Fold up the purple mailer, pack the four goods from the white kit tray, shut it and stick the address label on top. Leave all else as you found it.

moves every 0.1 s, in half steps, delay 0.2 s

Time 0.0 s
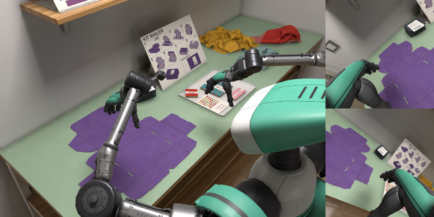C538 R553669484501600500431501573096t515488623i521606624m504606625r487607622l472604602e655622463 L467660446500600499568499426096t515512623i521394624m504394625r487393622l472396602e462650354

hold
R502492499 L502492499
R502478499e503472490 L502478499e507502510
R502462499501500502500e501446484 L503460498501500502500e513498515
R500448497e502432482 L502448496e516484513
R502448496e500436486 L502448496e516478513
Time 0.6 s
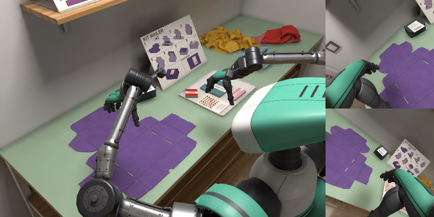C538 R553664484500600500431500573096t515488623i521606624m504606625r487607622l472604602e655617461 L468655446500600500568500426096t515512623i521394624m504394625r487393622l472396602e463649356

R502452499e499440488 L499454498e515476511
R500456503e499442488 L500458503e516472509
R500464503e499446491 L500464503e513472505
R500464500e497448492 L498464501e515474507
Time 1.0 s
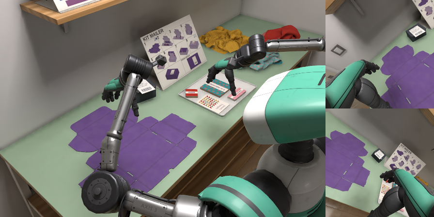C538 R553654483500600500431500573096t515488623i521606624m504606625r487607622l472604602e655607459 L468646445500600500568500426096t515512623i521394624m504394625r487393622l472396602e466646358

R500460500e497446492 L500462500e516476509
R500464500e497446495 L500466500e516478509
R498478501500500500500e496456498 L498478501499500498500e515488507
L498494501e511504509
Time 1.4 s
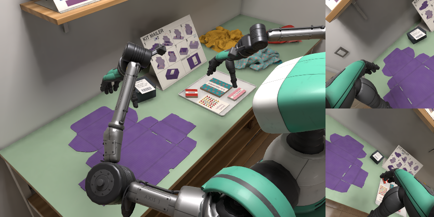C538 R553646484500600500431500573096t515488623i521606624m504606625r487607622l472604602e655595457 L468637445500600500568500426096t515512623i521394624m504394625r487393622l472396602e469640359

L498504501
hold
hold
hold
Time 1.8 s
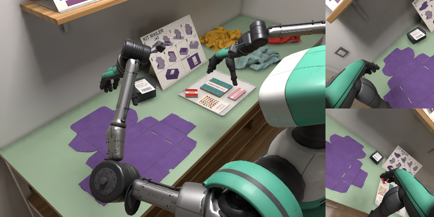C538 R553645484500600500432500573096t515488623i521606624m504606625r487607622l472604602e654589457 L467637446501600499568499426096t515512623i521394624m504394625r487393622l472396602e471639361

hold
B505498504
B514495509
R496502505499500498500 B523492514
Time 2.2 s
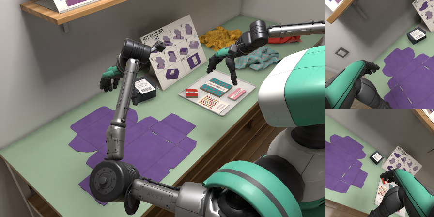C538 R553644484500600500431500573096t515488623i521606624m504606625r487607622l472604602e654589457 L467636445501600500568499426096t515512623i521394624m504394625r487393622l472396602e471639361

B528491518
B532489521
B533489522
B531490521
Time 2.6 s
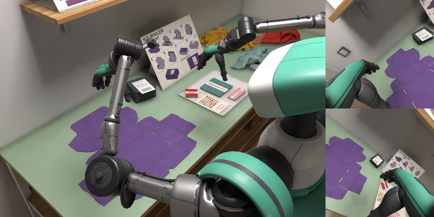C538 R543645492501600500428501570096t515488623i521606624m504606625r487607622l472604602e647589468 L459636450501600500571499430096t515512623i521394624m504394625r487393622l472396602e468639365

B526491518
B519493513
B511496507
hold
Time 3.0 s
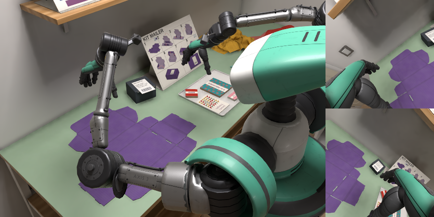C538 R529645502501600499424501565096t515488623i521606624m504606625r487607622l472604602e635589484 L449636455501600499575499434096t515512623i521394624m504394625r487393622l472396602e462639370

hold
hold
hold
hold
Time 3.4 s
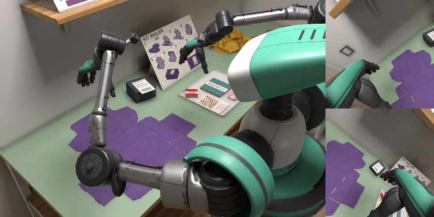C538 R528644503501600500424501565096t515488623i521606624m504606625r487607622l472604602e632589487 L448636455501600500575499434096t515512623i521394624m504394625r487393622l472396602e461639372

hold
hold
hold
hold
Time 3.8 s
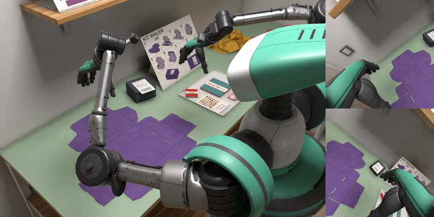C538 R528645503501600499424501565096t515488623i521606624m504606625r487607622l472604602e632589487 L447636456501600499575499434096t515512623i521394624m504394625r487393622l472396602e461639372

hold
E494510
E479533
E463558
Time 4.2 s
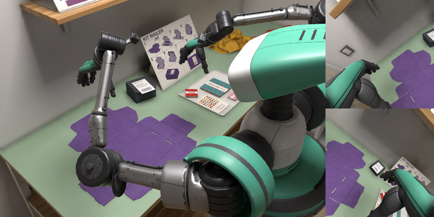C538 R528644503501600500424501565096t515488623i521606624m504606625r487607622l472604602e632589487 L448636455501600500575499434096t515512623i521394624m504394625r487393622l472396602e461639372

E455570
E462559
hold
hold
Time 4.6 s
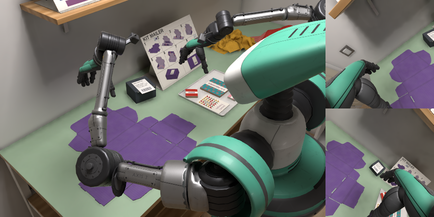C538 R528644503501600500424501565096t515488623i521606624m504606625r487607622l472604602e632589487 L448636455501600500575499434096t515512623i521394624m504394625r487393622l472396602e461639372

hold
hold
hold
hold
hold
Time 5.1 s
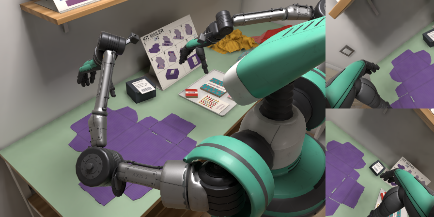C538 R528644503501600500424501565096t515488623i521606624m504606625r487607622l472604602e632589487 L448636455501600500575499434096t515512623i521394624m504394625r487393622l472396602e461639372

Lm500501500
Li498500500m500515500r500508501l500501501
Li496500500m500547485r500538496l502520507
Li495500500m501554465r502562471l505552498
Lm502539454r502551451l507561471
Li498500500m502515466r503523453l505538452
Ll502511465
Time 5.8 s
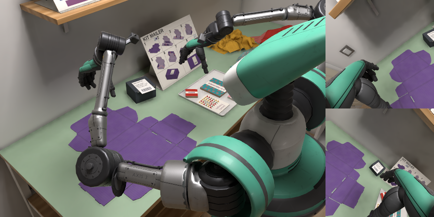C538 R528644503501600500424501565096t515488623i521606624m504606625r487607622l472604602e632589487 L448636455501600500575499434079t515512623i517394624m504441608r487437614l474423609e461639372

Ll500499484
Lr500500498
Rm500499500 Lr500500499
Ri498500500m500485500r500492501l500499501 Ll500500499
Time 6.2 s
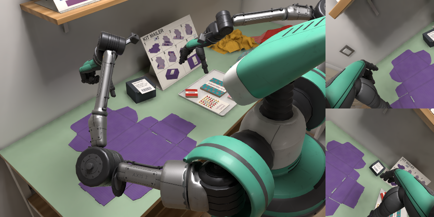C538 R528644503501600500424501565096t515488623i521606624m504606625r487607622l472604602e632589487 L448636455501600500575499434072t515512623i515394624m506456575r490460567l479461561e461639372

Ri496500500m500453485r500462496l502480507
Ri495500500m501446465r502438471l505448498
Rm502461454r503449450l507439471
Ri498500500m502484466r503477453l505462452
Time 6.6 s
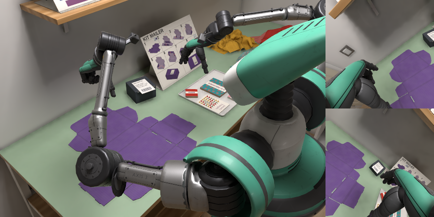C538 R528644503501600500424501565085t515488623i518605624m504570617r487578620l473590608e632589487 L448636455501600500575499434072t515512623i515394624m506456574r490460566l478461560e461639372

Rl502489465
Rr500500492l500501484
Rm500500499l501500497
R501500502r500500499l500500498
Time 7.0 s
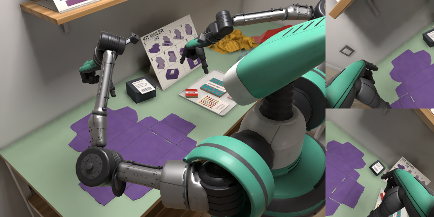C538 R528644503501600500424501565072t515488623i515605624m506543575r490540569l479538565e632589487 L448636455501600500575499434072t515512623i515394624m506456574r490460566l478461560e461639372

R506504508500498500500
R514508520499496498500
R524516532499492498500
R532526541497488500500l500500499e533548511
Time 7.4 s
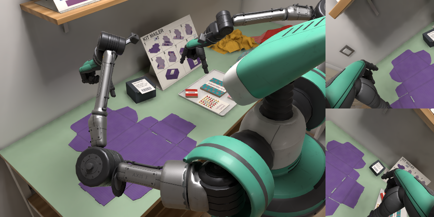C538 R529645503501600500423501564072t515488623i515606624m506543574r490540566l479539561e633590487 L448636455501600500575499434072t515512623i515394624m506456574r490460566l478461560e461639372

R537540547497484500500e536560512
R539556546496480498500e536576514
R537574537496474498500e531592515
R528588527494466500500e527604514
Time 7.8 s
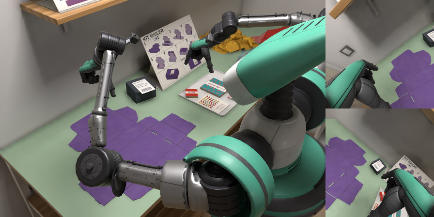C538 R535650511501600498418502557072t515488623i515606624m506543574r490540566l478539560e639600490 L448636455501600500575499434072t515512623i515394624m506456574r490460566l478461560e461639372

R515600511496460501500
R499608493495454504500e502614509
R481610471498450507500e486614509
R466606453499448508500e475612505
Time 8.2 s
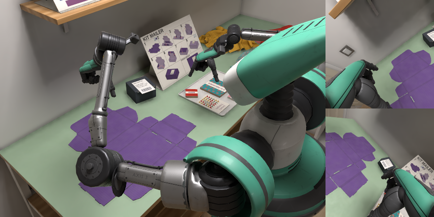C538 R540669517502600494407504536072t515488623i515606624m506543574r490540566l478539560e644622493 L448636455501600500575499434072t515512623i515394624m506456574r490460566l478461560e461639372

R451596439502446512500e466604503
R446584430503446513500e460592499
R444570427504450515500e458578496
R446554430504458515500e459560495
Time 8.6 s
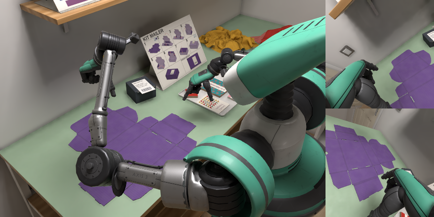C538 R533691508498600492400498497072t515488623i515606624m506543574r490540566l478539560e640646494 L448636455501600500575499434072t515512623i515394624m506456574r490460566l478461560e461639372

R456540438506466513500e465546496
R467526452503474510500e473534496
R480514470502484506500
R493504488501494504500
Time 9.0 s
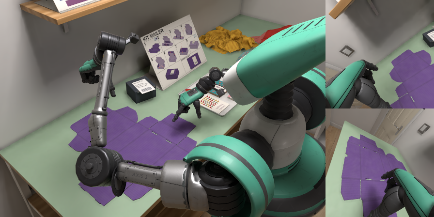C538 R522703493490599494407489465072t515488623i515606624m506543574r490540566l478539560e631660493 L448636455501600500575499434072t515512623i515394624m506456574r490460566l478461560e461639372

hold
hold
hold
R500502500t500502500i500499500 L504522489501508502500t500498500i500501500
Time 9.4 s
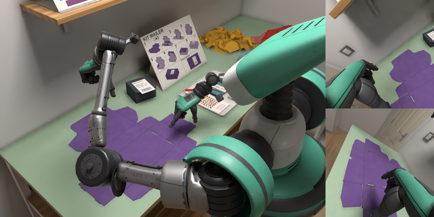C538 R519705489487599494410486458072t515488623i515606624m506543574r490540566l478539560e629663493 L448636455501600500575499434072t515512623i515394624m506456574r490460566l478461560e461639372

R498506501500504500500t500507502i500493502 L509546477503518500500t500493502i500507502
R498506501500506500500t500512501i500488501 L511566467503528500500t500488501i500512501
R500506500500506500500t500513500i500485497 L515576462504532502500t500487500i500515497
R500510500500506500500t500511496i500488493 L516582460504534502500t500489496i500512493
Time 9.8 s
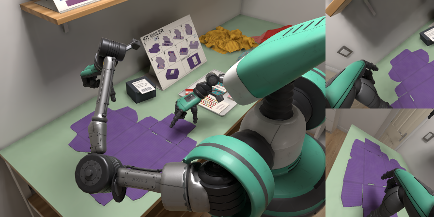C538 R519706489487599494410486460068t515491624i515603624m506543574r490540566l478539560e629663493 L449641453500600500571500430068t515509624i515397624m506456574r490460566l478461560e460643367

R501514502502506499500t500509491i500489486 L516584460504534502500t500491491i500511486
R501516502t501512484i501489486 L516586460506534500500t501488484i501511486
R503518500500504500500t501510486i500496492 L516586457506536500500t501490486i500504492
R503522500t500504492i501497496 L516584457504536502500t500496492i501503496
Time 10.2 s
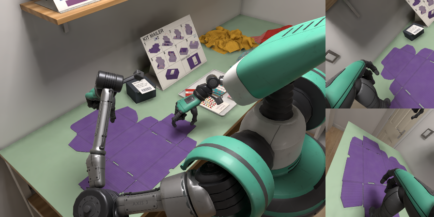C538 R519708490487599495408486464042t515507620i515583617m506543574r490540566l478539560e629663492 L452658445499600504552504414042t515493620i515417617m506456574r490460566l478461560e462655350

R506522500500502500500t499500499i500501500 L515584459504534502500t499500499i500499500
R506524500t500504500i501495498m500500499r500500499l501501499 L516584460504534499500t500496500i501505498m500500499r500500499l501500499
R506524500t500502499i500498500m500501500r499500500l501500500 L516586460504534499500t500498499i500502500m500501500r499500500
R504522499t500504499i500495499m500500499r500500499 L515586459504534502500t500496499i500505499m500500499r500500499
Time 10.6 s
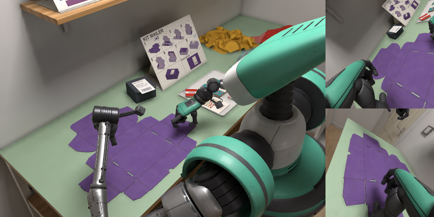C538 R519713490487599495407486466030t516516607i516577608m506543574r490540566l478539560e630664492 L455677436499600508528508404030t516484607i516423608m506456574r490460566l478461560e467661331

R504522499t500500499i500501500m500500501r500500501 L515586459504534502500t500500499i500499500m500500501r500500501
R504520499 L515586459504534502500
R504518499 L513588460504532502500l500500501
R503516500 L513590466504524502500
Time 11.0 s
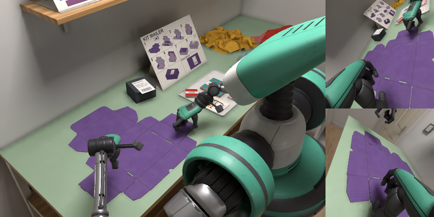C538 R520718490487599495407486466024t516519607i517573607m506544574r490540566l479539559e631665491 L459695428501599511502511401024t516481607i517427607m506456574r490460566l479461559e473661317

R503516500 L510590471503516500500
R503514500 L506578479500508500500m500500499r500500499
R503512500 L504562486
R503506500 L502536493
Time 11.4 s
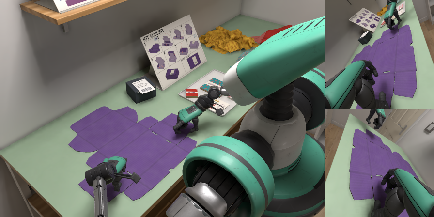C538 R521721490487599495407486466026t516518606i517575607m506544575r490540567l479539560e631666490 L461714420502599514484514402026t516482606i517425607m506456575r490460567l479461560e477662310

L500512497
L500500500
hold
R500502500 L500500500
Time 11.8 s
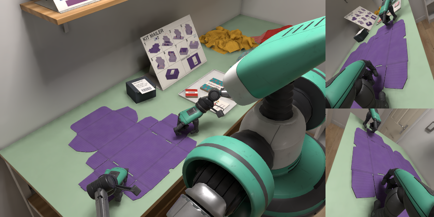C538 R521723490487599495407486466026t516518606i517575607m506544575r490540567l479539560e631666489 L462723419502599514483514402026t516482606i517425607m506456574r490460566l479461560e479664310

R500510500 L501508502
R500518500 L501518502
R501520502 L501522502
R501520502 L500520503500502500500
R500512500 L501512502
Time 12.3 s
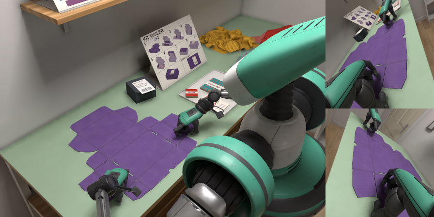C538 R521726490487599495407486466026t516518606i517575607m506544575r490540567l479539560e631668489 L462726419502599514483514402026t516482606i517425607m506456574r490460566l479461560e480666311

hold
hold
hold
R495506494 L504504507
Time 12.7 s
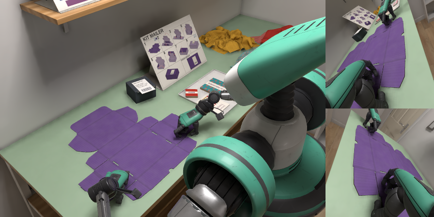C538 R522727490487599496407486466026t516519606i517575607m506544575r490540567l479539560e630668489 L462727419502599514482514403026t515481606i517425607m506456574r490460566l479461560e480666312

R491504489t500499501 L507502512e497500505
R488502486t501499501 L512502514
R490502488 L509502511t502501500
R490502488 L509500511t502501501
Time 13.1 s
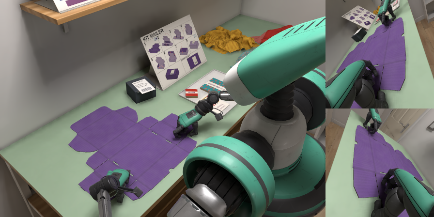C538 R521726489487599496407487466026t515518606i517575607m506544575r490540567l479539560e630668489 L463727421502599513482514403026t516482606i517425607m506456574r490460566l479461560e479667312

R491502486 L511498509
R494496490497500503500 L508492506504500499500
R495486491497502505500 L507486505506500498500t502499500
R494478492498502507500t503502499 L505476506509498498500t503497499
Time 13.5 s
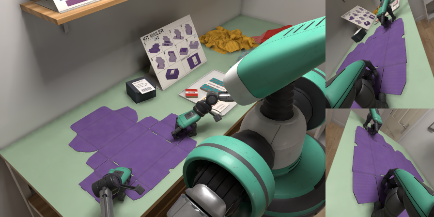C538 R519726487487599495407486466029t514516608i517575607m506544575r490540567l479539560e629669488 L465726422502599514482514403029t515484608i517425607m506456574r490460566l479461560e479667313

R495470491496500508500t504503498 L509468508509498498500t503497498
R493466485495500509500t504504498 L512466511510500497500t503496497
R489464483495500509500 L516464516510500497500t504495497
R485466479493500511500t505505497 L518466519513500497500
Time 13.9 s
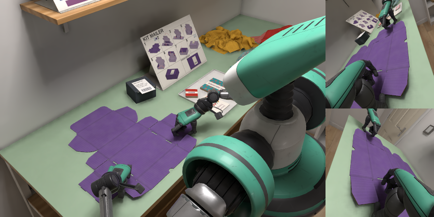C538 R519721487483598494408482466029t514516608i517575607m506544575r490540567l479539560e630668489 L465722423503598519483519403029t514485608i517425607m506456574r490460566l479461560e479665312

R482470476495500512500 L521470522513500497500t504495498
R482476476495502512500t505505498 L520478520512498495500
R485484482493502511500 L513484515512498495500t504497499
R501494502493500511500t504501499 L496496495512500495500
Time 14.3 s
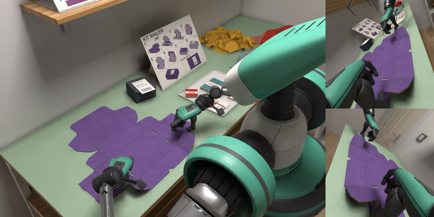C538 R516713484475596492410474466025t516519606i517575607m506544575r490540567l479539560e632666489 L468713426504596527482527405025t516480605i517425607m506456574r490460566l479461560e479663310

R520504520495500512500t503500500 L481504477513500497500t503501500
R527516529495502512500t499498501 L474514469514498498500t499502501
R525528523498502510500t497497501 L480528473t497503501
R516536516500500503500t497498501 L489536483t497502501
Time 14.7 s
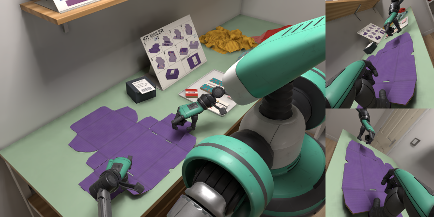C538 R517712485467594488412465468024t520521605i517575607m506544575r490540567l479539560e635665488 L466713424506594535483535408024t520479605i517425607m506456574r490460566l479461560e480662307

R506536510500500497500t498499501 L495536494497500500500
R501536504502500493500 L496536498493500501500
R500532500504500492500 L498532501491500502500
R495522494 L505522506
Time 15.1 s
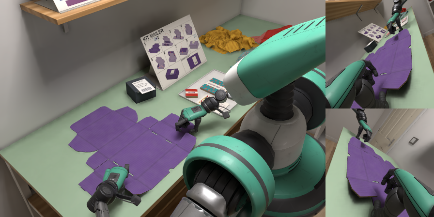C538 R520719488466593487412464468026t516519606i517575607m506544575r490540567l479539560e637667485 L464720421506593536484536408026t516481606i517425607m506456574r490460566l479461560e483664306

R491514486 L512512511
R486504483 L516504516
R485498482 L517496520
R486488483 L513488518
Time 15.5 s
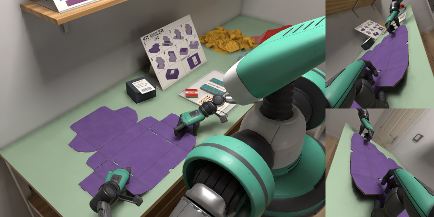C538 R519724487469594489411467468026t516519607i517575607m506544575r490540567l479539560e635670485 L465725422506594533484533407026t516481606i517425607m506456574r490460566l479461560e483667308

R487480485500500497500 L512480514497500500500
R490474488502500493500 L509472511493500501500
R488470486502500490500 L510470512490500501500
R483466480504498486500 L517468520486500502500
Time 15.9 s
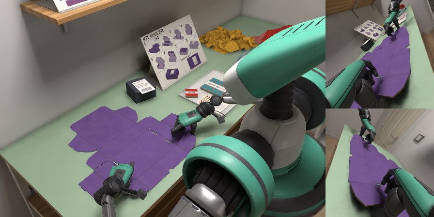C538 R516721483470595489411468468026t516519607i517575607m506544575r490540567l479539560e633670486 L468721426506595531484532407026t516481606i517425607m506456574r490460566l479461560e482667310

R475466474506498482500 L523468528481500503500
R470472468507500481500 L527472535480500504500
R469480466507502484500 L528478536483500504500
R479488476 L519486523490500503500
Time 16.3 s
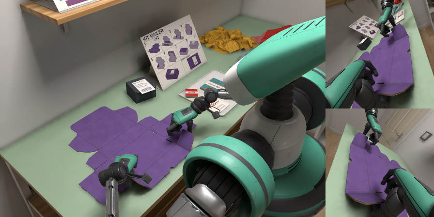C538 R512714479481598493408480466026t516518607i517575607m506544575r490540567l479539560e628670489 L472715430504598520483521404026t516482606i517425607m506456574r490460566l479461560e479667314

R492494491500500497500
L503498500
Rt501499499
hold
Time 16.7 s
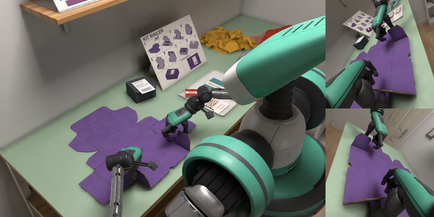C538 R509712475487599495407486466026t516518607i517575607m506544575r490540567l479539560e621672489 L475713434502599514483514402026t516482606i517425607m506456574r490460566l479461560e477670321

L500502500t500501500
L497512500t500501501
L496524498
L496528498
L495530497t501499500
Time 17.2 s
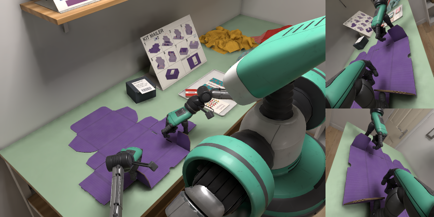C538 R509712475487599495407486466027t517518606i517575607m506544575r490540567l479539560e621672489 L474714434502599514483514403027t516482607i517425607m506456574r490460566l479461560e477670321

L495530497
L497526497
Rt501500500 L497516497500498500500
L499506498t500499499
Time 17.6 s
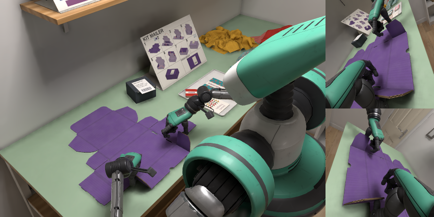C538 R509712475487599495407486466027t517518606i517575607m506544575r490540567l479539560e621672489 L473720433502599514482514403027t516482607i517425607m506456574r490460566l479461560e478672321

hold
Rt500501500
R499500498
R489502491500506500500t499501500
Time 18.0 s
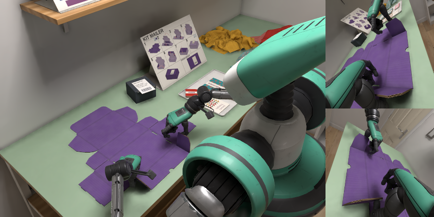C538 R509712475487599495407486466027t517518606i517575607m506544575r490540567l479539560e621672489 L473722433502599514483514402026t516481606i517425607m506456574r490460566l479461560e479672321

R479504484500512500500
R473504481500514500500t499500500
R472506479500514500500e476516494
R478512480502512499500e479518491 Lt500501500
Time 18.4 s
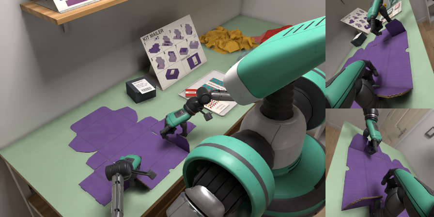C538 R507713473487599495406486470026t517519606i517575607m506544575r490540567l479539560e619674489 L473722433502599514483514402026t516481606i517425607m506456574r490460566l479461560e479672321

R480518480500510500500e483520486
R482522481500508500500e487520485
R486524486501508502500
R490526488 Lt501500500
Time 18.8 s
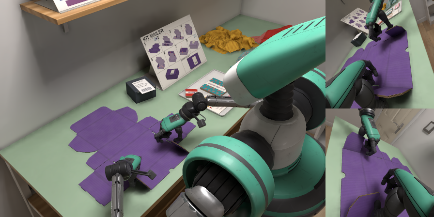C538 R502715469487599496403487479026t516518606i517575607m506544575r490540567l479539560e615678486 L473722433502599514483514402026t516482606i517425607m506456574r490460566l479461560e479672321

R492528491
R494526492
R496522495
R497518497
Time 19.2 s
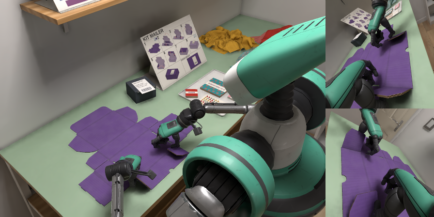C538 R499721466486599497403486482026t516519606i517575607m506544575r490540567l479539560e613681484 L473722433502599514483514402027t517482606i517425607m506456574r490460566l479461560e479672320

R499516498
R500512500
hold
Rt501499501
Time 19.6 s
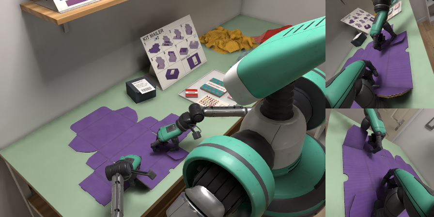C538 R498724465486599498403486482026t516519606i517575607m506544575r490540567l479539560e612683482 L473722433502599514483514402027t517482606i517425607m506456574r490460566l479461560e479672321

hold
L500500503
L501486504
L504472507t501499500
Rt501498501 L504462507
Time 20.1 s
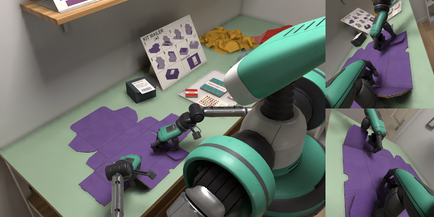C538 R499724465487599498403486482026t516519606i517575607m506544575r490540567l479539560e612683482 L473722433502599514483514402027t517482606i517425607m506456574r490460566l479461560e479672321

L504462507t501499500
L507472512500496500500
L511484519500492500500
L516494526500488500500t499500500
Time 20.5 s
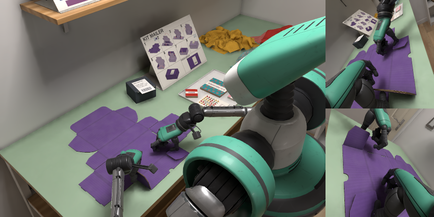C538 R498724465487599498403486482026t516518606i517575607m506544575r490540567l479539560e612683482 L474715434502599514483514402026t518482606i517425607m506456574r490460566l479461560e477671321

Rt502499501 L519502529500486500500
L518510527500486500500
L516516526500488500500e507520520
L515520524500490500500
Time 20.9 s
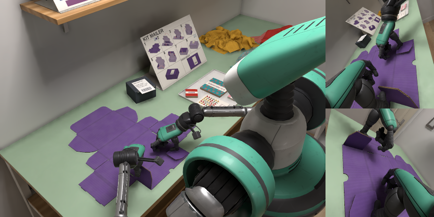C538 R498724465487599498403486482027t516518606i517575607m506544575r490540567l479539560e612683482 L477714439501599514491514401026t517482607i517425607m506456574r490460566l479461560e478674325

L512522521500490500500
L511524517
L509526511
L506526508
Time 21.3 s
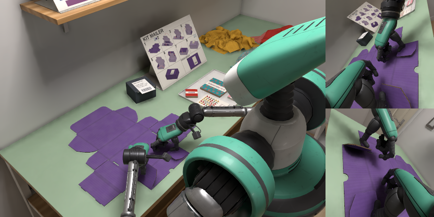C538 R498724466487599498403486482026t516518606i517575607m506544575r490540567l479539560e612683483 L481717444500599514499514401026t517482607i517425607m506456574r490460566l479461560e480679329

L505526509t499500500
L502524506
L500518503
L498510501
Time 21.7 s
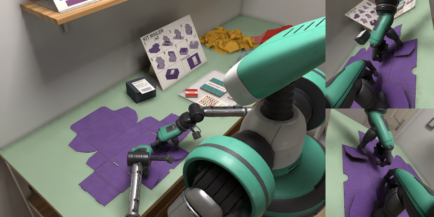C538 R498724466486599498403486482026t516518606i517575607m506544575r490540567l479539560e612683482 L483723446500599514500514401026t517482606i517425607m506456574r490460566l479461560e482682331

hold
hold
R508492504 L494484492
R517472511t501498502 L489464481
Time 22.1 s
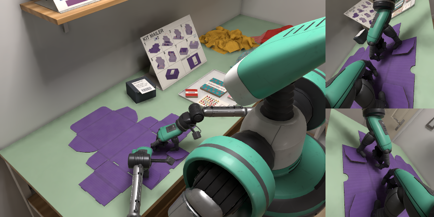C538 R498724466486599498403486482026t516518606i517575607m506544575r490540567l479539560e612683482 L483725446500599514500514401026t516481606i517425607m506456574r490460566l479461560e483682332

R522452520500496500500 L482450473500504500500
R528444524500492500500 L482448466500510500500
R531444531498484501500t499501499 L474446459500518500500
R539448540500478500500 L469450453500524500500
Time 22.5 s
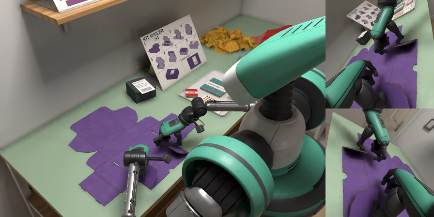C538 R502717468487599497403487480028t517517608i517575607m506544575r490540567l479539560e615680485 L480717442500599514498514401026t516481606i517425607m506456574r490460566l479461560e480679328

R545454556500480500500 L453458448499518498500
R542464569499488498500 L439468449499510498500
R507480580499498498500 L424482481499500498500
R467494585499506498500 L410494518500494500500
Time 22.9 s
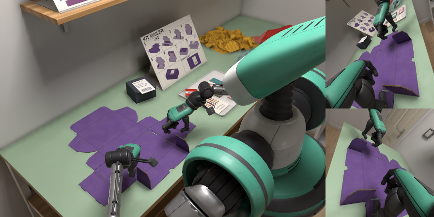C538 R511707478487599496406486468027t516518607i517575607m506544575r490540567l479539560e622669491 L472707431502599514485514402026t516481606i517425607m506456574r490460566l479461560e475667319

R441502586498510501500 L405502543502490499500
R436506585500512500500 L406506550500488500500
R436504582502512499500 L408504549500488500500
R436504580503512500500 L409502548500490500500
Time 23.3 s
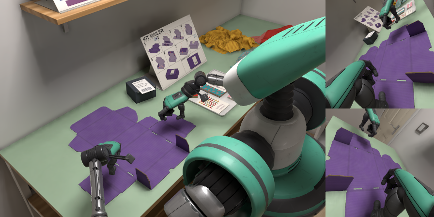C538 R504706496487599495405486472027t516518607i517575607m506544575r490540567l479539560e617668494 L453706436502599514490514402026t516481606i517425607m506456574r490460566l479461560e473667324

R438508578501512502500 L411508549500490503500
R438516578501510502500 L412516548500490503500
R444536573503508500500 L421536543500490503500
R452556561503506500500 L433556535
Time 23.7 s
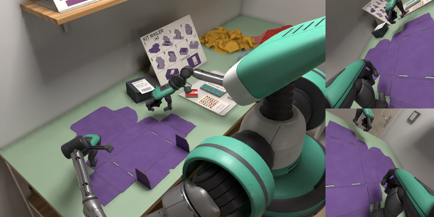C538 R490707513487599496403486479027t516518607i517575607m506544575r490540567l479539560e600670494 L434708446501599514497514401026t516481606i517425607m506456574r490460566l479461560e469669340

R466562544 L449562527
R478556529 L466556518
R490534516 L484534509
hold
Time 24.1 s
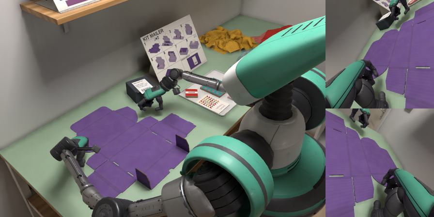C538 R480718525487599496403486482027t516518607i517575607m506544575r490540567l479539560e583669492 L420719453501599514500514401026t516481606i517425607m506456574r490460566l479461560e469669356

hold
hold
R500512500 L500512500
R497522500 L500524500
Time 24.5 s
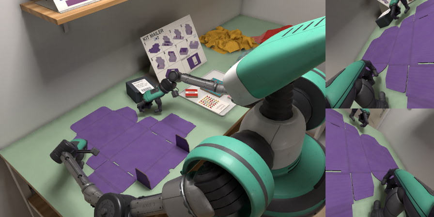C538 R480721526486599497403486482027t516518607i517575607m506544575r490540567l479539560e580669491 L419721454500599514500514401026t516481606i517425607m506456574r490460566l479461560e470670360

R499526498 L501528502
R502524499 L500524500
R502516499 L502514499
Rm500500499
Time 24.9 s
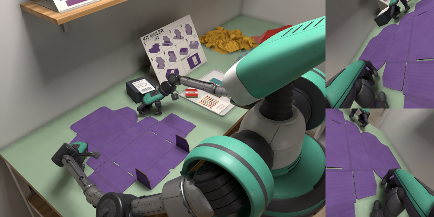C538 R479726526486599497403486482027t516518607i517575607m506544575r490540567l479539560e578670489 L419727454500599514500514401026t516481606i517425607m506456574r490460566l479461560e471671361

Lt501500500
hold
Lt501501500
hold
R496504495 L502500506
R492502491 L506500510
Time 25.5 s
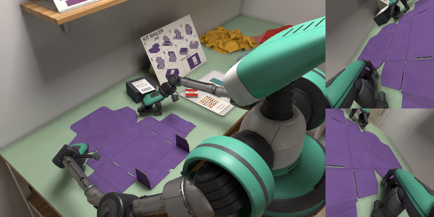C538 R479726526486599497403486482027t516518606i517575607m506544574r490540567l479539560e578670489 L419727454499599514500514401026t516482606i517425607m506456574r490460566l479461560e471671361

R488502486 L510502512t502500500
R488502486t501500500 L510502512
R491502489 L509500511
R492500491 L508498509502500499500t501500501
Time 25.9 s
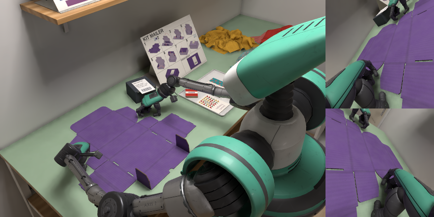C538 R478726524487599497403486482027t516518606i517575607m506544574r490540567l479539560e577670489 L421727456499599514500514401027t517482606i517425607m506456574r490460566l479461560e471671362

R494494492500500503500 L506492508504500499500
R494486492500500506500 L506484508t501499500
R494474492498500507500 L505474509507500499500
R494466490496500508500t503502499 L508466509510500499500
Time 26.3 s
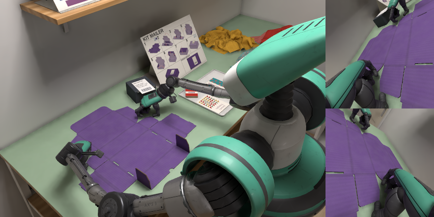C538 R477725523485599498403485482028t514517607i517575607m506544574r490540567l479539560e578671489 L422726457500599515500515401028t515483608i517425607m506456574r490460566l479461560e471671362

R490462485496500511500t504502499 L512462511513498500500
R486462480497500513500 L516462516513498500500t504497498
R481464477497500513500t505503499 L518466521512500498500
R478470474496500511500e510502502 L521470524512500498500e499500493
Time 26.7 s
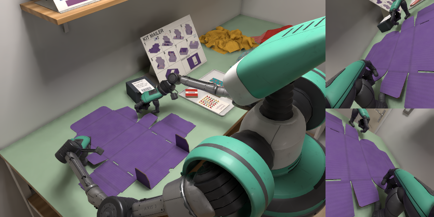C538 R476718522479598496404479482028t514517607i517575607m506544574r490540567l479539560e580671489 L423719458499598522500522402028t514483607i517425607m506456574r490460566l479461560e471672359

R485480482496500511500t506503499 L515478518513500500500t505498499
R497490497496500514500 L503488503514500498500
R512502514496502514500 L487500485514500498500
R522510523497502513500t502500500 L477510472513498500500t501500500
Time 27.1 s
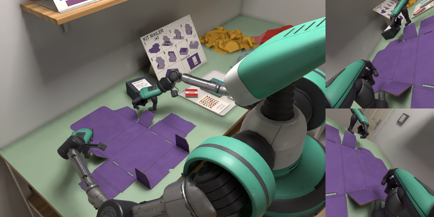C538 R473711519471596495406471482025t516520606i517575607m506544574r490540567l479539560e583671490 L426712462499595530500530405025t517480605i517425607m506456574r490460566l479461560e471672357

R526520525498500510500t498499500 L478520471510498499500t498501501
R520530520t497498501 L484530477506500500500t497501501
R510538512500500500500 L490538488500500500500
R502538506502500496500 L495538497494500500500t499501500
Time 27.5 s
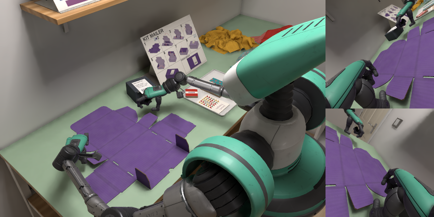C538 R477715524464593493409463483025t519519606i517575607m506544574r490540567l479539560e586674489 L421715457500593538501538407025t518481606i517425607m506456574r490460566l479461560e472674353

R499534498502500493500t499500500 L500534503493500501500
R495524494502500493500 L505526506493500501500
R493514488 L512516511
R487506482 L516504516500500500500
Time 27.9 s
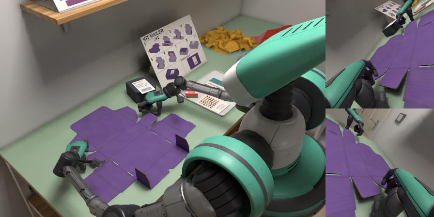C538 R478722525466594494408466483027t516518607i517575607m506544574r490540567l479539560e584675488 L420723456500594534500534406026t516482606i517425607m506456574r490460566l479461560e474676356

R485498482 L515494518
R485486482 L514486517498500501500
R487478485502500496500 L513478515496500501500
R490472488501500492500 L510472512493500501500
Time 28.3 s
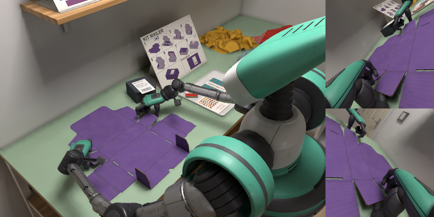C538 R474722521467594494407467483026t516518606i517575607m506544574r490540567l479539560e583675487 L424723460500594533500533406027t516482606i517425607m506456574r490460566l479461560e474676358

R486466486501500489500 L511466517489500499500
R479462478501500483500 L518464524483500499500
R473466471503500479500 L526468531479500500500
R468472465505500481500 L531474537479500500500
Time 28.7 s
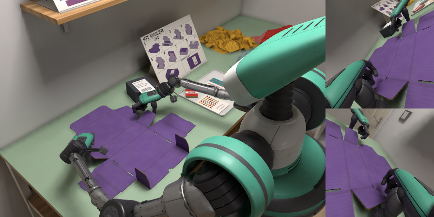C538 R472717518474596495405474483027t516518606i517575607m506544574r490540567l479539560e582673488 L426718463500596527500527404027t516482606i517425607m506456574r490460566l479461560e473674358

R473482468503500485500 L527482532484500500500t501499500
L514490517
hold
Rt501500500
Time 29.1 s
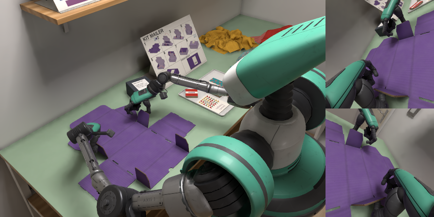C538 R467712512487599497403487482027t516518607i517575607m506544574r490540567l479539560e575669489 L431713469500599514500514401026t517482606i517425607m506456574r490460566l479461560e471669365

R499498498
Lt499500500
hold
hold
hold
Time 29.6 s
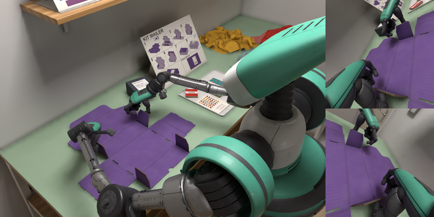C538 R467712511487599497403487482027t516518607i517575607m506544574r490540567l479539560e574668489 L432713469500599514500514401026t517482606i517425607m506456574r490460566l479461560e471669366

L499512498
L497524497
L496530495t501500500
L495530494
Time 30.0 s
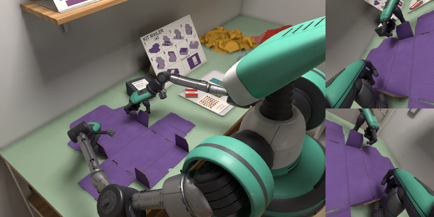C538 R467712511487599497403486482027t516518607i517575607m506544574r490540567l479539560e574668489 L431714469500599514500514401026t516482607i517425607m506456574r490460566l479461560e471669366

L496530495
L496526495
L499516498
Rt500501499 L502506499
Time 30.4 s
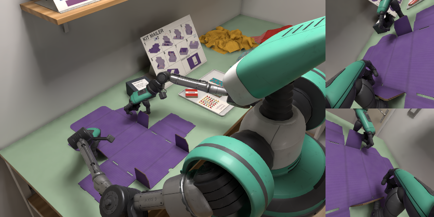C538 R467712511487599497403486482027t516518607i517575607m506544574r490540567l479539560e574668489 L431720468500599514500514401026t516482607i517425607m506456574r490460566l479461560e472671367

hold
hold
R491502489
R482502479
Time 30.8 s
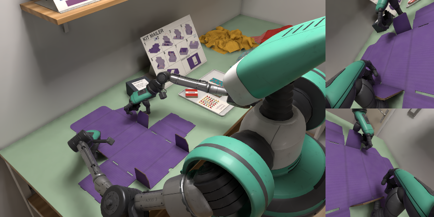C538 R467712511487599497403486482026t516519606i517575607m506544574r490540567l479539560e574668489 L430722468500599514500514401026t516482607i517425607m506456574r490460566l479461560e473671367

R477504472t501500500
R477506472
R479512476t501499500
R482518479
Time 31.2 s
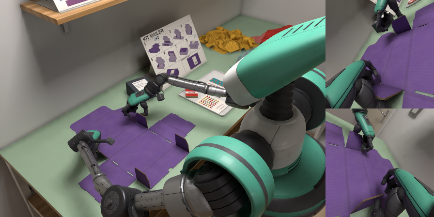C538 R463713507487599497403486482026t516519606i517575607m506544574r490540567l479539560e571669487 L430722468500599514500514401026t516482607i517425607m506456574r490460566l479461560e473671367

R483522480
R485522482
R490526485t500499500
R493526488
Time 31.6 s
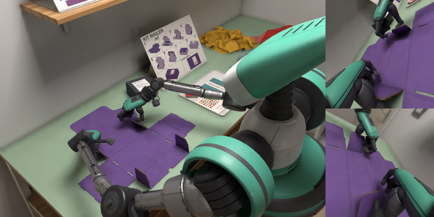C538 R459717502487599497403487482026t517518606i517575607m506544574r490540567l479539560e568670484 L430722468500599514500514401026t516482607i517425607m506456574r490460566l479461560e472671367

R495526491
R496524495
R497520497t500500501
R499516498
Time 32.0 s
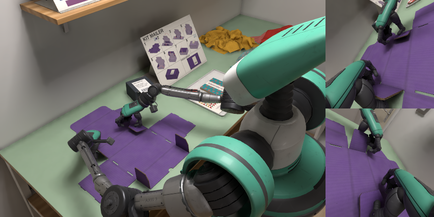C538 R458722500487599497403486482027t517518606i517575607m506544574r490540567l479539560e566671482 L430722468500599514500514401026t516482607i517425607m506456574r490460566l479461560e473671367

R500510500
Rt499500500
hold
Rt499499501 Lt500500499
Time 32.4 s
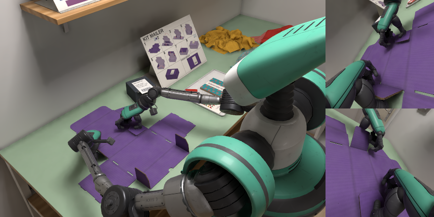C538 R457724500487599497403486482026t517519606i517575607m506544574r490540567l479539560e565671481 L431722467500599514500514401026t516482607i517425607m506456574r490460566l479461560e473671367

L498500501
L500486503e493490495
L501470507e491486495
L502460509
L505464509t501500500
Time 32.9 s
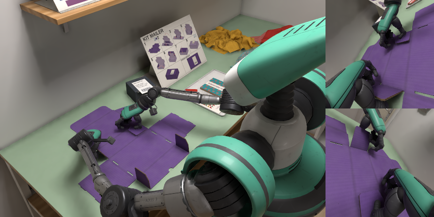C538 R457724500487599497402487482027t517518606i517575607m506544574r490540567l479539560e565670481 L431719468500599514500514401026t516481606i517425607m506456574r490460566l479461560e472670366

Rt499500501 L509474514
L514486520
L519496526
L520502527
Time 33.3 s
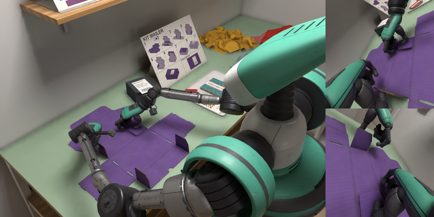C538 R457724500487599497402487482027t516518606i517575607m506544574r490540567l479539560e565671481 L433714470500599514500514401026t517482606i517425607m506456574r490460566l479461560e471668366

L519510526
L519516526t500501500
L516520523t500501501
L515522521
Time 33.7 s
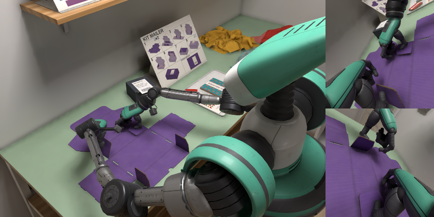C538 R457724500487599497402487482027t516518606i517575607m506544574r490540567l479539560e565671481 L437714475500599514500514401026t517482606i517425607m506456574r490460566l479461560e472669370

L511526517
L509528514
L506530510
L505528509t499500500
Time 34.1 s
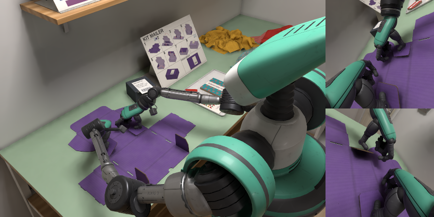C538 R457724500487599497402487482026t516518606i517575607m506544574r490540567l479539560e565671481 L440719479500599514500514401027t517482607i517425607m506456574r490460566l479461560e474670373

L502524506
L500518503t499499500
Rt498500501 L500510503
hold
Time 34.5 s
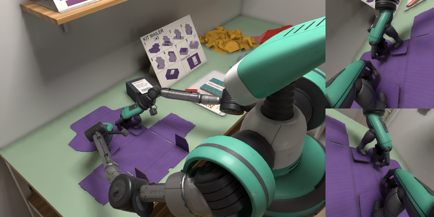C538 R457724500487599497402487482026t516518606i517575607m506544574r490540567l479539560e565671481 L442725480500599514500514401027t516482607i517425607m506456574r490460566l479461560e476671376

hold
R503490510 L491484495
R510470521e518492521 L481464487t501500500
R516452528e523486528 L475450479
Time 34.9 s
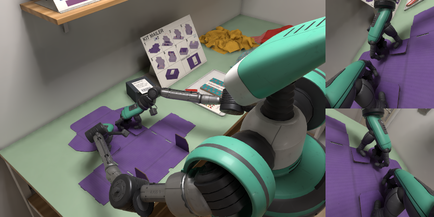C538 R458724500487599497402487482026t516519606i517575607m506544574r490540567l479539560e565671481 L442725480500599514500514401026t516481607i517425607m506456574r490460566l479461560e476671376

R522448529t501500500 L474448472
R530444535 L470446465
R536448543 L465452456
R545456554t501500499 L455458444
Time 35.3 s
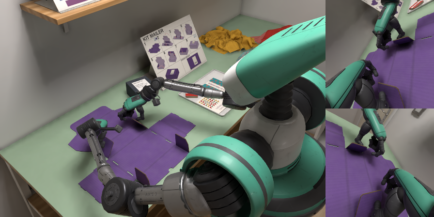C538 R461714506487599497403486482027t515518607i517575607m506544574r490540567l479539560e569668486 L436714476500599514500514401026t516482607i517425607m506456574r490460566l479461560e473669371

R556466557500498500500 L452468433499504498500
R574482545500486500500 L469486419499516498500e483490446
R588498528499474498500 L491502408500526500500
R595508514499468498500 L505510404500532500500
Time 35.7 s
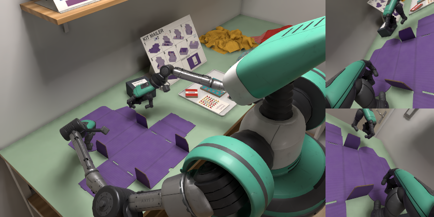C538 R472706517486599498403486481026t516518606i517575607m506544574r490540567l479539560e577666491 L427706463500599514498514401026t516482607i517425607m506456574r490460566l479461560e469667363

R596514505499466498500 L511514404499536498500
R596520503499466498500 L514522405499534498500
R596528503497470500500 L512530406499528498500
R593542502497480500500 L513542410499518498500
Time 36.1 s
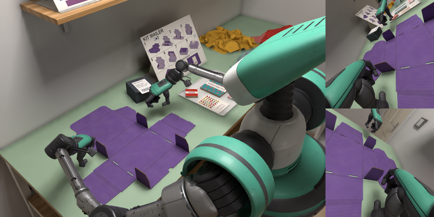C538 R492708520488599495410487459026t516518606i517575607m506544574r490540567l479539560e590667495 L428708442503599514474514404026t516482607i517425607m506456574r490460566l479461560e467667349

R586552503499490498500 L513550419499510498500
R572550502 L510550431
R555542501500498500500 L507542447
R531526500e526498499 L504526471
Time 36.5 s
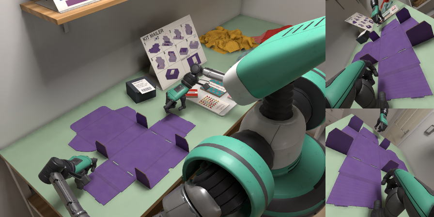C538 R513718521488599493416486448026t516518606i517575607m506544574r490540567l479539560e606670494 L431719422505599513463514408026t516482607i517425607m506456574r490460566l479461560e471669333

R510510499
hold
hold
R500510500 L500510500500502500500
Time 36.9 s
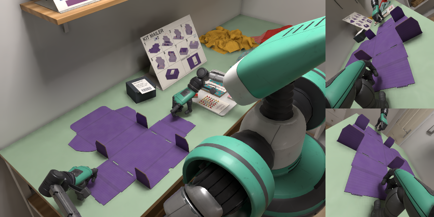C538 R517721521488599493416486447026t516518606i517575607m506544574r490540567l479539560e610670494 L431722419505599513463514408026t516482607i517425607m506456574r490460566l479461560e472670330

R500520500 L502520499
R499524498 L501524502
R499522498 L501522502
R500514500 L500514500
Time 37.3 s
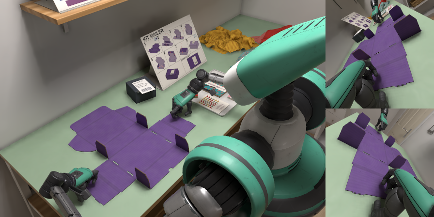C538 R517724521488599493416486447026t516518606i517575607m506544574r490540567l479539560e609671493 L431725419505599513463514408026t516482607i517425607m506456574r490460566l479461560e473670331

hold
R502502499
hold
R500502500 Lt500501500
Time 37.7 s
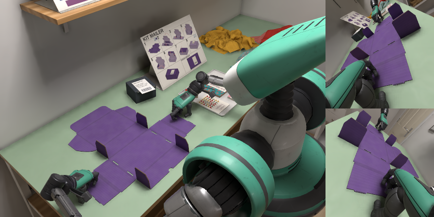C538 R517726521488599493416486447026t516519606i517575607m506544574r490540567l479539560e608672493 L431727419505599513463514408026t516481606i517425607m506456574r490460566l479461560e473671332

R500506500
R500508500
R500510500t501499501
hold
Rt500499501 Lt501501501
hold
R499508498t500498501 L501502502t500501501
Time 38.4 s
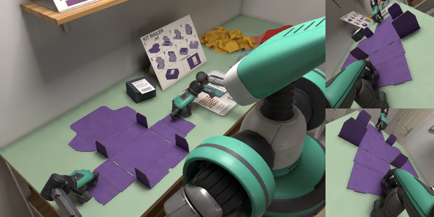C538 R517727521488599493416487447026t516519606i517575607m506544574r490540567l479539560e608672493 L432727419505599513463514408026t516482606i517425607m506456574r490460566l479461560e473671332

R495506494 L504502507
R492504491 L507502512
R490504488 L510502515
R488504486 L510502512
R488504486t501500500 L509502511
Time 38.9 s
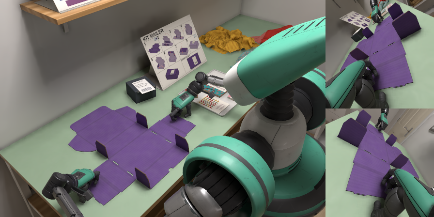C538 R516726519488599493416487447028t516517607i517575607m506544574r490540567l479539560e608672493 L433727420505599513463514408027t516482607i517425607m506456574r490460566l479461560e473672332

R490504488t501501500 L508502509t501500500
R491504489 L508500509
R491500489 L507496512502500499500t501499500
R491494489495500504500t501502500 L506490510505500496500t501498499
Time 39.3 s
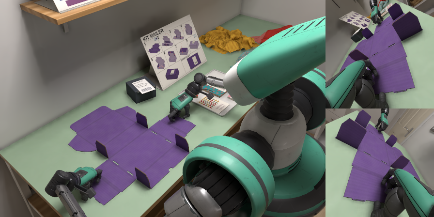C538 R514726518489599493416487448028t516517607i517575607m506544574r490540567l479539560e608672492 L434727422505599513463513408028t516483607i517425607m506456574r490460566l479461560e473672332

R492486491494500505500t501503499 L506484508507500496500t502496498
R491476489494500508500t502505498 L508474509509498498500
R491468486495500509500 L510468512510498497500t502495497e498492488
R487466482493500511500t503506497 L516464516510500494500t502494497
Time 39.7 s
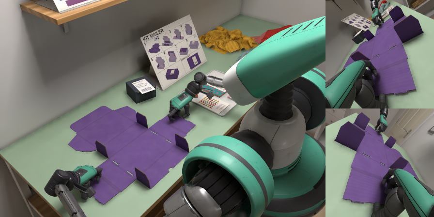C538 R514724517487599491416484448030t515515608i517575607m506544574r490540567l479539560e608672492 L434725422506599515463516409030t515485608i517425607m506456574r490460566l479461560e473672332

R484466477493500511500t504507496 L520466520510500494500
R478470474492500509500t504508496 L521470524512500493500t503493496
R477476472491500511500 L522476526513500494500
R482484479491500511500t504506497 L515484518513500494500t503494497
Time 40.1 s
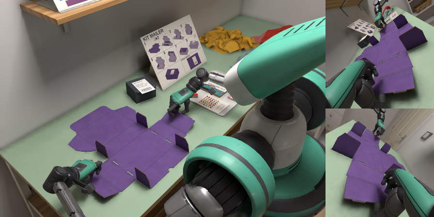C538 R513716516480597489418477448029t514516607i517575607m506544574r490540567l479539560e610672492 L436716424508597522463523410029t515484607i517425607m506456574r490460566l479461560e473670330

R492492491491500511500t504504498 L502494506512500493500t503497499
R509500511492500512500 L487500488512500493500t503500500
R522504523492500512500t503499500 L478502474512498495500t502502501
R526514528495500509500t499496502 L477514470510498497500t499504502
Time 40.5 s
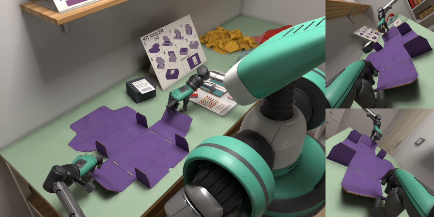C538 R511712514473594482420467450022t519523604i517575607m506544574r490540567l479539560e611673492 L437713425513594531464533413022t518477604i517425607m506456574r490460566l479461560e474671329

R521526522496500508500t497496502 L482526476507500496500t498504502
R510522512t497497502 L491522486t498502501
Rt498498501
R500500500 Lt499500500
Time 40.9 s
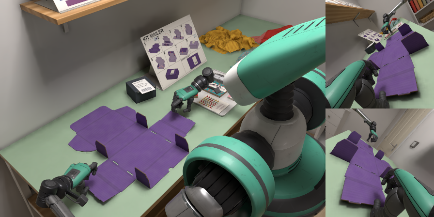C538 R515716519467592479422461451025t517520606i517575607m506544574r490540567l479539560e611674491 L433716421515592536466539415026t517481606i517425607m506456574r490460566l479461560e475673328

hold
hold
hold
R501514502503498495500 L498514501495502504500
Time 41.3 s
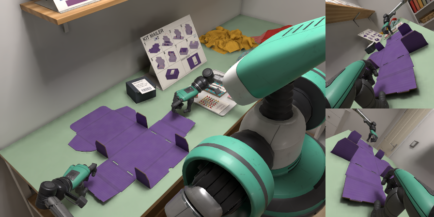C538 R515716519467592479422461451027t516518606i517575607m506544574r490540567l479539560e611674491 L433716421515592536466539415026t516481606i517425607m506456574r490460566l479461560e475673328

R501528502507494489500 L498528501490506506500
R500532500507492486500 L501532502487508506500
R499530498508492488500 L503532500485508504500
R496526495506494492500 L505524503490506503500
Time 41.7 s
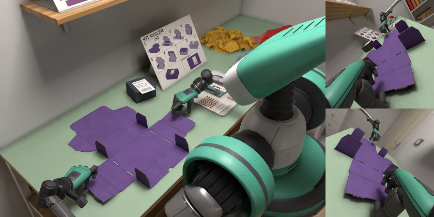C538 R516720519472594481422467447027t516518606i517575607m506544574r490540567l479539560e610674491 L433720421513594531462534414026t516481606i517425607m506456574r490460566l479461560e475673330

R492518491503496495500 L508516506494504502500
R490508485 L512508514498502501500
R487498482498500501500 L515500518503500500500
R486494480498500504500 L517492520504500499500
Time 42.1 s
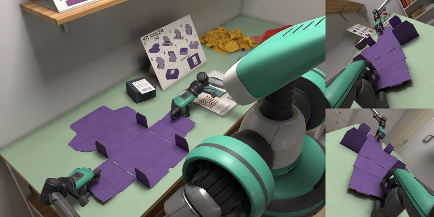C538 R515725518478596484422473443027t516518606i517575607m506544574r490540567l479539560e606674491 L434725421512596524458527413026t516481606i517425607m506456574r490460566l479461560e474673333

R485486482498500504500 L514486517
R486476486e504494505 L513476515502500499500
R490468488498500501500 L512468511502500499500
R490464488 L509464511
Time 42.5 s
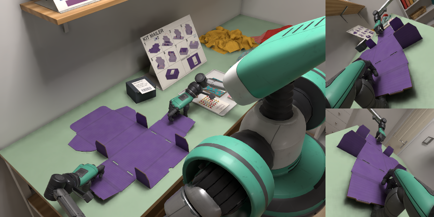C538 R511722514476596483423471444027t516518606i517575607m506544574r490540567l479539560e606674491 L438722426513596526458529414026t516481606i517425607m506456574r490460566l479461560e474674334

R490464488 L510464512
R487466485503500497500t500501500 L513466515498500501500
R485468482505500493500 L515468518494500502500e490484498
R483468480505500493500 L517470520491500505500t500501500
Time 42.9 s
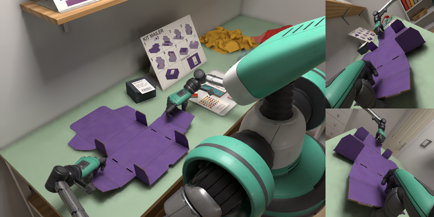C538 R509716511476596483423471444027t516518607i517575607m506544574r490540567l479539560e607673492 L439716428513596527458530414026t516482606i517425607m506456574r490460566l479461560e474673333

R483468480505500493500 L518468521491500505500
R481472477505500493500 L519472523493500504500
R479472476503500495500 L519472523494500502500
R479474476503500495500 L521474524494500502500t501499500
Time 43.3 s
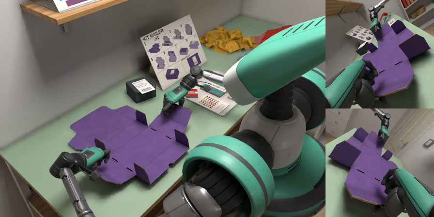C538 R506709507482597486421477443027t516518607i517575607m506544574r490540567l479539560e606671493 L443709432510597521457523413027t516483606i517425607m506456574r490460566l479461560e472670333

R479478476503500495500t501501499 L521476524
R478478474 L523478525497500503500
R478482474502500499500 L521482524t500499500
R486488483502500499500 L514488517497500500500
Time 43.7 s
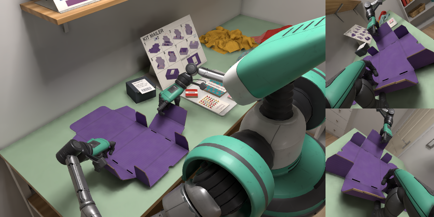C538 R501704502486598489420482442026t517518606i517575607m506544574r490540567l479539560e603670494 L448704438508598517457518412027t517482607i517425607m506456574r490460566l479461560e470669337

Rt501500500r500500499 Lt500498500
hold
Lt500498499
R503500503 L497502497l500500499
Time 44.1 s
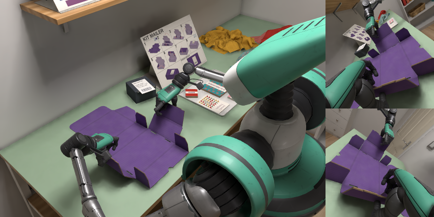C538 R499702499486599490420483442027t517518606i517575607m506544574r490540566l479539560e601670494 L449702440508598515457517412027t517482607i517425607m506456574r490460566l479461560e469668339

R514506517t500501500 L486506483
R529512531498500501500t499501500 L476512468503500500500
R534514537 L469514460
R532516538500500503500 L468516459502500499500t499499500
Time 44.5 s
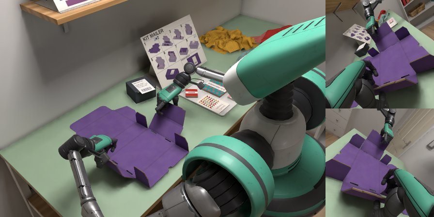C538 R501703502486598490420483442026t517518606i517575607m506544574r490540566l479539560e602670494 L447703437508598516457518412026t516481606i517425607m506456574r490460566l479461559e469668338

R533518540500500503500 L467518460502500499500
R533520540498500501500 L468518462502500499500t499500500
R529508538t500499500 L468510465t500501500
R525496533 L470496470
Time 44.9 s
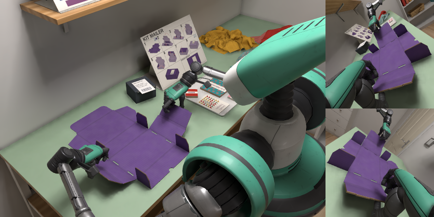C538 R509707511484598488421480442026t516519606i517575607m506544574r490540566l479539560e607669494 L440708428509598518457520412025t516481606i517425607m506456574r490460566l479461559e471668332

R511468522502500496500e502478514 L481468487497500503500
R492444506505500493500 L492444506493500504500
R471436496505498493500 L498438528493502504500
R454446492503494495500 L500446547494504502500
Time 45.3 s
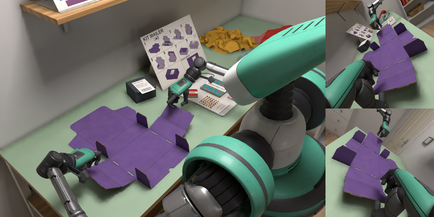C538 R512703516486598489421482442027t516518606i517575607m506544574r490540566l479539560e608667496 L435704425508598517457518412026t516482606i517425607m506456574r490460566l479461559e470667331

R436466486502490496500 L503466566496508501500
R425484482502490499500 L503484576498512501500
R426494481502490499500 L505494574500512500500
R439496483500490500500 L506494563500508500500
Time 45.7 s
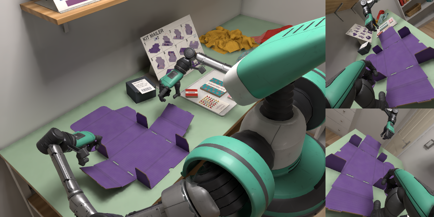C538 R501694514490599491423486437027t516518606i517575607m506544574r490540566l479539560e597663498 L436694436507599512452514413026t516482606i517425607m506456574r490460566l479461559e466663341

R465496490 L505496537
L503498510501502502500
L502500499
hold
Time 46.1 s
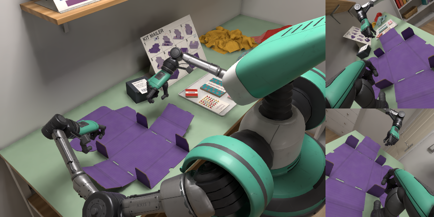C538 R490693511491599490427486433027t516518606i517575607m506544574r490540566l479539560e583661497 L436694447508599512448514416026t516482606i517425607m506456574r490460566l479461559e465662355

R500500500
Lt501502504i499497506m500500505r500500501
Lt502509513i500487515m499497521r500501514l501501504
Lt502519516i502477516m498475542r498489539l501499526
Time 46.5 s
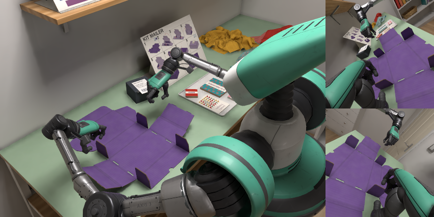C538 R491693511490599490427486434027t516518606i517575607m506544574r490540566l479539560e584661497 L437694446507599512447514416026t516482607i517424608m506456574r490460566l479461559e465662355

Lt497524511i504476508m498452542r497460552l497476546
Lt499519504i505486502m499444526r496436537l491442538
Lt499511500m500468508r500453515l492442515
Lt500505499i501499500m500483500r501477500l497466497
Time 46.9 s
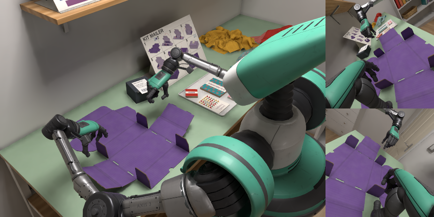C538 R491693511490599490427486434027t516518606i517575607m506544574r490540566l479539560e584661497 L436694446507599512448514416081t516505624i519397624m504421623r487435617l477449601e465662355

Lr501489498l501487495
hold
Rt500499504i499503506m500500505r500500501 Ll500496498
Rt503492513i500513515m499503521r500499514l500499504 Ll499497498
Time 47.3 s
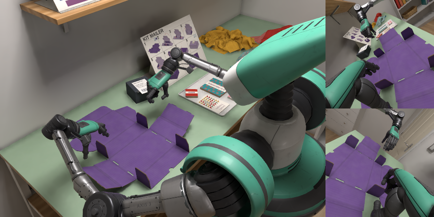C538 R491693511490599490427486434027t516518606i517575607m506544574r490540566l479539560e584661497 L436694446507599512448514416096t516512623i521394624m504395625r488396622l472399604e465662355

Rt501481516i502523516m498525542r498511539l500501526
Rt498474511i504524508m498548542r497540552l497524546
Rt498480503i505514501m499556525r496564537l492559537 Ll501501501
Rt498491500m500532509r500547514l490562513
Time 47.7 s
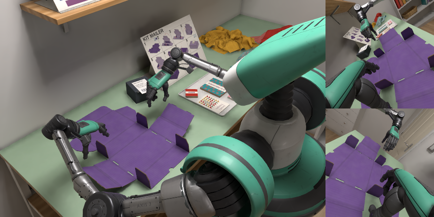C538 R491693511490599490427486434071t517498624i518601625m504568618r488552609l479541590e584661497 L436694446507599512448514416096t516513623i521394624m504394625r488393622l472396602e465662355

Rt499496499m500517500r501523500l497537496 Ll500500501
Ri500501500r501511498l501513495
R497498497503500500500t500503501i500493501m500499499r500500499l502499500 L501498502498500501500t500497501i500503501m500503500r500503500l500502501
R484496490508494501500t500509501i500486501m500490500r500492499l500493504 L507496518499504508500t499492501i500508501m500508500r500508500l500505503
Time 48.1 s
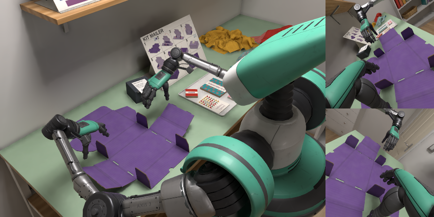C538 R491693511490599490427486434096t515488623i521606624m504605625r488602622l472602603e584661497 L436694446507599512448514416096t516513623i521394624m504394625r488393622l472397603e465662355

R468494480517488501500t500511501i500486501m500488500r500489500l500489505 L515492537499510517500t499489501i500511501m500512500r500512500l500509504e497486524
R453492469525484502500t500512500i500488500m500488500r500488500l500489503 L524492553498516525500t500488500i500512500m500512500r500512500l500510504
R448498466528484502500t500511500i500488500m500488500r500488500l500490502 L525498558498518528500t500488500i500511500m500512500r500512500l500508503
R459524477520488502500t500512500i500489500m500488500r500488500l500489500 L516524544498512520500t500487500i500511500m500512500r500512500l500509502
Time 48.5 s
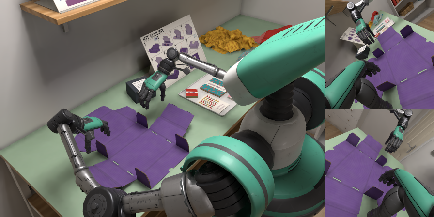C538 R486692509490599499431492429079t515498624i521591625m504594625r488593622l472592608e581660496 L438693452499599511443509419083t515503624i521405626m504404625r488404622l472405607e465661358

R475544492508494501500t500512500i500488500m500488500r500488500l500488500 L503544526499504508500t500486500i500512500m500512500r500512500l500512501
R490536501503498500500t500511500i500493500m500488500r500489500l500496500 L498536510500502503500t500488500i500511500m500512500r500512500l500512500
Rt500510500i500495500m500495500r500495500l500496500 Lt500490500i500511500m500510500r500510500l500509499
R502500499t500503500i500497500m500495500r500496500 Lt500498500i500505500m500505500r500505500l500503500
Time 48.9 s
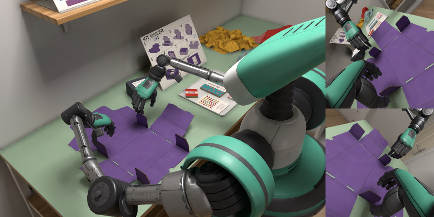C538 R478698505489599509436500423049t515513624i521576626m504578625r488577622l472577609e574660493 L441699460489599510436500423051t515486624i521420626m504420625r488420622l472420610e466660365

R502500499t500503500l500497500 L502498499t500498500i500503500m500503500r500503500l500502500
Rt500503500i500498500m500499500 Lt500501500m500501500
Rt501514497i500492498m500497499 Lt501491499i500506499m500503499
R498506501t500503500i500498500m500499500 L498508501t500499500i500501500m500501500
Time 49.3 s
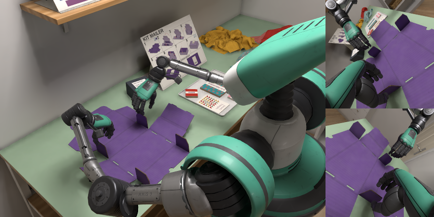C538 R478699505488599510436500423036t515520625i521571625m504572625r488572622l472574609e574661493 L440699460488599510436500423038t515481624i521428626m504428625r488428622l472426609e466661366

R498520501t500498500i500502500m500500501 L497522503t501489498i500505499m500503499
R497534503m500501500 L497532503t499501500i500498500m500499500
R495538504 L497536503
R495536504 L495538504
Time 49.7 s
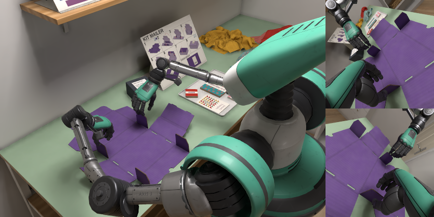C538 R478702505488599510436500423032t515524624i521570625m504571626r488572622l472574609e574661493 L440702460488599510436500423027t516473623i521432625m504430625r488428622l472426609e467661366

R498536504 L495536504t500502501
R497528503 L497526503
L498512501
R500500500
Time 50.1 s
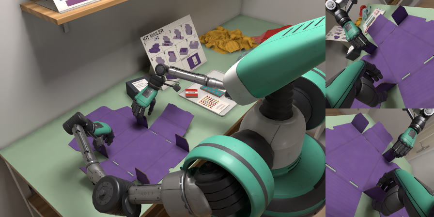C538 R477710506489599510436500423034t515522624i521571625m504571625r488572622l472574609e572663491 L439710461489599510436500423034t515477624i521429625m504429625r488428622l472426609e468663368

hold
hold
Rt500504500i500496500m500496500r500495500l500495500 Lt500494500i500504501m500504501r500505500l500505500
hold
Rt500504500i500496500m500496500r500495500l500495500 Lt500494500i500505500m500505500r500505500l500505500
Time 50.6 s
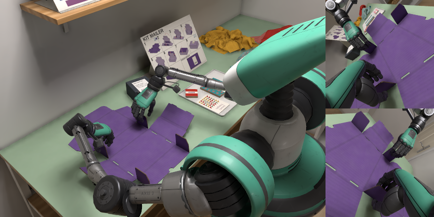C538 R477711506488599510436500423034t515522624i521571625m504571625r488572622l472574609e572663490 L439711461488599510436500423034t515477625i521429625m504429625r488428622l472426609e468664368

Rt500503500i500496500m500496500r500495500l500495500 Lt500495500i500507500m500506500r500505500l500505500
Rt500503500i500496500m500496500r500495500l500495500 Lt500495500i500507500m500506500r500505500l500505500
Rt499503500i500496500m500496500r500495500l500494500 Lt500495500i500507500m500506500r500505500l500506500
Rt499503500i500496500m500496500r500495500l500494500 Lt500495500i500507500m500506500r500505500l501506500
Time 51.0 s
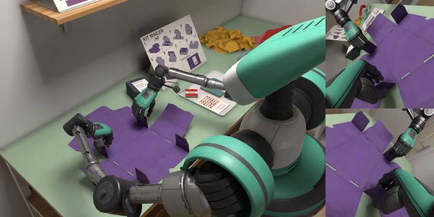C538 R477711506488599510436500423023t516527624i521565625m504565625r488564622l472566609e572663490 L439711461488599510436500423018t515469625i521437626m504436626r488435622l472434609e468664368

Rt500503500i500496500m500496500r500495500l500494500 Lt500495500i500507500m500506500r500505500l501506500
Rt500503500i500496500m500496500r500494500l501494500 Lt500495499i500507499m500506499r500505500l500506500
Rt500504500i500496500m500496500r500494500l501494500 Lt500495499m500506499r500505500l500505500
Rt500504500i500496500m500496500r500494500l500495500 Lt500499499m500501499r500506500l500506500
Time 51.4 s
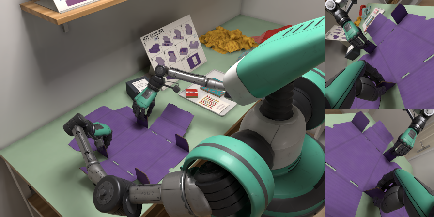C538 R477711506488599510436500423015t515531624i521561625m504561625r488558622l472560609e572663490 L439711461488599510436500423006t515464625i521444626m504443626r488441622l473441609e468664368

Rt500504500i500496500m500496500 Lt501485495i500509497m500502499r500508500l500506500
Rt500504500i500496500m500495500 Lt503472487i499516493m500506497
Rt500504500i500495500m500495500 Lt505463479i498521489m501509495r501506497
Rt501506498i500497499m500499499r500498499l500499500 Lt505464480r501508496
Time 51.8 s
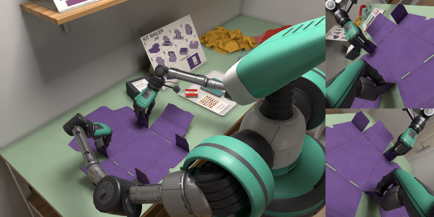C538 R477711506488599510436500423006t515535624i521556625m504556625r488552622l472553609e572663490 L439711461488599510436500423000t515462624i521448626m504446625r488448622l472448610e468664368

Rt502520492i499491495m500497497r500496498 Li498521490
Rt504532484i499485492m501493496r501494497
Rt505534481i499483491m501492495 Lr502508496
Rt505534482i497483492m500491496r501494497l501499500 Li499521489
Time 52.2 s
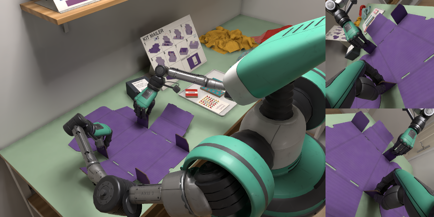C538 R477711507488599510436500423000t515538624i521552625m504553624r487551622l472552609e572663490 L439711461488599510436500424000t515460624i521448625m505448624r487448623l472450609e468664368

Rt504534482
Ri499482491
Rr501493497
hold
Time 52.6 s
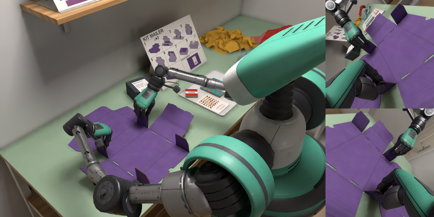C538 R477711506488599510436500423000t514540623i519552624m503552624r487552622l473551609e571663490 L439711461488599510435500424000t515460624i521449625m505448624r487448622l472450609e468664369

R502500499503502503500 L502500499503498503500
R506498495506502508500 L506498495506498508500
R512498493512500511500 L511498491510500512500
R515500490514500514500 L514498488513500515500
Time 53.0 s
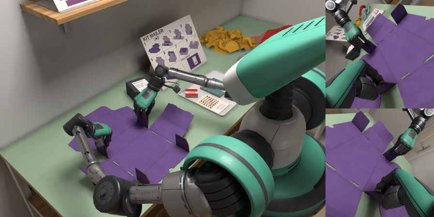C538 R476711506487599510436500423000t515539623i522551624m503552624r487551622l473551609e572664490 L439711461488599511436500423000t515460624i521449625m505448624r487448622l472450609e468664368

R514502488514500517500e556518511 L515502487514500517500
R515502487515500518500 L515502487515498518500
R517504486515500518500m502491495r502492496 L515502487517498520500e504514442
R517504486517500520500 L517504486517500520500
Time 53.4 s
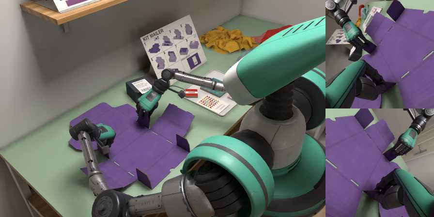C538 R479710505477595520436501423000t515539623i522551624m503552624r487551622l473551609e582668492 L441711459477595520435500424000t515460624i521448625m505448624r487448622l472450609e469668358

R517506486517500520500 L517506486517500520500
R517508486517500520500 L517506486517500520500
R517510486517500520500 L517508486517500520500i498521490r502509495
R517514486517500520500 L515512487517500520500
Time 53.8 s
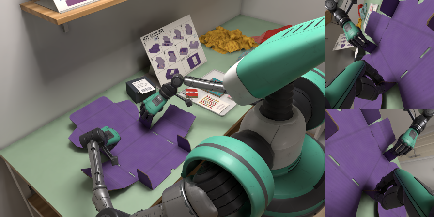C538 R481710502464588531436501423000t515539623i522551624m504552624r487551622l473551609e594671493 L444711457464588531436500423000t515460624i521449625m505448624r487448622l472450609e470671347

R515514487513500515500 L515512487514500517500
R514514488508500509500 L514512488507500512500
R510514494 L509512492m499507497r500507496
R506512498500500500500 L503510495500500500500
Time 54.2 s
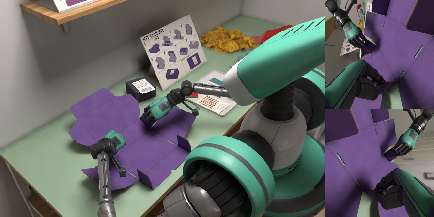C538 R484710500452578540436500423000t515539623i522551624m504552624r487551622l473551609e604674492 L447711455452577541436501423000t515460624i522449626m505448624r488449622l472450609e473673337

hold
R502512499 L500508500
hold
R503512497t504529486i498486493m500493497r501494497 L502510499t505470485i498518491m501505497
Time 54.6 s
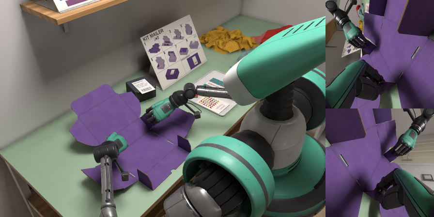C538 R485710499449575542436500423000t515539623i522551624m504552624r487551621l473551609e607674491 L448711454450575543435500424000t515460624i522449626m503448624r487449621l472450609e473673335

R505514496t504525488i498488494m500494497r501495498 L503510497t505473488i498516493m501504498
R508516494t503523490i496489495m500495498 L506512495497498497500t505476490i499514494r502506497
R514518491496502495500t503522491m500496498r501496498 L509514492t505478491i501513495m501503499l501501499
R517522489495502494500t504520492i497491496m501497498 L514520488496498495500t505479491i501512495m500502499r501504498
R517526489496500493500t506519492i499492496r501496498 L514524486495500494500t505479492r500503499
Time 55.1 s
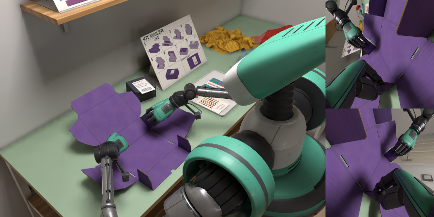C538 R486711498449575542436500423000t513539623i522551624m504551624r488551621l473551609e608674491 L449711453450575542436500424000t514461624i520449626m504448624r488449621l472450609e474673334

R515530487496500493500t507519493i499492497r501497498 L514530486495500494500t505480492i500511495
R514534488494500492500t507518493i500493497m500497499 L514532488495500494500i501510496m500501500l500500501
R514536491r500498499l500499499 L511534491494498492500t506480492i501509496l499500500
R509536495495502494500t507518493 L508536494t506481493l499501500
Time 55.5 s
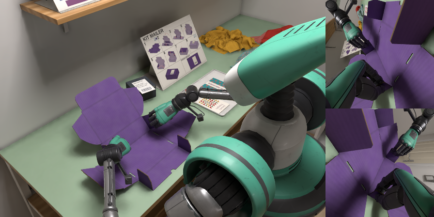C538 R489714495451577541436500423000t512538623i520551624m505552624r488551621l473551610e610674491 L452714450451577542435500424000t513462624i519449625m504448624r487449621l472450609e475674332

R506536498495502494500 L503536495495498494500
R504534502495502494500t507517494l499499500 L499534496495500494500l500502499
R503530503 L496528498i499508497l501503499
R500522506496502495500m500497499 L493520501496498495500
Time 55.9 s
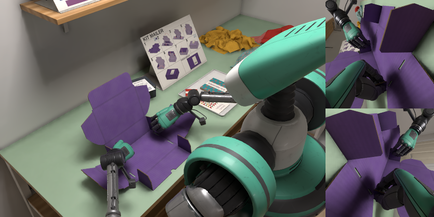C538 R492718493453579539436500423000t514538623i521551624m504552624r488552621l473551609e611675490 L454718449453579540436500423000t514462624i521449625m504448624r487448621l471449610e475674331

R496510508492502491500l500498499 L491508502492498491500
R493494511486502483500 L488494505486498483500
R490486513481502477500 L485486507482498476500
R487484516475502474500 L482484510478496471500
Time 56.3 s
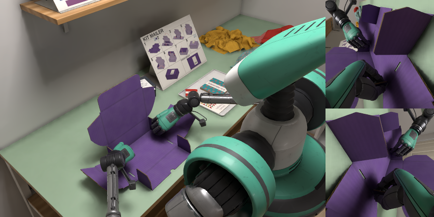C538 R492720493455581538436500423000t515538624i521551624m504552624r488552621l472552609e610675490 L455720448455581538435500424000t515462624i521449625m504448624r487448621l472449610e475674332

R486484514473502471500 L482484510474496469500
R486484514474502469500i499494498l502497499 L482484510473498468500
R486486514474502469500 L483486511476498468500
R484486516474502472500 L482486513476498468500
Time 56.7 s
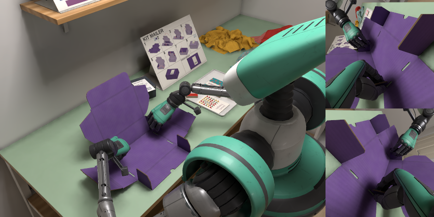C538 R490716495474594522436500423000t515538624i521551624m504552625r488553621l472552609e596672493 L452716450473594522435499424000t515462624i521449625m504447625r487448622l471448610e470671345

R484486516474502472500 L482488513474498469500
R483486517476502471500 L482488513476498471500
R484488516477502472500 L482488513477496472500
R483488514478504474500 L482490513477496472500
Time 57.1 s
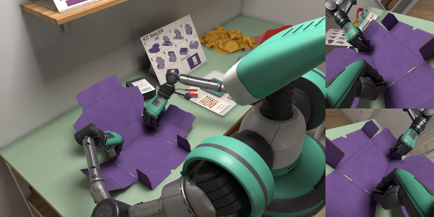C538 R488713497495600504437500422000t515538624i521551625m504552625r487553622l473553610e580667492 L450713452494600505435500424000t515462624i521449625m504447625r487448622l471449610e468667360

R485490513481504477500 L483492511479498476500
R488492513483502480500 L488492510483498480500
R494496508490502485500 L492494506488498486500l502504498
R498498504496502493500
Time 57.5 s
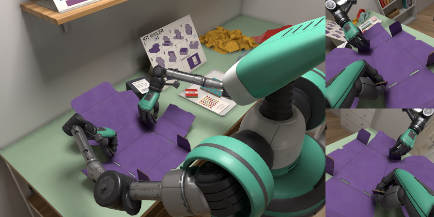C538 R485711499512599490437500423000t515538624i521551625m504552625r487553622l473553610e567660489 L447711454512599490435500424000t515462624i521449625m504447625r487448622l471448610e469661373

L497500500
hold
hold
hold
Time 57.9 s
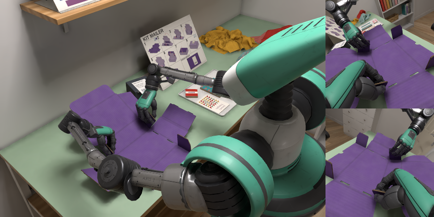C538 R484710500519597485437500422000t515538624i521551625m504553625r487553622l473553610e558655486 L447711455518597485435501424000t515462624i521449625m504447625r487448622l472449610e470657381

Rt503508497i500497499m500498499r500498499l501498499 Lt502491497i500504498m500501499r501502499l501502499
Rt500501500i500499500m500499500r500499500l500499500 Lt500501500i500501500m500501500r500501500l500499500
Rt500499500i500501500m500501500r500501500l500501500 Li500499500m500499500r500499500
Rt500499500i500502500m500502500r500502500l500502500 Lt500501500i500498500m500498500r500498500l500499500
Rt501499500i500503500m500503500r500503500 L500498500500498500500t501501500i500497500m500497500r500498500l500498500
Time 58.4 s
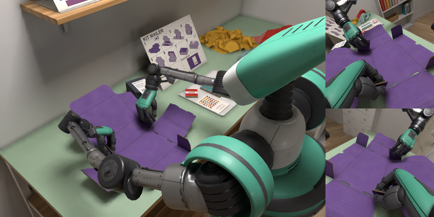C538 R484711500519597485437500423000t514537624i521551625m504553625r487553622l473553610e558655486 L446711455518597485435500424000t515463625i521449625m504447625r487447622l472448610e470657381

Rt501498500i500503500m500503500r500503500l500503500 Lt501502500i500497500m500497500r500497500l500498500
Rt501492500i500510500m500510500r500509500l498511500 Lt500507499i500489500m500492500r500492499l500492499
Rt500493500i500510500r500509500l500511500 Lt500507500i500489500m500491501r500492499l500489500
Ri500508500r500507500l500508499 Lt500505500i500491500m500493501r500492500l500492500
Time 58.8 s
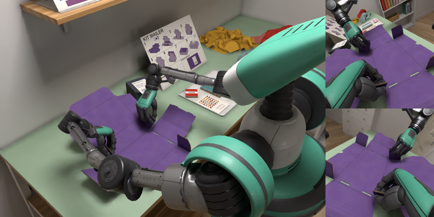C538 R484711500519597485436500423005t515535624i521554625m504556625r487557622l473556610e559655486 L446711455518597485436500423005t515465625i521446625m504444625r487445622l472446610e470657381

Rt500499500m500503500l501504499 Ll500493500
L502500499
Rl500501500
hold
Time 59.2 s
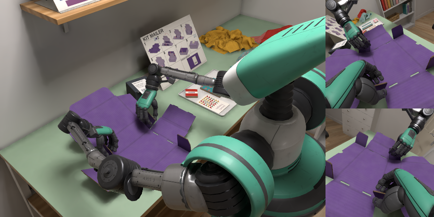C538 R484711500519597485436500423022t515528624i521564625m504565625r487566622l473567609e559655486 L446711455518597485436500423022t515472624i521435625m504435625r487435621l472434609e470657380

hold
R505476496t500494500i500507500m500506500r500506500l500506500 L505478496t500505500i500495500m500494500r500495500l500495500
R511454491 L512454493i500494500m500493500r500494500l500494500
R515442487 L515442487
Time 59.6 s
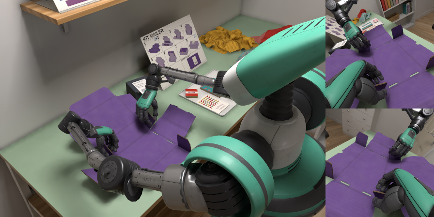C538 R484710500519597485436500423022t515528624i521565625m504566625r487566622l473568609e559655486 L447710455518597485436500423023t515472624i521434625m504435626r487434622l472432609e470657380

R519442482500500503500 L521442482501500502500t500502500
R531446471504500507500 L534446472505500506500e482512432
R549456459510500512500e595528532 L547456460510500512500e484520406
R563472447515500518500 L563474447515500518500
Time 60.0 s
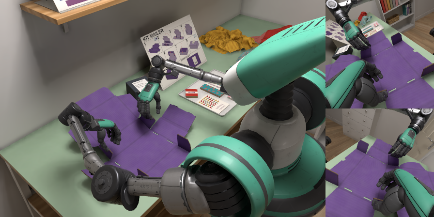C538 R488698497517598486436500423034t515523624i521572625m504571625r487572622l473574609e567657491 L450698452516598486436500423034t515477624i521429625m503428626r487429622l472426609e467658373

R572486440519500523500 L575486440519500523500
R577492436519498526500 L579492436521500524500
R578494434519498526500 L579494436522500523500
R577496436521498524500 L578496437522500523500
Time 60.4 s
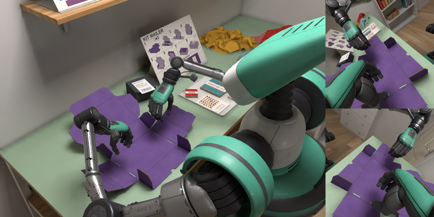C538 R503693485500600501436501423034t515523624i521572625m504572625r487572622l473574609e597665497 L465693439498600500436499423034t515478624i521429625m503428626r487429622l472426609e466664343

R572500440521498524500 L575500440521500524500
R555516454521498524500 L558516454521500524500
R535532470521500524500 L536532472521500524500
R517540486516500523500 L517538486518502521500
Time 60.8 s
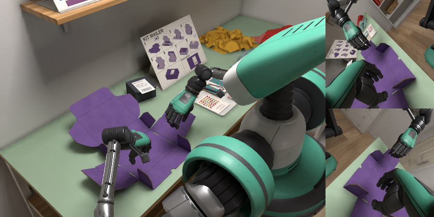C538 R516693474483597515436501423034t515523624i521572625m504572625r487572622l473574609e616664496 L479693428482597514437500423034t515478624i521429625m504428626r487429622l472426609e470662325

R506538495513498518500 L506538495514502517500
R502526499508498509500 L502526499508502509500
L500508500503500503500
L500500500
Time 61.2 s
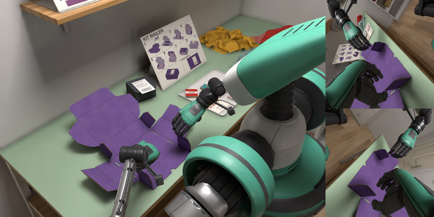C538 R519700471468591526436500423034t515523624i521572625m504572625r487572622l473574609e629661494 L482701426468591526436500423034t515478624i521429625m504428626r487429622l472426609e474659313

hold
R501502502501500502500 L500502500501500502500
R503516500506500508500 L502516499506500508500
R503532497512500514500 L503532497512500514500
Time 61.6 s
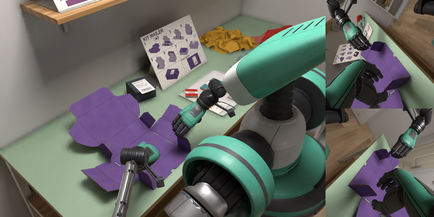C538 R519701471468591526437500423034t515523624i521572625m504572625r487572622l473574609e630661493 L482701426468591526437500423034t515478624i521429625m504428626r487429622l472426609e474659313

R506542495515500518500 L506542495515500518500
R506544495517500520500 L506544495517502520500
R505542496515498518500 L505540496515502518500
R503538497513498515500 L502536499513500515500
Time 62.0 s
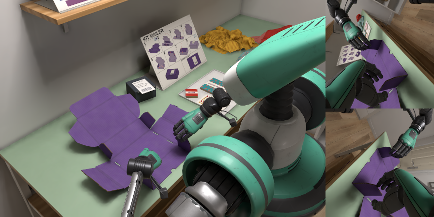C538 R520708471459584534436500423034t515523624i521572625m504572625r487572622l473574609e634660491 L482708425458584534437500423034t515478624i521429625m504428626r487429622l472426609e477659309

R502532499510500512500 L500532500510500512500
R500528500508500509500 L500528500508500509500
R500516500505500506500 L500518500505500506500
R500506500
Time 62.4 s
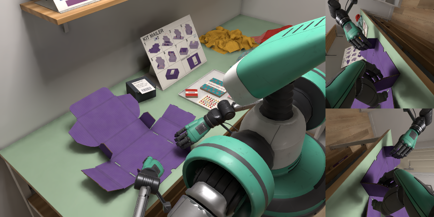C538 R519716471449576542436500423034t515523624i521572625m504572625r487572622l473574609e639663487 L482716426449575542436500423034t515478624i521429625m504428626r487429622l472426609e482663306

hold
hold
Rt500502500m500499500r500497500l500497500 Lt500497500i500502500m500503500r500502500l500502500
Rt500505500i500497500m500496500r500494500l500495500 Lt500494500i500505500m500506500r500505500l500505500
Rl500495500 Li500505500
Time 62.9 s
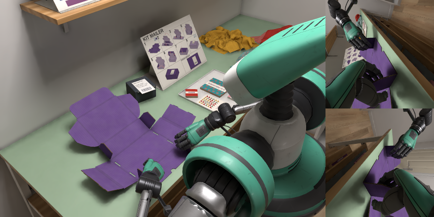C538 R519717471448575542436500423034t515523624i521572625m504572625r487572622l473574609e639663487 L482717426449574543436500423034t515478624i521429625m504428626r487429622l472426609e482663305

Rt500504500i500497500m500496500r500494500l500495500 Lt500495500i500505500m500506500r500505500l500505500
Rt500504500i500497500m500496500r500494500l500495500 Lt500496500i500505500m500506500r500505500l500505500
Ri500497500m500496500r500494500l500495500 Lt500496500i500505500m500506500r500505500l500505500
Rt500504500i500497500m500496500r500494500l500496500 Lt500496500i500505500m500506500r500505500l500506500
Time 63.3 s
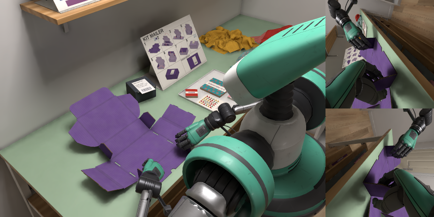C538 R519717471449575542436500423026t515528624i521569625m504567625r487565622l473568609e639663487 L482717426449574543436500423022t515472624i521434625m504435626r487434622l472431609e482663305

Rt500504500i500497500m500496500r500494500l500496500 Lt500496500i500505500m500506500r500505500l500506500
Rt500504500i500497500m500496500r500494500l500496500 Lt500495500i500506500m500506500r500505500l500506500
Rt500504500i500497500m500496500r500494500l500496500 Lt500495500i500506500m500506500r500505500l500506500
Rt500504500i500497500m500496500l500496500 Lt500495500i500506500m501505500r500505500l500506500
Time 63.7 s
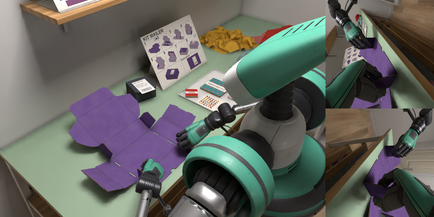C538 R519717471449575542436500423015t515533624i521564625m504561625r487556622l473561609e639663487 L482717426449574543436500423008t515466625i521441626m503444626r487441622l472440609e482663305

Rt500504500i500497500m500496500l500496500 Lt500495500i500505500r500505500
Rt500504500i500497500m500496500l500496500 Lt501488495i499506497m501504497r500507500l500506500
Ri500497500m500496500l500496500 Lt503474488i499513493m500508495
Rt500499500i500497500m500495500 Lt505463478i498519489m500511493r501506497
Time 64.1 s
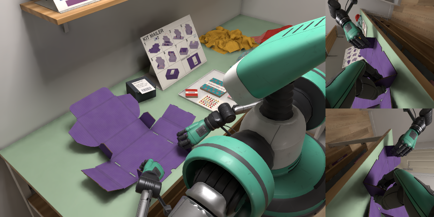C538 R519717471449575542436500423007t515537624i521561625m504556625r487552622l473556609e639663487 L482717426449574543436500423000t515462625i521447626m504448626r487448622l472447610e482663305

Ri500496500 Lt505464480r502507497
Lm502511494r502506497
Ri500496501m500501500 Lr501505498
Ri500496501m500501500 Lt504465480m503510495
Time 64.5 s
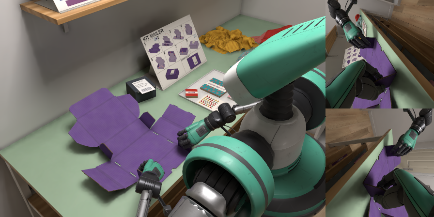C538 R519716471449575542436500423004t515536625i521557625m504552625r487552622l473553609e639663487 L482717426449574543436500423000t516460624i522448625m502449625r487451622l472451610e482663305

Rt500502500i500496500m500499500r500499499
Rt501515495i499494496m500495498r501497499l500497500
Rt503529487i499488493m501492496r501496498
Rt505538479i499483490m501489494r501495498
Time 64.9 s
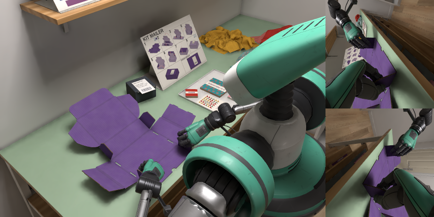C538 R519717471449575542436500423002t515536625i521553626m504552626r487551622l473553609e639663487 L482717426449574543436500423000t517460624i522448625m506449625r487451622l472451610e482663305

Rt505536480r501494497 Lr502506497
hold
Rt505535481
hold
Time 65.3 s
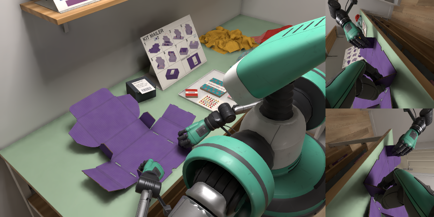C538 R520717471449575542436500423000t515539624i519551624m505551625r488550621l473550609e639663487 L482717426449574543436500423000t517460624i522448625m506449625r488451622l472451610e482663305

hold
R502496499496500495500 L504498499496500495500
R506494495492500491500 L507496496492500491500
R509492492487502485500 L509492492487498485500
R511490488483502480500 L512490490483498480500
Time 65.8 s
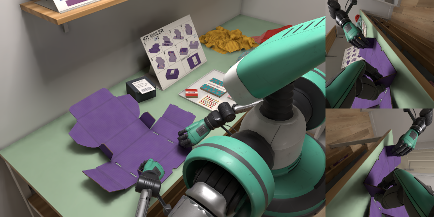C538 R520716471450576541437500422000t515539624i519551624m505551625r488550621l473550609e639663488 L482716425450576542436500423000t517460624i522448625m506449625r488451622l472451610e482663306

R511488488482502479500 L514492488482500479500
R511490491482502479500 L514492491484500477500
R506494495483502480500 L506496495484498477500
R500498500482502481500 L500498500483498480500
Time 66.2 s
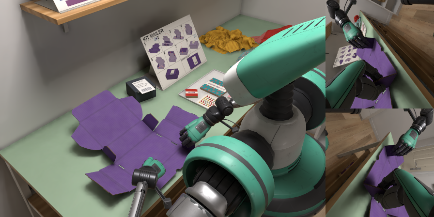C538 R523715468462587532437501423000t515539624i519551624m505551625r488550621l473550609e637661490 L485715423461586532436500423000t517460624i522448625m506449625r488451621l472451610e479660307

R491498505479502478500 L494500505481498477500
R486498509478502474500i500484492r501497499 L488500510478498474500
R483498511477502472500 L485500513477498472500
R483498511476500471500i499485493 L485500513477498470500i498518492r500504498
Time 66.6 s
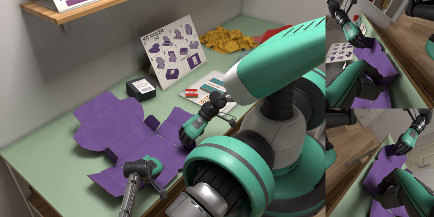C538 R523715468476595520437500423000t515539624i519551624m505551625r488550621l473550609e632663491 L486715422475595520436500423000t517461624i522448625m506449625r488452621l472451610e476662312

R483500514476500471500t504536480i498486493r500496498 L483502514477498470500
R483502514477502472500i496487494 L483504514477498472500
R483504514477502472500 L482506515477498472500
R483506514476502471500 L482506515477498472500
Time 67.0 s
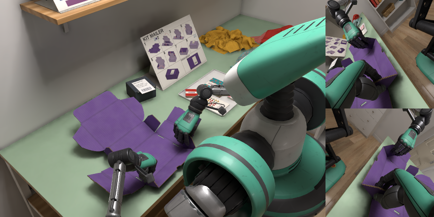C538 R521714470496600504437500422000t516539624i526550624m505550624r488550621l473550609e620668493 L484714424496600504436501423000t516461624i519449625m506450625r487452621l472451610e474666321

R482508513477502472500i499485492 L483508514478500474500
R483508511481502474500 L485510513478500477500
R485510510482502476500i499486493 L486510512479498478500
R489510509485502479500i495488495 L489510509482498481500
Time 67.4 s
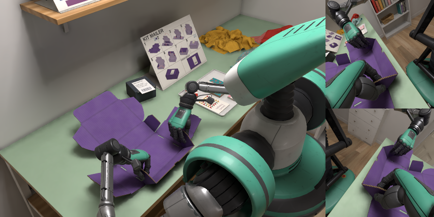C538 R518713472515598487437499422000t516539624i523550624m505550624r487550621l473550609e608671493 L481713426515598489436501423000t516461624i519449625m506450625r487452621l472451610e471670333

R495508504490500488500 L494510505488498489500
R498508501 Lt503464480i501518491
R500508500500502497500i499486493r501495498 L500508500499498498500
hold
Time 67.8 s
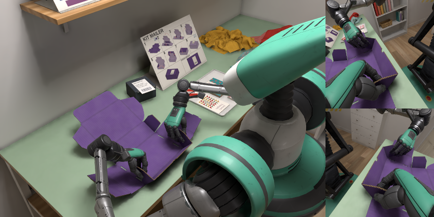C538 R517713473526594478438499422000t516539624i520551625m505550625r487550621l473550609e600672493 L480714428526594479436500423000t516461624i519449625m506450625r487452621l472451610e471671341

hold
Ri493489494
hold
hold
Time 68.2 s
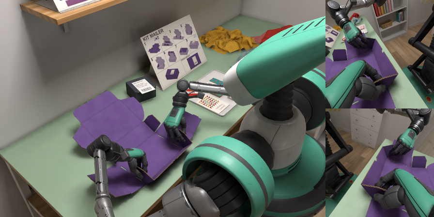C538 R517713473526594479437500422000t516538624i527550624m505550624r488550621l473550609e599672493 L479714428527594479436501423000t516461624i520449625m506450625r487452621l472451610e471671341

Ri496487494l501499500
R500508500t504534482i496488494l500499500 Lt503466482i500516492m499509496
R498508501t503530486i497490496m500492496 L497508500t502470486i500513494m499507497
R495510504t502527488i498492496m500493496r501496498 L495508504t501473488i501511495m499506498r501503498
R491510508t502524489i500494497 L492510506t501476489i501510495m499505498
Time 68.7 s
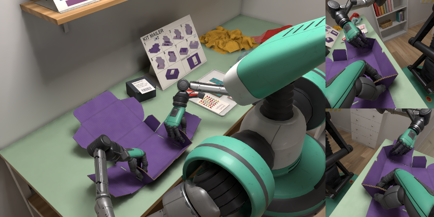C538 R517713473526594479437500422000t516539624i521551624m505550625r488550621l473550609e599672493 L479714428526594479436501423000t516461624i519449625m505450625r487452621l472451610e471671341

R488512510t501523490m500494497r501497498l501499500 L488512507t500477490i500508496m500504498r501503499
R485514513t501521491i499495498 L485514510t500479491i499506498m500503499r501503499
R483516514t501520492 L482514513498498501500t499480492
R485518513t500519493i499495499m501494497r500497499l501499499 L482516513t499481493m500505498r501505497
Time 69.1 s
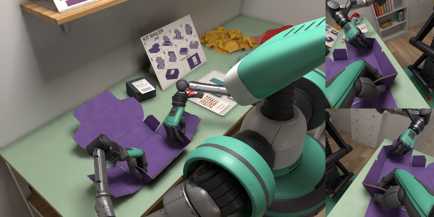C538 R516714474527594478437500422000t516539624i521551624m504551625r488551621l472550609e597672493 L478714429527594479436501423000t516461624i522448625m504449625r488450621l472451610e471671343

R485518510t499518493 L483518511t499482493
R488520510i500495498 L486520509
R491518508 L490518506
R494514505 L494512505t499483493r500504498
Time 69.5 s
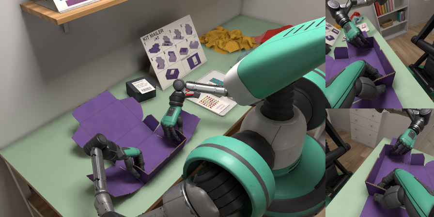C538 R513715476527594478437500422000t516539624i520552625m504551625r488551621l473549609e594672492 L476716431527594479436501423000t516460624i522447625m503448626r488450622l472451610e470671346

Rt498517493
hold
hold
Rt499525489i499491496m501491495r501496498 Lt499490497i499504499m501503499r501503499
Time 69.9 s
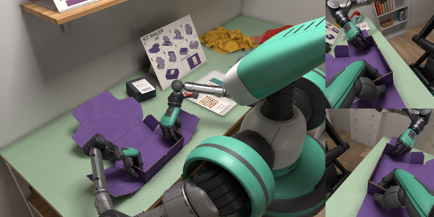C538 R512717477527594478437500422000t516539624i521552625m504551625r488551621l473549609e593672492 L475717432527594478436501423000t516461624i522447626m503448626r487450622l472451610e471672347

Rt501534481i499485493m501488493r501494497 Lt500499500i500501500m500501500r500501500
Rt502535481 Lt500501500i500499500m500499500r500499500l500499500
Lt500501500i500498500m500498500r500498500l500498500
Rt501534481 L497506500t500501500i500497500m500497500r500497500l500497500
Lt500502500i500497500m500497500r500497500l500497500
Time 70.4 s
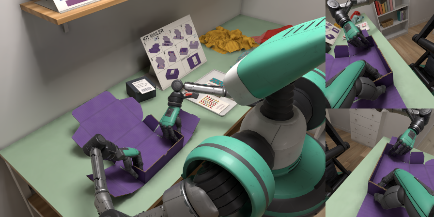C538 R512717478527594478437500422000t516540624i521552624m501551625r488550621l473549609e593672492 L475717432527594479436501423001t516463625i522446626m503447627r487449622l472450610e471672347

Rm503488493 Lt500508500i500492500m500490499r500492499l500489500
Lt499509500i500490500m500489499r500487500l500485500
Lt499506500i499493500r500491500l500489500
Rm496489494 Lm501497500r500495500l500493500
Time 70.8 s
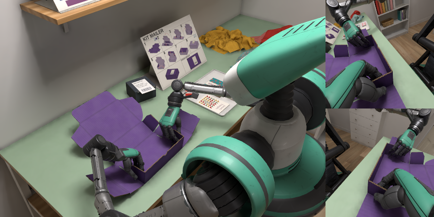C538 R512717478527594478437500422000t517540623i521552625m507551625r488550621l473549609e593672492 L474718432526594479437500423013t516468625i522440626m503440626r487442621l472442610e471672347

hold
hold
Rt500534482m502488493
hold
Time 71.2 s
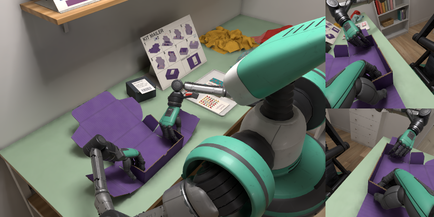C538 R512717478527594478437500422000t516540623i521552625m502551625r488549621l473549609e593672492 L474718432526594479437500423022t515472625i521435626m504434626r487435621l473432610e471672347

hold
Rm496489494
hold
L500490500t500504500i500496500m500496500r500495500l500496500
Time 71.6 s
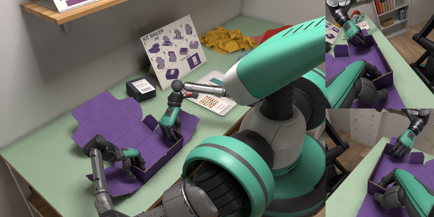C538 R512717478527594478437500422000t517540624i521552625m508551625r488549621l473549609e593672492 L474718432526594479437500423022t515472625i521435626m504434626r487435621l473432610e471672347

Rm503488493 L498468501t500506500i500494500m500494500r500494500l500494500
L498448501t500505500
L498440501e485478497
L493438504
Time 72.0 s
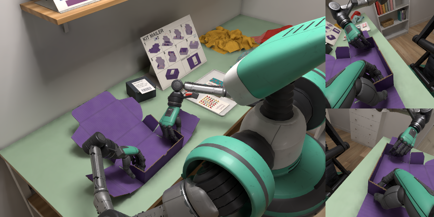C538 R512717478527594478437500422000t516540624i521552625m501550624r488549621l473549609e593672492 L474712432526594479437500423033t515477625i521430626m504429626r487429621l473426610e470670347

L483436511503500503500
L468442527505500506500
L449458542509500511500
Rt499534482i499486494m504487493 L434470553512500514500
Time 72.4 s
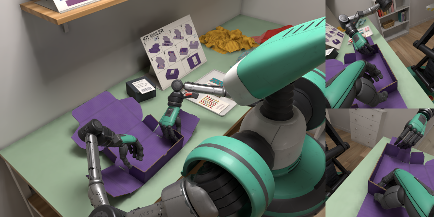C538 R512717478527594478437500422000t516540624i521552625m502550624r488549621l473549609e593672492 L472700434524595480437500423034t515478625i521429626m504428626r487429621l473426610e467667347

L428476558512500514500
L427480559511500517500
L427482559511500517500
L439496549512500514500
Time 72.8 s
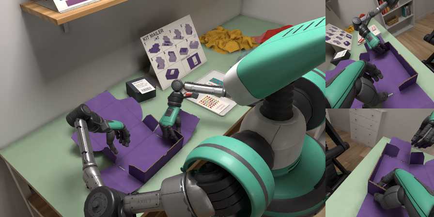C538 R512717478527594478437500422000t516540624i523552625m502550624r488549620l473549609e593672492 L458694445516598488437501423034t515478625i521429626m504428626r487429621l473426610e465662358

L462522532508500509500
L480536514504500507500
Rt498534481m504487492 L493524504
L498506501501500502500
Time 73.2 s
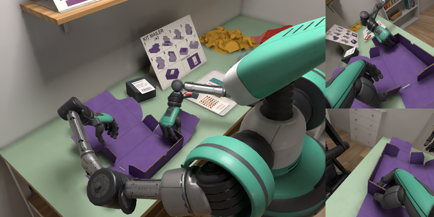C538 R512717478527594478437500422000t516540624i524552625m502550624r488549620l473549609e593672492 L447695454508600494437500423034t515478625i521429626m504428626r487429621l473426610e465657369

hold
hold
L497520500
L496540498
L496548498500498500500
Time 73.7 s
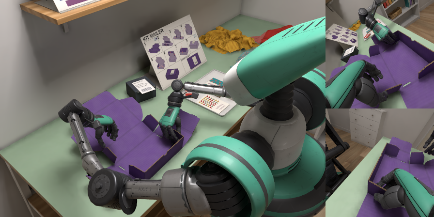C538 R512717478527594478437500422000t516540624i524552625m502550624r488549620l473549609e593672492 L446697455506600495436500423034t515478625i521429626m504428626r487429621l473426610e466658369

Rt497534481i496485493m503486491 L497546500
L499546498500498500500
L499544498
Rm501488493 L497526500
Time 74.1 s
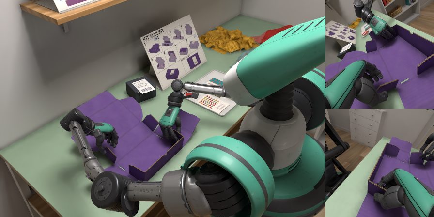C538 R512717477527594478437500422000t516540624i523552625m504550624r488549620l473549609e593672492 L446707454507600495437500422034t515478625i521429626m504428626r487429621l473426610e467661370

hold
hold
hold
hold
Lt500496500i500504500m500504500r500502500l500502500
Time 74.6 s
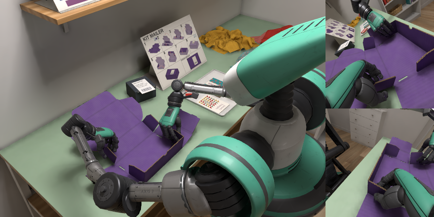C538 R512717478527594478437500422000t516540624i523552625m504550624r488549621l473549609e593672492 L445712454507600495438500422034t515478625i521429626m504428626r487429621l473426610e468663370

Lt500494500i500506500m500506500r500505500l500504500
Lt500494500i500507500m500506500l500504500
Lt500495500i500507500m500506500r500505500l500505500
Lt500495500i500507500m500506500r500505500l500505500
Lt500496500i500507500m500506500r500505500l500505500
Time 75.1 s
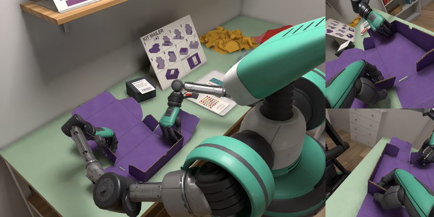C538 R512717478527594478437500422000t516540624i523552625m504550624r488549621l473549609e593672492 L445712454507600495438500422023t515472625i521435626m504434626r487433621l473429610e468663370

Lt500495500i500507500m500506500r500505500l500506500
Lt500495500i500507500m500506500r500505500l500506500
Lt500495500i500506499m500506499r500505500l500506500
Lt500495500m500506499r501505500l500506500
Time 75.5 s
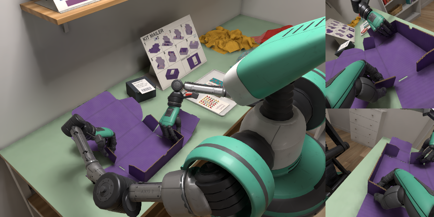C538 R512717478527594478437500422000t516540624i523552625m504550624r488549621l473549609e593672492 L445712454507600495438500422010t515467625i521444626m504442626r487439621l473436610e468663370

Lr501505500l500506500
Lt501485494i499509497m500503498r500509500l500509499
Lt503472486i498516493m500506496
Lt505463479i498522489m501510494r501506497
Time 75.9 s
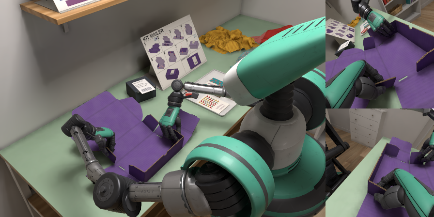C538 R512717478527594478437500422000t516540624i523552625m504550624r488549621l473549609e593672492 L445711454507600495438500422001t515463625i521448626m504447626r488445622l472444610e468663370

Lr502509496
Li498522489r502508496
Lr501507497
Ri496484492m501487492 Lr501507496
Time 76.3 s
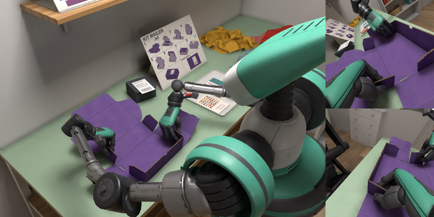C538 R512717478527594478437500422000t516540624i523552625m504550624r488549620l473549609e593672492 L446712454507600495437500422000t515461624i520449626m505448625r487448622l473451609e468663370

L499500498
L500498497506498508500e494502474
Rt496535481i492483491m500490494 L503498495512498514500
L508496491515500521500
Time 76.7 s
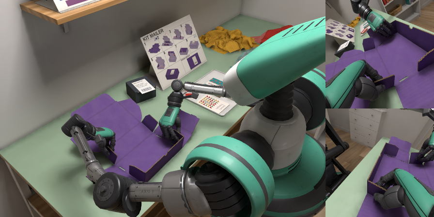C538 R511717477526594478437500423000t517539624i528551625m505550624r488549620l473549609e593672492 L446712454506600495437500422000t515460624i521449626m505448625r487448622l473451609e468663368

Rm499491495 L512496490520500527500
Ri499485493m497492496 L512496490522500529500
L512498490523500528500
Rm500488494 L514498488523500528500
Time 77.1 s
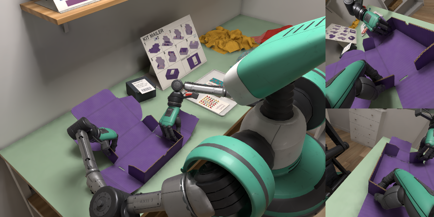C538 R512717477526594478437500422000t515540623i519552625m507551624r488549620l473549609e593672492 L447711453492600506437500422000t515460624i521449626m505448625r486448622l473451609e467666358

Rt500533482m501486492r501497498 L515498487523500528500t505465481r502509496
L517500486523500528500
L517504486523498528500
Rm499489494r500498499 L517504486522498529500
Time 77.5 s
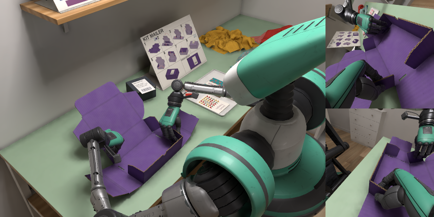C538 R512717477527594478437500422000t514540623i519553625m505551625r488549620l473549609e593672492 L449710451473594522437500422000t515460624i521449626m505448625r486448622l473451609e469669344

L517506486522500529500
Rm500487493 L517508486523500528500
Rm503484490 L515510487523500528500
Rm501486492 L515510487523500530500t504466481r503509495
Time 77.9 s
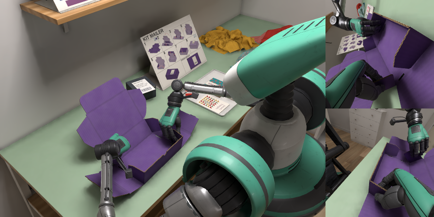C538 R512717477527594478437500422000t514540623i519553625m502551624r488549620l473549609e593672492 L452711449454581536438500422000t515461624i521449626m505448625r486449622l473451609e472670332

Rm499489494 L517512489523502530500
L517514489523502528500
L515518490523500528500m500508496r501507496
L514520491522500526500
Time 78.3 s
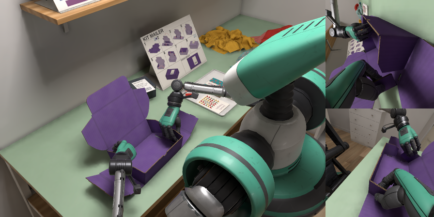C538 R511717477526594478437500422000t514540623i519553625m506551625r488549620l473549609e593672492 L455712446439563548438500422000t515461624i521449626m505448625r488449622l473451609e478672322

Rt501533482m500488493 L512522493516500523500
L506520495509500514500
Rm502486491 L503518495
Rm504484490 L503518495
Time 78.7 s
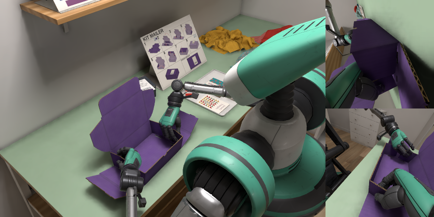C538 R511717477526594478437500422000t514540623i519553625m504551625r488549620l473549609e593672492 L458714444430543557437500422000t515460624i521449626m505448625r489449622l473451609e488679317

L503520495
Rm502485491
Rm502486492 Lt505465481m500509495r500504498
hold
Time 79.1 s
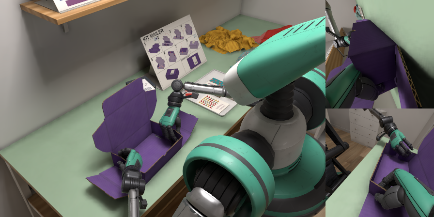C538 R511717477527594478437500422000t514540623i519553625m504551624r488549620l473549609e593672492 L458715444429542557437500422000t515460624i521449626m505448625r489449621l473451609e488679317

hold
L502520496
Rm503485491 L502522496
L503524495
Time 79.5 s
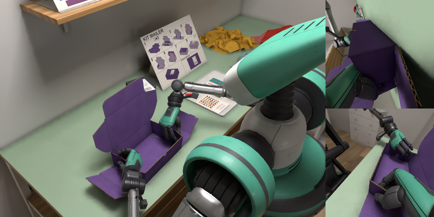C538 R512717477526594478437500422000t514540623i519553625m503550624r488549620l473549609e593672492 L458715444430543557437500422000t515460624i521449626m505449625r488449621l473451609e488679317

L503524495
L503524495
hold
hold
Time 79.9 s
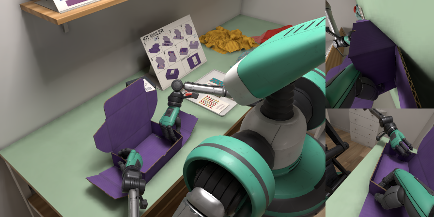C538 R512717477526594478437500422000t514540623i519553625m503550624r488549620l473549609e593672492 L459715444430543556437500422000t515460624i521449626m505449625r488449621l473451609e488679317

Rr500499500 L505524493500498500500
L506524492497498497500
L505522493499500498500
hold
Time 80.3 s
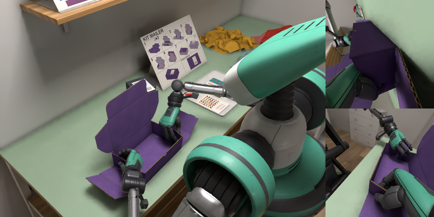C538 R512717477526594478437500422000t514540623i519553625m503550624r488549620l473549609e593672492 L459716443430546555438500422000t515460624i521449626m505449625r488449621l473451609e488679317

hold
Rt500526488i500488495m502489494
Rt500509497i500496499m501496498
Rt500499500i500501500m499500500r500501500l500501500 L503520495
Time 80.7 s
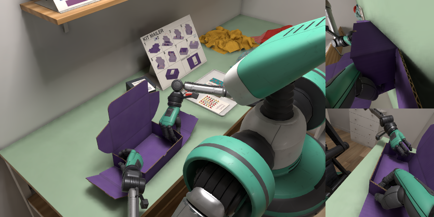C538 R512717477526594478437500422000t514540623i519553625m503551624r488549621l473549609e593672492 L459716443431547555438500422000t515460624i521449626m505449624r488449621l473451609e487678317

Ri500501500m498501500r500502500l500502500
Rt499499500i500502500m499502500r500503500l500503500
Rt499499500i500502500m500503500r500503500l500503500
Rt500495500i500506500m500508500r500508500l500506500
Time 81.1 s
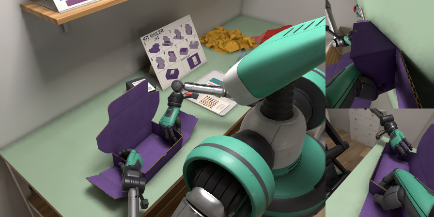C538 R512717478527594478437500422001t515538624i519555625m503552625r488550620l474550609e593672492 L459716443431547555438500422000t515460624i521449626m505449624r488449621l473451609e487678317

Rt500490500i501510500m500512500r500512501l498514501
Rt501492500i501508500l499513501
Ri501504500r500507501l500510500
Rm501502500
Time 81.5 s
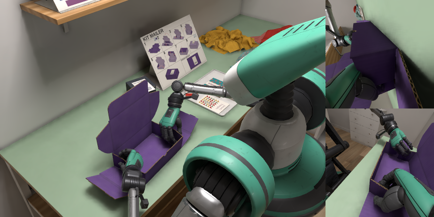C538 R512718478527594479437500423020t514529624i520564625m503564625r488562621l472564609e593672492 L459716443431547555438500422000t515460624i521448626m505449624r488449621l473451609e487678317

Rl500502500
hold
Rm500500501
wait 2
R499478498t500494500i501507500m500506500r500507500l500507500
R499456498t500493501m500507500
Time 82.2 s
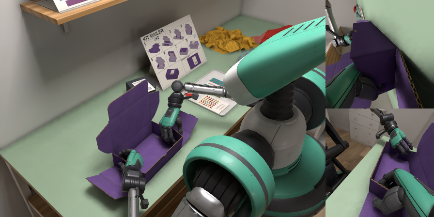C538 R512718478527594479437500423023t515528624i520565625m504566625r488565622l473568609e593672492 L459716443431547555438500422000t515460624i521449626m505449624r488449621l473451609e487678317

R498446501
R500446500t500498500i500502500
R501440504498500504500
R505440512496502508500e516480516
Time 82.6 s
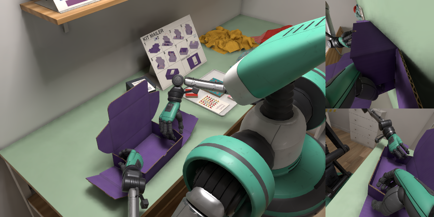C538 R512709478527594479437501423036t515521625i521572625m504572626r488572622l473575609e593671493 L459716443431547555438500422000t515460624i521448626m505449624r488449621l473451609e487678317

R509452526497504518500
R516468541498506528500
R521480547494506534500
R521486547494506534500
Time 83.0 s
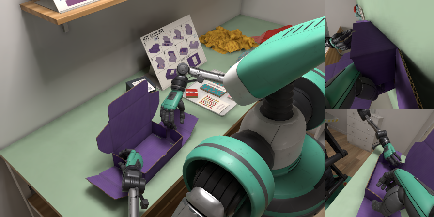C538 R513697483513596477435491424036t515521624i521572625m504573626r488572622l473575609e600667496 L459716443431547555438500422000t515460624i521448626m505449624r488449621l473451609e487679317

R520486549496506535500
R520486549496506535500
R521488547494506534500
R521488547494506534500
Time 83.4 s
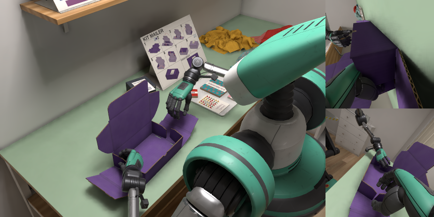C538 R517694492490596473437473428036t515521624i521572625m504573626r488572622l473575609e609667496 L459716443431547555438500422000t515460624i521448626m505449624r488449621l473451609e487678317

R519488547496506535500
R520490549494506534500
R527502553496506532500
R533518561496506529500
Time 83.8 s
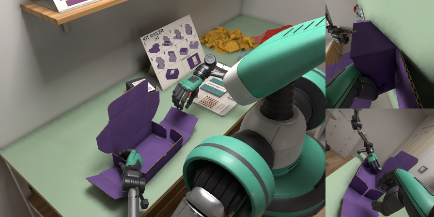C538 R520691502464588470443454432036t515521624i521572625m504573626r488572622l473575609e618668493 L459716443431547555438500422000t515460624i521448626m505449624r488449621l473451609e487678317

R539542562
R540564557500500506500
R530582542e482508500
R516590523e476512499
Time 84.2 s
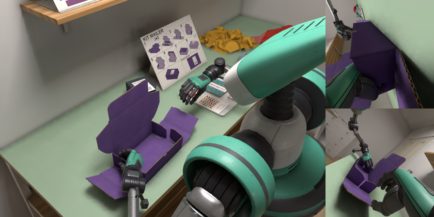C538 R527697515448580469450443435036t515521624i521572625m504573626r488572622l473575609e621671491 L459716443431547555438500422000t515460624i521448626m505449624r488449621l473451609e487678317

R505582506500500497500e475516495
R499566496
R497538497
hold
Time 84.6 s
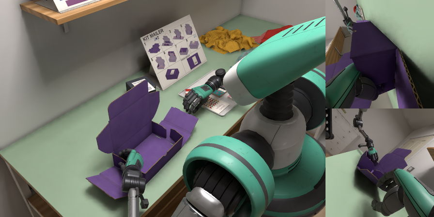C538 R530716519448579468450442436036t515521624i521572625m504573626r488572622l473575609e615675490 L459716443431547555438500422000t515460624i521448626m505449624r488449621l473451609e487679317

hold
R499500498
hold
hold
R523498484500504497500
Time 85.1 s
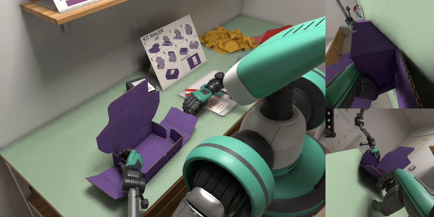C538 R530717519448580469450442435036t515521624i521572625m504573626r488572622l473575609e614675489 L459716443431547555438500422000t515460624i521448626m505449624r488449621l473451609e487679317

R547496463502508496500
R564492449502510493500
R569492445502510493500
R570492444502510493500e604456468
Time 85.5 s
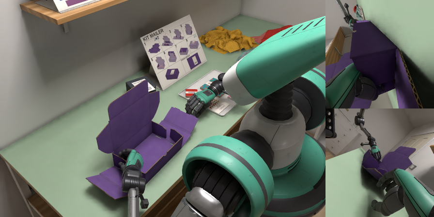C538 R535717515449581471447444437036t515521624i521572625m504573626r488572622l473575609e623675487 L459716443431547555438500422000t515460624i521448626m505449624r488449621l473451609e487679316

R568492441499508493500e594448466
R553494429499508493500
R533498418499508493500
R495502410
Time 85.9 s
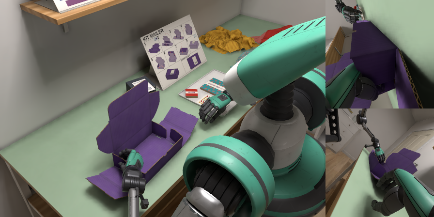C538 R550715504451584476439448440036t515521624i521572625m504573626r488572622l473575609e646666479 L459716443431547555438500422000t515460624i521448626m505449624r488449621l473451609e487678317

R458502410e511500485
R437504412500500500500e495504504
R432504413
R433504410
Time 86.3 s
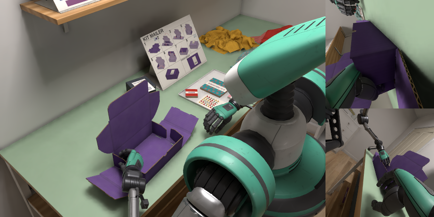C538 R549715483453586479435450443036t515521624i521572625m504573626r488572622l473575609e654663473 L460716443431547555438500422000t515460624i521448626m505449624r488449621l473451609e487678317

R433502410
R434504412
R432504413e459532513
R431504412
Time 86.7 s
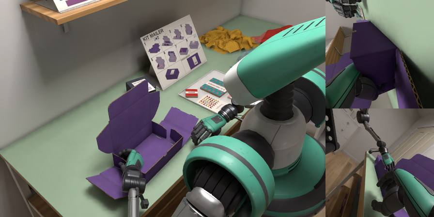C538 R536716466454586479435451443036t515521624i521572625m504573626r488572622l473575609e650666474 L460716443431547555438500422000t515460624i521448626m505449624r488449621l473451609e487679317

R433504410
R433504410
R432504413
R436504421
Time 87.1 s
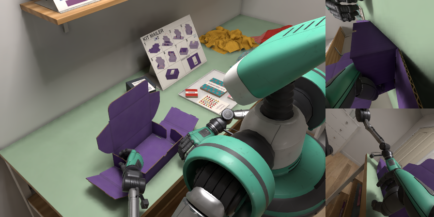C538 R522716447453586479435450443036t515521624i521572625m504573626r488572622l473575609e641675476 L460716443431547555438500422000t515460624i521448626m505449624r488449621l473451609e487678317

R442504434
R452504467
R462502498
R473502512
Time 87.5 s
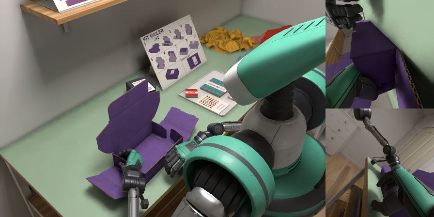C538 R508717431453586479435450443036t515521624i521572625m504573626r488572622l473575609e628687470 L460716443431547555438500422000t515460624i521448626m505449624r488449621l473451609e487678317

R483502511
R488502510
R485502510
Rl496500500
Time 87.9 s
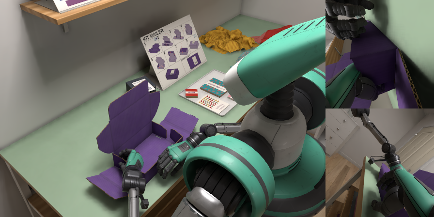C538 R503717431453586479435450443036t515521624i521572625m504573626r488572622l475575609e622689470 L460716443431547555438500422000t515460624i521448626m505449624r488449621l473451609e487678317

hold
Rl494502500
hold
Rl494502500
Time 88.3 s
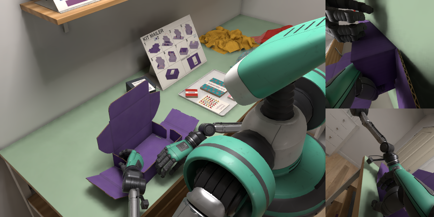C538 R501717432452585479435450443036t515522624i521572625m504573626r488572622l476574609e621690470 L460716443431546555438500422000t515460624i521448626m505449624r488449621l473451609e488679317

Rl494502500 L502520496504500505500
Rl493503500 L502520496506500508500
hold
L503522495
hold
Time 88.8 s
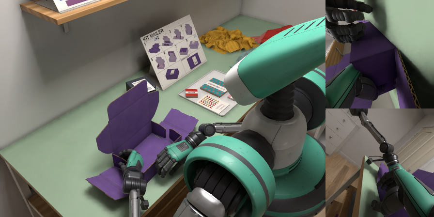C538 R501717432452585479435450443036t515522624i521572625m504573626r488572622l474575609e621690470 L459716443430544556438500422000t515460624i521448626m505449624r488449621l473451609e489679316

Rl494502501
R498502504l493502501
R510502497
R524502491
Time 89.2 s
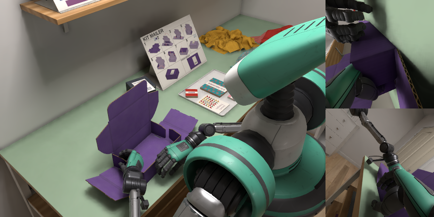C538 R501717432452585479435450443036t515522624i521572625m504573626r488572622l474575609e621690470 L459716443430545555438500422000t515460624i521448626m505449624r488450621l473451609e488679316

R538502492l495500500
R548500504l502499500
R554498536l504498500e554462520
R557498567l504498500e557446530
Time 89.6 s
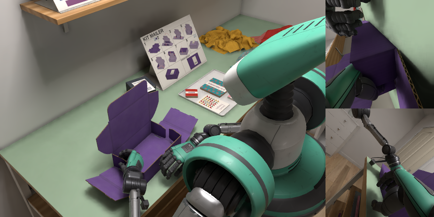C538 R508717431453586479435450443036t515522624i521572625m504573626r488572622l467576610e626688470 L459716443430545555438500422000t515460624i521448626m505449624r488450621l473451609e489679316

R561500585l503499499e560436534
R563498588e557434525
R565498589
R565498589
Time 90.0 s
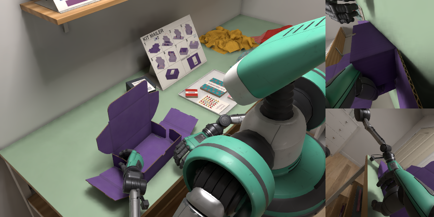C538 R521717445453586479435450443036t515521624i521572625m504573626r488572622l472574609e638677476 L460716443430545556438500422000t515460624i521448626m505449624r488450621l473451609e488679316

R565500589
R565498589
R565498589
R566498588
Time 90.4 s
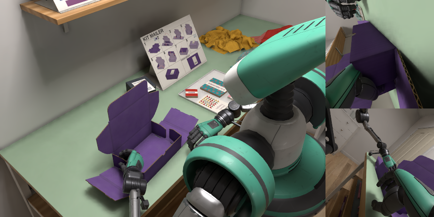C538 R535716464453585478435450443036t515521624i521572625m504573626r488572622l473575609e649665477 L460716443430545556438500422000t515460624i521448626m505449624r488450621l473451609e488679316

R566500588e518484490
R565500589e510486497
R563498591e504490502
R556498589e496496508
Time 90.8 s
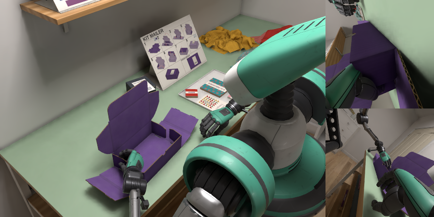C538 R549716483453585479435450443036t515521624i521572625m504573626r488572622l473575609e655660474 L460716443430545556438500422000t515460624i521448626m505449624r488450621l473451609e488679316

R524502582500496500500e475502529
R485504573500494503500e452514546
R459504560498492504500
R449506548498492504500
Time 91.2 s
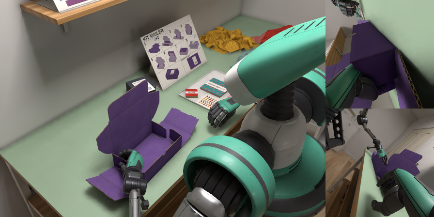C538 R557716500452585477437449441036t515521624i521572625m504573626r488572622l473575609e653659476 L460716443430545556438500422000t515460624i521448626m505449624r488450621l473451609e488679316

R444504542500494506500
R444506539500494506500
R444504539500492506500
R443504540500492506500
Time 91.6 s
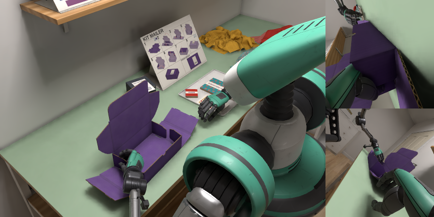C538 R546717511450582473443445439036t515521624i521572625m504573626r488572622l473575609e639667484 L460716443430545556438500422000t515460624i521448626m505449624r488450621l473451609e488679316

R444504539498494504500
R450504534500494503500
R467502520
hold
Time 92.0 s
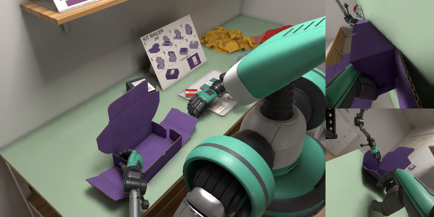C538 R534718519449580469449442436036t515521624i521572625m504573626r488572622l473575609e621673489 L460716443430545556438500422000t515460624i521448626m505449624r488450621l473451609e489679316

hold
hold
R487500485500500500500t500497500i500503500m500503500r500504500l500503500
R474500469498498501500t500491500i500509500m500508500r500509500l500506500e506504495
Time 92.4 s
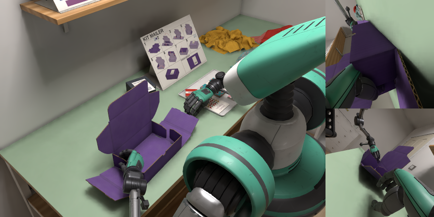C538 R531718520449580469450443435036t515521624i521572625m504573626r488572622l473575609e614674490 L460716443430545556438500422000t515460624i521448626m505449624r488450621l473451609e488679316

R469494463495498504500t500488500i500511500m500511500r500511500l500508501
R469486463494496505500t500491500m500512500
R470480465488496507500m500510500l500503500
R471474469485494510500m501507500l500504500
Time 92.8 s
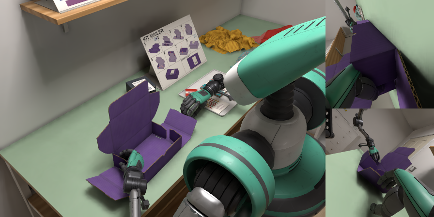C538 R527717515447578467451440436054t515512624i521582625m504580625r488582622l473583609e615674490 L460716443430545556438500422000t515460624i521448626m505449624r488449621l473451609e489679316

R473472471484494509500
R474472469485496507500
R473472468484496506500
R472476466484496503500m500499500
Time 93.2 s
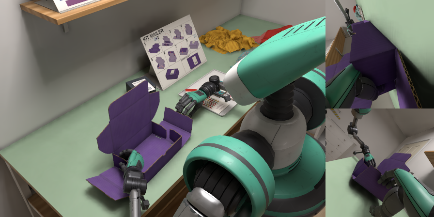C538 R521710507444570456458430442062t515509624i521584625m504588625r488584622l473587610e612677488 L460716443430545555438500422000t515460624i521448626m505449624r488449621l473451609e489680316

R470478465486496502500
R471482462484498500500i500503500m500498500
R471486462485498497500m500498500e495508494
R469490460486498496500m500498500e495506494
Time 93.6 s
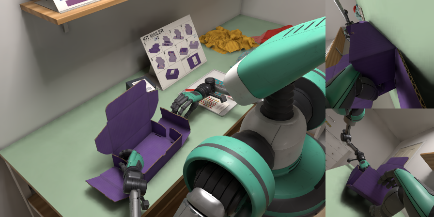C538 R516705500444564447461423449061t515509624i521582625m504587625r488584622l473587610e610679486 L460716443430544555438500422000t515460624i521448626m505449624r488450621l473451609e489680316

R469492460489500493500
R470494458491500492500
R471502459492500491500i500502501
R472508461491500489500i500501501
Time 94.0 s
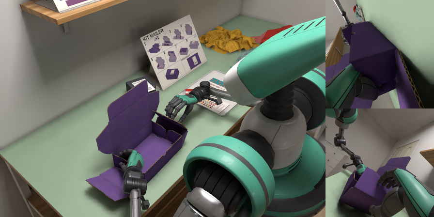C538 R510702492447561441458420456061t515509624i521584625m504585625r488584622l473587610e609681485 L460716443430545555438500422000t515460624i521448626m505449624r488450621l473451609e489680316

R472514461493500488500
R473516465494500487500i500499499
R482512479i500499499
R492506491m499498500
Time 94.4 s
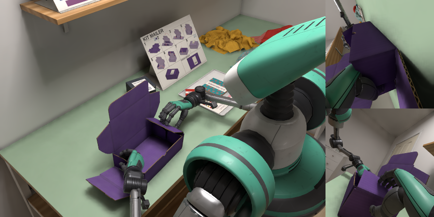C538 R505704483452561437452422461062t515509624i521586626m504586625r488584622l473587610e607683483 L460716443430545555438500422000t515460624i521448626m505449624r488450621l473451609e489680316

Rm499497500
hold
R497502503502500499500t500503500i500497500r500497500l500499500
R484504506510502497500t500506500i500494500m500492500r500495500l500493500
R474506506523502496500m500489500r500495500l500491500
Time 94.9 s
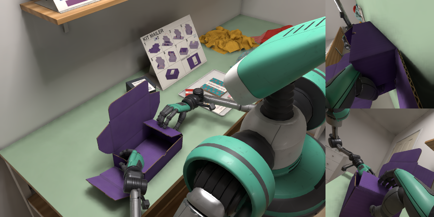C538 R504705481453562437451422461062t515509624i521585625m504587625r488584622l473587610e606684482 L460716443430545555438500422000t515460624i521448626m505449624r488450621l473451609e489680316

R479510502529500497500t500505500i500495500m500495500r500495500l499498499
R489514499533502496500t500504500i500496500m500502500l499498499e513484515
R493516495535504494500t500506500m500499500r500496500l500497500
R495518497536504493500l500497500
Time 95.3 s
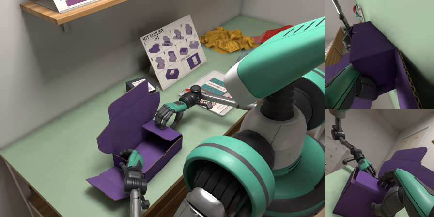C538 R500707482454572448449430449049t515515624i521578625m504581625r488578622l473580609e606681485 L460716443430545555438500422000t515460624i521448626m505449624r488450621l473451609e489680316

R495520497535506492500t500505500i500496500m500495500r500497500l500497500
R493518498532506491500t500504500i500495500m500496500r500499500l500497500
R494512500519504495500t500504499i500495500m500496500r500499500l500496500
Rt500496500i500500501m500499500r500502500l500503500
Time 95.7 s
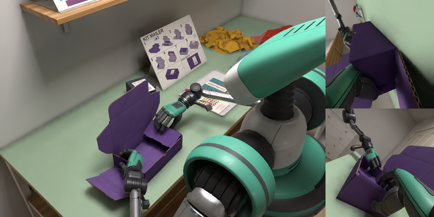C538 R499710482456583467445446437042t515521624i521577625m504579625r488575622l473577609e609679487 L460716443430545555438500422000t515460624i521448626m505449624r488450621l473451609e489680316

Rt500494500
Rt500494501
hold
R497502500503500497500t500503500i500498499r500497500l500497500
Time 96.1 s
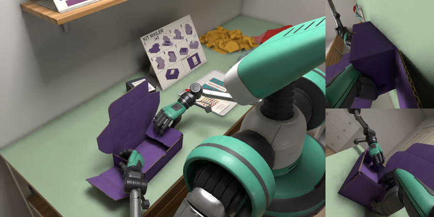C538 R499712483457587475442453434042t515519624i521576626m504576625r488576622l473577609e610678487 L460716443430545555438500422000t515460624i521448626m505449624r488450621l473451609e489680316

R496508498515504493500t500506500r500495500l500495500
R494514500528508490500t500506500r500495500l500495500
R494520500534508487500t500505500i499500500r499500500l500495500
R496520501532510486500t500505500l500495500
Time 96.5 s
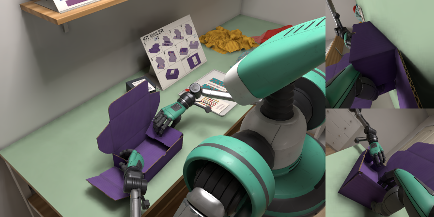C538 R499713482459589480441457432042t515520625i521576625m504577625r488574622l473575609e610677488 L460716443430545555438500422000t515460624i521448626m505449624r488450621l473451609e489680316

R498516504528508487500t500501500r500499500l500501500
R504512507521506488500t501509498i500494500m500497500l500502500
R508510509517506489500t502521493i500487498m500493498r501496499
R509512511515508490500t503532486i500481495m500490497r500494499l500499500
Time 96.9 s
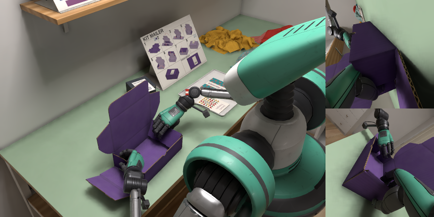C538 R498717483467594504433479429037t515525625i521576625m504577625r487575622l473571609e611674491 L460716443430545555438500421000t515460624i521448626m505449624r488449621l473451609e489680316

R506510510510506494500t503526488i500481495m500490497r500494499
R502506506505502496500t503522490i500481495m500488497r500494499l500497500
Rt503518492i499482495m500489497r501493499l500496500
Rm500489497l500495500
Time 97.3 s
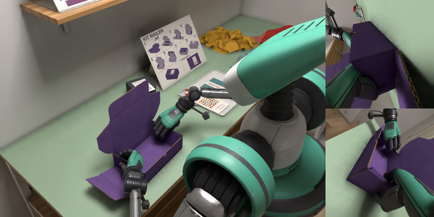C538 R500718485473595515429491430013t516543619i521569624m504572624r487573621l473573609e611673492 L460716443430545555438500422000t515460624i521448626m505449625r488449621l473451609e489680316

Rt502515494i499485496m500491498r500494499
Rt502511496i500488497m500493498
Rt502513495m501492498
Rt503519491i500485495m501491497r500494499l500496500
Rt503521490i499484494
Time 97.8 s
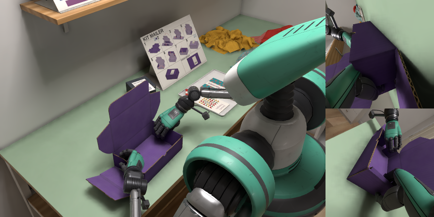C538 R500718485473595516429492430011t516542620i521566625m504569625r487571621l473571609e611672492 L460716443430545555438500422000t515460624i521448626m505449625r488449621l473451609e489680316

Rt503521490i499483494m500489497
Rr501493498l500495499
R500502503497500503500t503521490
R501502504493500504500i500483494m500489496
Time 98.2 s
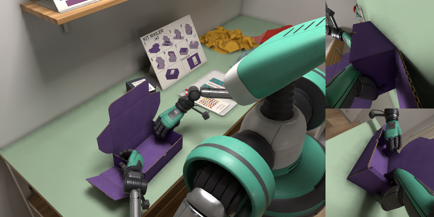C538 R500718485473595516429492430009t516543620i520565625m504568625r487570621l473571609e611672492 L460716443430545555438500422000t515460624i521448626m505449625r488449621l473451609e489680316

R502502506485496510500
R504502507476492518500
R502502509471492522500
R502502509470492523500
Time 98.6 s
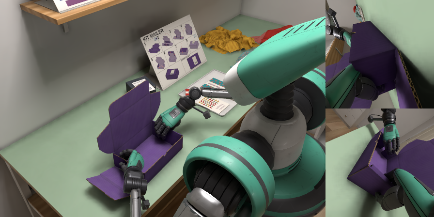C538 R500718485467594505434481428008t516544620i521565624m504567625r488570621l473572609e613673491 L460716443430545555438500422000t515460624i521448626m505449625r488449621l473451609e489680316

R501500510470492523500
R501500510471492522500
R499500508480498517500
R501500510e503506495
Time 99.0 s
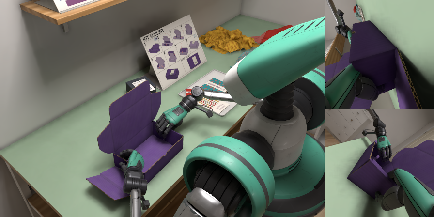C538 R501718485456589486443461428008t516543620i521564624m504566625r488569621l473574609e612677488 L460716443430545556438500422000t515460624i521448626m505449625r488449621l473451609e489680316

Rt504523490i499486496m501493497r500496499l499493500
hold
Rt503518493i499489497m500494498r500497499l499495500
R499500511497504513500t501506498i500496499m500498499r500499500l500498500
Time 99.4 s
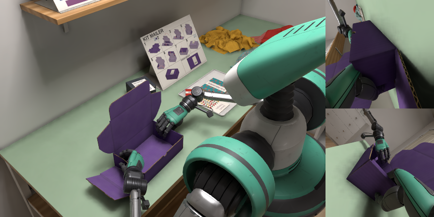C538 R500718485455588483444458428009t516542620i521564624m504566625r488569621l473574609e612677488 L460716443430545555438500422000t515460624i521448626m505449625r488449621l473451609e489680316

R496498514506508516500t500499500i500500499m499500500r500501500l500501500
R496498517515510518500i500501500m500501500l500501500
R494498518521512519500t498498500m500501499r500501499l500501500
R493496516525512518500t499497500i500500499m500501499r500501499l499501500
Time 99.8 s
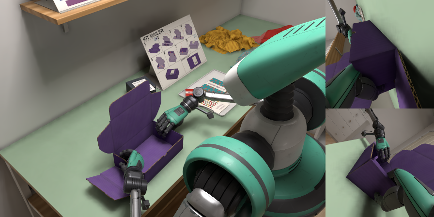C538 R500718486450586490444460427013t517540621i522567624m504568626r488571622l474576609e614677487 L460716443430545555438500422000t515460624i521448626m505449625r488449621l473451609e489680316

R493496516527512517500t499491501i500503500m500503499r500504500l499504500
R493496516528512518500t499487502i500506500m500503499r500504500
R493496514530512517500t500487503i499506501m500502499r500503500l499503500
R493496511530512514500t500490503i499504501r500502500l499500500
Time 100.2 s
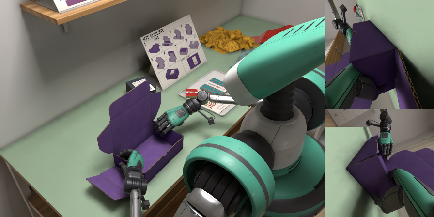C538 R498717489441580511443468425024t515534621i522572625m504574625r488576622l473580609e619677486 L460716443430545555438500422000t515460624i521448626m505449625r488449621l473451609e489680316

R492496512530512514500t500494502i499502501r499500500
R493498511524510513500l500497500
R494498508519508510500t500498500m500495500l500496500
R495498507511504507500r500498500l500496501
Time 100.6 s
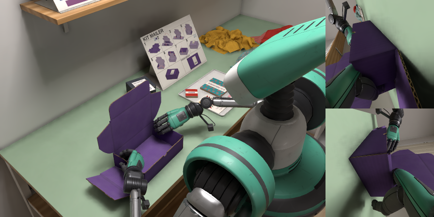C538 R497716491435569532439478424042t515522624i521578626m504578625r487580622l472581609e623677485 L460716443430545555438500422000t515460624i521448626m505449625r488449621l473451609e489680316

Ri500498500m499493500
Rm499493499r500498500
Ri500498499m499493498r500497500l500499500
R500502506i500498499m500492498
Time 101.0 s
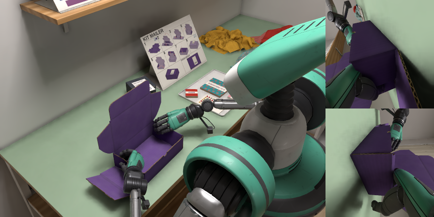C538 R496715492433564538438481424043t515520624i521578626m504577626r487579622l473577610e624677484 L460716443430545555438500422000t515460624i521448626m505449625r488449621l473451609e489680316

R503502510
R506504516m500492498
R508504519i500498500m500491498
R508506522r501497499
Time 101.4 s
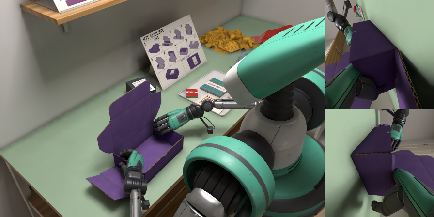C538 R496715492433564537439481423042t515520624i521577625m504577626r487578622l472576609e624677485 L460716443430545555438500422000t515460624i521448626m505449625r488449621l473451609e489680316

R509508524m500490497
R509510526i501497500m500489497
R508514522502502499500m500489497r500496499l500499499 L496522495
R507520520i500497500m500488497r500495499l500498499
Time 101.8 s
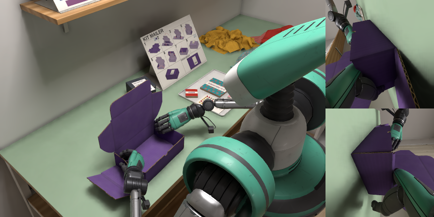C538 R498715493433564537439481423042t515520624i521577625m504577626r488579621l472577609e625676485 L460716443430545555438500421000t515461624i521449626m505448625r488448621l473451609e489680317

R505524519
R505528519i500497500m500487497
R505532519i500497500r500494500
R504534520m500487497l501497501
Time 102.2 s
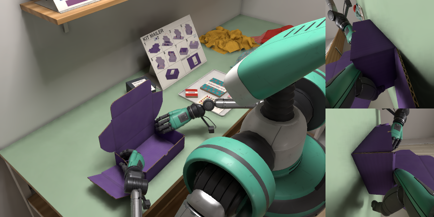C538 R498716493434565538438481424041t515520624i521576625m504576625r488579621l472577608e625676485 L460716443430545555439500421000t515461624i521449626m505448625r488448622l473451609e490681317

R505534522m500487497l502497501
Rl502496501
Rl502495500
Ri500499500r500494500
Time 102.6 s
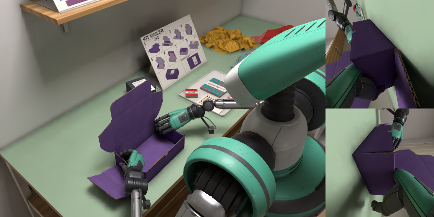C538 R498716493434565538438481424040t515520624i521575625m503575625r487578622l472578609e625676485 L460716443429545555439500421000t515461624i521449626m505448625r488448622l473451609e490681317

R505530522504500502500l502494500
Rr500494499
R504522520m501488497l503494500
R503516516i500500501l503493500
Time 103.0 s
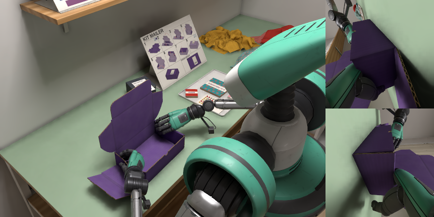C538 R498716493434565537438481424040t515520624i521575625m503574625r487578622l472578609e625676485 L460716443429545555439500421000t515461624i521449626m505448625r488448622l473451609e490681317

R500508516
R499502511
R496500508i500500499l502493500
R493502504l502494500e497498503
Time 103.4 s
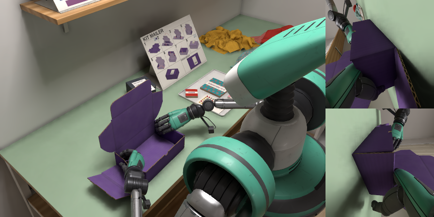C538 R498716493434565538438482424040t515520624i521576626m504574625r487577622l472576609e625676485 L460716443430545555439500421000t515461624i521449626m505448625r488448621l473451609e490681317

R493504501
R493508501r500498500
R496512501i500498500m500494497r501500500l501498500
R498516504m500496498r500502500l501500500
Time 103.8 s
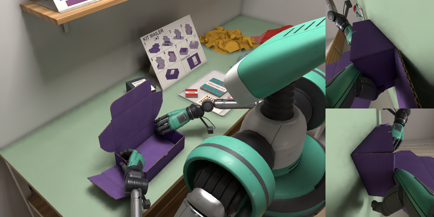C538 R497716492434564538438482423037t515520624i521576625m505569624r487573621l473572609e624676485 L461716443430545555438500421000t515461624i521449626m505448625r488448621l473451609e489680316

R498522504m500497499
R498526504m499498500l501501500
R500528506m499500500r500499501l500501500
R500532506m500501500
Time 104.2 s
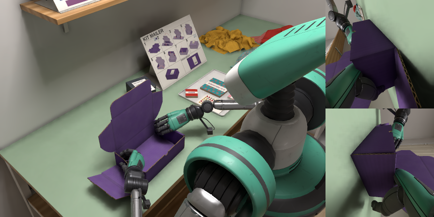C538 R496717492434564538438481424036t515520624i521574625m504568623r488575621l474573609e624676485 L460716443430545555438500421000t515461624i521449626m505448625r488448621l473451609e489680317

Rm500501500r500499500l500501500
Rm500502501
R498530504m500502501l500501499
Rm500503501
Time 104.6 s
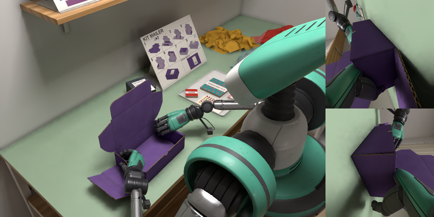C538 R496717492435566537437480425037t515520624i521574625m504570624r488574622l473575609e624677485 L460716443430545555438500421000t515461624i521449626m505448625r488448621l473451609e489680317

Rl499500500
hold
hold
R498520504
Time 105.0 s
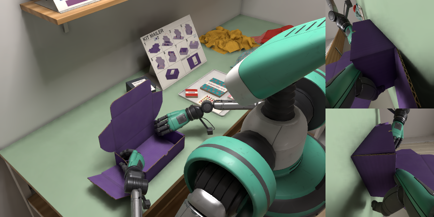C538 R496717492435567537437480425038t515520624i521574625m504573625r488574621l473576609e623677485 L460716443430545555439500421000t515461624i521449626m505448625r488448621l473451609e489680317

R498514504
R495512504
hold
R497514503
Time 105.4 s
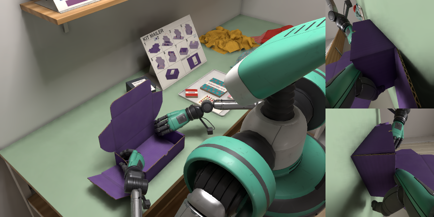C538 R497717492436567538437481425038t515520624i521574625m504573625r488574621l472576609e624676485 L460716443430545555438500421000t515461624i521449626m505448625r488448621l473451609e489680317

hold
Lt504472487i499517492m500507496r500503499
Lt501490497i500506498m500502499r500501500
Lt500501500i500499500m500499500r500499500l500499500
Lm500499500r500499500l500498500
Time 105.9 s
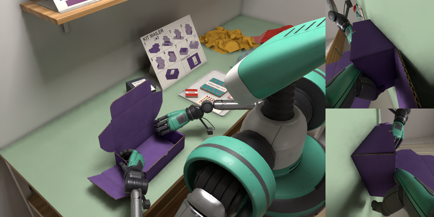C538 R496717492435566538437481425038t515520624i521574625m504573625r488574621l472576609e624676485 L460716443430545555438500421000t515461624i520449626m505448625r488448622l473451609e489680316

Lt500501499i500498500m500498500r500498500l500497500
Lt500501499i500498500m500497500r500497500l500497500
Lt501504500i500493500m500494500r500493500l500494500
Lt501510500i500488499m500490500r500489500l499485500
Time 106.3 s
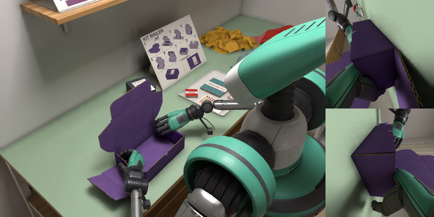C538 R496717492435565538437481425038t515520624i521574625m504573625r488574621l472576609e624676485 L460716443430545555439500421002t514464624i520447626m505447625r488446622l473449609e490680316

Lt501511501i500489500m500491501l499487501
Lt500509500
Lt500505500i501498500r500498500l500497500
Lm499499500
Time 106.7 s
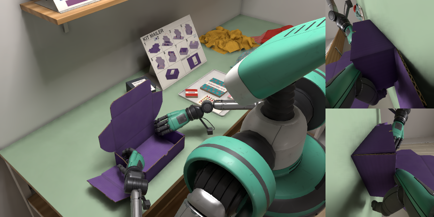C538 R496717492435565538437481425038t515520624i521574625m504573625r488574621l472576609e624676485 L460716443430545555438500421021t515473624i520436625m505437625r488436622l472435609e489680316

Lt500501500
Lt500499500
Lt500498500
L496518498t500503500i500495500m500495500r500494500l500494500
L500500494t500506500i500493500m500493500r500493500l500493500
L504478492
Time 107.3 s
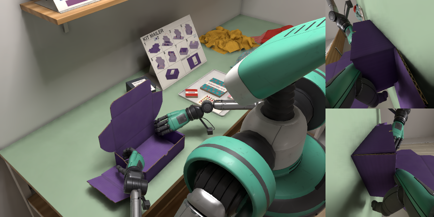C538 R496717492435566538437481425038t515520624i521574625m504573625r488574621l472576609e624676485 L460716443430545555438500421028t515477624i521435625m504434625r488434622l472433609e489680316

L506456492507502505500
L507446489504502499500t500499500
L500450482500504487500t500497500
L491460474498506476500
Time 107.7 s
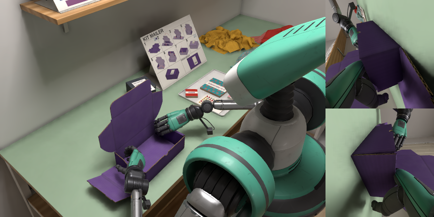C538 R496717492435566538437481425038t515520624i521574625m504573625r488574621l472576609e624676485 L461711441430543556438500422040t515482624i521428625m504428625r488427622l472426609e489678313

L484472469497508469500t500498500
L481480469497510466500
L484486474497508471500
L479488478498502479500
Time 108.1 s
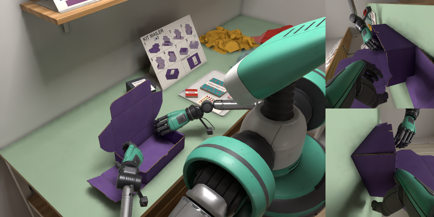C538 R496717492435565538437481425038t515520624i521574625m504573625r488574621l472576609e624676485 L461702436440554559435509425037t515480624i521428625m504427625r488427622l472426609e480662308

L482494481497502481500
L485494482497502481500e498470491
L484490477497506474500e505484488
L480482473497508469500
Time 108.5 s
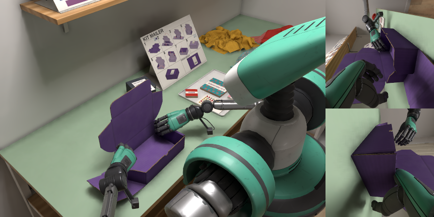C538 R496717492435565538437481425038t515520624i521574625m504573625r488574621l472576609e624676485 L458700429454565560435521427037t515479624i521428625m504427625r488427622l472426609e474644305

L481482469498510463500
L479480468498508463500
L479482468496508464500
L479484468496508464500
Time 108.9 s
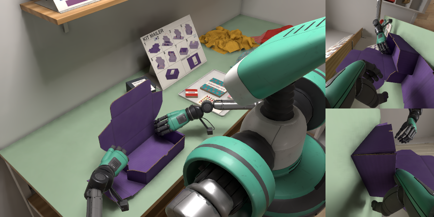C538 R496717492435565538437481424038t515520624i521574625m504573625r488574621l472576609e624676485 L456697424470574561437532430037t515479624i521428625m504427625r488427622l472426609e475642303

L479484468496508464500
L477484467496508464500
L472496461497508466500
L466512453497508469500
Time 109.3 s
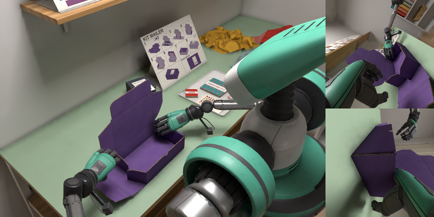C538 R496717492435566538437481425038t515520624i521574625m504573625r488574621l472576609e624676485 L452693416495580560443547433037t515479624i521428625m504427625r488427622l472426609e475641302

L459538448498506479500
L455562446
L465582459497500497500
L479590478e504556520
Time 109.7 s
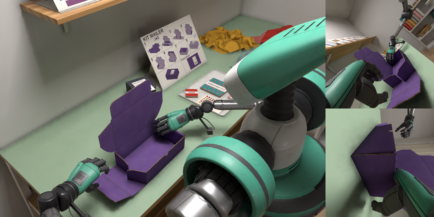C538 R496717492435566538437481425038t515520624i521574625m504573625r488574621l472576609e624676485 L446695406515579559450558435037t515479624i521428625m504427625r488427622l472426609e475644304

L493586495e509566524
L500572503e512560521
L501544504e509538514
hold
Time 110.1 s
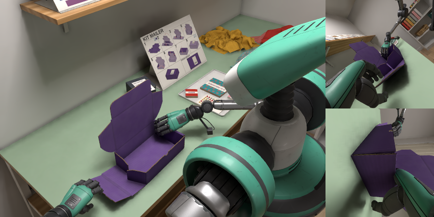C538 R496717492435566538437481425038t515520624i521574625m504573625r488574621l472576609e624676485 L441712399517579559451558435037t515479624i521428625m504427625r488427622l472426609e476655308

hold
hold
hold
hold
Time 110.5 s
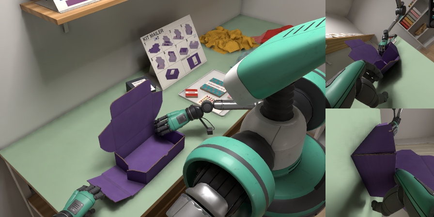C538 R496717492435566538437481424038t515520624i521574625m504573625r488574621l472576609e624676485 L442718400516579559451558435037t515479624i521428625m504427625r488427622l472426609e477660310

L498502504
L497502505
hold
hold
hold
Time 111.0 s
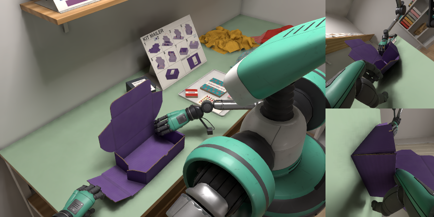C538 R496717492435566538437481425038t515520624i521574625m504573625r488574621l472576609e624676485 L441718400516580558451558435037t515479624i521428625m504427625r488427622l472426609e477660310

L508478494497500503500e509486479
L518458485495498504500e515468459
L526448481494498505500e518454450
L532450489491496505500e514442454
L543464516486496509500e511452467
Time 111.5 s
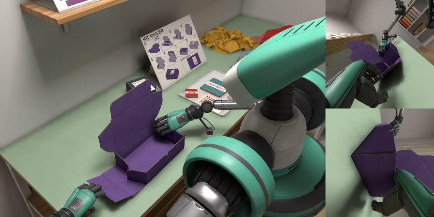C538 R496717492435566538437481424038t515520624i521574625m504573625r488574621l472576609e624676485 L443713398514581557451556433037t515479624i521428625m504427625r488427622l472426609e478657306

L552482543485496510500e503468485
L550496557486496512500
L545506559486494512500
L538516554491496508500
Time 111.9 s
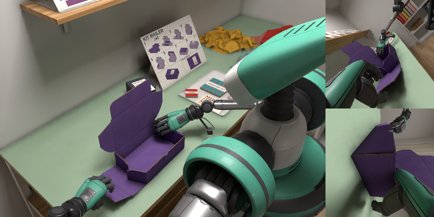C538 R496717492435565538437481424038t515520624i521574625m504573625r488574621l472576609e624676485 L452706400507586550449546427037t515479624i521428625m504427625r488427622l472426609e480647299

L533524548495498504500
L528528542
L524528538
L523520533
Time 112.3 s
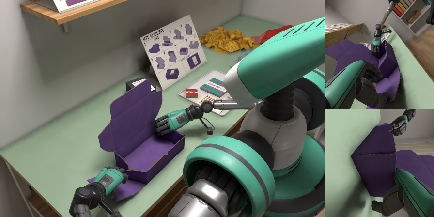C538 R496717492435566538437481425038t515520624i521574625m504573625r488574621l472576609e624676485 L461709411501590543449537423037t515479624i521428625m504427625r488427622l472426609e480651301

L521512532
L521504532
L520502530
L520500530
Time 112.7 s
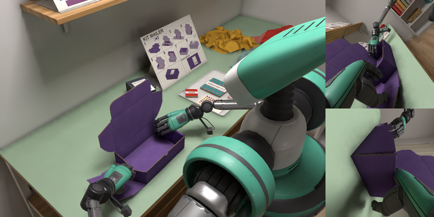C538 R496717492435566538437481424038t515520624i521574625m504573625r488574621l472576609e624676485 L466713418500590543449537422037t515479624i521428625m504427625r488427622l472426609e480658305

L520500530
L520500527
L519500526
L511500519e495502509
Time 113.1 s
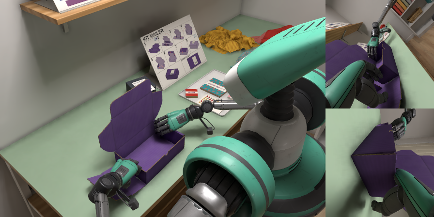C538 R496717492435566538437481424038t515520624i521574625m504573625r488574621l472576609e624676485 L471713424500590543449537422037t515479624i521428625m504428625r488427622l472426609e479662308

hold
hold
Li499499500
L496500498
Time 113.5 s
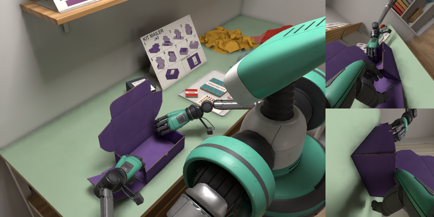C538 R496717492435566538437481424038t515520624i521574625m504573625r488574621l472576609e624676485 L473713427500590543449537422037t515479624i521428625m504428625r488427622l472426609e478663310

L485500482
L470498465
L461494454i501500500
L458490449
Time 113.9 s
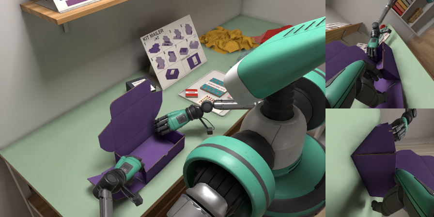C538 R496717492435566538437481424038t515520624i521574625m504573625r488574621l472576609e624676485 L472713426500590543449537422037t515479624i520428625m504428625r488427622l472426609e478662309

L455478446
L451468445
L439470446505502493500
L425480445514506488500
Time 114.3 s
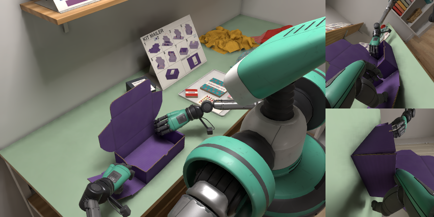C538 R496717492435566538437481424038t515520624i521574625m504573625r488574621l472576609e624676485 L464710415500590543449537423037t515479624i521428625m504428625r488427622l472426609e479654303

L412492446520508483500e503536513
L411504450521508482500e497556531
L436528468517506486500e495562541
L464552486508504491500e498556541
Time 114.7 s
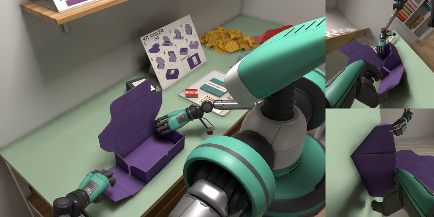C538 R496717492435566538437481424038t515520624i521574625m504573625r488574621l472576609e624676485 L449705402508585551450548428037t515479624i521428625m504428625r488427622l472426609e480653301

L486564499502502496500e501546536
L498560504e502534527
L501538504e502518514
hold
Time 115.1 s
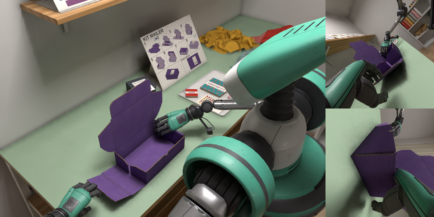C538 R496717492435566538437481424038t515520624i521574625m504573625r488574621l472576609e624676485 L440715398516579559451558435037t515479624i521428625m504428625r488427622l472426609e480666310

L500502503
hold
L502500506t500503500i500497500m500497500r500496500l500496500
L511502519t500509500i500491500m500491500r500491500l501493500
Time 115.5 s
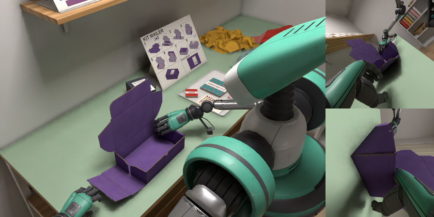C538 R496717492435566538437481424038t515520624i521574625m504573625r488574621l472576609e624676485 L440718398516580558451558434037t515479624i521428625m504428625r488427622l472426609e480667311

L523504533t500511500i500489500m500489500r500489500l501491500
L528498539503500497500
L529490541506504495500i500495500m501493500
L525480539511506491500m501495500l499497500
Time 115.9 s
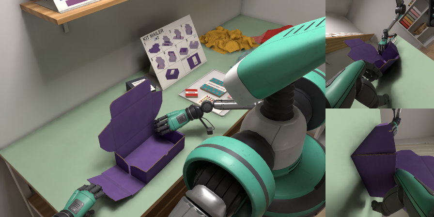C538 R496717492435566538437481424038t515520624i521574625m504573625r488574621l472576609e624676485 L442718401515580558451557434051t515487624i521420625m503422625r488419622l473418609e481667311

L522474536512506487500m501495500
L523472533512506487500
L523472533512506487500e497508513
L523472533510504487500m501500501
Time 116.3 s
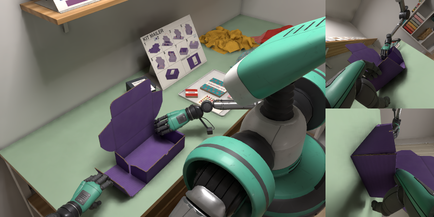C538 R496717492434566537438481424038t515520624i521574625m504573625r488574621l472576609e624676485 L448714409522574564453565440061t515491624i521415625m504415625r488415622l472413609e481671314

L524474535507504486500m501501501
L525478539506504485500m500502501
L527482538504502483500
L528486539503502485500m499502499
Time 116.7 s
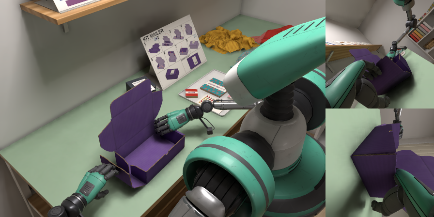C538 R496717492435566538437481424038t515520624i521574625m504573625r488574621l472576609e624676485 L453707416532566568458574447061t515491624i521416625m505413626r488415622l472413609e481673316

L529488541500502487500e511524519
L529490541497500487500
L531494540495500488500
L531500540494500490500i499499500
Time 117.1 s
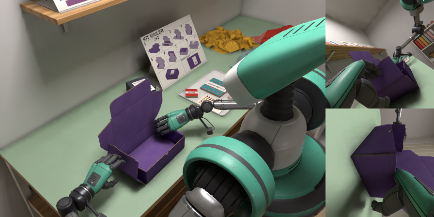C538 R496717492435566538437481424038t515520624i521574625m504573625r488574621l472576609e624676485 L460704424540561569466579450060t515491624i521416625m504416625r488415622l472413609e482677320

L531508540491500489500
L531514540488500489500
L528516536489498491500
L516512523493498495500
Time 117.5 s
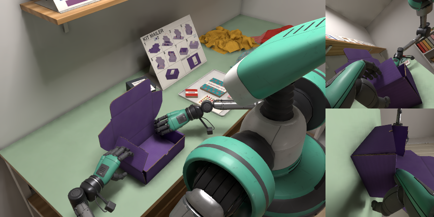C538 R496717492435566538437481424038t515520624i521574625m504573625r488574621l472576609e624676485 L467703432545560566473580446060t515491624i521415625m504416625r488415622l472413609e483680324

Li501501500m500499501
hold
Lm501499501
L498502507t500496500i500503500m501502501r500503500l500503500
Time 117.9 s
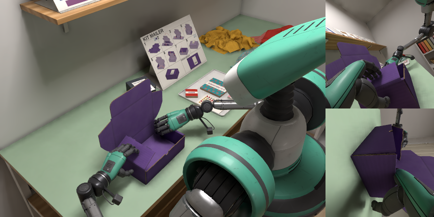C538 R496717492434566538437481424038t515520624i521574625m504573625r488574621l472576609e624676485 L471705436548562563476578442060t515491624i521415625m504416624r488415622l472413609e484681326

L491504518495500509500t500494500i500505500m500505500r500505500l500505500
L486508530491500521500i500505500r500505500l500505500
L489512525489500527500t500495500i500505500m499505500r500505500l500505500
L497516513487498532500i500504500m500501500r500504500e482478491
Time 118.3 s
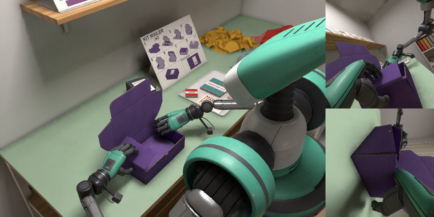C538 R496717492435566538437481424038t515520624i521574625m504573625r488574621l472576609e624676485 L469706439543566561471574440052t515486624i521420625m504419625r488420622l472418609e482680328

L501516507486496533500t500493500m500501500r500504500l500503500e483474483
L501518507483496530500e484476487
L501520510483494530500t500495500i499505500m500502500r500503500l500503500e484476490
L499518511485494528500i499506500m500503500r500503500l500503500
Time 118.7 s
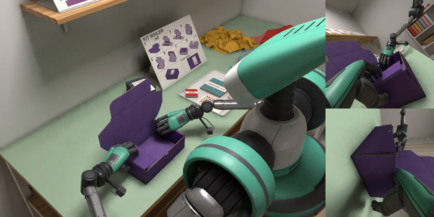C538 R496717492435565538437481424038t515520624i521574625m504573625r488574621l472576609e624676485 L469709440527579555458562433046t516482624i521422625m504420625r488424622l472422609e479677326

L498512507490496519500t500496500m500503500r500503500l500503500
Lt500495499i500505499m500503500r500503500l500503500
Lt500495499m500503500r500503500l500503500
Lt500495499
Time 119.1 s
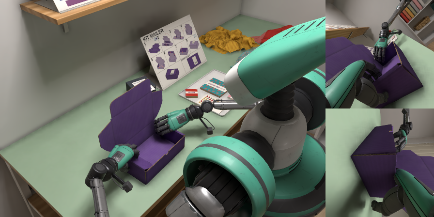C538 R496717492434566538437481424038t515520624i521574625m504573625r488574621l472576609e624676485 L468712441512587548451547427040t516479624i521426625m504423625r488428622l472425609e476672325

Li500503500m500502500
Ll500501500
L500502503498500501500i500504500
L500508506491496511500
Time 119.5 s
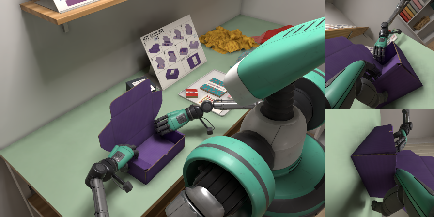C538 R496717492434566538437481424038t515520624i521574625m504573625r488574621l472576609e624676485 L468712441512587548451547427037t516478624i521427625m504426625r488429622l472428609e476672325

L499516508482492523500t500494500m500501500r500502499l500501500
L499522508478490529500i500503500l500502500
L498520507478490529500t500495500i500504500m500502500
L496516501481492524500t500493499i500505500m500503500l500502500
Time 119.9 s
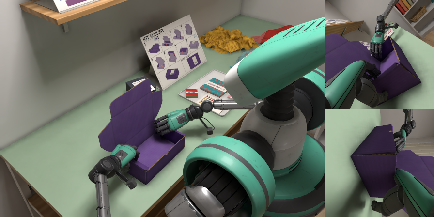C538 R496717492434566538437481424038t515520624i521574625m504573625r488574621l472576609e624676485 L468714442500591541449535421033t515476624i521429625m504427625r488430621l472429609e475670325

L493512495484494516500t501492498i500506499m500503500l500503500
L491512492486494514500t501492498i500506498m500504499l500503500
L489514491486494514500t501493498i500508498m500504499r500502500l500503500
L491512492489496509500t501494499i499509498m500505499
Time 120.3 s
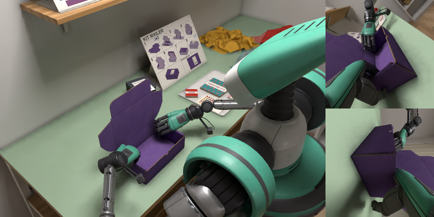C538 R496717492435566538437481424038t515520624i521574625m504573625r488574621l472576609e624676485 L467717441483595528450516415024t515470623i521431625m504429625r488430621l472432609e472667326

Lt501495499r500503499l500501500
Lt501495499i500509498r500504499l501502500
L493508495499498498500t501493498i500510498m500505499
Lt501493498
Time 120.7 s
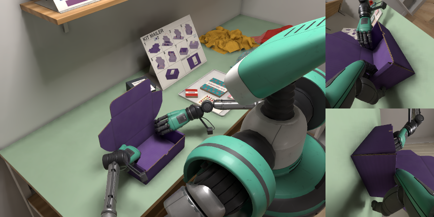C538 R496717492435566538437481425038t515520624i521574625m504573625r488574621l472576609e624676485 L466718440477595523451509413018t515465622i521433625m504431625r487431621l472432609e471666327

Lt501492498i499510498m500506499l500503499
Lt501491497i499511497m500506498r500504499
Lt501492498i500509498
Lt501497500i500506499m500503499r500500501l500501500
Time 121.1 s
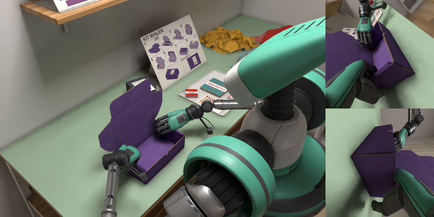C538 R496717492435566538437481424038t515520624i521574625m504573625r488574621l472576609e624676485 L466718440477595523451509413015t515464622i521435625m504433625r487432621l472433609e471666327

Lt501500501i500504500m500502500
Lt501495499i500508498m500504499r501504499l500502500
Lt503485494i499514495m500508497r501507498
Lt503484494i499515495l501503500
Lt503482493i499516495m500509497l501504500
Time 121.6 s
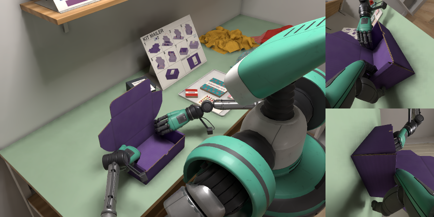C538 R496717492435566538437481424038t515520624i521574625m504573625r488574621l472576609e624676485 L466718440478595523451509413015t515464623i521436625m504433625r488432621l472433609e471666327

Lt503482493r500506499
L495504497502500499500t503481493l500504499
L493506495505502493500t503480492i500515494m501508497r500506498l500504499
L492506494516506484500t504478491i500516494m501509497r500507498l500504499
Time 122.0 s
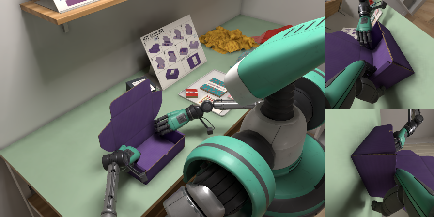C538 R496717492435566538437481424038t515520624i521574625m504573625r488574621l472576609e624676485 L466718440477595523451509413011t515463622i521439625m504436624r488434621l473434610e471666327

L491504492524510479500
L491504492528510477500t504477490i499517494m500509497
L489504493528508477500
L489504496530508477500t504476489i498517493m500509496r501508497
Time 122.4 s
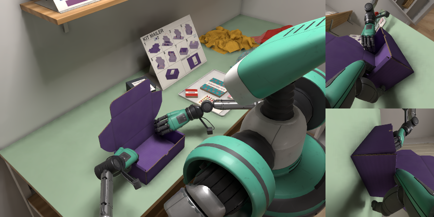C538 R496717492435566538437481424038t515520624i521574625m504573625r488574621l472576609e624676485 L466718439489593535447525419009t515462622i522440625m504437625r487435621l473433609e472666324

L489504496527508480500
L490502498518502487500t504475489i499518492
hold
hold
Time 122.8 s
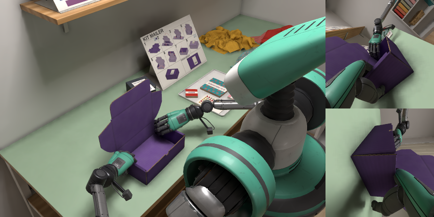C538 R496717492435566538437481425038t515520624i521574625m504573625r488574621l472576609e624676485 L466718439505587550446544428009t515462622i521440625m504437625r487435621l473430609e477672323

hold
L489500499511494504500t504477491i498515494m501507497r501507498l500506499
L487500500513492512500t502490497i499506498m500503499r500503499l500503500
L484498503514490520500t499501500i500499500m499500500r499500500l500499500
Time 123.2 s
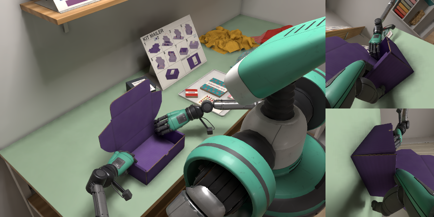C538 R496717492435566538437481425038t515520624i521574625m504573625r488574621l472576609e624676485 L466718439504587549446543428008t515462622i523440625m504438625r487435621l473430609e477672323

L480496504513488525500t499502500m499499500r500499500
L481496505512488529500t499503500i500500499m500499499r500500499l500499500e500486479
L483494504510486534500t499503500i500500499m500500499r500500499l500499500
L483494504510486534500t499505501i500497500m500498499r500498499l499497500
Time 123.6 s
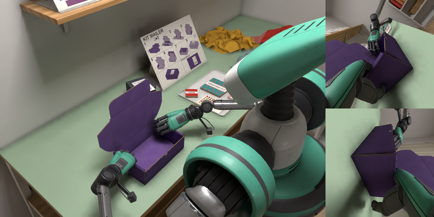C538 R496717492435566538437481425038t515520624i521574625m504573625r488574621l472576609e624676485 L463718440483583553443536426014t515464622i523436625m503433626r487431622l474427609e477669319

L481494503507486533500t500511502i499492500m500494499r500494499l499494500
L483494504507488533500t500511502i499491500m501494499r500494499l498494500
L485494507507490530500t500509501i498493500m501496499r500496499
L490496506506490526500t500505501i498497500l500501500
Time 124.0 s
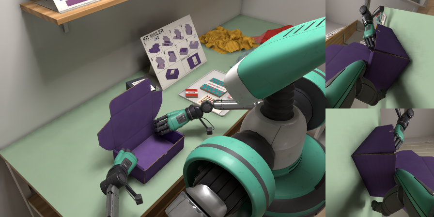C538 R496717492435566538437481425038t515520624i521574625m504573625r488574621l472576609e624677485 L460717440462575554442526423030t515472623i523428625m504426626r487424621l473421609e476666317

L493498504504492523500i498500500m500501499r500501500l500505500
L493500501502494514500i499502500m500503500r500503501
L494500502t500501500i499503500r500504501l500503500
Li500504500m499505500
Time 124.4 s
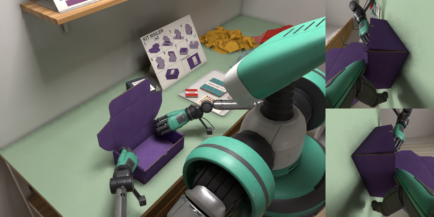C538 R496717492435566538437481425038t515520624i521574625m504573625r488574621l472576609e624676485 L458716441446564554443519420042t515479625i520422625m505422625r487422621l472422609e480671316

Li500504500r500504500
Li500504500m499505500
L492502496i500504499m500505499
L488502492r500503499
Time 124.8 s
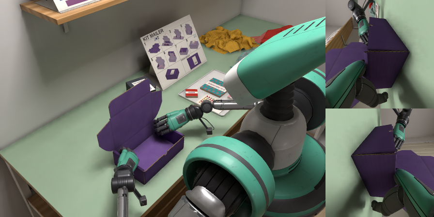C538 R496717492435566538437481425038t515520624i521574625m504573625r488574621l472576609e624677485 L458716442445564554443519420040t515480625i520424626m504424625r487425622l472424609e482673316

L485504489i500504500
L484504487i500505500m500506499r500505499
L481506487m500507498
L481508487i500507499m500508498r500508499
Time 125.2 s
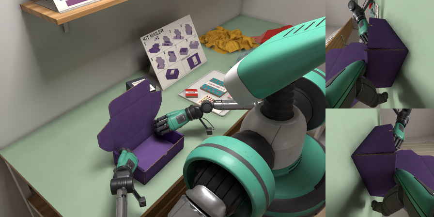C538 R496717492435566539436481425038t515520624i521574625m504573625r488574621l472576609e624677485 L458716440445564554443519420041t515480624i521424626m504423626r487423622l472424609e481671315

L481512490i500508499m500509498
Rr500499500 L481518490m500511498r501510498
L482522491i500509498m500511497r501511498
Rr500498500 L482526491i500510498m500512497r500512498
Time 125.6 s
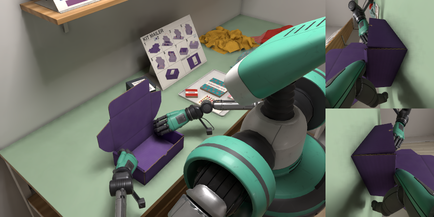C538 R496717492436566539436481426038t515520624i521574625m504573625r487575622l472576609e623677485 L457716440446564555443519420042t515480624i521423626m504422626r487421622l472424609e480670314

Rl501499500 L481530490i500510498m500512497r500513498
L483532489m500512497
L481532487i500509499m500512497r501513498
Rr500497500l500498500 Lr501514498
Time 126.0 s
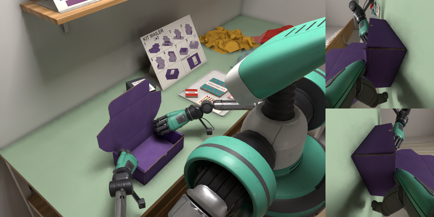C538 R496717492436566539436482426038t515520624i521574625m504573625r487575622l473577609e623677485 L458717440446564555443521421039t515480624i521426625m504424625r487423622l472424609e480669315

Lm500511497r501514497
Lm500511497
Rr500497499 Li500505499r500514497l501501499
Lr500515497
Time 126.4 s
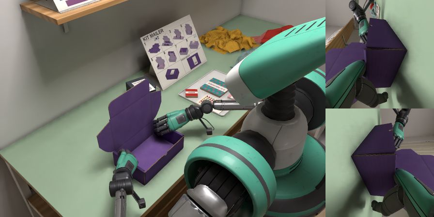C538 R496717492436566539436482426038t515520624i521574625m504573625r487575622l472576609e623677485 L458717440447564555443521421037t515480624i521429625m504426625r488424622l472424609e480669315

L480528488i500504499
Rl500498500 L481522490
L482516491i500503499m501510497r501516497l501502501
Rr500497499 L485508494i500502500r501516496
L486502496
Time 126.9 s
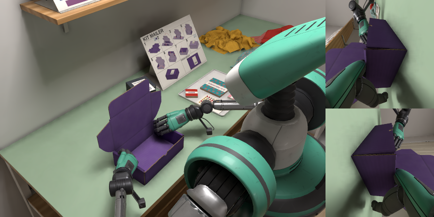C538 R496717492436566539436482426038t515520624i521574625m504573625r487574622l472576609e623677485 L458717440447565555443520421037t515480624i521429625m503427625r487424622l472424608e480670315

L490500501r501516496l501501500
Rr500497500l501498501 L494500505i500501500r501516496
L497504505
L495506504i500498500m500506498l500499500
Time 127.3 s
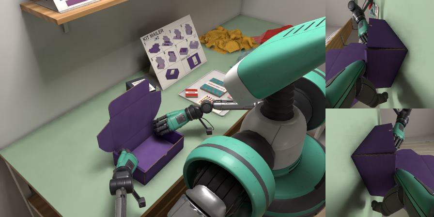C538 R496717492436566539436481425038t515520624i521574625m504573625r487574621l472576609e623677485 L458716440446564554442519420036t515480624i521430625m504428625r487426621l473425609e480671315

L494512502i500497500m500504499r501510497l499499500
Rl500499500 L494516500m500502500r501508498
L493520498m499500500
Rl500500499 L493524498i500499500m500499500r500506499
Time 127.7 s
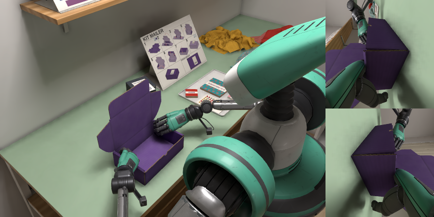C538 R496717492435566539436482425038t515520624i521574625m504573625r487574622l473575610e623677485 L458717442445563555443519420034t515480624i521428625m504433624r488431620l473425609e482673316

Rr501498499 L493528498m500498500r500505499
Rl500499499 L493532498m500496501r500504500
Lm500496501r500503500
L492528496m500496501r500502500
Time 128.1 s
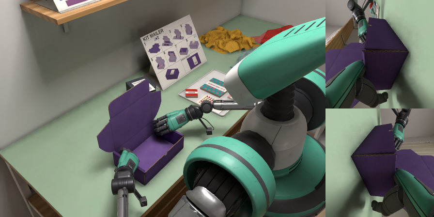C538 R496717492435566539436481425038t515520624i521574625m504573625r488574622l473576609e623677485 L459717442446564555443520420036t515480624i521427625m504432624r488432620l472424609e481673316

Rr500498500 Lr500501500
Lr500501500
L493524498r500500499
Rl500499501 L493518498r500499500
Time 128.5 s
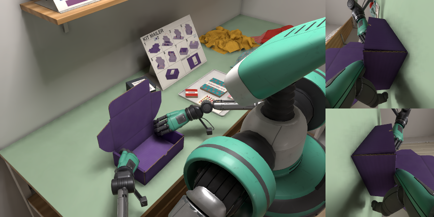C538 R496717492435566539436481425038t515520624i521574625m504573625r488574621l472576609e623677485 L459718442447565554444520420038t515480624i521427625m504427625r488430621l472424609e481673317

Rr499498500 L493512498
L494510500r500499500
hold
Rl501500500 L494512500r500499500
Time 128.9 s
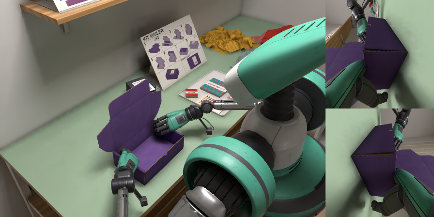C538 R496717492435566539436481425038t515520624i521574625m504573625r487574622l472576610e623677485 L458718442446565553444519419038t515480624i521427625m504427625r488428621l472424609e482673316

hold
R503514503 L496512501
R507508502503498503500 L498504504r500499500
R510498499503500503500l500499499 L501496504
R515482496 L507480502
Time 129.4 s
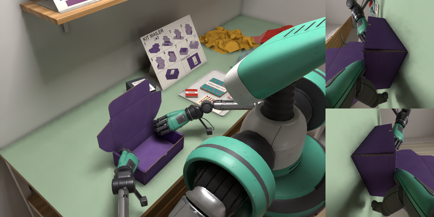C538 R496717492435566539436481425038t515520624i521574625m504573625r487574622l473576610e623677485 L458718442445565553444519419038t515480624i521427625m504427625r488427621l472424609e482674316

R519466489502500506500r501499499l499500500 L515462496
R521452482 L522450489
R522444479 L524444482r500501500
R523440481499500498500r500501501 L523440478500500497500
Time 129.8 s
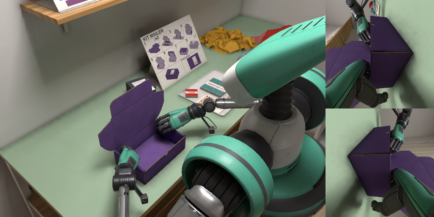C538 R499714492435565540436482426038t515520624i521574625m504573625r487573621l473575609e627675485 L459713442445564553444518420038t515480624i521427625m504427625r488425621l472424609e483673315

R526440484495502497500 L522442476496498493500
R528452492485506489500r500501500 L515454477491494484500
R527464501477510482500 L505466475489490475500
R525472505475512479500 L499474474487488469500e491476489
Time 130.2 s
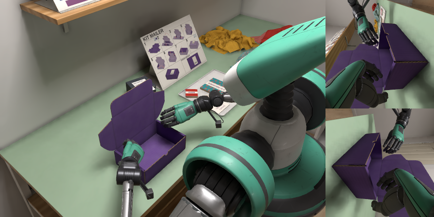C538 R504701488436566540435481426038t515520624i521574625m504573625r488573622l472575609e633669486 L465701437446566553444519419038t515480624i521427625m504427625r488426621l472424609e483668310

R524478506473512481500 L499478474487488469500
R523478509473512481500 L498480476486488470500
R523480509474512478500 L497480474486488470500
R526480509474512478500 L497480474484488469500
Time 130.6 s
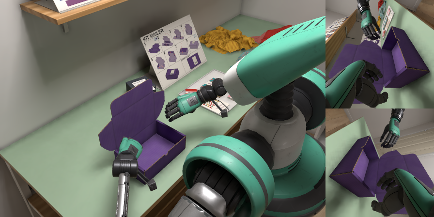C538 R511695488449580532427479436038t515520624i521574625m504573625r488573621l472575609e635663489 L466695431458580542455522413038t515480624i521427625m504427625r488426621l472424609e481663307

R525480508472512479500 L497480474484488469500
R523480509473512481500 L497480474487488469500
R523480509475512479500 L497482474487488469500
R525482511474514478500 L497482474486488470500
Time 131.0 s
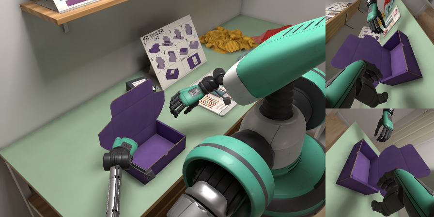C538 R517691489465592518418479447038t515520624i521574625m504573625r488573621l472575609e635659492 L466691425474592529468521407038t515480624i521427625m504427625r488426621l472424609e478657306

R523482509475512479500 L497482474487488472500
R521484509477510482500 L498484479488490476500
R516488507483508486500 L497488484490492479500
R508494504491504492500 L498494491
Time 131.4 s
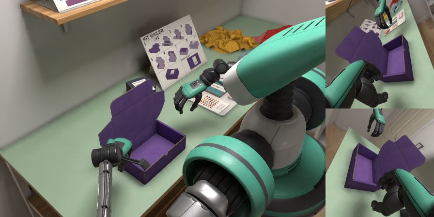C538 R522688491481598502411483458038t515520624i521574625m504573625r488573621l472575609e635656493 L466688419493598519481517403038t515480624i521427625m504427625r488426621l472424609e477652305

R503498500 L500498497497498497500
hold
hold
hold
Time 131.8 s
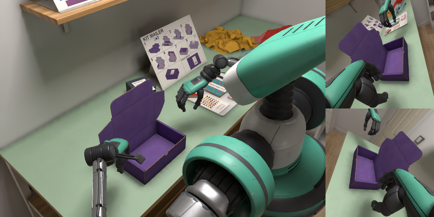C538 R525686491487599495408486463038t515520624i521574625m504573625r488573621l472575609e634655494 L466686417502599514486514402038t515480624i521427625m504427625r488426621l472424609e476651305

hold
L502500499
hold
L500500497
hold
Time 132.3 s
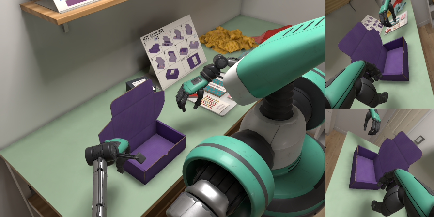C538 R525686491487599495408486462038t515520624i521574625m504573625r488573621l472575609e634655494 L466686417501599514486514402038t515480624i521427625m504427625r488426621l472424609e476651305

hold
hold
B500497499
B499490497
B498479493
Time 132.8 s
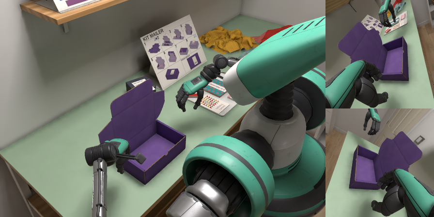C538 R525686491487599495408486462038t515520624i521574625m504573625r488573621l472575609e634655494 L466686416501599514486514402038t515480624i521427625m504427625r488426621l472424609e476651305

L507498505 B497469489
B497460486
B496454485
B495451484
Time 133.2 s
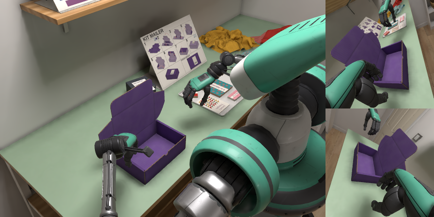C538 R535686499487599495407487465038t515520624i521574625m504573625r488573621l472575609e642655499 L474686426502599514484514402038t515480624i521427625m504427625r488426621l472424609e481651312

B495452483
B496454484
B496460486
B497467489
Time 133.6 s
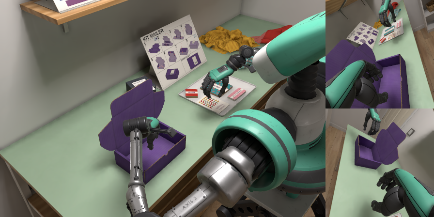C538 R556686516487599496406486469038t515520624i521574625m504573625r488573621l472575609e662655509 L492686445502599514479514403038t515480624i521427625m504427625r488426621l472424609e492651331

L497500497 B498477492
B499488496
hold
hold
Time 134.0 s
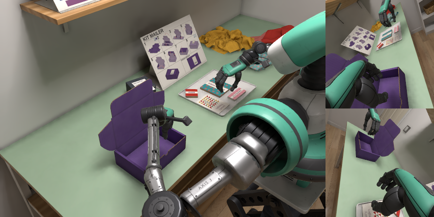C538 R569686525486599496405486472038t515520624i521574625m504573625r488573621l472575609e677655516 L503686457502599513476513404038t515480624i521427625m504427625r488426621l472424609e501651344

hold
hold
hold
hold
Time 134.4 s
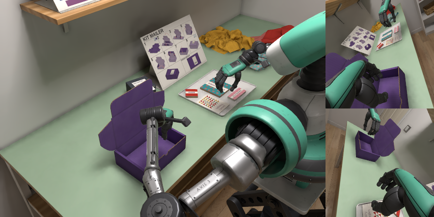C538 R568686524487599496405486472038t515520624i521574625m504573625r488573621l472575609e677655516 L502686456503599514476514404038t515480624i521427625m504427625r488426621l472424609e501651344

hold
hold
hold
hold
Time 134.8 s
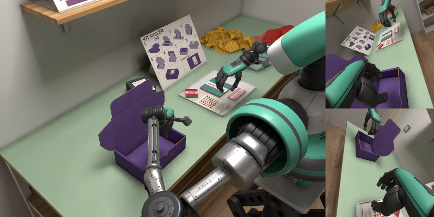C538 R569686525487599496405486472038t515520624i521574625m504573625r488573621l472575609e677655516 L503686456503599514476514404038t515480624i521427625m504427625r488426621l472424609e501651344

Rt500497500i500505500m500502500
Rt500481501i500522498m500513500r499507501l500502500
Rt499463496i500536493m500533495r499523499l499513498
Rt500454486i500542487m500542490r499541491l498529492
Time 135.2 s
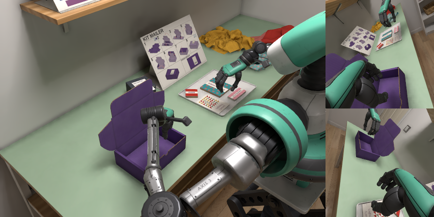C538 R569686525487599496405486472043t515518625i521577625m504575625r488574621l472575609e677655516 L503686456503599514476514404038t515480624i521427625m504427625r488426621l472424609e501651344

Rt500465483i500533484m500536487r500541487l496538482
Rt499481487i500519489r501532485l498532479
Rt500493493i500508494m500513492l500518484
Rt501497496l501508491
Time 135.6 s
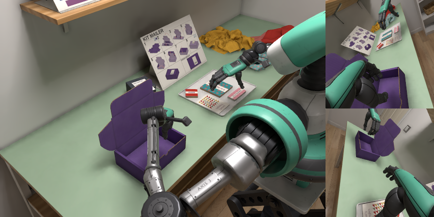C538 R569686525487599496405486472096t515468611i521625610m504621614r487619612l469612597e677655516 L502686456503599514476514404038t515480624i521427625m504427625r488426621l472424609e501651344

Rt501501501i500498502m500501500r500499501l501501499
R500504514500506500500t500503503i500498502 L494498492500498500500
R501512534500516497500t500499500i500499501m500499501r500500501l500501499 L486496480500496500500
R501516545499522496500t500501500i500499500m500499500r500500501l501500500 L478494474500496500500
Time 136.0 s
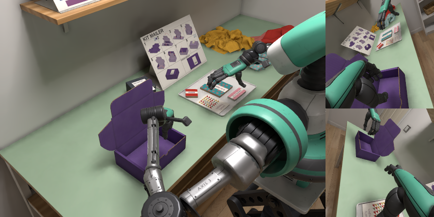C538 R569686526487599496405486474096t515466609i521628609m504628610r488628607l470623586e677655516 L502686456503599514477514404038t515480624i521427625m504427625r488426621l472424609e501650343

R499516547500524497500i500499501 L478494474500496500500e505442472
R498514548500524497500l500499501 L480494475500496500500e508456477
R498516554500526497500 L478492471500496500500e519506477
R498522565501530496500 L468492461500494500500e536560474
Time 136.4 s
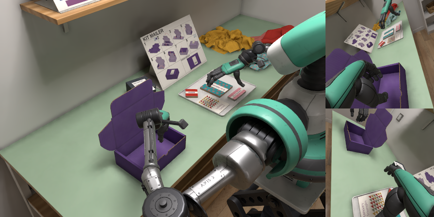C538 R568690536489599497401489491096t515467608i521627610m504627611r488628607l470623586e676656516 L497685450502599514480514403038t515480624i521427625m504427625r488426621l472424609e502639338

R500526572500534494500 L461492451499492499500
R499522576500536494500 L458488448499490499500
R499526576500538494500 L458490448497490500500
R499526576501538496500 L458490448499492501500
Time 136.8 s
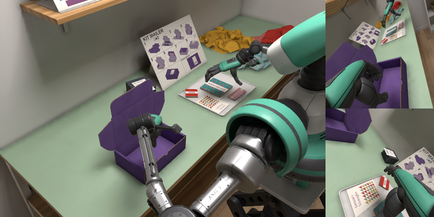C538 R568694549492600499401492512096t515467609i521627610m504627611r488628607l470623586e674658517 L491683442502599514484515402038t515480624i521427625m504427625r488426621l472424609e508649334

R499526576501536496500 L460490450500492500500
R499526576500536494500 L460490450499492499500
R499526576500538494500 L461490454497492500500
R497524575501538496500 L464490457497492500500
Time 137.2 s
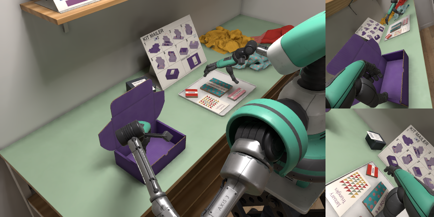C538 R568700565495600500408496538096t515467609i521627610m504627611r488628607l470623586e668662518 L482681431501599515491515402038t515480624i521427625m504427625r488426621l472424609e516658331

R498522568501534496500 L470492462499494499500
R500520558501528496500 L475494468500494500500e508500494
R501512540501518496500 L483494478e504498496
R500504517501508499500
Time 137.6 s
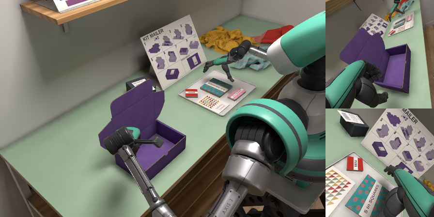C538 R567705581499600499421500561096t515467609i521627610m504627611r488628607l470623586e659665520 L475679422501599514496514401038t515480624i521427625m504427625r488426621l472424609e520661330

L497498497
R500500500 L500500500
hold
R500512500t500499500i500498501m500501500r500498501l501499502
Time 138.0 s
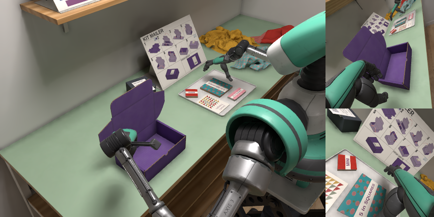C538 R567707584500600499424500565096t515467609i521627610m504627611r488628607l470623586e655666521 L473679420500599514497514401038t515480624i521427625m504427625r488426621l472424609e520661330

R501532501t500503503i500495503m500499501
R501550501501500501500t500500501i500499501l500500501
R504558501t500504503i500498502l500499500
R503554500t500499500i500502499l500500499
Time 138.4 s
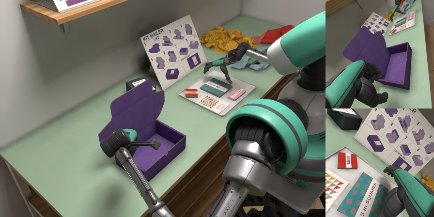C538 R567711585500600500424500565096t515468610i521624612m504627611r488627608l471621588e655666520 L473679420500599514497514401038t515480624i521427625m504427625r488426621l472424609e520661330

R503546500t500499500i500501499
R500534500503500500500l500501500
R500524500
R501520499
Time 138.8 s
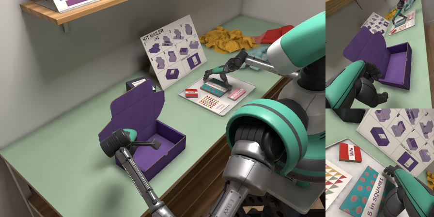C538 R568722585499600500424499565096t515468611i521625611m504626611r488626608l470621587e654670518 L473679420500599514497514401038t515480624i521427625m504427625r488426621l472424609e520661330

R501518499
R500514500
hold
Rt500501500m501500501
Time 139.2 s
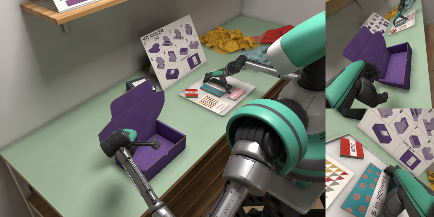C538 R568726585499600501424499565096t515467610i521625611m504626611r488626608l470622587e654671517 L473679420500599514497514401038t515480624i521427625m504427625r488426621l472424609e520661330

hold
Rm501499501
Ri500494505m500494505r500494505l501495505
R501502499i500489509m500489509r500489508l501490510
R501500499t500501501i500487509m500487509r500488509l501489509
R501502499i500491505m500484509r500489507l501491507
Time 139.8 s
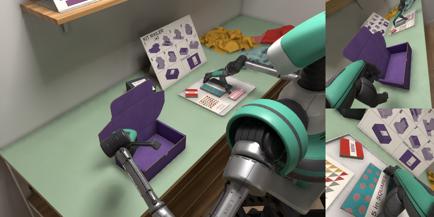C538 R567725585499600502424498565096t515467610i521621615m504626614r488621613l471617593e654671517 L473679420500599514497514401038t515480624i521427625m504427625r488426621l472424609e520661330

R504502499i500495502m500490505r500494503
R504504499m500490504r500498501
R504504499t500501501m500494502l500498502
Rt500512507i500492503m500491502r500498501
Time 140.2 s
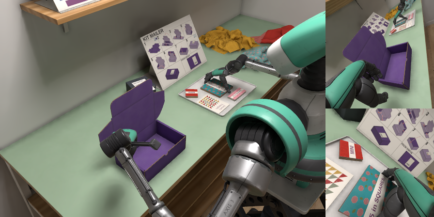C538 R567724585498600503424497565096t515467610i521614620m504620620r488611619l472608600e654671517 L473679420500599514497514401038t515480624i521427625m504427625r488426621l472424609e520661330

Rt500509505i500494502
Rt500505502i500494502r500497501l500498501
R501506499t498501500i500491504r500494502
R501502499i500490504
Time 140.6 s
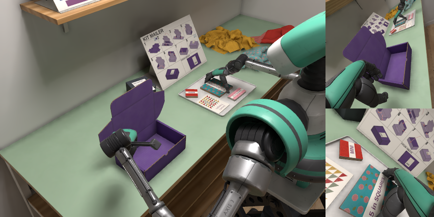C538 R568724585498600502424497565096t517475615i521615619m504617620r488613619l472606601e654671517 L473679420500599514497514401038t515480624i521427625m504427625r488426621l472424609e520661330

R501494499t497502501i500489504m500493502
R501484499
R501476499t498504502i500488504r500493502
R500462500
R500448500t497505502i500487504
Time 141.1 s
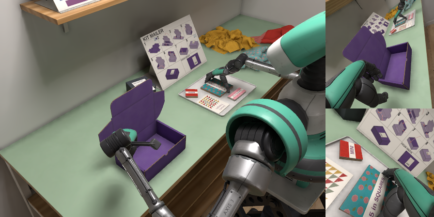C538 R568723585499600502424498565096t516474615i521613620m504613621r488612619l472605602e654671518 L473679420500599514497514401038t515480624i521427625m504427625r488426621l472424609e520661330

R499438501
R500436500t495505502i500485505m501496502r501492502
R500452500
R500476500t495506502i500483506m501494502
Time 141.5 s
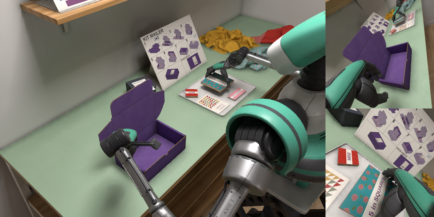C538 R568711585499600502424498565096t516476617i521614620m504613621r488612619l472605602e656667520 L473679420500599514497514401038t515480624i521427625m504427625r488426621l472424609e520661330

R500494500499500501500
Rt495507502i499482505m500494501
R500500500t496508502i499481505r500491503
R494494486500496500500
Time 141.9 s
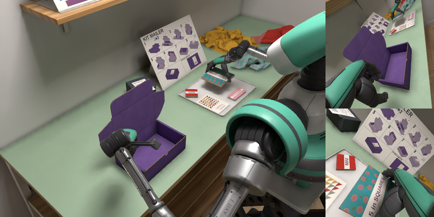C538 R568707585499600501424498565096t515476617i521613620m504613622r488612619l472605602e656666520 L473679420500599514497514401038t515480624i521427625m504427625r488426621l472424609e520661330

R485488461500488500500t496509503i500480505m500494501r500490503
R476482435500480500500t496510503i500479506m500493501e514494500
R467476416499474499500e514492500
R463474406499470499500t495512504i500478506r501489503
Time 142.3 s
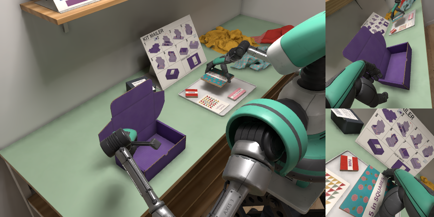C538 R566706581499600501422498562096t515476617i521613620m504612622r488612619l472605602e657666520 L473679420500599514497514401038t515480624i521427625m504427625r488426621l472424609e520661330

R462474402499468499500
R462474402500468500500t495513505i499477506m500492502
R462472402499468501500
R462472402497468500500t496516505i499477505m500493501
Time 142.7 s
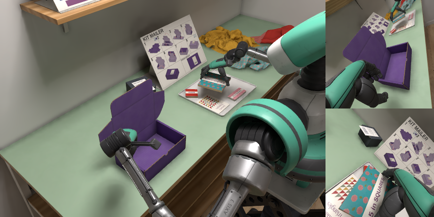C538 R559700562499600501411499545096t515475617i521612621m504612622r488611619l472605602e659665520 L473679420500599514497514401038t515480624i521427625m504427625r488426621l472424609e520661330

R462472402499468499500
R462472402499468499500t497519506i500477505r500490503
R460472403497468500500t497520506i500476505m500493501
R457476403499468501500t497521507i499475505r501489503
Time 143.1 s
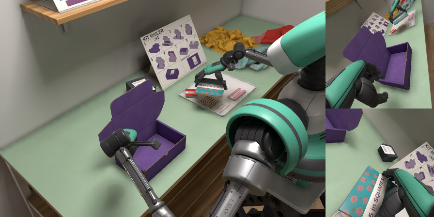C538 R550694538499600501402499519096t515474616i521611621m504610622r488610620l472605602e654667520 L473679420500599514497514401038t515480624i521427625m504427625r488426621l472424609e520661330

R452480406500468500500
R446488409499468499500
R438494412499468499500
R431500416500468500500r500488503
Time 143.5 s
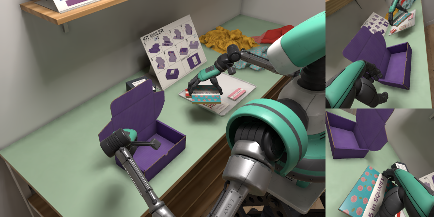C538 R542690520499600501400499498096t515474616i521610621m504610622r488610620l472605602e646669520 L473679420500599514497514401038t515480624i521427625m504427625r488426621l472424609e520661330

R427506423500468500500
R424512426499468501500
R422514428499468501500
R422514428499468501500
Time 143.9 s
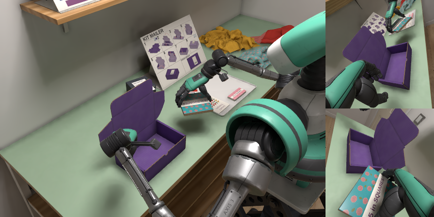C538 R528690502500600501403500474096t515473616i521610621m504610622r488609620l472605602e629671518 L473679420500599514497514401038t515480624i521427625m504427625r488426621l472424609e520661330

R422514428499468501500
R421514429500468500500
R421514429501470501500
R421514429500470503500
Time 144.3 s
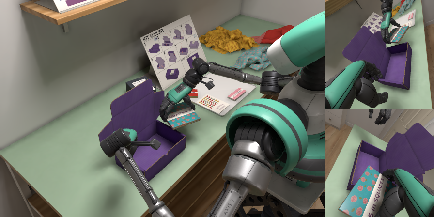C538 R511693486500600500412500452096t515473616i521610621m504610622r488609620l472605602e610670512 L473679420500599514497514401038t515480624i521427625m504427625r488426621l472424609e520661330

R422514431500470503500e417460451
R430512435499472501500e424444457
R440508447499476501500t497522507i500475505r501487503e436440460
R457504467500484503500e456456468
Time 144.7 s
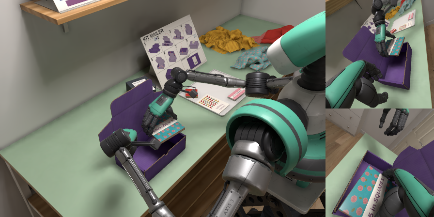C538 R494696470501600500426501432096t515473616i521610621m504610622r487609620l472605602e591664501 L473679420500599514497514401038t515480624i521427625m504427625r488426621l472424609e520661330

R480500486
R497500500
hold
hold
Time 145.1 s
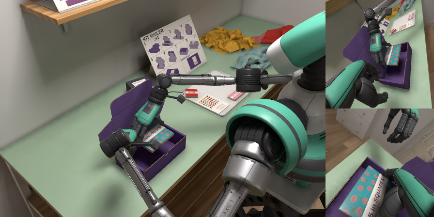C538 R485698462501600500436501423096t515473616i521610621m504610622r488609620l472605602e581655494 L473679420500599514497514401038t515480624i521427625m504427625r488426621l472424609e520661330

hold
R499522496499500501500e501504501
R501544493e504506501
R503554497499500501500e504506501
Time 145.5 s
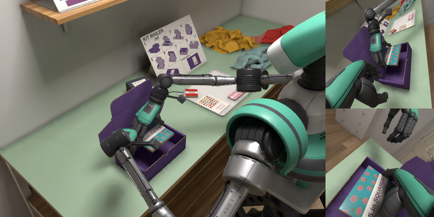C538 R485698462500600500436500424096t515473616i521610621m504610622r488609620l472605602e581655495 L473679420500599514497514401038t515480624i521427625m504427625r488426621l472424609e520661330

R501552499e501504499
R501552501e499506496
R500550500e498504493
R500548500e497502492
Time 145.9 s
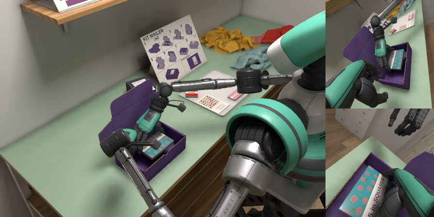C538 R485708461499600499436499423096t515473616i521610621m504610622r488609620l472605602e581656494 L473679420500599514497514401038t515480624i521427625m504427625r488426621l472424609e520661330

R500544500e496502490
R501532501e497502492
R501522501i500474505r501486504e497500494
R500516500e497500494
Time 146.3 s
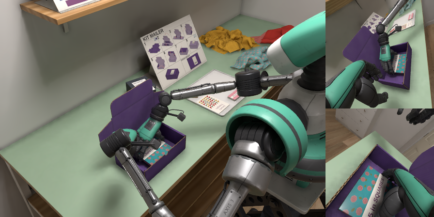C538 R485719461499600499436499423096t515473616i521610621m504610622r488609620l472605602e581657492 L473679420500599514497514401038t515480624i521427625m504427625r488426621l472424609e520661330

R501516501e497500494
R500510500
hold
hold
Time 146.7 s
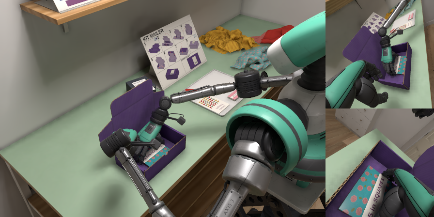C538 R485723461499600498436498423096t516473616i521610621m504609622r488608621l472605602e580657491 L473679420500599514497514401038t515480624i521427625m504427625r488426621l472424609e520661330

hold
Rt500512506i500487504m500497501r500493502
Rt500501500i500500501m499500500r499500500
Rt500500499i500501499m500501499r500501499l500501499
Rt499499499i500501499m500502499r500502499l500502499
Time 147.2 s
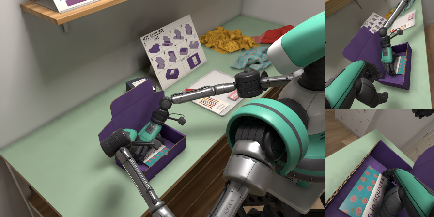C538 R485723461498600498436497423096t516472616i521609621m504609622r488608621l472605602e580657491 L473679420500599514497514401038t515480624i521427625m504427625r488426621l472424609e520661330

Rt500498499i500501499m500502499r500502499l500503498
R501504499t501498498i500502498m500503498r500502499l500503498
Rt499496495i500509493m500511494r500507495l500510492
Rt501498497i500509494m500513493r500511492
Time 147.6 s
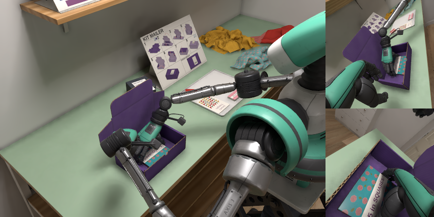C538 R485723461498600498436497423096t517469614i521613620m504611620r488611620l472607600e580657491 L473679420500599514497514401038t515480624i521427625m504427625r488426621l472424609e520661330

Rt497502499i500506496m500509495r500510493l499508493
Rt498504502m500502499
Rt498503502m500499501
hold
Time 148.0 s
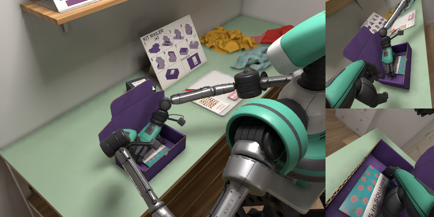C538 R485724461499600499436498423096t517467610i521622614m504624613r488622612l472617592e580657491 L473679420500599514497514401038t515480624i521427625m504427625r488426621l472424609e520661330

Rt499501501
Rt500503502
hold
R500494500
R500482500
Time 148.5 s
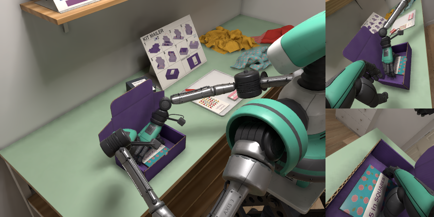C538 R485724461499600499436499423096t515470612i521622613m504623614r488624611l471619591e580657491 L473679420500599514497514401038t515480624i521427625m504427625r488426621l472424609e520661330

R500474500
R500470500t500499499
R500462500
R500450500
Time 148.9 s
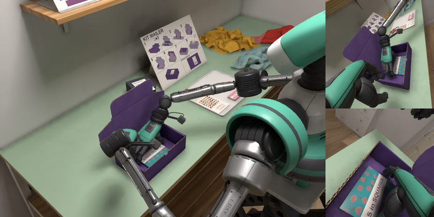C538 R485721461499600499436498423096t515472614i521622613m504623614r488624611l471619591e580656492 L473679420500599514497514401038t515480624i521427625m504427625r488426621l472424609e520661330

R500436500
R500426500
R500428500e500464520
R499436499e499462516
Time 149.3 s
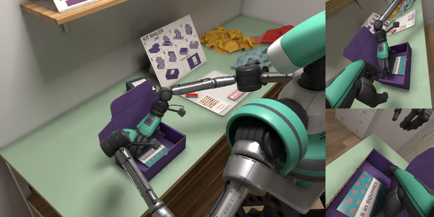C538 R485711461499600499436499423096t515471613i521622613m504623614r488624611l471619591e581652496 L473679420500599514497514401038t515480624i521427625m504427625r488426621l472424609e520661330

R500454500e497470511
R500478500e500484506
hold
hold
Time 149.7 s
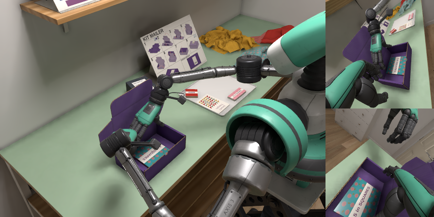C538 R485697461499600499436499423096t515471613i521622613m504623614r488624611l471619591e581644500 L473679420500599514497514401038t515480624i521427625m504427625r488426621l472424609e520661330

hold
Rt500500501i500500501m500500501
Rt500504503i500496504m500498502r500499501
Rt502508506i500489508m500492506r500494504l500498502
Rt501513508i500486509m500487509r500489507l500493506
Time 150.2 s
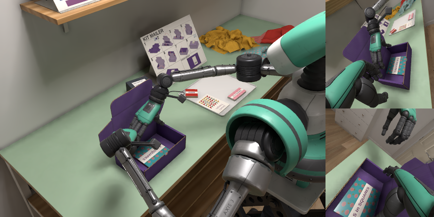C538 R485697461499600499436499423096t515471613i521622614m504623615r488624611l471619591e581644500 L473679420500599514497514401038t515480624i521427625m504427625r488426621l472424609e520661330

Rt499513507i500488507m500487508r499492506l501489509
Rt501508504i500493503m500491505r500489506l500493506
Rt500504502l500496503
Rl500496503
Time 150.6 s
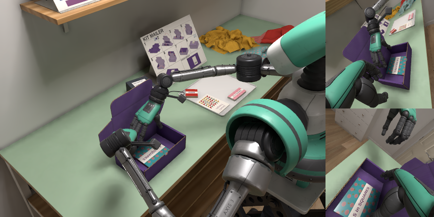C538 R485697461499600499436499423096t515485622i521607624m504609624r487614618l471610598e581644500 L473679420500599514497514401038t515480624i521427625m504427625r488426621l472424609e520661330

Rl501496503
R512500511500504500500t499505501i500490501m500494500r500493500l501493504
R530502529500514500500t499511501i500485501m500489500r500488500l501490505
R549504550499522501500t499515501i500486501m500489500r500487500l500492504
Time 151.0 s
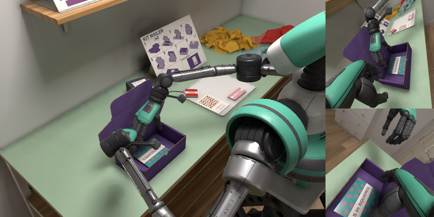C538 R485697461499600499436499424096t516488623i521605624m504606625r488606621l472605602e581644500 L473679420500599514497514401038t515480624i521427625m504427625r488426621l472424609e520661330

R565504565499528501500t500513500i500495500m500488500r500488500
R575506572499530499500t500505500i500496500m500495500r500494500l500494503e586490575
R576506574499532499500t500503500m500495500r500496500l500493503e589486566
R575504572499532499500t500504500m500499500e590488556
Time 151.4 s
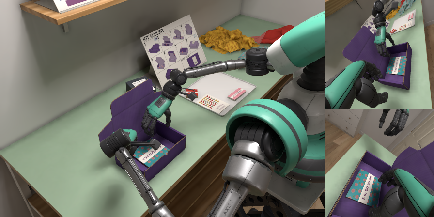C538 R497698473498600499423498436071t515505624i521589625m504591625r488590621l472596607e592645513 L473679420500599514497514401038t515480624i521427625m504427625r488426621l472424609e520661330

R576508574500532497500t501514500i500495501m500497500e590490548
R575506575500532497500t500502500i500498500m500499500e593490539
R575506575499532499500t500496500i500501500m500498500e592492531
R576506574499530499500e590492522
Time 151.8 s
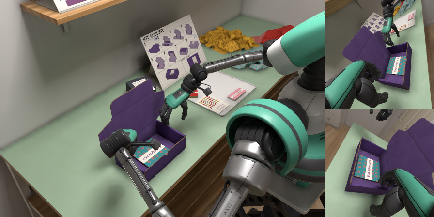C538 R513700489499600499410499457059t515513625i521585626m504588625r488588621l472589609e612642526 L473679420500599514497514401038t515480624i521427625m504427625r488426621l472424609e520661330

R576508574501530499500e588494515
R576506574501532499500t500499500e588492510
R576506574500532497500e588490504
R575506575500532497500e585490499
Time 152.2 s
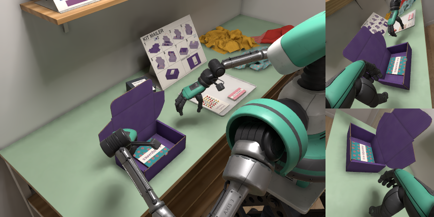C538 R531701507498600500402498482065t515507624i521587626m504587626r488588621l472589609e637640531 L473679420500599514497514401038t515480624i521427625m504427625r488426621l472424609e520661330

R575506575500532500500e582490493
R576508574500532500500
R576506574500532497500
R576506574500532497500
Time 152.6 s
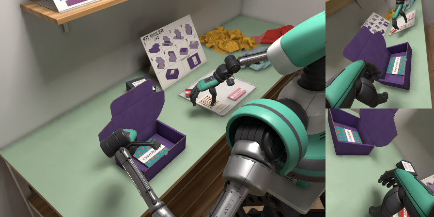C538 R545702521498600500400498503065t515507624i521587626m504587626r488588621l472589609e651639531 L473679420500599514497514401038t515480624i521427625m504427625r488426621l472424609e520661330

R575506575501532499500
R575506575500532500500
R576506574500532500500
R576506574501532499500
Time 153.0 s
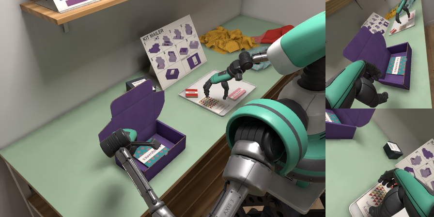C538 R561704538499600500404499527065t515507624i521587626m504587626r488588621l472589609e666637527 L473679420500599514497514401038t515480624i521427625m504427625r488426621l472424609e520661330

R576506574500532497500
R575506575499532499500
R573506574500532500500
R569506567501530499500
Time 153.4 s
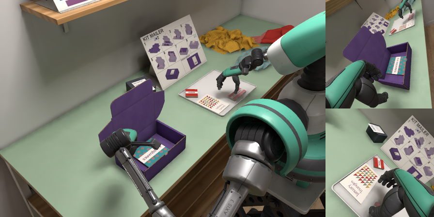C538 R579705556499600500415500552065t515507624i521587626m504587626r488588621l472589609e679634520 L473679420500599514497514401038t515480624i521427625m504427625r488426621l472424609e520661330

R558504556501524499500
R540502539500516500500
R517502517500508500500
hold
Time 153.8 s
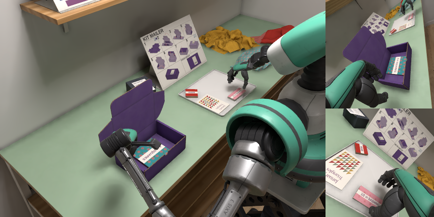C538 R591706567500600500425500566065t515507624i521587626m504587626r488588621l472589609e683633518 L473679420500599514497514401038t515480624i521427625m504427625r488426621l472424609e520661330

R499500499
hold
R500512500r500496500l500497500
R503538500503500503500t500510500i500496500m500497500
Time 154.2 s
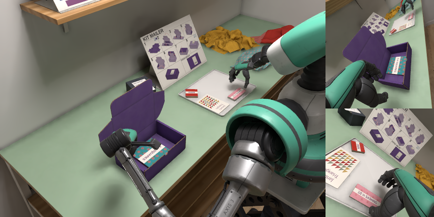C538 R592707568500600500426500568065t515507624i521587626m504587626r488588621l472589609e684633517 L473679420500599514497514401038t515480624i521427625m504427625r488426621l472424609e520661330

R503554500t500502500i500499500m500498500r500498500l500500499
R503556500503500503500t500506500i500497500m500497500l500500499
R501546499t500498500i500499500
R501532499l500499500
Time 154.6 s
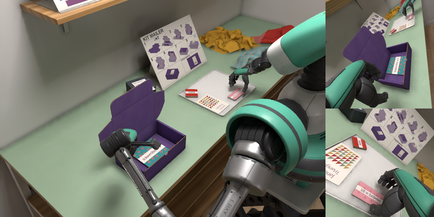C538 R592715569498600501426498568059t515512625i521585626m505585626r488584621l472587609e683634518 L473679420500599514497514401038t515480624i521427625m504427625r488426621l472424609e520661330

R501524499501500501500
R500520500
R501516499
Rt500498500
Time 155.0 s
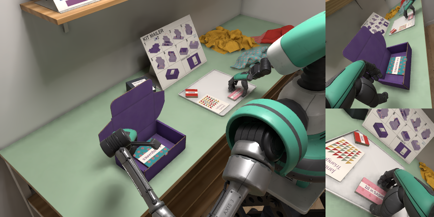C538 R592722568497600502426496568058t515511625i521584626m505583626r488584621l472586609e681637519 L473679420500599514497514401038t515480624i521427625m504427625r488426621l472424609e520661330

R503512500
hold
hold
R503510500t501505500i500495500m499494500r500494500l500493500
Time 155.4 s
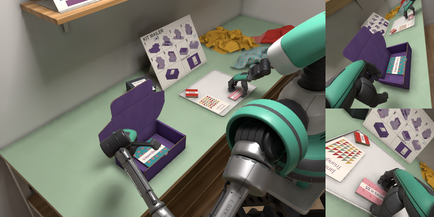C538 R592722568497600502426497567058t514511624i521584626m505583626r488584621l472586609e681637519 L473679420500599514497514401038t515480624i521427625m504427625r488426621l472424609e520661330

R503508500t501511500i500490500m499489500r500489500l500487500
R503506500t501512500i500488500m500488500r500488500l500487500
R503504503t501512500i500493500m500494500r500494500l500494500
Rt500503500i500494500r500495500l500497500
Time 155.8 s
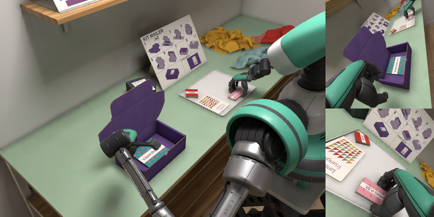C538 R592722568498600502426497568048t514513624i521576626m504575626r488576621l472575609e681637519 L473679420500599514497514401038t515480624i521427625m504427625r488426621l472424609e520661330

R500502503t501513498i500493498m500496498r500494500l500497500
R501502501t502528493i499486496m501492497
Rt504541486i499481494m501489496r500495499
Rt503539487r500494498
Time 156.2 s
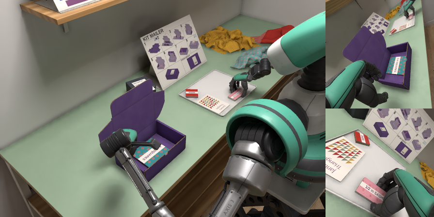C538 R592722568497600502426497568041t515516625i521571625m504571625r488570622l472570609e681637519 L473679420500599514497514401038t515480624i521427625m504427625r488426621l472424609e520661330

Rt502539487i500478494m500487497l500497500
R500500500
R500494500i500477493m500487496r501495499
R500486500t501537488i499478494
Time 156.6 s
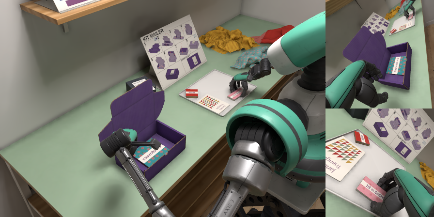C538 R592722568497600502426497568038t516518624i521572625m504571626r487570621l472567609e681637519 L473679420500599514497514401038t515480624i521427625m504427625r488426621l472424609e520661330

R500478500t500534489i499480494m501489496
R500474500t500532491i499481495r500496499
R500464500t499530492i500483496m501490497
R499452501t499529492
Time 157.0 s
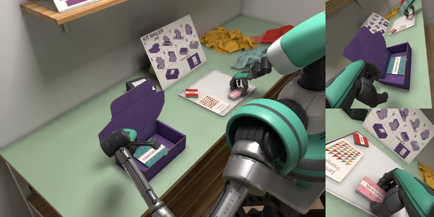C538 R592719568497600502426496568039t516518624i521571625m504571626r488570622l472566609e682636518 L473679420500599514497514401038t515480624i521427625m504427625r488426621l472424609e520661330

R500448500
R500450500t499528493i499484496m500491497
R499468499i499485496
Rt500527493
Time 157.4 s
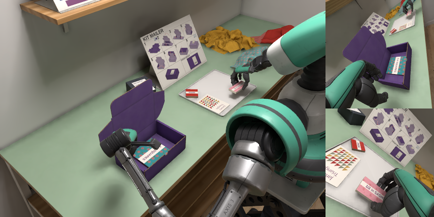C538 R592709568497600502426496568039t515518624i521571626m504571626r487570622l472566609e684634517 L473679420500599514497514401038t515480624i521427625m504427625r488426621l472424609e520661330

Rt500528493i500485496
Rt500530492i500484496m500490497
R497498497500498500500t501534490i500482495
R481492482500490500500
R460484464500482500500
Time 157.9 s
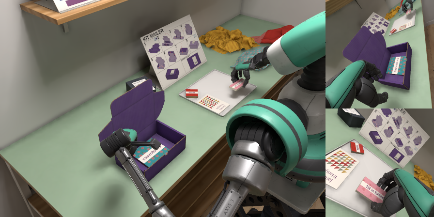C538 R592707568497600502426496567039t515517624i521571626m504571626r487570622l472566609e685633516 L473679420500599514497514401038t515480624i521427625m504427625r488426621l472424609e520661330

R441478446500474500500
R430474435500468497500
R425470431500466497500t500533490
R425470428500466500500
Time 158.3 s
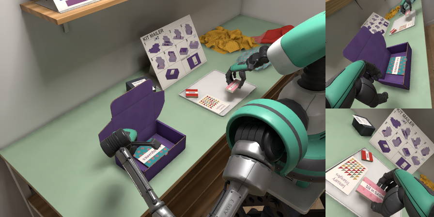C538 R581702557498600502415497553039t515517624i521571626m504571626r487570622l472566609e682634519 L473679420500599514497514401038t515480624i521427625m504427625r488426621l472424609e520661330

R425470428499466501500
R425472428499466499500t501532491i499483495
R424470429500466500500e447508526
R424470429500466500500e441502526
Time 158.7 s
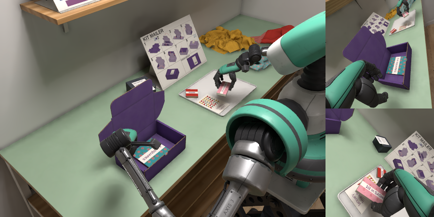C538 R567697544498600501405497532039t514518624i521571626m504571626r487571622l472566609e676636522 L473679420500599514497514401038t515480624i521427625m504427625r488426621l472424609e520661330

R424474429499466499500
R424476429499464499500
R425482428500464500500
R424490426500466500500t500531491i500483496
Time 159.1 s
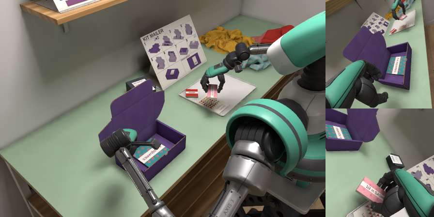C538 R551691528499600501400499507039t514518624i520571625m504571626r487570622l472566609e663637528 L473679420500599514497514401038t515480624i521427625m504427625r488426621l472424609e520661330

R422498428500466500500e412508510
R424504426499464501500e410508504
R424510426499464501500e408512497
R424514426500466500500
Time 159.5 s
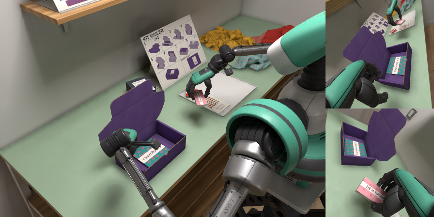C538 R535689513499600501402499480039t514517624i521571626m504571626r487571622l472566609e645640531 L473679420500599514497514401038t515480624i521427625m504427625r488426621l472424609e520661330

R424514426500466500500t500530492i500484496
R424516426500466500500
R425516428500464500500
R425516428501464501500t500529492m501491497e404510458
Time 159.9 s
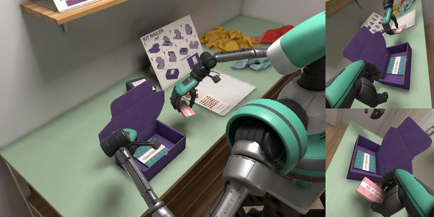C538 R518692496500600500411500455039t514517624i521571626m504571626r487571622l472566609e624643529 L473679420500599514497514401038t515480624i521427625m504427625r488426621l472424609e520661330

R425516428501466501500i500485496e404508449
R428514431500468500500e407510441
R438514437500472500500e421510441
R450508451500478503500e438504446
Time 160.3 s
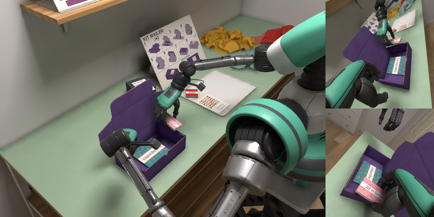C538 R502696481500600500425500433039t514517624i522571626m504571626r487571622l472566609e602645520 L473679420500599514497514401038t515480624i521427625m504427625r488426621l472424609e520661330

R473504474500488503500t501531492i499484496m500490497
hold
R501500501500500500500
hold
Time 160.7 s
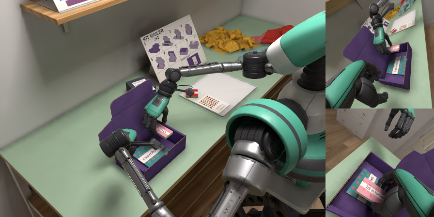C538 R493698472500600500435500424039t514517624i521571626m504571626r487571622l472566609e589647509 L473679420500599514497514401038t515480624i521427625m504427625r488426621l472424609e520661330

hold
R500522497497500503500
R501544493496498504500
R503556494496498504500t501530492
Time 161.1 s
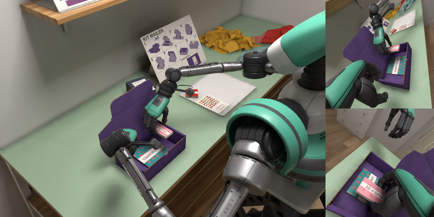C538 R493699472499600499435499424039t514517624i521571626m504571626r487571622l472566609e589648509 L473679420500599514497514401038t515480624i521427625m504427625r488426621l472424609e520661330

R501554499
R501552501
R500548500
R500538500
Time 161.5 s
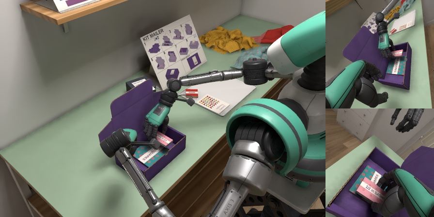C538 R493710471498600497436496423039t514517624i521571626m504571626r487571622l472566609e590653507 L473679420500599514497514401038t515480624i521427625m504427625r488426621l472424609e520661330

R500524500
R501518499
R501516501
R501510501
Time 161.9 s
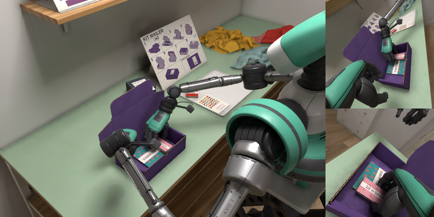C538 R493717471498600497436496423039t514517624i521571626m504571626r487571622l472566609e590657505 L473679420500599514497514401038t515480624i521427625m504427625r488426621l472424609e520661330

R500504500
hold
R500504500501500499500
hold
Rt501523495i499488497m500493498r501496499
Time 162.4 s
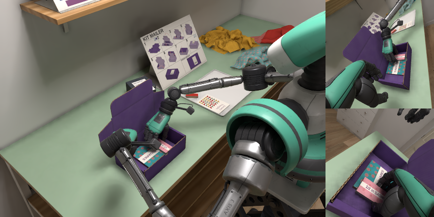C538 R493718471497600497436496423039t514517624i521571626m504571626r487571622l472566609e590658504 L473679420500599514497514401038t515480624i521427625m504427625r488426621l472424609e520661330

Rt500508499i500496499m500498499r500499500
Rt500499500i500501500m500501500r500501500l500501500
Rt500499500i500501500m500501500r500502500l500502500
Rt500499500i500502500m500502500r500502500l500503500
Rt500499500i500502500m500502500r500502500l500503500
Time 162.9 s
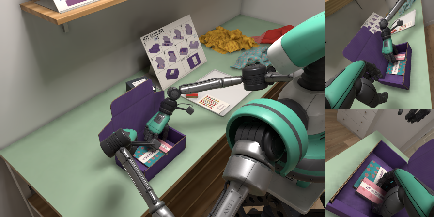C538 R493718471498600497436496423043t514515624i521572626m504572626r488572622l472567609e589658504 L473679420500599514497514401038t515480624i521427625m504427625r488426621l472424609e520661330

Rt500496500i500507500m500507500r500506500l500507500
Rt500494500i500511500m500511500r500509500l500514500
Rt501497500i500511500m500511500
Rt501500500i500508500m500508500l501508500
Rt501502500i500502500
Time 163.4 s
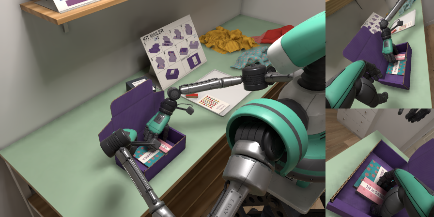C538 R493719471498600497436496423053t514511625i521579626m504579625r488578622l472576609e589658504 L473679420500599514497514401038t515480624i521427625m504427625r488426621l472424609e520661330

Ri500498500
Rt500501500i500496500m500501500
Rm501500500
Rm500499500
R500498500i500498500m500497500
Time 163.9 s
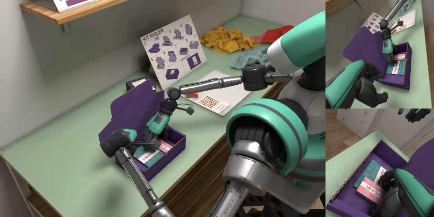C538 R493719471498600497436496423058t515511624i521583626m504586625r488582622l473584609e589658504 L473679420500599514497514401038t515480624i521427625m504427625r488426621l472424609e520661330

R500486500m500496500
R500474500e502484513
R500466500e502480516
R500462500e502480513
R500446500
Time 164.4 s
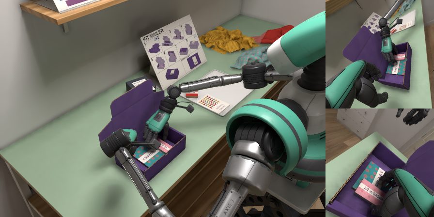C538 R493715471498600498436497423056t515511624i521581626m504582625r488582622l473584609e589657505 L473679420500599514497514401038t515480624i521427625m504427625r488426621l472424609e520661330

R500432500
R500430500i500501500
R500438500
R500462500
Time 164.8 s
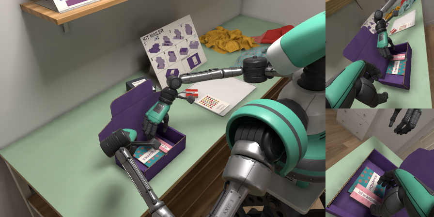C538 R493702471498600498436497423055t515511624i521581626m504582625r488582622l473584609e590650509 L473679420500599514497514401038t515480624i521427625m504427625r488426621l472424609e520661330

R500486500
hold
hold
hold
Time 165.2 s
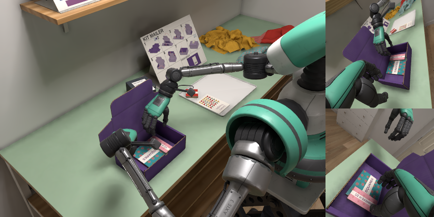C538 R493697471498600498436497423056t515511624i521582626m504582625r488582622l473584609e590648510 L473679420500599514497514401038t515480624i521427625m504427625r488426621l472424609e520661330

Rt500498500i500503500m500501500r500499500
Rt500491501i501511501m500508501r500485495l501493500
Rt500482500i502515501m501516501r501468480l504472494
Rt500480498i502519498m502520500r502463458l506457474
Rm502516499r502476456l505466455
Rl502486463
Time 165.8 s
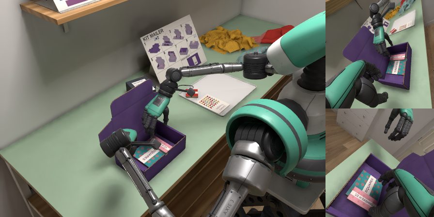C538 R493697471498600498436497423083t515498625i523597627m505594626r488555607l476563606e590648509 L473679420500599514497514401038t515480624i521427625m504427625r488426621l472424609e520661330

hold
Rt500499500l500501493
Rr500500498l500501497
Rr500500498l500501497
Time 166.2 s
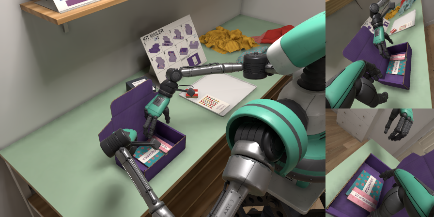C538 R493697471498600498436497423096t515488623i523606624m506606625r490539570l479538564e590648509 L473679420500599514497514401038t515480624i521427625m504427625r488426621l472424609e520661330

Rr500500498l500500499
R503498503499502501500t500503501i500494501m500497500r500501498
R521490515499506501500t500504501i500491501m500495500r500501498
R544478529500510500500t500505501m500495500e546488544
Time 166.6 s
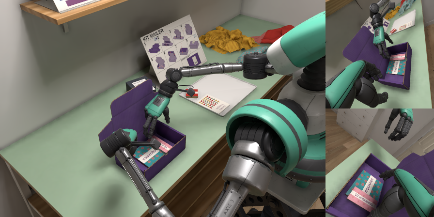C538 R493697471498600498436497423096t515488623i523605624m506606625r490539568l478539560e590648509 L473679420500599514497514401038t515480624i521427625m504427625r488426621l472424609e520661330

R563468544501516499500t500505501m500495500e567480557
R574464552499518499500t500505500m500495500e582480559
R577466561499520499500t500505501i500497500m500498500
R573472568500522497500t500516502i500491501m500493500r500500498l501500498
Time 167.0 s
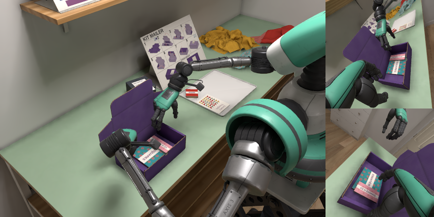C538 R504692478497600498429497430089t515494625i523597625m506600625r490540566l478539560e599646518 L473679420500599514497514401038t515480624i521427625m504427625r488426621l472424609e520661330

R562484580500524497500t500500499i500501500m500498500r501500500l501500500
R552496590500524497500t500496499r500500501
R540510597500524497500m500502500r500500501l500500501
R529518600500524497500e548496510
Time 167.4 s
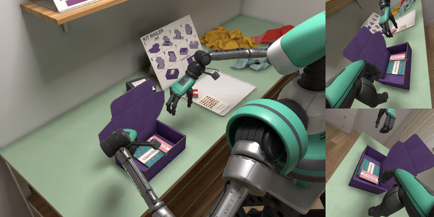C538 R518687494497600498418497443077t515502625i523594626m506595625r491540566l479539559e618643528 L473679420500599514497514401038t515480624i521427625m504427625r488426621l472424609e520661330

R522524601501524499500e537496508
R519526602501524499500e530502504
R520528600501524499500e526504502
R519526602500524500500
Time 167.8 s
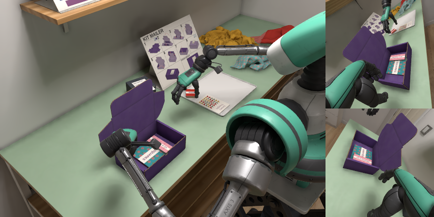C538 R524692518499600499408498460085t515497625i523597625m506596625r490540566l479539560e630643530 L473679420500599514497514401038t515480624i521427625m504427625r488426621l472424609e520661330

R519528599500524500500
R517528600501524499500
R517528600501524499500
R519528599501524499500
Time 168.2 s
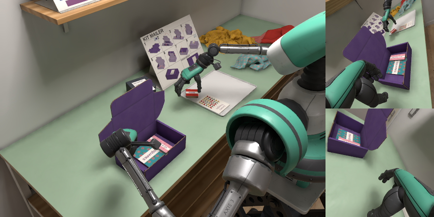C538 R527697537499600499403498475085t515497625i523597625m506596625r490540566l479539560e633644530 L473679420500599514497514401038t515480624i521427625m504427625r488426621l472424609e520661330

R519526599503524500500
R517524594503524500500
R516522582501520499500
R512518565501516499500e480498498
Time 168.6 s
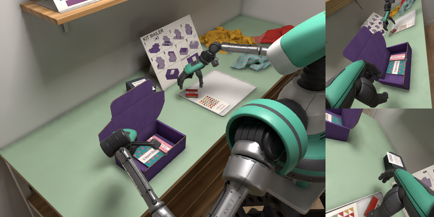C538 R531703559499600499400499493085t515497625i523597625m506596625r490540566l479539560e632646530 L473679420500599514497514401038t515480624i521427625m504427625r488426621l472424609e520661330

R506510537503510500500
R502500513
hold
hold
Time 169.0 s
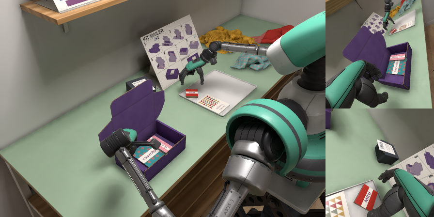C538 R533707570500600500400500503085t515497625i523597625m506596625r490540566l479539560e628647529 L473679420500599514497514401038t515480624i521427625m504427625r488426621l472424609e520661330

hold
hold
R503526497t500504500i500496500m500496500
R506552497500500503500t500509501i500495501m500495500r500500499l500500499
R507562496t500501500i500498500m500498500r499500500l500500499
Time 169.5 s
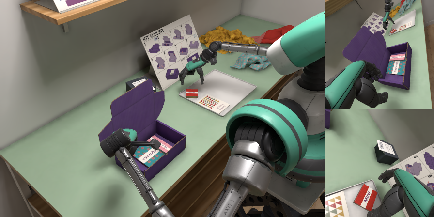C538 R533707570500600500400500503085t515497625i523597625m506596625r490540566l479539560e629647529 L473679420500599514497514401038t515480624i521427625m504427625r488426621l472424609e520661330

R507554498500500503500t500503500i500497500m500498500
R504540499t501516500i500491500m500491499r500500498l500500498
R501528499t500501500i500499500m500498500r501500500l500500501
R500522497501500501500t500494499i501503500m500503500r500500501
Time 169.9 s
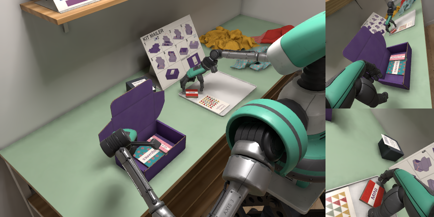C538 R534718570498600500400498503076t515502625i523592626m506592625r490540566l479539559e628652528 L473679420500599514497514401038t515480624i521427625m504427625r488426621l472424609e520661330

R501520499t500490499m500506501r500500501
R503516500i500502500m500503500
Rt501494500
Rt501494500
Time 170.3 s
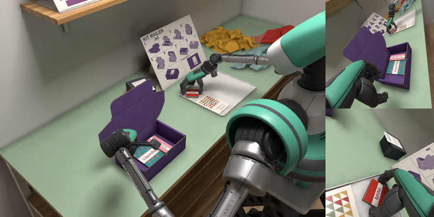C538 R533722569497600500400497503072t515505625i524591626m506592625r490540566l478539560e627654527 L473679420500599514497514401038t515480624i521427625m504427625r488426621l472424609e520661330

R507516501t501493499
Rt501499499i500499500m500497500
R507514501t500506500i500493500m500491500
R506510500t500511500i500489500m500488500
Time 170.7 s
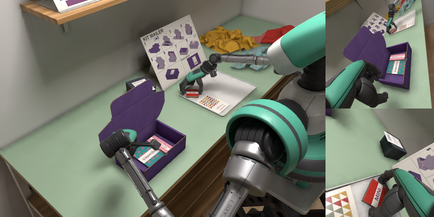C538 R533722569498600500400498503073t515504625i524592626m506593625r490540566l478539560e627654527 L473679420500599514497514401038t515480624i521427625m504427625r488426621l472424609e520661330

R504508501t500505500i500490500m500489500
R501504501t500501500i500496500m500499500
R501502501t500508500m500497499l501500499
R503500500t501524498i499492499m500490498r500500498l501500498
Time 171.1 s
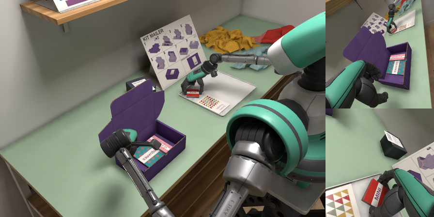C538 R534722569498600500400498503061t515507624i524583626m506583625r490540566l478539560e627654527 L473679420500599514497514401038t515480624i521427625m504427625r488426621l472424609e520661330

Rt502539493i499484498m499483496r500500497l501500497
R500500500t503542490i499481497m499481495r500500497
Rt503542489i499479496m499479494r500500497l501500497
Rm500478494r500500497
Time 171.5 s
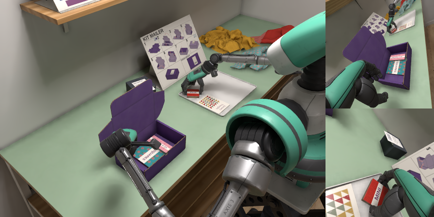C538 R534722569498600500400498503058t515509624i523582626m506582625r490540564l479539558e628654527 L473679420500599514497514401038t515480624i521427625m504427625r488426621l472424609e520661330

Rr500500497l500500498
R500494500t503541490i498480497m500479495r500500497l500500498
R500486500t503538491i498482497m499481495l500500498
R500478500t502534493i498484498m499483496r500501498l500501498
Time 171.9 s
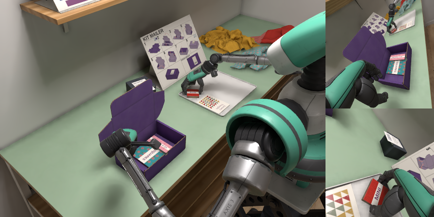C538 R534722569497600500400497503057t515510624i524581625m507582625r490540561l479539555e628654527 L473679420500599514497514401038t515480624i521427625m504427625r488426621l472424609e520661330

R500474500t502530495i499486498m499485497r500501498
R500464500t502528495i499487498m500486497l500501499e509478508
R500454500t502526496i499488499r499501499l500501499
R500448500m500487497
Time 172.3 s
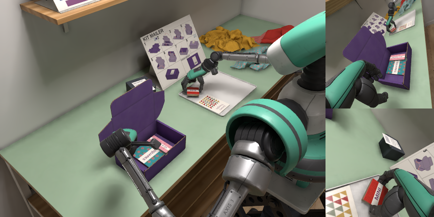C538 R534718569497600501400497503057t515510624i523582625m506582625r491540558l479540552e629653528 L473679420500599514497514401038t515480624i521427625m504427625r488426621l472424609e520661330

R500454500t502531494i499485498m499484496r500501499l500501499
R500472500t502537492i499482497m499482495r500502499
R500490500t503540490i499480497m499480495
Rt503541490m499479495
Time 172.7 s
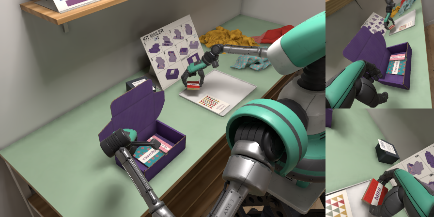C538 R534708569497600501400497503057t515510624i524582625m506582625r490541557l478541551e632648529 L473679420500599514497514401038t515480624i521427625m504427625r488426621l472424609e520661330

Rt503540490i498480497
R499496496t502539491i498481497m500480495
R494484475500494500500t502537491i498482497m500482495
R491470449500490500500t502535493i499483498m500483496
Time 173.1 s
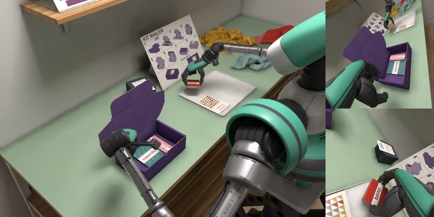C538 R534707569497600500400497503057t515510624i524581625m506581625r490543556l478542551e632647530 L473679420500599514497514401038t515480624i521427625m504427625r488426621l472424609e520661330

R487458429500486500500t502533493i499484498
R484452415499482499500t502531494i499485498m500484496
R483448408499482499500t501530495m499485497e511478505
R481446407499482499500t501529495i499486498e507478504
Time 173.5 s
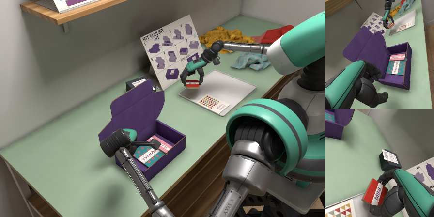C538 R532700558497600501400497494057t515510624i524582625m507582625r490543556l478542551e635646530 L473679420500599514497514401038t515480624i521427625m504427625r488426621l472424609e520661330

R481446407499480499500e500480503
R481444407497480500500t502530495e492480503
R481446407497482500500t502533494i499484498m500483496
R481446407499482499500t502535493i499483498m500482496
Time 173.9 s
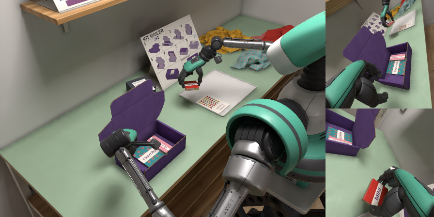C538 R528687535498600500402498479057t515510624i524582625m506582625r490543556l478542551e636640531 L473679420500599514497514401038t515480624i521427625m504427625r488426621l472424609e520661330

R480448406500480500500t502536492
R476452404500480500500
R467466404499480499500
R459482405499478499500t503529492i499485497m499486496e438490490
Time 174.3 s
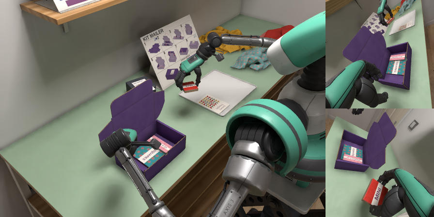C538 R525677518498600500406498467057t515510624i524581625m507582625r490543556l478542551e633638532 L473679420500599514497514401038t515480624i521427625m504427625r488426621l472424609e520661330

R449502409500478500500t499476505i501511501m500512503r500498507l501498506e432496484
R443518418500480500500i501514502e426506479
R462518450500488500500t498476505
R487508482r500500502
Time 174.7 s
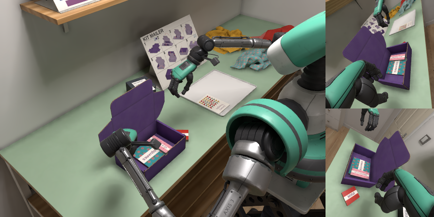C538 R515675498499600500412499452025t516531622i523571624m506571624r490541560l479540554e620636529 L473679420500599514497514401038t515480624i521427625m504427625r488426621l472424609e520661330

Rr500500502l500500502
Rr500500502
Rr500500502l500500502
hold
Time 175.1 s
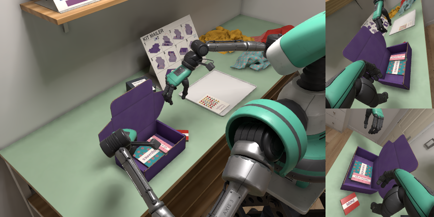C538 R512677493499600500414499449047t515516624i524578625m506578625r490541564l479539558e614637527 L473679420500599514497514401038t515480624i521427625m504427625r488426621l472424609e520661330

Rt500499500i500501500m500501500
R501508499503506500500t500493500i500507500m500507500
R506518500504514501500t500488500i500512500m500512500
R508530500506524500500t500486500i500513500m500513500
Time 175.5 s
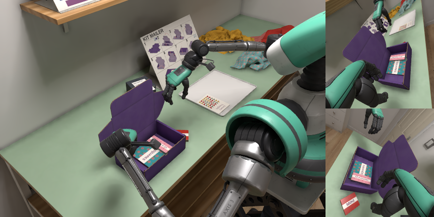C538 R512677493499600500413499450049t515515624i524579625m506579625r490541566l479539559e614637527 L473679420500599514497514401038t515480624i521427625m504427625r488426621l472424609e520661330

R510538498507530501500
R510542498510532501500
R508544497508532500500
R508544497508534500500
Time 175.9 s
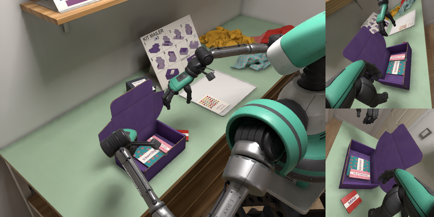C538 R514684493499600505406500467077t515501624i524593625m506592625r490541566l479539559e616638528 L473679420500599514497514401038t515480624i521427625m504427625r488426621l472424609e520661330

R510544498510534501500
R510542498510534501500
R508542497510532501500e489514495
R508538497507528501500e487512493
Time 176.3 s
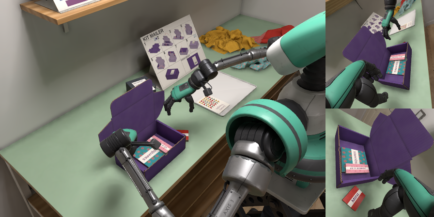C538 R516693493500599512400501492078t515500624i524593625m506593625r490541566l479539559e617640528 L473679420500599514497514401038t515480624i521427625m504427625r488426621l472424609e520661330

R507532498507524501500
R504520499504516501500
hold
hold
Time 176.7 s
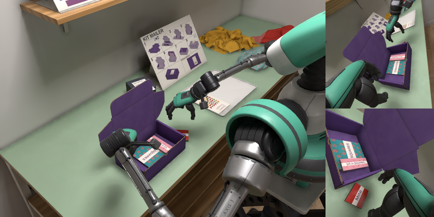C538 R517701493502599517401500512078t515500624i524593625m506593625r490541566l479539559e614643527 L473679420500599514497514401038t515480624i521427625m504427625r488426621l472424609e520661330

hold
R501524499
R503548497501500501500
R504560499
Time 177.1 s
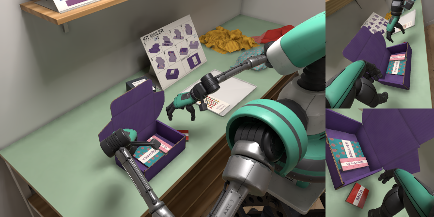C538 R517702493502598517401499513079t515500624i524593625m506593625r490541566l479539559e614644526 L473679420500599514497514401038t515480624i521427625m504427625r488426621l472424609e520661330

R503560500500500503500
R503558497500500503500
R503552497501500504500e501522493
R501538499
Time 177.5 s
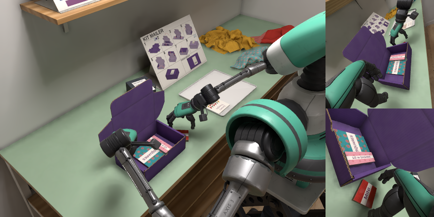C538 R518714493501598517401498513079t515500624i524593625m506593625r490541566l479539559e614650525 L473679420500599514497514401038t515480624i521427625m504427625r488426621l472424609e520661330

R501526499
R500520500
R500516500
R503512500
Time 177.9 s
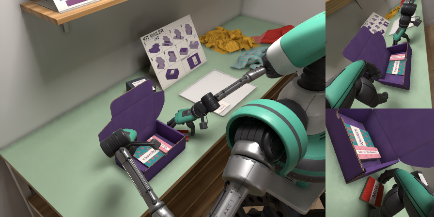C538 R518722492499598518401497513079t515500624i524593625m506593625r490541566l479539559e615654523 L473679420500599514497514401038t515480624i521427625m504427625r488426621l472424609e520661330

Rt501502500
R503510503t502502500
Rt503502500
Rt503506501i500496500m500497500
Rt502511500i500490500m500491500
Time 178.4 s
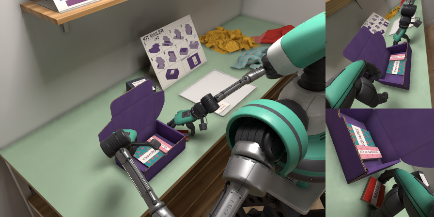C538 R518723492500598518401497513079t513499624i524593625m506593625r490541566l479539559e614655523 L473679420500599514497514401038t515480624i521427625m504427625r488426621l472424609e520661330

R501506504t502515500i500487500m500488500
Ri500487500m500489500
R500506503t502507500i500494500m500495500
R501504501t501503501i500499500m501500500
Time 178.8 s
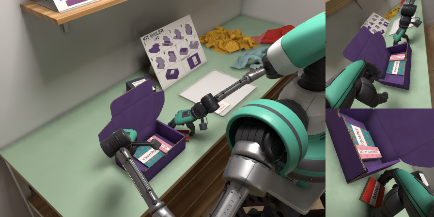C538 R518723492499598518401497513063t514506624i524584625m506583625r490541566l479539559e614655523 L473679420500599514497514401038t515480624i521427625m504427625r488426621l472424609e520661330

Rt502518500i499494500m500493499r500500499l500500499
Rt503533496i499486499m500486497r500500497l500500497
R501504501t504544490i499480497m499480494l501500497
Rr500500497
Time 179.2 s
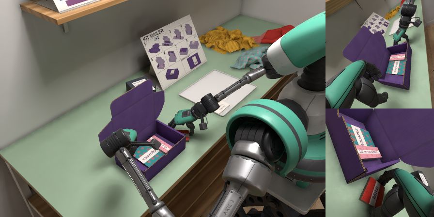C538 R518722492499598518401497513059t514508624i523581625m506582625r490541565l478539559e614655523 L473679420500599514497514401038t515480624i521427625m504427625r488426621l472424609e520661330

Rt505543489i498480496m499479494r500500497l501501498
R499502501l500500498
R500496503r500500497l500500498
R501488501t504540491i499481497m500481495l500500498
R500480500t503536493i499483498m500482496r500501497l500501498
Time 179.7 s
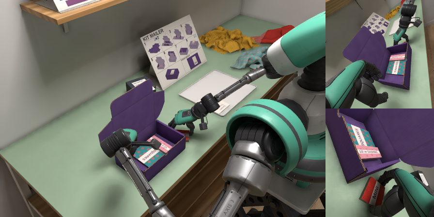C538 R518722492500598518401497513057t514510624i523581625m506581625r490541560l479540555e614655523 L473679420500599514497514401038t515480624i521427625m504427625r488426621l472424609e520661330

R499474499t503532494i499485498m500484497l500501498
R500462500t502529495i499486498m499486497
R500452500t502526496i499487499r499501499l500501499e497472509
R500446500t502525496m500486497l500501499
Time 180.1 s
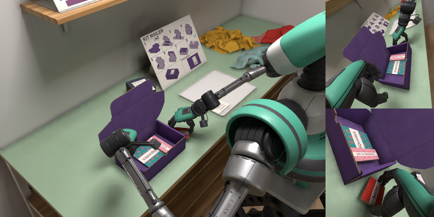C538 R518718492499598518401497513057t514510624i524581625m506582625r490541557l478541552e615653524 L473679420500599514497514401038t515480624i521427625m504427625r488426621l472424609e520661330

R500444500t502530495i499485498m500485496r500501499
R500444500t502535493i499483497m500482495r500501499
R500450500t503539491i498481497m499480495
R500468500t503540491i498480497
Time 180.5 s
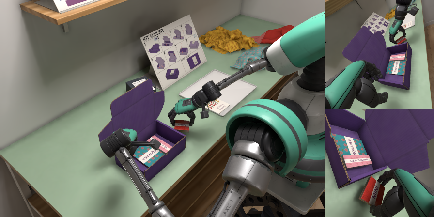C538 R518707492499598518401496513057t514509624i524581625m506582625r490542556l478542551e615648526 L473679420500599514497514401038t515480624i521427625m504427625r488426621l472424609e520661330

R500490500i498481497
Rt503539491
Rt503538491i499482497m500482495
R499498499500498500500t502536492i499483497
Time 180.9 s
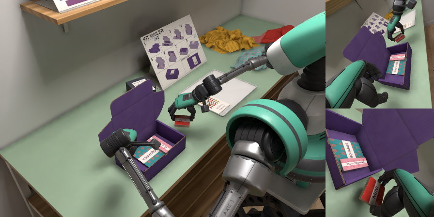C538 R518701492499598518401497513057t514509624i523581625m506581625r490543556l478542551e615645526 L473679420500599514497514401038t515480624i521427625m504427625r488426621l472424609e520661330

R494486492499490499500
R488474486497480500500t502534493i499484498m499483496
R478472476497472500500t502533494
R470478468499468499500i499485498m499484496e477482495
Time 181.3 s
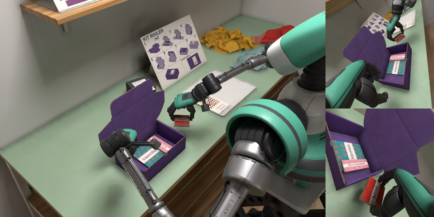C538 R517699491499598518400497508057t514509624i524581625m507581625r490543556l478542551e615644526 L473679420500599514497514401038t515480624i521427625m504427625r488426621l472424609e520661330

R460488458499466499500t502532494e460482487
R452496451497464497500e454492481
R451500447497462497500e451500475
R451498447497464500500e451500473
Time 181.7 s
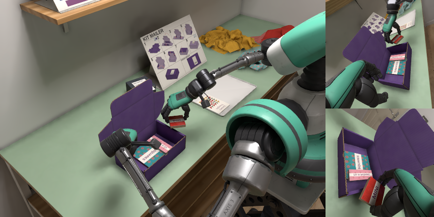C538 R510696483496599516401499484057t514509624i524581625m506582625r490543556l478542551e610641525 L473679420500599514497514401038t515480624i521427625m504427625r488426621l472424609e520661330

R451498447497464500500
R452500448499464499500
R452500448497464500500
R451500450497464500500
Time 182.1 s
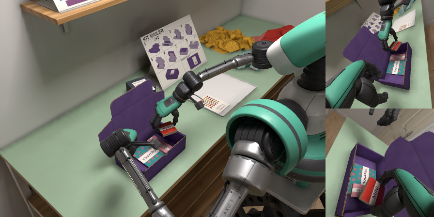C538 R499696472494599513410500457057t514509624i524581625m506582625r490543556l478542551e599640519 L473679420500599514497514401038t515480624i521427625m504427625r488426621l472424609e520661330

R451500450499464499500
R454500450499464499500
R460500455499468499500
R467500465499474499500
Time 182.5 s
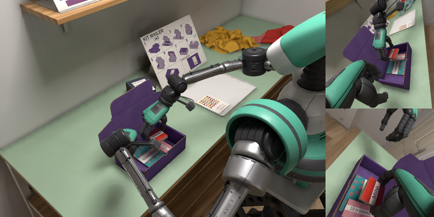C538 R489696460493599509425501434057t514509624i524581625m506582625r490543556l478542551e587643509 L473679420500599514497514401038t515480624i521427625m504427625r488426621l472424609e520661330

R481500479499486501500
hold
hold
hold
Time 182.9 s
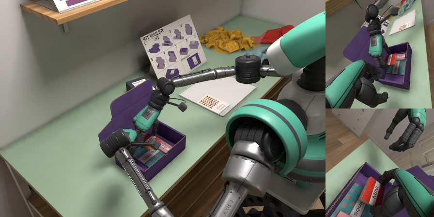C538 R483696454492599507436500424057t514509624i524581625m506582625r490543556l478542551e580645498 L473679420500599514497514401038t515480624i521427625m504427625r488426621l472424609e520661330

hold
hold
R500524500499500501500
R501548501497500503500
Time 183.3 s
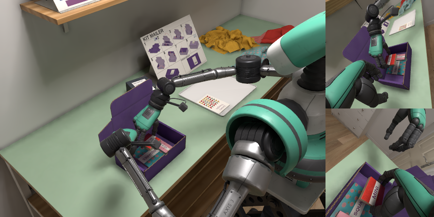C538 R483696454492599507435500424057t514509624i524581625m506582625r490543556l478542551e580645499 L473679420500599514497514401038t515480624i521427625m504427625r488426621l472424609e520661330

R503560503497500503500e504528496
R501556501e501522493
R500554500
R501550499
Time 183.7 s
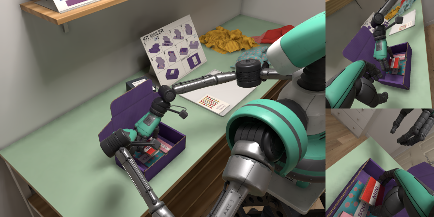C538 R483706454490599505435497424057t514509624i524581625m506582625r490543556l478542551e581649498 L473679420500599514497514401038t515480624i521427625m504427625r488426621l472424609e520661330

R501540501
R501528501
R500520500
R500518500
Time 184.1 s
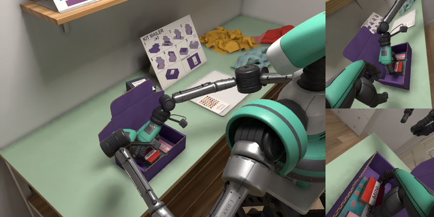C538 R483716454490599505435497424057t514509624i524581625m506582625r490543556l478542551e581654495 L473679420500599514497514401038t515480624i521427625m504427625r488426621l472424609e520661330

R500512500
hold
hold
hold
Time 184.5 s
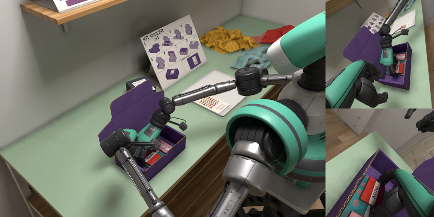C538 R483718454490599505435497424057t514509624i524581625m506581625r490543556l478542551e581656494 L473679420500599514497514401038t515480624i521427625m504427625r488426621l472424609e520661330

Rt501517499i499492500m500492499
Rt499500500i500500501m500499500
Rt500499500i500501500m500501500
Rt500499500i500501500m500501500
Rt500499500i500502499m500502500
Rt500498500i500503500m500503500
Rt501493500i500508500m500509500r500499504l500499503
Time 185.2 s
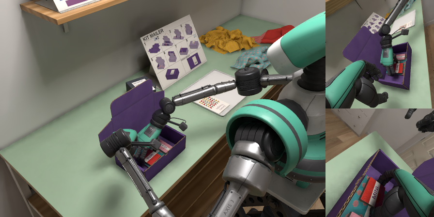C538 R483718454490599505435497424062t513507624i524583626m506584625r490543556l478542551e581656494 L473679420500599514497514401038t515480624i521427625m504427625r488426621l472424609e520661330

Rt502492500
Rm500504500r500497504l501498506
Rt502496500r500499505l500499503
Rt502498500r500499505l500500503
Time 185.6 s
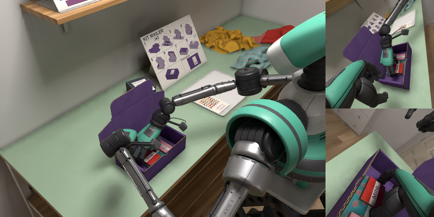C538 R483719454490599505435497424074t513502624i524590626m506591625r490542559l478541553e580656494 L473679420500599514497514401038t515480624i521427625m504427625r488426621l472424609e520661330

Rt502499500r500501503l500500502
Rt502500500r500500502
Rt502500500
Rt502501500l501500501
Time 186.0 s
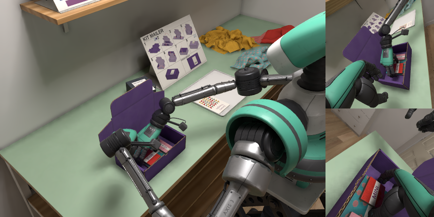C538 R483719454490599505435497424077t514500624i524591626m506592625r490541565l478540558e580656494 L473679420500599514497514401038t515480624i521427625m504427625r488426621l472424609e520661330

R501494501r500500501
R501482501t502502500
R500470500l500499501
R500464500t499501500
R500454500
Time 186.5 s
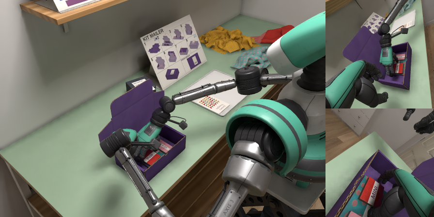C538 R483716454490599505435497424075t516501624i524591626m506592625r490540566l479540559e581655495 L473679420500599514497514401038t515480624i521427625m504427625r488426621l472424609e520661330

R500438500e497466517
R500430500
R500432500
R500450500
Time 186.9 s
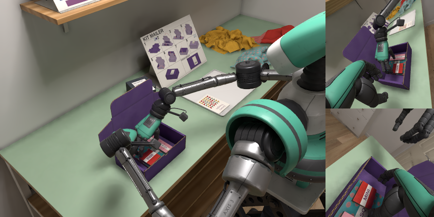C538 R483703454490599505435497424075t515502624i524591626m506592625r490540566l478539560e581648499 L473679420500599514497514401038t515480624i521427625m504427625r488426621l472424609e520661330

R500476500
R500494500
hold
hold
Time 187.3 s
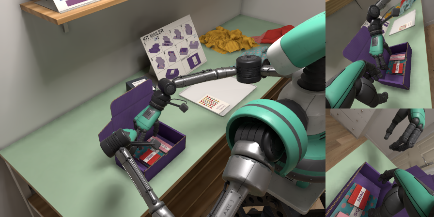C538 R483697454490599505435497424075t515502624i524591626m506592625r490540566l478539560e581646500 L473679420500599514497514401038t515480624i521427625m504427625r488426621l472424609e520661330

Lt500501500i500498501m500501500
Lt500508501i499491502m500509496r500505498l500501500
Lt500519501i497480501m501522480r500519487l503515496
Lt500527499i495476499m502527461r502530468l506532481
Lt500524497i495479496m502518458r502525455l506532463
Lr502513465l505518460
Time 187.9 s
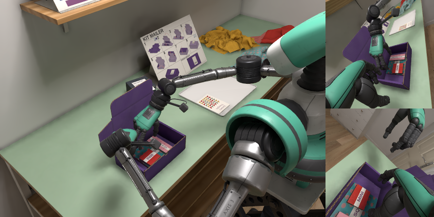C538 R483697454490599505435497424075t515502624i524591626m506592625r490540566l478539560e580646499 L473679420500599514497514401051t515493626i519410627m505445610r488441612l474436607e520661330

Lm500502492r501503483l501504473
Lm500500497
Lr500500498
Lr500499496l500500498
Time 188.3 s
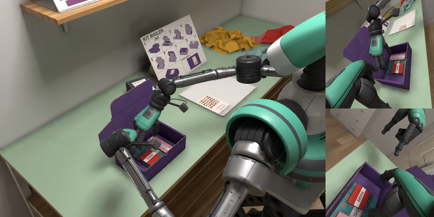C538 R483697454490599505435497424075t515502624i524591626m506592625r490540566l478539560e580646499 L473679420500599514497514401069t515512623i515399625m506457577r490461570l479461562e520661330

Lr500500498
Lr500500498
Lr500499499
Ri500501500m500499500 Lr500499499
Rt500498500i498504500m499489498
Rt500493500i495509500m499469486
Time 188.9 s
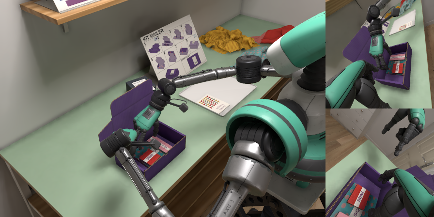C538 R483697454490599505435497424075t515502624i524591626m506592625r490540566l478539560e580646499 L473679420500599514497514401070t515513623i515399625m506457575r490460567l479461560e520661330

Rt500489500i494512499m499460467
Rt500489499i494509498m501467456
Rm501485467
Rm501496488
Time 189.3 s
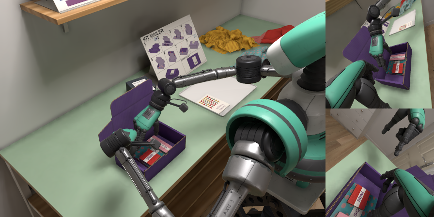C538 R483697454490599505435497424071t515492624i518603625m505552600r490540566l478539560e580646499 L473679420500599514497514401070t515513623i515399625m506457575r490460566l479461560e520661330

Rm500499495
hold
Rm500500497
hold
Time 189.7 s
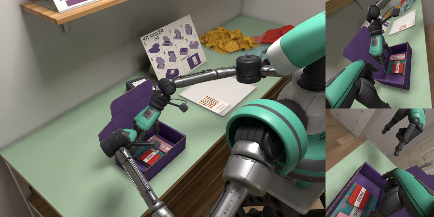C538 R483697454490599505435497424072t515488623i516605624m506543576r490540566l478539560e580646499 L473679420500599514497514401070t515513623i515399625m506457575r490460566l479461560e520661330

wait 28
R517496520499504499500t500506501i500499500 L513506524t500493502i500501501
R535492539499508499500t500511501i500493501 L528512549500498500500t500487502i500507501
R549490559499512499500t500514500i500488501e549490561 L539516571501496501500t500485500i500511500
R559488568499514496500t499512496i499485497 L547520584503496500500t500488496i500511496
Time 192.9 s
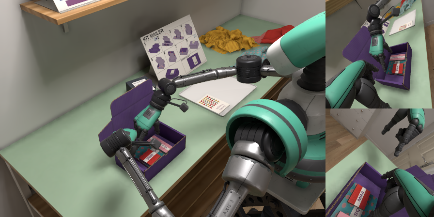C538 R484697455491599505435498424070t515490623i516605624m506544574r490540566l478539560e582646501 L474679422500599514497514401069t515511623i515398625m506457575r490460566l479461560e520661330

R564488575499516496500t499511490i499486490 L554522588503496500500t500490490i500510490
R562490571499516496500t501512484i501487483 L557522582503496500500t501488484i501511483
R552490558499512496500t501510487i501490487 L549518564503496500500t501490487i501510487e459448516
R539492543500508497500t500505492i500497493 L540512547t501489492i501510493e465446513
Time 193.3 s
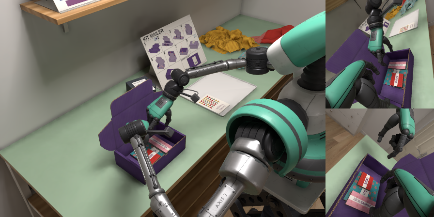C538 R497694472492600505426498433039t515509617i515583618m506544574r490540566l478539560e598644518 L485684441500599514500514401039t515491617i515416618m506457575r490460566l479461560e510652333

R532494536500508497500t499499500i499501500 L536510540503498500500t501490497i501510498e466444518
R532494536500508497500t500502499i500499500 L535510539t501489499i501511500e469454520
R533492540500508497500 L537512536503496500500t501492500i501505500e482506524
R536492543497508497500 L540512539i501505500e495568531
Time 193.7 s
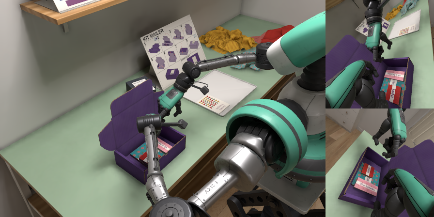C538 R505693480494600505422499438030t516516607i516578608m506544574r490540566l478539560e605643522 L493687450500599514502514401021t516478607i517429608m506457575r490460566l479461560e504643336

R539494543497510497500 L547514543503498500500t501496500i501504500
R545494552500512497500e554488522 L556514549501498501500t500504499i501504499m500500499r500500499
R556496566500514497500e563486522 L567518557501496501500t500495496i501511495m500500497r500500497l500499498
R565502574499514496500e572492520 L577520564501496501500t500498500i499500500m500499500r499500500l500499500
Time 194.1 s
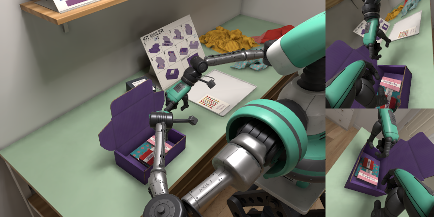C538 R513691489496600504418499443027t516518606i516576608m506544574r490540566l478539560e614642527 L501690458500599516504516401008t518470607i518436608m506457575r490460566l479461560e502652343

R566508575499516496500 L580520566501496501500t500495499i500504499m500499500r499500500l500500499
R565516574499516496500 L580520566503496500500t500501501i499495502m500500502r500500501l500500501
R562520574499516496500 L579520565503496500500t500501501
R562528571499514496500 L573522568503496500500l500500501
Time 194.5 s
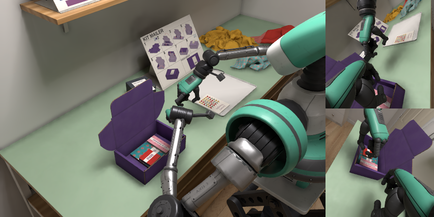C538 R526692504499600504412501453027t516519606i516576608m506544574r490540566l478539560e629641531 L517695471499599516506516402003t518467605i518441606m506456573r490460565l479460559e505672359

R561532570500514497500 L565524577501496501500
R561532570500516497500e557496496 L551524585501496501500
R561532572499516496500 L533522593503496500500
R561532572499516496500 L513522599503496500500
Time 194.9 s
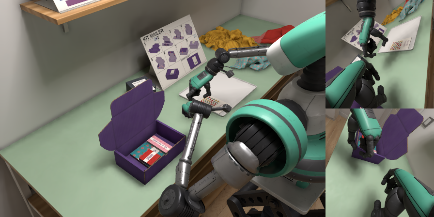C538 R539698520501600503407502463027t516519606i516576608m506544574r490540566l478539560e644642531 L533699487498598517509517402006t518468606i518438607m506457574r490460566l478461559e512685378

R562536571500514494500 L496522599501496499500
R561532570501514496500 L485518599501496499500
R559530568500514497500 L480518598503496500500e511484578
R553528563500514497500 L480516589e504476568
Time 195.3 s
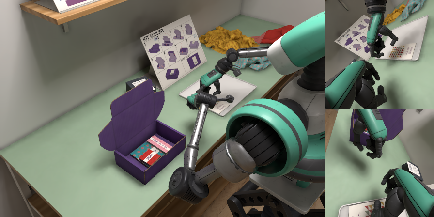C538 R554706537505600502403505475027t516519606i516576608m506544574r490540566l478539560e657642529 L537705510498598517513518402006t518468606i518438607m506457575r490460566l478461560e519687402

R546524553500512497500 L481514574503496500500e507478556
R530514535 L487508548
R513506513500502500500 L492504520
hold
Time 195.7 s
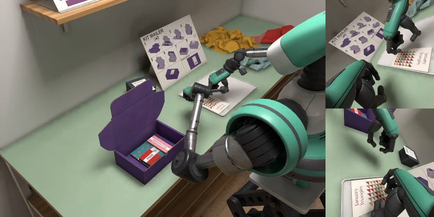C538 R563711549506600501402507483027t516519606i516576608m506544574r490540566l478539560e661642528 L534708527498598518514518403006t518468606i518438607m506457575r490460566l478461560e520684413

hold
hold
hold
R501518499
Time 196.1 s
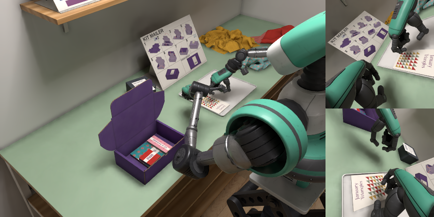C538 R565712550506600501401506484027t516519606i516576608m506544574r490540566l478539560e662642528 L533708530498598519515519403006t518468606i518438607m506457575r490460566l478461560e521683415

R504538499
R506548497
R504546499
R504538499e493506502
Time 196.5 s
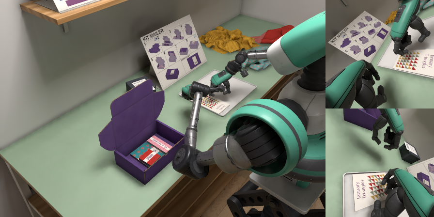C538 R565717550507600501401507484027t516519606i516576608m506544574r490540566l478539560e661644527 L533708530498598519515519403006t518468606i518438607m506457575r490460566l478461560e521683415

R503528500
R501518501
R501514499
R500510500
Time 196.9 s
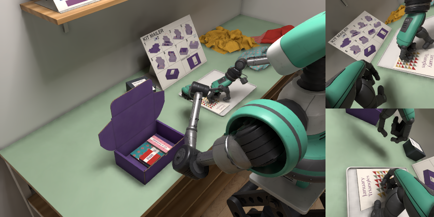C538 R566724550506600501401506484027t516519606i516576608m506544574r490540566l478539560e660645528 L533708530498598519515519403006t518468606i518438607m506457575r490460566l478461560e521683415

R501508499
hold
R503506500500500497500
L500500500
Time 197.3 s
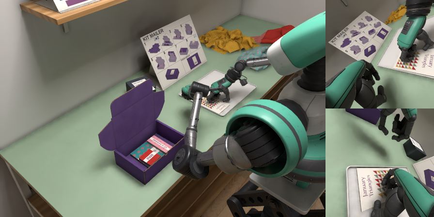C538 R566725550506600501401506484026t516519606i516575606m506544574r490540566l478539560e660646528 L533708529498598519515519403006t518468606i518438607m506457575r490460566l478461560e521683415

Ri499502502
R504506501
R511506508i499502503
R520506519
R526508528
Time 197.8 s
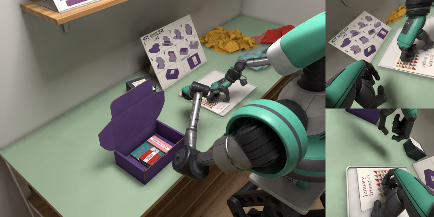C538 R566725550506600501401506484026t516519606i516575606m506544574r490540566l478539560e660646528 L533708529498598519515519403006t518468606i518438607m506457575r490460566l478461560e521683415

R529508528
R529510528
R527510526
R519510518
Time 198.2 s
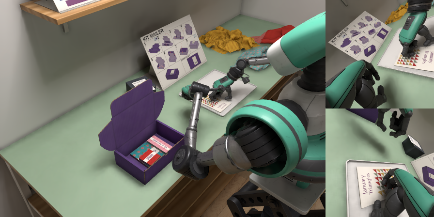C538 R569725555506600501401506484026t516519606i516576607m506544574r490540566l478539560e661646527 L533708529498598519515519403006t518468606i518438607m506457575r490460566l478461560e521683415

hold
hold
hold
R504490501t501505500i501495501 L513504515
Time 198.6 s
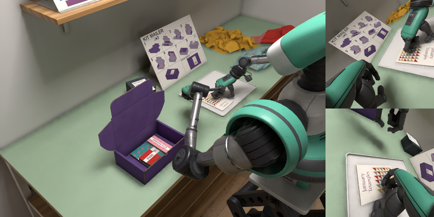C538 R573725558505600501401506484026t516519606i516575607m506544574r490540566l478539560e662646527 L533708529498598519515519403006t518468606i518438607m506457575r490460566l478461560e521683415

R504472504500502500500t501511500i501489501 L529508531
R499462518500506508500i501487499 L543510545
R496462530500512517500t501507500i501494499 L550512551
R495468537499516524500t501504500i501497500 L552512553e535480550
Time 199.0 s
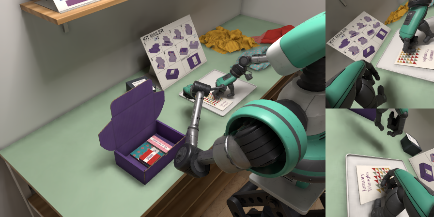C538 R573721559505600501401505486015t517526606i517568608m506544574r490540566l478539560e664645527 L537709534498598518515519403006t518468606i518438607m506457575r490460566l478461560e525682421

R494472544499518527500t500495500i501497499r500500499 L550512551e524468551
R495478540499516524500t500502497i502490495m500500498r500500497l501501498 L545510546e514464546
R495484531499512518500t500501500i500499500m500500501r500499500l501500500 L535510536e511470538
R497492517500508511500t500503501i499503502m500500501r500500501 L517506520e506482520
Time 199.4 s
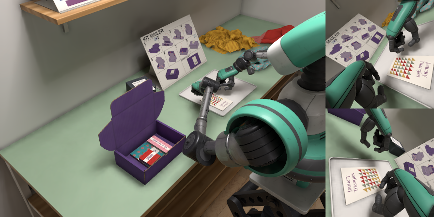C538 R571715566490599500401490496009t518530607i518563608m506543574r490540566l478539560e666644526 L547712544497598518515518403006t518468606i518438607m506457575r490460566l478461560e530678429

Rt500502500i499500501m500501500r500500501l500500501 L506500506
R499498499t500501500i499502500m500500499
Rm500499500
Ri500502501m500500501
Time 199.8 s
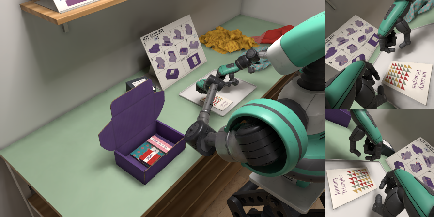C538 R570713571481598501402481502006t517532606i518561607m506544574r490540566l479539560e667645525 L551713549497598518515519403006t518468606i518438607m506457575r490460566l478461560e531674434

hold
R501506499 L500506500
R499516496 L500516500e497498500
R496524496 L500524500e496496501
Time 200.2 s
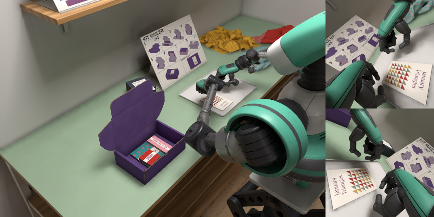C538 R570713570481598501402481502006t517532606i518562608m506544574r490540566l479539560e667645525 L551713549497598519515519403006t518468606i518438607m506457575r490460566l478461560e531674434

R496526496500498500500 L499524501e496496501
R496526496 L500526500e497498500
R497526497 L500526500e499498501
R497524497 L500526500e499496501
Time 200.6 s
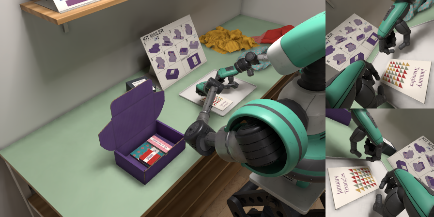C538 R569718570481598501402481501006t517532606i518562608m506544574r490540566l479539560e666647525 L551718549497598519515519403006t518468606i518438607m506457575r490460566l478461560e531674434

R496524496 L500524500500498500500e499496501
R499526496 L500524500e500496503
R499526496 L500526500e500496503
R497518497 L500522497e501498501
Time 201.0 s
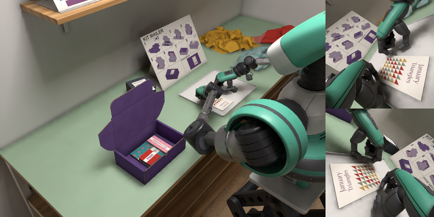C538 R568723569481598501402481501006t517532606i518562608m506544574r490540566l479539560e664649525 L551723549497598519516519403006t518468606i518438607m506457575r490460566l478461560e531673435

hold
R500510500 Lt501502501
Ri499501501 Lt501503502
Lt502504502
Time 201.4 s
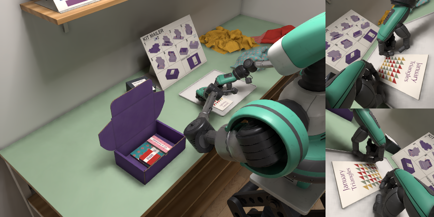C538 R568726568480598501402480501006t517532606i518562607m506544574r490540566l479539560e663651525 L552725549498598518516518403004t516466605i518438607m506457575r490460566l478461560e531671436

R500508500 L497518503
R496506499 L499516504e500500500
R494504497t500499501 L501512504t502504503e496496501
R494504494t501499501i499501502 L503508506e497494503
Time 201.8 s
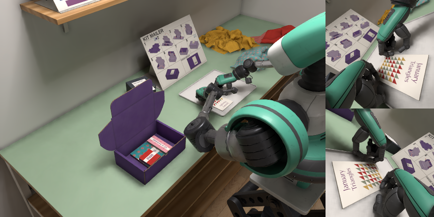C538 R568726568480598501402480501006t517532606i518562607m506544574r490540566l479539560e663651525 L552725549497598518516518403005t516468606i518438607m506457575r490460566l478461560e531671436

R494502494 L504506504t503503502e499494504
R494502492i499502502 L506504506e500492506
R494504492 L506500506e502490507
R494504492 L506498508t500500499e503488508
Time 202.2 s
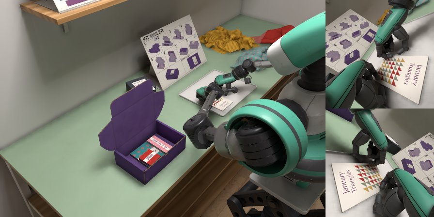C538 R567726567480598501402480501006t518532607i518561608m506544574r490540566l479539560e663651525 L552725550497598518516518403008t519470608i518438607m506457575r490460566l478461560e530669438

R494504492 L507498507e503490508
Lt501497498
L504498504
Lt502496498
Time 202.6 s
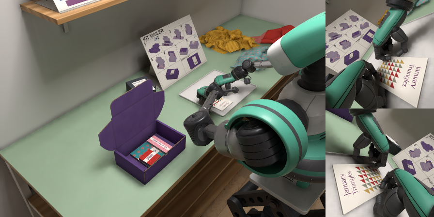C538 R566726566481598501402481501007t516531607i518562608m506544575r490540566l479539560e663651525 L553725551497598518516518403009t517471608i518438607m506457575r490460566l478461560e530667439

Rt503501499
R497502494 L503494503t503495498
R497498494 L504490504t503495497
R497492494t504501499 L504486504t503494497e494486506
R496488496t504502498 L506484503t504494497e490482507
R494482494t504503498 L504480501e490484504
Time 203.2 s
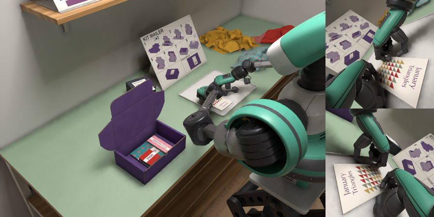C538 R566726566481598501402481501008t516530607i518563608m506544575r490540566l479539560e664650525 L553725551497598518516518403008t516471607i518438607m506457575r490460566l478461560e529666439

R496474493i500500499 L504474501t504494498e492488503
R496466493t504504498 L507464501e493486502
R494458494i500499499 L507456501e490480504
R494456494t504505497 L506454503t505494498e485470507
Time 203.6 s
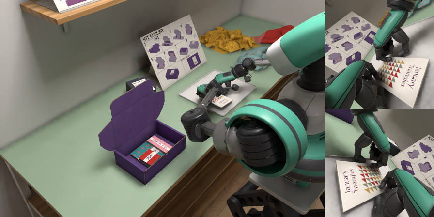C538 R566722567481598501402481501009t517530607i518563609m506544575r490540566l479539560e664649525 L552721551497598518516519403007t516469606i518438607m506457575r490460566l478461560e527664440

R496462493 L506462503e486470509
R494474494t505506497 L506472503
R494486494t505506497
Rt505507497 L509494503t505495498
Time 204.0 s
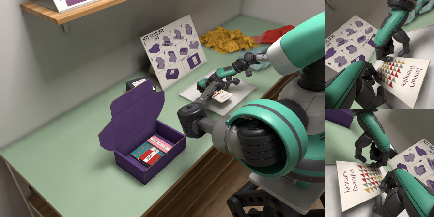C538 R566714567481598501402481501009t517529607i518562608m506544575r490540566l479539560e667645525 L552713551497598518516519403006t517468606i518438607m506457575r490460566l478461560e524658441

hold
Rt504507496
Rt505508496
R488496486 L504496496t506494498
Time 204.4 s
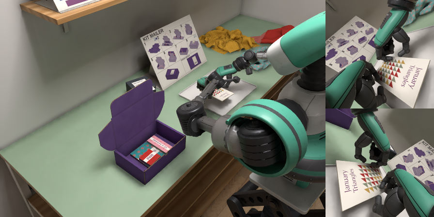C538 R567713567481598501402481501009t517530607i518562608m506544575r490540566l479539560e667645525 L552712551497598518516518403006t517468606i518438607m506457575r490460566l478461560e523658441

R483494472 L500494483
R475492459t505508496 L491490469
R468490447 L485488458
R462488436499500501500t505508496e496488504 L479488447
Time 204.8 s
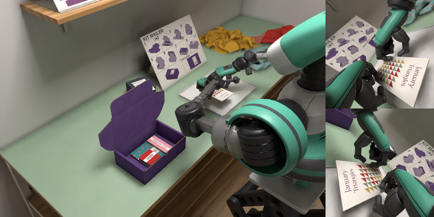C538 R566713565481598501402481501008t517530607i518562608m506544575r490540566l479539560e667645525 L551712549497598518516518403006t517469606i518438607m506457575r490460566l478461560e521658439

R458486426 L473488438
R455486423 L472486434e447496446
R453486419 L471486433e449494443
R453486419499498501500t505508497 L471486433e452494440
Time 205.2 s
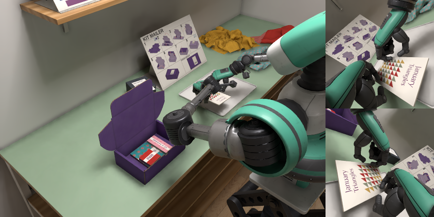C538 R560711554481598501402481501008t517531606i518562608m506544575r490540566l479539560e667643526 L545709538497598519516519403007t517469607i518438607m506457575r490460566l478461560e511659429

R453484419i500499500 L471486433e458494437
R453486419 L472486431500500500500e462492436
R453484419t506508497 L471486433e466488437
R455484417 L471488433
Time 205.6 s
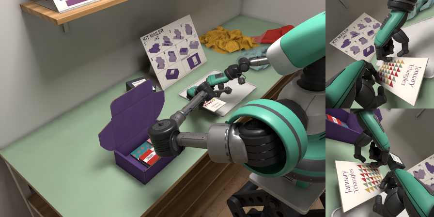C538 R550708537481598501402481500008t517531607i518562608m506544575r490540566l479539560e663642527 L536707521497598519516519403007t517469607i518438607m506457575r490460566l478461560e498657412

R453484419 L471486433
R453484419i500501500 L471488433t506493497
R455484417497500500500 L471488433
R455484417t507509496 L471486433
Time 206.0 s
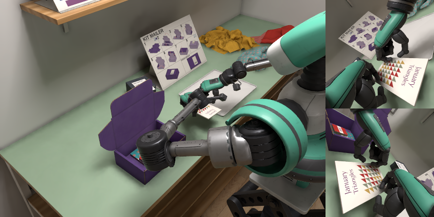C538 R542706522481598501402481501008t516530608i518562608m506544575r490540566l479539560e657645528 L528704506496598519516519403007t517469607i518438607m506457575r490460566l478461560e491654396

R455484417 L471486433e487474427
R455482417i500499500e445518502 L471488433e492470425
R455484417e439518500 L471486433t507493497
R455484417e436520497 L471486433
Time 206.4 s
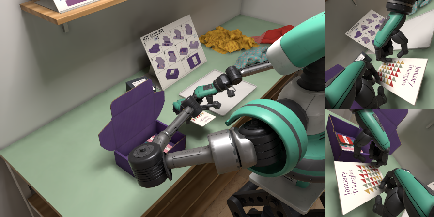C538 R535704509482598501402482501009t516530608i518563608m506544575r490540566l479539560e650649529 L521702492496598519516519403007t517469606i518438607m506457575r490460566l478461560e489651383

R456484416t508510496 L471488433
R456482416 L471488433t507493498
R455482417 L471488433
R455482417t508510495 L471488433
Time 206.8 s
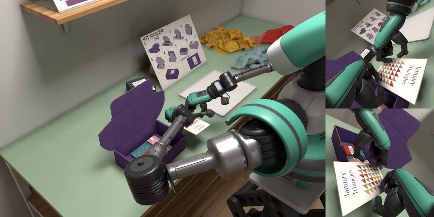C538 R527702493482598501402482501009t516529608i518562608m506544575r490540566l479539560e638653529 L513700477496598519516519403007t517469606i518438607m506457575r490460566l478461560e490644365

R456482419499498501500 L472488434
R458482417e425510477 L471488435
R458482417e422508472 L469488434
R451484422e422508466 L465490438
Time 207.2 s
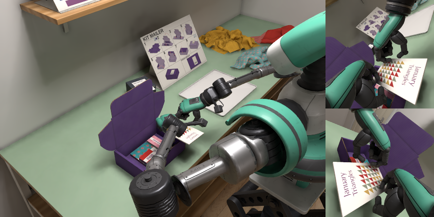C538 R519700478482598500402482500010t516528608i518562608m506544575r490540566l479539560e624657525 L505698462496598519516519403008t517470607i518438607m506457575r490460566l478461560e496637347

R441486432t509510495 L457490447
R433492454 L446496470
R428498486 L439502502
R431502514 L441508529
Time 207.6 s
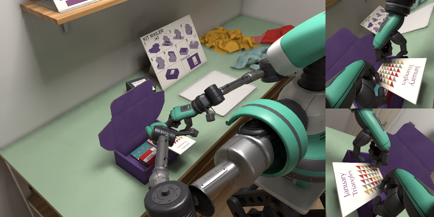C538 R509698464482598500402482500010t517528608i518562608m506544575r490540566l479539560e609658519 L495696448496598519516519403008t517470608i518438607m506457575r490460566l478461560e505629334

R441502526 L450510543
R452502526 L464508543500498500500
R462500519 L474504536
R473496508e484490493 L486502526
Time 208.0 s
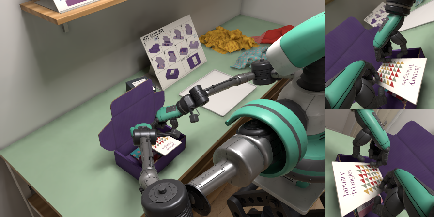C538 R496699467482598500402482500010t518528608i518562608m506544575r490540566l479539560e600658514 L482697450497598519516519403008t517471607i518438607m506457575r490460566l478461560e501632338

L497500514
R494492492t507511495
hold
hold
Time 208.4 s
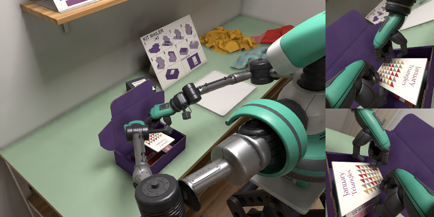C538 R490700471482598500402482500010t518528608i518562608m506544575r490540566l479539560e598656513 L477698455497598518517519403008t517470607i518438607m506457575r490460566l478461560e498634342

R490502496503500500500t506511496 L503510511503500497500
R484510502506500497500 L496520516506500494500
R482514502507500496500 L493526519508500494500
R483518500504500496500 L495528517508500494500
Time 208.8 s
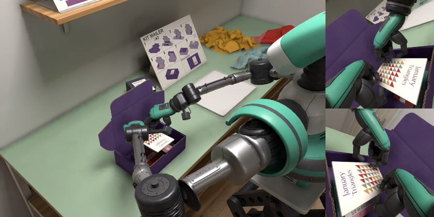C538 R490701472482598502402482499009t518529608i518562608m506544575r490540566l479539560e598656513 L476700455498598520517520403008t518470607i518438607m506457575r490460566l478461560e498634343

R487522496503500497500t506509495 L500530514
R493526493 L504532510
R497528489 L506532508
R497530489 L509534508
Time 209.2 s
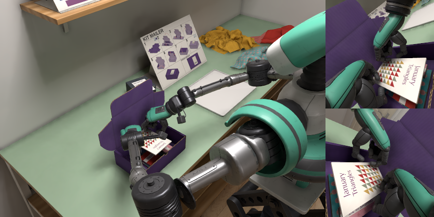C538 R487707474486599506401486499009t517529608i518562608m506544575r490540566l479539560e595657511 L474706457501597523518523404008t518471607i518438607m506457575r490460566l478461560e496637346

R497528489 L507532507
R497528489 L507530507
R497522489t506509496 L507526507t506491496
R497514489 L507520507
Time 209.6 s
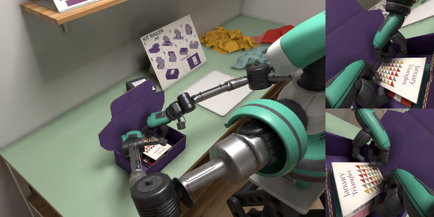C538 R488714474486599506401486499008t517530608i518562608m506544575r490540566l479539560e596660509 L474713457501597523518523404008t518470607i518438607m506457575r490460566l478461560e496639348

R497512489 L507514507
R496512487 L507514507
R494510489 L507514507t505492497e495500511
R496508487 L506512506
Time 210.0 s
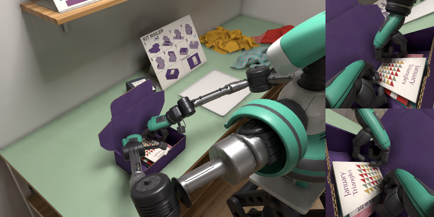C538 R488718474486599506401486499008t517530608i518562608m506544575r490540566l479539560e596662508 L474718457501597523518523404008t518470607i518438607m506457575r490460566l478461560e495640349

R497506489 L506506508
hold
Ri500500501
hold
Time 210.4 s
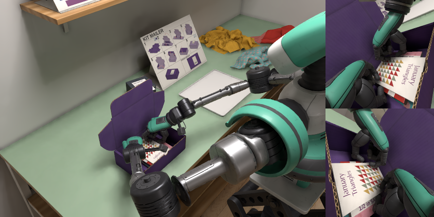C538 R488719474485599506401485499008t517530607i518562607m506544575r490540566l479539560e596663507 L474720457500597523518523404007t517469606i518438607m506457575r490460566l478461560e495640350

hold
R500504494 L501500504
R504504499 L496500499
R507504504e503496508 L493500496
R510502507i499500501 L493496493
R510500510t504506497 L490494490
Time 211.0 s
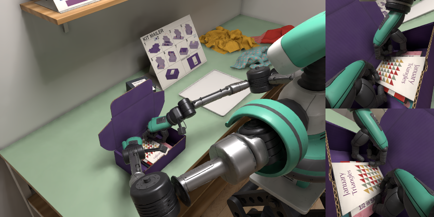C538 R488719474485599505401485499007t518531607i518562607m506544575r490540566l479539560e597663508 L474720457501597524518523404005t519467605i518438607m506457575r490460566l478461560e495640350

R510496510t502503498i499500502 L490492490t500499500
R507488510t498499500 L493486490t496504502
R503476506t496495502 L497476494t495506502
R501466501t495495502i500500499 L500466500
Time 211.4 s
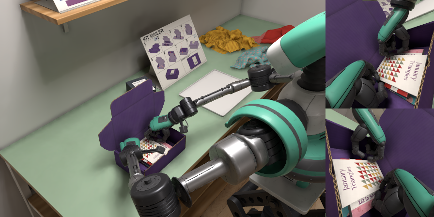C538 R490719476485599505401485499000t523538604i518562608m506544575r490540566l479539560e598662510 L472719455501597524518523404000t522462604i518438607m506457575r490460566l478461560e495640348

R500458497 L501458501
R499442499 L501444501
R497428497 L504430504
R497426497e492464511 L503426503
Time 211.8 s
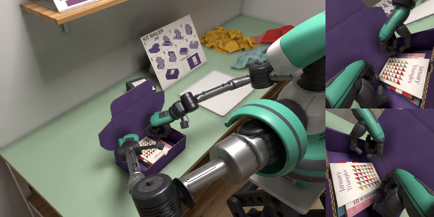C538 R490713477485599505401485499006t518533606i518563608m506544575r490540566l479539560e599660512 L471712454501597524518523404006t518468606i518438607m506457575r490460566l478461560e496638346

R497434497e492466509 L503434503
R499460499e497480506 L501460501
R499486499 L501486501
hold
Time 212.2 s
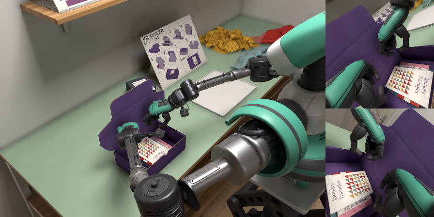C538 R490698476485599505401485499006t518532606i518563608m506544575r490540566l479539560e597653514 L472698455501597524518523404006t518468606i518438607m506457575r490460566l478461560e498634343

hold
hold
B498503500
B496508499
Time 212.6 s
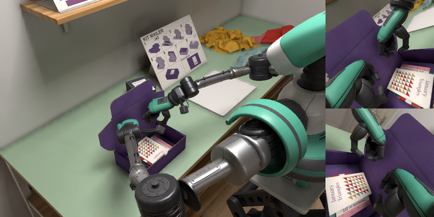C538 R490696476485599505401485499006t518532606i518563608m506544575r490540566l479539560e597652514 L472696455501597524518523404006t518468606i518438607m506457575r490460566l478461560e498634342

B493514498
B490519498
B487524498
B484529497
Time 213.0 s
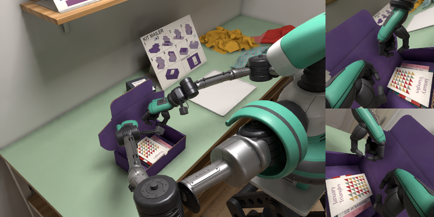C538 R489696474485599505401485499006t518532606i518563608m506544575r490540566l479539560e596652511 L471696453501597523518523404006t518468606i518438607m506457575r490460566l478461560e497634339

B482533496
B481536496
B480539496
B478541495
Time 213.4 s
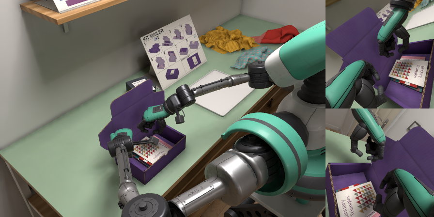C538 R485696461485599505401485500006t518532606i518563608m506544575r490540566l479539560e593652498 L467696440501597524517523404006t518468606i518438607m506457575r490460566l478461560e492634327

B478541495
B478541496
B478541496
B479539496
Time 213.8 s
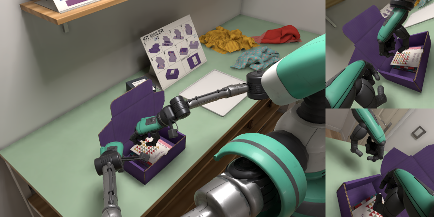C538 R478696442486599506401485501006t518532606i518563608m506544575r490540566l479539560e586652475 L460696421502597524515523404006t518468606i518438607m506457575r490460566l478461560e482634306

B481537496
B482534496
B484530497
B487525498
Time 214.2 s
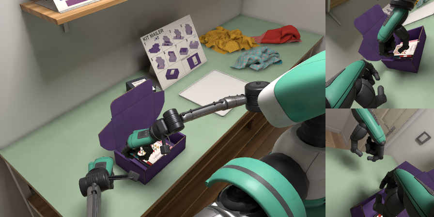C538 R473696427486599506401485502006t518532606i518563608m506544575r490540566l479539560e582652462 L455696407502597524514523404006t518468606i518438607m506457575r490460566l478461560e477634294

B489520498
B492514498
B495509499
hold
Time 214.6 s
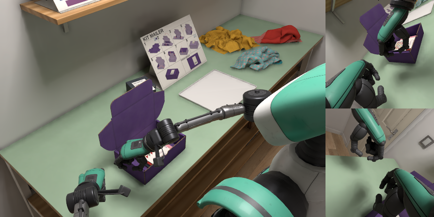C538 R469696416486599506401485503006t518532606i518563608m506544575r490540566l479539560e578652450 L451696396502597524514523404006t518468606i518438607m506457575r490460566l478461560e472634283

hold
hold
Lt500501502i500498503m500500501
Lt500508510i498489512m499501511r500501505l501501501
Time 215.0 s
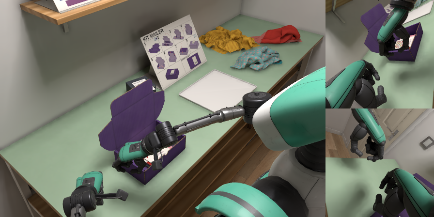C538 R469696414486599506401485503006t518532606i518563608m506544575r490540566l479539560e577652447 L450696394502597524513523404006t518468606i518438607m506457575r490460566l478461560e471634280

Lt501524518i499474518m498487534r499497528l502503516
Lt498537514i503464512m497457546r497470551l499488540
Lt500532506i504472503m499446535r496437546l493455545
Lt498519499i504489499m500458513r498439523l492435522
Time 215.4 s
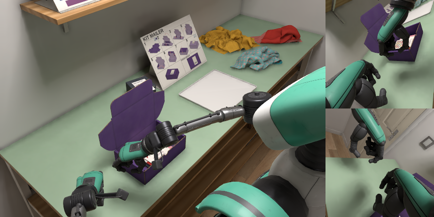C538 R469696414486599506401485503006t518532606i518563608m506544575r490540566l479539560e577652447 L450696394502597524513523404037t518485622i516416625m505451601r490460586l480464571e471634281

Lt498508498i502496498m500476501r501466503l493450500
Lt498503499m500488499r501488498l499480494
Lm500494500l501495497
Ll501497498
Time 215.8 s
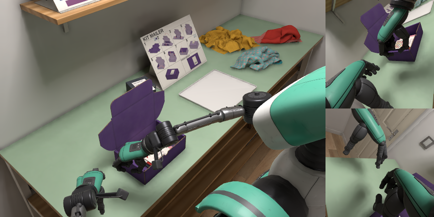C538 R469696414486599506401485503006t518532606i518563608m506544575r490540566l479539560e578652447 L450696394502597524513523404096t516511623i521397625m504400625r487397623l471402605e471634281

Ll500499500
hold
Rt500498502i500501503m500500501 Ll500499500
Rt500491511i498511512m500499512r500500503l500499501
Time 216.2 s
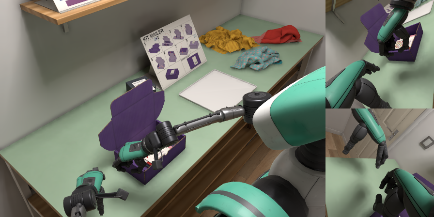C538 R469696414486599506401485503006t518532606i518563608m506544575r490540566l479539560e578652447 L450696394502597524513523404096t515512623i521399626m504394625r487393622l472396602e471634281

Rt501477517i499526516m498514534r499500526l501498516
Rt499465514i503536511m497545546r497530552l499512540
Rt500470507i504529503m498554534r497559549l493546545
Rt498480500i504515499m500543514r499557525l492565522
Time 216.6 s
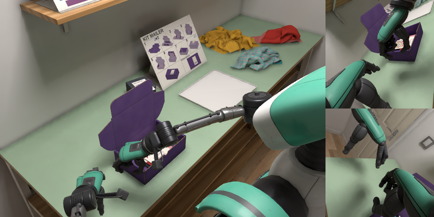C538 R469696414486599506401485503025t518521618i516577621m506545592r490538575l479537565e578652447 L450696394502597524513523404096t515512623i521399626m504394625r487393621l472397603e471634281

Rt498491498m501522501r500532503l495545502
Rm500510499r500516498l500519494
Rl500508496
Rm500502500r500505499l500505497
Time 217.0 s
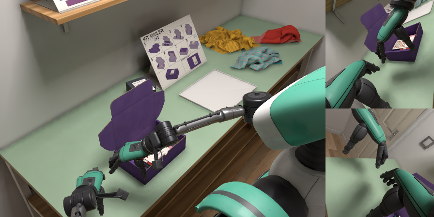C538 R469696414486599506401485503096t516490624i521605624m504602626r488598623l472597606e578652447 L450696394502597524513523404096t515512623i521399626m504394625r487393622l472397603e471634281

hold
hold
hold
hold
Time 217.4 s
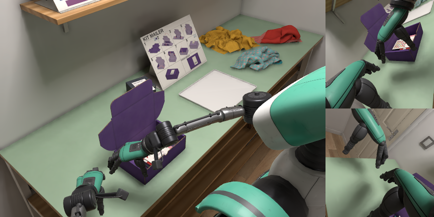C538 R469696414486599506401485503096t515488623i521604625m504606625r487607622l472604602e578652447 L450696394502597524513523404096t515512623i521399626m504394625r487393621l472397603e471634281

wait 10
R501474511502504501500t500507502i500498501m500498500r500498500l500499501 L508500515503506508500t500493502i500499500m500502500r500502500l500502501
R502448525500508503500t500512502i500492501m500492500r500492500l500495503 L515500532507512517500t500488502i500505500m500508500r500508500l500506503
R502426537500512506500t500515501i500489501m500488500r500488500l500491505 L520502544508518521500t500485501i500509500m500512500r500512500l500510505
R501416544500514506500t499511500i500489500m500488500r500489500 L522502551510522525500t500489500i500510500m500512500r500512500l500511504
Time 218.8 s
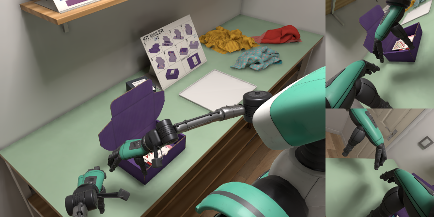C538 R469693416485599507401485505096t515492624i521602625m504605625r488605622l472604602e578652448 L451696396499597525510525404096t515509624i521399626m504395625r488395622l472399604e471634281

R500410551500516506500t499508499i500491499m500488500r500489500l501491504 L523502555512524526500t500491499i500509499m500512500r500512500l500512502
R501414557500518506500t500510500i500491500m500488500r500488500l501489503e510460516 L525502556513524527500t500490500i500510500m500512500r500512500l500511501
R503420564501522508500t500512500i500489500m500488500r500488500l500489502e511460515 L525502557512522529500t500487500i500511500m500512500r500512500l500511500
R503426572502524510500t500504500i500490500m500490500r500490500l500489500 L523502555512522529500t500489500i500512500m500512500r500512500l500510500
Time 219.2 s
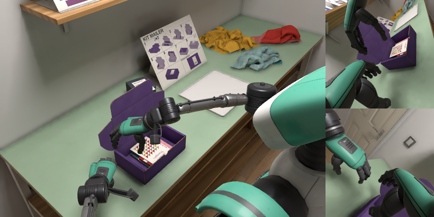C538 R469673428481598509404480518063t515509625i521586625m504587625r488587622l473590609e580643452 L456697409485592535486533407063t515491624i521414625m504414625r488413622l473417609e467638289

R502432579502526510500t500502500i500496500m500495500r500495500l500497500 L523502555513524527500t500491500i500511500m500512500r500512500l500504500
R504442583502528510500t500502500i500498500m500497500r500497500l500497500 L523504555512524526500t500498500i500502500m500501500r500506500l500501500
R504444586502530510500 L522504557510522528500t501485497i500508499m500504499r500504500l500502500
R504446586502530510500t500507499i500494499m500497499 L522504557512522529500t500498500i500503500m500503500l500502500
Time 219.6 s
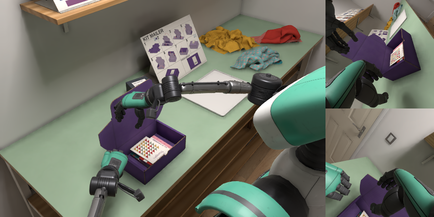C538 R469660442477596513409474533049t515514625i521578626m504578625r488578622l473581609e582638454 L460697420475585545466536413038t515480625i521427626m504427625r488427622l472425609e465641296

R503446585504528511500t500501500i500499500m500499500 L522502554513524527500t501492498i500507499m500505499
R504448583504528511500 L522502551512522526500t502481494i500512497m500508498
R503456572502524510500t500498500m500501500 L519502546510518522500t500503501i500499500m500500501
R501466557502520507500e496482499 L515504537508516518500m500498501
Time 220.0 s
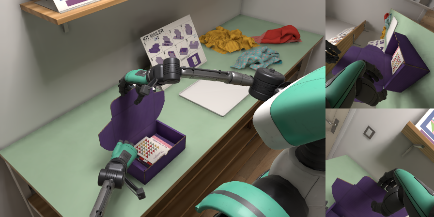C538 R469648461473594520421467551042t515519624i521575625m504575625r488577622l472579609e583634455 L464697433467575557444533424024t516471623i521433625m504430625r488429622l472427609e463644306

R501480533502512504500e497482500 L507500519504510511500
Re502494501
L501498498500500500500
hold
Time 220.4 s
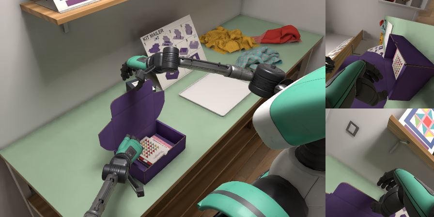C538 R469642472472593524429463560044t515517624i521576626m504576625r488577622l472579609e583631455 L466698440464568564434530431030t515475625i521431625m504430625r488429622l472427609e462642314

hold
L500500500
R500500500
R499508502 L501512498
R496524502 L501530496
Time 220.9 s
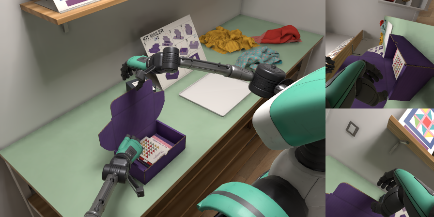C538 R470642471472593524429463560044t515517624i521576626m504576625r488577622l472579609e583631455 L466698440464568564434530431031t515476625i521430625m504430625r488429622l472427609e462642314

R494538500 L501544496
R493540502 L501548496
R493540502 L501550496
R493540502 L502550494
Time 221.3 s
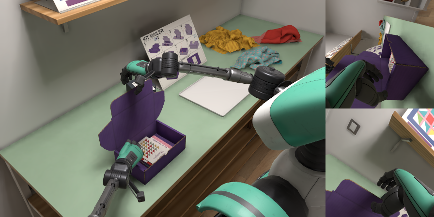C538 R469648471472593524429463560044t515517624i521576626m504576625r488577622l472579609e583633455 L467705439465568564434530431031t515476625i521430625m504430625r488429622l472427609e462645315

R496530502 L501538496
R499514502
hold
hold
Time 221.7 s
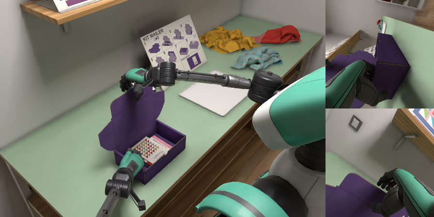C538 R467655472472593524429463560044t515517624i521576626m504576625r488577622l472579609e583637455 L467714438464568564434530431031t515476625i521430625m504430625r488429622l472427609e463649316

L501500498
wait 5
L498498499
hold
L501498498
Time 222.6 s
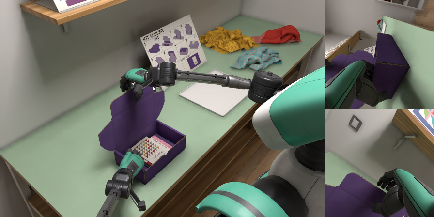C538 R467655472472593524429463560044t515517624i521576626m504576625r488577622l472579609e583637455 L467714438464568564434530431031t515476625i521430625m504430625r488429622l472427609e463649316

hold
Rt500503500i500496500m500498500r500497500l500498500 Lt500496500i500502500m500502500r500503500l500503500
Rt500505500i500494500m500495500r500495500l500496500 L500500500t500494500i500504500m500505500r500505500l500505500
Rt500505500i500494500r500495500l500496500 Lt500494500i500504500r500505500l500505500
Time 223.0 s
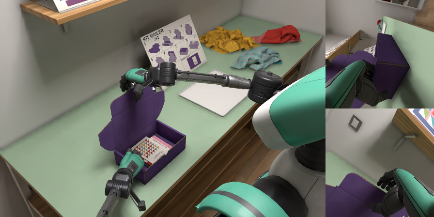C538 R467655472472593524429463560044t515517624i521576626m504576625r488577622l472579609e583637455 L467714438464568564434530431031t515476625i521430625m504430625r488429622l472427609e463649316

Rt500504500i500494500m500496500r500494500l500496500 Lt500495500i500504500m500505500r500505500l500505500
Rt500504500i500494500m500496500r500494500l500496500 Lt500495500i500504500m500505500r500501500l500506500
Rt500504500i500494500m500496500r500494500l500496500 Lt499495500i500504500m500505500l500506500
Rt500504500i500494500m500496500r500494500l500495500 Lt499495500i500505500m500505500r500499500l500506500
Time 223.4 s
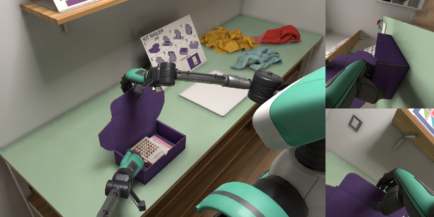C538 R467655472472593524429463560032t515523624i521568626m504571625r488570622l472574609e583637455 L467714438464568564434530431018t516469625i521435625m504436625r487434622l472434609e463649316

Rt500504500i500494500m500496500r500494500l500495500 Lt500495500i500505500m500499500l500506500
Rt500504500i500493499m500496500r500494500l500495500 Lt500495500i500505500l501506500
Rt500505500i500493499m500496500r500494500l500494500 Lt500499499i500501500m500502499r500501500
Rt500505500i500494500m500496500r500494500l500494500 Lt501486494i500508497m500507498r500503499l500501500
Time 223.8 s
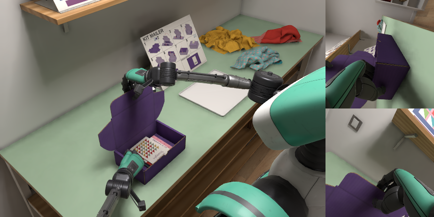C538 R467655472472593524429463560022t515527624i521561626m504566625r488563622l472568609e583637455 L467714438464568564434530431010t515464625i521440625m504438626r487433622l472441609e463649316

Rt500505500m500496500r500494500l500494500 Lt503472487i499515494m500510497r500505499
Rt500505500i500496500m500495500r500494500l500494500 Lt505464480i499520491m501512495r500506498
Rt500505500m500495500l501494500
Rt500501500m500495500l501494500 Lt506466481r501506498
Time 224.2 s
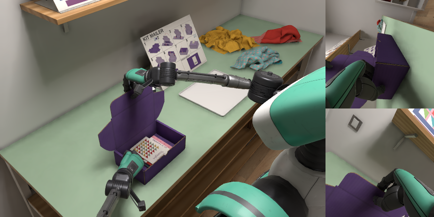C538 R467655472472593524429463560010t515533624i521554626m504561625r488555622l472561610e583637455 L467714438464568564434530431006t514461624i521442625m504439626r487435622l472444610e463649316

Rm500495500r500499499l501499499 Lm500512495
Rm500495500
Rt501510497i500496498m500499499r500498499l501498499
Rt502524491i499489495m500497497r501497499l500499500
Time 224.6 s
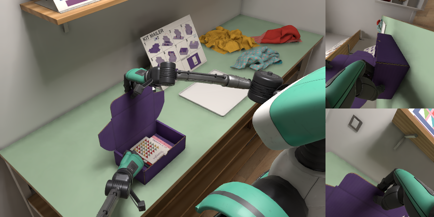C538 R467655472472593524429463560005t515533625i521551625m504554625r487552622l472556610e583637455 L467714438464568564434530431004t515460623i522442625m505439626r488435622l472444610e463649316

Rt504536483i499483492m500494496r501495498
Rt505538480i499481490m501493496r501494497l501497499
Ri499480490
Rt505536481
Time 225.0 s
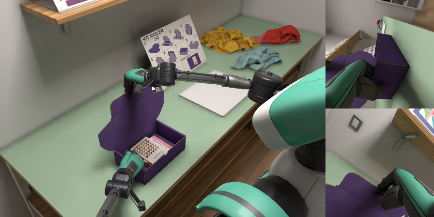C538 R467655472472593524429463560000t515537624i520550625m504552624r488552622l472557609e583637455 L467714438464568564434530431004t515460623i522442625m504439626r488435622l472444610e463649316

hold
hold
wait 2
R500496497
hold
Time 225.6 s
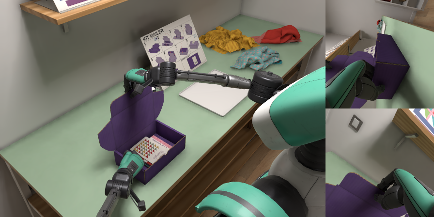C538 R467655472472593524429463560000t515538624i521550625m505551623r487552622l472556609e583637455 L467714438464568564434530431004t515460623i522442625m504439626r488435622l472444610e463649316

Lt506467482i498520490m500512494
hold
hold
R516500488506500508500t504531485i498484492m499495497l502497499
R532504472514500515500t503527488i498486493m499496498
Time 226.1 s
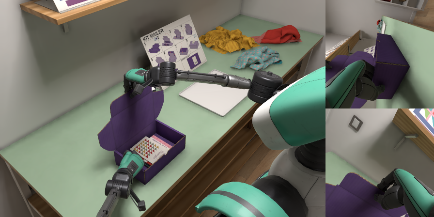C538 R467655472472593524429463560000t515538624i521550625m505551623r487552622l472556609e583637455 L467714438464568564434530431004t515460623i522443625m504439625r488435621l472444610e463649316

R539510468518502521500t503525490i498487494m500497499r501495498l501498499e552526519
R535514469523502525500t502523491i496488495m500498499r501496498e549530514
R529522473524500527500t502522492l500499500e543538509
R524526476523500528500t503520492i501488495e537542503
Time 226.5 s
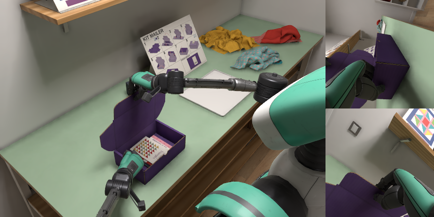C538 R472655468463587531433451556000t516537624i523550625m504551624r488552622l473556609e590640458 L467714438464569564434530431004t515460623i522443625m503439625r488435621l472444610e463649316

R520532480522500527500t503519493
R516536485523500525500t503518493l502497499
R511542488523500525500t503517494
R507544492523500525500t503516494l501497499
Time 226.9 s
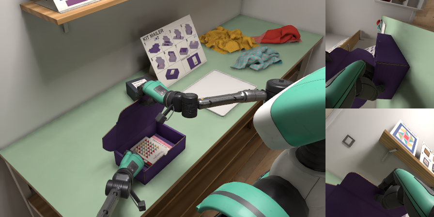C538 R477657463446571545446429546000t515538624i518551625m504552624r488553622l472557609e598648459 L467714438464568563434529431004t515460623i522443625m503439625r488435621l472444610e463649316

R503546497522500527500t502517494i501489496r500497499l500499500
R500546497522500527500e502540483
R498542499524500527500i501488495e495534482
R497538500524500527500i500487495e487532481
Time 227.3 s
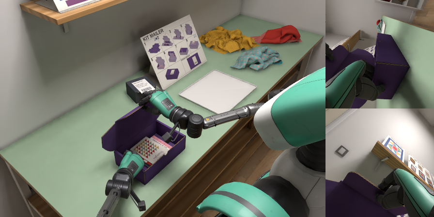C538 R480661462433549556462413532000t515540624i519552626m504553624r488553622l473555609e602657457 L467714438464568563434529431004t515460623i522443625m503439625r488435621l472444610e463649316

R494538500522500527500
R492534503522500527500
R490534505523500525500
R489532506523500525500
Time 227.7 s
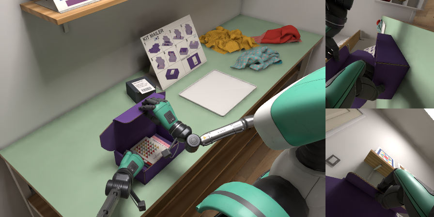C538 R479666462426524563482403515000t515540624i520553626m504553624r487553622l473555609e600664453 L467714438464568563434529431004t515460623i522443625m503439625r488435621l472444610e463649316

R489530506518498521500
R490526505515498516500 Lt507467482i498521490m501513494
R493518502508500509500
Li500520491
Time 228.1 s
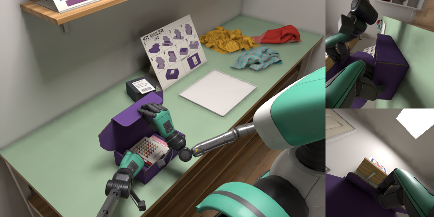C538 R477670464424499564501400499000t515540624i520553626m504553624r487553622l473555609e593668448 L467714438464568563434529431004t515460623i522443625m503439625r488435621l472444610e463649316

Li504519492
hold
Rt502512495i500490496m500498499 Lt507474488i501515494m501509496r500504499
Rt501504499i500496499m500499500r500499500 Lt501491497i498506498m500503499r500501500
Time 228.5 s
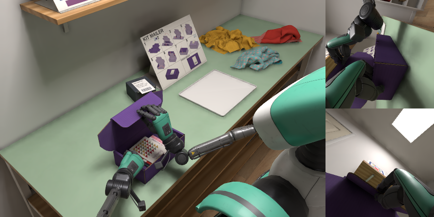C538 R477671464424492564506400495000t515540624i520553626m504553624r487552622l473555609e591669446 L467714438464569563434529431004t514460623i519442625m504440625r488436621l472444610e463649316

Rt500499500i500501500m500501500r500501500 Lt499500500i497500500m499500500r500499500
Rt500499500i500501500m500501500r500501500l500502500 Lt499501500i499499500m500499500r500499500l500498500
Rt500498500i500504501m500502500r500502499l500503500 Lt500501500i499498500m500498500r500498500l500497500
Rt500498500i500503500m500502500r500502500l500503500 Lt500501499i499498499m500498499r500497500l500497500
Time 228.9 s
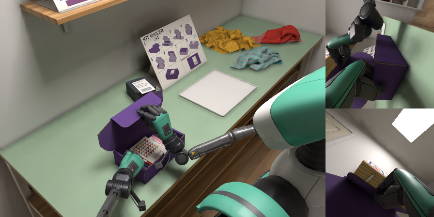C538 R477671464424493564506400495001t515539624i520554627m504554625r487553622l473555609e591669446 L467714438464569563434530431007t513462624i518441625m503439626r488435622l472444610e463649316

Rt500495500i499507500m500506500r500508500l500506500 Lt500507499i500494499m500494499r500494500l500493500
Rt500489500i500512498m500510499r500513500l500508500 Lt501511500i502491500m500494500r500494500l500493500
Rt500491500i501513496m501513499r500512499l500508500 Lt502509501i503495501m500497501r500497500l500492500
Ri502511495m501510499r501509499l500507500 Li503499501r500501500l500494500
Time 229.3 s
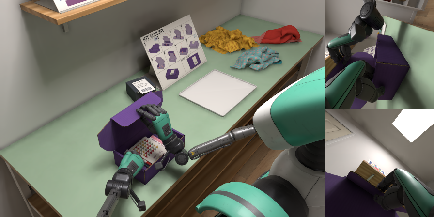C538 R477671464424493564506400496009t515536624i519559627m503559625r487558622l473559609e591669446 L467713438464568564434530431014t513465623i517438624m503435625r488431622l472439610e463649316

Ri502503499m501506500r501502499l500504500 Lr500503500
R500502500500500500500i501497502m500498501r500498500l500502500 Lr500504500
Rm500495501 Li501500500
Ri500496501r500497500 Lm501500499
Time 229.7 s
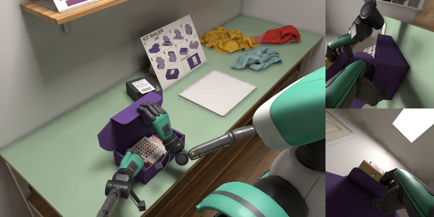C538 R476672464424493564505400496031t515527624i521573623m504573624r488571621l473571609e591669446 L467714438464568564434530431027t515474624i520433625m503432626r488429622l472431610e463649316

Ri500496500m500497500r500497500l500499500
Rm500497500r500497500
Ri499496500r500497500
Rm499497499
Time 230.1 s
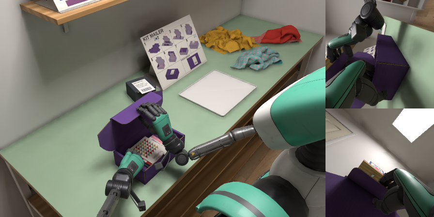C538 R477672464424493564505400495028t515526624i521569625m504569625r487569622l473571609e591669446 L467714438464568564434530431026t515474624i521433625m504432625r488432622l472431610e463649316

hold
hold
R500502503
R510502495 L500486500
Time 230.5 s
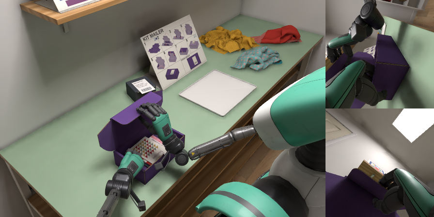C538 R477672464424493564505400495026t515526624i520567626m504568625r487567622l473570609e591669446 L467714438464568564434530431027t515474624i521433625m504432625r488432622l472431610e463649316

R526504480i501497499m501498500 L503460497
R542506470496500499500r500499499 L502438494
R553504467491498498500r500500499e551500518 L504428493501498498500
R553500480486496495500r500501500e554492521 L502436491502492491500
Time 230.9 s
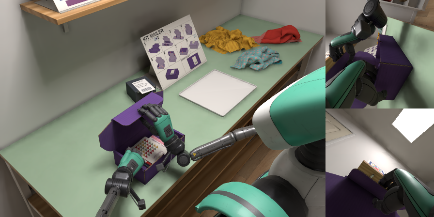C538 R479672462424493564505400496026t515526624i521567626m504567625r487567622l473570609e593670446 L467710437464568564434530431027t515474624i521433625m504432625r488432622l472431610e463648314

R541496502477494493500i500499500e552488522 L499456489502486480500
R532494515471492493500 L494472489503480473500
R528492519471492493500 L489484488502478470500
R527492521470492492500i499501500m500499499 L489488488502476470500
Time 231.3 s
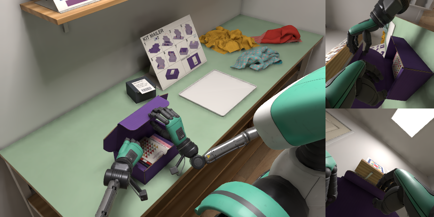C538 R489672458422503562501400507025t515526624i522566625m504567625r487567621l473570609e604669450 L468697435466570562440535428027t515474624i521433625m504432625r488432622l472430610e464649307

R530492521470492492500m500500499 L491488489502476470500
R530494521471492491500 L492490488502476470500
R528492522473492492500i500501500m499500500 L489490488502476470500
R527492521471492493500 L491492489504478469500
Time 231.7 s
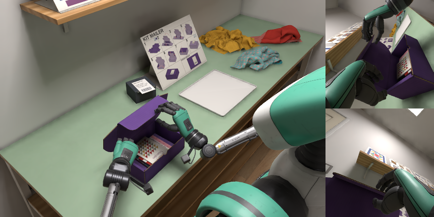C538 R495672462419521554494404529025t515526624i521566625m504567625r487568622l473570609e615665454 L466694433472577558463547420027t515474624i521433625m504432625r488432622l472430610e468657302

R527494521470494492500 L491490489504478469500
R528494522470494492500 L491490489502476470500
R528494522470492492500m501501500r500498499e545462510 L492490488502476470500
R528490519470492492500 L492492488502476470500
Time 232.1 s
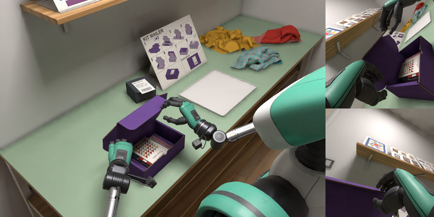C538 R501671466418537543486413548026t515526624i521567625m503567625r487569622l473570609e625660456 L464692430481581556489555417027t515474624i521433625m504432625r488432622l472430610e471662299

R528490519470492492500 L492490488502476470500
R527492521471492491500 L491490486502478470500
R527494521473492492500r500501501 L489492488502478470500
R527492521471492493500 L491492489502476470500
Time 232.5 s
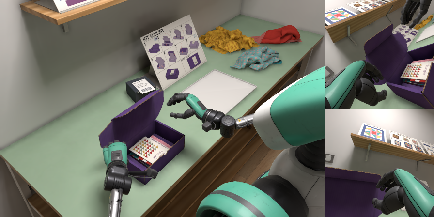C538 R507670470418550528478427565026t515526624i521567625m504568625r487567621l473570609e634653458 L462690427490583554517555418027t515474624i521433625m504432625r488432622l472430610e475668297

R527494524470492492500 L492492488501476469500
R528492522470492492500 L491492486501478469500
R528492522471492491500 L491490486502478470500
R527492521471492491500 L491490486502476470500
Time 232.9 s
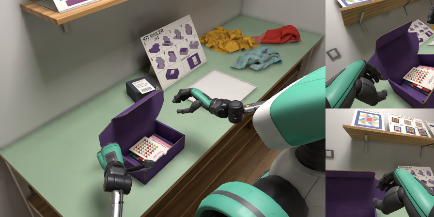C538 R513669474421560509468447578026t515527624i521567625m504568625r487568622l473570609e645644457 L460688424502584555546548425027t515474624i521433625m504432625r488432622l472430610e479673295

R526494522470492492500 L491492486502476470500e510512501
R527496524470492492500 L491492486502476470500
R527494524470492492500 L492492488502478470500
R526494522470492492500 L492492488502478470500
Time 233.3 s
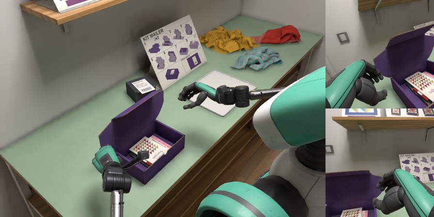C538 R518669477424565492461465585026t515527624i521567625m504568625r487568622l473570609e649639456 L459687422510581557565538435027t515474624i521433625m504432625r488432622l472430610e481675295

R524496524473492492500 L491492486502476470500
R515498532475490492500 L491492486501478472500
R500498543480486490500 L492492488501480472500
R485498551485480490500 L488490495501484474500
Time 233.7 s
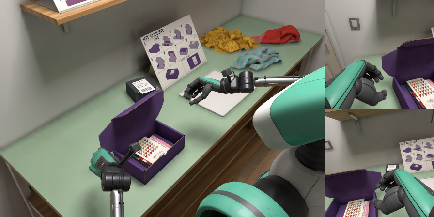C538 R524668482430566474454486588026t515527624i521567625m504568625r487568622l473570609e652633455 L457685419518577561583522448027t515474624i521433625m504432625r488432622l472430610e484678296

R464500562494474492500 L473476513500494476500
R451502571500472494500 L458462532499508477500
R444504570502472494500 L449454549499524486500
R446504567505474494500 L450452554500532497500
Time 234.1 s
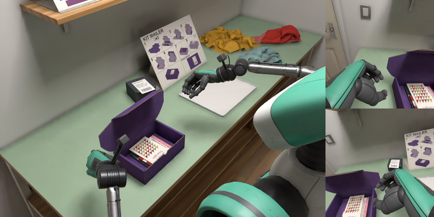C538 R521668492440567457441499581026t515527624i521567625m504568625r487568622l473570609e643632459 L454682418526572564590505458027t515474624i521433625m504432625r488432622l472430610e483679299

R454502558504478495500 L456454550500532500500
R466502545503484497500 L467464538502524501500
R483500522504492498500 L483480520502514501500
R496498507
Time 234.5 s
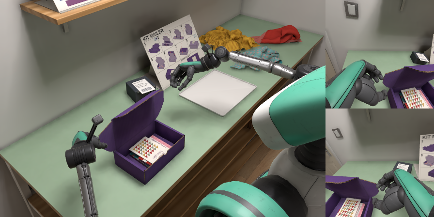C538 R510669506452569446426500567026t515527624i521567625m504568625r487568622l473570609e619637463 L445672429543571556580499440027t515474624i521433625m504432625r488432622l472430610e474672315

L501498498
L501498498
hold
hold
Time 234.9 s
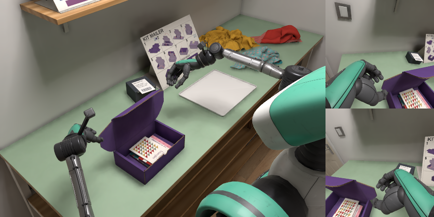C538 R507669508455571446423500564026t515527624i521567625m504568625r487568622l473570609e611637463 L443669431546571554576500435027t515474624i521433625m504432625r488432622l472430610e473670319

R500502500 L497502500
R502502501
hold
hold
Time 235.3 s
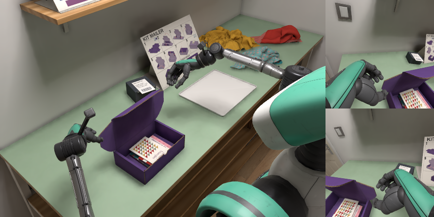C538 R507669509454571446423500564026t515527624i521567625m504568625r487568622l473570609e612637463 L443670432546571554576500435027t515474624i521433625m504432625r488432622l472430610e473670319

R497500500 L500500503
R479508503496498502500 L494510516503498497500
R462516504493498505500 L491520529507496495500
R456524501493498505500 L494524534508496494500
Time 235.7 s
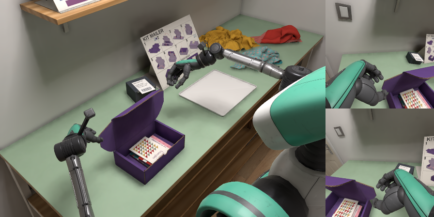C538 R507669509454571446423500564026t515527624i521567625m504568625r487568622l473570609e611637463 L443670432546571554576500435027t515474624i521433625m504432625r488432622l472430610e473670319

R463524497493498505500 L500524530507498495500
R474526488493498505500 L509522524507498495500
R483524483495500506500 L515522519507500495500
R486522482496502505500 L518520516505500497500
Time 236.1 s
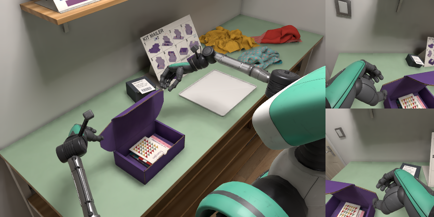C538 R498674508453565441422501563026t515527624i521567625m504568625r487568622l473570609e597641460 L442675439548566558578500437027t515474624i521433625m504432625r488432622l472430610e475674324

R486520482496502505500 L517520515504500495500
R489512488497500503500 L509512511
hold
hold
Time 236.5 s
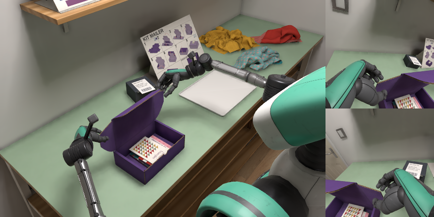C538 R496678505451562439422500563026t515527624i521567625m504568625r487568622l473570609e597643459 L445679442549562561578500437027t515474624i521433625m504432625r488432622l472430610e477676326

hold
hold
hold
hold
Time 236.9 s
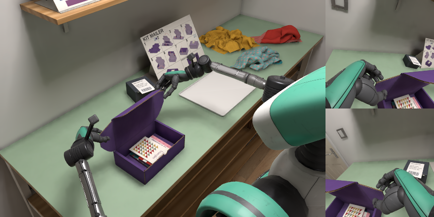C538 R495679504451562439422500563026t515527624i521567625m504568625r487568622l473570609e597644459 L445679443550562561578500437027t515474624i521433625m504432625r488432622l472430610e478676326

R501498498 L501498498
hold
hold
hold
Rt500502500i500497500m500498500r500496500l500497500 Lt500497500i500503500m500502500r500503500l501504500
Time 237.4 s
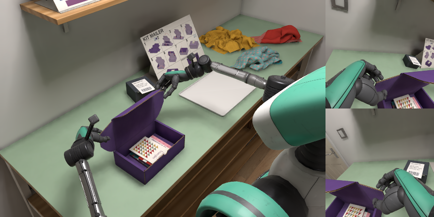C538 R495678504451562439422500563026t515527624i521567625m504568625r487568622l473570609e597644459 L445679443550562561578500437027t515474624i521433625m504432625r488432622l472430610e478676326

Rt500504500i500495500m500496500r500494500l500495500 Lt500495500i500505500m500504500r500505500l501506500
Rt500504500i500495500m500496500r500494500l500495500 Li500505500r500505500l500506500
Rt500504500i500495500m500496500r500494500l500495500 Lt500496500i500506500m500504500r500505500l500506500
Rt500503500i500495500m500496500r500494500l500495500 Lt500496500i500506500m500504500r500505500l500506500
Rt500504500i500495500m500496500r500494499l500495500 Lt500496500i500506500m500504500r500505500l500506500
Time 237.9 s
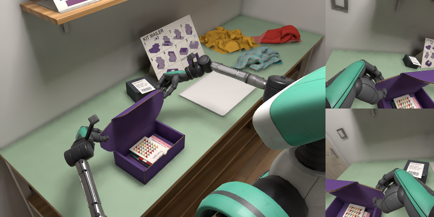C538 R495679504451562439422500563019t515530624i521563625m504564625r487563622l473566609e597644459 L445679443550562561578499437019t515470624i521437626m504436625r488437622l473436610e478676326

Rt500504500i500495500m500496500r500494499l500495500 Lt500496500i500506500m500504500r500505500l500506500
Rt500504500i500495500m500496500r500494500l500495500 Lt500496500i500506500m500504500r500505500l500505500
Rt500504500i500494500m500496500l500495500 Lt500496500i500505499m500504500r500505500
Rt500504500i500495500m500496500l500495500 Lt500495500m500504500r500505500
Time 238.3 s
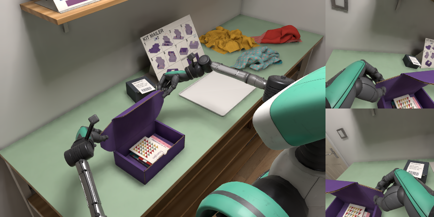C538 R495679504451562439422500563009t515534624i521557626m504559625r487555621l473560609e597644459 L445679443550562561578500437008t515465624i521444626m504440625r488443622l472444610e478676326

Rt500499500m500496500r500500499 Lt500500499m500504500
Rt500499500m500496500 Li500501500m500504501r500500499
Rt500505499i500496499m499500500r500499500l500497500 Lt500496499m500499500r500502499l500502500
Rt501513497i500493498m500500499r500499500l500496500 Lt501489498i499504499m500500499l500503500
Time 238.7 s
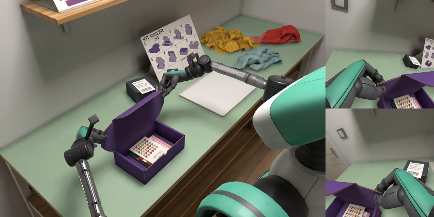C538 R495678504451562439422500563002t515536625i521552626m504554625r487552622l473553609e597644459 L445679443550562561578500437002t515463625i521448625m504446625r488448622l472447610e478676326

Rt502518494i499490496m500498498r501498499 Lt501483495i499507497m500501498r500502499
Rt502518493i499489495r501497499 Lt502481493i499510495m500503498r501504498
Rt502518493i499488496m500497499
Rt502519493r500499499 Lm500503499
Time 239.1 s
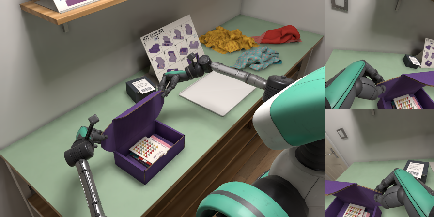C538 R495678504451562439422500563000t515538625i521551626m504553624r487552621l473550610e597644459 L445679443550562561578500437000t515462624i521448626m504446625r487447622l472449610e478676326

Rr500498499 Lt502483494
Li499511496
hold
hold
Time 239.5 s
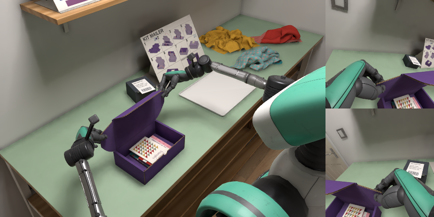C538 R495679504451562439422500563000t515538624i523551626m504552624r488551621l473549609e597644459 L445679443550562561578500437000t515461624i521448625m504447624r488447622l472450610e478676326

hold
R500500497e497512497
Re495520493
Re494522492
Re491522492
R500500497e491522492
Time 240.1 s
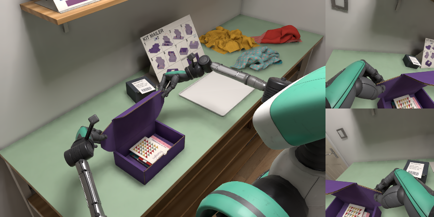C538 R495679504451562439422500563000t516538624i523551626m504552624r488551621l473549609e597646459 L445679443550562561578500437000t515461624i521448626m504447624r488448622l472450610e478676326

Ri497487495r500499500e491522492
R498502496e488520492
Re485520490
R500502494497502500500e494524489 L503500500500496500500
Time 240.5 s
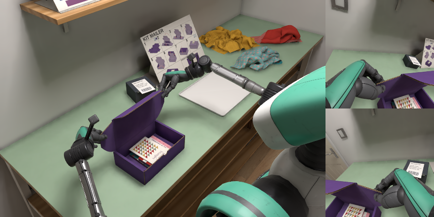C538 R495678504450562439422500563000t516539624i523551626m504552624r487551621l473549609e595651457 L445679443550562561578500437000t515461624i521448626m504447624r488448622l472450610e478676326

R502504491496510502500r501498499e521542492 L505500497504488498500
R508504488497520503500e549554493 L512502492505480497500
R512504484496528505500e569556491 L518502492505472497500
R514504481495532506500 L522502490505466497500
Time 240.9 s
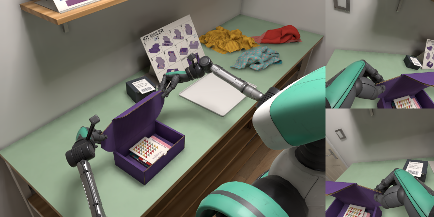C538 R496678504446560441426500568000t516538624i523550626m504552624r488551621l473549609e599659455 L446679442546560565581500442000t515461624i521448626m504447624r488448622l472450610e479678323

R513504477496534505500 L526502491504464498500
R511504472499534502500 L529502494501464498500
R509504468499534502500 L531502498501464498500
R507506461499534502500 L534502498501464498500
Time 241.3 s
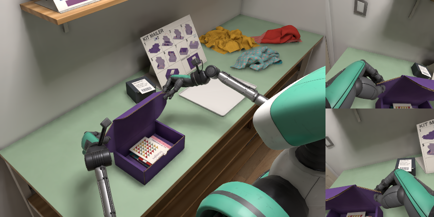C538 R498679502434558453442500582000t515538625i523550626m504553624r488552622l473549609e611666453 L449679440532558575592501460000t515461624i521448626m504447624r488447622l472450610e484683320

R506508454499534502500 L541504499501464498500
R503508452497532503500 L543506503501464498500e551532526
R498510453496532505500 L539506505504464498500i499511495m500502499r500502499
R494510458498532506500 L536508508506466500500
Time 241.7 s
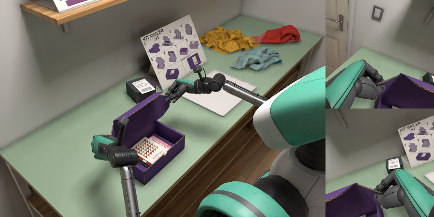C538 R501679497423558473466499594000t516538624i523551626m504552624r488551621l473549609e622671450 L454680439511558581599500486000t515460624i521447626m504447624r488449621l472450610e494691322

R492512461499532507500 L535508509507466501500e549520532
R490512460499532507500 L532508512507466501500e532510531
R486512458499532507500 L532508515507466501500r500499500e519502533
R481512462499530507500 L529508518507468501500e508496534
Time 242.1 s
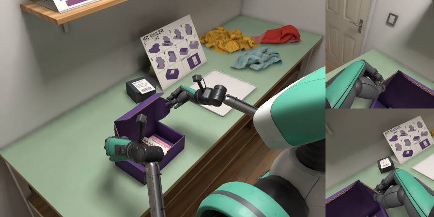C538 R502680491416554493492500600000t516538625i523552626m504551624r488549621l473549609e622681443 L460681439489554583599501512000t516460624i520445626m504447624r488450621l472450610e505696328

R481512464500524506500 L527508518507474501500e499492531
R483512471500516506500 L521508516506482500500t499485494i500514495e494492524
R485510481500506503500t499519493i497484494 L514506512
hold
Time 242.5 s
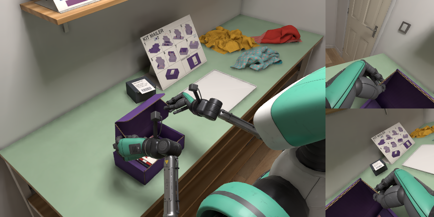C538 R502680486414549514516500599000t518538625i523553626m504551624r488549621l473549609e615689433 L464681441468550581593501536000t517459624i520443626m504446625r488449621l472450610e507695335

hold
R488506489t497519492i495483493m500501500 L505504510t497486495
R491510486 L508508507500504500500
R499522480499494502500t499518493i499484494 L516516500503504500500e492500482
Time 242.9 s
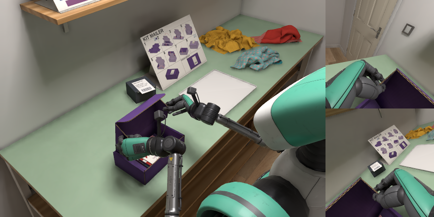C538 R501681485414548519521500598000t518538625i524553627m504551624r488549621l473549609e614690431 L465682442464549580591500541000t517459624i522442627m504445625r488449621l472450610e506695337

R508530475i504486495m500498499 L524524494504504501500e493504472
R511536472499496504500 L526530491504504501500
R508536473t497516494i499483494m500498500e530510484 L526534491504504501500
R507536474499494504500 L522536493504504501500
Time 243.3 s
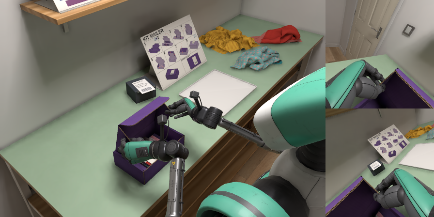C538 R504683483413546519521500598000t517539624i521555627m504552624r488549621l473549609e616691429 L468684440463546581591500541000t516459624i522442627m504445625r488449621l472450610e505695334

R504538477499494504500 L519538493503506500500
R504542480499494504500 L518540495503506500500
R503544481499494504500 L515542495503504500500
R505544483499494504500 L512542495503504500500
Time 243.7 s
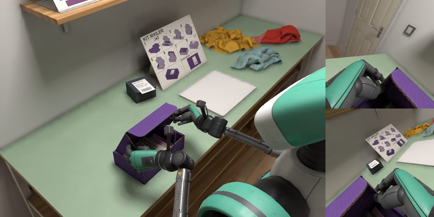C538 R508690479411541520522499598001t515538625i522555627m504552625r488549621l473549609e624694424 L473691436463541583591500541001t514460624i523442627m504445625r488449621l472450610e508697326

R502538486497494503500 L511536496503504500500
R496524489 L507522501
R492514491t502518493i498483493
R491510492498494499500 Lt502485494i497517494
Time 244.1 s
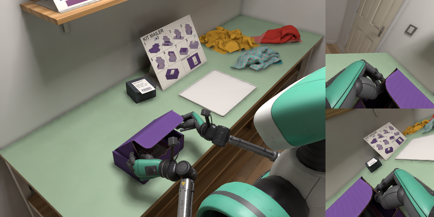C538 R510695478410538520521500598001t513538625i522554627m504553625r488549621l473549609e627696420 L474696434462539584591500541001t513460624i523442627m504445625r488449621l472450610e510698323

R491508492
hold
L502506504
hold
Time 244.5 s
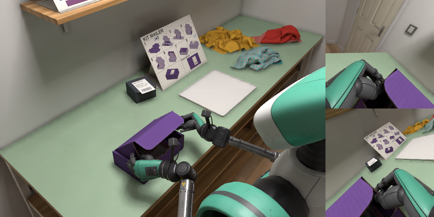C538 R510696478410538519521500598001t514538624i522555627m504553625r488549621l473549609e628696419 L474696434463539584591500540001t513460624i521443627m504445625r488449621l472450610e510698322

Rt501511496i499489496m500499499
Rt500502500i500498500m500499500
Rt500499500i500501500m500501500r500501500l500501500
R492504493t500499500i500501500m500502500r500502500l500502500 Lt503485495
Rt500499500i500501500m500503500r500503500l500503500
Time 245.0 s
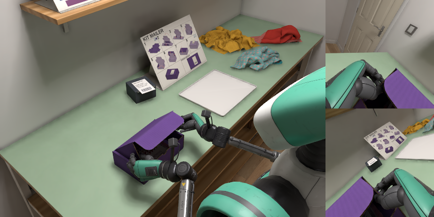C538 R510696477410538519520500598004t514536625i522557627m504553625r488549621l473549609e628696419 L474697434463539584591500540001t513460624i520443627m504445625r488449621l472450610e510698322

Rt500498499i499501499m500503500r500503500l500503500
Rt500493499i499508498m500507500r500509500l500509500
Rt501492500i499511497m500509500r500509500l499512500
Rt501495500r500510501l500512500
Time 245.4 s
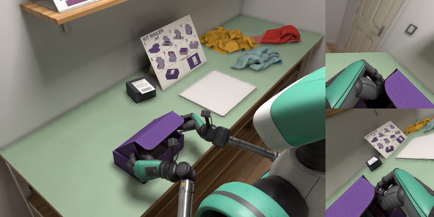C538 R509696477410539518519500598009t514535624i522560627m504557625r488553620l473553609e628696420 L474697434463539584592500540001t514460624i520443627m504445625r488449621l472450610e510698322

Ri500505498m500505500r499507501
Ri500498500l500505500
R500500500i500496501
R503500500r500501500 Lt503485494i500517493
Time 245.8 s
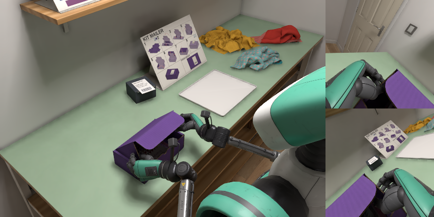C538 R509696477410539517519500598025t515528624i521570624m504566625r488564621l473566609e628695420 L474697434463539584592500540001t514460624i520444627m504445625r488449621l472450610e510698322

Ri500497500m500499500
R507498498i500496500
R517492496e519496506
R528486493i500496500e529492504 Lm500502500
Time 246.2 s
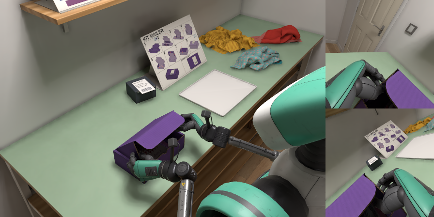C538 R510696477410539517519500598024t515528624i521568625m504566625r487566621l473568609e628695420 L474697435463539584592500540001t515461624i523444627m504446625r488449621l472450610e510698322

R534484492i500497500e534492501
R531486495i500499500e530492499 Li496517493
R515492498i500501500e516496500
R504496498e504498501
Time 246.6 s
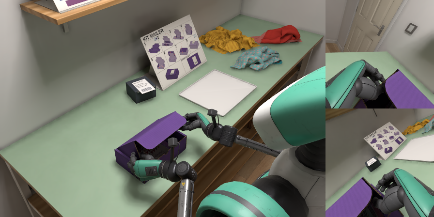C538 R516694475410539517519500598022t515528624i521564626m504566625r487566621l473568609e634694420 L475697435464539584592500540000t516461624i523445626m504447625r488449621l472450610e510698322

R500500500
hold
hold
R503486508504494493500t500498501i500503500m500502501r500502500l500502500
R508472518506488484500t500492501i500508500m500508501r500508500l500507500
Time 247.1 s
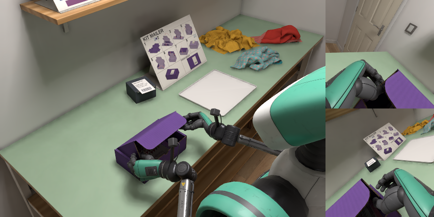C538 R517693475410539517519500598022t515528624i521565626m504566625r487566621l473568609e636694420 L475697435464539584592500540000t515461624i519446626m504447625r488449621l472450610e510699322

R510458525506482478500t500487500i500513500m500513500r500512500l500512500
R512452529507478474500t500484500i500516500m500516500r500513500l500515500
R510448531509478471500t500483500i500517500m500517500r500515500l500514499
R510448531509478471500t500485500i500514500m500514500r500515500l500511498
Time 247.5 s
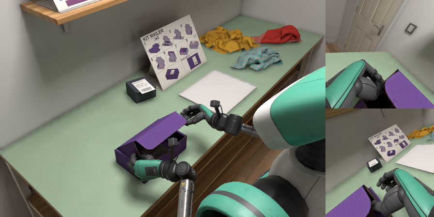C538 R518687478414549510508495600043t515518625i521576626m504576626r487576622l473578610e638688429 L475697435464539584592500540000t515461624i519446626m504447625r488449621l472450610e510699322

R510448528509476471500e511430563
R509450526509476471500r500505500e508432555 Lt500484494
R501454517508476473500
R489462504508476473500
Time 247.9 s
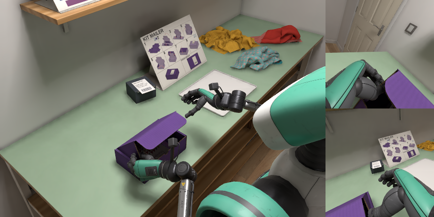C538 R521676484427569499486487598077t515501625i521592626m504592626r487593622l473592608e641671446 L475697435464539584592500540000t515461624i519446626m504447625r488449621l472450610e510699322

R475470486509476471500
R464478471509476471500
R456484462509476471500
R450486456508476473500
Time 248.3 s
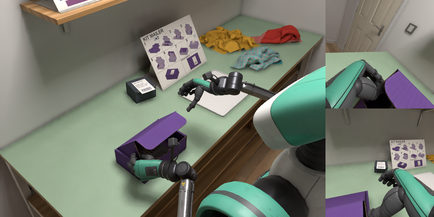C538 R518670483442581493468485594078t515500625i521592626m504593626r487593622l473592608e636665451 L475697435464539584592500540000t515461624i519446626m504447625r488449621l472450610e510698322

R447486454510476474500
R447486454511476472500
R450488454509478471500
R450488454509478471500
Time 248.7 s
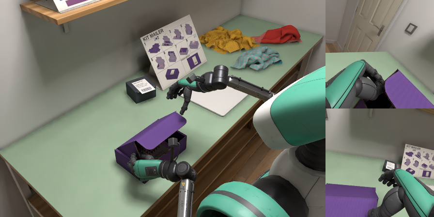C538 R507668472464593491447488584078t515500625i521592626m504593626r487593622l473592608e617662456 L475697435464539584592500540000t515461624i519446626m504447625r488449621l472450610e510698322

R449488455509476471500e419464504
R447488454508476473500
R449488452510478474500
R452492452508478475500 Lt499485495
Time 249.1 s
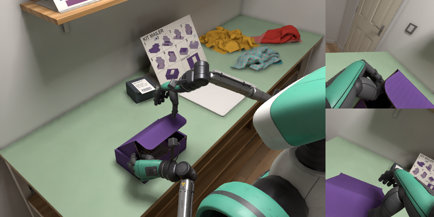C538 R499666463484598493433494574078t515500625i521592626m504593626r487593622l473592608e603657457 L475697435464539584592500540000t515461624i519446626m504447625r488449621l472450610e510699322

R458510457506484481500
R464532463503490487500
R473544471501496493500
R479546476
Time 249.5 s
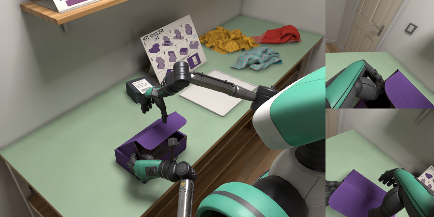C538 R489667454501600497423503564078t515500625i521592626m504593626r487593622l473592608e587650454 L475697435464539584592500540000t514461624i519446626m504447625r488449621l472450610e510699322

R488542484
R495534490502500504500
R500530494505500507500
R501526498505500507500
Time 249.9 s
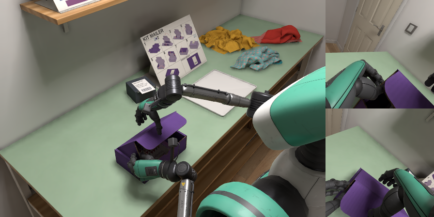C538 R485676449503600497423504563078t515500625i521592626m504593626r487593622l473592608e583653451 L475697435464539584592500540000t514461624i519446626m504447625r488449621l472450610e510699322

R501514498
R501506498502500501500
R500502500t501501500
hold
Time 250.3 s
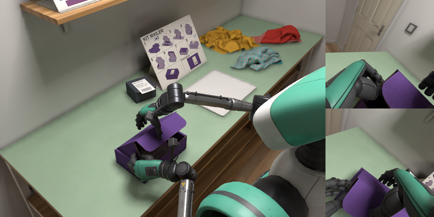C538 R486680449499600500422500563078t515500625i521592626m504593626r487593622l473592608e586657450 L475697435464539584592500540000t514461624i519446626m504447625r488449621l472450610e510699322

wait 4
R499500502t500501500
hold
Rt500501500
hold
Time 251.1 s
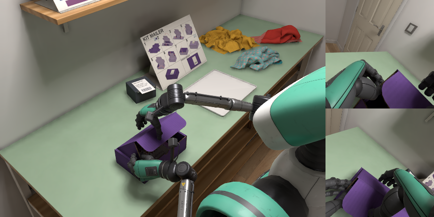C538 R485680449500600500422500563077t515500624i521592626m504593626r487593622l473592608e586657450 L475697435464539584592500540000t514461624i519446626m504447625r488449621l472450610e510699322

Rt501501500 Lt500492497i501508497m500501499
Lt500501500i500501500m500501500
Li499499500m500499500r500499500l500499500
Lt500501500i499499500m500498500r500498500l500498500
L500498500t500502500i500498500m500497500r500497500l500497500
Rt500502500 Lt500503500i500498500m500497500r500496500l500496500
Lt500507500i500488500m500492500r500491500l500489500
L500500500t501507500i501491499m500491500r500490501l500485500
Lr500491501l500489500
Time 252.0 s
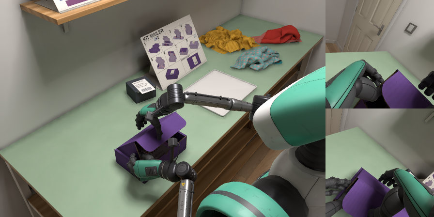C538 R485680449499600500422499563077t515500624i521592626m504593626r487593622l473592608e586657450 L475697435464540585592500539007t514465625i519443626m504444625r488446621l472447610e510699322

Li502499499
Li501500500
hold
hold
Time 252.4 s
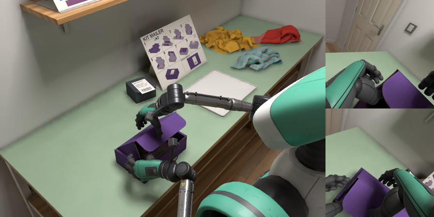C538 R485680449499600500422499563077t515501624i521592626m504593626r487593622l473592608e586657450 L475697435464540585592500539022t515472625i521434625m504435625r488434622l472433610e510699322

hold
L501498498
hold
L502498494
L504496490
L507492480e495498482
L512486471
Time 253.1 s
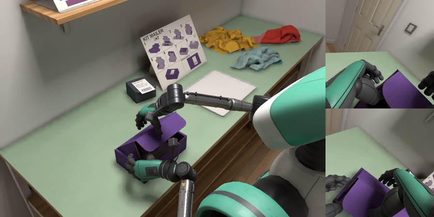C538 R485680449499600500422500563077t515501624i521592626m504593626r487593622l473592608e586657450 L475697434464540585592500539022t515472625i521434626m504435625r488434622l472433610e510699321

L515484465
L516482464
L512486471
hold
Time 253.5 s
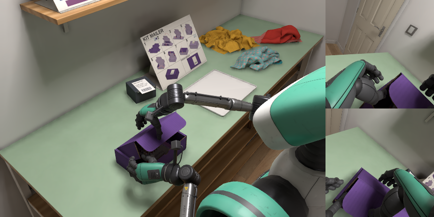C538 R485680449499600500422500563077t515501624i521592626m504593626r487593622l473592608e586657450 L477694428464540585592500539022t515472625i521434626m504435625r488434622l472433610e510699317

hold
Rt501502501
hold
hold
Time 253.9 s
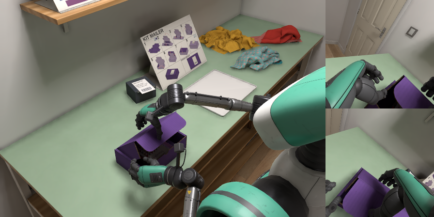C538 R485680449499600500422499563077t515501624i521592626m504593626r487593622l473592608e586657450 L479693425464540585592500539022t515472625i521434626m504435625r488434622l472433610e510699314

hold
L496496499493506505500
L489494498486512509500
Rt500501500 L483492495479518511500
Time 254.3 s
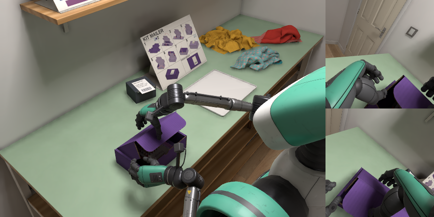C538 R485680449499600500422500563077t515501625i521592626m504593626r487593622l473592608e586657450 L479693425464540585592500539022t515472625i521434626m504435625r488434622l472433610e510699314

L481490497475520513500e455478482
L481488497474522514500e449474482
L481490497474522514500
Rt500501500 L481490497474524514500
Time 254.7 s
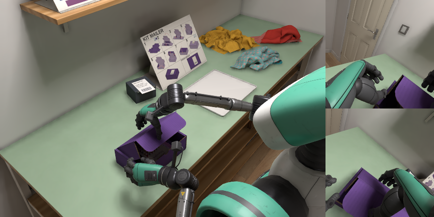C538 R485680449499600500422499563077t515501625i521592626m504593626r487593622l473592608e586657450 L476691424470548582595512527022t515472625i521434625m504435625r488434622l472433610e503695311

L480488498474524514500
Rt500501499 L481488497474522514500
L481490497474522514500
L481490497474522514500
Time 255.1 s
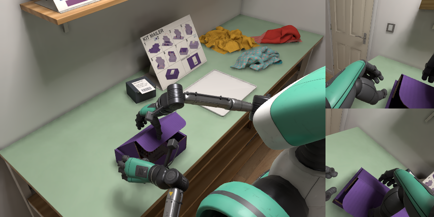C538 R485680449499600500422499563077t515501625i521592626m504593626r487593622l473592608e586657450 L472690423478561576596526507022t515472625i521434625m504435625r488434622l472433610e494690307

L480488498474522514500
L480490498474522514500e457460491
L483490498474522514500
L483490498474522514500
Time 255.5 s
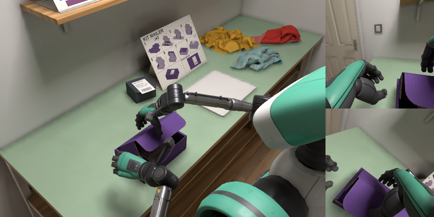C538 R485680449499600500422499563076t515501624i521592626m504593626r487593622l473592608e586657450 L469688422483573566592536485022t515472625i521434625m504435625r488434622l472433610e486683305

R500500500t500500501 L483490498474524514500
L483490498474524514500
L481490497474522514500
L482490500474522514500
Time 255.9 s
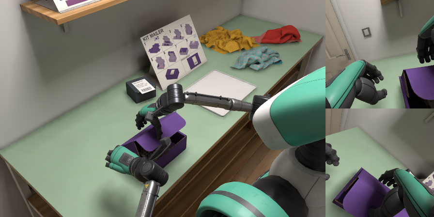C538 R485680449499600500422499563077t515501624i521592626m504593626r487593622l473592608e586657450 L465687422484583554583540462022t515472625i521434625m504435625r488434622l472433610e478675303

L482490500474522514500
L483490501474522514500
Rt501499500 L483494504474524514500
L488498514480528514500
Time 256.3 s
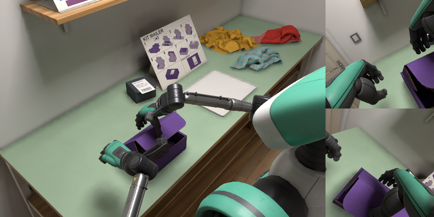C538 R485680449499600500422499563076t515501625i521592626m504593626r487593622l473592608e586657450 L461685421482590539571539441022t515472625i521434625m504435625r488434622l472433610e473668304

L492500525485530514500
L494506537489532512500
L496510544494536510500
L497512548495536509500
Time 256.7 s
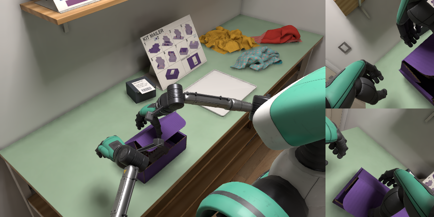C538 R485680449499600500422499563077t515501625i521592626m504593626r487593622l473592608e586657450 L458685423479594529553535423022t515472625i521434625m504435625r488434622l472433610e470664307

L498510551496536510500
L498512551496536510500
L499512550498536509500
L499512550498536509500
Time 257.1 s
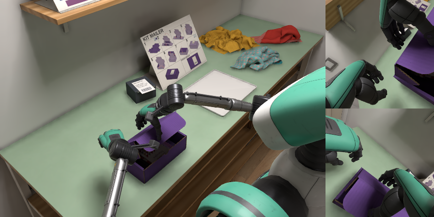C538 R485680449500600500422499563077t515501625i521592626m504593626r487593622l473592608e586657450 L457687434480593529527534410022t515472625i521434625m504435625r488434622l472433610e468663313

Rt500500499 L498512551498536509500
L498512551496536510500
L498514551496536510500
L498514551496536510500
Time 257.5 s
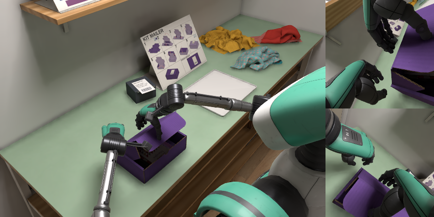C538 R485680449499600500422499563077t515501624i521592626m504593626r487593622l473592608e586657450 L457690445482593532500533405022t515472625i521434625m504435625r488434622l472433610e467660322

L497514548496536510500
Rt500500501 L497512548496536510500
L497514548496536510500
L499522547496534510500
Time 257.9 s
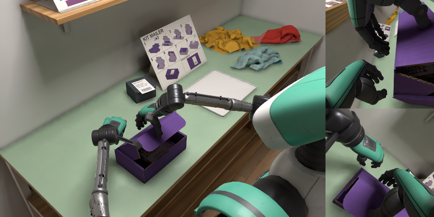C538 R485680449499600500422499563077t515500624i521592626m504593626r487593622l473592608e586657450 L456693456484593534472529408022t515472625i521434625m504435625r488434622l472433610e468658335

Rt500501500 L500532540498528509500
L503546524498518506500
L502554507
L503556497
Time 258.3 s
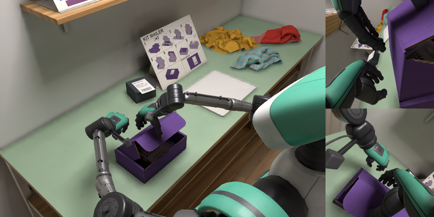C538 R485680449499600500422499563077t515500624i521592626m504593626r487593622l473592608e586657450 L456698466486593535449524417022t515472625i521434625m504435625r488434622l472433610e474657351

Rt499501500 L502552494502500501500
L508536494
L511518491
L509508492t502500500
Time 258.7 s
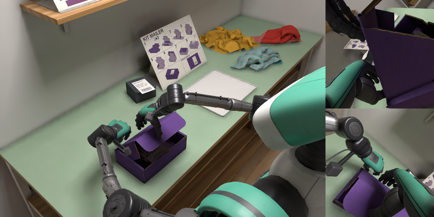C538 R485680449499600500422500563077t515501624i521592626m504593626r487593622l473592608e586657450 L457709466486593535446523419022t515472625i521434625m504435625r488434622l472433610e478661354

Lt504500500
Rt501502501 Lt505500500
Lt506501500
R502502501 Lt506501500
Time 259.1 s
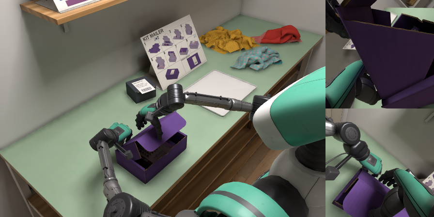C538 R485680449500600500422500563078t514500624i521592626m504593626r487593622l473592608e586657450 L458711465486592536446523419022t511471624i521434625m504435625r488434622l472433610e478662353

R506510500506502505500e514502505 Lt507501501
R510518498509504511500t501503500 L504506495
R514522496511504512500t501503500 L507506495t507502501
R514526496511502512500
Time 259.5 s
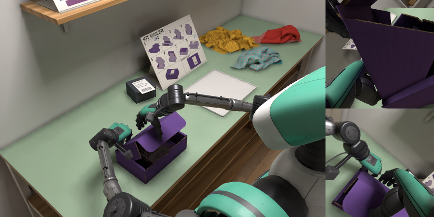C538 R486681449498600502423497563078t515500625i521592626m504593626r487593622l473592608e587657451 L458711465486592536446523419021t513471624i521434625m504435625r488434622l472433610e478662353

R507524498509502511500t501501500 L504508495
R503524503505502507500 L504508495500498500500
R498522506 L504508495
R492522509t500501500 L505508494
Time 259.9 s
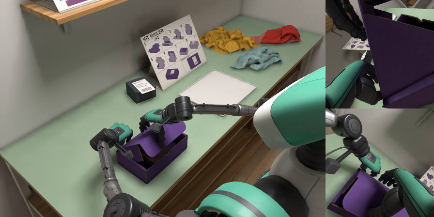C538 R488685449490599509425486565076t516502625i521592626m504593626r487593622l473592608e592661451 L458710465486592536446523419023t515472625i521434625m504435625r488434622l472433610e478662352

R487520512495502496500
R485518514494502492500 L505508497
R484516515491500489500 L505508497t506501500e492500491
R484516515491500489500t500505501 L507508495e494500489
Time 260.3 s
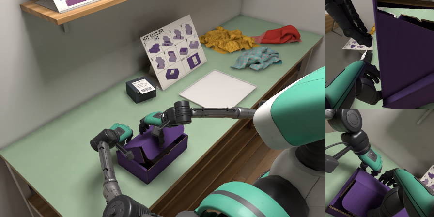C538 R486690450491599507425488566079t515498624i521592626m504593626r487593622l473592608e591662450 L459710464486592535446523419022t515472624i521434625m504435625r488434622l472433610e477663351

R489512509t500506501
R496504505498500499500t500508501
Rt500509501
Rt500510501
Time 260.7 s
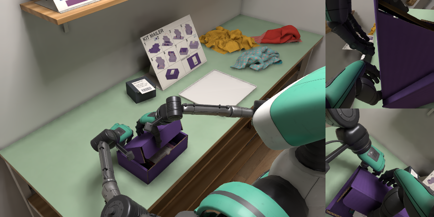C538 R484692452497600502425496566082t515496624i521592626m504593626r487593622l473592608e587661449 L459710464486592535446523419022t514471624i521434625m504435625r488434622l472433610e476662350

Rt500510501
Rt501510501 Lt507501501
Rt501510501
hold
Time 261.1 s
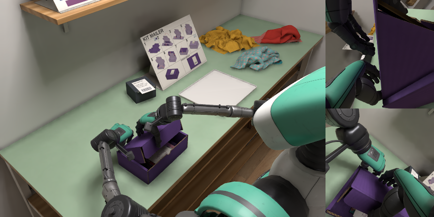C538 R484692452498600502425497566079t515498624i521592626m504593626r487593622l473592608e587661449 L459711464486592535446523419022t514471624i521434625m504435625r488434622l472433610e476662350

Rt501509501
Lt507501500
hold
hold
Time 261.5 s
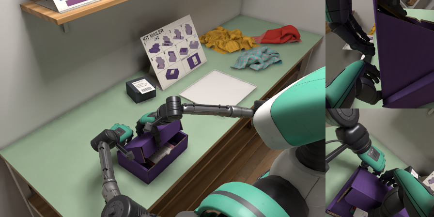C538 R484692452498600502425497566077t515501624i521592626m504593626r487593622l473592608e587661449 L459710464486592535446523419022t515472625i521434625m504435625r488434622l472433610e476662350

hold
R502510501497496497500
R506518500495492496500
R508522497500494500500 Lt507501500
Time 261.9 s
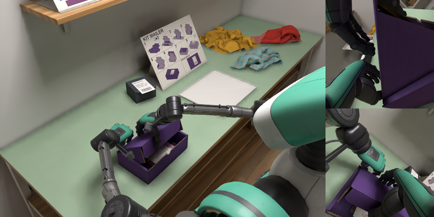C538 R484692452497600502425497566076t515502624i521592626m504593626r487593622l473592608e587661449 L459710464486592535446523419022t515472624i521434625m504435625r488434622l472433610e476662350

R512520492505498504500
R516524488506500505500t500505501
R516524488505500504500t500504501
R512520492497500497500t500503500i500497500m500496500 L501508498500498500500t505501501
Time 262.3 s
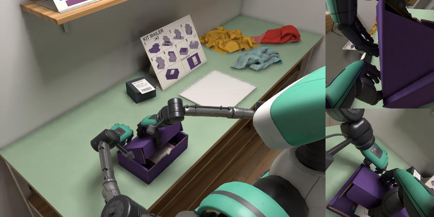C538 R485695451497600502422497563076t516503625i521594625m504595625r487593622l473592608e590662450 L459710464486592535446523419022t516472624i521434625m504435625r488434622l472433610e476662350

R507516495489500488500t500506500i500495501m500497500r500497500
R504514498482500479500t500507500 Lt502501500
R503514500478502473500e466480497 Lt502500500
R500518500477502472500t500509500i500494501m500495501 Lt501500500
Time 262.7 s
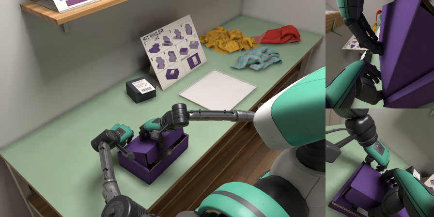C538 R487697450497600502422496563080t515502625i521596625m504598624r487593622l473592608e592664450 L459711464486592535446523419023t518473625i521434625m504435625r488434622l472433610e476662350

R502522501478500473500t500511501i500493501
R502528501480500477500t500514501i500492501 Lt501500500
R503534500483500480500
R503532500t501519501i500490501m501493502
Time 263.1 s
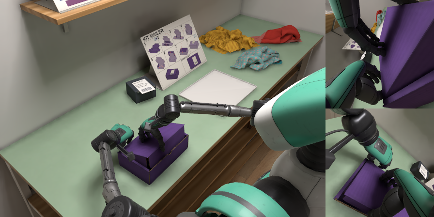C538 R488697449511599491423514562086t515498624i521597625m503600623r487591622l473592608e585660449 L460711464485592535446523419023t516472625i521434625m504435625r488434622l472433610e476662350

Rm501495501r500503500l500502499 Lt501500500
Rt500489499i500501499m500498500l500501500 L501498498
Ri500504499r500502500l500500501 Lt498500500
R503502497497500497500i500505500m500500501l500500501
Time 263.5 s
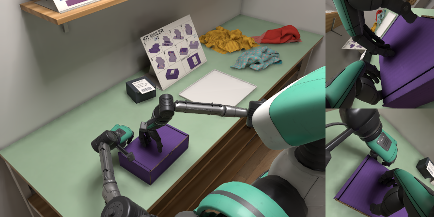C538 R488701450519597485424524561062t516514625i521589626m504593625r487592622l473593607e583660447 L459712464486593535447523419023t517472625i521434625m504435625r488434622l472433610e476663350

R501502498i501504500l500501500 Lt498500500
R500500500t500504500i501497500m500497500r500498500l500497501 L499496502t499501500m500499500r500499500l500499500
R500480500t500510500i500490500m500491500r500492500l500491502 L497478503
R502458501t500513500i500488500m500488500r500488500l500486501 L495454503500498500500m500499500
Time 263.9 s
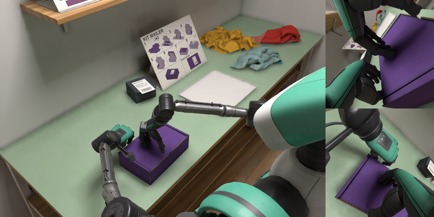C538 R488701449519597484425525561077t515501624i521592626m504593625r487593622l473593608e582660447 L460711464486592535447523419023t515472625i521434625m504435625r488434622l472433610e476663349

R508440509500496503500t500512500i500488500m500488500r500488500l500487500 L495438496500496497500
R518442521503492508500t500511500i500488500m500488500r500488500l500490500 L498434487498492496500
R534456543507484514500t500509500i500495500m500490500r500489500 L502444464497482492500
R548474561510476519500t500502500i500495500m500495500r500495500 L506454444493472486500
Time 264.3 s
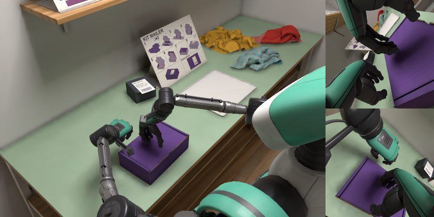C538 R489693450519597484424525560052t515514624i521580625m504581625r487581622l473579609e583657449 L459703464486593535448523418024t515473625i521434625m504434625r488433622l472432610e474660348

R555484567510472522500t500502500i500497500m500497500r500497500 L511464433493468483500
R557486569509472524500t500502500e597504526 L513468431493468483500e472480422
R556488570509472524500t501515497i500492498m500495499e595500519 L511470430493466483500
R556488570510472522500t500502500i500498500m500499500 L508470430492466482500
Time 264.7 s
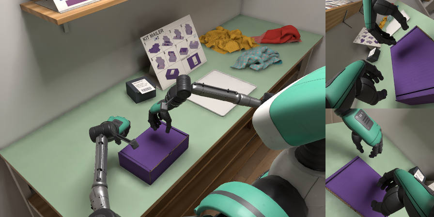C538 R497686462508599493413510548036t515521624i521571625m504571625r487572622l473573610e598658455 L460693453488595529466523409024t515473625i521434625m504434625r488433622l472432610e468657335

R554490569510474522500i500502500m500501500 L508472430492466482500
R553490567509474524500i500504501 L510474431493468483500
R546490559508478521500 L507476440493472486500
R537492549508482515500 L506480454495478488500
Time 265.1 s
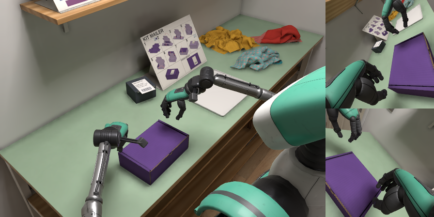C538 R508684477492600500405492529028t515526624i521568625m504569625r487571622l473573610e617658458 L462687438493597522492521403024t515473625i521434625m504434625r488433622l472432610e464652320

R522496530503490508500 L503490473497486492500
hold
R499500502500500500500
hold
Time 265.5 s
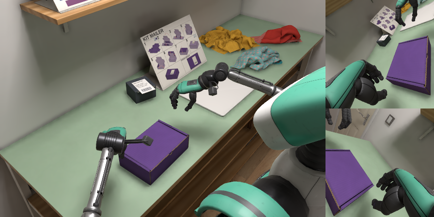C538 R516682487480598503403479515032t515524624i521570626m504570625r487571622l473573610e627658457 L464683428498598518510518402024t515473625i521434625m504434625r488433622l472432610e464650311

hold
R501500498
hold
R501500498 L500498500
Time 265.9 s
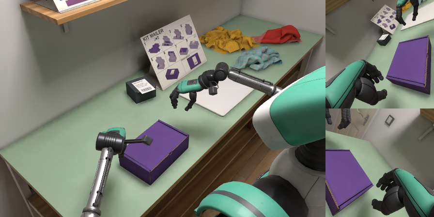C538 R516682488480598503403479515032t515524624i521570626m504570625r487571622l473573610e627658457 L464683428498598518511518402024t515473625i521434625m504434625r488433622l472432610e464650311

hold
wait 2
B502500501
B507499504
B514498509
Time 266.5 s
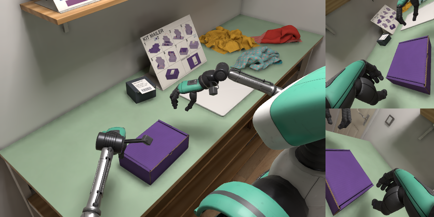C538 R516682488480598503403479515032t515524624i521570626m504570625r487571622l473573610e627658458 L463682427498598518511518402024t515473625i521434625m504434625r488433622l472432610e463650311

R497502503 B522497514
B528496517
B532495519
B535495521
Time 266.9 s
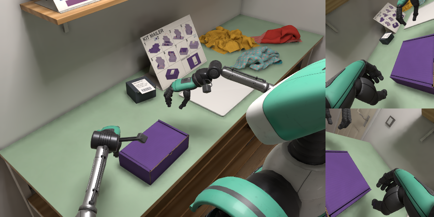C538 R508682491479598503403479512032t515524624i521570626m504570625r487571622l473573610e621658463 L457682429497598518514518403024t515473625i521434625m504434625r488433622l472432610e461650313

B536495522
B535495522
B532495520
B527496516
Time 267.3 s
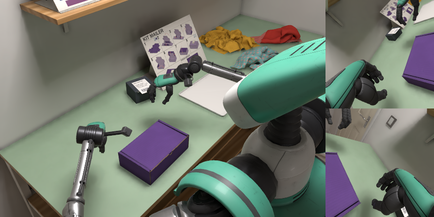C538 R490682499480598501402480506032t515524624i521570626m504570625r487571622l473573610e606658478 L444683435496598517520518404024t515473625i521434625m504434625r488433622l472432610e456650318

B521497512
B514498508
hold
hold
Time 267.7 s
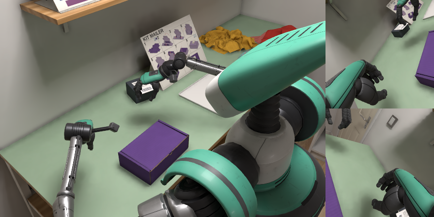C538 R477683505480598500402480502032t515524624i521570626m504570625r487571622l473573610e592658490 L434683438496598517524518405024t515473625i521434625m504434625r488433622l472432610e451650323

hold
R506504510504506507500
R509516526505510515500
R513524536507514520500
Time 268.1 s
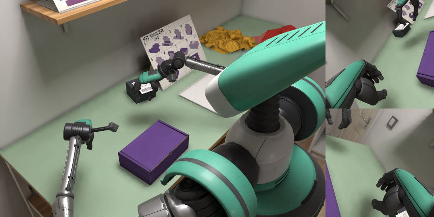C538 R477682504479598501402479502032t515524624i521570626m504570625r487571622l473573610e592658490 L434682437495598517524518405024t515473625i521434625m504434625r488433622l472432610e450650323

R517526541509518526500
R518526543511520528500
R518526543511520528500
R518526543511520528500
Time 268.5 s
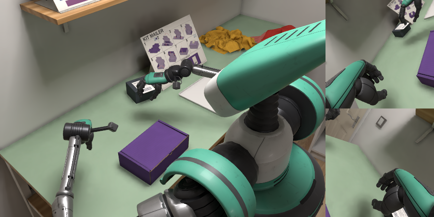C538 R479687513464593509408463512032t515524624i521570626m504570625r487571622l473573610e600660489 L434683438495598517524518405024t515473625i521434625m504434625r488433622l472432610e450650323

R516530544512518526500
R515530542512518526500
R514528541512520529500
R514530541512520529500
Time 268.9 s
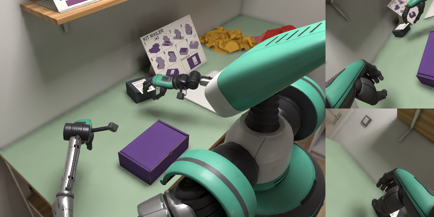C538 R482692523448582522420444520032t515524624i521570626m504570625r487571622l473573610e608665485 L434683438495598517524518405024t515473625i521434625m504434625r488433622l472432610e450650323

R515532542511520528500
R515532542511520528500
R514532544511520528500
R514530544509520526500
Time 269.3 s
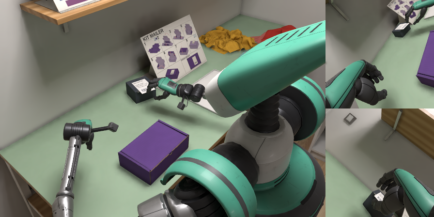C538 R485698533436567536438426526032t515524624i521570626m504570625r487571622l473573610e607679474 L434683438495598517524518405024t515473625i521434625m504434625r488433622l472432610e450650323

R514530541509520526500
R511526535510518523500
R508520528507514518500
R503508516505508509500
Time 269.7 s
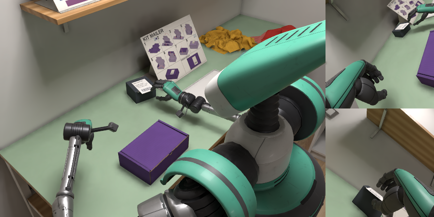C538 R488704543430549551459413528032t515524624i521570626m504570625r487571622l473573610e598691462 L434683438495598517524518405024t515473625i521434625m504434625r488433622l472432610e450650323

R501502504503504503500
hold
hold
R500500500
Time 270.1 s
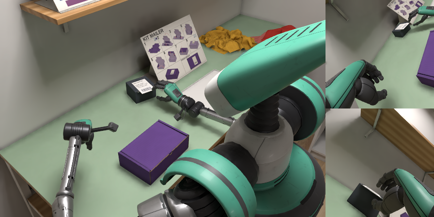C538 R489705546430545555464411528032t515524624i521570626m504570625r487571622l473573610e595692461 L434683438495598517524518405024t515473625i521434625m504434625r488433622l472432610e450650323

hold
R493502504
R482504513
R473506521498500501500
R470506520
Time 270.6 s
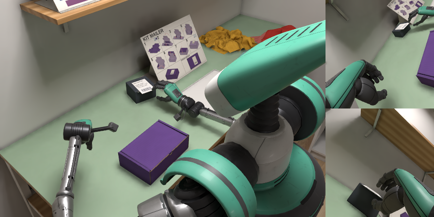C538 R488706546430545555464411528032t515524624i521570626m504570625r487571622l473573610e594692461 L434683438495598517524518405024t515473625i521434625m504434625r488433622l472432610e450650323

R473504518
R479504515
R483500514
R485500513
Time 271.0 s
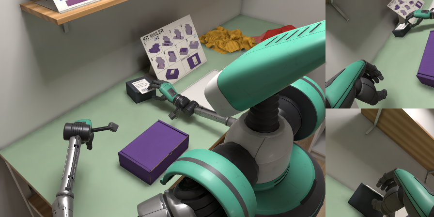C538 R482707550430545555465411528032t515524624i521570626m504570625r487571622l473573610e587689465 L434683438495598517524518405024t515473625i521434625m504434625r488433622l472432610e450650323

R486498512
R486498512
R489500509
hold
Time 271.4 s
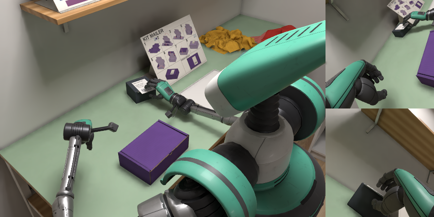C538 R478707553430545555465411528032t515524624i521570626m504570625r487571622l473573610e581686468 L434683438495598517524518405024t515473625i521434625m504434625r488433622l472432610e450650323

R500500500
hold
hold
hold
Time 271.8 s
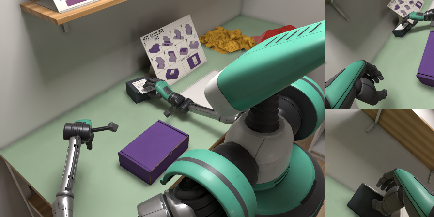C538 R477707554430545555465411528032t515524624i521570626m504570625r487571622l473573610e580686468 L434683438495598517524518405024t515473625i521434625m504434625r488433622l472432610e450650323

hold
R498500501
R497500503
hold
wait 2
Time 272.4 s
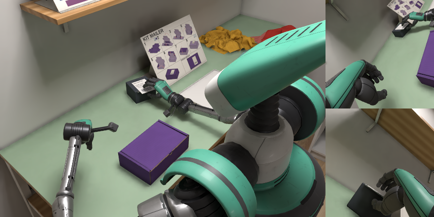C538 R477707555430545555465411528032t515524624i521570626m504570625r487571622l473573610e579685468 L434683438495598517524518405024t515473625i521434625m504434625r488433622l472432610e450650323

R503498497t500505500i500495500m500495500r500495500l499496500
R503498495
Rt500505500i500494500m500495500r500494500l500496500
R502500499t500504500i500494500m500495500r500494500l500495500
Rt500504500i500494500m500495500r500494500l500494500
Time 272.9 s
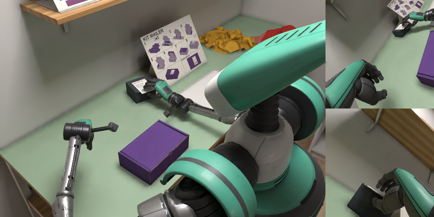C538 R477707554430545555465411528023t515528624i521566626m504566625r487566622l472570610e580686468 L434683438495598517524518405024t515473625i521434625m504434625r488433622l472432610e450650323

Rt500504500i500494500m500495500r500494500l500494500
Rt500504500i500494500m500495500r500494500l500494500
Rt500504500i500494500m500495500r500494500l500494500
Rt499504500i500497500m500495500r500494500l500494500
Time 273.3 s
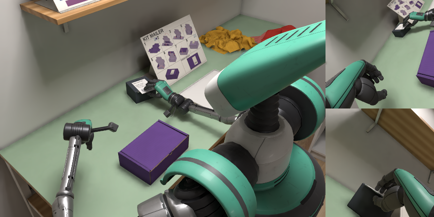C538 R477707554430545555465411528012t515533624i521559626m504560625r487559622l472563610e580686468 L434683438495598517524518405024t515473625i521434625m504434625r488433622l472432610e450650323

Rt499504500i500499499m500495500r500495500l500494500
Rt500505500m500499500r500499499l500495500
Rt500505500
Rt500501500i500499500m500498499r500498499l500497499
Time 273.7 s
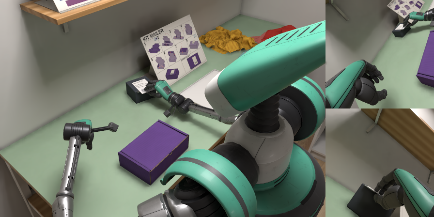C538 R477707554430545555465411528003t515538624i521556626m504555626r487553623l472555610e580686468 L434682438495598517524518405024t515473625i521434625m504434625r488433622l472432610e450650323

Rt501504498i499496499m500495498r501498499
Rt501509497i499493498m501494498
Rt501511496m501494498r501498499
Ri500494498r500499500
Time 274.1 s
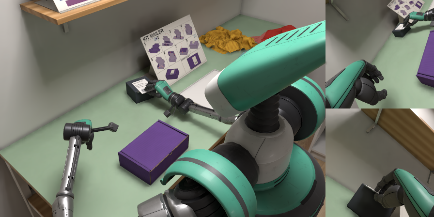C538 R477707554430545555465411528001t515539624i521555625m504555626r487553622l472551609e580686468 L434683438495598517524518405024t515473625i521434625m504434625r488433622l472432610e450650323

R500504500499500498500t501508497m500494497
hold
Rr500498499
hold
R503502495
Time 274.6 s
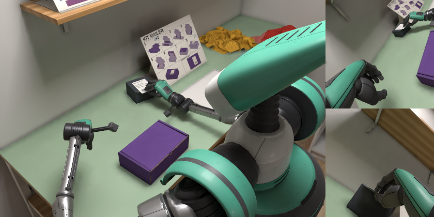C538 R477707554430545555465411528000t515541624i521555625m504555626r488553622l472551609e580686468 L434683438495598517524518405024t515473625i521434625m504434625r488433622l472432610e450650323

R505498490
R507496486
R511494482
R516488476
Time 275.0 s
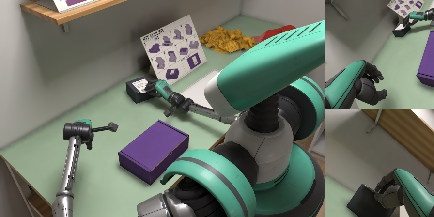C538 R477706554430545555464411528000t515541624i521555625m504555626r487553621l472551609e582687467 L434683438495598517524518405024t515473625i521434625m504434625r488433622l472432610e450650323

R519484470
R520480475t501509497i499493497l500499500
R517480477
R519474473
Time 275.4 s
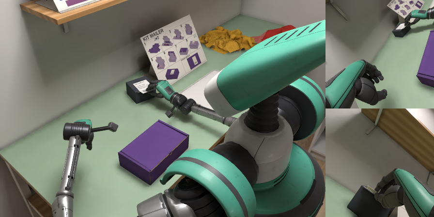C538 R480705550430546555464411528000t515542623i521554625m504553625r488551621l472551609e586689464 L434683438495598517524518405024t515473625i521434625m504434625r488433622l472432610e450650323

R522466468
R526456462
R526450459
R525448458
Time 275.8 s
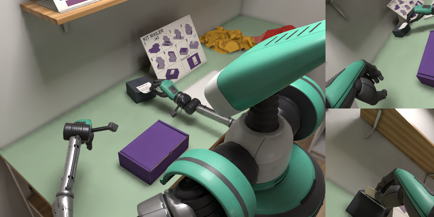C538 R485699544430546555464411529000t515542624i520553625m504553625r488551621l472550609e593693459 L434683438495598517524518405024t515473625i521434625m504434625r488433622l472432610e450650323

R520446456
R515440456
R511436454
R508436454
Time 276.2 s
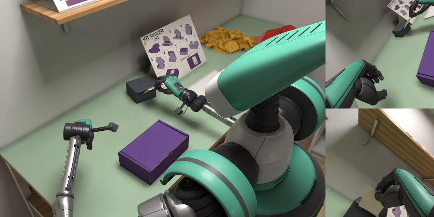C538 R490688535430546555464411528000t515542624i520553625m504553625r488551621l472550609e599697451 L434682438495598517524518405024t515473625i521434625m504434625r488433622l472432610e450650323

R506444461500498500500
R503466479
R502490493
hold
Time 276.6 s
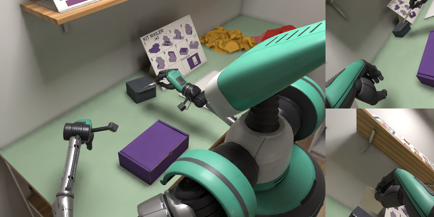C538 R493675525430546555464411528000t515542624i520553625m504553625r488551621l472550609e599699444 L434683438495598517524518405024t515473625i521434625m504434625r488433622l472432610e450650323

hold
R485500479500494500500
R469500458500488500500
R460500444500484500500m500497499
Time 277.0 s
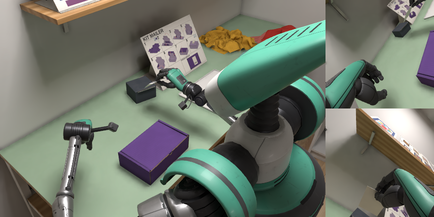C538 R493674525430546555464411528000t515542624i520553625m504553625r488551621l472550609e600699444 L434683438495598517524518405024t515473625i521434625m504434625r488433622l472432610e450650323

R455500438500482500500
R454500434500480500500
R453500433500480500500
R453500433498480501500
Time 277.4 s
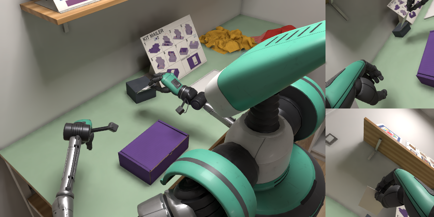C538 R485674513424546547461411524000t515542624i520553625m504553625r488551621l472550609e599699444 L434683438495598517524518405024t515473625i521434625m504434625r488433622l472432610e450650323

R451498434498480501500
R453500435500480500500
R454500434500480500500
R454500434500478500500
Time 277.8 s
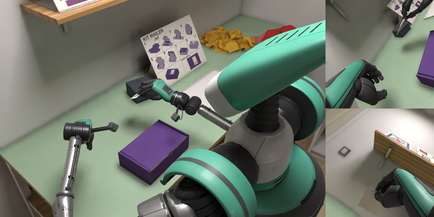C538 R474673498418546535458411519000t515542624i520553625m504553625r488551621l472550609e598698446 L434683438495598517524518405024t515473625i521434625m504434625r488433622l472432610e450650323

R453500435500480500500
R459500443500482500500
R467498452500486500500
R482498473500492500500
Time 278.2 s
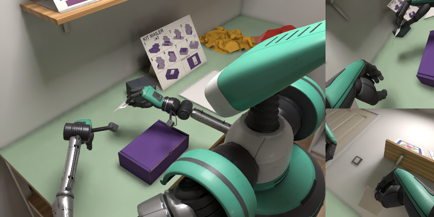C538 R464674484414546523456411512000t515542624i520553625m504553625r488551621l472550609e594697450 L434683438495598517524518405024t515473625i521434625m504434625r488433622l472432610e450650323

R494500490
R500500500500498500500t500508497i500494498
hold
hold
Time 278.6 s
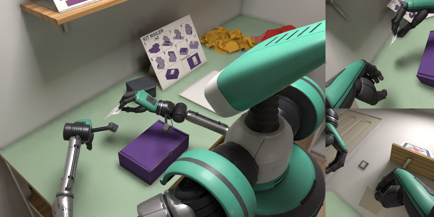C538 R459674477413546517455411509000t515542624i520553625m504553625r488551621l472550609e591697452 L434683438495598517524518405024t515473625i521434625m504434625r488433622l472432610e450650323

hold
B492500496
B477501489
B462502482
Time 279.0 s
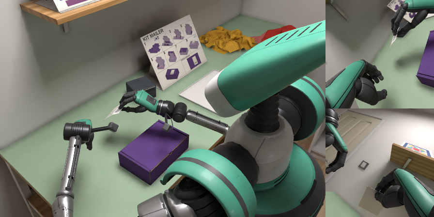C538 R459674477413546517455411509000t515542624i521553625m504553625r488551621l472550609e592696453 L434683438495598517524518405024t515473625i521434625m504434625r488433622l472432610e450650323

B451503477
B445504474
B445504474
B452503477
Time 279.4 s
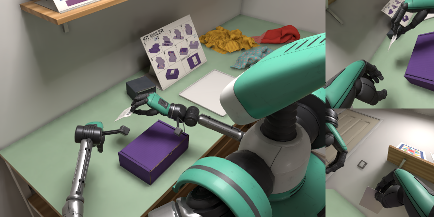C538 R474674472414546521456411511000t515542624i521553625m504553625r488551621l472550609e606696441 L447683434496598517520518404024t515473625i521434625m504434625r488433622l472432610e458650318

R493504504 B463502482
B477501489
hold
hold
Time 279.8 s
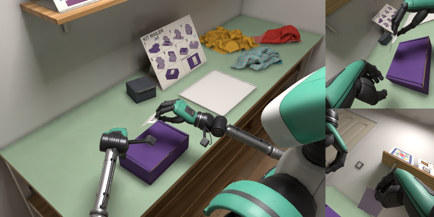C538 R496673462415545527457411513000t515542624i521553625m504553625r488551621l472550609e624696423 L466682426497598518513518403024t515473625i521434625m504434625r488433622l472432610e469650310

hold
hold
hold
hold
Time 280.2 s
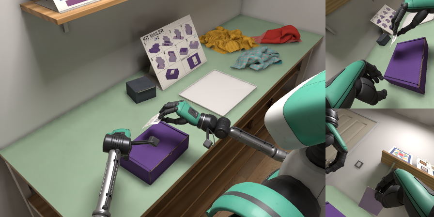C538 R497674462415546527456411514000t515542624i521553625m504553625r488551621l472550609e626696421 L467683426498598517513518402024t515473625i521434625m504434625r488433622l472432610e470650309

hold
hold
hold
hold
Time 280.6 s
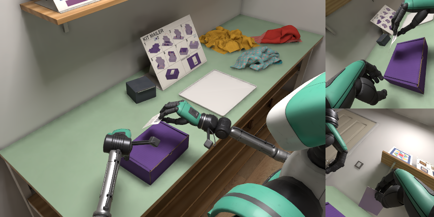C538 R498673461415545527457411514000t515542624i521553625m504553625r488551621l472550609e626696421 L468682425497598518512518402024t515473625i521434625m504434625r488433622l472432610e470650309

R501510499497502503500 L507500520497502500500
R500522500496502504500 L510504542493502499500
R500528503493502505500 L511508556490502499500
R500528503493502505500 L510508563490504499500
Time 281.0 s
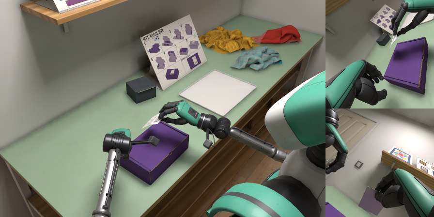C538 R497675461415545527458411516000t515542624i521553625m504553625r488551621l472550609e626697420 L469683428498599516512516402024t515473625i521434625m504434625r488433622l472432610e470651315

R499528501493504505500 L513506563490504499500
R500526500493504505500 L514504562490504499500
R500526500493504505500 L514506556492504500500
R500526500495502506500 L511506548492502500500
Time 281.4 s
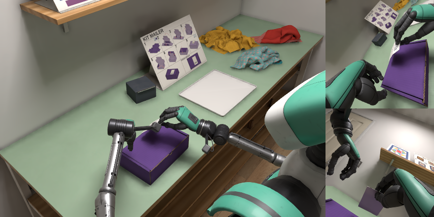C538 R497681462414543527461410521000t515542624i521553625m504553625r488551621l472550609e625698416 L471685441500600508509508401024t515473625i521434625m504434625r488433622l472432610e472652332

R499516501 L506502529
hold
hold
hold
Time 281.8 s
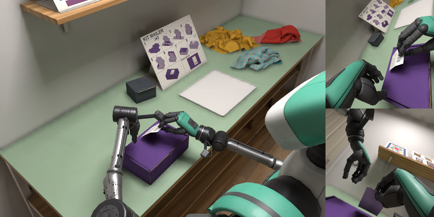C538 R497685462413541527464410524000t515542624i521553625m504553625r488551621l472550609e625699414 L473686449500600503508503400024t515473625i521434625m504434625r488433622l472432610e474651340

hold
hold
R503498500t499507498m500498500
hold
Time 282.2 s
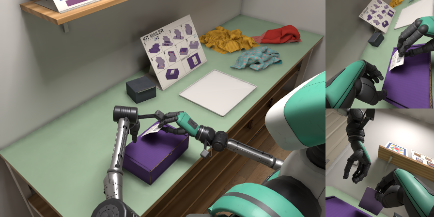C538 R497685462413542527464410524000t515542624i521553625m504553625r488551621l472550609e625699415 L473685449500600504508504400024t515473625i521434625m504434625r488433622l472432610e474651340

hold
R500500500t500509497m501496498l500499500
hold
R499500499500502500500
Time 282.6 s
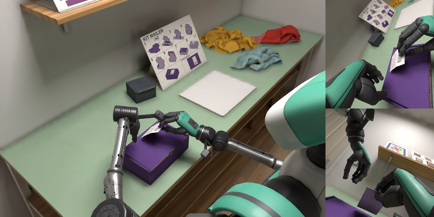C538 R497685462413542527464410524000t514541624i521553625m503553626r488551621l472550609e626699414 L473685449500600504508504400024t515473625i521434625m504434625r488433622l472432610e474651340

R497504494500508500500
R497508492500512500500
R498510490500512500500
R500512492500510500500
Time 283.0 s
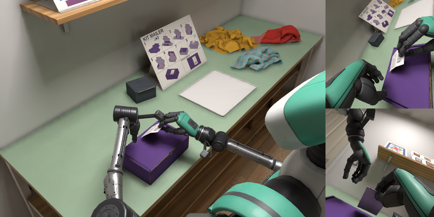C538 R497685462414542529465410525000t514542624i521553625m504553626r488551621l472549609e624700411 L473686450500600503508504400024t515473625i521434625m504434625r488433622l472432610e474651340

R501514496500508500500
R504518498
R507516495
R508516494
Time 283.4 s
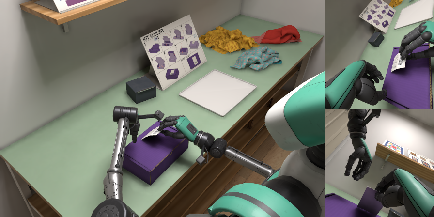C538 R497688461416542535467410528000t514542624i521553625m504553626r488551621l472549609e620702402 L473685449500600504508504400024t515473625i521434625m504434625r488433622l472432610e474651340

R508516494
R508518494
R508516494
R507516495
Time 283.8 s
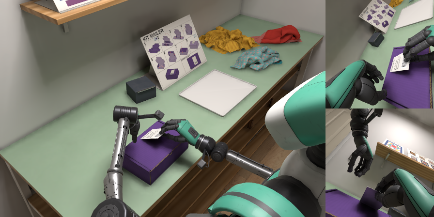C538 R498692460416542536467410528000t514542624i521553625m504553626r488551621l472549609e622702401 L473685449500600504508504400024t515473625i521434625m504434625r488433622l472432610e474651340

R507516495
R507516495
R504518496
R504520496
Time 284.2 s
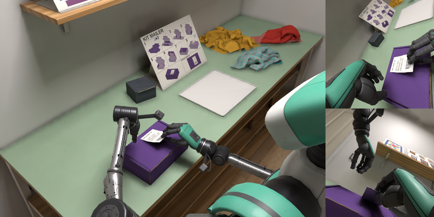C538 R500696459416542536467410528000t514542624i521553625m504553626r488551621l472549609e624702400 L473685449500600504508504400024t515473625i521434625m504434625r488433622l472432610e474651340

R506518497
R504516498
R503510500
hold
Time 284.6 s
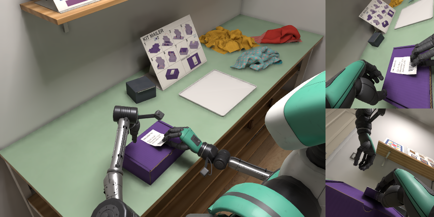C538 R501700458416542536467410528000t514542624i521553625m504553626r488551621l472549609e626702400 L473685449500600504508504400024t515473625i521434625m504434625r488433622l472432610e474651340

hold
hold
L515508519
L530516538
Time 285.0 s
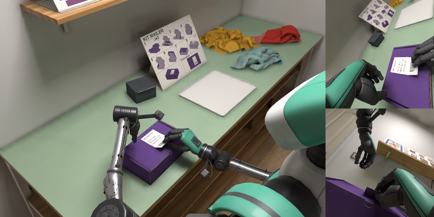C538 R501701458416542536467410528000t514542624i521553625m504553626r488551621l472549609e626702400 L473685449500600504508504400024t515473625i521434625m504434625r488433622l472432610e474651340

Rt501508497m500496498 L541520553
L545522560
L547526559e529500554
L543530553
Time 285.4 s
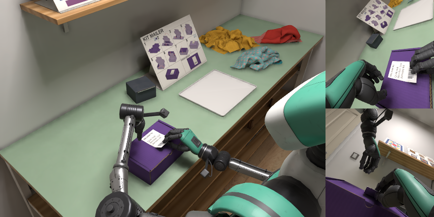C538 R501701458416542536467410528000t514542624i521553625m504553626r488551621l472549609e626702400 L478688456500600503508503400024t515473625i521434625m504434625r488433622l472432610e477652347

L529538537
L518550519
L507546507
L501536501
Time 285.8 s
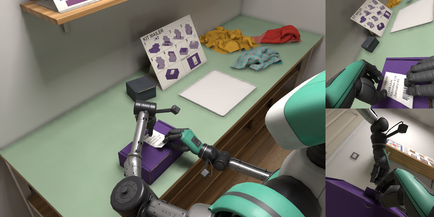C538 R501701458416542536467410528000t515541624i521553625m504553626r488551621l472549609e626702400 L487695467500600503508503400024t515473625i521434625m504434625r488433622l472432610e483653357

L500526500
L501520499
hold
hold
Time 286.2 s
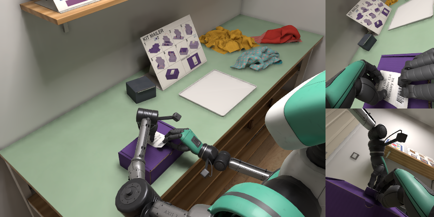C538 R501701458416542536467410528000t515541624i521553625m504553626r488551621l472549609e626702400 L487704468500600503508504400024t515473625i521434625m504434625r488433622l472432610e485657358

L499508499t500499500
hold
Rt501507498i500496499m500498499
Rt500502500i500499500m500499500
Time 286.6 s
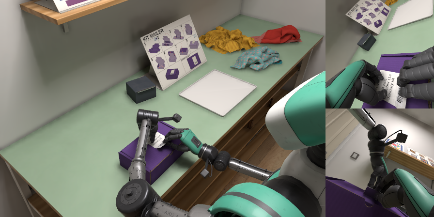C538 R501701458416542536467410528000t514541624i521553625m504552625r488552621l472549609e626702400 L488704468500600503508503400024t515473624i521434625m504434625r488433622l472432610e485657358

R501494499t500499500i500501500m500501500r500501500l500501500
Rt500499500i500502500m500502500r500502500
R500496500t500499499i500503500m500503500r500503500l500503500
R500496500t501499499i500503500m500503500r500503500l500503500
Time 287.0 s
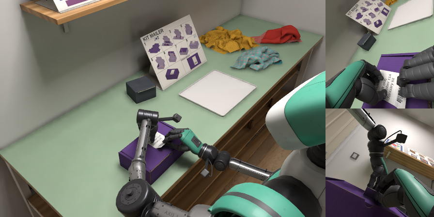C538 R501701458416542536467410528000t514539625i521553625m504552626r488552621l472550609e626702400 L488704468500600503508503400024t515473624i521434625m504434625r488433622l472432610e485657358

Rt501496499i500506500m500507500r500507500l500506500 Lt500499500
R506498497t501496499m500507500l500511500
R511500491t502496500r500505501l501508500
R515500489l500506500
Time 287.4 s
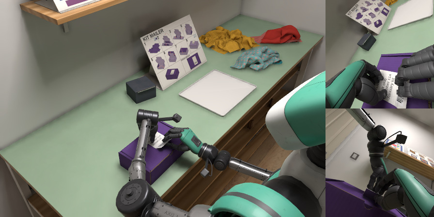C538 R501700458416542536467410528008t514534624i521557625m504557625r488557621l472554609e626702400 L488704468500600503508503400024t515473624i521434625m504434625r488433622l472432610e485657358

R515500489
R519500485
R526500480t502502499i500501500
R529500477 Lt496498499
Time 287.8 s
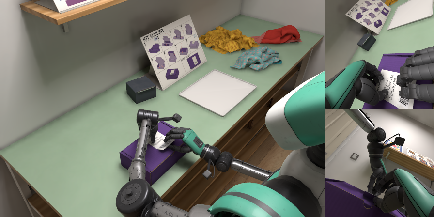C538 R504700456416541536467410528017t514529625i521560625m504562626r488561622l472563609e629702398 L488704468500600503508503400024t518473625i521434625m504434625r488433622l472432610e485657358

R527496479t502503499
R526480483500498500500 Lt495499500
R524462495500498497500
R528460534500494492500t501504499 Lt495500500
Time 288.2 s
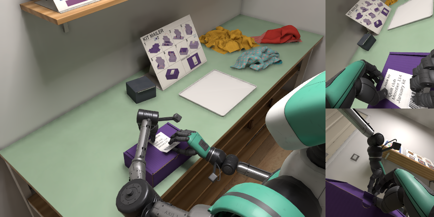C538 R509700452416542536467410528017t516529624i521561625m504562626r488561622l472563609e634701394 L488704468500600503508503400023t517472624i521434625m504434625r488433622l472432610e485657358

R533466574501492487500t500507499
R539474600502490483500t499508499
R542480609502488480500t497505499 Lt496503501
R542482611502488480500 Lt497506501
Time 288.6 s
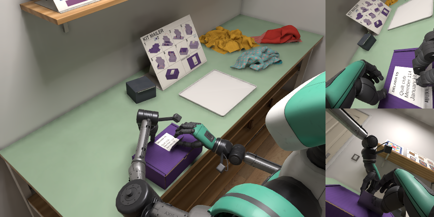C538 R514693458417546533461412526016t518531624i521561625m504562626r488561622l472563609e639699403 L488704468500600504508504400021t515470623i521434625m504434625r488433622l472432610e485657358

R539482609502490480500t495502499 Lt497507502
R535482595502492483500t495501499 Lt500505501
R530486576501494487500 Lt502500500
R519492544t498499500 Lt503499500
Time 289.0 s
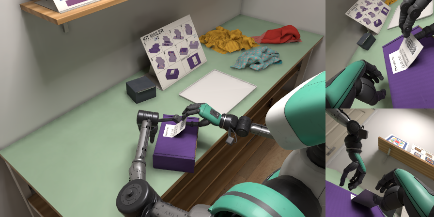C538 R522690482423558526446419520012t516535624i521561625m504562626r488561622l472563609e652676439 L487705468500600503508503400025t512474624i521434625m504434625r488433622l472432610e485657358

R509496517500500497500t499499500
Rt500498501
R500498500501500499500
hold
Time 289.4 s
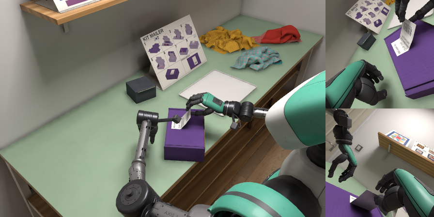C538 R525689489425561524442421519013t514534623i521561625m504562626r488561622l472563609e654669444 L487705468500600504508504400024t515473625i521434625m504434625r488433622l472432610e485657357

R500500500t500499500
Rt500499500
hold
hold
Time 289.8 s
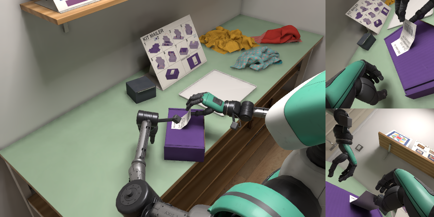C538 R526689490425562524441421519015t514532624i521561625m504562626r488561622l472563609e654668445 L487705468500600504508504400024t515473625i521434625m504434625r488433622l472432610e485657357

R500500497t501500500
hold
hold
R500500500
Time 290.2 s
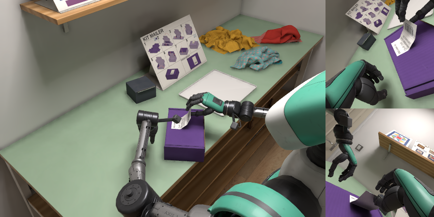C538 R526689489425562524441421518015t514531624i521561625m504562626r488561622l472563609e654669444 L487705468500600504508504400024t515473625i521434625m504434625r488433622l472432610e485657357

Rt502500500
L503488500
L510466498
Rt502500500 L525456499
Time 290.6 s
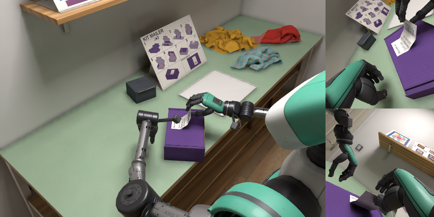C538 R525689489425562524441421518015t514532624i521561625m504562626r488561622l472563609e654669444 L487705468500600504508504400024t515473625i521434626m504434625r488433622l472432610e485657357

L547468496
L565484497
L575496498e506502508
L578502498
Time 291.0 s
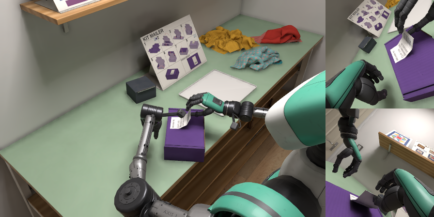C538 R525689489425562524441421518015t516532624i521561625m504562626r488561622l472563609e654669444 L493698468499600504508504400024t515473625i521434626m504434625r488433622l472432610e484656358

L578502498
Rt499500500 L565508497
L547518496
L527524497
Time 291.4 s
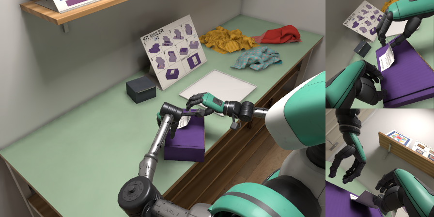C538 R525689489425562524441421519015t516532624i521561625m504562626r488561622l472563609e654669444 L509698467499600504508504400024t515473625i521434625m504434625r488433622l472432610e486657360

L510522501
L501522501
L500522500
L501516499
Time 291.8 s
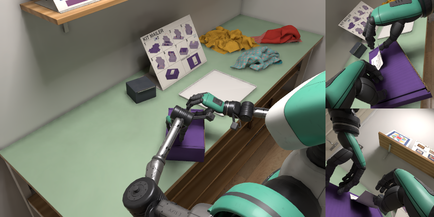C538 R526689489425562524441421518015t515532624i521561625m504562626r488561622l472563609e654669444 L516702467499600503508503400024t515473625i521434625m504434625r488433622l472432610e489659361

L500510497500502500500
Rt499500501
hold
Rt499500500
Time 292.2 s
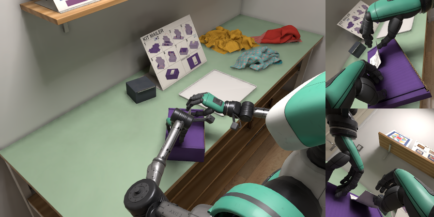C538 R526689489425561524441421518015t515532624i521561625m504562626r488561622l472563609e654669444 L516704467500600504507504400023t514472624i521434625m504434625r488433622l472432610e489660360

Lt501501500
hold
hold
R500502500497500492500
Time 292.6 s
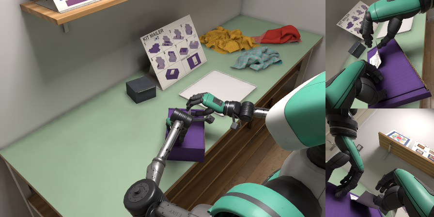C538 R526689489425562524441421518015t514532625i521561625m504562626r488561622l472563609e654669444 L516704467500600504507504400023t515472624i521434626m504434625r488433622l472432610e489660360

R501506501493498480500t501500500 Lt501501501
R502508504490498472500
R503512506490498466500
R504514504489498465500 Lt501502501
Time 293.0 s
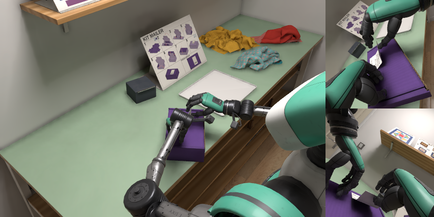C538 R526690489429567522436426520015t514531625i521561625m504562626r488561622l472563609e654665447 L516704467500600504507504400023t515472624i521434625m504434625r488433622l472432610e489660360

R507512507489498465500e486442530
R506514505490498464500e480462522
R502514504490498464500t498501499 Lt501502500
R499514504490498464500
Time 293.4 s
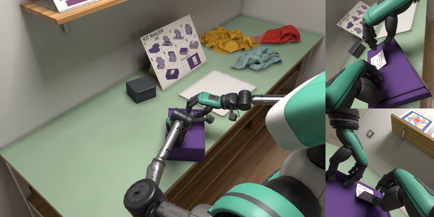C538 R527693489448584515419446524016t517531625i521561625m504562626r488562622l472563609e652652455 L516704467500600504507504400023t515472625i521434625m504434625r488433622l472432610e489660360

R497516503490496464500t497501499
R497514503490496464500 Lt501503501
R497514503490498464500t497500500
R497514503490500464500
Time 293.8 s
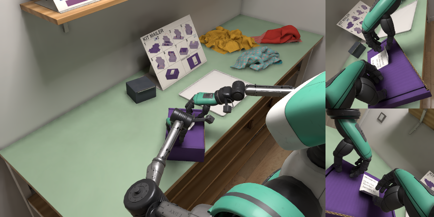C538 R528697489472596508407471524015t516532624i521561625m504562626r488562622l472563609e645649458 L516704467500600504507504400023t515472624i521434626m504434625r488433622l472432610e489660360

R496514504491500465500 L500510500
R494512503492500471500t498501500
R494510503495500476500
R496508502497500486500t498503500
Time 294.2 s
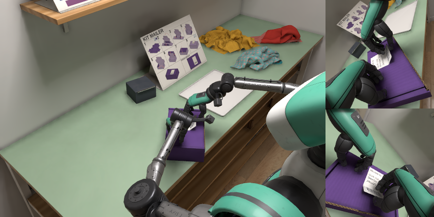C538 R529700489499600500403499524017t515530624i521561625m504562626r488562622l472563609e635648461 L516704467499600504507504400023t515472624i521434625m504434625r488433622l472432610e489660360

hold
Rt501502500
Rt502500500
hold
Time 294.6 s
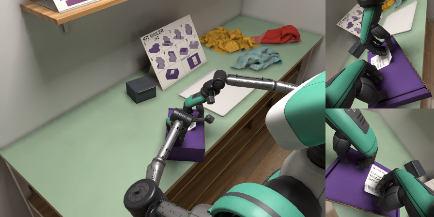C538 R529701489510599497404511524015t513532624i521561625m504562626r488562622l472563609e629648462 L516704467500600504507504400024t515473624i521434626m504434625r488433622l472432610e489660361

hold
R500502503
R499502504
hold
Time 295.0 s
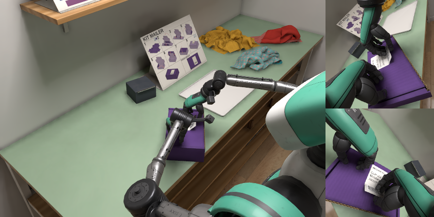C538 R529701489510599498403510524015t515532624i521561625m504562626r488562622l472563609e629648462 L516704467500600504507504400024t515473624i521434626m504434625r488433622l472432610e489660361

Rm500499500
hold
Lt502503500
R503502500
R508502500500500497500
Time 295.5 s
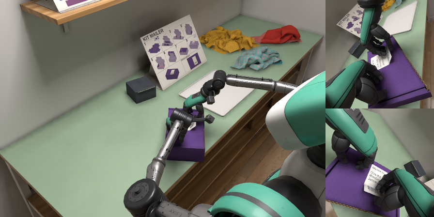C538 R529702490510599498403510524015t515532624i521561625m504562626r488562622l472563609e629648462 L516704467500600504507504400024t515473624i521434626m504434625r488433622l472432610e489660361

R513502501 Lt501503501
R514502499m500498499
R516502501498500496500
R513502501m500498499
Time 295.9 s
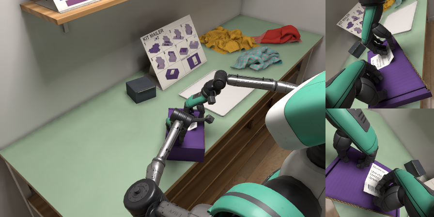C538 R531702489511599498404511524017t515531625i521561625m504564626r488562622l472563609e630648462 L516704467500600504507504400024t515473624i521434625m504434625r488433622l472432610e489660360

R511502499
R511502499499500499500
R510500501
Rm500501500
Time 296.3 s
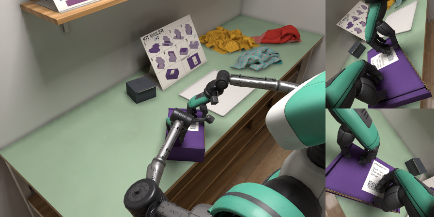C538 R534702489513599497404513524015t515532624i521561625m504561625r488562622l472563609e632647462 L516704467500600504507504400024t515473624i521434625m504434625r488433622l472432610e489660361

hold
hold
R499504499
R497508497
R497510497
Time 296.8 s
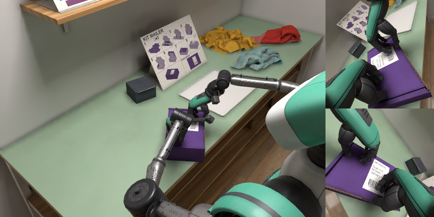C538 R535702489513599497404513524015t515532624i521561625m504562625r488562622l472563609e633647462 L516704467500600504507504400024t515473624i521434626m504434625r488433622l472432610e489660360

R497508497
hold
Lt502502501
hold
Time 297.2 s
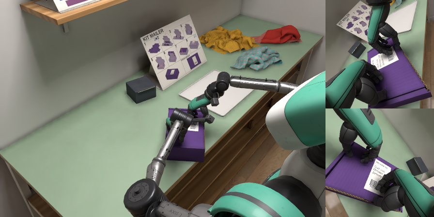C538 R534704488513599497404513524015t515532624i521561625m504562625r488562622l472563609e632648461 L516704467500600504507504400024t515473624i521434625m504434625r488433622l472432610e489660360

Ri500500501
hold
R499506501
R499510501 Lt501503501
hold
R501510501500500497500i500503500
hold
Ri500504501
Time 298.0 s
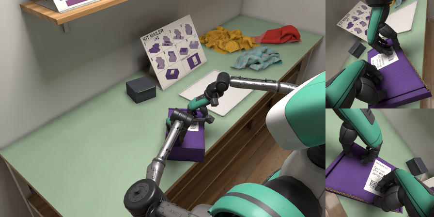C538 R534704488512599497404513524014t515532624i521559625m504562625r488562622l472563609e632648461 L516704467500600504507504400023t515472625i521434626m504434625r488433622l472432610e489660360

R501506501
R501500501m500500501e500492503
R500492500i501505501
R490488502
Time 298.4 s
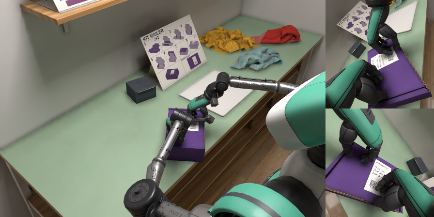C538 R534704488513599497404514524014t515532624i521560625m504562625r488562622l472563609e632648461 L516704467500600504507504400023t515472625i521434626m504434625r488433622l472432610e489660360

R479488502i501500500
R470494503i500498500
R466498502
R468502503i499498500
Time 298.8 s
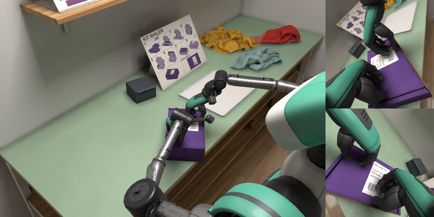C538 R531702488514599497404514524016t515532624i522563626m504562626r488562622l472563609e630647462 L516704467500600504507504400024t515473625i521434625m504434625r488433622l472432610e489660361

R475506504
R485508502
R493510502
R499512501
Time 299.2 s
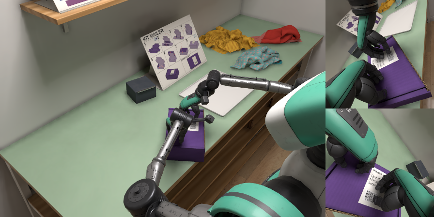C538 R525703489514599496404514524015t515532624i521561626m504562626r488562622l472563609e623648462 L516704467500600504507504400024t515473625i521434625m504434625r488433622l472432610e489660361

R500512503
R501512501i500501500
Ri500502500
Rm500501500 Lt501504500
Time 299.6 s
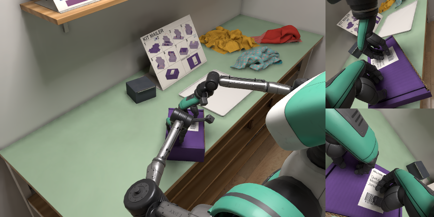C538 R524704489513599497404513524013t515532624i521559625m504561625r488562622l472563609e622648462 L516704467500600504507504400023t515472625i521434625m504434625r488433622l472432610e489660361

Ri500503501
R503508500i500504501
R503502500
R501494501i500504501
R492488503i501504501
R480488504i500501501
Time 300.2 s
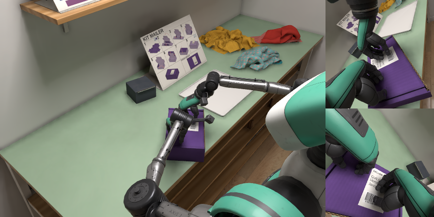C538 R525704489513599497404514524015t515532624i521561625m504561625r488562622l472563609e623648462 L516704467500600504507504400024t515473624i521434625m504434625r488433622l472432610e489660360

R472492504i500499500 Lt502503501
R468498506i500498500
R469502504
R475506504
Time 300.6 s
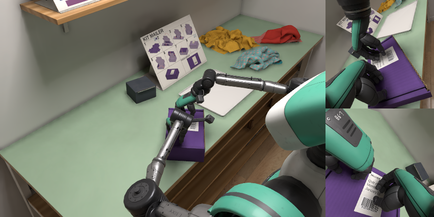C538 R520701490514599497404514524015t515532624i521563626m504562625r488562622l472563609e619648462 L516704467500600504507504400024t515473624i521434625m504434625r488433622l472432610e489660361

R486510503
R494512503 Lt501503502
R500512503
R501512501
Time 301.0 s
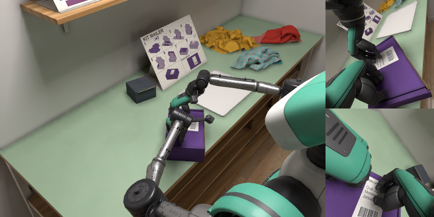C538 R516703490514599497404514524015t515532624i521562626m504562625r488562622l472563609e613649461 L516704467500600504507504400024t515473624i521434626m504434625r488433622l472432610e489660361

R503514500i500501500
Lt501504500
R503512500
hold
R503508500
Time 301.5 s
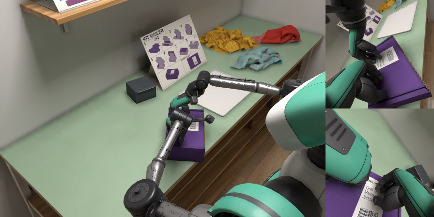C538 R515703490513599497404513524014t515532624i521560625m504562625r488562622l472563609e613649461 L516704467500600504507504400023t515472625i521434625m504434625r488433622l472432610e489660361

R503494503i499502501 Lt501504501
R504478504 L500508500
R509458511500500503500i500501500
R516450518500500506500i501499500e524476509 L500508500
R537450531503500511500 L496508502
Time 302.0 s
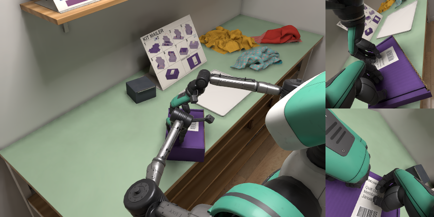C538 R516701491514599497404514524015t515532624i520562626m504562625r488562622l472563609e613648462 L516704467500600504507504400024t515473624i521434626m504434625r488433622l472432610e489660361

R556456540504500517500 L489508506
R567458548504500520500 L485508511
R567460551505500521500 L481508515t498501500
R565462551505500521500 L475508518t496498499
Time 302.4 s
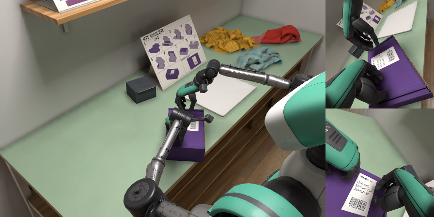C538 R523691497505600499403505524015t515532624i521561626m504562625r488562622l472563609e623645463 L515704468500600503507503400026t517475625i521434626m504434625r488433622l472432610e489660361

R562462548505500518500 L473508518t495495499
R556466543504500517500 L474508517t495494499
R545474533503500514500 L474508517t495494499
R526486521 L474508517t495494499
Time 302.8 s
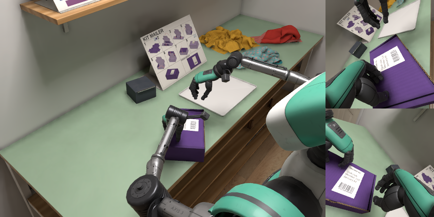C538 R537682507490599503404489524015t515532624i521561626m504562625r488562622l472563609e639643462 L512704471500600503507503400029t518478625i521434626m504434625r488433622l472432610e491659363

R508496510500500503500 L474508517t496494499
L474508517t496495499e505490510
L474508517
L478508515
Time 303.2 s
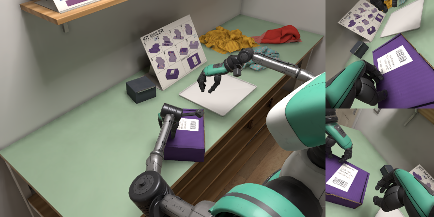C538 R543678512483598505405482524015t515532624i521561626m504562625r488562622l472563609e644643460 L507704475500600503507503400024t515473624i521434625m504434625r488433622l472432610e492657366

L485508511
L489508506
hold
hold
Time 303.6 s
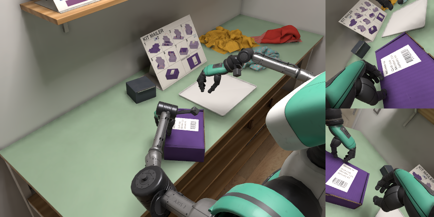C538 R543678512483598505405482524015t515532624i521561626m504562625r488562622l472563609e644643460 L504704478500600503507503400023t515472624i521434626m504434625r488433622l472432610e494656368

hold
R522512488500496503500 L494486500
R546526474502492507500 L491464498
R563536460502490510500 L488444481t501501500
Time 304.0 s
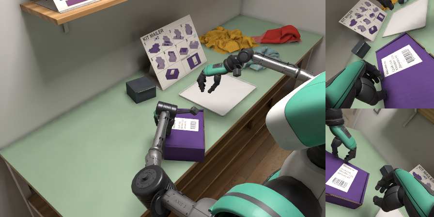C538 R543679512482598505404482523015t515532624i521561626m504562625r488562622l472563609e644643460 L504704478500600503507503400023t514471624i521434625m504434625r488433622l472432610e494656368

R571540449502488513500 L481442458t502502501
R559548435502486513500 L469450436t502502501
R539554427501488511500 L461460421
R515558424500490508500 L455468416t501501500e446492423
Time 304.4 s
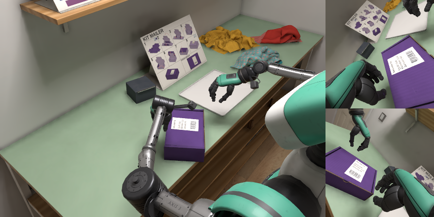C538 R556687503474597505405474515015t515532624i521561626m504562625r488562622l472563609e659641454 L500693472499600504507504400023t514472624i521434625m504434625r488433622l472432610e488653364

R498558422499492507500 L454470414
R488556421500492506500 L455468413
R485554421500492506500 L458466416499500499500
R482552422500492506500 L464472424
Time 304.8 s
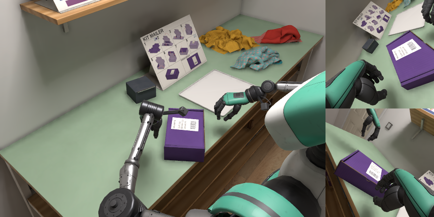C538 R558700484467594503406467508015t515532624i521561626m504562625r488562622l472563609e669637448 L489685452499600505507505400024t515473624i521434626m504434625r488433622l472432610e475652343

R481550426500494506500 L470476438
R476542443500496506500 L481486464
R469532463500496503500 L492496488
R464520480e475518515
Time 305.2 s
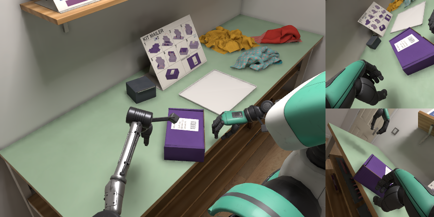C538 R554710470463593502407463504015t515532624i521561626m504562625r488562622l472563609e669640447 L483680439499600505508505400024t515473624i521434625m504434625r488433622l472432610e471651332

R464510492
R467502500500504500500
R470502500500506500500
R469500504500508500500
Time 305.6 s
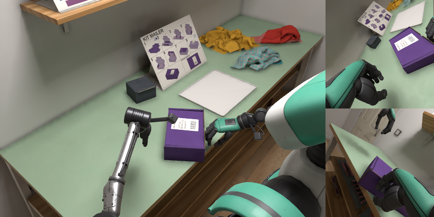C538 R547713466463593502407463503014t515532624i521561626m504561625r488562622l472563609e664644450 L483680439500600504507504400024t515473624i521434626m504434625r488433622l472432610e471650331

R469500507500508500500
R471500508500510500500
R471500508500510500500
R471500508500510500500
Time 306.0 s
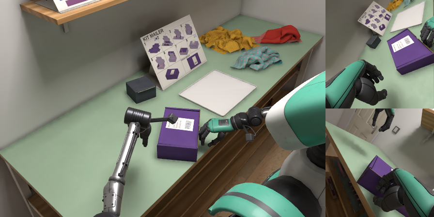C538 R541714467463593504408463508014t515532624i521561626m504561625r488562622l472563609e659647452 L483680439500600504507504400024t515473624i521434626m504434625r488433622l472432610e471650331

R471500508500510500500
R472500507500510500500
R471500508500510500500
R471500508501510501500
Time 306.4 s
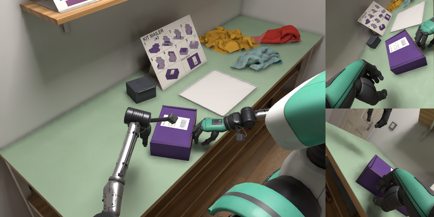C538 R534714469463593506409463516014t515532624i521561626m504561625r488562622l472563609e655654452 L483680439500600504507504400024t515473624i521434626m504434625r488433622l472432610e471650331

R472500507501508501500m500501500
R483500504500506500500
hold
hold
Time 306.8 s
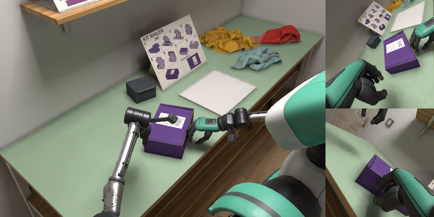C538 R528714471463593509410462522014t515532624i521561626m504561625r488562622l472563609e651660451 L483680439500600504507504400024t515473624i521434626m504434625r488433622l472432610e471650331

Rm500501501
Rm500501501
R499498499
R500498497
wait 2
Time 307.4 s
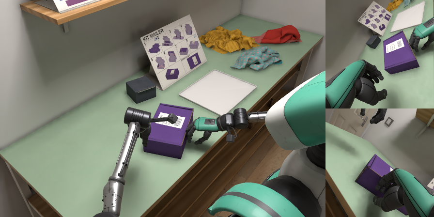C538 R528714471464593509410462522015t515532624i521561626m504562626r488562622l472563609e650661451 L483680439500600504507504400024t515473624i521434626m504434625r488433622l472432610e471650331

hold
R518492495t500495500i500505499m500504499r500505500l501506500 Lt500505500i500494500m500495500r500495500l501494500
R541482491t500490500i500511499m500510499r500510500l500511500 Lt500511500i500489500m500489500r500489500l501489500
R555472496500502500500t500486500i500515500m500514500r500510500l500513500 Lt500512500i500488500m500488500r500488500l500488500
R558460507500506500500r500511500l500510500
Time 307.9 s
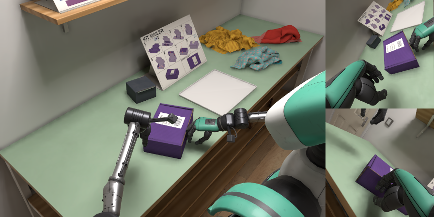C538 R529713470464593509410462522017t515531624i521562626m504563626r488563622l472565609e652660451 L483680439500600504507504400027t515474624i521433626m504433625r488432622l472430610e471650331

R559450521500512500500m500505500
R557440533500516500500
R556436540500516500500
R557436541500516500500
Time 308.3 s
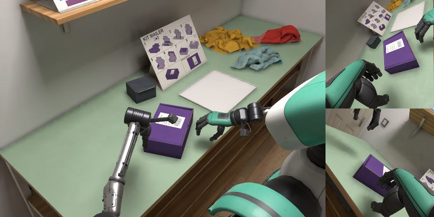C538 R542705472464593511411462527044t515518624i521577626m504577625r488576622l472579609e663650449 L483680439500600504507504400050t515486624i521421626m504421625r488420622l472418610e471650331

R558436540500516500500
R557438538499516499500
R550444535500514500500
R539454528500512500500
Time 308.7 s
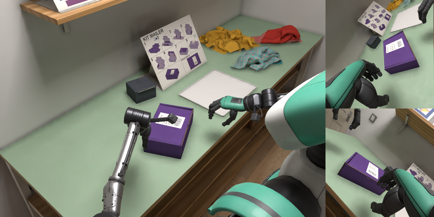C538 R556690482466593516416462539045t515517624i521577626m504577625r487578622l472579609e673630444 L483680439500600504507504400050t515486624i521421626m504421625r488420622l472418610e471650331

R522474515
R507492504
hold
hold
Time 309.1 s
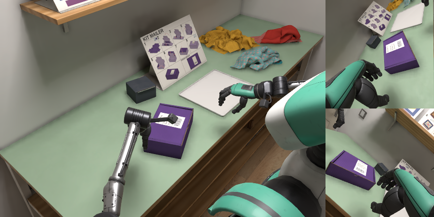C538 R563682487467593518419462545045t515517624i521577626m504577625r487578622l472579609e676622441 L483680439500600504507504400050t515486624i521421626m504421625r488420622l472418610e471650331

R500500500
hold
hold
hold
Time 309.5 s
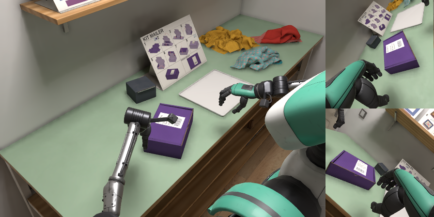C538 R563682487467593518419463544045t515517624i521577626m504577625r487578622l472579609e676622442 L483680439500600504507504400050t515486624i521421626m504421625r488420622l472418610e471650331

hold
hold
hold
hold
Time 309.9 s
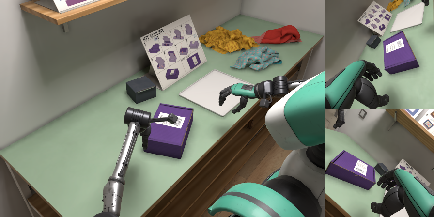C538 R563682487467593518419463544045t515517624i521577626m504577625r487578622l472579609e676622442 L483680439500600504507504400050t515486624i521421626m504421625r488420622l472418610e471650331

done
